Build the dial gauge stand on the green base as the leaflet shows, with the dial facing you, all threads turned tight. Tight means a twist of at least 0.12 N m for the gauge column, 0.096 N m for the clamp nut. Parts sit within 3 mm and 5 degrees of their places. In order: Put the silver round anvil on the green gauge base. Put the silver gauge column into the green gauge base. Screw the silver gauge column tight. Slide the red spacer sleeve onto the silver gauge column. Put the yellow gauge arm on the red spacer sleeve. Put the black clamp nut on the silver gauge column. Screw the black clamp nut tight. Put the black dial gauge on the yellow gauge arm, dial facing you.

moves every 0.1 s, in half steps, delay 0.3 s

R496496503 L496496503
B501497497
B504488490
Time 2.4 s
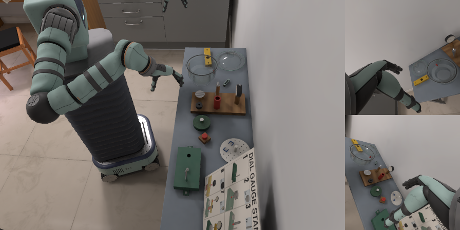C552 R481663407500600500597500525081t513490603i518589604m503590605e395635366 L490656519500600500403500475081t513510603i518411604m503410605e439642576

R500498498 L500498498 B507477480
B510466471
B512456463
B514448456
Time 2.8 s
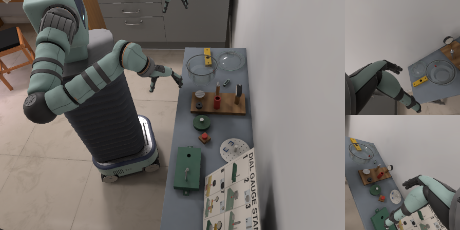C552 R480662401500600500598500522081t513490603i518589604m503590605e394635361 L492656513500600499402500478081t513510603i518411604m503410605e444642569

B516443451
B517440448
B516439448
B516440449
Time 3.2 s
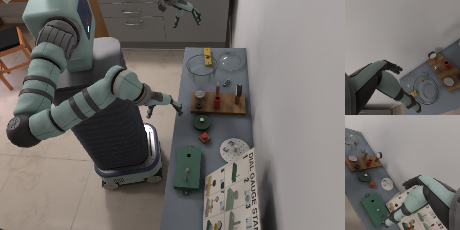C552 R477663360500600501600500507081t513490603i518589604m503590605e387635339 L507656469500600500400500493081t513510603i518411604m503410605e464642539

B515444452
L495496505 B514450457
B512458464
B510467472
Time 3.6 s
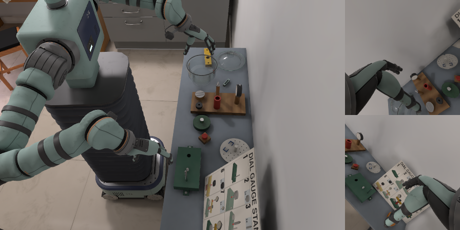C552 R468663327500600501600500493081t513490603i518589604m503590605e374635315 L512656430500600500400500507081t513510603i518411604m503410605e482642501

B506478481
B503489490
hold
hold
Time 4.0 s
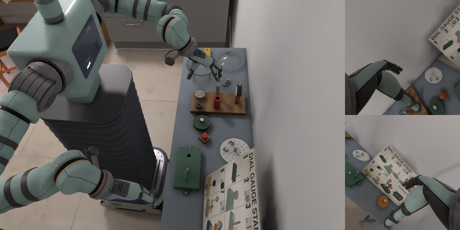C552 R460663304500600501599500484081t513490603i518589604m503590605e365634302 L513656403500600501401500516081t513510603i518411604m503410605e489642478

R499496504
hold
hold
hold
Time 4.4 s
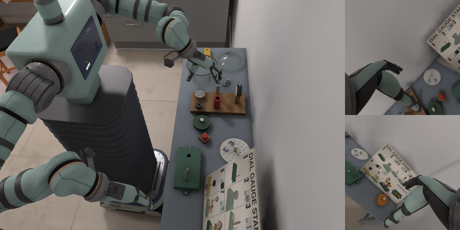C552 R459662306500600500599500483081t513490603i518589604m503590605e365634302 L513656405500600500401500516081t513510603i518411604m503410605e489642477

hold
hold
hold
hold
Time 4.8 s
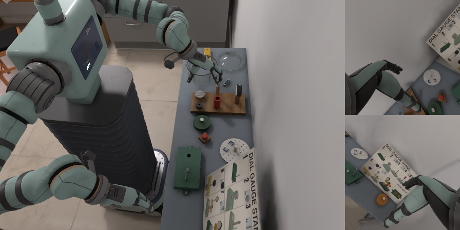C552 R459663304500600501599500483081t513490603i518589604m503590605e365635302 L513656403500600500401500517081t513510603i518411604m503410605e489642476

R498504502e498498500 L498504500e507484507
R498520500e496502499 L498520498e519466517
R498536500e498516498 L498536500e524468522
R500546502e500530500 L501546504e522478518
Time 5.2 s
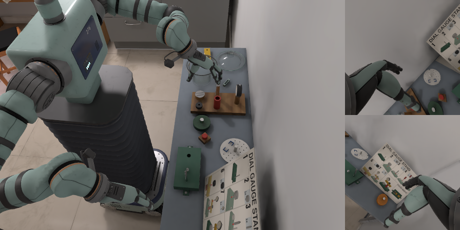C552 R460663305500600500599500483081t513490603i518589604m503590605e365634302 L513657404500600500401500517081t513510603i518411604m503410605e490640477

R500546502e500534500 L501548504e517480515
R498546502e498536502 L499544504e514482510
R496538503e498536502 L497536505e511482504
R496524503e500534502 L496522503e508478501
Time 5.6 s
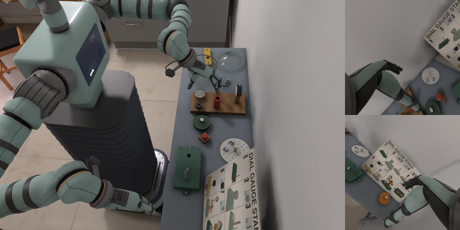C552 R460674304500600501599500483081t513490603i518589604m503590605e364640302 L513668403500600500401500516081t513510603i518411604m503410605e495635482

R496506503 Le502466500
L496496503
hold
hold
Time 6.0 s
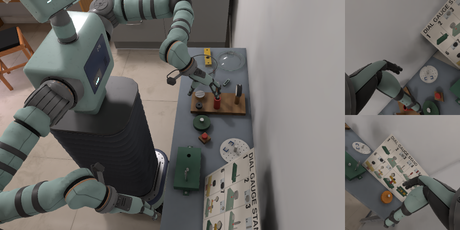C552 R460681304500600501599500483081t513490603i518589604m503590605e364647302 L513674403500600500401500516081t513510603i518411604m503410605e496630483

hold
hold
hold
Ri501500500
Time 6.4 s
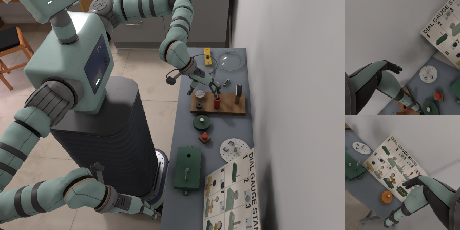C552 R459680305500600500599500483081t513490603i518589604m503590605e364646302 L513673404500600500401500516081t513510603i518411604m503410605e496629483

Ri502500500m501500500
Rm502500500
hold
hold
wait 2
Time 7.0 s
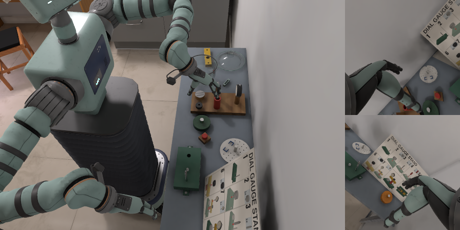C552 R459680305500600501599500483081t513490603i520589604m505590605e364646302 L513673403500600500401500516081t513510603i518411604m503410605e496629483

hold
hold
Li501500500
Li502500500m501500500
Lm502500500
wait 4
Lt500499500m500501500
hold
L499496504
L508494519500504500500
L517490538500508500500
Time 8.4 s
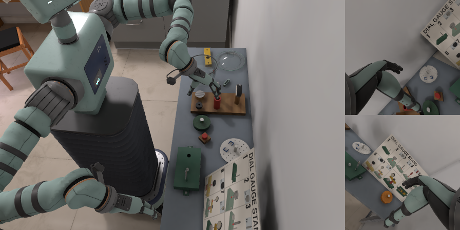C552 R459680305500600501599500483081t513490603i520589604m505590605e364646302 L513674403500600500401500517081t513509603i520411604m505411605e496629483

L530484562500514500500
L539480582500518500500
L547478593500520500500
L548476595500522500500
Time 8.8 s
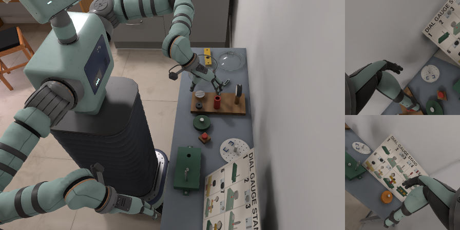C552 R459680304500600501599500483081t513490603i520589604m505590605e364646302 L517672411500600500403500523081t513509603i520411604m505411605e496630492

L547476593500522500500
L547476593500522500500
L547478593500522500500
L548478595500522500500
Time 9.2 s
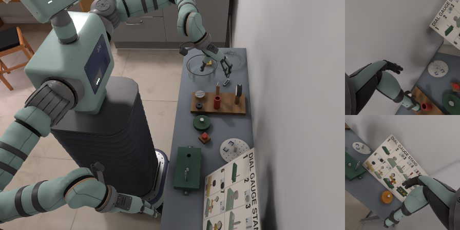C552 R460680305500600501599500483081t513490603i520589604m505590605e364646302 L528667431500600500408500538081t513509603i520411604m505411605e492633513

L548476595500520500500
L548478595500520498500
L544494587502520498500
L538512576502518500500
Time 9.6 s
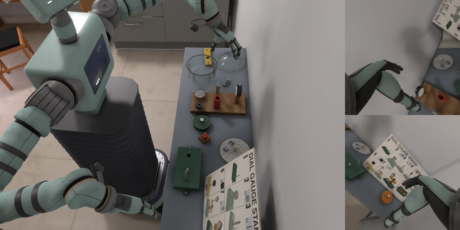C552 R459680305500600501599500483081t513490603i520589604m505590605e364646302 L539662452499600499415500553081t513509603i520411604m505411605e485635528

L523526549500512500500
L508532519
L501522504
hold
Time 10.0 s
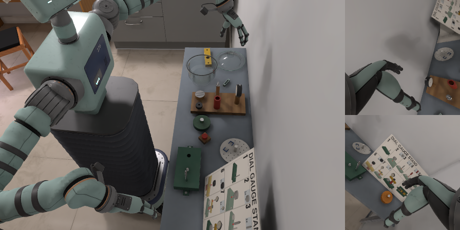C552 R460680305500600500599500483081t513490603i520589604m505590605e364646302 L548665467499600499423500563081t513509603i520411604m505411605e481639534

hold
hold
hold
hold
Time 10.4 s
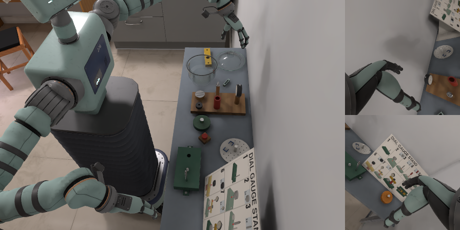C552 R459680305500600500599500483081t513490603i520589604m505590605e364646302 L548668468500600500423500564081t513509603i520411604m505411605e480640534

hold
L496494503
hold
hold
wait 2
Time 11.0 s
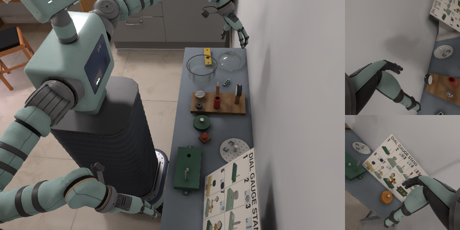C552 R459680305500600500599500483081t513490603i520589604m505590605e364646302 L548667468500600500423500564081t513509603i520411604m505411605e480640534

R498498500
R502504498504504497500
R505512493509508496500e504528501
R508520488513512496500e509546502
R514530489517514493500e511554504
R523540494521516492500e517564505
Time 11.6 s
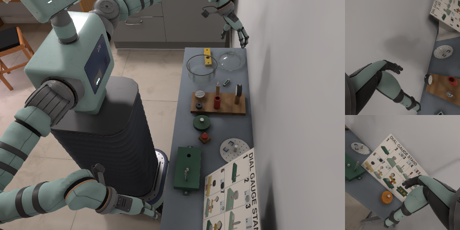C552 R461682304502600505598499479081t513490603i520589604m505590605e364649302 L548667468500600500423500563081t513509603i520411604m505411605e480640534

R538550505527516493500e534578506
R555560521533514492500e549590511
R571568542535510494500e566598518
R588572571538504495500e588600525
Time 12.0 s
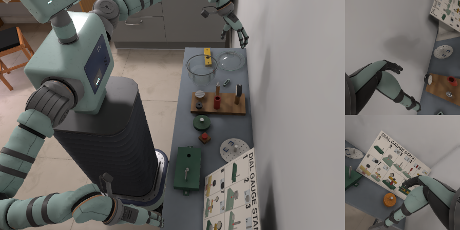C552 R466691303508598520595499469081t513490603i520589604m505590605e369663303 L548667468500600500423500564081t513509603i520411604m505411605e480640534

R609568604538496497500e610596533
R625556640536488499500e632586543
R632538677531480501500e648568554 L498498502
R630520710523472502500e661548566
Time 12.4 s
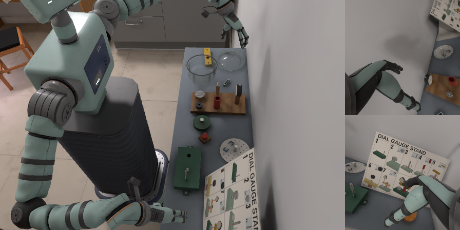C552 R490709323510586550595507468081t513490603i520589604m505590605e388684309 L548667468500600500423500563081t513509603i520411604m505411605e480640534

R617498737514466501500e669524577
R593476755506460501500e669500589
R566462760495456497500e660476599
R538456753484454493500e647454605
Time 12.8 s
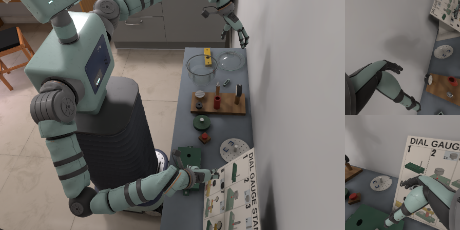C552 R515713364497577563598513489081t513490603i520589604m505590605e423695322 L548668468500600500423500563081t513509603i520411604m505411605e480640534

R511454736476456490500e630438608
R489458709471460485500e607428608
R476466681468464479500e587422606
R468474650465468478500e567422600
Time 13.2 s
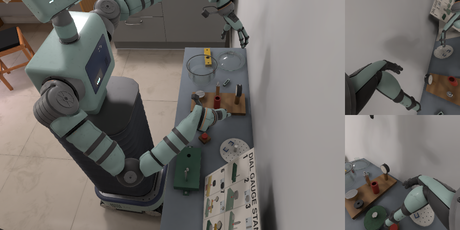C552 R524705418479584550597511521081t513490603i520589604m505590605e455686345 L548668468500600500423500563081t513509603i520411604m505411605e480640535

R467480618467474476500e547428589
R472484591469478475500e532434577
R476490567474482478500e520444567
R478496549478484480500e512458553
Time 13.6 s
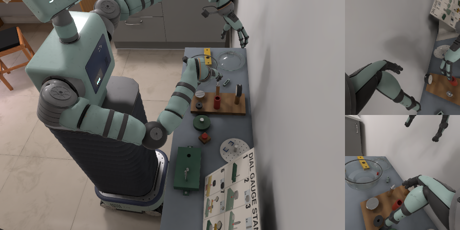C552 R519700452484596521590505542081t513490603i520589604m505590605e471669366 L548668468500600499423500563081t513509603i520411604m505411605e480640535

R483496531483486483500e507468539
R489498516488492490500
R493496505495496495500
R496496501
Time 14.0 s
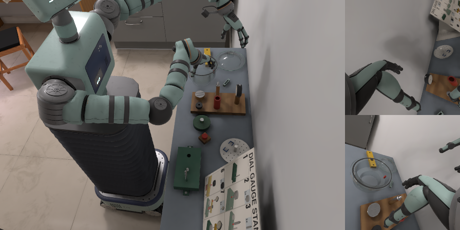C552 R515700463498600502585501553081t513490603i520589604m505590605e474658378 L548668468500600499423500563081t513509603i520411604m505411605e480640534

hold
hold
hold
hold
R495496497
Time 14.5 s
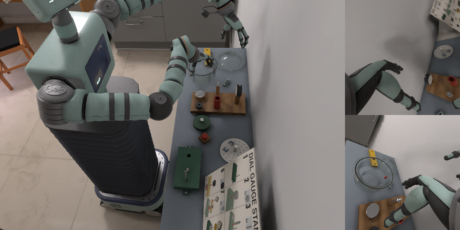C552 R515700464500600500584500554081t513490603i520589604m505590605e474658380 L548668468500600499423500564081t513509603i520411604m505411605e480640534

R495494495
hold
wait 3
R496512499t500505501i500492501m500494500
R496528499t500511501m500489500
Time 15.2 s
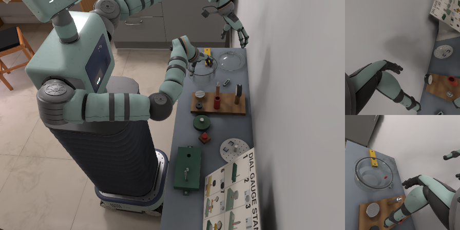C552 R515700464500600500584500554081t513490603i520589604m505590605e474658379 L548668468500600499423500564081t513509603i520411604m505411605e480640534

R498536498t500508501m500489500
R497538496t500505500i500495500m500495500
R495540497t500503500i500498500
R496542499t500517501i500491501m500493500
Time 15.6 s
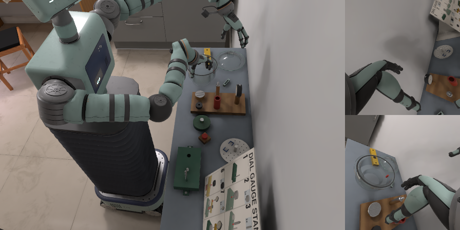C552 R515707464500600500584500554069t513499605i520581605m505579605e473661380 L548668468500600499423500563081t513509603i520411604m505411605e480640534

R498542498t500505500i500498500m500498500
R497540496t501516499i500492500m500491499
R495540497t500493499i500502499m500502500
R496540499
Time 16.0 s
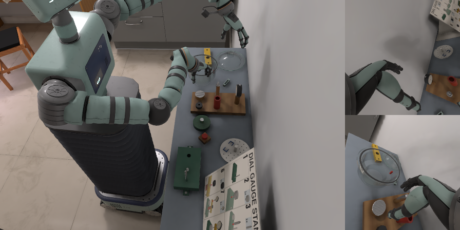C552 R514715464500600500584500554054t513508605i520575606m505575605e471666380 L548668468500600499423500564081t513509603i520411604m505411605e480640534

R498540498
R497542496i500502500
R498542498
R496540499e492512512
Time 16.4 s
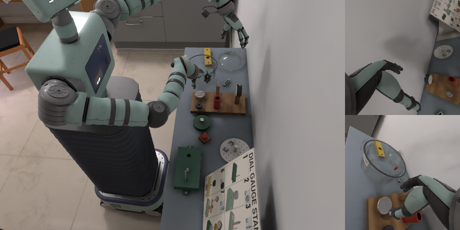C552 R514725464500600500584500554061t513503604i520576605m505576605e469671381 L548668468500600499423500563081t513509603i520411604m505411605e480640534

R495540497e496502511
R497540496e499498514
R498532498e499498514
R498524498e498498513
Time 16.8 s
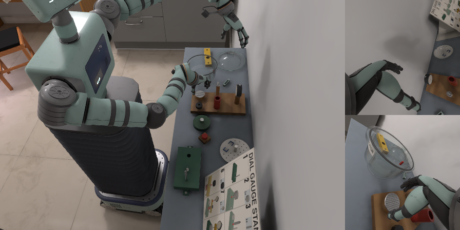C552 R514735464500600500584500554063t513502604i520577605m505577605e467674383 L548668468500600499423500564081t513509603i520411604m505411605e480640534

hold
R498500498
hold
hold
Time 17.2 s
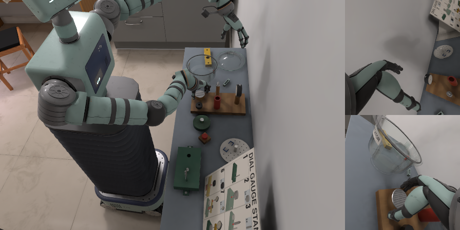C552 R514741464500600500584500554063t513502604i520577605m505577605e467674385 L548668468500600499423500563081t513509603i520411604m505411605e480640534

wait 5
Rt500506500i500494500m500494500
Rt500512500i500488500m500489500
Rt500513500i500488500m500488500
Rt500512500i500489500m500489500
Rt500502500i500501500m500501500
Rt500509499i500499500m500499499
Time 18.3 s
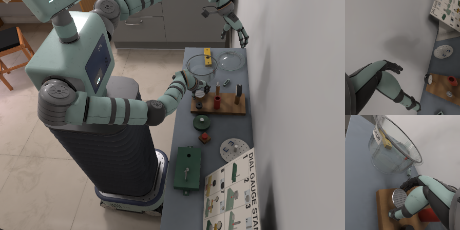C552 R514741464500600500584500554048t513509604i520569605m505570605e467674385 L548668468500600499423500564081t513509603i520411604m505411605e480640534

Rt501516497i499495499m500495497
Rt501517497i499493499
Rt501520497i499489499m500489498
R498496498i499489498
hold
Rt501520496
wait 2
R498482498
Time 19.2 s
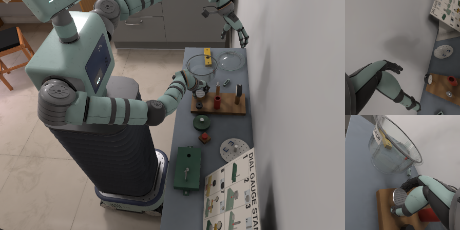C552 R514741464500600500584500554041t513512605i520565605m505566605e467674385 L548668468500600499423500564081t513509603i520411604m505411605e480640534

R498466498e513478494
R498454498e517468491
R497444494e516470487
R491442471e517474460
R485450442e518478430
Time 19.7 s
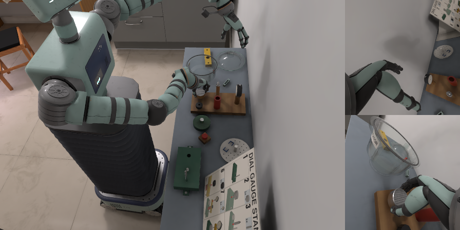C552 R514736464500600500584500554041t513512605i520565605m505566605e469670384 L548668468500600499423500564081t513509603i520411604m505411605e480640534

R481466416e510484411
R478482400e500490400
R477490394e491492398
R475492395e484490399
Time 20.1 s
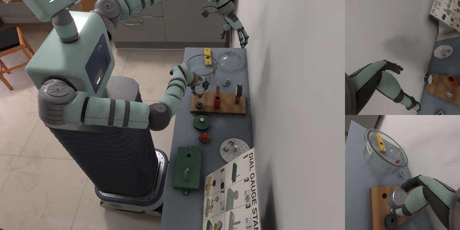C552 R512726453501600500584500554041t513512605i520565605m505566605e472665369 L548668468500600499423500564081t513509603i520411604m505411605e480640534

R475492395e478486402
R475492395e470484404
R475494395e463482407
R477492394e458478412
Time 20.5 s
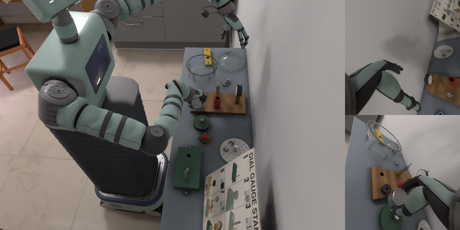C552 R507725430501600500584499554041t513512605i520565605m505566605e469663346 L548668468500600499423500564081t513509603i520411604m505411605e480640535

R476494393e452474415
R477494394e446470418
R475492395e441468423
R475494397e439466432
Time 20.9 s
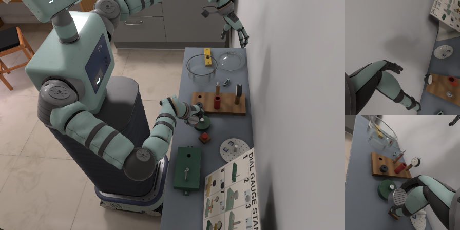C552 R501724404501600500584499554041t513512605i520565605m505566605e459659326 L548668468500600499423500564081t513509603i520411604m505411605e480640535

R480512410e446478449
R483530432
R489538461
R496534487
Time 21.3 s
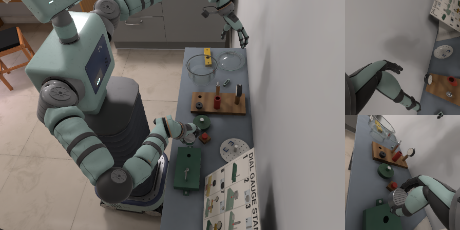C552 R497725385501600500584499554041t513512605i520565605m505566605e446653311 L548667468500600499423500564081t513509603i520411604m505411605e480640535

R500520498
hold
hold
hold
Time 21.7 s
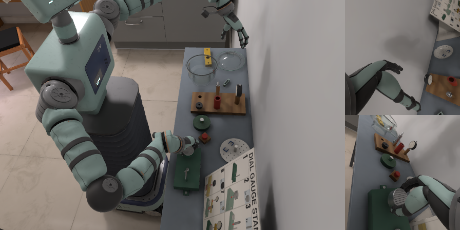C552 R496733380500600500584500554041t513512605i520565605m505566605e442656310 L548668468500600500423500563081t513509603i520411604m505411605e480640535

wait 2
R498496502
hold
R498494502
hold
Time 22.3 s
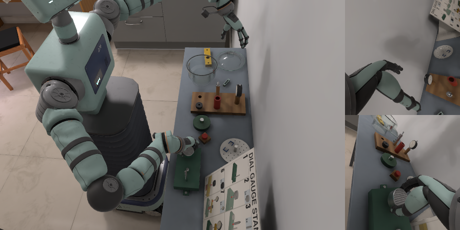C552 R496733380500600500584500554041t513512605i520565605m505566605e442657310 L548668468500600500423500564081t513509603i520411604m505411605e480640535

hold
hold
R500504500
R500512500498500500500
R500516500
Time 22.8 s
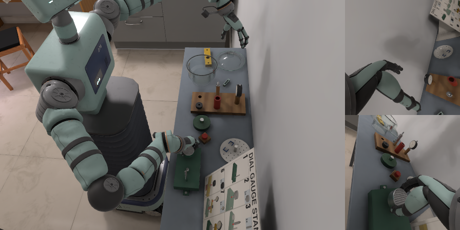C552 R496733380500600500584500554041t513512605i520565605m505566605e443657310 L548668468500600500423500564081t513509603i520411604m505411605e480640535

R498516500
R496514501
R498512500
hold
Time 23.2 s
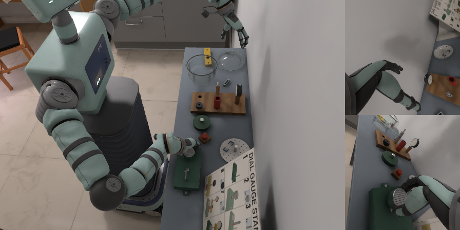C552 R497737380500600499584501554041t513512605i520565605m505566605e443659311 L548668468500600500423500564081t513509603i520411604m505411605e480640535

R498498500
hold
hold
Rt501515497i500493499m500493498
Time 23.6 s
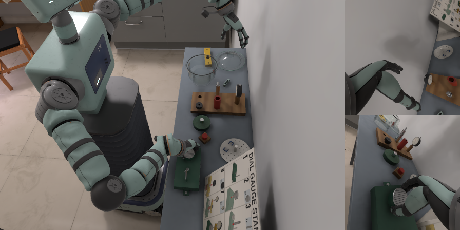C552 R497739380500600499584501554042t513512604i520565605m505566605e443661312 L548668468500600499423500563081t513509603i520411604m505411605e480640535

Rt500505500i500498500m500497500
R498496500t500499500i500501500m500501500
R498492500t500499500i500501500
R498476498t500499500i500502500m500502500
R498458500t500498500i500502500m500502500
R501442508t500495500i500506500m500506500
R506432519t500492500i500508500m500508500
R519444547t500494500e541472525
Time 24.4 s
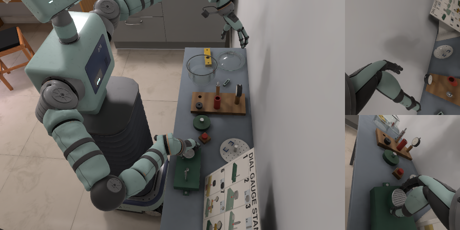C552 R497735380500600499584501554046t513510605i520567605m505568606e443658311 L548668468500600499423500564081t513509603i520411604m505411605e480640535

R535462579e564494551
R541474592e569506567
R542476594e566506573
R541474592e561502576
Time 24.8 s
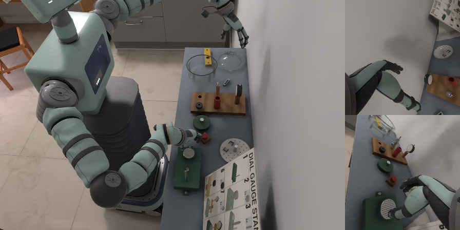C552 R500723388500600499584500554060t513503605i520575605m506575606e451653316 L548667468500600500423500563081t513509603i520411604m505411605e480640534

R539476592e555502579
R539474592502500498500e550498582
R539474592
R541476590
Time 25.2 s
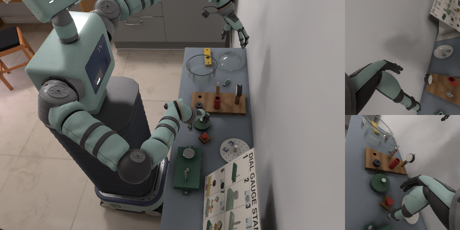C552 R510719409499600499584501554061t513502605i520575605m506576605e465653333 L548668468500600500423500563081t513509603i520411604m505411605e480640535

R541476590
R541476590
R541476590
R541476590
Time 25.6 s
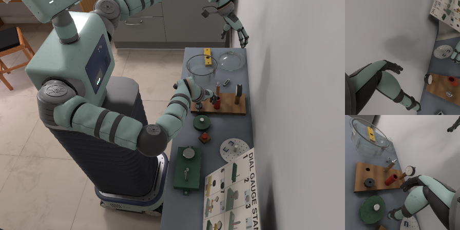C552 R520714429499600499584501554061t513502605i520575605m506576605e474652352 L548668468500600499423500563081t513509603i520411604m505411605e480640535

R541478588
R537494583
R531514570e481508607
R517526540e483506572
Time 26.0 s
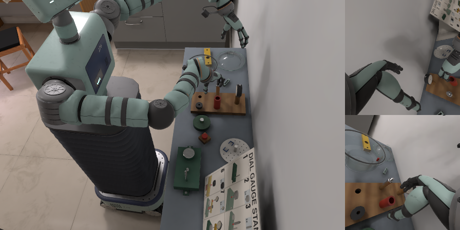C552 R529710450499600499584501555061t513502605i520575605m506576605e476651376 L548668468500600499423500563081t513509603i520411604m505411605e480640535

R506528511e488512535
R502518498e493512516
hold
R497498494502500500500
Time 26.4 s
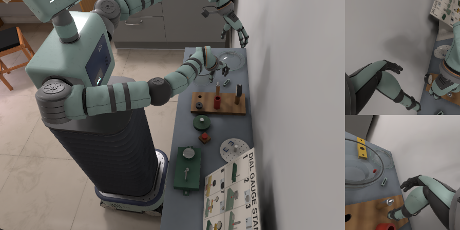C552 R535714463499600499584501555061t513502605i520575605m506576605e473653392 L548668468500600499423500563081t513509603i520411604m505411605e480640534

hold
hold
hold
hold
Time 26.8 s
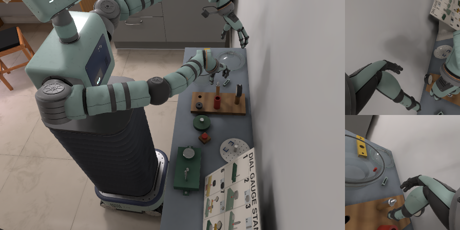C552 R535715463500600500584500555061t513502605i520575605m506576605e473653392 L548668468500600499423500564081t513509603i520411604m505411605e480640534

hold
R495496495
hold
hold
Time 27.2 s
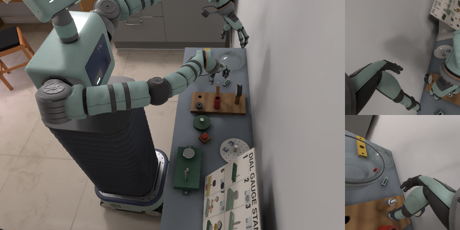C552 R535715463500600500584500555061t513502605i520575605m506576605e473653392 L548668468500600499423500563081t513509603i520411604m505411605e480640534

hold
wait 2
Re494522501
Re490540502
Re487542504
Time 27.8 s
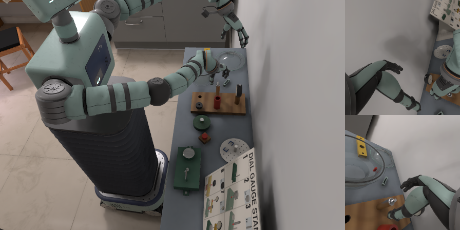C552 R535715463500600500584500555061t513502605i520575605m506576605e473653391 L548668468500600499423500564081t513509603i520411604m505411605e480640534

Re485540507
Re485538509
R496498499
hold
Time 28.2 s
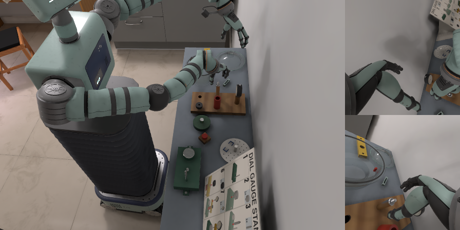C552 R535715462500600500584500555061t513502605i520575605m506576605e471662391 L548668468500600499423500564081t513509603i520411604m505411605e480640534

hold
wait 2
R497510496t500504500i500495500m500496500
R497524496t500509500i500494500m500495500
R498534498t500509500i500494500m500495500e497498515
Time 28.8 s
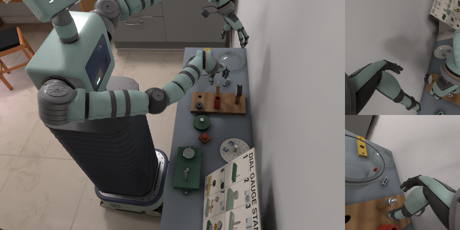C552 R535715463500600500584500555061t513502605i520575605m506576605e470665391 L548668468500600499423500564081t513509603i520411604m505411605e480640534

R498536498t500504500i500495500m500495500e497494517
R497528496t500503500m500495500e495498517
R495520497t500503499m500498499e493500516
R495510497t500501500m500498500e496502513
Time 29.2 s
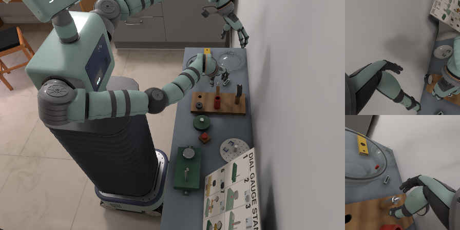C552 R535722463500600500584500555048t513510605i520570605m505571606e469665394 L548668468500600499423500564081t513509603i520411604m505411605e480640534

Rt500504500i500497500m500497500
Rt499500500i500499500m500499500
hold
Rt500499500i500501500
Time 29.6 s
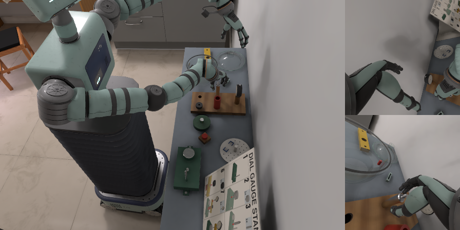C552 R535726462500600500584500555041t513513605i520566605m505566605e468665395 L548668468500600499423500564081t513509603i520411604m505411605e480640534

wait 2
Rt500501500i500499500
Rt500506500i500494500m500494500
Rt500512500i500488500m500488500
Rt500512500i500488500m500488500
Rt500511500i500488500m500488500
Rt500501500i500499500m500499500
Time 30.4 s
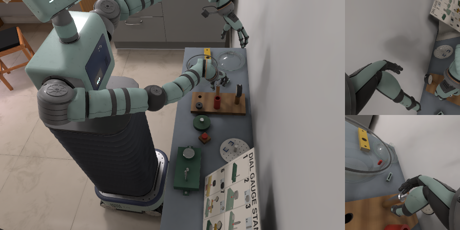C552 R535726462500600500584500555032t513517605i520561605m505562605e468665395 L548668468500600499423500563081t513509603i520411604m505411605e480640534

Rt501505498i499498499m500498499
Rt501511496i499496498m500497498
Rt502514495i499493498m499494497
Rt501512496
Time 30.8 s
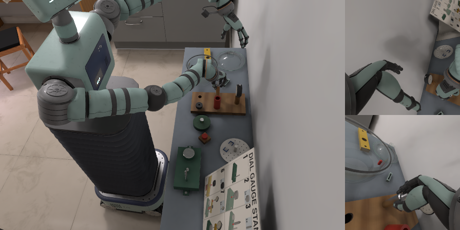C552 R535726462500600500584500555017t513524605i520553605m505554605e468665395 L548668468500600499423500564081t513509603i520411604m505411605e480640534

Rt501512496i499492497m500493497
Ri498492498
Rm500493498
hold
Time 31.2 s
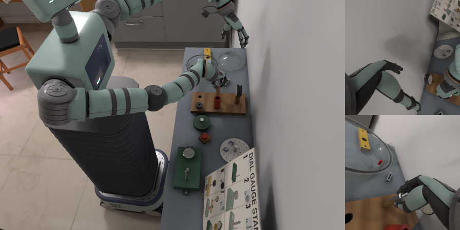C552 R535727462500600500584500555013t513527603i520552605m505553604e468665395 L548668468500600499423500564081t513509603i520411604m505411605e480640534

R498490498
R498478498e508484497
R496464499e514472489
R495452497e516466487
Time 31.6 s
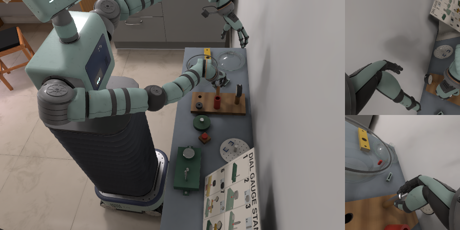C552 R535726462500600500584500555013t513527604i519552605m505552605e468665395 L548668468500600499423500564081t513509603i520411604m505411605e480640534

R495442495e516464485
R495426493500502500500e516464479
R491420483500504500500
R477436453500510500500
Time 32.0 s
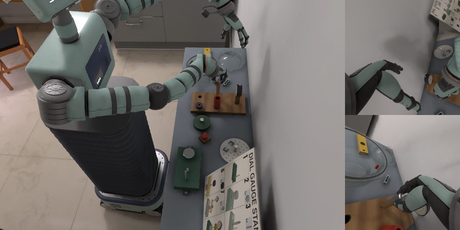C552 R535717462500600500584500555013t513527604i519552605m505552605e472658391 L548668468500600499423500563081t513509603i520411604m505411605e480640534

R466458425500514500500
R461480408500518500500
R460496402500520502500
R458502404500518502500t500512496
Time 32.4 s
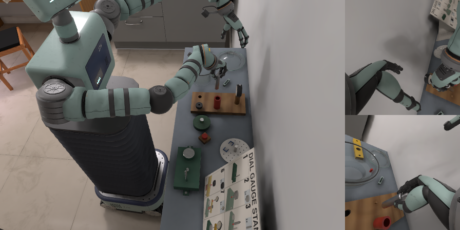C552 R530704451501600500588499547013t513527604i519552605m505552605e476652376 L548668468500600499423500564081t513509603i520411604m505411605e480640534

R458502406500518502500e486494413
R460502404498520502500
R458504404498520502500
R458504404498520500500
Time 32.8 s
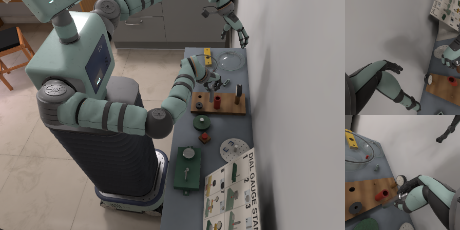C552 R523704432501600501593499536013t512527604i519552605m505552605e474651354 L548668468500600499423500564081t513509603i520411604m505411605e480640535

R460502402498520500500
R460502402500520502500
R458502404500520502500
R458502406498518500500
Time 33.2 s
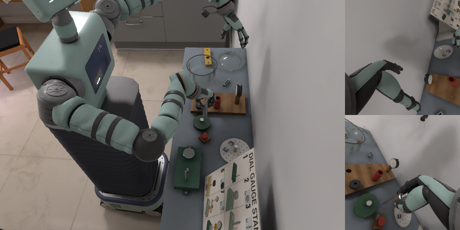C552 R514705412501600500598499521013t512527604i519552605m505552605e467650336 L548668468500600499423500564081t513509603i520411604m505411605e480640535

R460502404498518500500e447486432
R460504404500520502500e441484435
R460504404500520502500e436484440
R458502404498520500500
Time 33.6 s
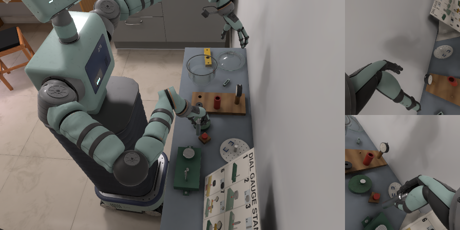C552 R505706391501600500600499507013t512527604i519552605m505552605e456649319 L548668468500600499423500564081t513509603i520411604m505411605e480640535

R461508410498518500500
R469526428500514502500
R478540449500510502500
R489540476498506500500
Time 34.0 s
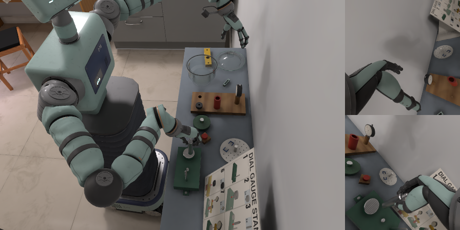C552 R497708370501600500600499492013t512527604i519552605m505552605e440645307 L548668468500600499423500564081t513509603i520411604m505411605e480640535

R495532495
R498518502
R498506502
R498500500
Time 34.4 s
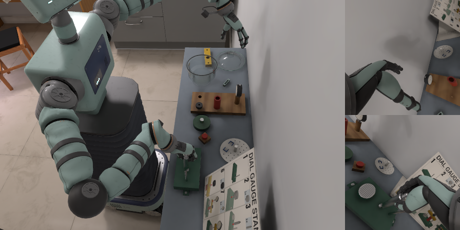C552 R494717363500600500599500488013t512527604i519552605m505552605e435649304 L548668468500600500423500563081t513509603i520411604m505411605e480640534

R498498498
hold
hold
hold
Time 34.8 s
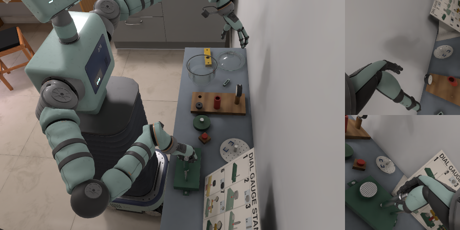C552 R494719363500600500599500488013t512527604i519552605m505552605e435650304 L548667468500600499423500564081t513509603i520411604m505411605e480640535

hold
R498496502
R499496504
hold
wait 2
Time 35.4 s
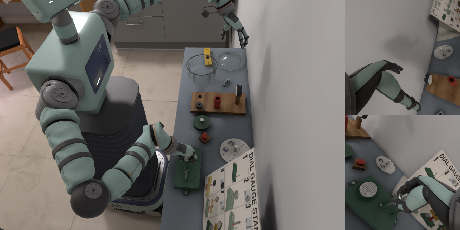C552 R494719364500600500599500487013t512527604i519552605m505552605e436651305 L548668468500600500423500564081t513509603i520411604m505411605e480640535

hold
hold
hold
hold
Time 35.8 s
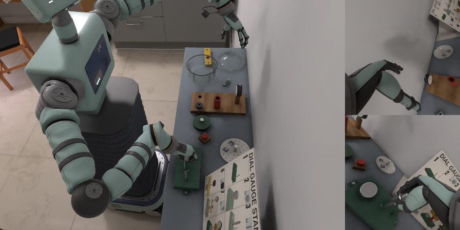C552 R494719364500600500599500488013t512527604i519552605m505552605e436651305 L548668468500600500423500564081t513509603i520411604m505411605e480640535

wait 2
Rt500511497m500493497
hold
R498500500
R500506502
R503512504
R500514502
R498512500
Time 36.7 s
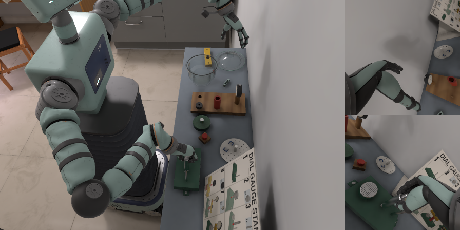C552 R495720364500600500599500488013t511526604i519551605m505552605e436651305 L548668468500600500423500564081t513509603i520411604m505411605e480640535

R498504500
Rt502514496i500495498
hold
hold
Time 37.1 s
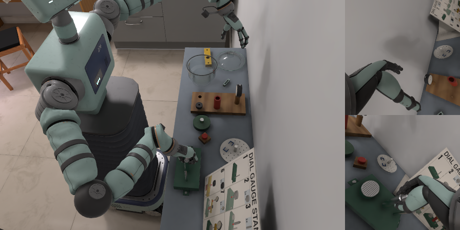C552 R495723364500600500599500487013t511525604i519550605m505551604e436653305 L548667468500600500423500564081t513509603i520411604m505411605e480640535

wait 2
R498498500500520500500e514504508
R498498500500540500500t503518494i499494498m500493497
R498498500500554500500t503519493m499492496
R498498500500564500500t504520493i498492497m499490496
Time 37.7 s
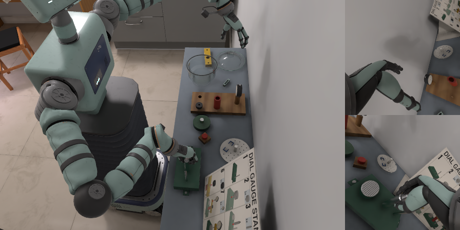C552 R495723364500600500599500485013t511525604i520550604m505551604e437654306 L548667468500600500423500564081t513509603i520411604m505411605e480640534

R500498500500568498500
R500498500498564498500e541520537
R498498500498540500500
hold
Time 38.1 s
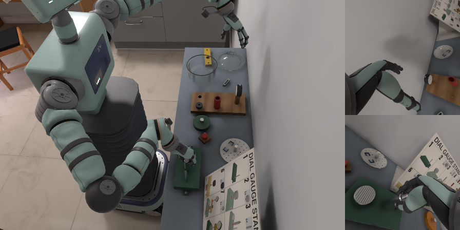C552 R495723364500600501584501445012t511526604i520550605m505551604e444660312 L548668468500600500423500563081t513509603i520411604m505411605e480640534

hold
hold
hold
hold
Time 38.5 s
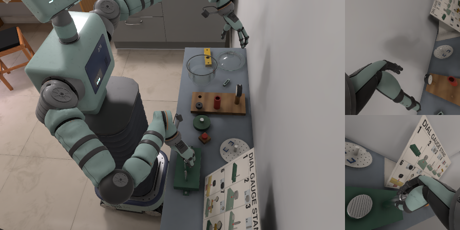C552 R495723364500600500568500427012t511526604i520550605m504551605e448661315 L548668468500600499423500564081t513509603i520411604m505411605e480640534

R498498500500492500500t503515496i499493498m500493497
R498498500500482500500t501505499i500498499m500497499
R498498500500466500500t500499500i500501500m500501500
R498500500502446500500t499499500i500501500
R498500500502426500500t499498500i500502500m500502500e456472461
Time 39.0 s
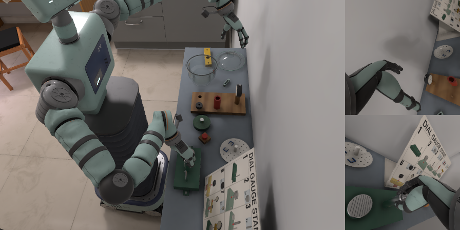C552 R495723364500600500573500432013t512526604i520550605m504551605e447660314 L548668468500600499423500564081t513509603i520411604m505411605e480640535

R498498500500410500500t500498500i500502500m500502500
R496498501500404500500t500496500i500504500m500504500
R496496501502402500500t500496499e464446472
R496496499502402500500t500498500i500504500m500503500
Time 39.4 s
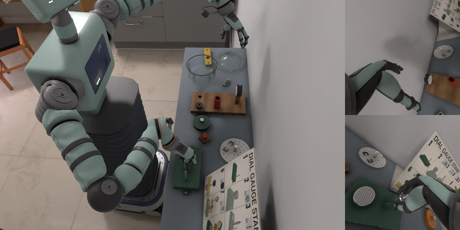C552 R495723364499600500595501469017t511523604i520552605m504553605e438655307 L548668468500600499423500564081t513509603i520411604m505411605e480640535

R496498499502404502500t501499500
R496498501502416502500i500502500m501501500
R500494502502434500500i500502500m501501500
R502494500502464498500e537444522
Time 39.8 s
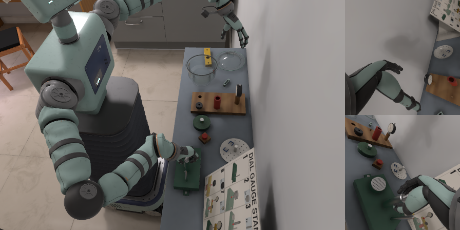C552 R494723364499600499591501542025t511520604i520556605m504557605e434643303 L548667468500600500423500563081t513509603i520411604m505411605e480640535

hold
R498496500
hold
hold
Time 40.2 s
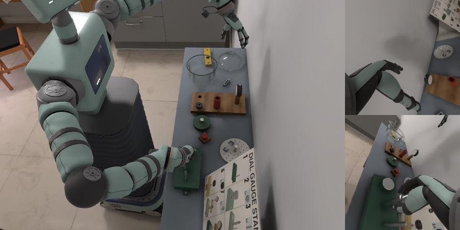C552 R495723364501600500567499574026t512520604i520558605m505558605e439633306 L548668468500600499423500564081t513509603i520411604m505411605e480640535

Ri500501500
R498498500t501506500i500495500m500496500
R496498501500504500500t501510500i500490500
R496498501500510500500t500504500m500496500
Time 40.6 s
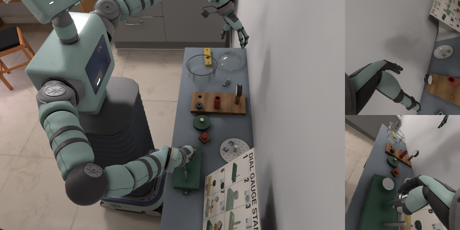C552 R494723364500600500567500574027t512520604i520559605m505558605e440632306 L548667468500600500423500564081t513509603i520411604m505411605e480640535

R496498501500516500500t500498500i500496500m500496500
R496498503500530500500i500501500m500496500
R498498502498550500500m500498500
R500498500498572500500t501509498i499497499m500497499
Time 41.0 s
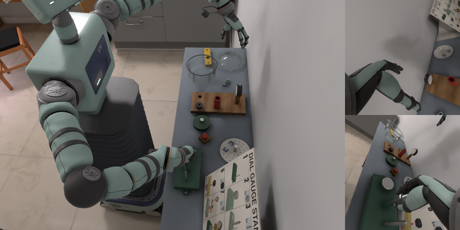C552 R494723364500600500572500569016t512524605i520551605m505554605e437635305 L548667468500600499423500564081t513509603i520411604m505411605e480640535

R500498498500590498500t502517495i498492498m500494497
R500498498502598498500t502522492i498489496m499491495
R500496498500600498500t502520493m499490495
R500496498500600498500e548548540
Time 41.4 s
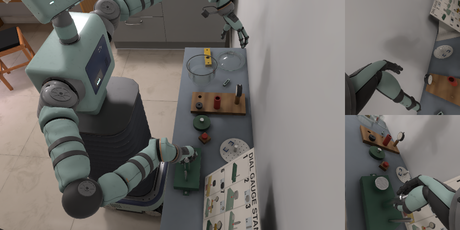C552 R494723364499600500597501524014t513526604i520550605m506553605e433648303 L548668468500600499423500563081t513509603i520411604m505411605e480640535

R500496498498596498500t501518494
R500496498498584498500i498491497m500491496
R499496496498566498500
R497496496498538498500t501515495i499493498m500492497
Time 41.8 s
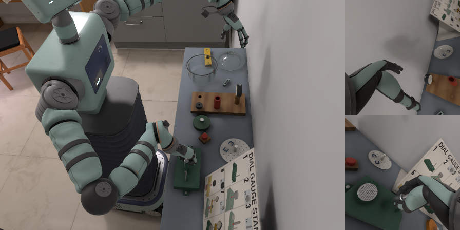C552 R495723364499600501587501451012t513527604i520549605m505552605e442659310 L548667468500600499423500563081t513509603i520411604m505411605e480640534

Rt501513496i499494498m500494498
Rm500493497
Rt501516494i498492497m499492496
Rt501518494i498491497m499491496
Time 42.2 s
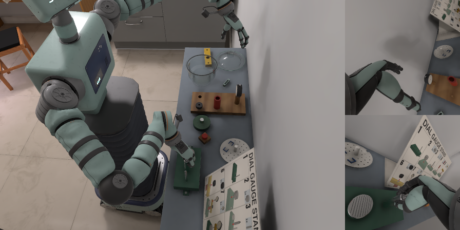C552 R495723364500600500568500427012t513526604i520549605m505553605e447662315 L548668468500600499423500564081t513509603i520411604m505411605e480640535

Rt501519493
Rt501517494
R497496496500494500500t500507498i499497499m500496499
R498496498500484500500t500499500i500501500m500501500
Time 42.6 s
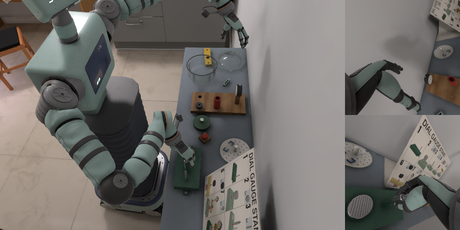C552 R495723364500600500568500427012t513527604i520549605m505553605e447662315 L548668468500600499423500563081t513509603i520411604m505411605e480640535

R498496498500468500500t500499500
R496496499500450500500t500498500i500502500m500502500e472480471
R496498499500430500500t500498500i500502500m500503500
R498498500500412502500t499496500i500504500m500504500
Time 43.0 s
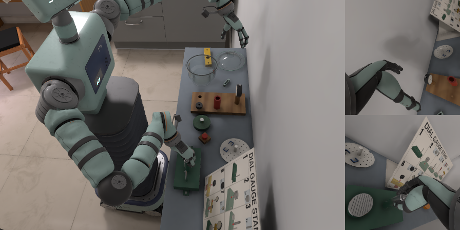C552 R495723364500600500577500436015t513524604i520551605m505554605e445662313 L548668468500600499423500564081t513509603i520411604m505411605e480640535

R496496501500402502500e452450460
R496496501502400500500i500504500
R496498501502400500500t500499500i500504500
R496498501502400500500e501432494
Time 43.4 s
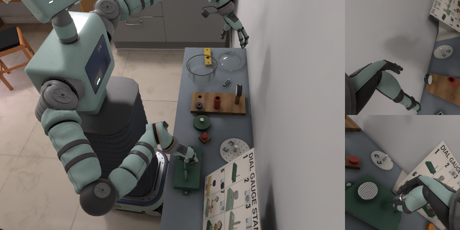C552 R494723364499600499600501502023t513521604i520555605m505558605e436653305 L548667468500600499423500564081t513509603i520411604m505411605e480640535

R496496501502412500500
R498492500502430500500m500501500
R500492500502456500500
R502494498502482498500
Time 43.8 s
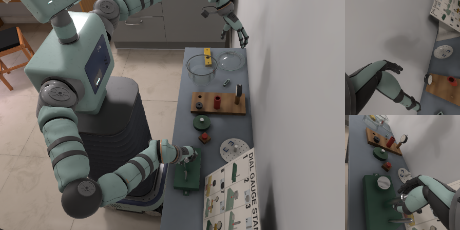C552 R494723364499600499580501560025t513520604i520558605m505558605e435640303 L548667468500600500423500563081t513509603i520411604m505411605e480640534

hold
hold
R498496500
hold
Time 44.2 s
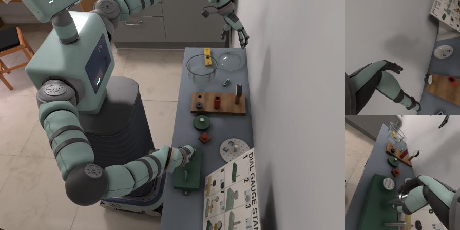C552 R494723364500600500567500575026t513520604i520558605m505559605e439633306 L548668468500600499423500564081t513509603i520411604m505411605e480640535

hold
hold
hold
R496498503500504500500t500502500i500497500m500497500
R498498502500506500500t500504500i500495500m500495500
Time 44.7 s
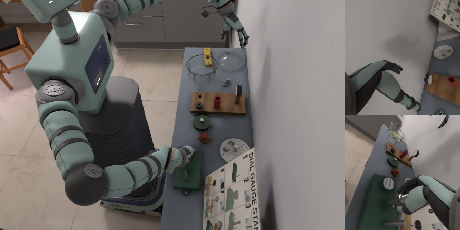C552 R494723364500600500567500575026t513520604i520558605m505559605e439632306 L548668468500600500423500564081t513509603i520411604m505411605e480640535

R498498500500510500500t500504500i500495500
R496498501500516500500t500504500i500495500m500495500
R498498500500530500500t500498500i500495500m500495500
R498498500500548500500t500499500i500499500m500499500
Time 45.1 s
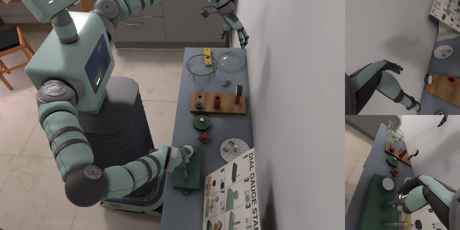C552 R494723364500600500570500571019t513523604i520554605m505555605e438634305 L548668468500600500423500564081t513509603i520411604m505411605e480640535

R498498500500572500500t501508498i499497499m500497498
R500498500500590498500t501517495i499494497m500494496
R500496500500598498500t502521493i499491496m500490495
R500496500500600498500i499492497e536552528
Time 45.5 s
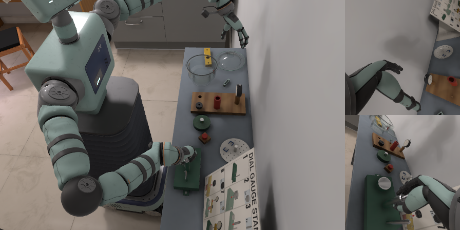C552 R494723364499600500594501533014t513525604i520551605m505553605e433644303 L548668468500600499423500564081t513509603i520411604m505411605e480640535

R502496500500600498500i498491497m499490496
R502496498498596498500m499489496
R500496498498584500500t501519493e553532545
R498496498498566500500m500490496
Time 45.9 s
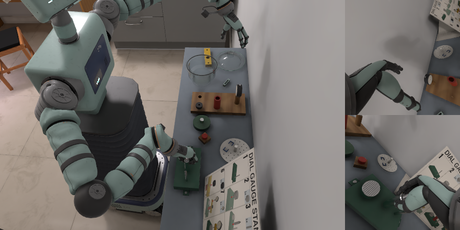C552 R495723364500600501591501460012t513526604i520549604m505552605e439657308 L548668468500600500423500563081t513509603i520411604m505411605e480640534

R498496498498538498500
Rt501516495i499494498m500492497
Rt501513496i499496499m500493497
Rt501515495i499494498m500492496
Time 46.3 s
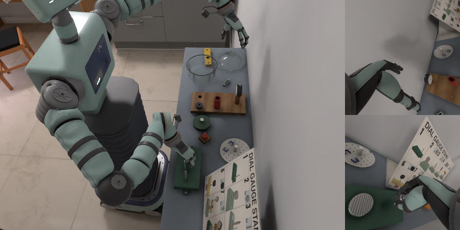C552 R495723364500600500569500427012t513526604i519549605m505552605e447662315 L548668468500600499423500564081t513509603i520411604m505411605e480640535

Rt501518494i499493497m500491496
Rt502520493i499492497m499490495
Rt501516494i499494497m499491496
Rt501511497i499496499m500494498
R498496498500494500500t500504499i500499500m500498499
R498496498500484500500t500499500i500501500m501500500
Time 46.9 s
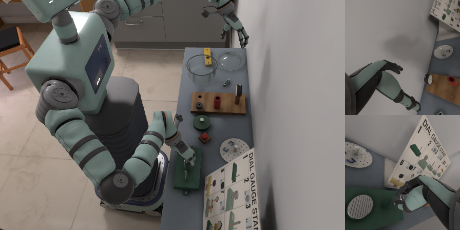C552 R495723364500600500568500427012t513526604i520549604m505552605e448662316 L548668468500600499423500563081t513509603i520411604m505411605e480640535

R498496498500466500500t500499500m500501500
R498496498500448500500t500499500i500502500m500502500
R496498501500428500500t499498500i500502500m500503500
R496498501500410502500t499496500i500506500m500505500e452458458
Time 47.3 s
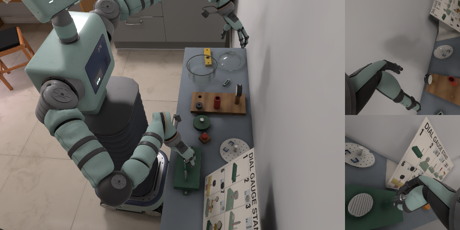C552 R495723364500600500578500437015t514524604i520550605m506553605e445661313 L548668468500600499423500564081t513509603i520411604m505411605e480640535

R496496501500404502500t499495500i500506500
R496496501502402500500t499498500i500505500
R496498501502400500500i500503501e478442480
R496498501502402502500
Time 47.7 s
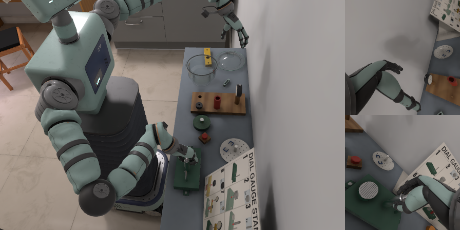C552 R495723364499600499600501494023t513521604i520555605m505558605e435653305 L548667468500600499423500564081t513509603i520411604m505411605e480640535

R496496501502416502500i500501500
R498494500504432499500
R500494500502460498500
R502494500500486498500e518474511
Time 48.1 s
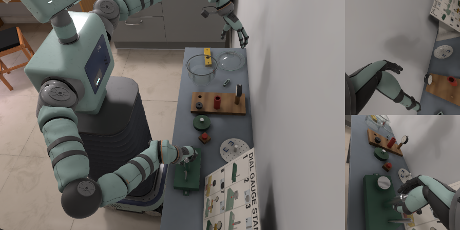C552 R494723364499600499575501566026t512520604i520558605m505559605e435640303 L548668468500600500423500563081t513509603i520411604m505411605e480640534

R498496500
hold
hold
R498498500500504500500t500501500m500498500
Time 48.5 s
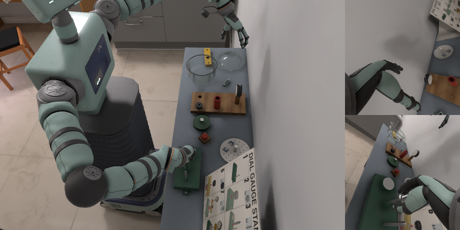C552 R495723364500600500567500575026t512520604i520558605m505559605e439633306 L548668468500600499423500564081t513509603i520411604m505411605e480640535

R498498500500506500500t500505500i500494500m500494500
R496498501500510500500i500491500
R496498503500516500500t500505500i500496500m500494500
R496498503500530500500t500499500i500495500m500495500
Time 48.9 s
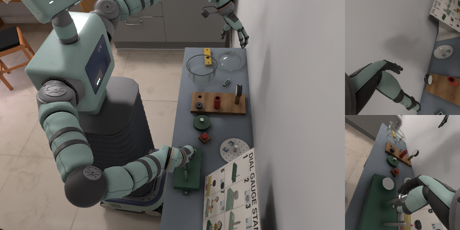C552 R494723364500600500568500573023t513521604i520557605m505557606e438634305 L548668468500600500423500564081t513509603i520411604m505411605e480640535

R498498502500548500500t501507498i499498499m500496498
R498498500500572500500t502515495i499494498m499493496
R500498498500590498500t503521493i498492497m499490495
R500496498500598498500t502519493m499489495
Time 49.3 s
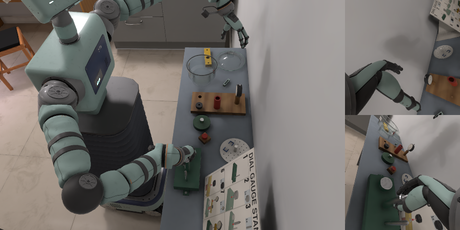C552 R494723364499600500587501549015t512524604i520550605m506553606e434641303 L548668468500600499423500564081t513509603i520411604m505411605e480640535

R500496500500600498500t502519493i499492497m500489495e536552528
R502496500500600498500t501518493i499491496
R500496498500596498500
R500496498500584498500t501519493i498492497e551532546
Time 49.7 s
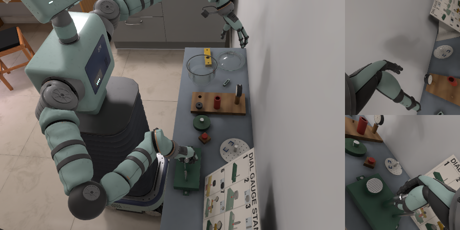C552 R495723364499600500599501487012t513527604i520550605m505552605e436654305 L548667468500600499423500563081t513509603i520411604m505411605e480640535

R500496498498566500500
R498496498498538500500t501517494i498494498m499490496
Rt501519493i499492497m499489495
Rt500513496i499495499m499492497
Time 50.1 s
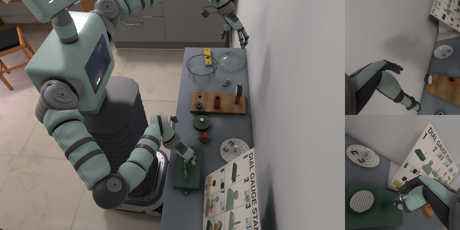C552 R495723364500600501572500431012t513526604i520549604m506552605e446662314 L548668468500600499423500564081t513509603i520411604m505411605e480640534

Rt500514495i499495498
Rt501516495i498494498m499490496
Rt501518493i498492497
hold
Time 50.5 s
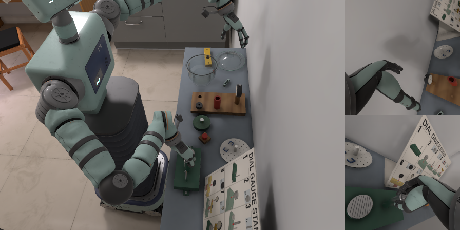C552 R495723364500600500568500427012t513526604i519549605m505552605e447662315 L548668468500600499423500563081t513509603i520411604m505411605e480640535

R498496498500496500500t500509498i500496499m500495498
R498496498500488500500t500499500i501500500m500501500
R496496499500472500500i500501500
R496496501500454500500t500499500i500502500m500502500
R496498501500434500500t499498500i500503500m500502500
R496498501500414502500t499497500i500503500m500503500
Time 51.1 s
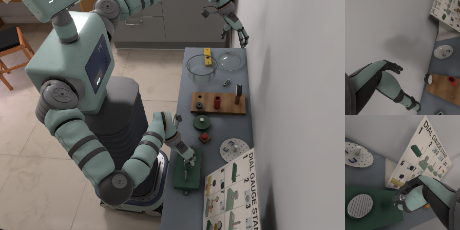C552 R495723364500600500573500432015t513524604i520550605m506553606e445661314 L548668468500600499423500564081t513509603i520411604m505411605e480640535

R496496501500404500500t499496500i500506500m500505500e452450458
R496496501502402500500t500497500
R496498501502400502500t500499500i500504500
R496498501502400502500
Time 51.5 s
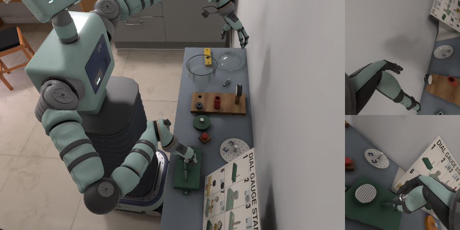C552 R495723364499600499598501480020t513522604i520553605m506556606e436654305 L548668468500600499423500564081t513509603i520411604m505411605e480640535

R496496501502410500500e519430505
R498494500502426500500
R500494500502452500500
R502494500502480498500
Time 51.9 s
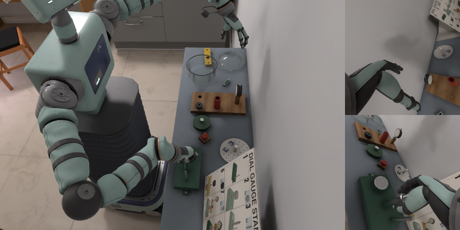C552 R494723364499600499586501552026t512520604i520558605m506559606e434641303 L548667468500600500423500563081t513509603i520411604m505411605e480640534

hold
hold
hold
hold
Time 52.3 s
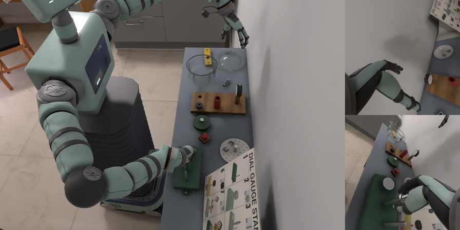C552 R495723364501600500567500574026t513520604i520558605m506559606e438634305 L548668468500600499423500564081t513509603i520411604m505411605e480640535

hold
R498496502500502500500t500502500i500499500m500497499
R498496502500506500500t500505500i500494500m500494499
R498498500500510500500i500491500m500495500
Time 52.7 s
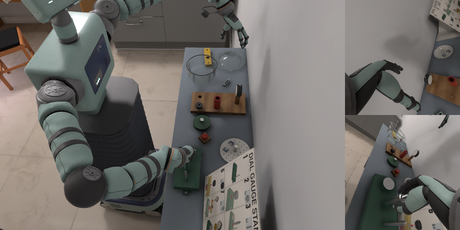C552 R494723364500600500567500574026t513520604i520558605m506559606e439634305 L548668468500600500423500564081t513509603i520411604m505411605e480640535

R496498501500514500500t500504500i500496500m500496500
R496498503500530500500t500498500i500496500m500496500
R498500502500550500500t500502500i500499500m500499500
R500498500500572500500t501511497i499495499m500496498
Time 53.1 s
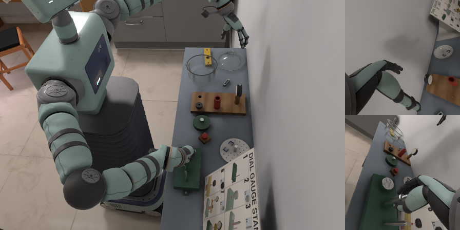C552 R494723364500600500574500567017t512524605i520551605m506554605e437636304 L548667468500600500423500564081t513509603i520411604m505411605e480640535

R500496500500590500500t502519494i498492497m499492496
R500496500500598498500t502520492i498491496m499490495
R502496500499600496500t502520493i498490497m499489496e536552528
R502496498500600498500t502519493
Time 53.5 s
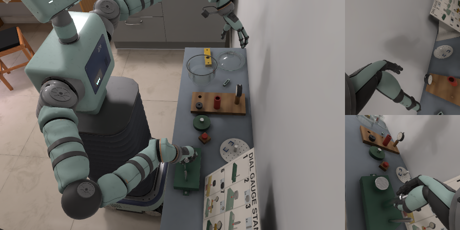C552 R494723364499600500597501524013t512526604i520550605m506553605e433648303 L548667468500600499423500563081t513509603i520411604m505411605e480640535

R500496498500596498500
R500496498498584500500e553532545
R497496496498566500500
R498496498498538500500
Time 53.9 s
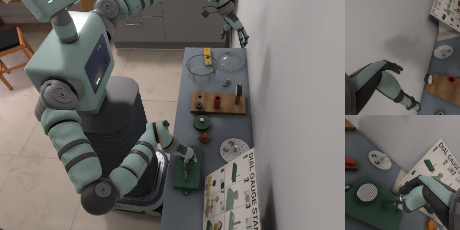C552 R495723364500600501587500451012t513526604i520549605m505552605e441660310 L548668468500600499423500563081t513509603i520411604m505411605e480640534

Rt500516494i499493497m500492496
Rt500513496i499495498m500493497
hold
hold
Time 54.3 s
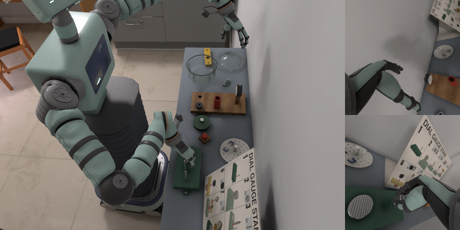C552 R495723364500600500568500427012t513526604i520548605m505552605e447662315 L548668468500600499423500564081t513509603i520411604m505411605e480640535

Rt500516495i499493497m500492496
Rt500513496i499495498m500493497
R496496499500494500500t500505499i500498499m500497499
R496496499500486500500t500499500i500501500m500501500
R498496498500468500500t500499500i500501500
R498496500500450500500t499498500i499502500m500502500
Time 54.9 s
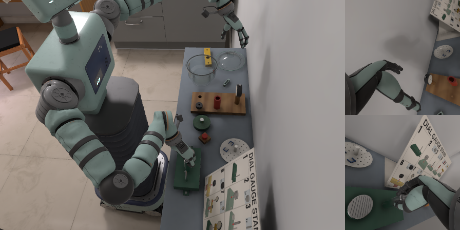C552 R495723364500600500569500427012t513526604i520549605m505552605e447662315 L548668468500600499423500563081t513509603i520411604m505411605e480640535

R496496501500430500500t499498500i499502500m500502500
R496498499502412500500t499496500i500505500m500505500e452458458
R496498499502404500500t500496500i500507500
R496496501502402500500t500498500
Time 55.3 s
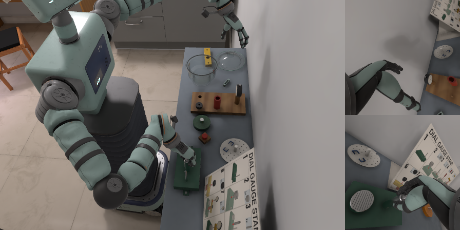C552 R495723364499600500587500451017t513523604i520551605m505554605e441659309 L548668468500600499423500564081t513509603i520411604m505411605e480640535

R496496501500400500500i500504500
R496496501500400500500e501434494
R498496502502414500500
R498494502504430499500
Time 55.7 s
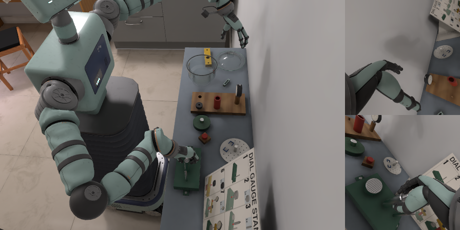C552 R494723364499600499598501521026t513520604i519558605m505558605e432648303 L548667468500600500423500563081t513509603i520411604m505411605e480640534

R500494500502456500500
R504494497
hold
hold
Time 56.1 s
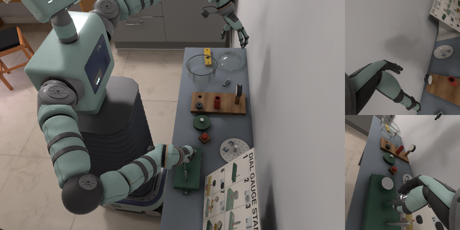C552 R494723364500600500567500574026t513520604i520559605m505559605e438635305 L548668468500600500423500564081t513509603i520411604m505411605e480640534

hold
hold
hold
R498498500500502500500t500503500i500499500m500497500
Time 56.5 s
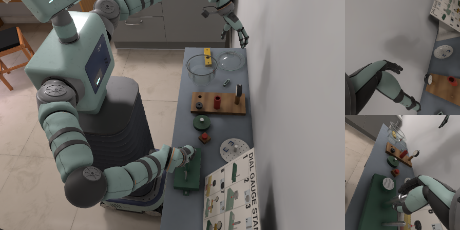C552 R494723364500600500567500574026t513520604i520559605m505559605e438634305 L548667468500600500423500564081t513509603i520411604m505411605e480640535

R496498501500506500500t500505500i500493500m500495500
R496498501500510500500t500505500i500490500m500495500
R498496502500516500500t500505500i500496500m500494500
R496498503500530500500t500499500i500496500m500495500
R496498503500548500500t500505498i500499499m500498498
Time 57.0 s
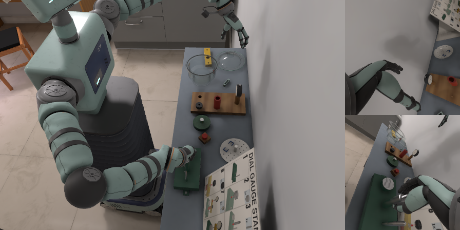C552 R494723364500600500570500572018t513523605i520553605m505555605e437636305 L548668468500600499423500564081t513509603i520411604m505411605e480640535

R498498500500572500500t501513496i499496498m500495497
R500498498500590498500t502520493i499493497m499491495
R502496500499598496500t502519493i499492497m499489495e517556515
R502496500500600498500
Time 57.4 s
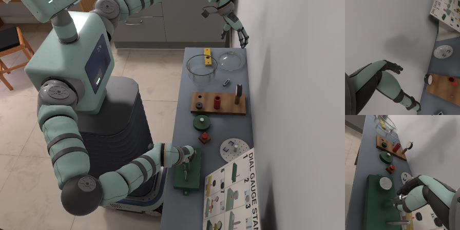C552 R494723364499600500587501549015t513525604i520550605m506553605e433645302 L548668468500600499423500564081t513509603i520411604m505411605e480640535

R502496498500600498500i499492497m499489495
R502496498500596498500e553544545
R499496496498584498500
R497496496498566500500
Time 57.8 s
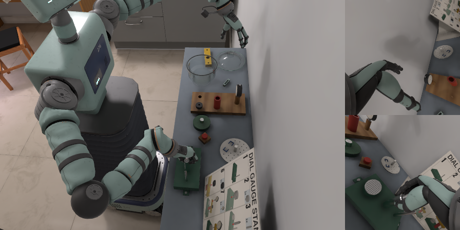C552 R495723364500600501595501468011t514527604i520549604m505553605e439657308 L548668468500600499423500563081t513509603i520411604m505411605e480640534

R497496496498538500500
Rt499515495i498495498m500491496
Rt499516494i498494498m500490496
Rt500518494i498493498
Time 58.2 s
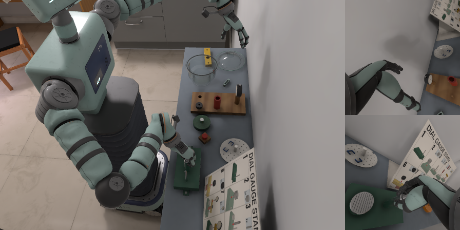C552 R495723364500600500570500429011t514527604i520549604m504553605e447663315 L548668468500600499423500564081t513509603i520411604m505411605e480640535

hold
Rt500518493
hold
R497496496500496500500t500509497i500496499m500494498
R497496496500488500500t500499500i500500499m500499500
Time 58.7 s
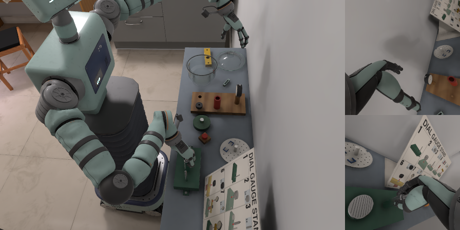C552 R495723364500600500568500427011t514527604i519549605m504553605e447663316 L548668468500600499423500563081t513509603i520411604m505411605e480640535

R496496499500474500500i500501500m500501500
R496496499500456500500t500499500i500502500m500502500
R496496499500434500500t499499500i500502500m500502500
R498498498500416500500t499498500i500502500m500503500e453460456
R496498501502404500500t499495500i500506500m500504500
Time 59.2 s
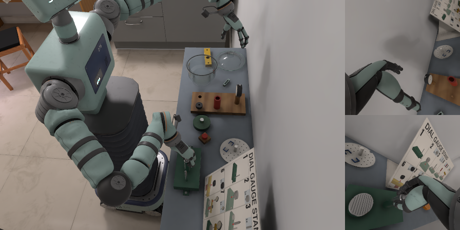C552 R495723364500600500581500441015t515525604i520551605m504554605e444661312 L548668468500600499423500564081t513509603i520411604m505411605e480640535

R496496501502400500500t498495500m501503500
R496496501500400500500t499497500
R496498501500400502500i500502501
R496496501502408502500e516426501
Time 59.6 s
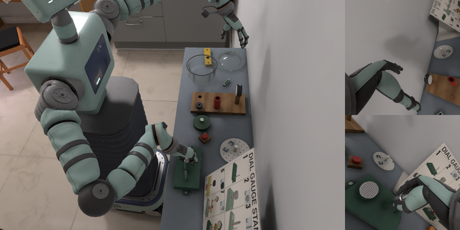C552 R494723364499600500600501496022t514522604i520555605m504557605e434652304 L548667468500600499423500564081t513509603i520411604m505411605e480640535

R498494500504424499500
R502492500502448498500
R502492498502476498500
hold
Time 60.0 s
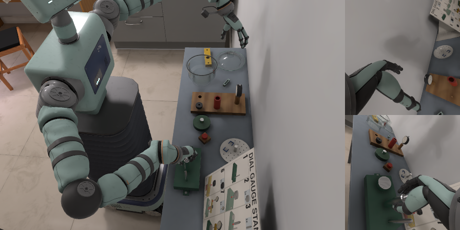C552 R494723364498600499578502562026t513520604i520558606m505558606e436638304 L548668468500600500423500563081t513509603i520411604m505411605e480640534

hold
hold
hold
R500498502500502498500t500505501i500494500m500494500
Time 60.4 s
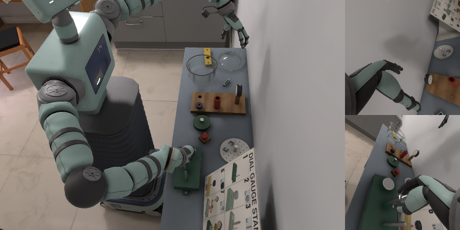C552 R494723364500600500567500574026t513520604i520558606m505558606e438634305 L548668468500600499423500564081t513509603i520411604m505411605e480640535

R500498502500506498500t500505501
R496498501500510500500t500505500i500493500m500494500
R496496501500514500500t500502499i500497499
R496498503500530500500t500507498i500497499m500498499
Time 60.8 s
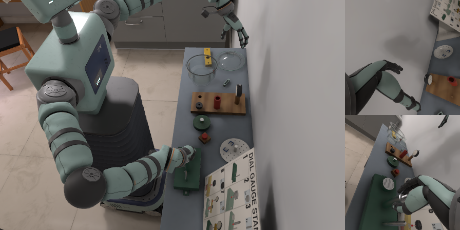C552 R495723364500600500568500573019t513522605i520554606m505554606e438635305 L548668468500600499423500564081t513509603i520411604m505411605e480640535

R498498502500550500500t501513496i499495498m500495497
R498498500500572500500t502517495i499493498m500492496
R500498500500590498500t502518494i499493497m499491496
R502496500500598498500t502514495i499494497m499491496e519554517
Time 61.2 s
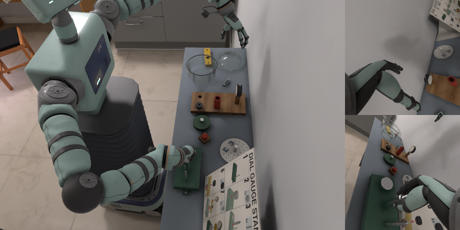C552 R494723364499600500580501560015t512524604i520550605m505553606e434642303 L548668468500600499423500564081t513509603i520411604m505411605e480640535

R502496500500600498500t502516495i499494498m499490496
R502496498500600498500t501518493i498493497m500489495
R500496498500596500500t501519493e553544545
R500496498498584500500t501520492i498492497m499489495
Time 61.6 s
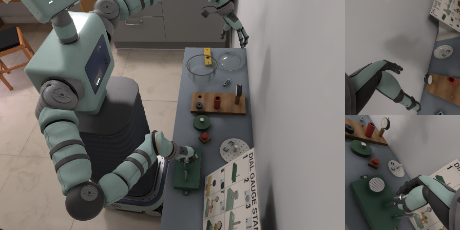C552 R495723364499600500600501496012t513526604i520549604m505553605e436654306 L548667468500600499423500563081t513509603i520411604m505411605e480640534

R498496498498566498500
R498496498498536498500
R498496498500512500500t501517495i499493498m500490496
Rt500513496i499494499m500492497
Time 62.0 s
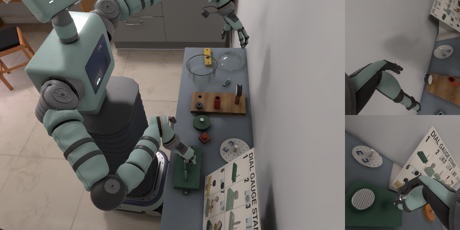C552 R495723364500600500572500431011t514527604i519549604m505552605e446662314 L548668468500600499423500564081t513509603i520411604m505411605e480640534

hold
hold
Rt500516495i499493497m500491496
Rt500518493m500490495
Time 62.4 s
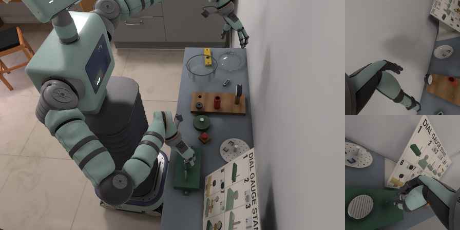C552 R495723364500600500568500427012t513526604i519549605m505552605e447663315 L548668468500600499423500563081t513509603i520411604m505411605e480640535

Rt500514496i499495498m500492497
R496496499500498500500t500509498i499497499m500495498
R498496498500490500500t500502500i500499500m500499500
R498496498500478500500t500499500i500501500m500501500
R496496499500462500500t500499500m500502500
R496498501500444500500t499499500i500502500m500502500e468478469
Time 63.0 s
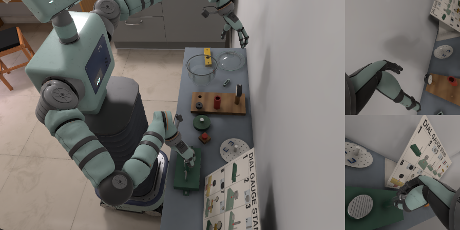C552 R495723364500600500571500429013t514525605i520549605m505552605e446663315 L548668468500600499423500564081t513509603i520411604m505411605e480640535

R496498501500422500500t499498500i500502500m500503500
R496498501500408500500t499495500i500507500m500505500
R496498499500402500500m500504500
R496496501502402500500t499497500e469444473
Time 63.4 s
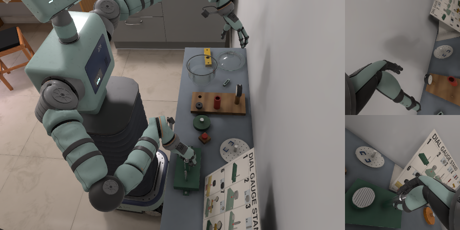C552 R495723364500600500593500464017t514524605i520552605m505555606e439658308 L548667468500600499423500564081t513509603i520411604m505411605e480640535

R496496501502400502500
R496498501502406502500t500500499i500501500
R498496500502422500500
R500494500502440500500
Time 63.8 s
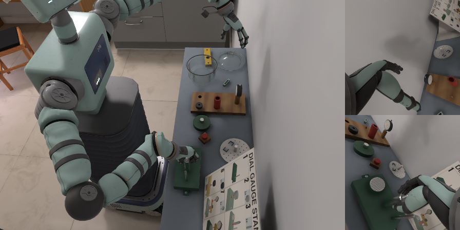C552 R494723364499600499593501538026t513520605i520558605m505559606e433647303 L548668468500600500423500564081t513509603i520411604m505411605e480640534

R502494500502468500500e534454520
R500494500500490498500
hold
hold
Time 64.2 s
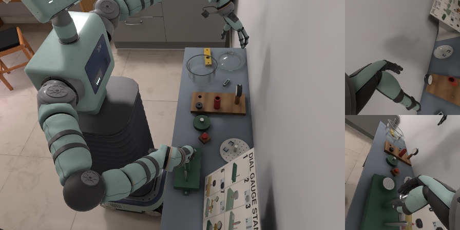C552 R495723364500600500567500574027t513520604i520558605m505559606e438635305 L548668468500600500423500563081t513509603i520411604m505411605e480640534

hold
hold
hold
R498498500500504500500t500504500i500495500m500494499
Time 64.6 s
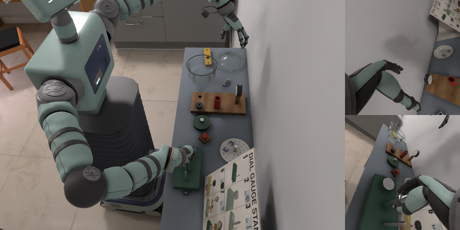C552 R494723364500600500567500575027t513520604i520558605m505559606e438634305 L548667468500600500423500564081t513509603i520411604m505411605e480640535

R498498500500506500500t500509500
R498498500500508500500t500509501i500495500
R498496502500514500500t500501500i500495500m500495500
R496498503500532500500t500497500i500495500
R498500502500550500500t500506498i500499499m500499499
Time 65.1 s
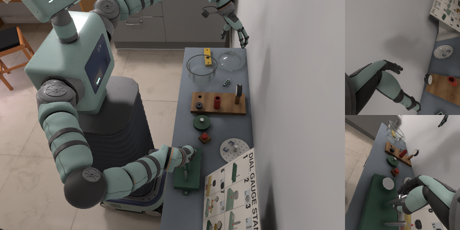C552 R494723364500600500569500572018t513524604i520554605m505554605e438635305 L548668468500600499423500564081t513509603i520411604m505411605e480640535

R500500500500572500500t501515496i499496498m500496497
R500498500500590498500t502523493i499493497m500492496
R500496500500598498500t503522492i499492497m500491496
R502496500500600498500m500490496e535552526
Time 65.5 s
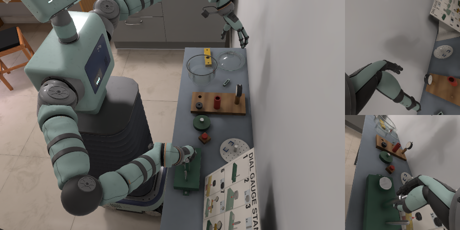C552 R494723364499600500587501549015t513524604i520550605m505553605e433645303 L548668468500600499423500564081t513509603i520411604m505411605e480640535

R502496500500600498500i498492497
R502496500498596498500
R502496500498582498500m499490496e551532546
R500496498498566498500
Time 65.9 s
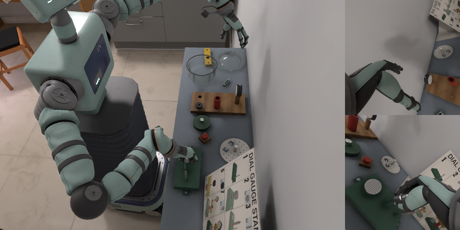C552 R495723364499600501597501477012t513527604i520550604m506553605e439657308 L548667468500600500423500563081t513509603i520411604m505411605e480640534

R500496498498538500500
hold
hold
hold
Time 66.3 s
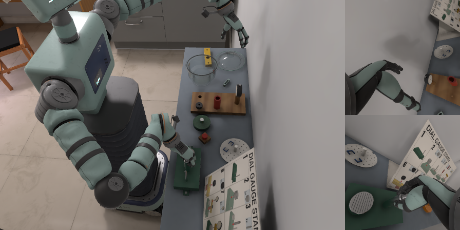C552 R495723364500600500569500427012t513527604i520550604m505552605e447662315 L548668468500600499423500564081t513509603i520411604m505411605e480640534

hold
hold
R498496500500492500500t501511497i499496499m500495498
R498496500500482500500t501500500i500500501m500499500
R498496498500464500500t500499500i500501500m500501500
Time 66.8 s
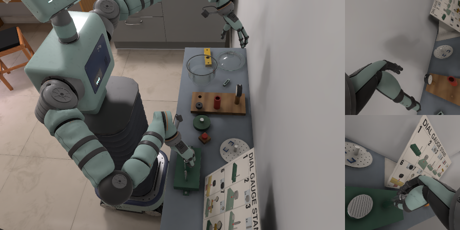C552 R495723364500600500568500427012t513527604i520550604m505552605e447663315 L548668468500600499423500563081t513509603i520411604m505411605e480640534

R498496500500446500500t500499500i500501500m500502500
R496498501500426500500t499499499i500502499m500503499
R496498501500410502500t499498500i500503500m500503500
R496498501500402502500t499495499i500505500m500504500e459446463
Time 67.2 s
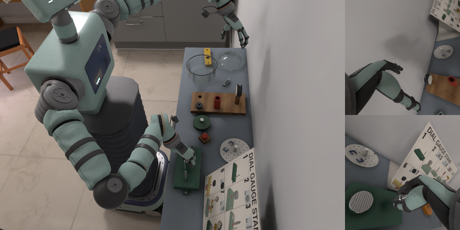C552 R495723364500600500585500447016t514524605i520551605m505553605e442661311 L548668468500600499423500564081t513509603i520411604m505411605e480640534

R496496499500400500500t499496500i500505501
R496498499500400500500
R494498501502402502500t499500500i500503500
R496496503502416502500e528428509
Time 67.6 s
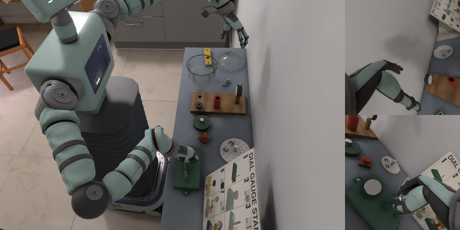C552 R495723364500600499599501515024t513520604i520556605m505558605e433651303 L548668468500600499423500564081t513509603i520411604m505411605e480640535

R500494502502436500500
R502494500502464500500
R500494498502488500500
hold
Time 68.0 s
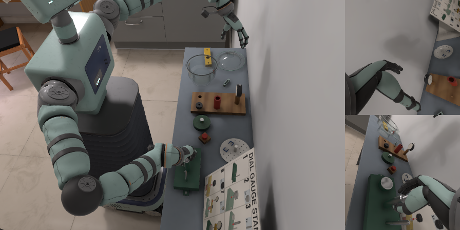C552 R494723364500600499571501571026t512520604i520558605m505558605e437637304 L548668468500600500423500563081t513509603i520411604m505411605e480640534

R496498501500500500500
hold
hold
hold
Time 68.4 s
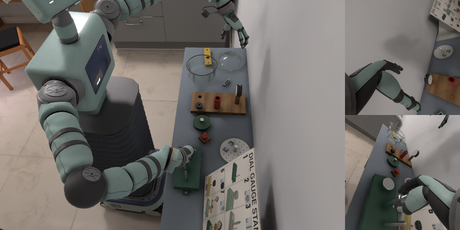C552 R494723364500600500567500575026t512520604i520559605m505558605e438634305 L548667468500600499423500564081t513509603i520411604m505411605e480640535

R498498500500502500500t500504500i500496500m500496500
R498496500500506500500i500490500
R496496501500510500500t500504500m500496500
R496498501500516500500t500504500i500496500m500496500
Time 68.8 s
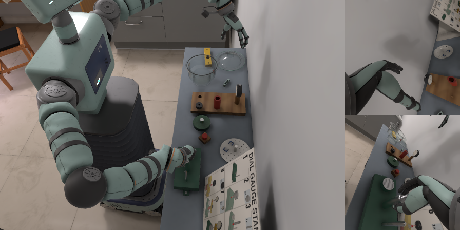C552 R495723364500600500567500574025t512521604i520558605m505558605e438635305 L548668468500600499423500564081t513509603i520411604m505411605e480640535

R496500503500530500500t500499500i500498500m500496500
R498498502500548500500i500501500m500496500
R500498500498572500500t501507498i500497499m500498499
R500498498500592498500t502516496i499493498m499494497
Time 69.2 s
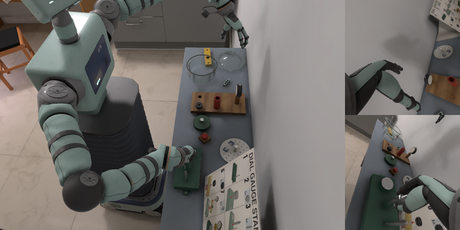C552 R494723364499600500577500564016t512524604i520551605m505553605e435639303 L548668468500600499423500564081t513509603i520411604m505411605e480640535

R500496500499598496500t502522492i498490496m499491495
R500496500500598498500t502519493e536552528
R502496500500600498500t502519493i498490496m500490496
R502496498498598498500
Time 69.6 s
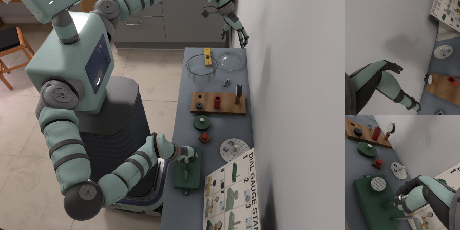C552 R495723364499600500600501506012t512526604i520549605m505552605e434652304 L548667468500600499423500563081t513509603i520411604m505411605e480640535

R500496498498584498500e551532546
R498496498500566500500
R498496498500536500500
R498496498498512500500
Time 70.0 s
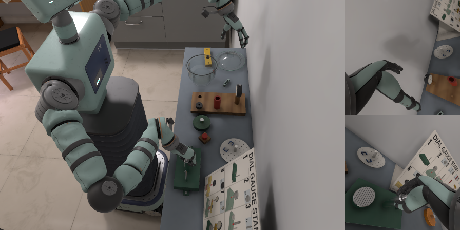C552 R495723364500600500579500439012t512526604i520549605m505552605e444661312 L548668468500600499423500563081t513509603i520411604m505411605e480640534

Rt502513496i499494498m500493497
Rt502514495i499493498
Rt502517494i498492497m499492496
Rt502514496i498493498m499493497
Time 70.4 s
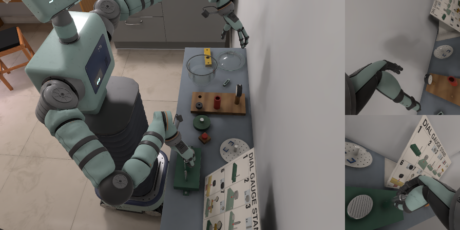C552 R495723364500600500568500427012t512526604i520549605m506552605e447663315 L548668468500600499423500564081t513509603i520411604m505411605e480640535

R498496500t502515495
R498496500500496500500t501508498i499496499m500496499
R498496498500488500500t500501500i500499500m501500500
R498496498500476500500t500499500i500501500m501501500
R496496501500458500500t500499500i500502500m500502500
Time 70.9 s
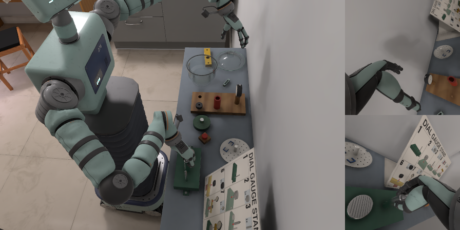C552 R495723364500600500569500427012t512526604i520549605m505552605e447662315 L548668468500600499423500563081t513509603i520411604m505411605e480640535

R496498501500438500500t500499499i500502499m500502499
R496498501502420500500t500498500i500502500m500503500
R496496501502408500500t500495500i500507500m500504500e452452458
R496498499500402500500
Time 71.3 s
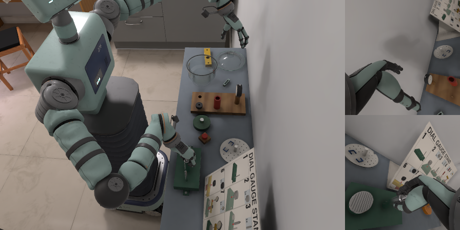C552 R495723364500600499585500447017t513524604i520551605m505554605e441660310 L548668468500600499423500564081t513509603i520411604m505411605e480640535

R496498501500400502500t500498500
R496498501502400502500m500501500
R496496501502408502500i500501500
R498494500502424500500e535430516
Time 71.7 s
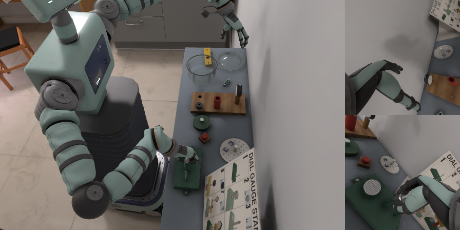C552 R494723364499600499599501514025t513519604i520557605m505558605e433650303 L548667468500600499423500564081t513509603i520411604m505411605e480640535

R500494500502446500500
R502494500502474500500
hold
hold
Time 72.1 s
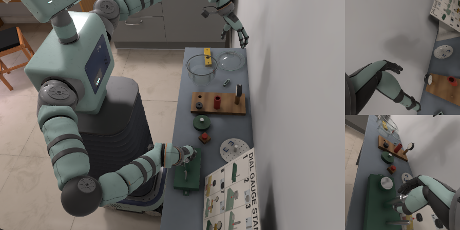C552 R494723364500600500569500573026t513520604i520558605m505558605e437636305 L548667468500600500423500563081t513509603i520411604m505411605e480640534

hold
hold
hold
hold
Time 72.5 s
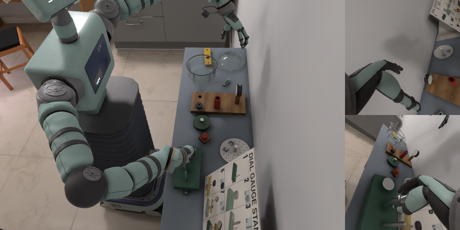C552 R495723364500600500566500575026t513520604i520558605m505558605e438634305 L548668468500600500423500564081t513509603i520411604m505411605e480640535

R496498501500504500500t500505500i500495500m500495500
R496498501500506500500t500510500
R498496500500510500500i500495500m500495500
R498496500500516500500t500499500i500495500m500495500
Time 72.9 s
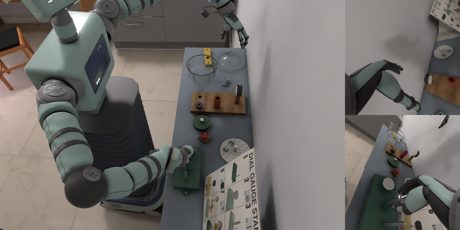C552 R494723364500600500568500573022t513522604i520556605m505556605e438635305 L548668468500600499423500564081t513509603i520411604m505411605e480640534

R498498502500530500500t500503499i500498500m500498500
R498500502500548500500t501511496i499496498m500495497
R498500500498572498500t502520493i499493497m499493496
R500496500500590498500t503521493i498492497m499491496
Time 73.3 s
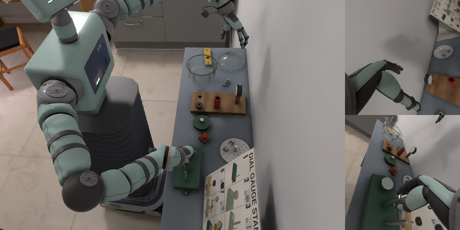C552 R494723364499600500577501564016t512524605i520551605m505553606e435639304 L548667468500600500423500564081t513509603i520411604m505411605e480640534

R502496500502598498500m499490496e517556515
R502496500500600498500t502519493
R502496500500600498500i499492497m500490496
R502496498500596498500e553544545
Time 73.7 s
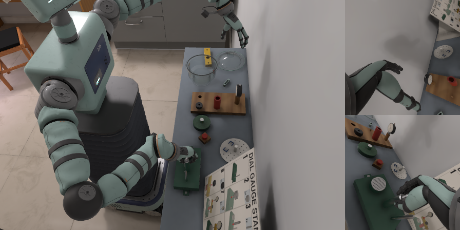C552 R494723364499600500600501506012t514527604i519550605m505553605e434652304 L547667468500600500423500564081t513509603i520411604m505411605e480640535

R500496498498584500500
R500496498498566500500
R498496498498538500500
hold
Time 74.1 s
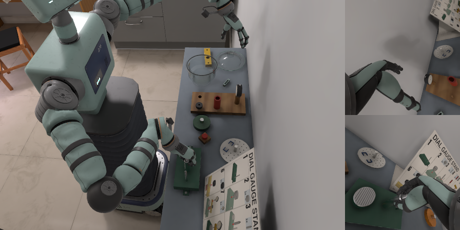C552 R495723364500600501580500439012t514527604i520550604m505552605e444661312 L548668468500600499423500564081t513509603i520411604m505411605e480640534

hold
hold
hold
Rt500519493
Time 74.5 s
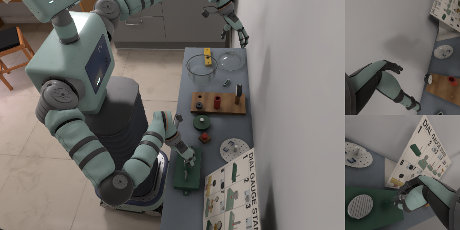C552 R495723364500600500568500427012t513527604i520549604m505552605e447663315 L548668468500600499423500563081t513509603i520411604m505411605e480640535

Rt500515495i499495499m500492497
R498496498500492500500t500505499i500498500m500497499
R498496498500482500500t500499500i500501500m500501500
R498496498500466500500t500499500m500501500
R498496498500446500500t500499500i500502500m500502500
R496498501500426502500t499499500i500503500m500503500e458466461
R496498501500410502500t499496500i500505500m500504500
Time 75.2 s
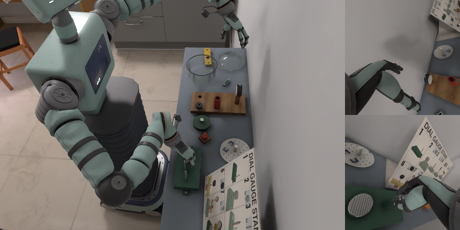C552 R495723364500600500575500434015t514525605i520550605m505553605e444662313 L548668468500600499423500564081t513509603i520411604m505411605e480640535

R496498501502402500500t499495499i500505500
R496498501502400500500i500504501m500502500
R496498501500400502500t499499500i500503501e484436481
R494496501502402502500m500501500
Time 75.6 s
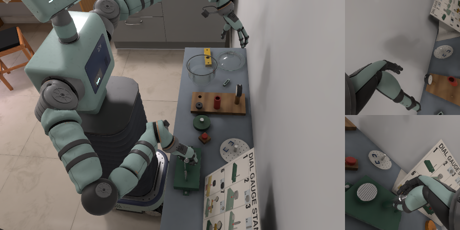C552 R495723364499600499599501487021t514522605i520554605m505557605e435654305 L548667468500600499423500564081t513509603i520411604m505411605e480640535

R496496501502418500500i500501500
R500494500502436500500
R500494500502462500500
R500494500
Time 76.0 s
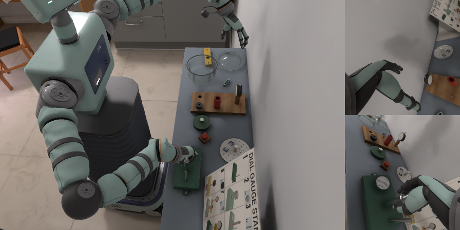C552 R494723364499600499582501557026t513520604i520558606m505558605e434641303 L548668468500600500423500564081t513509603i520411604m505411605e480640534

hold
hold
hold
hold
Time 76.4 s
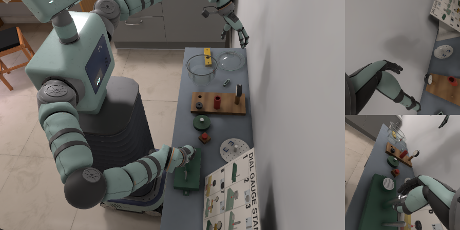C552 R494723364500600500567500574026t513520604i520558605m505559606e438635305 L548668468500600499423500564081t513509603i520411604m505411605e480640535

R500498500500502500500t500501500i500498500m500498500
R500496500500506500500t500505500i500494500m500494500
R496496503500510500500
R496498501500514500500t500505500i500494500m500494500
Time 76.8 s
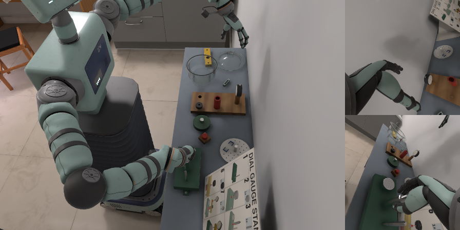C552 R495723364500600500567500574026t513520604i520558605m505558605e438635305 L548668468500600500423500564081t513509603i520411604m505411605e480640535

R496500501500530500500t500501500i500499500m500499500
R496500503500550500500t501506498i499497499m500497498
R498498500500572500500t502514495i499494497m500494496
R500496500500590498500t502520492i498491496m499490495
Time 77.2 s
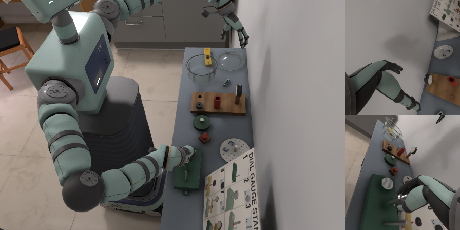C552 R494723364499600500577501564016t512524605i520552606m505553606e435639303 L548667468500600499423500564081t513509603i520411604m505411605e480640535

R502496500499598496500t502518493e517556515
R502496500500600498500t502518494m499489496
R502496500500600498500i499492497
R500496498498596498500e553544545
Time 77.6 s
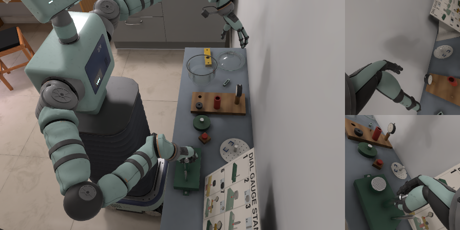C552 R495723364499600500600501496012t513527604i519550604m505552605e434652304 L548667468500600500423500563081t513509603i520411604m505411605e480640535

R500496498498584500500t501518493m500491496
R500496498498566500500
R498494498498538500500
hold
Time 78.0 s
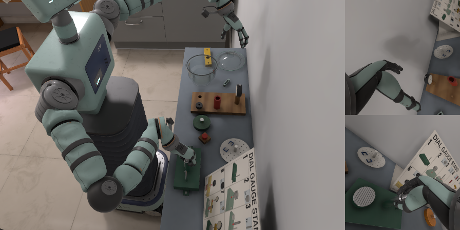C552 R495723364500600500579500439012t514526604i520550604m504552605e444661313 L548668468500600499423500563081t513509603i520411604m505411605e480640534

Rt499512496i499496499m501494497
Rt499514495i499495498m501493497
Rt500517494i499493498m500492496
Rt500519493i499492497m499491496
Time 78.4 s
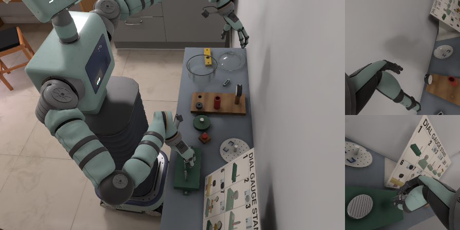C552 R495723364500600500568500427013t513526604i520550604m505552605e447663315 L548668468500600499423500564081t513509603i520411604m505411605e480640535

hold
R498496498500496498500t500510497i499496499m500495498
R498496498500488498500t500499500i500501500m501500500
R498496498502474500500t500499500m501501500
R498496500502456502500t500499500i500502500m501502500
R496496501500436502500t500499500i500503500m500502500
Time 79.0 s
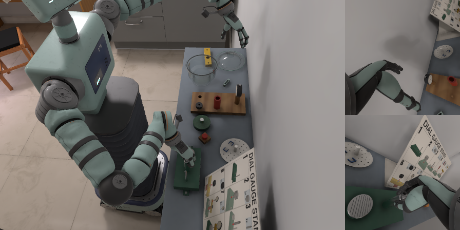C552 R495723364500600499571499430013t513525604i520550605m505552605e446663315 L548668468500600499423500564081t513509603i520411604m505411605e480640535

R496498501500416500500t499498500i500503500m500503500e456462459
R496498501500404500500t499496500i500504500m500503500
R496496501500402500500
R496496501502402500500t500498500i500503500m500502500
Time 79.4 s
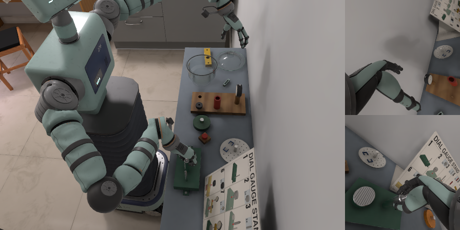C552 R495723364499600499598500478019t514523604i520553605m506555605e439658308 L548668468500600499423500564081t513509603i520411604m505411605e480640535

R494498501502400502500e494434489
R494498501502408502500i500502501
R498496500502426500500i500502501m500501500
R500494500502448500500
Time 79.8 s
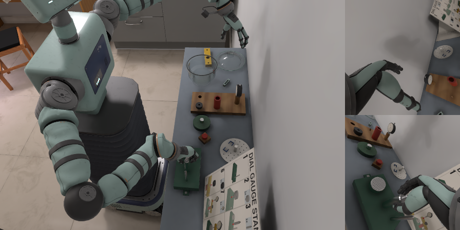C552 R494723364499600499590501543024t513520604i520556605m506558605e433646302 L548667468500600500423500563081t513509603i520411604m505411605e480640535

R502494500502476500500t499500500
hold
hold
hold
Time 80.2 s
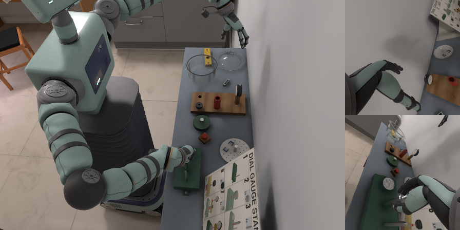C552 R495723364500600500567500575026t513520604i520558606m506559605e438634305 L548668468500600499423500564081t513509603i520411604m505411605e480640534

hold
hold
R498496500500502500500t500503500i500495500m500496500
R496496501500506500500t500509500i500494500m500495500
R496498501500510500500t500505500i500494500m500495500
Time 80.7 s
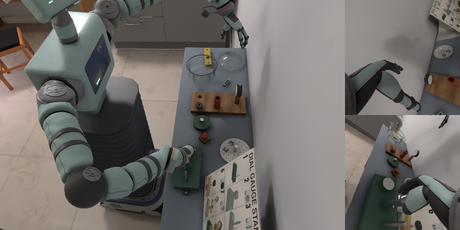C552 R495723364500600500567500575026t512520604i520558606m506559605e439634305 L548668468500600500423500564081t513509603i520411604m505411605e480640535

R496498501500516500500t500501500i500494500m500495500
R496498503500530500500i500498500m500497500
R498500502500548500500t501508498i499496498m500497498
R500500500498572500500t502517495i499494497m499493497
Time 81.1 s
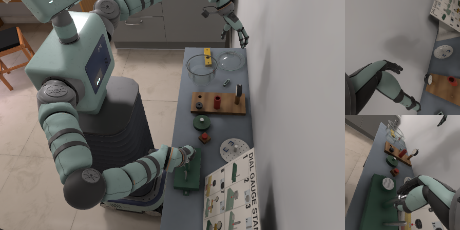C552 R494723364500600500571500570017t512524605i520552606m506554605e436637304 L548668468500600499423500564081t513509603i520411604m505411605e480640535

R500498498498590498500t503522492i498491496m499491495
R502496498499598496500
R502496498502600498500t502519493m500489495e533552526
R502496498500600498500m500490496
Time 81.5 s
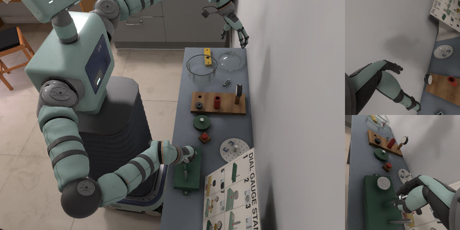C552 R494723364498600499594502534012t513526604i520549604m505553605e433649303 L548668468500600499423500564081t513509603i520411604m505411605e480640535

R502496498498596498500t501518493
R499496496498584498500t501519493e551532546
R497496496498566498500
R498494498498538500500t500516495i499493498m499492497
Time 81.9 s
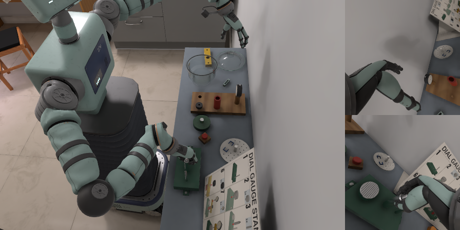C552 R495723364499600501592501460012t513527604i520549604m506553605e441660310 L548668468500600499423500563081t513509603i520411604m505411605e480640534

R497494496500512500500t500514495i499494498
R497496496t500513496i499495498m499493497
Rt500514495i499495498m500492497
Rt500516494i499493498m500491496
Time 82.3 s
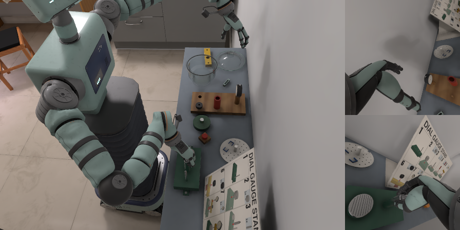C552 R495723364500600500568500427012t513527604i520549605m506553605e447662315 L548668468500600499423500564081t513509603i520411604m505411605e480640535

Rt501518493i499492497
Rt501519493m499490495
R498496498500498500500t500513496i499495498m499493497
R498496498500490500500t500503500i499499500m500498500
R498496498500478500500t500499500i500501500m500501500
R496496499500462500500t500499500i500502500m500502500
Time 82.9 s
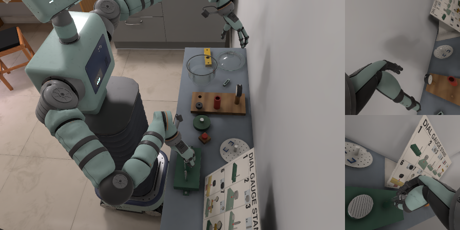C552 R495723364500600500568500427011t513527604i520548605m506553605e447663315 L548668468500600499423500563081t513509603i520411604m505411605e480640535

R496496499500442500500t499499500i500503500m500503500
R496498499500422500500t499498500i500503500m500503500
R496498501500408500500t499495500i500507500m500504500e452454458
R496496501502402500500t499495500
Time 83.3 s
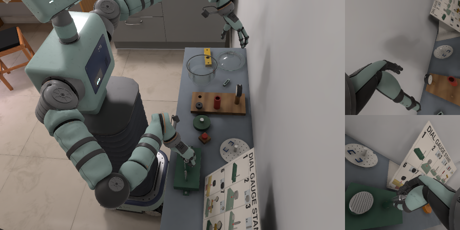C552 R495723364500600500583500444016t514524605i521551605m505554605e442661311 L548668468500600499423500564081t513509603i520411604m505411605e480640535

R496496501502402500500t500497500
R496498501500400502500
R496498501502404502500
R498496500504420499500e530426511
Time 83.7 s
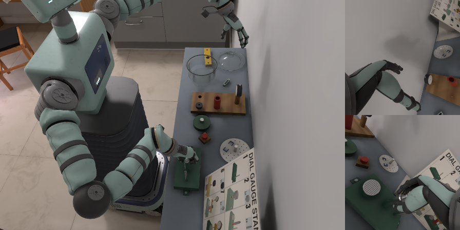C552 R494723364499600500600501510026t513520605i520557605m506558605e432650303 L548667468500600500423500564081t513509603i520411604m505411605e480640534

R500494500502440498500
R502492500500468500500
hold
hold
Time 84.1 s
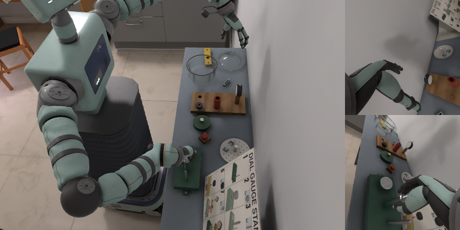C552 R494723364500600500573500569026t513520605i521558605m506559605e437636305 L548668468500600500423500563081t513509603i520411604m505411605e480640534

hold
hold
hold
R498498500
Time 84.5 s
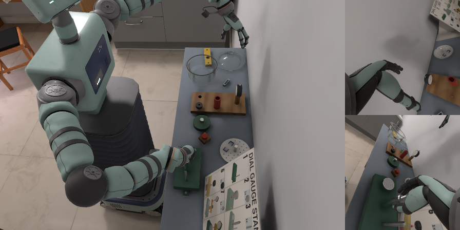C552 R494723364500600500566501575027t513520605i521558605m506559605e439634306 L548667468500600499423500564081t513509603i520411604m505411605e480640535

Rt500506500i499497500m500495500
R498498500500504498500i499491500
R498498500500508498500t500506500i500495501m500495500
R496496501500510500500t500501500i500496500m500495500
R496498503500518500500t500502500i500500499m500499500
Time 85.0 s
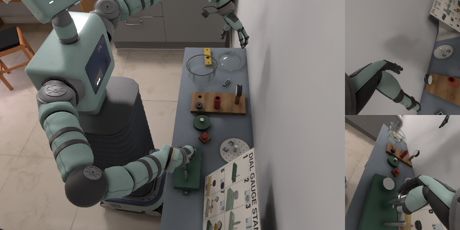C552 R495723364500600500567501574022t513522605i520557605m506557605e438634305 L548668468500600499423500564081t513509603i520411604m505411605e480640535

R498500502500536500500t501509497i499496498m500496498
R498498500500556500500t502518494i499493498m499493496
R498498500500578500500t502522491i499491497m499491495
R500496500500594498500t502520492
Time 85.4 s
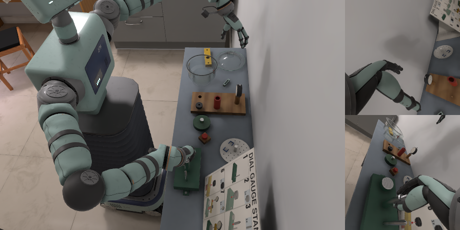C552 R494723364499600499579501562015t513524605i520551604m506553605e435639303 L548668468500600499423500564081t513509603i520411604m505411605e480640535

R502496500499600496500i498491497m500490496
R502496500500600498500t502519493
R502496500500600500500e550546540
R500496500500592498500
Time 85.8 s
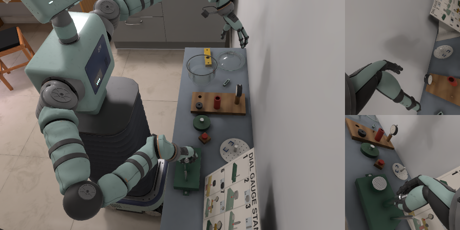C552 R494723364499600500600501510012t513527604i520550605m505553604e434653304 L548667468500600500423500563081t513509603i520411604m505411605e480640535

R500496498498578498500
R500496498498558500500
R500496498500530500500
R498496498
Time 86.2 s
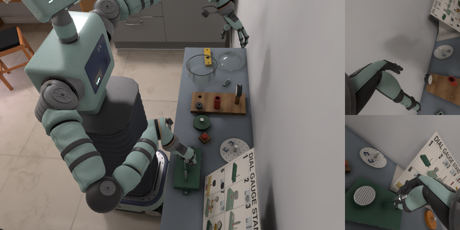C552 R495723364500600501581500442012t513526604i520550605m505552605e444662313 L548668468500600499423500564081t513509603i520411604m505411605e480640534

hold
hold
hold
hold
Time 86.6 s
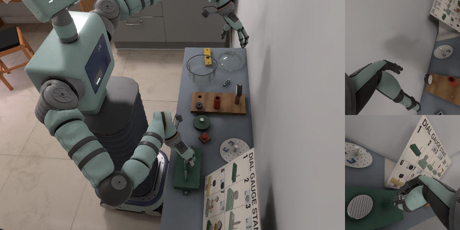C552 R495723364501600500568500427012t513526604i519550605m505552605e446663315 L548668468500600499423500564081t513509603i520411604m505411605e480640535

hold
R498496498498492502500t501511497i499496498m500496498
R498496500498482502500t499500500i500499500m500499500
R498496500500464500500t500499500i500501500m500501500e484484481
R498496498502446500500t500499500i500502500m500502500
R496496501500426502500t500499500i500502500m500503500
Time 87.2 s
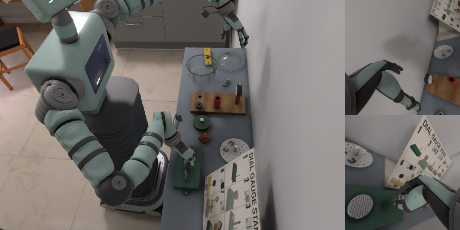C552 R495723364500600500571500430013t513526604i519550605m505552605e446663314 L548668468500600499423500564081t513509603i520411604m505411605e480640535

R496498501500408502500t499498499i500503500m500503500
R496498499500402500500t499496499i500506500m500504500e454448462
R494498499500400500500
R494498501502400502500t499498500
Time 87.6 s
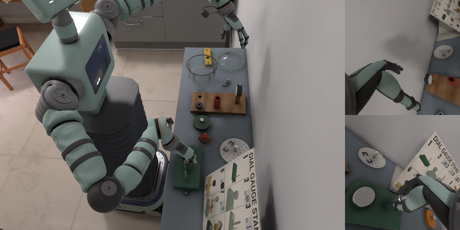C552 R495723364500600500595500469018t514523605i520552605m505555605e437657307 L548668468500600499423500564081t513509603i520411604m505411605e480640535

R496498503502404502500
R496496501502416502500i500501501
R498494500502434500500e543430523
R502494500502462500500
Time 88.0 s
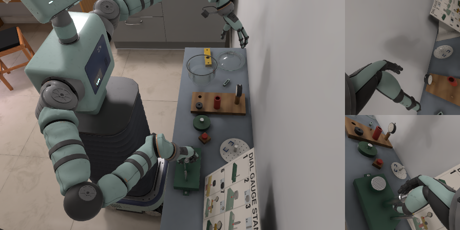C552 R494723364499600499591501542026t513520604i520557605m505558605e433644302 L548667468500600500423500563081t513509603i520411604m505411605e480640534

R502494500
hold
hold
hold
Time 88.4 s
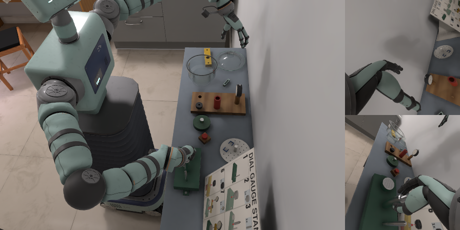C552 R495723364500600500566500575026t512520604i520558606m505558605e439634305 L548668468500600500423500563081t513509603i520411604m505411605e480640534

Ri500498499
R498498500500504498500t500506500i500494499m500496500
R498498500500506498500t500510500i500495500
R496496501500510500500t500507500m500496500
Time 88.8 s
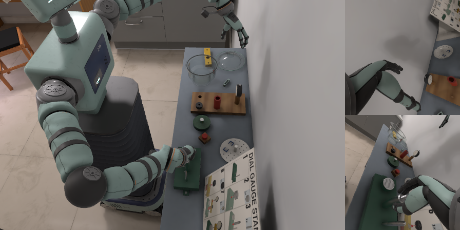C552 R494723364500600500566500575026t512520604i520558606m505558605e439634305 L548667468500600500423500564081t513509603i520411604m505411605e480640534

R496496501500514500500t500498500i500496500m500495500
R498498502500530500500i500496500
R498500502500550500500t501506498i500498499m500499499
R498500500500572500500t502515496i499496498m500496497
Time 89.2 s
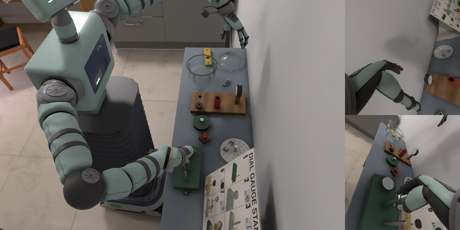C552 R494723364500600500571500570017t512525605i520553605m505554605e436636304 L548668468500600500423500564081t513509603i520411604m505411605e480640534

R500498498500590498500t502522493i499493497m499492496
R502496498500598498500t502520493i499491497m499490496e517556515
R502496500500600498500
R502496498500600498500
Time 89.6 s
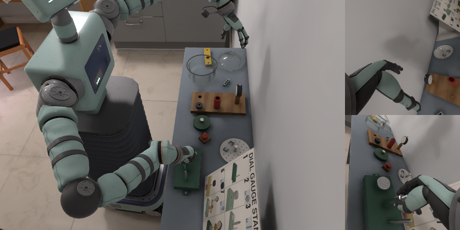C552 R494723364499600500594501534013t513526604i520550605m506554605e432649303 L548668468500600499423500564081t513509603i520411604m505411605e480640535

R501496496500596498500m500490496e553544545
R499496496498584498500t501519493
R499496496498566498500
R497496496498538500500
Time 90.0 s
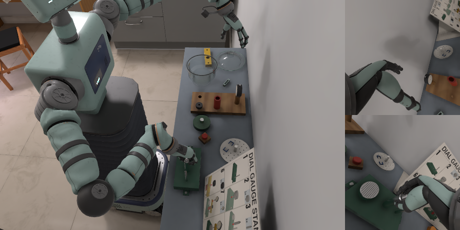C552 R495723364500600501592501460012t513527604i520549604m505553605e441660310 L548668468500600499423500563081t513509603i520411604m505411605e480640534

Rt501518494i498494498m499492497
R497496496t500515495i498495498
Rt501518494i498494498m499491496
R497496496t501520493i499492497
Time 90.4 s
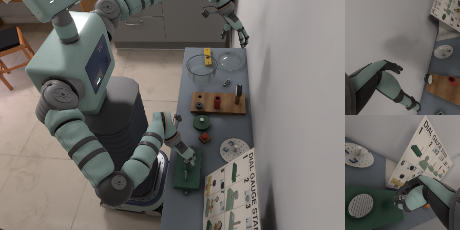C552 R495723364500600500568500427012t513527604i520549604m506553605e447663315 L548668468500600499423500564081t513509603i520411604m505411605e480640535

hold
hold
R497496496500492500500t500510497i499496499m500495498
R497496496500482500500t500499500i499500500m500499500
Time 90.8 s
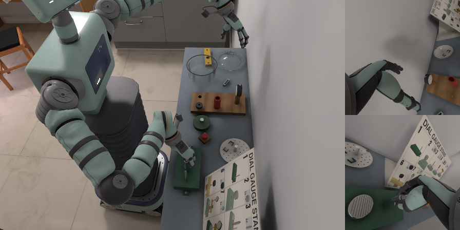C552 R495723364500600500568500427011t513527604i520549605m505553605e447663315 L548668468500600499423500563081t513509603i520411604m505411605e480640535

R497496496500464500500i499501500m500501500
R498496498500446500500t499499500i500502500m500502500
R496498499500424500500t499499500i500502500m500503500e458466461
R496498499500408500500t499498500i500503500m500503500
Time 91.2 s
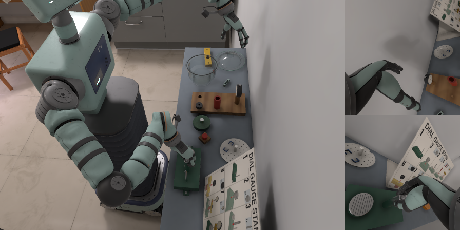C552 R495723364500600500578500438015t514525605i520550605m505553605e444662313 L548668468500600499423500564081t513509603i520411604m505411605e480640535

R496496499500402500500t499495499i500506500m500504500
R496496501502400500500t499495499
R496498501502398502500t499497500i500504500m501502500e483438483
R496498501502400502500
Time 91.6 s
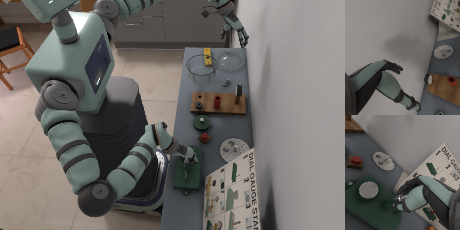C552 R494723364499600499600501505022t513522604i520555605m505558605e435654305 L548667468500600499423500564081t513509603i520411604m505411605e480640535

R496494501502416500500i500501500
R498492500502434498500t500501500
R502494500502462498500e534452520
R502494500502486498500
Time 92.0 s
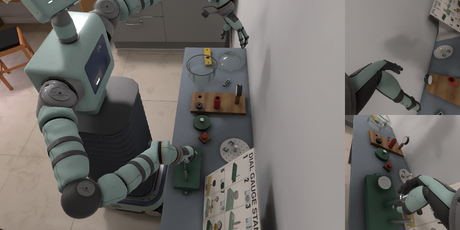C552 R494723364499600499578502562027t513519605i520558605m505559605e435640303 L548668468500600500423500563081t513509603i520411604m505411605e480640534

hold
hold
hold
Rm500499500
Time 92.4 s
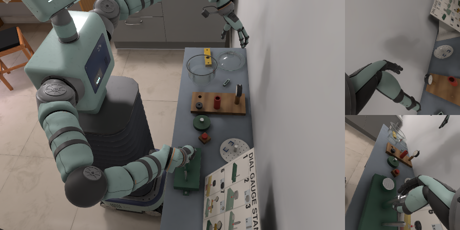C552 R494723364500600500566500575026t513520604i520558605m506559605e439634305 L548668468500600499423500564081t513509603i520411604m505411605e480640535

R498498500500504500500t500505500i500495500m500495500
R498498500500508500500i500491500
R496498501500510500500t500505500i500496500m500495500
R498496500500514500500t500504500i500495500m500495500
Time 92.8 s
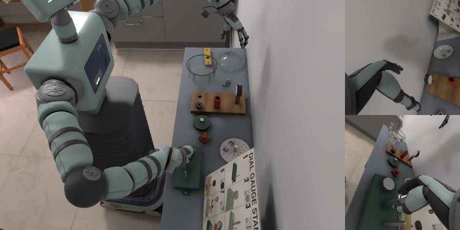C552 R494723364500600500567500574024t513521604i520557605m506557605e438634305 L548668468500600500423500564081t513509603i520411604m505411605e480640534

R498498500500530500500t500501500i500499500m500499500
R496498503500550500500t501508498i499496499m500496498
R498498500500572500500t502516494i499493497m499493496
R500498498500590498500t502521492i498491497m499489495
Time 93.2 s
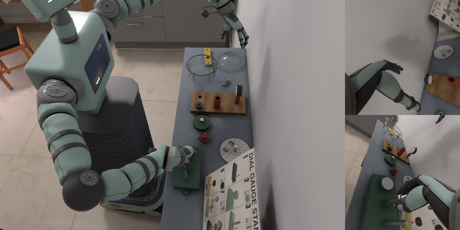C552 R494723364499600500577501564016t513524605i520551605m506553606e435639304 L548668468500600499423500564081t513509603i520411604m505411605e480640534

R502496500499598496500t502519493e517558515
R502496500500600498500i498491497m499488495
R502496498500600500500
R499496496498596498500
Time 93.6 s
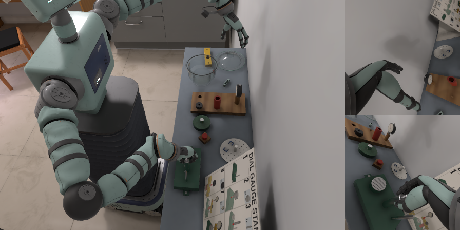C552 R495723364500600500600500497012t514527604i519550605m505553605e434651304 L548668468500600499423500564081t513509603i520411604m505411605e480640535

R497496496498584498500t500519493m500490496e551532546
R497496496498566498500t499516494i499493497m501492496
R497496496498536498500t498513496i500494498m501493497
R497496496500512500500
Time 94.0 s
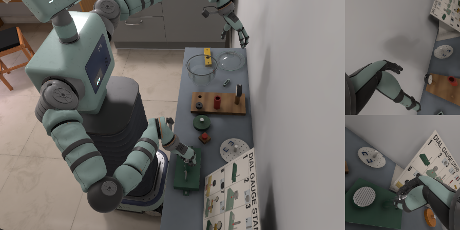C552 R495723364500600501580501439011t515527604i519549605m504552605e444661312 L548668468500600499423500563081t513509603i520411604m505411605e480640534

Rt498514495i499494498
Rt499516494m499491496
R498496498t499519493i498493498m499490496
Ri498492497
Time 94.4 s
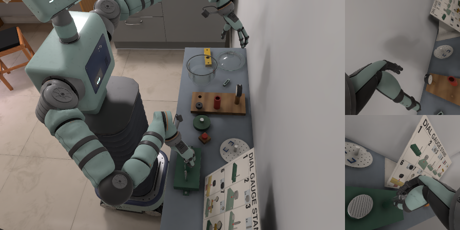C552 R495723364500600500568500427012t514526604i520549605m506552605e447662315 L548668468500600499423500563081t513509603i520411604m505411605e480640535

Rt499518493
R497496496500494500500t499509497i499496499m500495498
R495496497500486500500t501500500i500501500m500500499
R495496497500472500500t500499500m500501500
R496496499500454500500t500498500i500502500m500502500
R496496499500434500500t499498500i500502500m500502500
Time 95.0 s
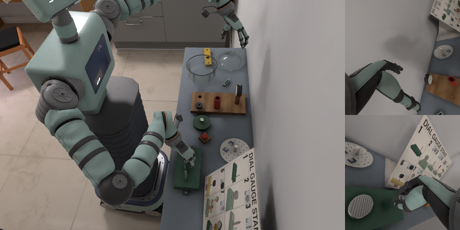C552 R495723364500600500571500429012t514526604i520549605m505552605e446662314 L548668468500600499423500564081t513509603i520411604m505411605e480640535

R498496498500414500500t499497500i500503500m500504500e454460458
R498498500500402500500t499496500i500507500m500504500
R496498501502400500500t499496500
R496496501502400500500t499498500i500504500e473442476
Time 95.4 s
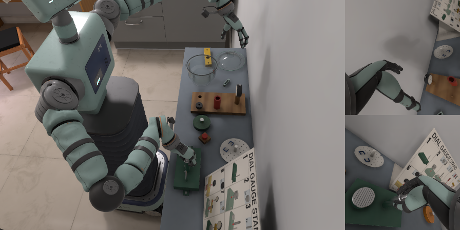C552 R495723364499600500596501471018t514523604i520553605m505555605e438657307 L548668468500600499423500564081t513509603i520411604m505411605e480640535

R496496501502398500500t499499500
R498494500502408498500
R498492500504426497500
R500492500502450498500e538440521
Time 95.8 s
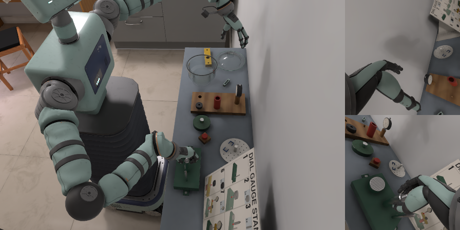C552 R494724364498600499594502535026t514520604i520558605m505558605e433645302 L548668468500600500423500564081t513509603i520411604m505411605e480640534

R504492497502478498500
R500496500
hold
hold
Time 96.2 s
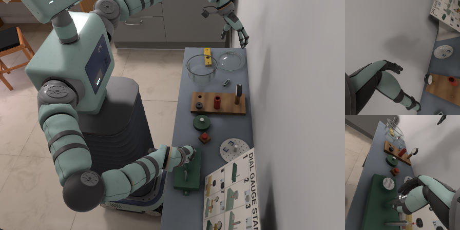C552 R494723364500600500567500574026t513520604i520558605m505559605e438634305 L548668468500600500423500564081t513509603i520411604m505411605e480640534

hold
R498496500500502498500t500505500i500495500m500495500
R498496500500506498500
R496498501500510500500i500495500m500495500
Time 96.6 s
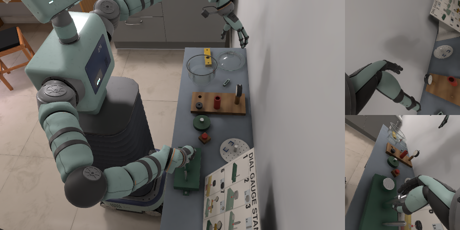C552 R494723364500600500567500575026t513520604i520558605m505559605e439634305 L548667468500600500423500564081t513509603i520411604m505411605e480640535

R496498501498516500500t499504500i500495500m500495500
R496498503500530500500t499500500i500499500m500499500
R498500502500548500500t501507498i499497499m500496498
R498500500500572500500t502516494i499494497m500493496
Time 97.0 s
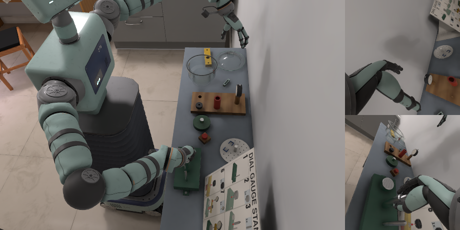C552 R494723364500600500571500571017t513524604i520553605m505554605e436637304 L548668468500600499423500564081t513509603i520411604m505411605e480640535

R500498500500590498500t503520493i499492497m500490496
R502496500500598498500
R502496500500600498500i498492497m499489495e536552528
R500496500500600498500t502519493
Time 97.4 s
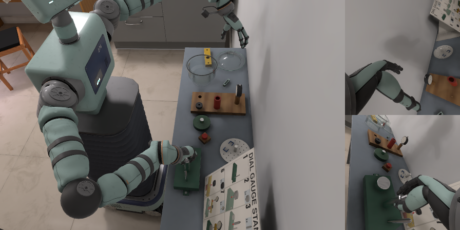C552 R494723364499600500594501534013t513527604i520551604m505553605e432649303 L548668468500600499423500564081t513509603i520411604m505411605e480640535

R500496500500596498500t501519493m499490496e553544545
R500496498498584500500
R498494498498566500500
R498494498498538500500
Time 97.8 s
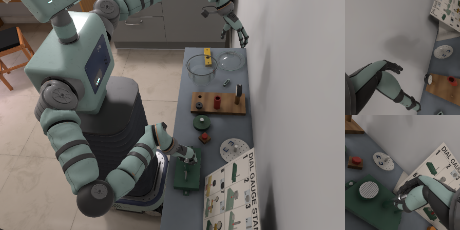C552 R495723364500600501588500452012t514527604i519550604m505552605e441660310 L548668468500600499423500563081t513509603i520411604m505411605e480640534

hold
hold
R498496498
hold
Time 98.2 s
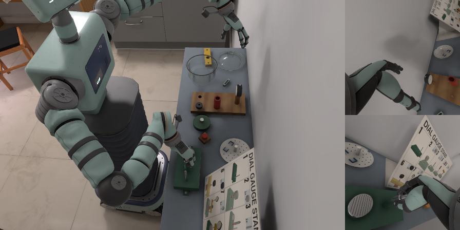C552 R495723364500600500568500427012t514526604i519550604m504552605e447663315 L548668468500600499423500564081t513509603i520411604m505411605e480640535

hold
hold
R498496498500492500500t500511497i500496499m500495498
R498496498500482500500t500501500i500499500m500499500
R498496498500464500500t500499500i500501500m500501500
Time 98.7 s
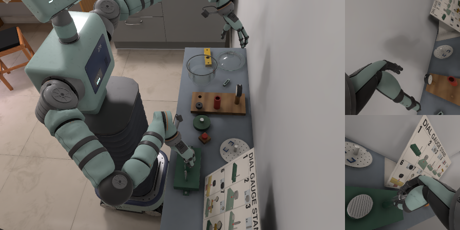C552 R495723364500600500568500427012t514526604i519550604m504552605e447663315 L548668468500600499423500563081t513509603i520411604m505411605e480640535

R496496501500446500500t500499500i500502500m500502500
R496496501500426500500t499499500i500503500m500503500e460466461
R496498501502408502500t499498500i500503500m500503500
R496498501502400502500t499496500i500503500m500504500
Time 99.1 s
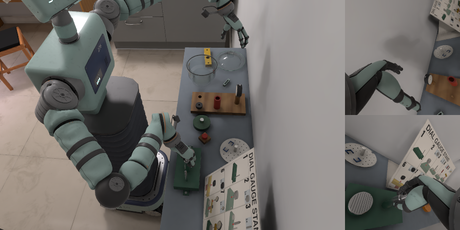C552 R495723364500600500581500442015t515524605i520551605m504553605e442661311 L548668468500600499423500564081t513509603i520411604m505411605e480640535

R496496501500400500500t499496499
R494498501500400500500t499498500i500502500m500503500e483440483
R494498501502402502500i500502501
R496496501504416501500i500502501m501501500
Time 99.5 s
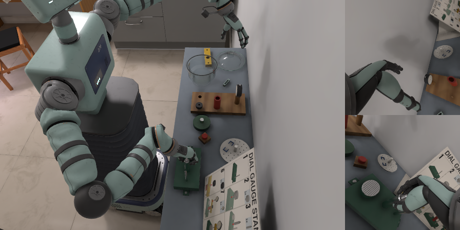C552 R495723364499600499599501515023t514521604i520555605m504557605e433651303 L548667468500600499423500564081t513509603i520411604m505411605e480640535

R500494502504434499500i500502500
R502492500502462498500
Ri500501500
R496496501500498500500
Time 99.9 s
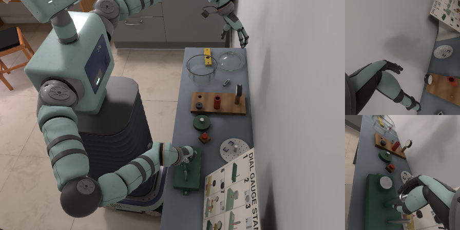C552 R494723364499600500574501567025t513520605i520557605m505559605e437637304 L548668468500600500423500563081t513509603i520411604m505411605e480640534

hold
R498498500
Rt499502500i500498500m500498500
R498498502500502500500t499505500i500495500m500495500
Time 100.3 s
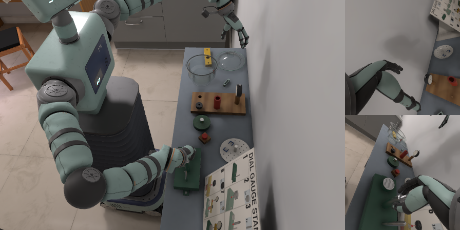C552 R494723364500600500566500575026t513520605i520558605m505559605e438635305 L548668468500600499423500564081t513509603i520411604m505411605e480640535

R498498502500506500500t500505500m500495500
R498496500500510500500t500505500i500495500m500494500
R496496501500512500500t500499500i500495500m500494500
R496498503500526500500t500505499i500498499m500498499
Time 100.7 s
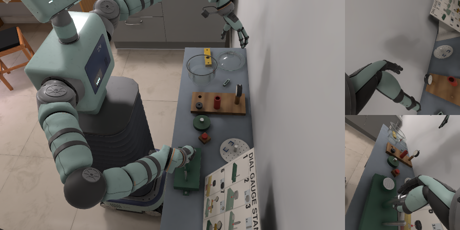C552 R494723364500600500567500574020t512523605i520556605m505556606e438635305 L548668468500600500423500564081t513509603i520411604m505411605e480640534

R496500503500546500500t501513496i499496498m500495497
R498500500500568500500t502521492i499493497m499492495
R500498498500588498500t503521492i499493497m499490495
R502496500500598498500i499492497m499489495e512558512
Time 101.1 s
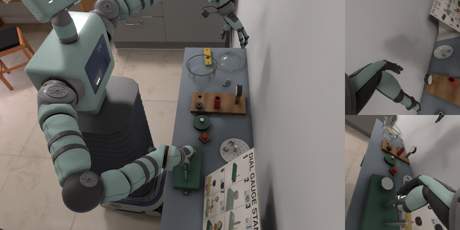C552 R494723364499600500579501562015t512524605i520551605m505553606e434641303 L548668468500600499423500564081t513509603i520411604m505411605e480640535

R502496500500600498500
R502496500500598498500
R502496498498598498500e553544543
R500496498498588498500
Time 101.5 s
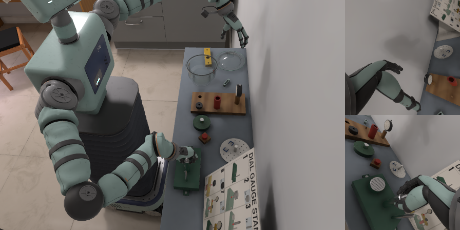C552 R494723364499600500600501500012t513527604i520550604m505553605e435654305 L547667468500600500423500563081t513509603i520411604m505411605e480640534

R500496498498570498500
R498496498498542500500
R498496498500516500500
R498496498500504500500t500515495i499495498m500493497
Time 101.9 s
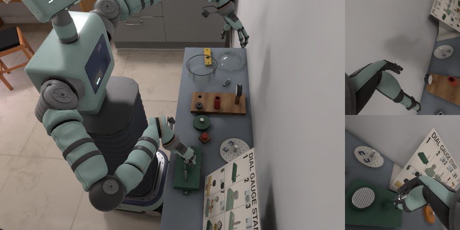C552 R495723364500600500577500437012t514527604i520550604m505552605e445662314 L548668468500600499423500563081t513509603i520411604m505411605e480640534

hold
Rt500518494i499493498m500492497
Rt500520493m500490496
hold
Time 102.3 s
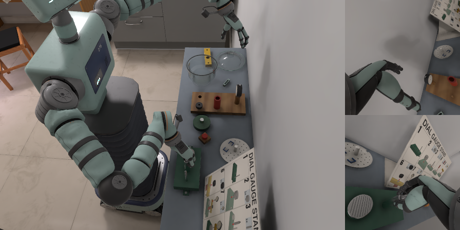C552 R495723364500600500568500427012t514526604i520550604m505552605e447663315 L548668468500600499423500564081t513509603i520411604m505411605e480640535

Ri498492497
R498496498500496500500t500510497i499496499m500495498
R498496498500488500500t500499500i500500499m499500500
R498496498500474500500i500501500m500501500
R498496500500456500500t500499500i500502500m500502500
R496498501500436500500t499499500i500502501m500503500
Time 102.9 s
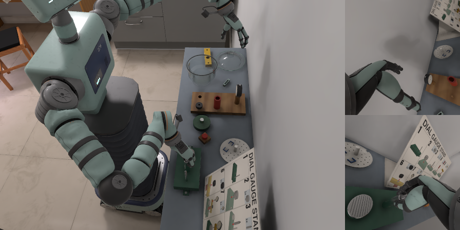C552 R495723364500600500570500429013t514526604i520550605m505552605e446663315 L548668468500600499423500564081t513509603i520411604m505411605e480640535

R496498499500416502500t499498500i500503500m500503500e456458457
R496498501500404502500t499496500i500505500m500504500
R496496501502402500500i500505500
R496496501502402500500
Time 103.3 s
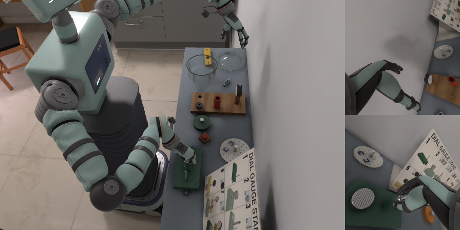C552 R495723364500600499592500461018t514524605i520552605m505555605e438658308 L548668468500600499423500564081t513509603i520411604m505411605e480640535

R494498501502400502500i500502501e494434489
R494498501502408502500
R498494500502426500500i500501500
R500494500502448500500
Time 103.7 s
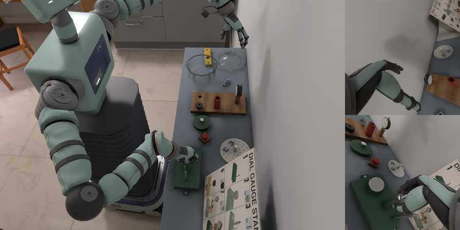C552 R494723364499600499594501534025t513520605i520557605m505558605e433646302 L548667468500600500423500564081t513509603i520411604m505411605e480640534

R502494500502476500500
hold
hold
hold
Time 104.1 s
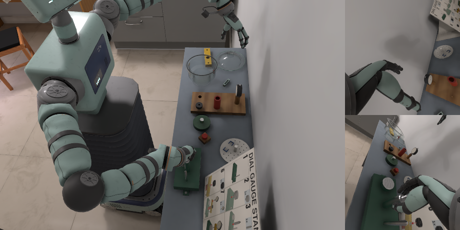C552 R495723364500600500567500575026t513520605i520558605m505558605e438634305 L548668468500600500423500564081t513509603i520411604m505411605e480640534

hold
hold
hold
R498498502500502500500t500506500i500495500m500495500
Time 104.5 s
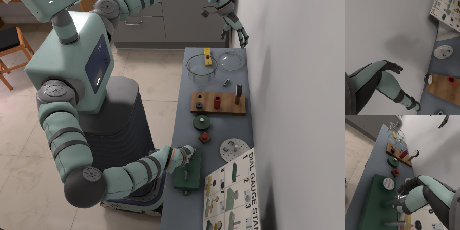C552 R494723364500600500567500575026t513520605i520558605m505558605e438634305 L548668468500600500423500564081t513509603i520411604m505411605e480640535

R498498500500506498500i500491500
R496496501500510498500i500496500m500495500
R496496501500514500500t499500500i500495500m500495500
R496498503500530502500t500504499i500500499m500499499
R498500502500550500500t501511497i499496499m500496498
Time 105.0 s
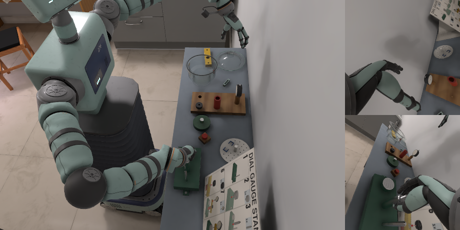C552 R494723364500600500569500573018t513524605i520553605m505554605e437636304 L548668468500600499423500564081t513509603i520411604m505411605e480640535

R500498500498572498500t502518494i499494498m500492496
R500496500500590498500t502521492i498492497m500490495
R502496500502598498500t502519493e517554515
R502496500500600498500t501519493i498491497m499488495
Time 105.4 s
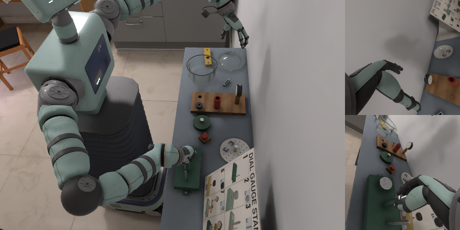C552 R494723364499600500587501549014t513526604i520551605m505553605e433645302 L548668468500600499423500564081t513509603i520411604m505411605e480640535

R502496498500600498500m499489496
R500496498500598498500
R500496498498584500500e551532546
R497496496498566500500
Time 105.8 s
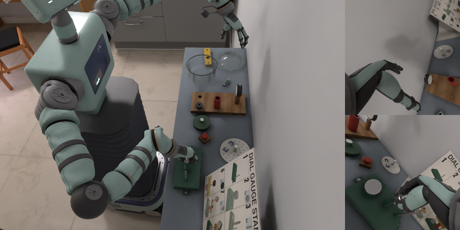C552 R495723364499600501597501478012t513527604i519550604m505552605e438657308 L548668468500600499423500563081t513509603i520411604m505411605e480640534

R497496496498536498500t501517494i499494498m500491496
R498496498498512498500t500513496i500495498m500493497
Rt500516495i499494498m500492497
Rt500513496i499495498m500493497
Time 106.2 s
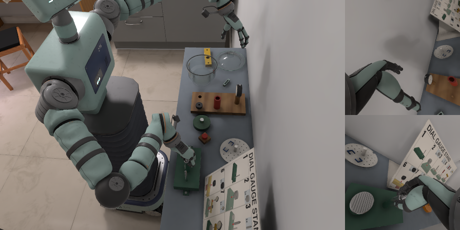C552 R495723364500600500570500429012t513527604i519549605m505552605e446663315 L548668468500600499423500564081t513509603i520411604m505411605e480640535

hold
Rt500516494m500491496
Rt500518494i499493498m499490496
Rt500514496i499495499m499492497
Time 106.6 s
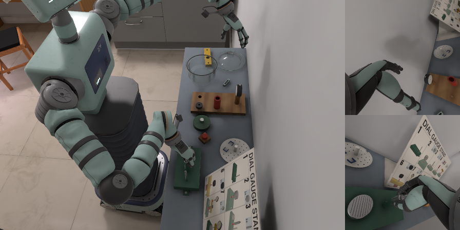C552 R495723364500600500568500427012t513527604i520550605m505553605e447663316 L548668468500600499423500563081t513509603i520411604m505411605e480640535

R498496498500498500500t500510497i500496499m500494498
R498496498500492500500t500503499i500499499m501498499
R498496498500482500500t500499500i500501500m501500500
R496496499500466500500t500499500i499502500m500501500
R496496499500448500500t500499500i499502500m500502500
R496498501502426502500t499498500i500502500m500503500
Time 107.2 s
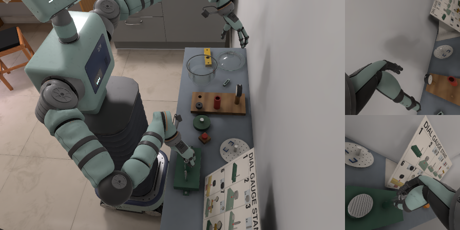C552 R495723364500600500573500432014t514525605i520550605m506553606e446662314 L548668468500600499423500564081t513509603i520411604m505411605e480640535

R496498501502410502500t499496500i500505500m500505500e454456458
R496496501500402500500t499496500i501505500
R496496501500400500500i500505500
R496498501502400500500e483438483
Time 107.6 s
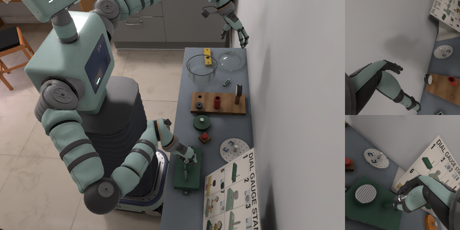C552 R495723364499600500598501478020t514523605i519553605m506556606e437656307 L548668468500600499423500564081t513509603i520411604m505411605e480640535

R496498501502404502500
R498494500502418502500
R498494500504434499500
R502494500502462498500
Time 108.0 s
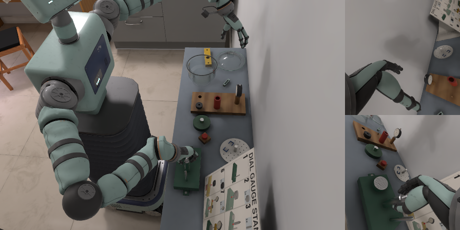C552 R494723364499600499586501551026t513520605i520558605m506559606e433643303 L548667468500600500423500563081t513509603i520411604m505411605e480640534

hold
hold
hold
hold
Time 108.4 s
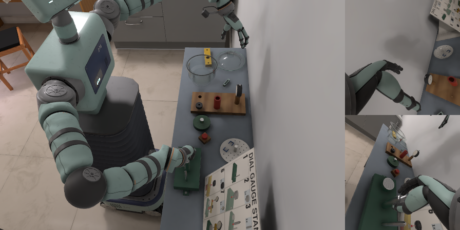C552 R495723364501600500566500575026t513520605i520558605m506559606e438634305 L548668468500600499423500564081t513509603i520411604m505411605e480640535

hold
hold
R498498500500504500500t500506500i500497501m500495500
R498498500500506500500t500507500i500492501m500494500
R496498501500508500500i500495500m500494500
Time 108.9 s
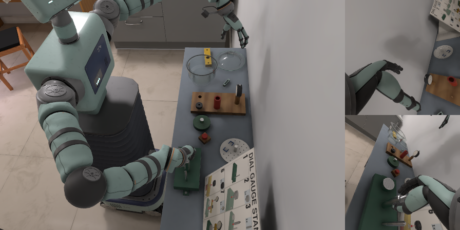C552 R494723364500600500566500575026t513520605i520558605m506559606e438634305 L548668468500600500423500564081t513509603i520411604m505411605e480640535

R496496501500514500500t500500499i500493499m500494499
R496498503500532500500t500506498i500497498m500498498
R498500502500550500500t501514496i499495498m499494497
R498498500500572500500t502521493i499492497m499491496
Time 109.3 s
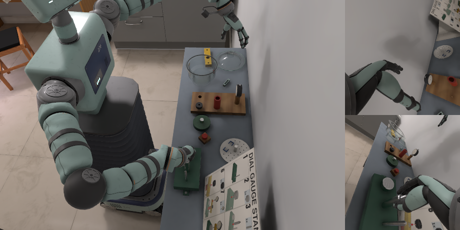C552 R494723364500600500572500570016t513524605i520552606m506553606e437636304 L548667468500600500423500564081t513509603i520411604m505411605e480640535

R500496500500590498500t503521492m499490496
R502496500500598498500i499491497m499489495
R502496500500600498500t502519493e536552528
R502496498500600498500t500519493
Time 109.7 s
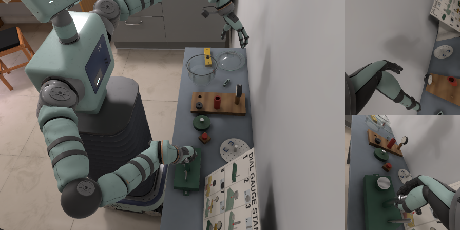C552 R494723364499600500594501534012t513527604i520550605m505553605e433649303 L548667468500600499423500564081t513509603i520411604m505411605e480640535

R502496498500596498500
R500496498498584498500e551532544
R499496496498566498500
R499496496498538500500
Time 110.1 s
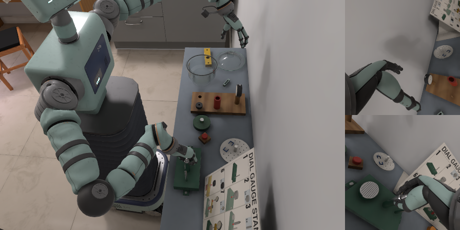C552 R495723364499600501592501460011t513527604i520549604m504553605e441660310 L548668468500600499423500563081t513509603i520411604m505411605e480640534

Rt506520492
hold
hold
Rt508520493i498495498m500488495
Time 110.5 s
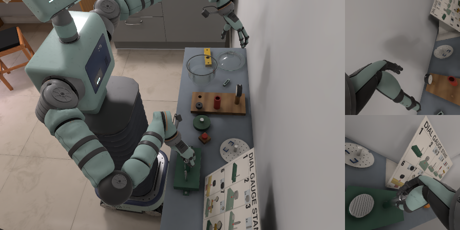C552 R495723364500600500569500427011t509527604i520547604m504553605e447663316 L548668468500600499423500564081t513509603i520411604m505411605e480640535

hold
R497496494500498500500t506514496i499496499m500492497
R495496495500492500500t501504499i500499500m500497499
R495496495500482500500t498499500i501500500m500501500
R495496497500464500500t498499500i500501500m500501500
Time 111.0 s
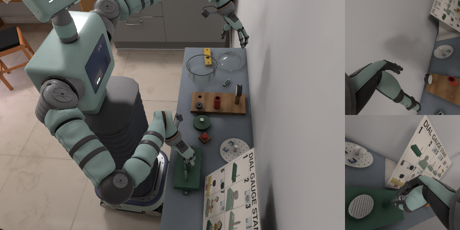C552 R495723364500600500569500428011t511527604i520548604m505553605e447663315 L548668468500600499423500563081t513509603i520411604m505411605e480640535

R495498497500444500500t498499500i500502500m499502500
R495498497500422500500t498498499i500502499m499503499
R496498499500406500500t499495500i500506500m500505500e451452456
R496498501502400500500t501495499i500508500m501503500
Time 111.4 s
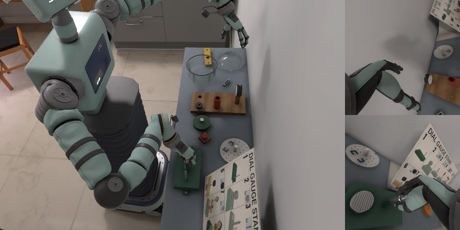C552 R495723364500600500585500448016t510524605i520550605m505555605e442661311 L548668468500600499423500564081t513509603i520411604m505411605e480640535

R496496501502398502500t502497500i499507501
R496496501500398502500t503499500
R494496501502402500500
R496494501504418499500
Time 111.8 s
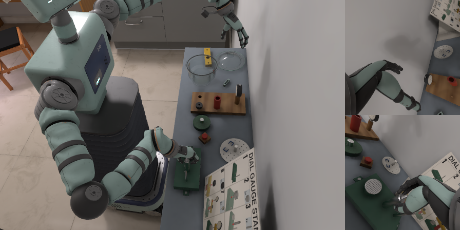C552 R494723364499600499596502527026t511519604i520558605m505559605e433650303 L548667468500600500423500564081t513509603i520411604m505411605e480640534

R500494500502436498500e545428522
R502494500502462498500
R502494498
hold
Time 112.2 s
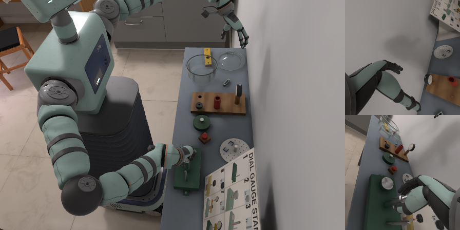C552 R494723364499600500570501572027t512519604i520559605m505559605e437636305 L548668468500600500423500563081t513509603i520411604m505411605e480640534

hold
hold
hold
hold
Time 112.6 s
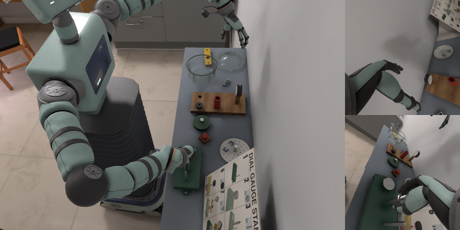C552 R494723364500600500566500576027t512520604i520559605m505559605e439633306 L548667468500600499423500564081t513509603i520411604m505411605e480640535

R498498502500502498500t500504500i500496500m500496500
R498496502500506498500t500510500i500490500m500490500
R496496501500508500500t501504499i500498499m500498499
R498498500500508500500t502516496i499493498m500494497
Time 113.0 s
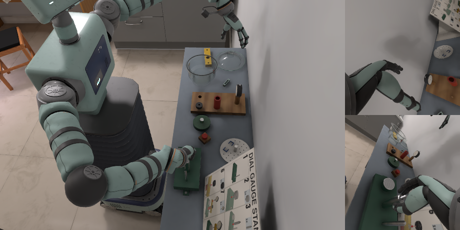C552 R494723364500600500566500575026t512520604i520558605m505558605e439634306 L548668468500600499423500564081t513509603i520411604m505411605e480640535

R498498502500514500500t503527488i498490495m499489494
R499496504500520500500t505535482i498484494m499484492
R499496504500526500500i498486494
R500496502500532500500t505534482i498485494m500484492
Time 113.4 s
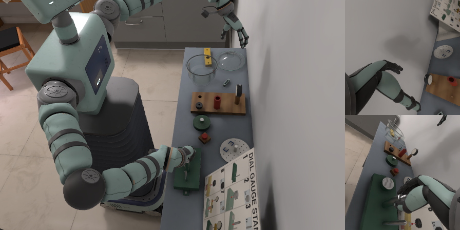C552 R494723364500600500573500568012t513527603i519551604m505552604e437636304 L548667468500600500423500564081t513509603i520411604m505411605e480640535

R500496502500534498500
R500496502500534498500m499483492
R500496502500532500500t507532483i499488495m496484492
R500496500500530500500t508527488i499492497m495487494
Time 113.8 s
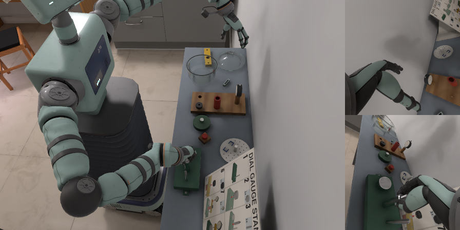C552 R494723364500600500587500549012t510527604i519549604m509553604e433643302 L548667468500600499423500564081t513509603i520411604m505411605e480640534

R500496500500520498500t510530485i499491496m496484493
Rt511533482i498489495m499483491
Rt512534481i498488495m499482491
hold
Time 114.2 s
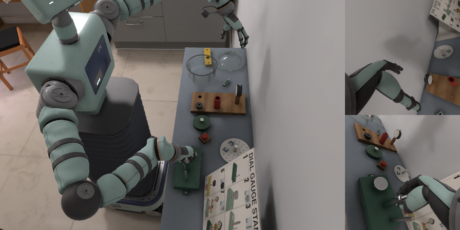C552 R494723364500600500594500533011t508527603i520549604m505553604e432647302 L548667468500600499423500564081t513509603i520411604m505411605e480640534

hold
R500496502500518500500
R500496502500538500500
R502496502500546500500t512534481m496481490
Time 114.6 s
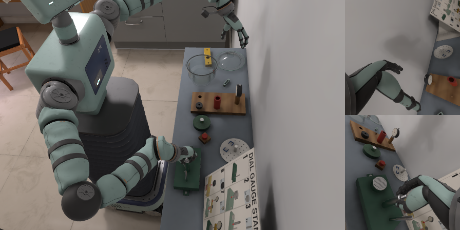C552 R494723364500600500595500533011t510527603i521548604m508553604e432647302 L548667468500600500423500564081t513509603i520411604m505411605e480640534

R502496502500546500500
R502496500500546500500t515535480
R502496500500542500500
R502496500500526500500i496489495m501483491
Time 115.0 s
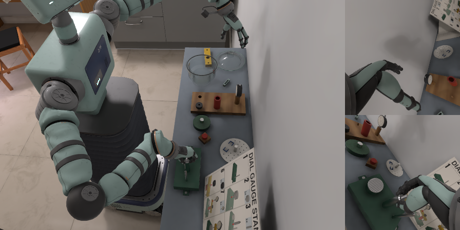C552 R494723364500600500600500502010t507528603i521547603m505552604e434653304 L548667468500600500423500563081t513509603i520411604m505411605e480640534

hold
Rt517534480
R502496500498502500500i496488494m504486492
hold
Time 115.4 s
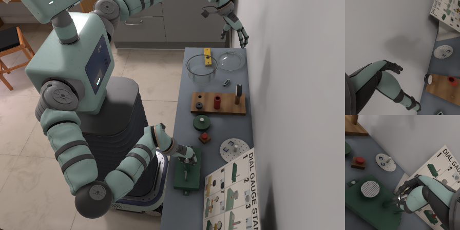C552 R494723364500600501598500482008t507528603i521547604m501551604e436656306 L548667468500600499423500564081t513509603i520411604m505411605e480640534

hold
Rt516534480i497483493m499483491
R499496508500502500500
R501496506500514500500
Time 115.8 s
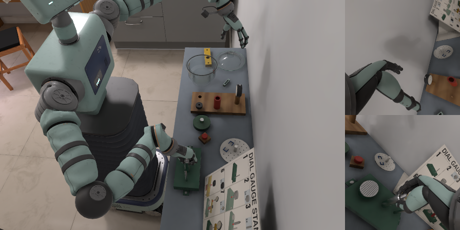C552 R495723363500600500598500481012t510527603i519551604m508551604e436656306 L548667467500600500423500564081t513509603i520411604m505411605e480640534

R503496508500528500500t514535479i497480491m503496498e521508516
R503496508500536500500i496479490m503500500
R503496508500538500500
R506496509500538500500t506531483i494485494m501494497 L501500504500500500500
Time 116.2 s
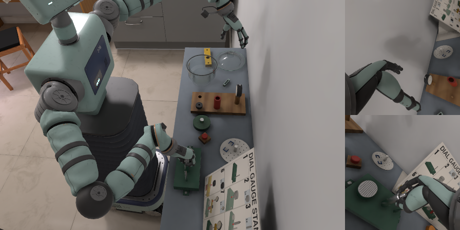C552 R494723363500600500596500471006t511529603i522552605m502542600e438657307 L547667467500600500423500564081t513509603i520411604m505411605e480640534

R506496511500536502500i496483492m500493496
R506496511500524500500
R504496511500510500500t510534481i498480492m500489495
hold
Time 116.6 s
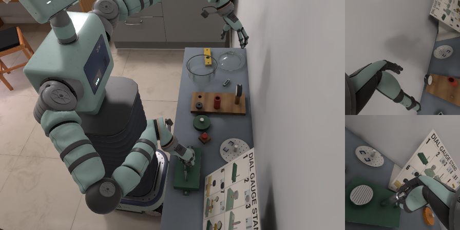C552 R494723363500600500584500445006t508530603i519552605m504544601e442660311 L547667467500600500423500564081t513509603i520411604m505411605e480640534

hold
Rt511532483m501493497
Rt507521492i496488496m501497498
R506494509t501503499i498498499m501500500
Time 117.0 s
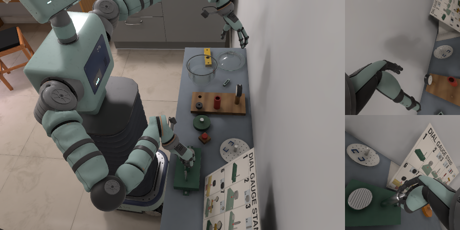C552 R494723363500600500581499441002t506531602i523551605m503540600e443661312 L547667467500600500423500564081t513509603i520411604m505411605e480640534

R504492509t500499500i499501500m500502500
R504492509t500499500i500502500m499502500
R504486509t500499500i500502500m499503500
R504468509t501498499m499504500
R503450508t503492500i500507500m500510501
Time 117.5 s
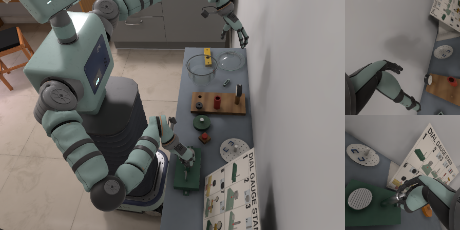C552 R494723363500600500581500441006t505528603i523553605m503542601e443661312 L548667467500600500423500564081t513509603i520411604m505411605e480640534

R499438506t506486501i499512500m501517502
R500438512500494502500t505483502i499516500m502522503
R512454534500480500500t504487501i498511500m503517502
R522474555500470500500i498506500e533492523
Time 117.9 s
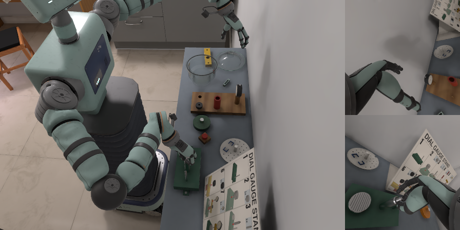C552 R495715364500600500581499441017t507524603i523557605m502549602e444656311 L548667468500600500423500563081t513509603i520411604m505411605e480640534

R528490564500464500500m502504501 L498498500
R529502568500462500500t501498500i499501500
R529504570500462500500
R529504570502462500500
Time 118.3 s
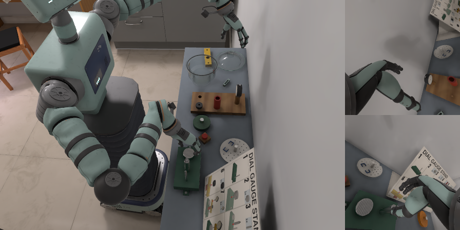C552 R499707373500600500590500456048t512509604i521570605m504569605e450654315 L548667468500600500423500563081t513509603i520411604m505411605e480640534

R529506568502462500500
R529506568502464500500
R529506568500464500500
R529506568500462498500
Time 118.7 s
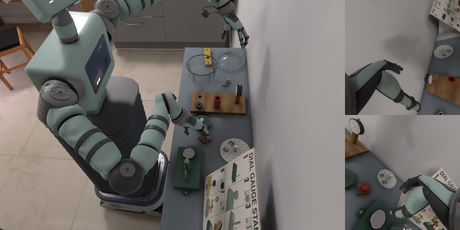C552 R506709388500600500599500483050t512508604i520570605m505570605e457658323 L548668468500600500423500564081t513509603i520411604m505411605e480640535

R529504568502462498500
R529504568502462500500
R529506568502462500500
R528506566502462500500
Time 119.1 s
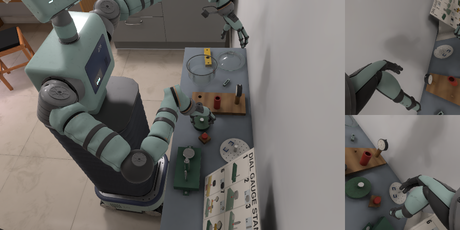C552 R513711403500600499599500511050t512508604i520570605m505570605e463660332 L548668468500600500423500563081t513509603i520411604m505411605e480640535

R528506566502462500500
R530506566502462498500e524496555
R531504568502462498500
R529506568502462500500
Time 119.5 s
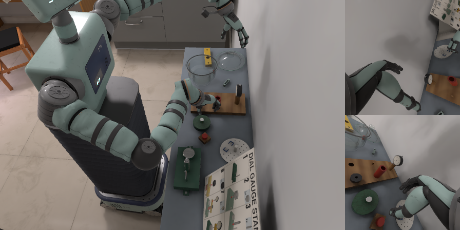C552 R520712418499600499592501539050t512508604i520570605m505570605e468661343 L548668468500600500423500563081t513509603i520411604m505411605e480640535

R528506566502464500500
R528510564502464498500
R525526558500466498500
R518538545500474500500
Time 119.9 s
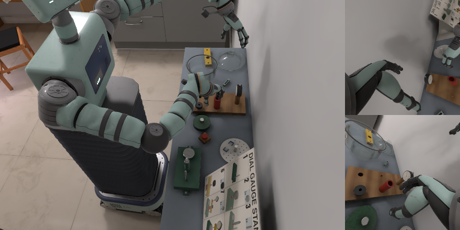C552 R528714436499600500575501566050t512508604i520570605m505570605e473660357 L548668468500600500423500563081t513509603i520411604m505411605e480640535

R511540524502486500500
R503532508
R498516498
hold
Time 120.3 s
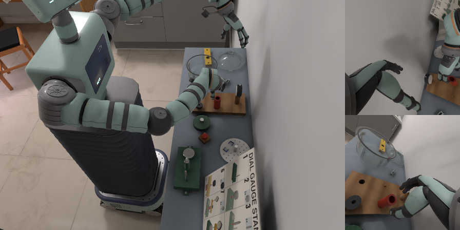C552 R533721446499600499561501579050t512508604i520570605m505570605e473664372 L548668468500600500423500563081t513509603i520411604m505411605e480640535

hold
hold
hold
hold
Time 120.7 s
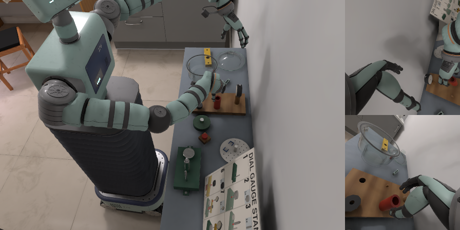C552 R533724446500600500560500580050t512508604i520570605m505570605e472665373 L548667468500600500423500564081t513509603i520411604m505411605e480640535

R495496497
hold
hold
hold
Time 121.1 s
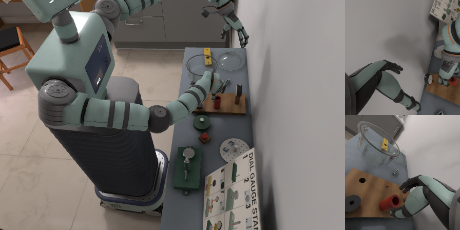C552 R533724446500600500560500580050t512508604i520570605m505570605e472665372 L548668468500600500423500563081t513509603i520411604m505411605e480640535

hold
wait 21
R497506496
R497518496
R498524498
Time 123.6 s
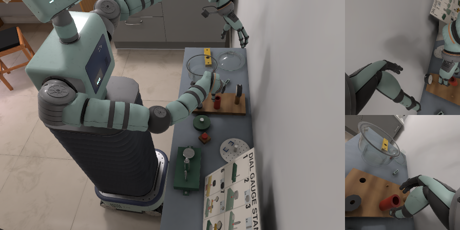C552 R533724446500600500560500580050t512508604i520570605m505570605e472665372 L548668468500600500423500564081t513509603i520411604m505411605e480640535

R498526498
R498520498
R497514496
R497506496
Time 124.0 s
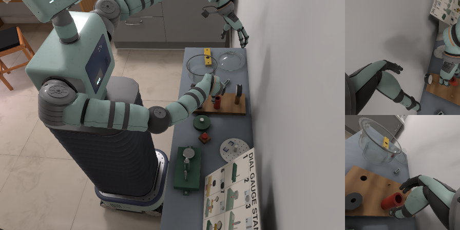C552 R533729446500600500560500580050t512508604i520570605m505570605e471668374 L548668468500600500423500563081t513509603i520411604m505411605e480640535

hold
hold
R496496499
hold
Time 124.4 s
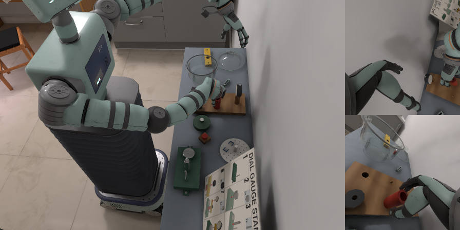C552 R533732445500600500561500580050t512508604i520570605m505570605e471670375 L548668468500600500423500564081t513509603i520411604m505411605e480640535

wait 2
Rt500502500i500499500m500499500
Rt500507500i500494500m500494500
Rt500513500i500488500m500488500
Rt500512500i500488500m500488500
Rt500511500i500489500m500489500
Rt500502500i500495500m500494500
Ri500499500m500498499
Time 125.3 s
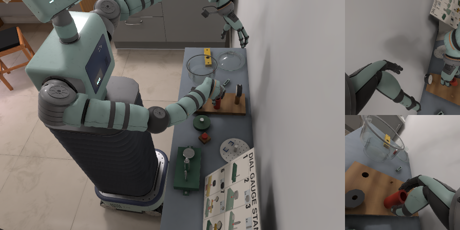C552 R533732445500600500561500580028t512519604i520559605m505559606e471670375 L548668468500600500423500564081t513509603i520411604m505411605e480640535

Rt501508498i499497499m500497498
Rt502515496i499494498m500495497
Rt502516496i499493498m500494497
Rt502516496i499491498m500492498
Rm500492498
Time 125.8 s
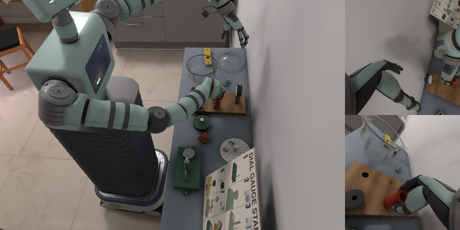C552 R533732445500600500561500580025t512519604i520557606m505557605e471670375 L548668468500600500423500564081t513509603i520411604m505411605e480640535

hold
hold
R498482498
R498466498
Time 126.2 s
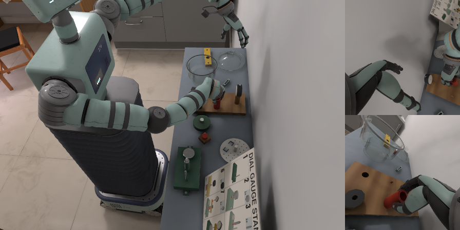C552 R533732445500600500561500580024t513520604i520557606m506556605e471670375 L548668468500600500423500564081t513509603i520411604m505411605e480640535

R496456499
R495450495
R488440478500502500500
R478436457500508500500e508464433
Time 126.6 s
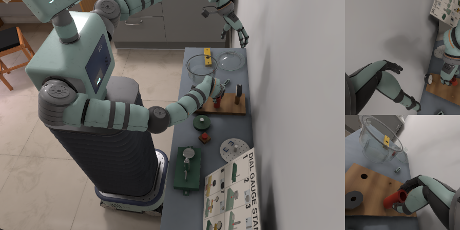C552 R533728446500600500561500580024t513520604i520557606m506556605e472667373 L548668468500600500423500564081t513509603i520411604m505411605e480640535

R467448433500514500500e500466413
R458462414500518500500
R454470407500520502500
R454472405500520502500
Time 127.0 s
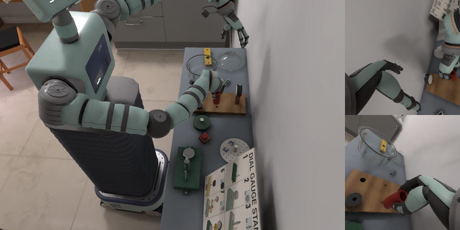C552 R530716439501600500564500577024t513520604i520557606m506556605e473660359 L548667468500600500423500564081t513509603i520411604m505411605e480640535

R454470407500518502500
R455470409498518502500
R456470406498520502500
R456472406500520502500
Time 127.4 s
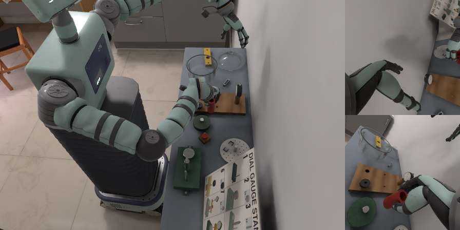C552 R520709417501600501576499566024t513520604i520557606m506556605e466656336 L548668468500600500423500564081t513509603i520411604m505411605e480640535

R454472407500520502500
R454472407500520502500
R454470407498520502500
R454470407498520502500
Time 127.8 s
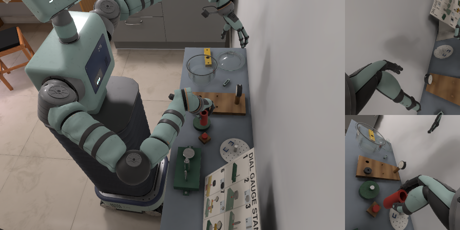C552 R512703399501600501584499555024t513520604i520557606m506556605e455651319 L548668468500600500423500564081t513509603i520411604m505411605e480640535

R457472408500520500500
R457474410500518500500
R461496422498516502500
R471518440498512502500
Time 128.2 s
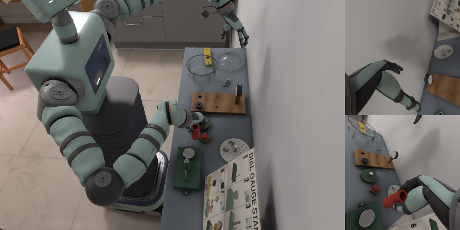C552 R501697376501600501592499540024t513520604i520557606m506556605e438643305 L548667468500600500423500564081t513509603i520411604m505411605e480640535

R484530466500508500500
R494532489
R498520500498500502500
hold
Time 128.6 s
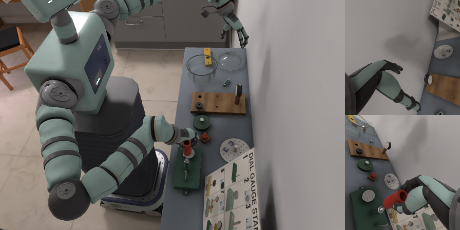C552 R495698364500600500595500532024t513520604i520557606m506556605e426640300 L548667468500600500423500564081t513509603i520411604m505411605e480640534

hold
hold
hold
hold
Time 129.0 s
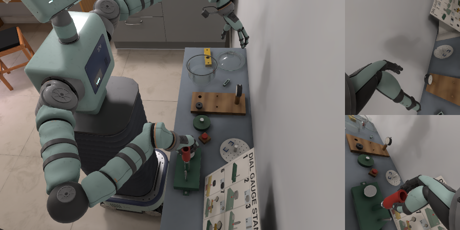C552 R495703363499600500595501531024t513520604i520557606m506556605e427642300 L548668468500600500423500564081t513509603i520411604m505411605e480640534

hold
R500498502
hold
hold
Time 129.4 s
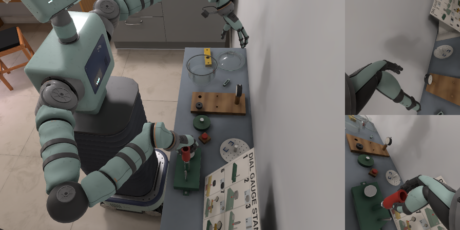C552 R495702363499600500595501531024t513520604i520557606m506556605e427642300 L548667468500600500423500564081t513509603i520411604m505411605e480640534

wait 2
R498502500502500498500
R496510499501500496500
R496518499
R498520500
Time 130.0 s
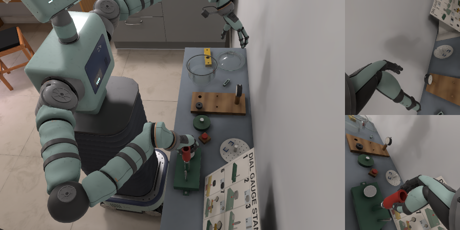C552 R495703363500600500595500531024t513520604i520557606m506556605e427642300 L548667468500600500423500564081t513509603i520411604m505411605e480640534

R498518500
R498516500
R498512502
R498508502
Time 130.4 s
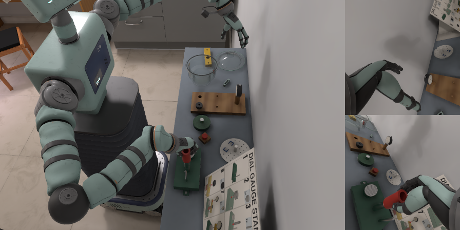C552 R495707363501600500595499531024t513520604i520557606m506556605e426645300 L548667468500600500423500563081t513509603i520411604m505411605e480640534

R498504500
hold
hold
hold
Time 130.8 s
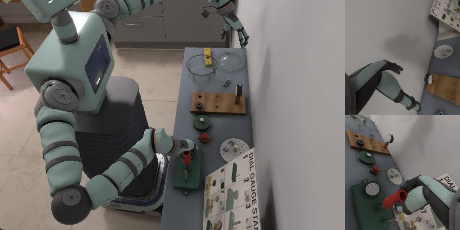C552 R495710363501600500595499531024t513520604i520557606m506556605e427647300 L548667468500600500423500564081t513509603i520411604m505411605e480640534

R498514500
R498532500
R498544500
R496552501e505532507
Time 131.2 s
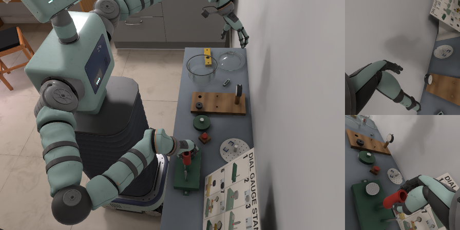C552 R495712363501600500595499531024t513520604i520557606m506556605e427648300 L548667468500600500423500564081t513509603i520411604m505411605e480640534

R498554500
R498550500
R496536501
R498522500
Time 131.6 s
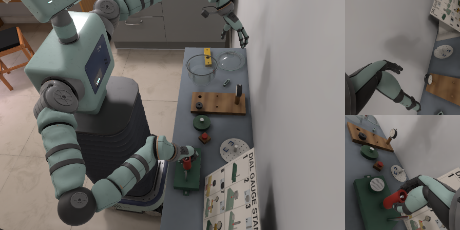C552 R495724363501600500595499531024t513520604i520557606m506556605e427655302 L548668468500600500423500564081t513509603i520411604m505411605e480640534

R498510500
hold
hold
Rt501513497i499493498m499495498 L495510515500496500500t500494501i500505501m500502500
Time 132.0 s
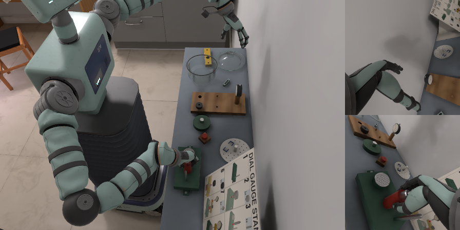C552 R495730363501600500595499531024t513520604i520557606m506556605e427660303 L548667468500600500423500564081t513509603i520411604m505411605e480640534

R498496500t500505499i500497499m500498499 L490524532500492500500t500488501i500510501m500508500
Rt500499500i500501500m500501500 L483538552500486500500t500485501i500514501m500512500
R498492502i500501500 L480552569500482500500t500494500i500512500m500512500
R498478502t500498500i500502500m500502500 L480558577500480500500t500495500i500504500m500505500
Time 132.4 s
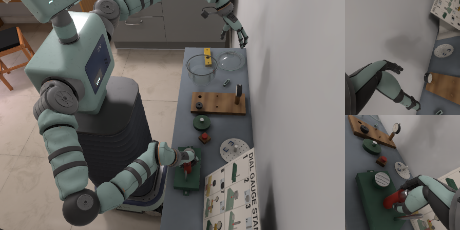C552 R495730363501600501595499531024t513520604i521557606m505556605e427660303 L547670471500600500421500561076t513504604i520416605m505414605e478641537

R498462500t500498500i500502500m500502500 L480560579500480500500t500497500i500503500m500505500
R498448498t500495500i500506500m500506500 L478560579500480500500t500494500i500501500m500501500
R497436492t500491500i499510500m500511500 L478560577500478500500t500486499i500506500m500505499
R494430469t500493500m500509500 L478560577502478500500t500498500i501500500m500501500
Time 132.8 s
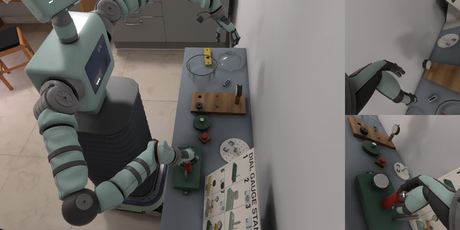C552 R495726363501600500595499531029t513517604i521559606m505558605e427657302 L543683487500600499413500549057t513495604i520426606m505424605e467643547

R492432445t500496500 L478562577502480500500t500503500i501500500m500502500
R489436431 L478560577500480500500i500498500
R488440425 L480560577500478500500
R488442425 L480560577500478500500
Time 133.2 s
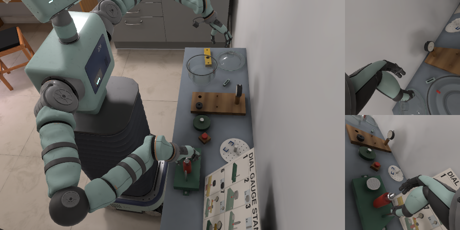C552 R494711357501600500595499531046t512510604i520568606m505568606e422645298 L539698505500600500406500534049t513489604i520429606m505427605e456643554

R488442425500500502500 L478560577502478502500
R488442423 L478562577502478502500
R488446425 L480562577500480500500
R489464431 L481564573500482500500
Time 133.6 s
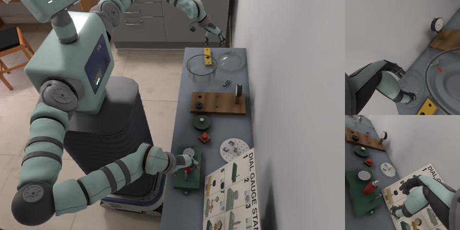C552 R492699340501600501595499531047t512510604i520569606m505569606e410630296 L534712522500600500402500518052t513493604i520428606m505428605e449643558

R491488441498500502500 L483568562502482500500
R493510463 L488566537
R497522486 L496560513
R498516498 L498546502500498500500
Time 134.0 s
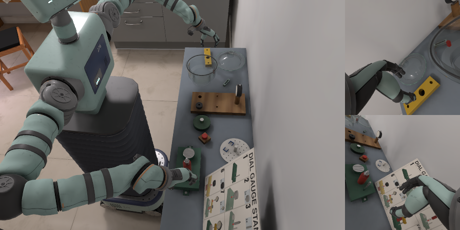C552 R490691325500600500595500531047t512510604i520569606m505569606e402623297 L530727538499600499400499503052t513493604i520428606m505428605e446648559

R498506500 L498530500
L498514498
hold
hold
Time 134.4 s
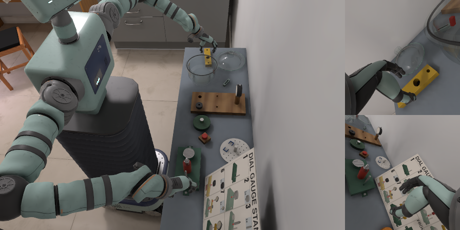C552 R490695323500600500595500531047t512510604i520569606m505569606e402624297 L530739540499600500400499501052t513493604i520428606m505428605e446656558

hold
hold
hold
hold
hold
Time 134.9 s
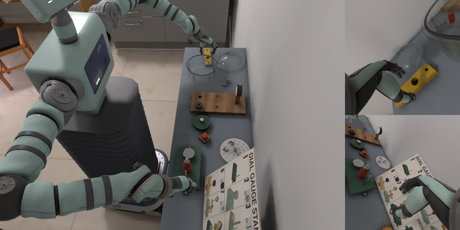C552 R490695323500600500595500531047t512510604i520569606m505569606e402624297 L530739540499600500400499501052t513493604i520428606m505428605e446657558

hold
L500506498
L500518498
L500524500
L500526498
L500522498
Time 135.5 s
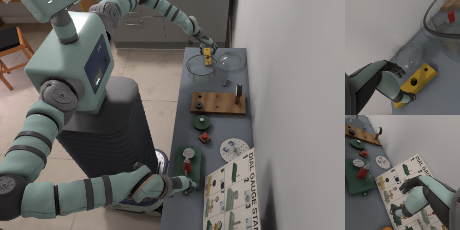C552 R490695323500600500595500531047t512510604i520569606m505569606e402624297 L530741539499600500400499501052t513493604i520428606m505428605e447658557

L500516498500502498500
hold
hold
hold
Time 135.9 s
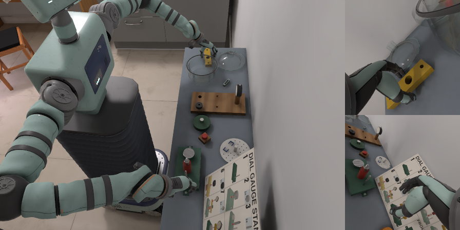C552 R490695323500600500595500531047t512510604i520569606m505569606e402624297 L531746539500600499400500502052t513493604i520428606m505428605e447663556

Lt500494500i500505500m500506500
Lt500488500i500510500m500511500
Lt500488500i500511500m500512500
Lt500489500i500512500m500511500
Lt500497499i500502499m500501499
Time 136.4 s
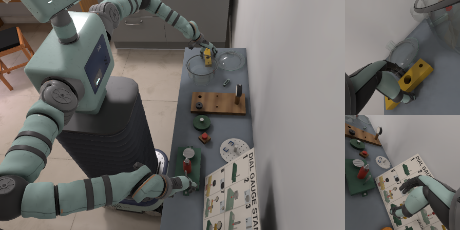C552 R490695323500600500595500531047t512510604i520569606m505569606e402624297 L531747539500600500400500502038t513486605i520434606m505435605e447663556

Lt501490498i500503499m500503498
L498498500t501481495i499506498m500507497
Lt501481495i499508498m500509497
Lt501480494i499511497m500511497
Li499512498m499512497
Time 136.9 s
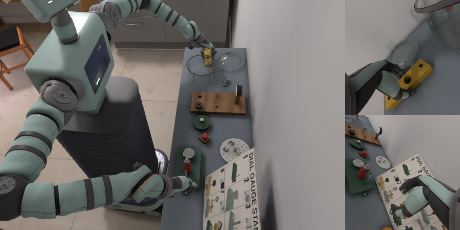C552 R490695323500600500595500531047t512510604i520569606m505569606e402624297 L531747539500600500400500502029t513481604i520439605m505439605e447663556

Li499511498
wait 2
L498480500
L498460500
L498438500
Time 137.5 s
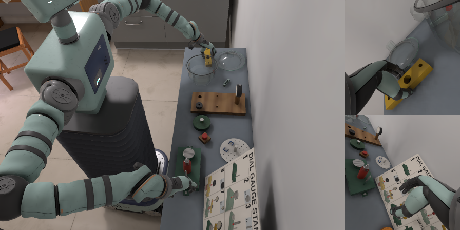C552 R490695323500600500595500531047t512510604i520569606m505569606e402624297 L530746539500600500400500502029t513481604i520440605m505440605e447663556

L498420498
L498408498
L497404496
L495406485
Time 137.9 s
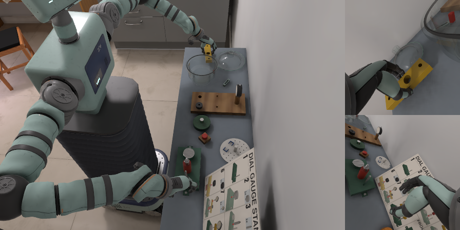C552 R490695323500600500595500531047t512510604i520569606m505569606e402624297 L531735539500600500400500502029t513481604i520440605m505440605e446654558

L492414467
L486438435
L481466408500502502500
L479482396
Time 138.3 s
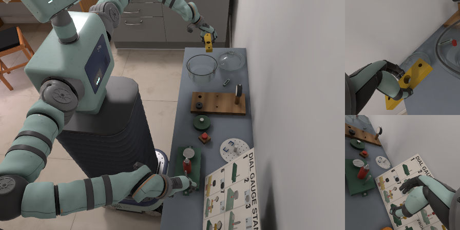C552 R490695323500600500595500531047t512510604i520569606m505569606e402624297 L530716536500600500400500502029t513481604i520440605m505440605e444640560

L477488396500502500500
L477490396
L477490396498502500500
L477488394498504500500
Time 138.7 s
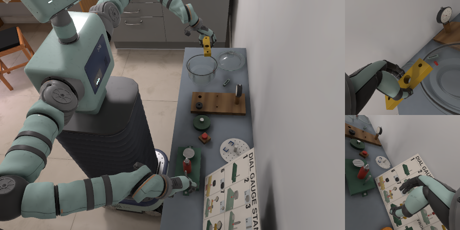C552 R490695323500600500595500531047t512510604i520569606m505569606e402624297 L526711514500600500400500503029t513481604i520440605m505440605e447643559

L477488396
L477490396
L477490396500502500500
L477488396
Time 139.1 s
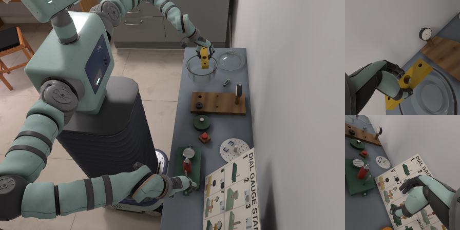C552 R490695323500600500595500531047t512510604i520569606m505569606e402624297 L521709491500600500400500505029t513481604i520440605m505440605e456654554

L477488396498502500500
L477490396498504500500
L477490396
L477488398500502500500
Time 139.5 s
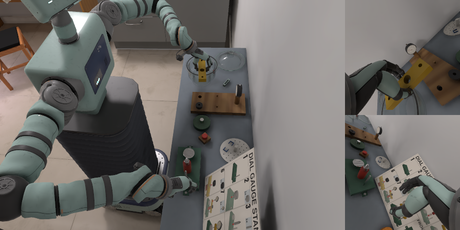C552 R490695323500600500595500531047t512510604i520569606m505569606e402624297 L516708468500600500400500506029t513481604i520440605m505440605e469665541

L477488398500502500500
L477490398
L475490399498502500500
L475488399498504498500
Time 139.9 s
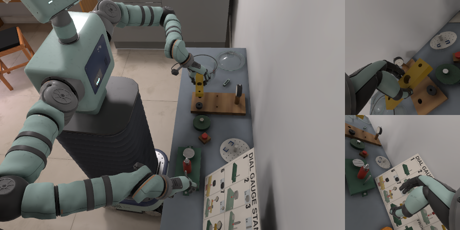C552 R490695323500600500595500531047t512510604i520569606m505569606e402624297 L511706444500600500400500508029t513481604i520440605m505440605e481672521

L477488398
L477488398
L476488401498502500500
L478488400
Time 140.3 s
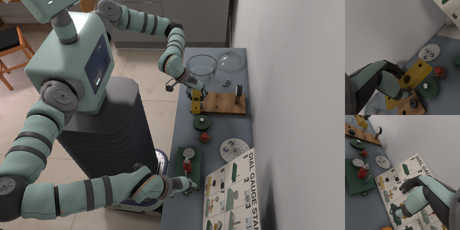C552 R490695323500600500595500531047t512510604i520569606m505569606e402624297 L507705421500600500400500509029t513481604i520440605m505440605e487674498

L477488398498502500500
L478488400498504500500
L478488400
L478488400
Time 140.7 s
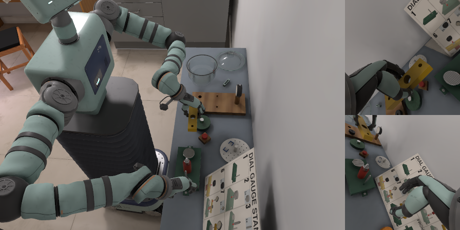C552 R490695323500600500595500531047t512510604i520569606m505569606e402624297 L502703398500600500401500511029t513481604i520440605m505440605e488672474

L478492402498502498500e475458407
L481508416e480448422
L485526438498502500500e479458441
L492534469e488474466
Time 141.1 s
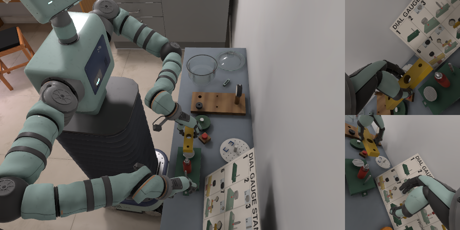C552 R490695323500600500595500531047t512510604i520569606m505569606e402624297 L497702375500600500401500512029t513481604i520440605m505440605e482666453

L499532494e498484488
L503520504e501488496
L503506506e501488496
L499502504e501488496
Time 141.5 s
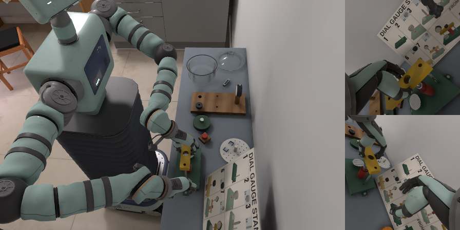C552 R489695323500600500595500531047t512510604i520569606m505569606e402624297 L495710366500600500401500513029t513481604i520440605m505440605e479659444

Le501488496
hold
hold
hold
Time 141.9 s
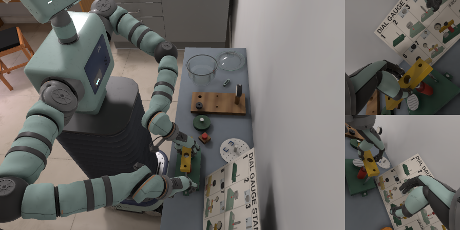C552 R490695323500600500595500531047t512510604i520569606m505569606e402624297 L495712366500600499401500513029t513481604i520440605m505440605e480657444

hold
hold
L499496504
L497496507
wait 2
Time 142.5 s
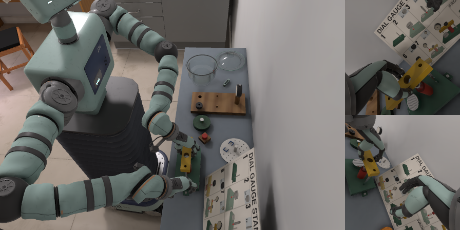C552 R490695323500600500595500531047t512510604i520569606m505569606e402624297 L495712366499600499401499513029t513481604i520440605m505440605e480657444

hold
L496498501504500497500e494496489
L496504501505500495500e493486483
L498512502e493490485
L498516502502500498500e492500489
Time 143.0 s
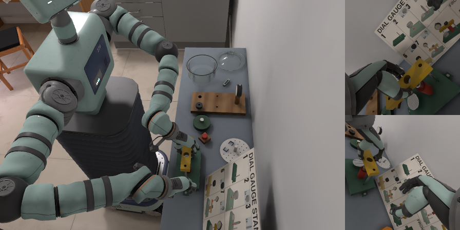C552 R490695323500600500595500531047t512510604i520569606m505569606e402624297 L495712367500600500401500513029t513481604i520440605m505440605e480656444

L496518503e492506491
L496516503500500500500
L498510502
L498508502
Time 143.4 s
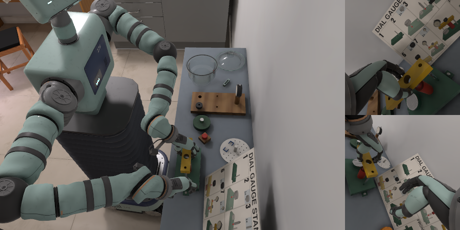C552 R490695323500600500595500531047t512510604i520569606m505569606e402624297 L495716366502600502401502513029t513481604i520440605m505440605e479656442

hold
hold
L499496504
hold
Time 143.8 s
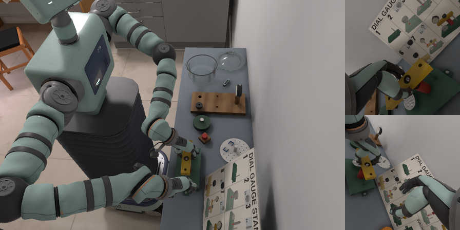C552 R490695323500600500595500531047t512510604i520569606m505569606e402624297 L495719366502600502401502513029t513481604i520440605m505440605e478657441

L498496502
L498502502
L498510502
L498512502
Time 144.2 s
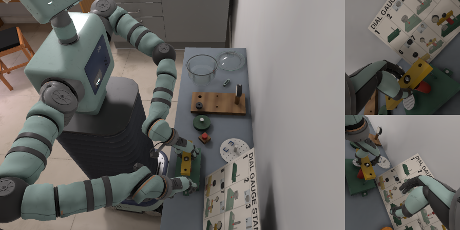C552 R490695323500600500595500531047t512510604i520569606m505569606e402624297 L495720366502600502401502513029t513481604i520440605m505440605e478657441

L496508503
L496502503
hold
hold
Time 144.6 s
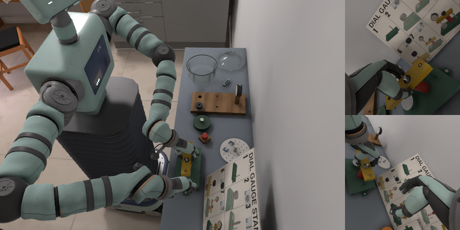C552 R490695323500600500595500531047t512510604i520569606m505569606e402624297 L495722366502600502401502513029t513481604i520440605m505440605e477659441

Rt500498500i500502500m500502500 Lt500489498i499505499m500506498
R498496502 L498496502t500501500i500501500m500501500
Li500499500m500499500
L498492502t500501500i500498500m500498500
L496476503t500501500i500498500m500498500
L499458504t500502500i500497500m500497500
L504440511t500507500i500493500m500493500e519448505
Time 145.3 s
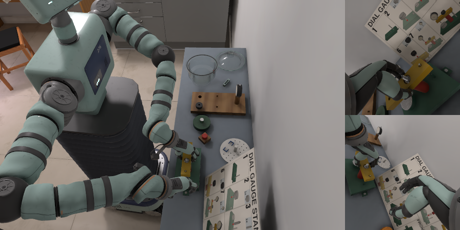C552 R490695323500600500595500531050t512508604i520571606m506570606e402624297 L495722366502600502401502513033t513483604i520438605m505438605e477659441

R499498506 L512432522i500494500e527434513
R502500522500502498500 L533450549
R506504542500504498500 L552472576
R510510567500508500500 L561486587500500502500
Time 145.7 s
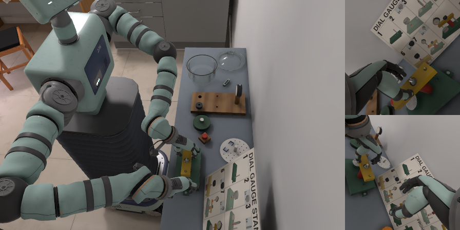C552 R490695323500600500595500531050t512508604i520571606m506570606e402624297 L496711368502600502401502513043t513488604i520432605m505432605e482649443

R514514589500510500500 L563490588
R516516597500510500500e562536503 L563490588e530504586
R516516599500510500500 L561490587500498500500
R514516601500510500500 L560488585
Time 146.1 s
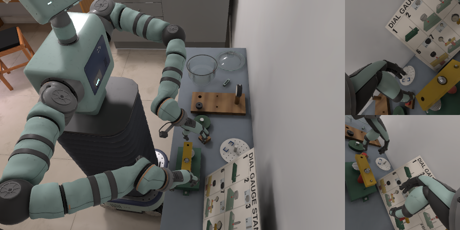C552 R492698337500600500597500526050t512508604i520571606m506570606e409629296 L509707386501600502401501513047t513490604i520431605m505431605e492646461

R514518601500510500500 L560488585500500500500
R514518601500510500500 L558490585
R516518601500510498500 L561490587498500500500
R514518599502510498500 L561490587
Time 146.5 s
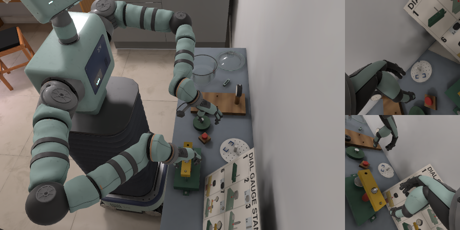C552 R495702355500600500598500520050t512508604i520571606m506570606e426640299 L522705402501600501401501512047t513490604i520431605m505431605e496646481

R514518599502510500500 L561488587
R516516601500510500500 L561488587
R514516601500510500500e580536581 L560488585500500502500
R514518599500510500500e573532586 L560490585
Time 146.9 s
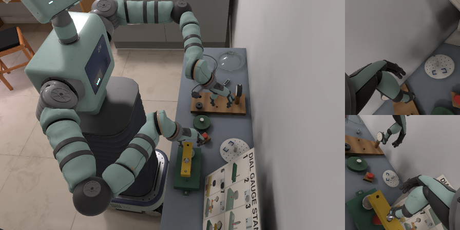C552 R499707377500600500599500512050t512508604i520571606m506570606e445652310 L535704421501600500401501513047t513490604i520431605m505431605e496645498

R514518599500510498500e564532592 L558492585
R514518599500510498500 L553508578
R514518599502510500500 L544522563
R516518597502510500500 L525530536
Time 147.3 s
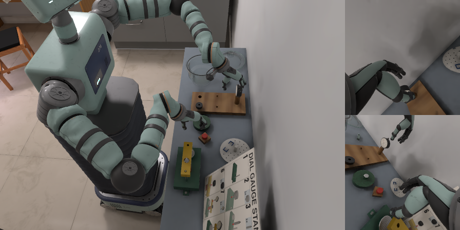C552 R503711399500600500600501504050t512508604i520571606m506570606e461660329 L549702439499600500401499513047t513490604i520431605m505431605e493644510

R516516597500510498500 L508532513
R514518597500510498500 L500518500
R513520595502510500500
R515526591502508500500e504512601 L496496499
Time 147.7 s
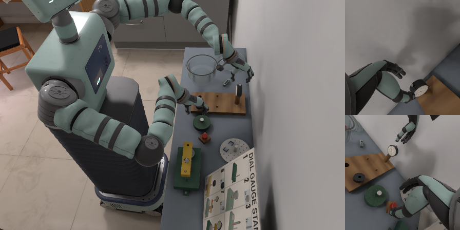C552 R508716422500600500600500496050t512508604i520571606m506570606e470666352 L558708451499600500401499513047t513490604i520431605m505431605e492648513

R513534581502508498500e497510592
R507544548
R501552514 L497496496
R500546498
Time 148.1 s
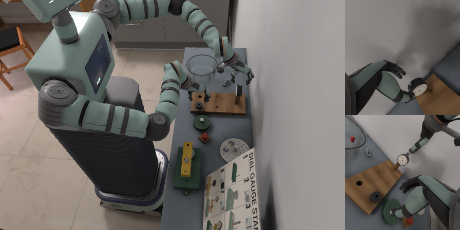C552 R511722443499600499599500489050t512508604i520571606m506570606e471669375 L558710451500600501401500513047t513490604i520431605m505431605e492648513

R499532494
R497514496
R498502498
hold
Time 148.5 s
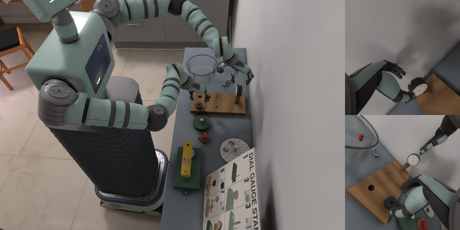C552 R512732447500600500599500488050t512508604i520571606m506570606e468673379 L558710451500600501401500513047t513490604i520431605m505431605e492648513

hold
hold
hold
R497496496 L497496496
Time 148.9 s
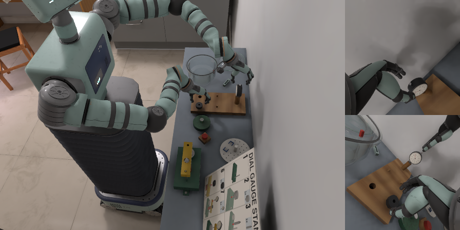C552 R512734447500600500599500488050t512508604i520571606m506570606e468674379 L558710451500600500401500513047t513490604i520431605m505431605e492648513

R497496496 L497496492e503496493
Le503496493
hold
hold
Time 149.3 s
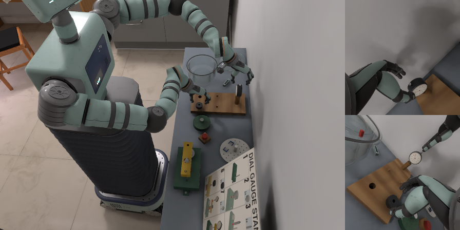C552 R512734447500600500599500488050t512508604i520571606m506570606e468674379 L558710450500600500401500513047t513490604i520431605m505431605e492648512

hold
R497506496
R497516496
R498522498
R498524498
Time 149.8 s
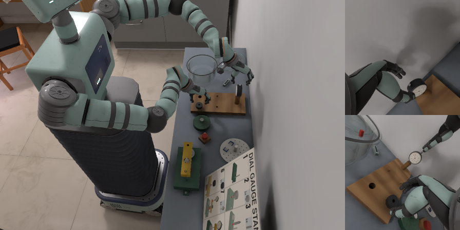C552 R512734447500600500599500488050t512508604i520571606m506570606e468674379 L558710450500600500401500513047t513490604i520431605m505431605e492647512

R498522498
R498514498
R498506498
hold
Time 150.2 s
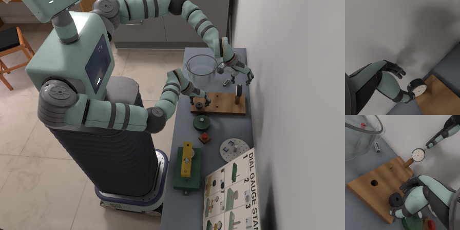C552 R512740446500600500599500488050t512508604i520571606m506570606e467677380 L558710450500600500401500513047t513490604i520431605m505431605e492648512

hold
hold
Rt500506500i500495500m500494500
Rt500512500i500489500m500489500
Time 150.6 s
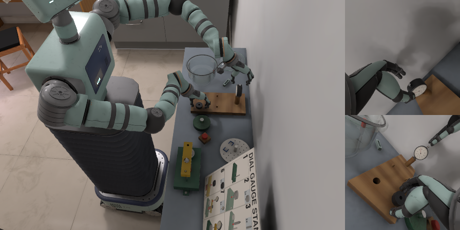C552 R512741446500600500599500488050t512508604i520571606m506570606e466677380 L558710450500600500401500513047t513490604i520431605m505431605e492648512

Rt500512500i500489500m500488500
Rt500511500i500489500m500494500
Rt500503500m500494500
Ri500498499m500497499
Rt501508498i499496498m500495498
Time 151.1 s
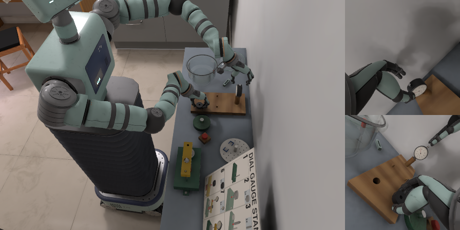C552 R512741446500600500599500488029t512518605i520560606m505560606e466677380 L558710450500600500401500513047t513490604i520431605m505431605e492648512

Rt502516496i499494498m500494497
Rt502517495
Rt502517495i499491498m499492497
Rt501516496
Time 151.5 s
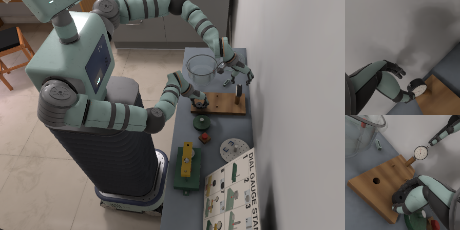C552 R512741446500600500599500488027t513519604i520559605m506558605e466677380 L558710450500600500401500513047t513490604i520431605m505431605e492648512

Rt501515496
hold
R498488498
R498472498e508484497
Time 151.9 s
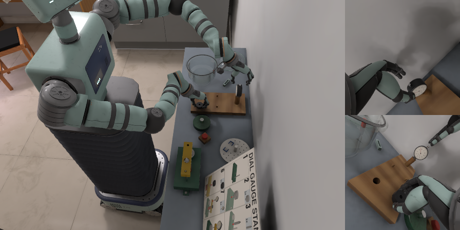C552 R512741446500600500599500488026t513520604i520559605m505558605e466677380 L558710450500600500401500513047t513490604i520431605m505431605e492648512

R497456496e513478492
R497444496e514476487
R492440477500494500500
R487442441500486500500
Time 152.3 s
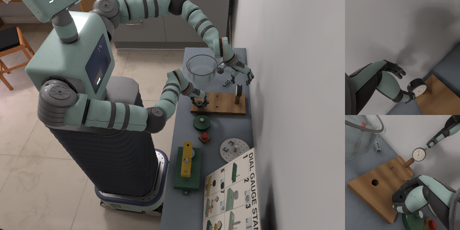C552 R512736446500600500599499488026t513520604i520559605m505558605e468674379 L558710450500600500401500513047t513490604i520431605m505431605e492647512

R481452416500482502500
R478460402500478502500
R477466398500476500500e487468382
R477468398498476500500
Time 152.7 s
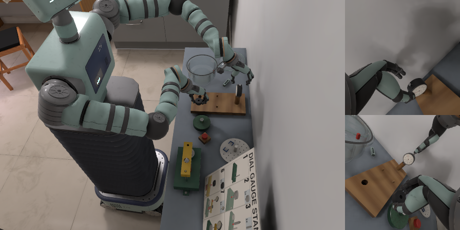C552 R509724433500600500600500499026t513520604i520559605m505558605e470670363 L558710450500600500401500513047t513490604i520431605m505431605e492647512

R477466398498476502500
R475466399498476502500
R477466398500476500500t500515496m501492498
R477468398500476500500
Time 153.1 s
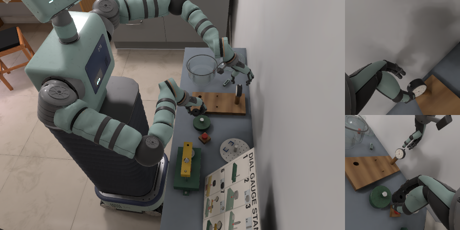C552 R505718414500600500599500515026t513520604i520559605m505558605e465662337 L558710450500600501401500513047t513490604i520431605m505431605e492647512

R477468398498476502500e431442409
R478466400498476502500e426436420
R478466400500476500500e418436430
R478466400500476500500
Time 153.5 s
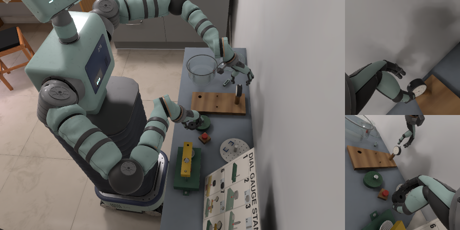C552 R500711391500600500595500533026t512520604i520559605m506558605e451652315 L558710450500600501401500513047t513490604i520431605m505431605e492647512

R479480406500478502500
R484504422500480502500
R488522447500486500500 L498498500498500500500
R494532477
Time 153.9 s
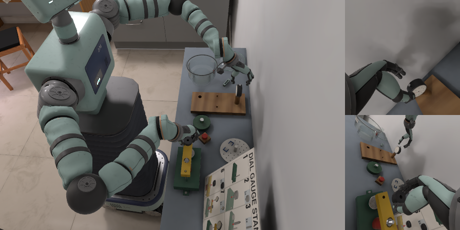C552 R496705370500600500587500549026t512520604i520559605m506558605e432639302 L558710450500600501401500513047t513490604i520431605m505431605e492647512

R499526496
R498510502
hold
hold
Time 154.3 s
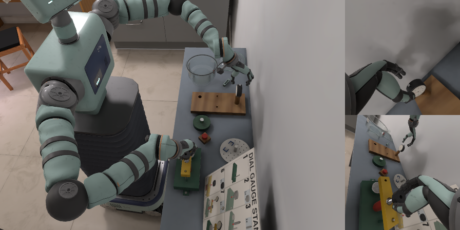C552 R494711363500600501584500554026t512520604i520559605m506558605e428639300 L558710450499600500401500513047t513490604i520431605m505431605e492648512

hold
hold
R500498502
R501498504
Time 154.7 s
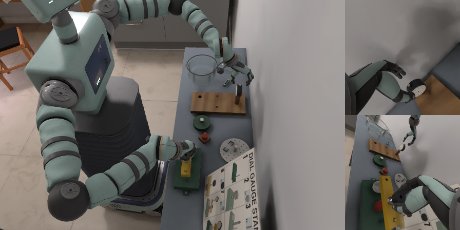C552 R494711363500600500584500554026t512520604i520559605m506558605e428640300 L558710450500600500401500513047t513490604i520431605m505431605e492648512

hold
R499496504
hold
hold
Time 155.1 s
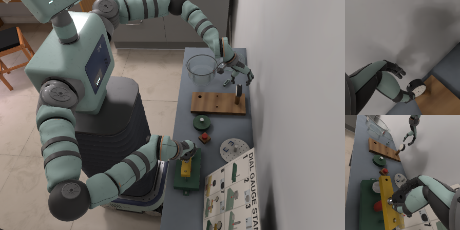C552 R495711363500600500584500554026t512520604i520559605m506558605e428640300 L558710450500600500401500513047t513490604i520431605m505431605e492648512

R496504501
R496510499
R498512498
R498514500
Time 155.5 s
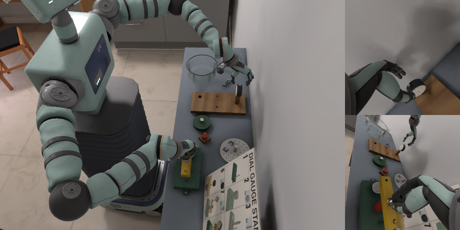C552 R494712364500600500584500554026t512520604i520559605m506558605e428640300 L558710450500600500401500513047t513490604i520431605m505431605e492648512

R496514503
R496510503
hold
R496500501
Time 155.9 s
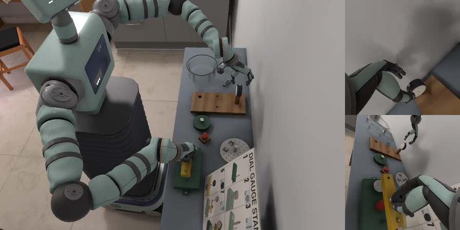C552 R494716363500600500584500554026t512520604i520559605m506558605e429642301 L558710450500600500401500513047t513490604i520431605m505431605e492648512

hold
hold
R498498502498520500500t503519495i499489497m499489496
R498500502498542500500t503520494i499488497
R498500502500562500500
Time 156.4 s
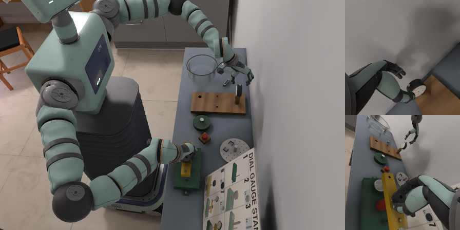C552 R495716363500600500584499554026t512520604i520559605m506558606e429643301 L558710450500600500401500513047t513490604i520431605m505431605e492648512

R498498502500578500500t503521494
R498498500500584500500
R498498500500586498500e544540529
R498498502500586498500
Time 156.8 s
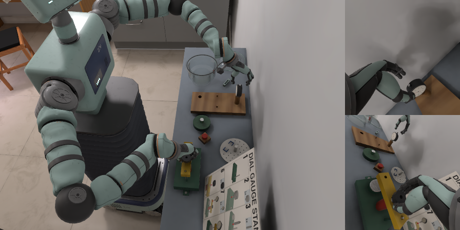C552 R495716363499600500598501521025t512520604i521558605m505557605e430650302 L558710450500600500401500513047t513490604i520431605m505431605e492648512

R498498502500584498500
R498498500498576500500
R498498500498564500500e550510540
R498498502498538498500
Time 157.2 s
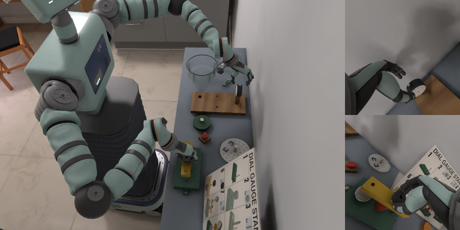C552 R494716363500600501591500458025t512520604i521558605m505557605e440658309 L558710450500600500401500513047t513490604i520431605m505431605e492648512

hold
R498498500500502500500t504522493i498489497
hold
Rt503516496i498492498m500492498
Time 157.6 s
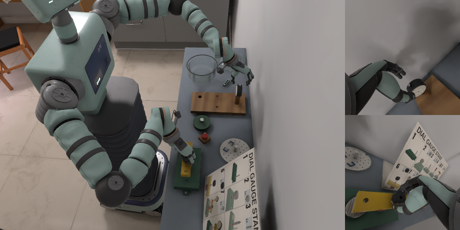C552 R494716363501600500568500427025t511520604i521557605m505557605e447660314 L558710450500600500401500513047t513490604i520431605m505431605e492648512

R500498502500492500500t501506499i500497499m500497499
R500498502500482500500t499500500i501500500m500501500
R498498502500466500500t499499500i501501500m500501500
R498498502500446500500t500499500i500502500m500502500
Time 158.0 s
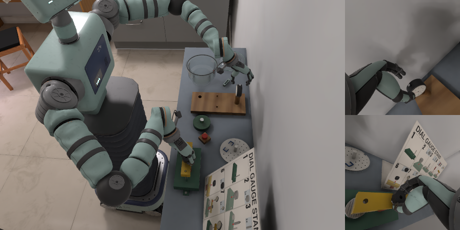C552 R494716363500600500569500427026t512519604i520558605m505557605e446660314 L558710450500600500401500513047t513490604i520431605m505431605e492648512

R498498502500422500500t500498500i500503500m500502500
R498498502500404500500t500495500i500506500m500506500
R496496501500394500500t501495500i499505500m500507499
R496496501500392500500e458442469
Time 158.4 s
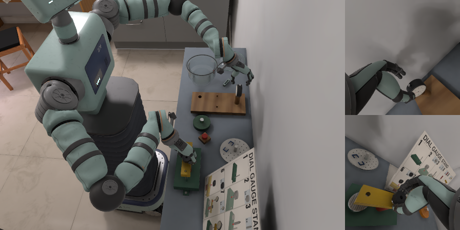C552 R495717364500600500589500454030t512517604i521560605m505560606e438658308 L558710450499600500401500513047t513490604i520431605m505431605e492648512

R498498500502400500500t501499500m500502500
R498496500502408502500e504442497
R498496500502414502500
R502494500502422500500
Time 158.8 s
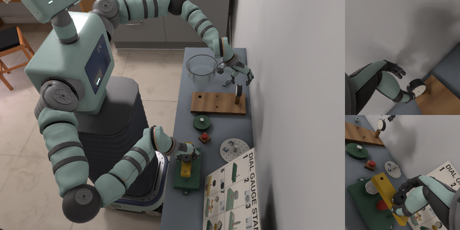C552 R494717364499600499595501531041t512513604i520565605m505567605e429647301 L558710450500600500401500513047t513490604i520431605m505431605e492648512

R502496500500428500500e516510507
R498496500500418500500
R496496503502402500500
R497496505502394500500
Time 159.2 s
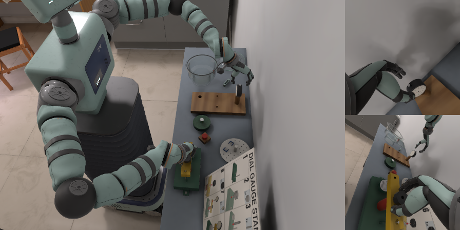C552 R495717364500600499559501581040t513513604i520565605m505566605e432641302 L558710450499600500401500513047t513490604i520431605m505431605e492648512

R496496503500392502500
R498496502500392502500
R498496502500394500500
R496496503498394498500e570502558
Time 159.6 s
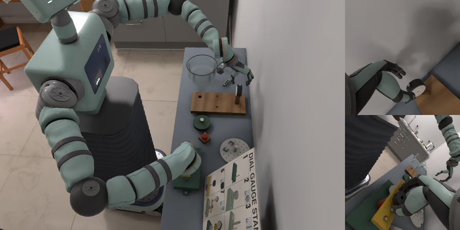C552 R494717363500600500479500598040t513513604i520565605m505566605e442649308 L558710450500600500401500513047t513490604i520431605m505431605e492647512

R496496501496392499500
R498496498496392501500
R500496498498392500500
R498498500498392498500e540486550
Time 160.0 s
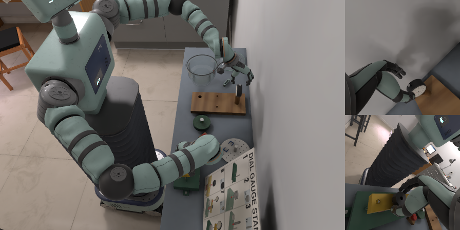C552 R494717364500600501420499560040t513513604i520565605m505566605e456651320 L558710450500600500401500513047t513490604i520431605m505431605e492648512

R498496500496394499500
R498496498496394499500
R500498498498394498500
R500496498500408498500e505492505
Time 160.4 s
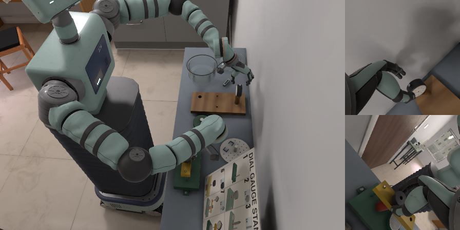C552 R494717364500600501402500482040t513513604i520565605m505566605e464649329 L558710450500600500401500513047t513490604i520431605m505431605e492647512

R498496500500426498500
R498498500498454500500
R498498500498484500500
hold
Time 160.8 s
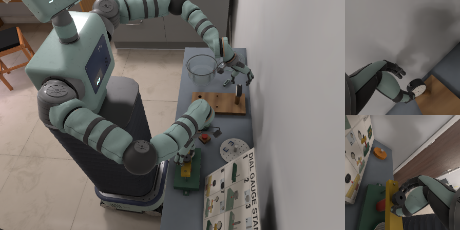C552 R494716363500600501439501420040t513513604i520565605m505566605e464648330 L558710450499600500401500513047t513490604i520431605m505431605e492648512

hold
hold
hold
R498498498
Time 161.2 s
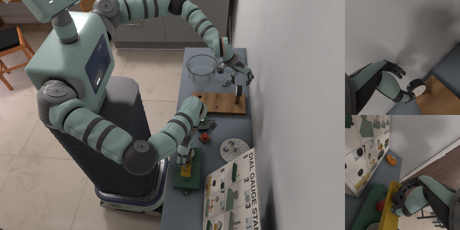C552 R494717363500600500451500413040t513513604i520565605m505566605e464649330 L558710450500600500401500513047t513490604i520431605m505431605e492648512

hold
R496496499
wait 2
R500498500500502500500t500502500i500499500m500499500
R500498500500506500500t500505500i500493500m500493500
R498498500500510500500t500505500i500490500m500489500
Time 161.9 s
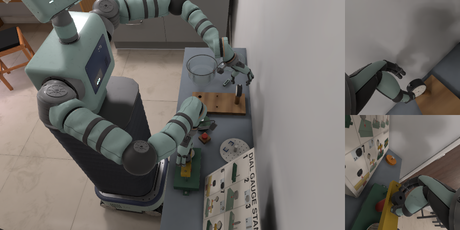C552 R494716363500600500451500413040t513513604i520565605m505566605e464649330 L558710450500600500401500513047t513490604i520431605m505431605e492648512

R498496500500514500500t500505500i500495500m500495500
R498496500500530500500t500499500i500495500m500495500
R498498500500550498500t501505499i500498499m500499499
R498498500500576498500t502514497i499494498m500494498
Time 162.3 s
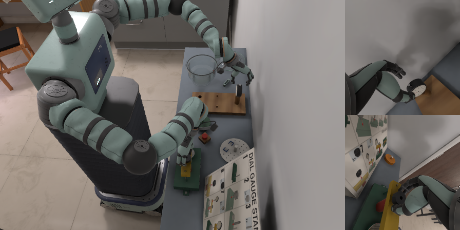C552 R494717363500600500446500416030t512516605i520558605m505559605e465648330 L558710450500600500401500513047t513490604i520431605m505431605e492648512

R498498500502596500500t503522494i498491497m500492496
R498496498502604500500t503522494
R496496499500606500500i499489497m499490496
R496496499500606500500m499491497
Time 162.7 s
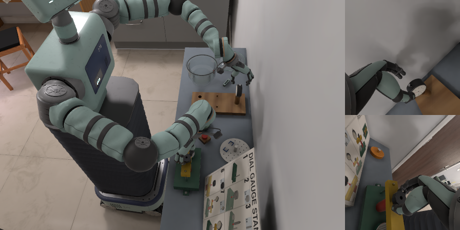C552 R494717364500600500409500458026t512518604i520557605m505557605e465646331 L558710450500600500401500513047t513490604i520431605m505431605e492648512

R496496499502606500500t503521494
R496496499502608498500
R496496499500608498500
R496496499502606500500e441492444
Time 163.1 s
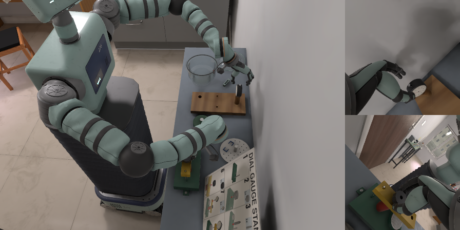C552 R494717364500600500404500527025t512519604i521557605m505556604e460646323 L558710450499600500401500513047t513490604i520431605m505431605e492647512

R496498501502606500500
R496498501500606500500
R496496499500606498500e441474458
R496498499500608498500
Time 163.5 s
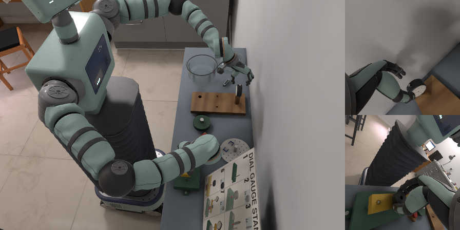C552 R495717364500600499464500593025t511519604i521556605m505556605e447645311 L558710450500600500401500513047t513490604i520431605m505431605e492647512

R498498498500604498500
R498498500502584498500e491440498
R496498501502564498500
R494498503502554500500e493492497 Le501502496
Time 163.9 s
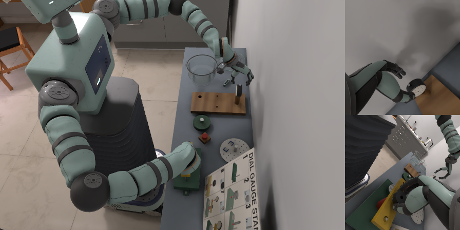C552 R495717364499600498534502594025t511519604i521557605m505557605e436637304 L558710450500600500401500513047t513490604i520431605m505431605e492648512

R492498503502556502500e473548485
R494498501500576500500e469578483
R496498501498596498500t506520494i498489497
R498496500499604496500
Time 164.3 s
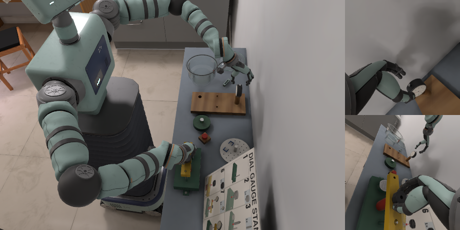C552 R495717364499600500575501566025t511519604i521557605m504557605e434635303 L558710450499600500401499513047t513490604i520431605m505431605e492648512

R498496500500606498500
R498498502500608498500
R498496502498604498500e570540550
R498496502498588500500t502520494i498488497
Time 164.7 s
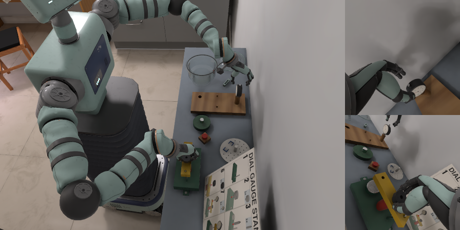C552 R495717363499600501600501500025t513519604i521557605m504557605e435648304 L558710450500600500401500513047t513490604i520431605m505431605e492648512

R498496502498568500500
R498496502498538500500
hold
R498496500498502500500
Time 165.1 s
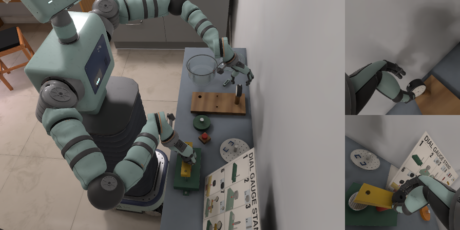C552 R495717363500600501575501434025t514519604i520557605m504556605e447655313 L558710450500600500401500513047t513490604i520431605m505431605e492648512

hold
hold
R498496502498492500500t501516496i498491497m501494498
R498496502500480500500t500505499i499497499m500498499
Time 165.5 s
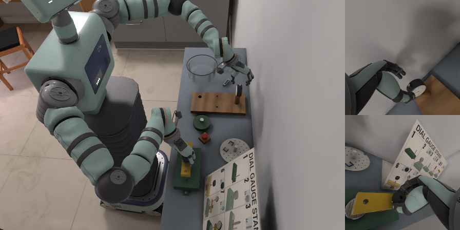C552 R495717363501600500568500426025t513519604i520557605m504556605e449655314 L558710450500600500401500513047t513490604i520431605m505431605e492648512

R498496500500464502500t500499500i500501500m500501500
R498496500500446502500t500499500
R498498502500422500500t500499500i500502500m500502500e448480459
R498498502500402500500t500498500i500502500m500502500
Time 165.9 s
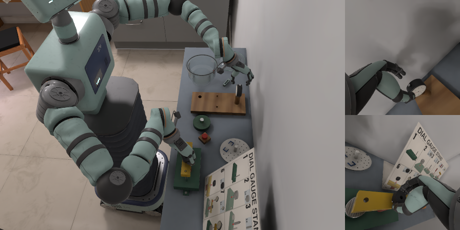C552 R495717363500600500578500437027t513518604i520558605m504557605e446655312 L558710450499600500401500513047t513490604i520431605m505431605e492648512

R496496503500394500500t500495500i500506500m500507500
R496496501502394500500i500507500m501508500
R494498501502402500500t500498500i500505500m501506500e479448487
R496498503502410500500i500502500m501502500
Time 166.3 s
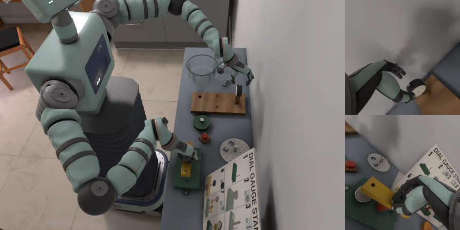C552 R495717364499600499600501491032t513516604i520560605m504560605e434648303 L558710450500600500401500513047t513490604i520431605m505431605e492648512

R498496502502420502500e527436513
R500494500500432502500
R502494498500440500500e523482512
R500496500500440500500e504530499
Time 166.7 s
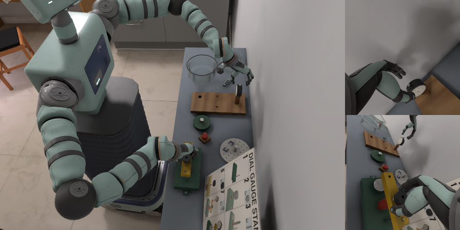C552 R494717364500600499580501560041t513513604i520566605m505566605e433636303 L558710450500600500401500513047t513490604i520431605m505431605e492648512

R496498503500422500500
R494496503500404500500
R496496503502394500500
R498496502502392502500 L498498502
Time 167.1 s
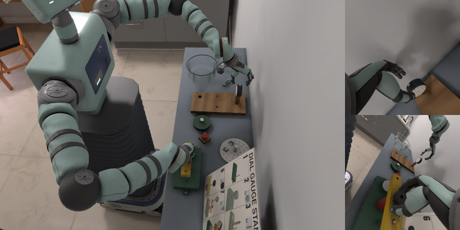C552 R494717363500600499543501590040t513513604i520566605m505566605e436639304 L558710450500600500401500513047t513490604i520431605m505431605e492648512

R498496502500394502500e569520553
R496498503498394500500
R496496503498394498500
R496498501498394498500
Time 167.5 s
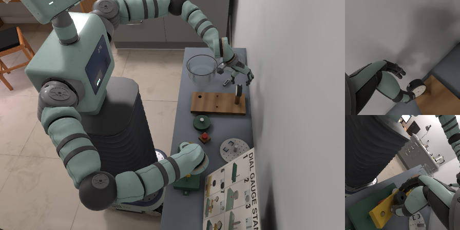C552 R494717363500600501465499594040t513513604i520566605m506566605e448647312 L558710450500600500401500513047t513490604i520431605m505431605e492648512

R498498498496392501500e554496561
R500498498496392499500
R500496500496394499500
R498496498496394499500e527490538
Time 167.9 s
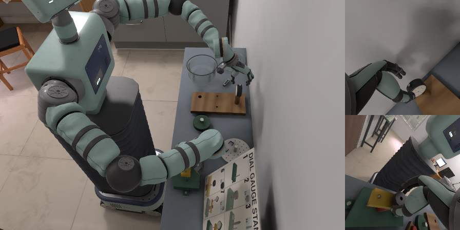C552 R494717363500600502404499529040t513513604i520566605m506566605e460648324 L558710450500600500401500513047t513490604i520431605m505431605e492648512

R498498498498394498500
R498496498498396498500
R498496500498410498500
R500498500498430498500
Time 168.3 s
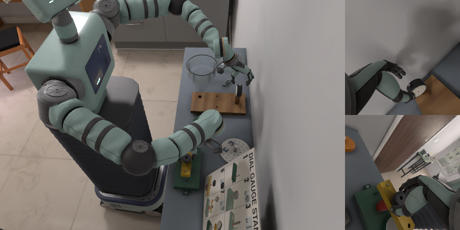C552 R494717363500600501409500459040t513513604i520566605m506566605e465646331 L558710450499600500401500513047t513490604i520431605m505431605e492647512

R500498500498460500500
hold
hold
R498498500500504498500t500502500i500498500m500498500
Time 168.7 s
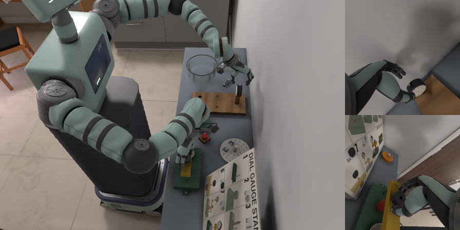C552 R494717363500600500449500414040t513513604i520566605m506566605e464648330 L558710450500600500401500513047t513490604i520431605m505431605e492648512

R496498501500506498500t500508500i500492500m500492500
R496496499500510500500t500502500i500497500m500497500
R498496498502516500500t500507499i500497499m500497499
R498498500500532500500t501514498i499496499m500496499
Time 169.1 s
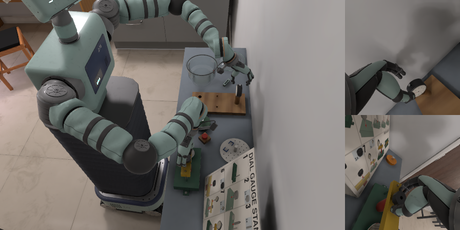C552 R494717363500600500450500413038t513514604i520565605m505565605e464648330 L558710450499600500401500513047t513490604i520431605m505431605e492648512

R498498500500550500500t502521494i499492498m499492497
R498496498500576500500t502520495i499492499
R495496497500596500500t503521494i499490498m500492498
R495496497500606500500
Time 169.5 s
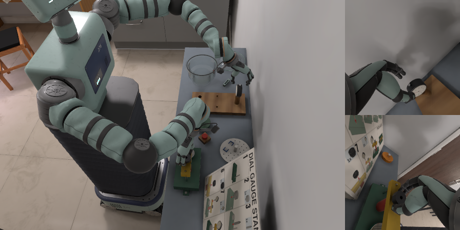C552 R494717364500600500434500425028t512519604i520560605m505559604e465647332 L558710450500600500401500513047t513490604i520431605m505431605e492647512

R495498497502608500500t503521494i499490498
R493498497502608498500
R493498497500606500500
R496498499500608500500
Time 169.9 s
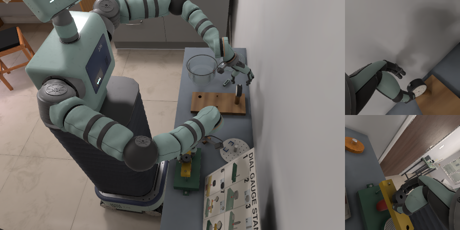C552 R495717364500600500400500498026t512520604i520558605m505557604e464645328 L558710450499600500401500513047t513490604i520431605m505431605e492647512

R494498499500608500500
R494498499502608500500
R494498499502608500500e437488444
R494498499502608500500
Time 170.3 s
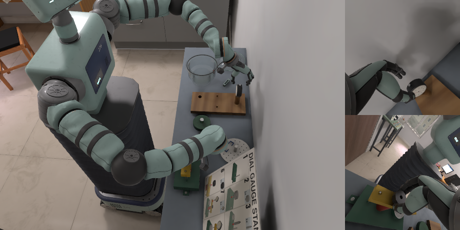C552 R495717364500600499430501571026t511519604i520558605m505557604e454646317 L558710450499600500401499513047t513490604i520431605m505431605e492647512

R494498501500608500500
R496498501500608498500e452466470
R496500499500604498500t506522494
R496498501502584498500e496440501
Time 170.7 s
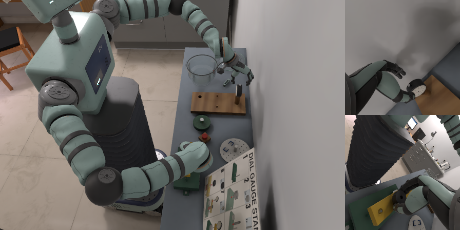C552 R495717364500600499494501600026t510519604i520558605m505558604e440642306 L558710450499600500401500513047t513490604i520431605m505431605e492648513

R496498503502564500500
R495498505502554502500
R493500507502554502500e472542481
R495500505500574500500e463580476
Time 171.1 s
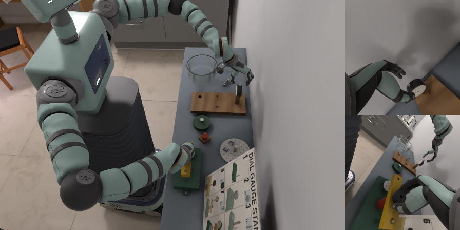C552 R495717363500600499560501580026t512521604i520559605m505558605e437630305 L557710450500600500401500513047t513490604i520431605m505431605e492648512

R496498503500594498500
R498498502499604496500
R499498504500608498500
R501498504500608498500
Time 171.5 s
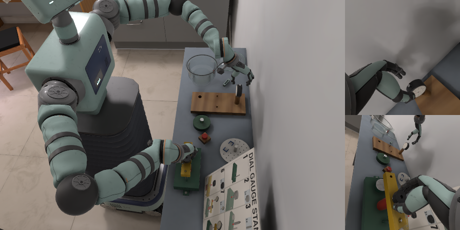C552 R494717363498600500591502541026t512521604i520559605m505558604e432642302 L558710449500600500401500513047t513490604i520431605m505431605e492648512

R500498502500606498500e568542549
R500498502498592498500
R500496502498570498500
R500496502498540498500
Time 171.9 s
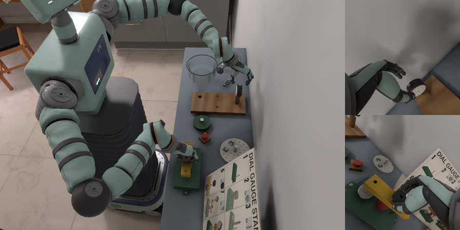C552 R494717363499600501593501462026t513520604i520559605m505558604e442653309 L558710450500600500401500513047t513490604i520431605m505431605e492648512

hold
R502496500500504500500
hold
hold
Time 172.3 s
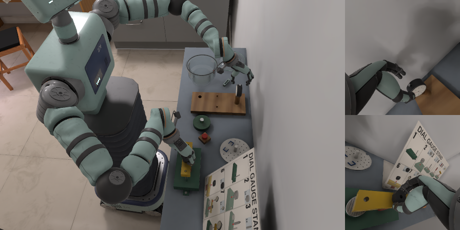C552 R494717363500600500568500427026t512520604i520559605m505558605e449655314 L558710450500600500401500513047t513490604i520431605m505431605e492648512

R502498500498492498500t503517495i499491498m500494498
R502498500498482498500t501507498i500497499m500498499
R500496500500464500500t500499500i500501500m500501500
R500498502500446500500i500502500m500502500
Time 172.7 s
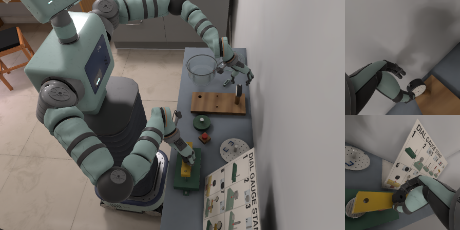C552 R494717363500600500568500427026t512520605i520559605m505558605e449655314 L558710450500600500401500513047t513490604i520431605m505431605e492648512

R500498502500422500500t500499500i500502500m500502500
R498498500500402500500t500499500i500503500m500502500e439462454
R496496501502394500500t500495500i500505500m500505500
R496496501502394500500t500494500m500506500
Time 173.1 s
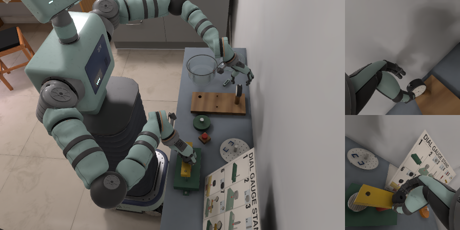C552 R495717364500600500588500453030t512518605i520560605m505559605e441653308 L558710450499600500401500513047t513490604i520431605m505431605e492648512

R496496501500402500500t500496500m500504501
R496498503502410502500t500499500e506438501
R498496502502418502500
R502494500502432500500
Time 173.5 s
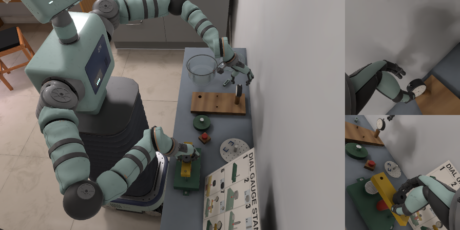C552 R494718364499600499595501530039t512513605i520565605m505565605e431643302 L558710450500600500401500513047t513490604i520431605m505431605e492648512

R502494500500442498500e516494509
R498496500500440498500
R494498501500422502500
R496498503500402502500
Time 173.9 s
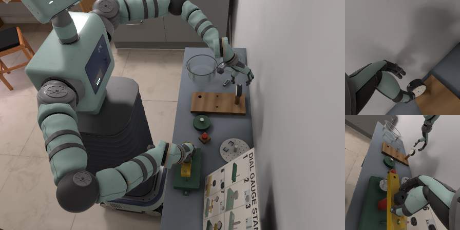C552 R495717363500600499564501577040t512513605i520565605m505565606e435634304 L558710450499600500401499513047t513490604i520431605m505431605e492648512

R497496505502394500500
R498496502502394500500
R498496502500394502500e568520551
R496496503498392500500
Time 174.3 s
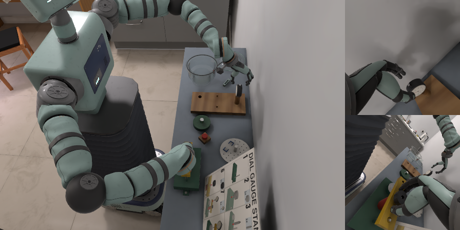C552 R494717363500600499505501600040t513513605i520565605m505565606e441644307 L557710450500600500401500513047t513490604i520431605m505431605e492647512

R496496501498392498500
R498494500498394500500
R498496500496394501500e554496561
R498498498496392499500
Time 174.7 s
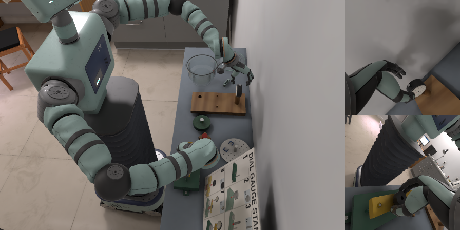C552 R494717364500600501431499572040t513513605i520565605m505565606e454648318 L558710450500600500401500513047t513490604i520431605m505431605e492648512

R498496498498392498500
R500496498498394498500e527490536
R500498498496394499500
R498496500496396499500
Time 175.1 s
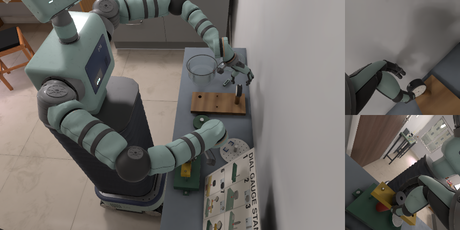C552 R494717363500600501400500499040t513513605i520565605m505565606e463647328 L558710450500600500401500513047t513490604i520431605m505431605e492648512

R498496500498410498500
R498498500500430498500
R498498500500462500500
R498496498500488500500
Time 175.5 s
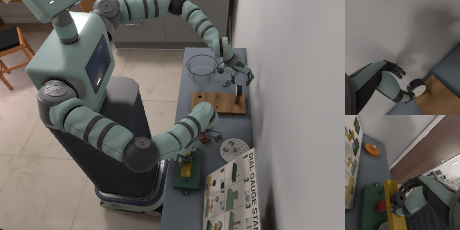C552 R494717363500600500437500423040t513513605i520565605m505565606e465647331 L558710450500600500401500513047t513490604i520431605m505431605e492648512

hold
hold
R500498500500504500500t500503500i500498500m500497500
R500498500500508500500t500506500i500492500m500494500
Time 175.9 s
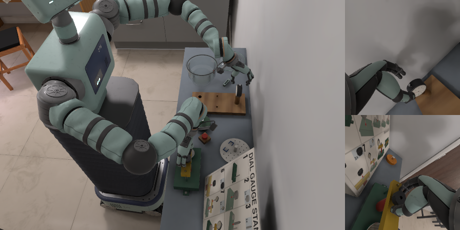C552 R494717363500600500451500413040t513513605i520565605m505565606e464648330 L558710450500600500401500513047t513490604i520431605m505431605e492648512

R498496500500510500500i500490500
R498496500500516500500t500505500i500495500m500494500
R498498500500532498500t500501500i501500500m500499500
R496498501500550500500t501509498i500497499m500496498
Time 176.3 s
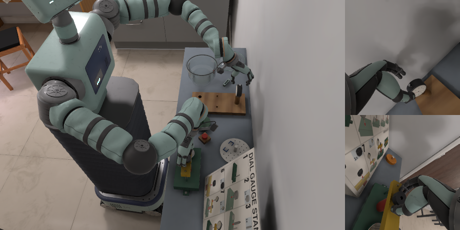C552 R495717363500600500448500415033t513516605i520561605m505562606e465648330 L558710450500600500401500513047t513490604i520431605m505431605e492648512

R496498501500574500500t502516496i499493498m500494497
R498498500500596500500t503517496m500493497
R496498499500606500500t503517495i499492498
R496496499500606500500t503519495i499491498m499492498
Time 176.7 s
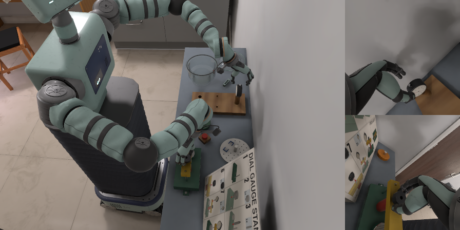C552 R494717364500600500425500434028t512518605i520558605m505558605e466646332 L558710450500600500401500513047t513490604i520431605m505431605e492648512

R496496499502606500500t503520494i498490497
R496496499502606498500
R496498499500608500500m500493497
R496498499500608500500
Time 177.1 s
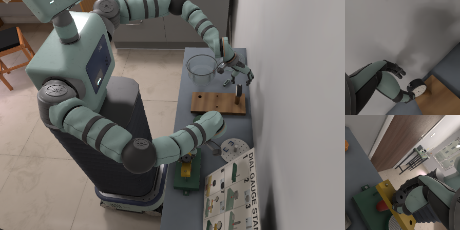C552 R495717364500600500400500508026t512519604i520558605m505557605e462645326 L558710450499600500401500513047t513490604i520431605m505431605e492648513

R496496501502606500500e441494444
R496496501502606500500
R496498501500606498500
R496498501500606498500e441474458
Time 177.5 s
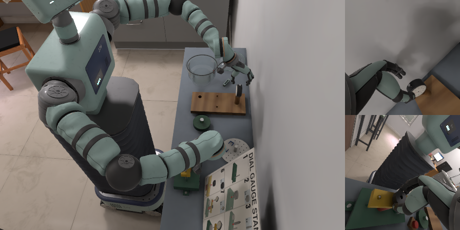C552 R495717364500600500446500584025t512519604i519557605m505557604e451645314 L558710450499600500401500513047t513490604i520431605m505431605e492648513

R496498501500608498500
R496498501500604498500
R496498501502584498500e494440499
R496498501504562499500
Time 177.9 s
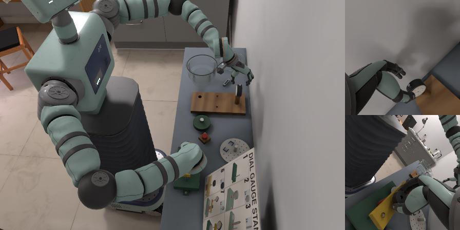C552 R495718363500600499514502599025t512520604i519558605m505557604e438639305 L558710450500600500401500513047t513490604i520431605m505431605e492648512

R494496503502550500500e489498496
R495498505500550500500
R494498503500568500500e473566485
R496498503500590500500
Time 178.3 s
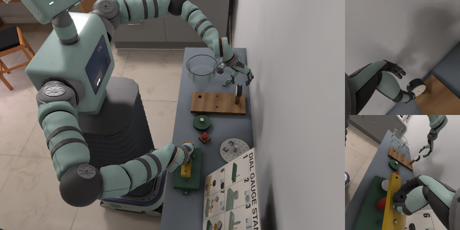C552 R495717363500600500567501575025t512520604i519558605m505557604e436631304 L558710450500600500401500513047t513490604i520431605m505431605e492648512

R498498502500602498500
R498496502499606496500
R500496502500608498500
R500496502500608498500e567542547
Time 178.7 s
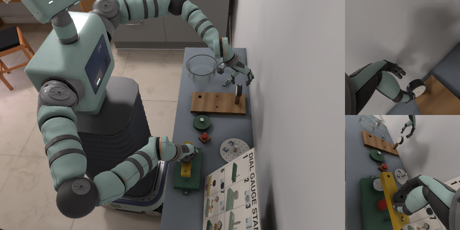C552 R494718363498600500596501526025t512520604i520558605m505558604e433644303 L558710450500600500401500513047t513490604i520431605m505431605e492648512

R498496502498594498500
R500496502496574501500
R500496500498546500500
R500496500498518500500
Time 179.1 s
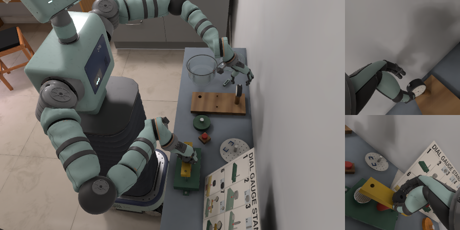C552 R494718363500600501586500448025t512520604i519558605m505557604e445653311 L558710450500600500401500513047t513490604i520431605m505431605e492648512

hold
hold
R500496500498492500500t503518495i499491498m500494498
R500496500498482500500t501508498i500496499m500497499
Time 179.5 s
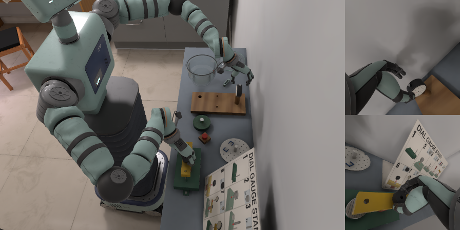C552 R495718363500600500568500426025t512520604i519558605m505557604e449654315 L558710450500600500401500513047t513490604i520431605m505431605e492648512

R498496500500464500500t499500500i500501500m500501500
R498496500500444502500t500499500
R498496500500422502500t500499500i500502500m500502500e450476460
R498498500500402500500t500499500i500502500m500502500
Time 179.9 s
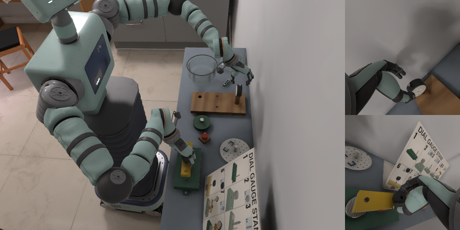C552 R495718363501600500578500437027t511518604i520558605m505557604e446654312 L558710450500600500401500513047t513490604i520431605m505431605e492648512

R496496503500394500500t500497500i500504500m500504500
R494496501500394500500t500495500i500505500m500506500
R496498501500400500500t501496500e479444486
R498498502502408500500t501498500
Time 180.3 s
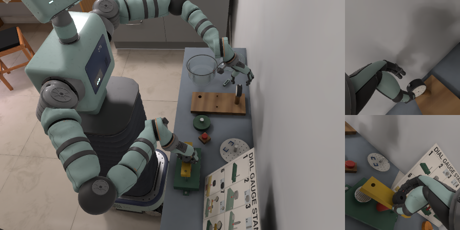C552 R495718364499600500600501490031t512516604i520560605m505560604e435648304 L558710450500600500401500513047t513490604i520431605m505431605e492648512

R498496502502420502500m501501500e525434512
R500494500502436500500i500501500
R502494498500446500500e523480514
R500496500498446500500m500500501
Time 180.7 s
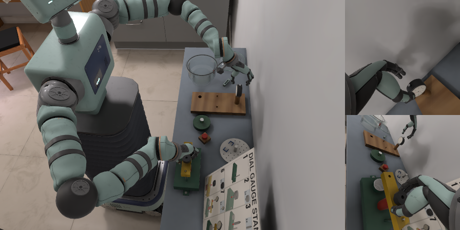C552 R494718364499600499580501560040t512513604i520565605m505565604e434635303 L558710450500600500401500513047t513490604i520431605m505431605e492648512

R494498503500430500500
R494498501500410500500
R496496503502396502500
R499496504502392502500
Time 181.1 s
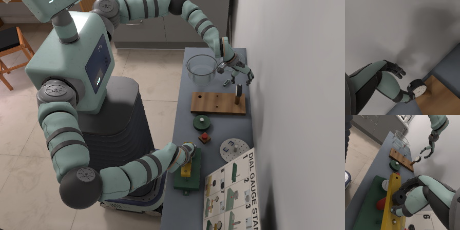C552 R495718363500600499547501588041t512513604i520565605m505565605e437636304 L558710450499600500401500513047t513490604i520431605m505431605e492648512

R499496504500394500500
R496496503498394500500e567514555
R496496501498394500500
R498496500498394500500
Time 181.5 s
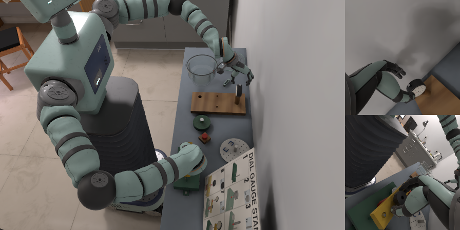C552 R494718363500600501471500596040t512513604i520565605m505565605e447646311 L558710450500600500401500513047t513490604i520431605m505431605e492648512

R498498500498392498500e556498561
R498498500498392498500
R498496498496394499500
R498496498496394499500e528494540
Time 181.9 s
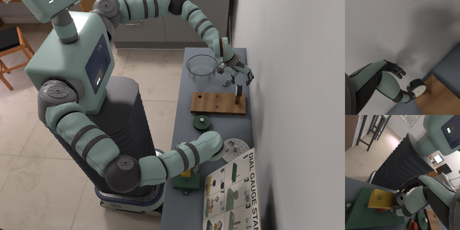C552 R494717364500600502411499545040t512513604i520565605m505565605e459647323 L558710450500600500401500513047t513490604i520431605m505431605e492648512

R498496498496392499500
R498496500498394498500
R500498500498406498500
R500498500498424498500
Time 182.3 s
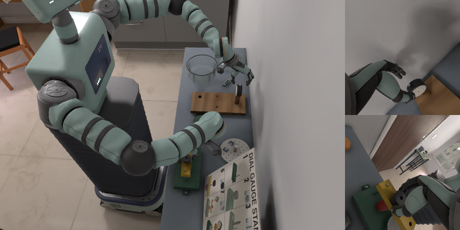C552 R494717363500600501406500465040t512513604i520565605m505565605e465646331 L558710450500600500401500513047t513490604i520431605m505431605e492648512

R498498500498452500500
R498498498500480500500
hold
R498496500
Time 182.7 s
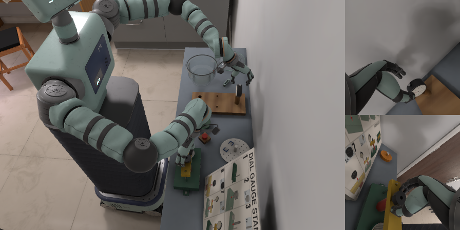C552 R494717363500600500449500414040t512513604i520565605m505565605e465648331 L558710450500600500401500513047t513490604i520431605m505431605e492648512

Rm500499500
R498496500500502500500t500506501i500494501m500495500
R498498500500506500500t500511501i500490501m500495500
R498498500500508500500t500510500i500493500m500495500
R498498500500512500500t500500499i500494500m500495500
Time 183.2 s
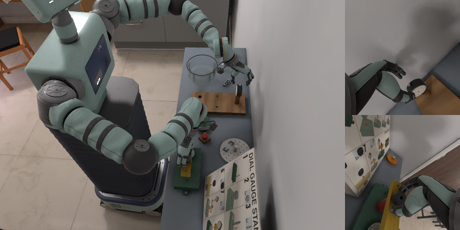C552 R494717363500600500451500413040t512513604i520565605m505565605e464648330 L558710450500600500401500513047t513490604i520431605m505431605e492648512

R496498499500524500500t501503499i500497499m500499500
R496496499500542498500t502512497i500493498m500497498
R498496500500566500500t503521495i499490497m500493497
R498498500500588500500t503526493i498489497m500491497
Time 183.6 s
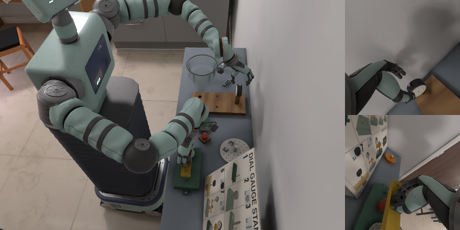C552 R495718363500600500444500417029t512517605i520558606m505559606e465647331 L558710450500600500401500513047t513490604i520431605m505431605e492648512

R496496499500602500500
R496496499500606500500i498488497
R496498499500606500500t504523493
R494498499502606500500
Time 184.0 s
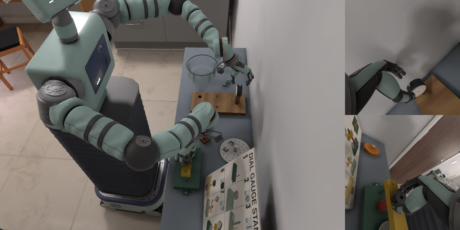C552 R494718364500600500408500460025t512520605i520557605m505557605e465645331 L558710450499600500401500513047t513490604i520431605m505431605e492648512

R494498499502608500500
R496498501500608500500e451498446
R494498501500606500500
R494498501502606500500
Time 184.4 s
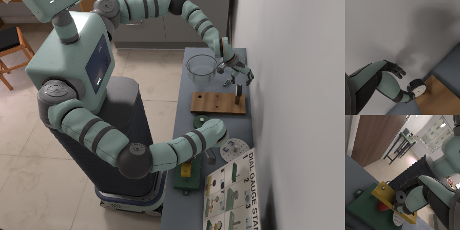C552 R495718364500600500413500549025t512520605i520557606m505557605e458646322 L558710450499600500401500513047t513490604i520431605m505431605e492648513

R496498501502606498500e438484448
R496498501500606498500
R496498501500608500500
R496500501500608500500e463452478
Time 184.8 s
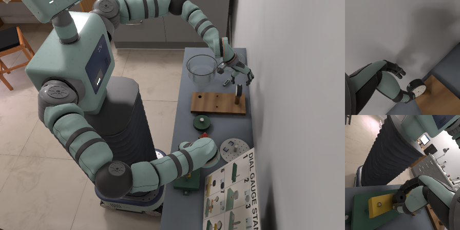C552 R495718364500600500475500597025t511520605i520557606m505557605e445643310 L558710450499600500401500513047t513490604i520431605m505431605e492648512

R496498501500590498500
R496498501502564498500
R496498503502548500500
R494498503502544500500
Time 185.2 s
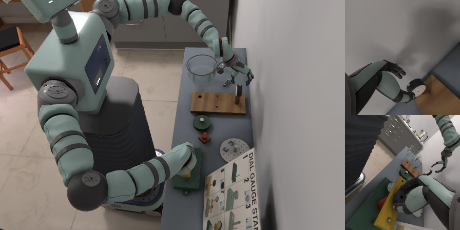C552 R495718363499600499544501590025t511520605i520557606m505558605e438633305 L558710450500600500401500513047t513490604i520431605m505431605e492648512

R495498505500548500500e472552481
R494500503498568500500t506523493i498487496
R496498501500590500500
R498498502500602498500
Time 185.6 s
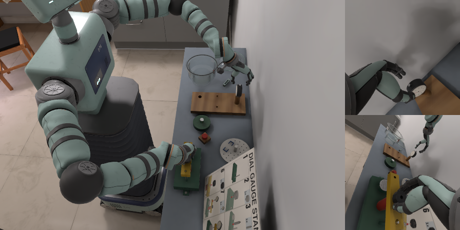C552 R495718364499600500575500567025t511520605i520557606m505558605e435633304 L558710450499600500401499513047t513490604i520431605m505431605e492648512

R498498502500606498500
R498498502500608498500
R498498502500606498500
R498498502498592498500e566530549
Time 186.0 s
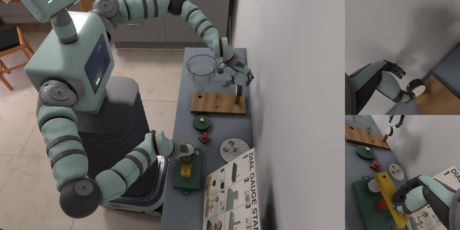C552 R494718363499600500600501504025t513520605i521558606m505558605e436646304 L558710450500600500401500513047t513490604i520431605m505431605e492648512

R500496502498574500500
R500496502498544500500
R500496500498516500500
hold
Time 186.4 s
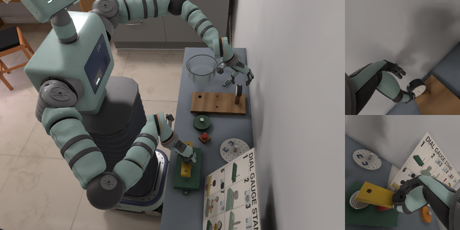C552 R494718363501600501577500436025t513520605i520558606m505557605e448653313 L558710450500600500401500513047t513490604i520431605m505431605e492648512

hold
R500496500498492502500t504520494i498489497m500494498
R500496502498482502500t501509498i499495499m500497499
R500496502498464500500t499500500i500501500m500501500
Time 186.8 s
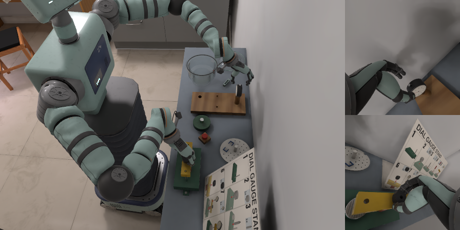C552 R494718363501600501568500426025t513520605i520557606m505557605e450653315 L558710450500600500401500513047t513490604i520431605m505431605e492648512

R498498500500444500500t500499500
R498498500500422502500t501499500i500502500m500502500
R496498503500402500500t501499500i500503500m500502500e439466456
R496498501500394500500t500496500i500505500m500505500
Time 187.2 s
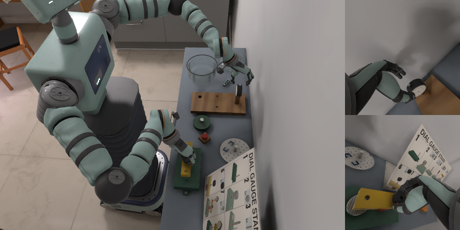C552 R495718363500600500581500441028t512518605i520558606m505558605e445653310 L558710450500600500401500513047t513490604i520431605m505431605e492648512

R496496501500394500500t500494500i500506500m500507500
R494496501500400500500t500496499m500505500
R496498501500408502500e507440503
R498496502502420502500
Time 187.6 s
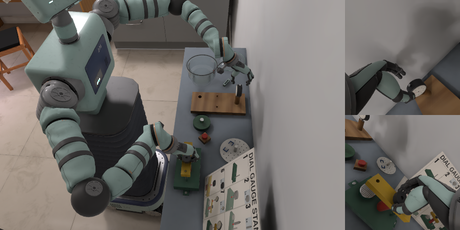C552 R495718364499600500599501510035t513515605i520562606m505562605e433644303 L558710450500600500401500513047t513490604i520431605m505431605e492648512

R500494502502438500500t500501500
R500496500500448498500
R500496500500452500500e506510501
R498496500500444500500
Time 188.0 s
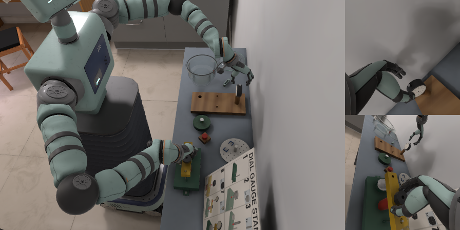C552 R494718364499600500573501569041t513512604i520566606m505566605e436632304 L558710450499600500401499513047t513490604i520431605m505431605e492647512

R496496501500420500500
R496494503502400500500
R495496505502394502500e551540533
R496496503500394502500
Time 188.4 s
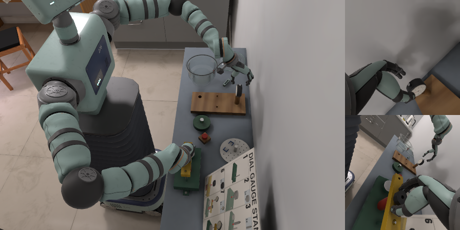C552 R494718363500600499538501593040t513513604i520566606m505566605e438638305 L558710450500600500401500513047t513490604i520431605m505431605e492648513

R498496502498394500500
R496500503498394500500e568514561
R498498500498394500500
R498496500498392500500
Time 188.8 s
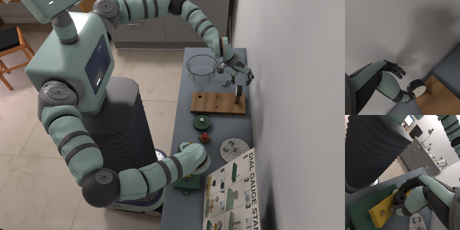C552 R494718363500600501451500587040t513513604i520566606m505566605e449645313 L558710450499600500401500513047t513490604i520431605m505431605e492648512

R498498500498392498500
R498498498496394499500e540496552
R498496498496394499500
R498496500498394498500e525492534
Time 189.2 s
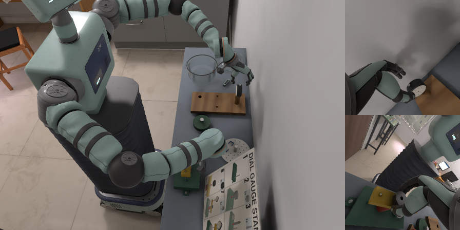C552 R494718364500600502406499533040t513513604i520566606m505566605e461647325 L558710450499600500401499513047t513490604i520431605m505431605e492648512

R498498500498394498500
R500498498498398498500
R500496500498416498500
R498496500498440498500
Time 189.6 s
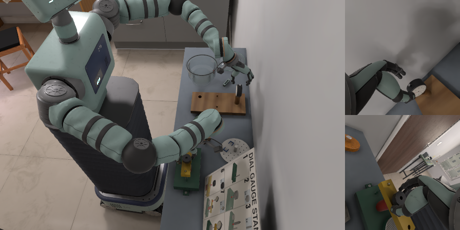C552 R494718363500600501411500454040t513513604i520566606m505566605e465645331 L558710450499600500401500513047t513490604i520431605m505431605e492648512

R498498498500470500500
R498498498500492500500
R498498500
hold
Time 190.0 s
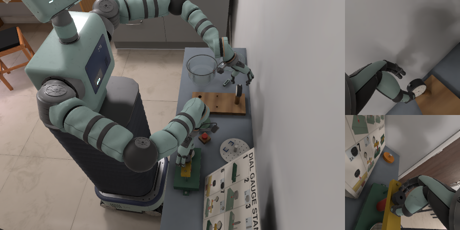C552 R494718363500600500450500414040t513513604i520566606m505566605e465647331 L558710450500600500401500513047t513490604i520431605m505431605e492648512

Rt500504500i500495499m500496500
R498496500500504500500t500509500i500494499m500491500
R498498500500508500500t500510500m500490500
R498498500500510500500t500501500i500496500m500495500
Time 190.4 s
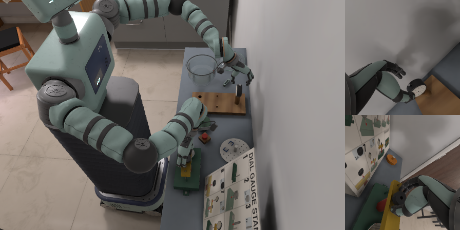C552 R494718363500600500451500413039t513514604i520565606m505565605e465647331 L558710450499600500401500513047t513490604i520431605m505431605e492648512

R498498498500518500500t500497500i500496501m500501500
R496498499500534500500m500501500
R498498500500554500500t501502500i500501500m500499500
R498496500500580500500t501511499i499498499m500495499
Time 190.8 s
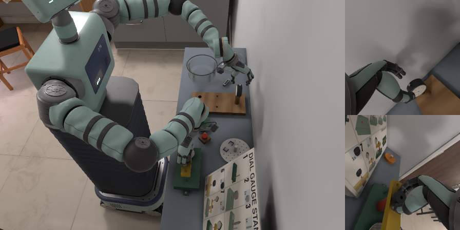C552 R494718363500600500443500418030t512517605i520559605m505559606e465647331 L558710450500600500401500513047t513490604i520431605m505431605e492648512

R496496501500598500500t501516497i499495498m500492498
R496498501500606498500t501516496i499493498m500492497
R496498501500606498500t501517495i499493498m500492497
R496496501502606500500t501518495i499492498m499491497
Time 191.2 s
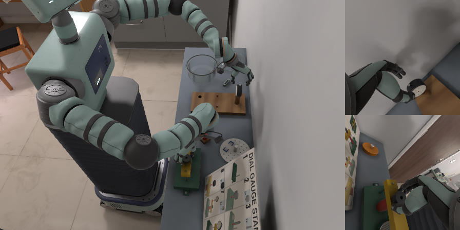C552 R494718363500600500407500462027t513518605i520558605m505558605e466645332 L558710450499600500401500513047t513490604i520431605m505431605e492648512

R496496501502604500500t502519494m499490496
R496496501502604500500t502521494i499491498
R496496501500606500500e451494446
R496496501500606500500
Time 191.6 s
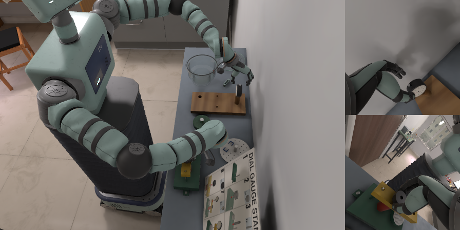C552 R494718364500600500409500542026t513519604i520557605m505557605e460645323 L558710450500600500401500513047t513490604i520431605m505431605e492648512

R496496501502604498500
R496496501502604498500e438480452
R496498501500606498500
R498498500498606498500
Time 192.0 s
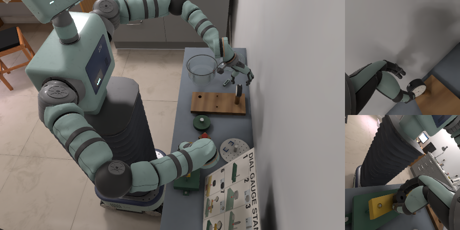C552 R494718364500600500469500595025t512519604i521557605m505557605e447643311 L558710450500600500401500513047t513490604i520431605m505431605e492648513

R498498500500596498500e485442495
R498498502502570498500
R498498500502548498500e515448516 Le503500495
R494498503500540500500
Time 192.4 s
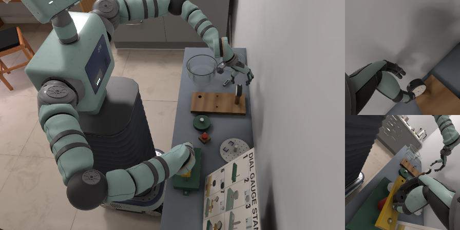C552 R495718364499600499546501589025t513520604i521557605m505558605e438633305 L558710450500600500401500513047t513490604i520431605m505431605e492648512

R494496503500538502500
R496498503500542500500e467560476
R496498503498566500500e460586473
R496498501498592498500
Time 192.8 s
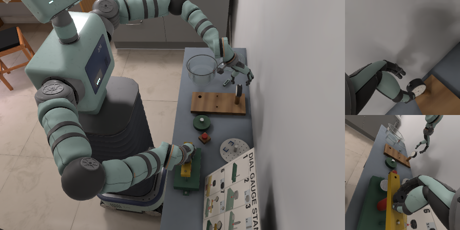C552 R495718364499600500575501566025t512520604i521557605m505558605e438629306 L558710450499600500401499513047t513490604i520431605m505431605e492647512

R498498500499606496500
R500496500500608498500
R500496500500608498500
R498496500498606498500e568540549
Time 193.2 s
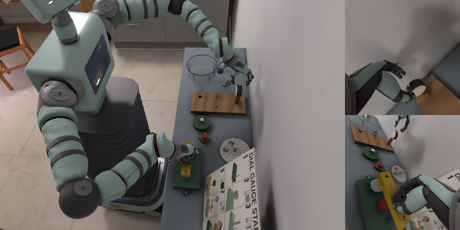C552 R495718364499600501600501502025t513520604i521558605m505558605e434645303 L558710450500600500401500513047t513490604i520431605m505431605e492647512

R498496500498590500500
R498496500498570500500
R498496500498542500500
hold
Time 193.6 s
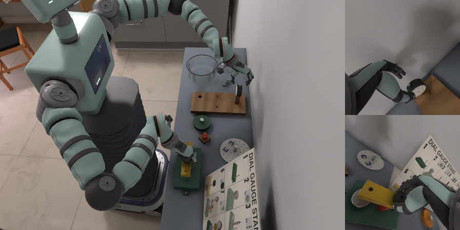C552 R495718364500600501580501440025t513520604i521557605m505558605e446653312 L558710450500600500401500513047t513490604i520431605m505431605e492647512

R498496498498502500500
hold
Rt501516496i498493498m500491497
R498496500498492500500t500506499i499497499m500497499
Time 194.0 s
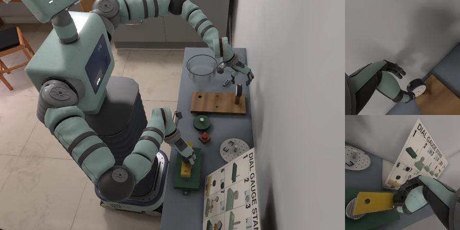C552 R495718364500600500567500426025t513520604i521557605m505558605e450654315 L558710450500600500401500513047t513490604i520431605m505431605e492647512

R498496500500484500500t500499500i500501500m500501500
R498496498500468500500t500499500
R498496500500448500500t500499500i500502500m500502500
R496498501500424500500t499499500i500503500m500503500
R496498499500402500500t499496499i500505500m500505500e439464454
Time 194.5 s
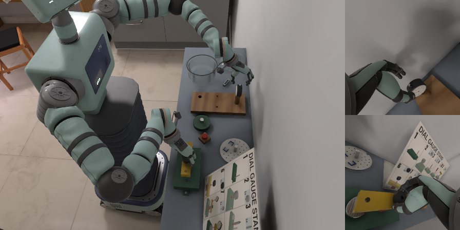C552 R495718364500600500574500433028t513518605i520558605m505559605e447654313 L558710450499600500401500513047t513490604i520431605m505431605e492647512

R496498501500392500500t499495499i500506500m500505500
R496498501500392502500t500496500
R496496501500400502500
R496496503502408500500t500500501m501501500e504438501
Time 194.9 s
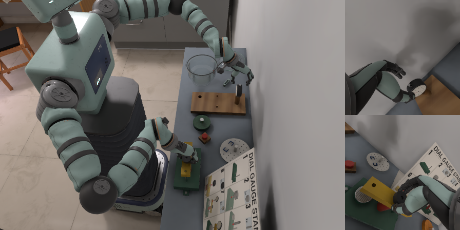C552 R495718364500600500599500488035t513515604i521562605m505563605e435648304 L558710450500600500401500513047t513490604i520431605m505431605e492647512

R499496504504418499500t500501500
R500494500502434500500
R502496498500446500500e528470517
R500496500500450500500
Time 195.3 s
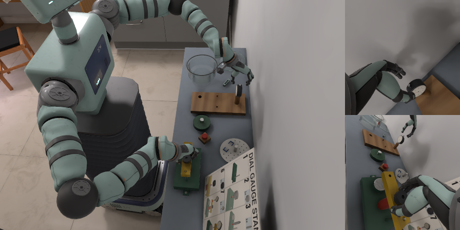C552 R494718364499600499581501558041t513512605i520566605m505565605e435635303 L558710450500600500401500513047t513490604i520431605m505431605e492647512

R498496502500448500500
R496496503500442500500
R496496503502446500500
R496496503502468500500
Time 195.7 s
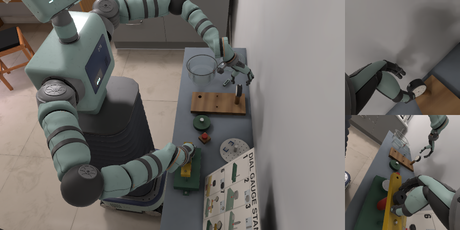C552 R495718363500600499546501589040t513513604i520566605m506566605e437634305 L558710450500600500401500513047t513490604i520431605m505431605e492647512

hold
hold
hold
R498498502500504500500t500504500i499496500m500496500
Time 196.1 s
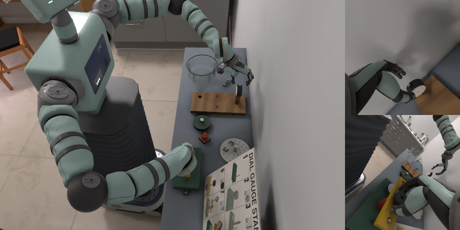C552 R494718364500600500521500598040t513513604i520566605m506566605e438639305 L558710450499600500401500513047t513490604i520431605m505431605e492647512

R498498502500506500500t500509500i500491500m500491500
R498498500500508500500t500504500i499498500m500498500
R498498500500510500500t501516497i499493499m499493498
R498496502500514500500t503528490i498488497m499488495
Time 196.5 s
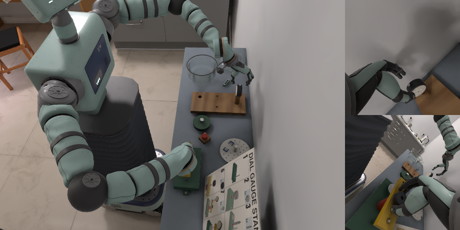C552 R494718364500600500524500597033t513516604i520562605m506562605e438639305 L558710450500600500401500513047t513490604i520431605m505431605e492647512

R498496502500520500500t504537484i498482495m499483493
R498496502500528500500
R498496502498534500500t505536483i498482494m500482493
R499496504498536498500t505533485i498483494m500483493
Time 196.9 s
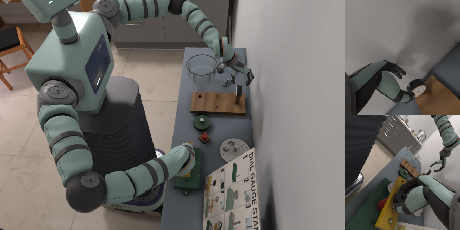C552 R494718364500600500532500595026t512521604i519558605m505559605e437638304 L558710450500600500401500513047t513490604i520431605m505431605e492647512

R501496504500536498500t505526490i499487496m500486495
R500496502500536500500t507528489m499486495
R498496502500536500500t508532487i498486496m498484495
R498496502500536500500t509535484i497484495m498482493e491510494
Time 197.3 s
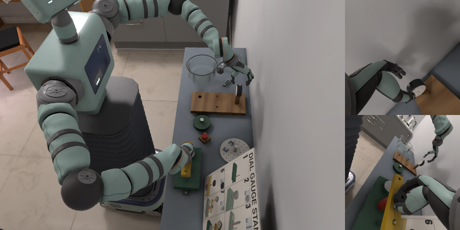C552 R494718364500600499555500584025t510521604i520557605m506559604e437632305 L558710450500600500401500513047t513490604i520431605m505431605e492647512

R500496502500534500500t510537482i497483494
R500496502500522500500
Rt511536483
hold
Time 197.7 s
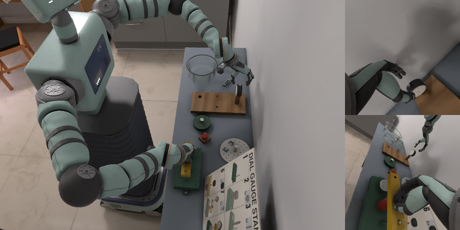C552 R494718364500600500575500566024t509521604i521557605m505558605e436633304 L558710450499600500401500513047t513490604i520431605m505431605e492647512

R500496502500502498500t511534484m500484493
Rt511533485i497485495m500485494
Rt510532486
R498496502500504500500t510531487
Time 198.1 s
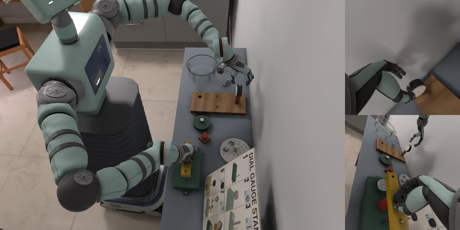C552 R494718364500600500579500562024t509521604i521557605m505558605e435634303 L558710450500600500401500513047t513490604i520431605m505431605e492647512

R498496502500520500500i497486496m500486495
R498496502500538500500
R500496502500546500500
R500496502500548500500t513530488m499486494
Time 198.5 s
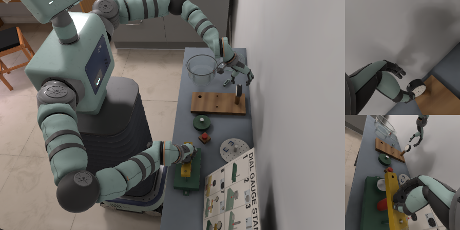C552 R494718364500600500581500559024t510521604i521557605m505558605e434636303 L558710450500600500401500513047t513490604i520431605m505431605e492647512

R500496502500548500500t515529489i497487496
R500496502500544500500t518527490m499487495
R500496500500530498500i497489496
Rt522526491m498488496
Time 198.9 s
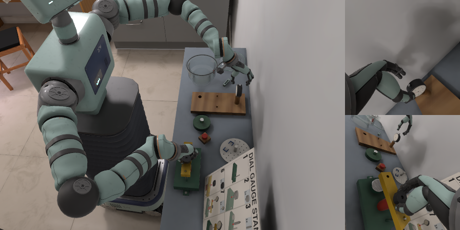C552 R494718364500600500595500530023t505522603i521557605m506559605e433642303 L558710450500600500401500513047t513490604i520431605m505431605e492647512

Rt522525491i497490497
Rt521524492m498489496
Rt514519495i498492498m499492497 L498500502t500498500i500502500m501503500
R498494500t506506499i499497499m500497499 L498512502t500493500
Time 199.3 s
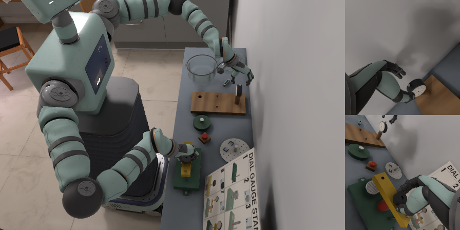C552 R495718364501600500599499515023t503522603i521556605m506558605e434644303 L558710450500600500401500513047t513490604i520431605m505431605e492647512

Rt500499500i500501500m501500500 L496526503t500498500
R498492502t500498500m501501500 L496534503i500501500m500501500
R498488502t501498500i499502500m500502500 L498536502
R496476501t501498500i500502500m500503500 L498532502
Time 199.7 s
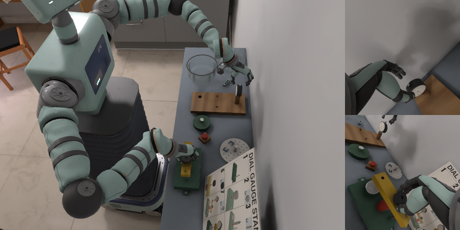C552 R495718364501600500599499514025t502521603i521557605m505559605e434644303 L558712450499600500401499513042t513487604i520433605m506433605e492649512

R496460501t503494500i500506500m500505500e500470500 L496524503
R497442496t507489501i499513500m500510500 L496512503
R497430486t508491501i499510500m500508500
R492436457500500502500t507495501i499505500m500504500
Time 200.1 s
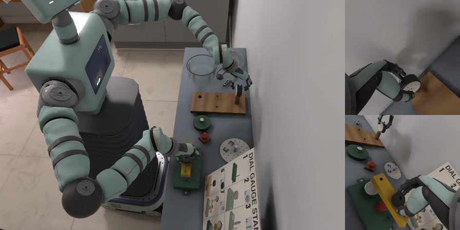C552 R495715364501600500599499513031t502518603i521560605m506562605e433640303 L558720450499600500401499513042t512488604i520433605m506433605e491654511

R486446425
R486452411t503500500
R485456407
R485458409t501500500
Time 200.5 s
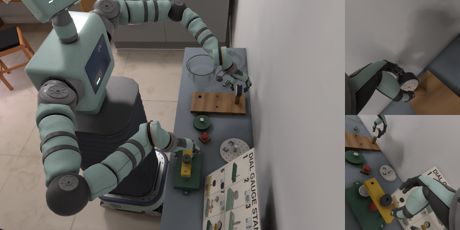C552 R494701357500600500599500513049t510509604i520570605m506570605e423629299 L558721450499600500401499513042t512488604i520433605m506433605e491654510

R486460411
R489478417498500500500
R489498427
R492516457
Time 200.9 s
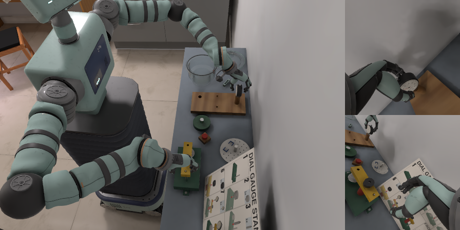C552 R490691334500600501599500513048t512509604i520570605m506569605e406621298 L558721450500600500401500513042t512488604i520433605m506433605e491654510

R497526484
R498518498
R498504502
hold
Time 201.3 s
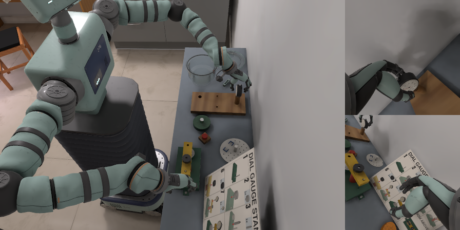C552 R489693323500600500599500513049t512509604i520570605m506569605e402621298 L558721450500600500401500513042t512488604i520433605m506433605e491654510

hold
hold
hold
L499498504
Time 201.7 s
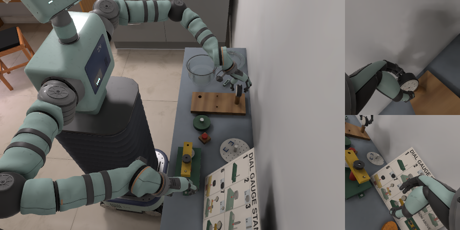C552 R489695323500600500599500513049t512509604i520570605m506569605e402621298 L558721450500600500401500513042t512488604i520433605m506433605e491654510

R499496504 L499498506
hold
hold
R498496502
hold
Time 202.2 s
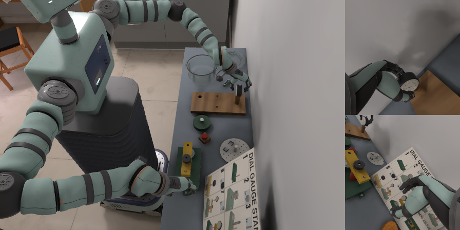C552 R489695323500600500599500513049t512509604i520570605m506569605e402621298 L558721451500600500401500513042t512488604i520433605m506433605e491654511

Lt500496500i500505500m500505500
Lt500490500i500510500m500510500
Lt500488500i500512500m500512500
Lt500489500i500512500m500511500
Lt500494500i500506500m500506500
Lt500500499i500502499m500502499
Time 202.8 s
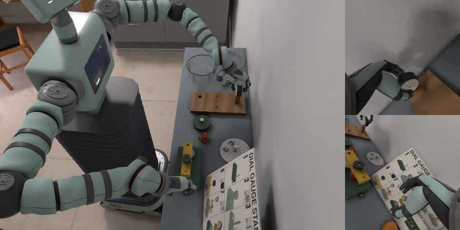C552 R489695323500600500599500513049t512509604i520570605m506569605e402621298 L558721451500600500401500513023t512479604i520443606m506444606e491654511

Lt501491497i499504498m499504497
Lt502483494i499508497m499508496
Lt502478493i499510497m499509496
Lt502480493
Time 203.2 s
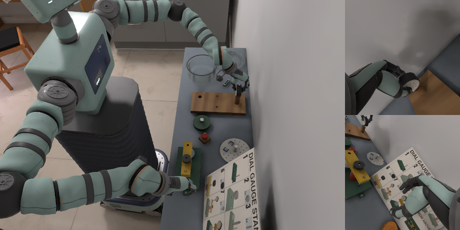C552 R489695323500600500599500513049t512509604i520570605m506569605e402621298 L558721451500600500401500513019t512478604i520446605m506446605e491654511

Li498510497m500510496
hold
hold
L498482502
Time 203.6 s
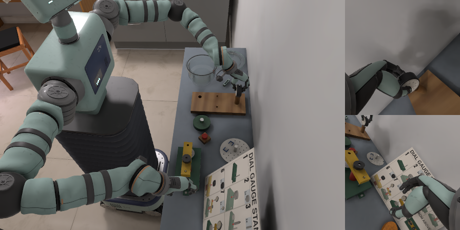C552 R489695323500600500599500513049t512509604i520570605m506569605e402621298 L558721451500600500401500513017t513476604i520446605m505446605e491654511

L498466502
L498458502
L496452501
L496436501
L493422497
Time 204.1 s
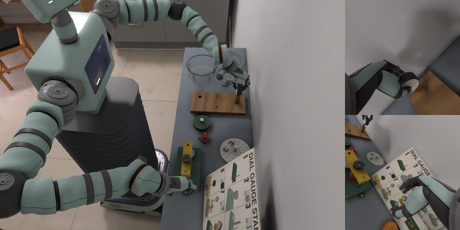C552 R489695323500600500599500513049t512509604i520570605m506569605e402621298 L558716451500600500401500513017t513475604i519446605m506446605e491651512

L477426476
L457438453
L444458437e511472472
L436474428
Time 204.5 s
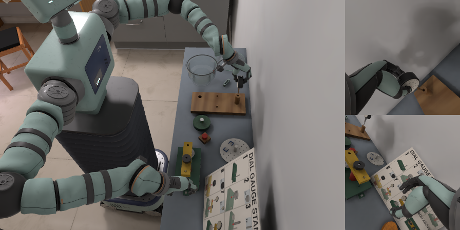C552 R489695323500600500599500513049t512509604i520570605m506569605e402621298 L557703450500600500401500513017t513475604i519446605m506446605e492644513

L433482425
L431484425
L432484427
L434482427
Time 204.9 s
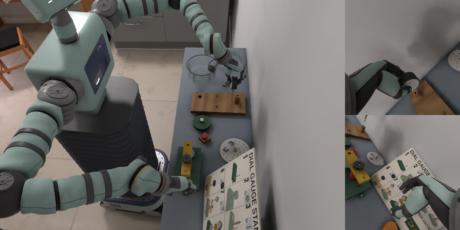C552 R489695323500600500599500513049t512509604i520570605m506569605e402621298 L544695435500600500401500513017t513475604i519446605m506446605e494639506

L434482427
L434482427
L434482427
L434482427
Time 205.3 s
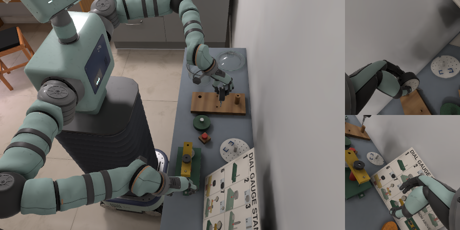C552 R489695323500600500599500513049t512509604i520570605m506569605e402621298 L528692416500600500401500513017t513475604i519446605m506446605e496636493

L434482427
L434482427
L432482427
L434486429
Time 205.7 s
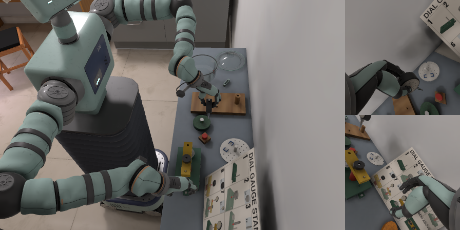C552 R489695323500600500599500513049t512509604i520570605m506569605e402621298 L515689401500600500401500513017t513475604i519446605m506446605e496633477

L444506441
L460528459
L478534480
L493532497
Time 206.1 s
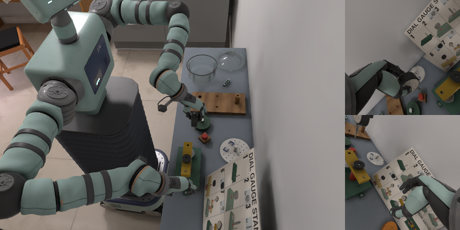C552 R489695323500600500599500513049t512509604i520570605m506569605e402621298 L501687385500600500401500513017t513475604i519446605m506446605e491630459

L499520504t501481493i499511496
L499508504
hold
L496498503
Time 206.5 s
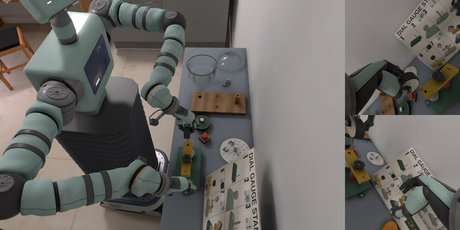C552 R489695323500600500599500513049t512509604i520570605m506569605e403621298 L497695380500600500401500513017t513475604i519446605m506446605e490635455

hold
hold
hold
hold
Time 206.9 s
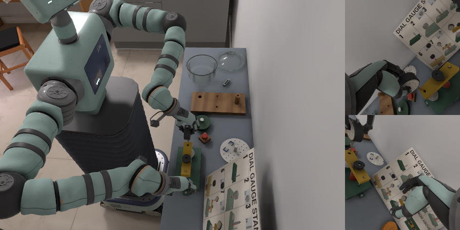C552 R489695323500600500599500513049t512509604i520570605m506569605e402621298 L497696381500600500401500513017t512476604i520447605m506446605e490635455

L498496502
L498500502500498500500
L496510503500496500500
L494518503
L494524503498498500500
L497526505
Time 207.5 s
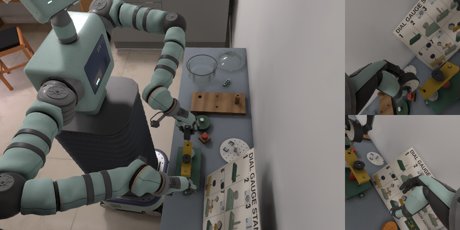C552 R489695323500600500599500513049t512509604i520570605m506569605e403621298 L497698381499600500401500511017t512476604i520447605m506446605e490636455

L499522504
L498518502
L498514502
L498508502
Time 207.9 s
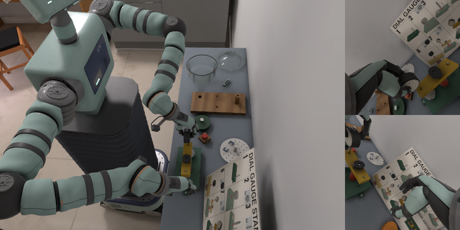C552 R489695323500600500599500513049t512509604i520570605m506569605e403621298 L497704381499600499401499510017t512476604i520447605m506446605e489640455

hold
hold
hold
L498506502
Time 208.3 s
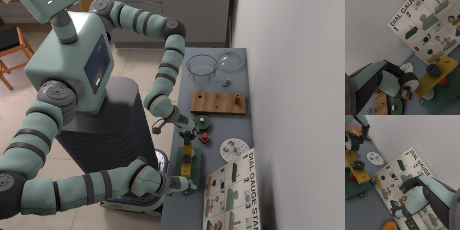C552 R489695323500600500599500513049t512509604i520570605m506569605e403621298 L497707381499600499401499510017t512476604i520447605m506446605e489642454

L498516502
L498518502
L500514502
hold
L498498502t503481493
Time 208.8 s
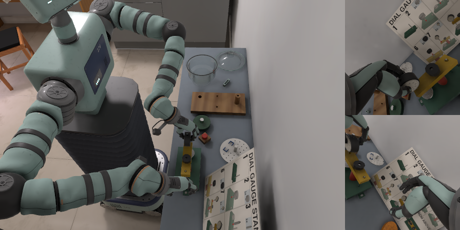C552 R489695323500600500599500513049t512509604i520570605m506569605e403621298 L497709381499600499401499510017t512476604i520447605m506446605e489644454

hold
hold
Lt501490497i499505498m499505498
L498496502t499500500i500501500m500500501
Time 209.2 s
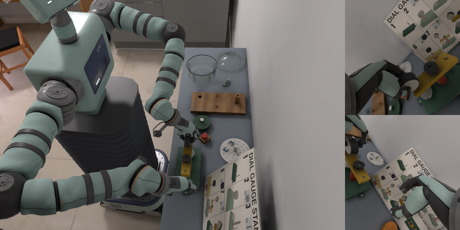C552 R489695323500600500599500513049t512509604i520570605m506569605e403621298 L497711381499600499401499510017t512476604i520447605m506446605e489645454

Lt500501500i500499500m500499500
L498492502t500501500i500498500m500498500
L498478502t500501500i500498500m500498499
L498464502t500502500i500497500m500497500
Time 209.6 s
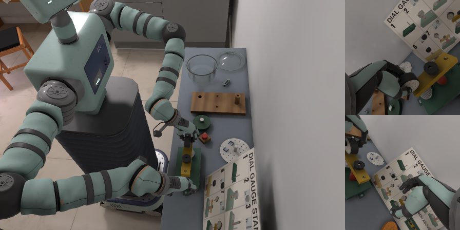C552 R489695323500600500599500513049t512509604i520570605m506569605e403621298 L497711381499600499401499510020t512478604i520446605m506445606e489645454

L498452502t501507500i500493500m500492500
L497442505i500493500
L499432516
L502430534
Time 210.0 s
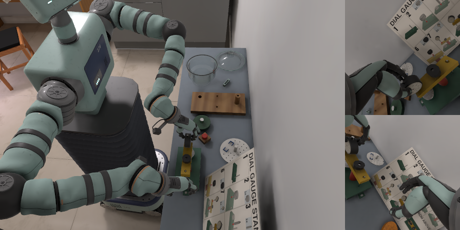C552 R489695323500600500599500513049t512509604i520570605m506569605e403621298 L497704380499600499401499510026t512480604i520442605m506441605e489640455

L505448562i500499500
L509468584502500500500
L509482596
L509488596
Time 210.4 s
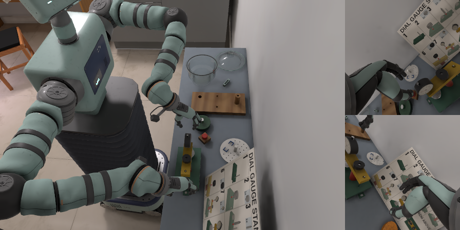C552 R489695323500600500599500513049t512509604i520570605m506569605e403621298 L498691388500600499401500511036t512485604i520437605m506436605e492631462

L507504584
L504520568
L503528540
L501528516
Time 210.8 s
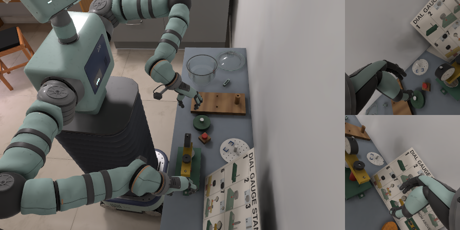C552 R489695323500600500599500513049t512509604i520570605m506569605e403621298 L500689407500600499401500511036t512485604i520437605m506436605e496627481

L499516504
hold
hold
hold
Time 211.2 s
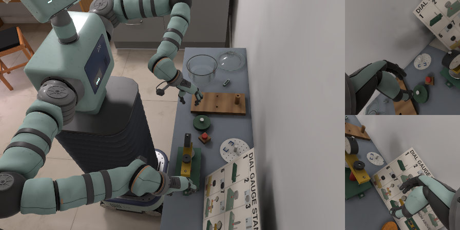C552 R489695323500600500599500513049t512509604i520570605m506569605e402621298 L501695412500600500401500511036t512485604i520437605m506436605e496631485

hold
hold
hold
hold
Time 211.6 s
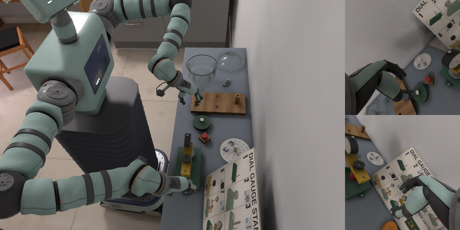C552 R489695323500600500599500513049t512509604i520570605m506569605e402621298 L501695412499600500401500511036t512485604i520437605m506436605e496631485

hold
hold
hold
hold
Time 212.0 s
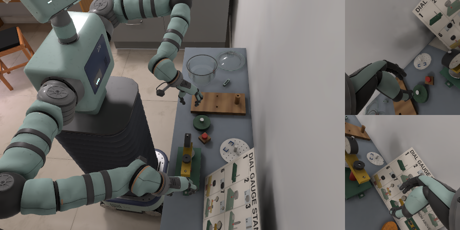C552 R489695323500600500599500513049t512509604i520570605m506569605e402621298 L501695412499600500401499511036t512485604i520437605m506436605e496631485

done
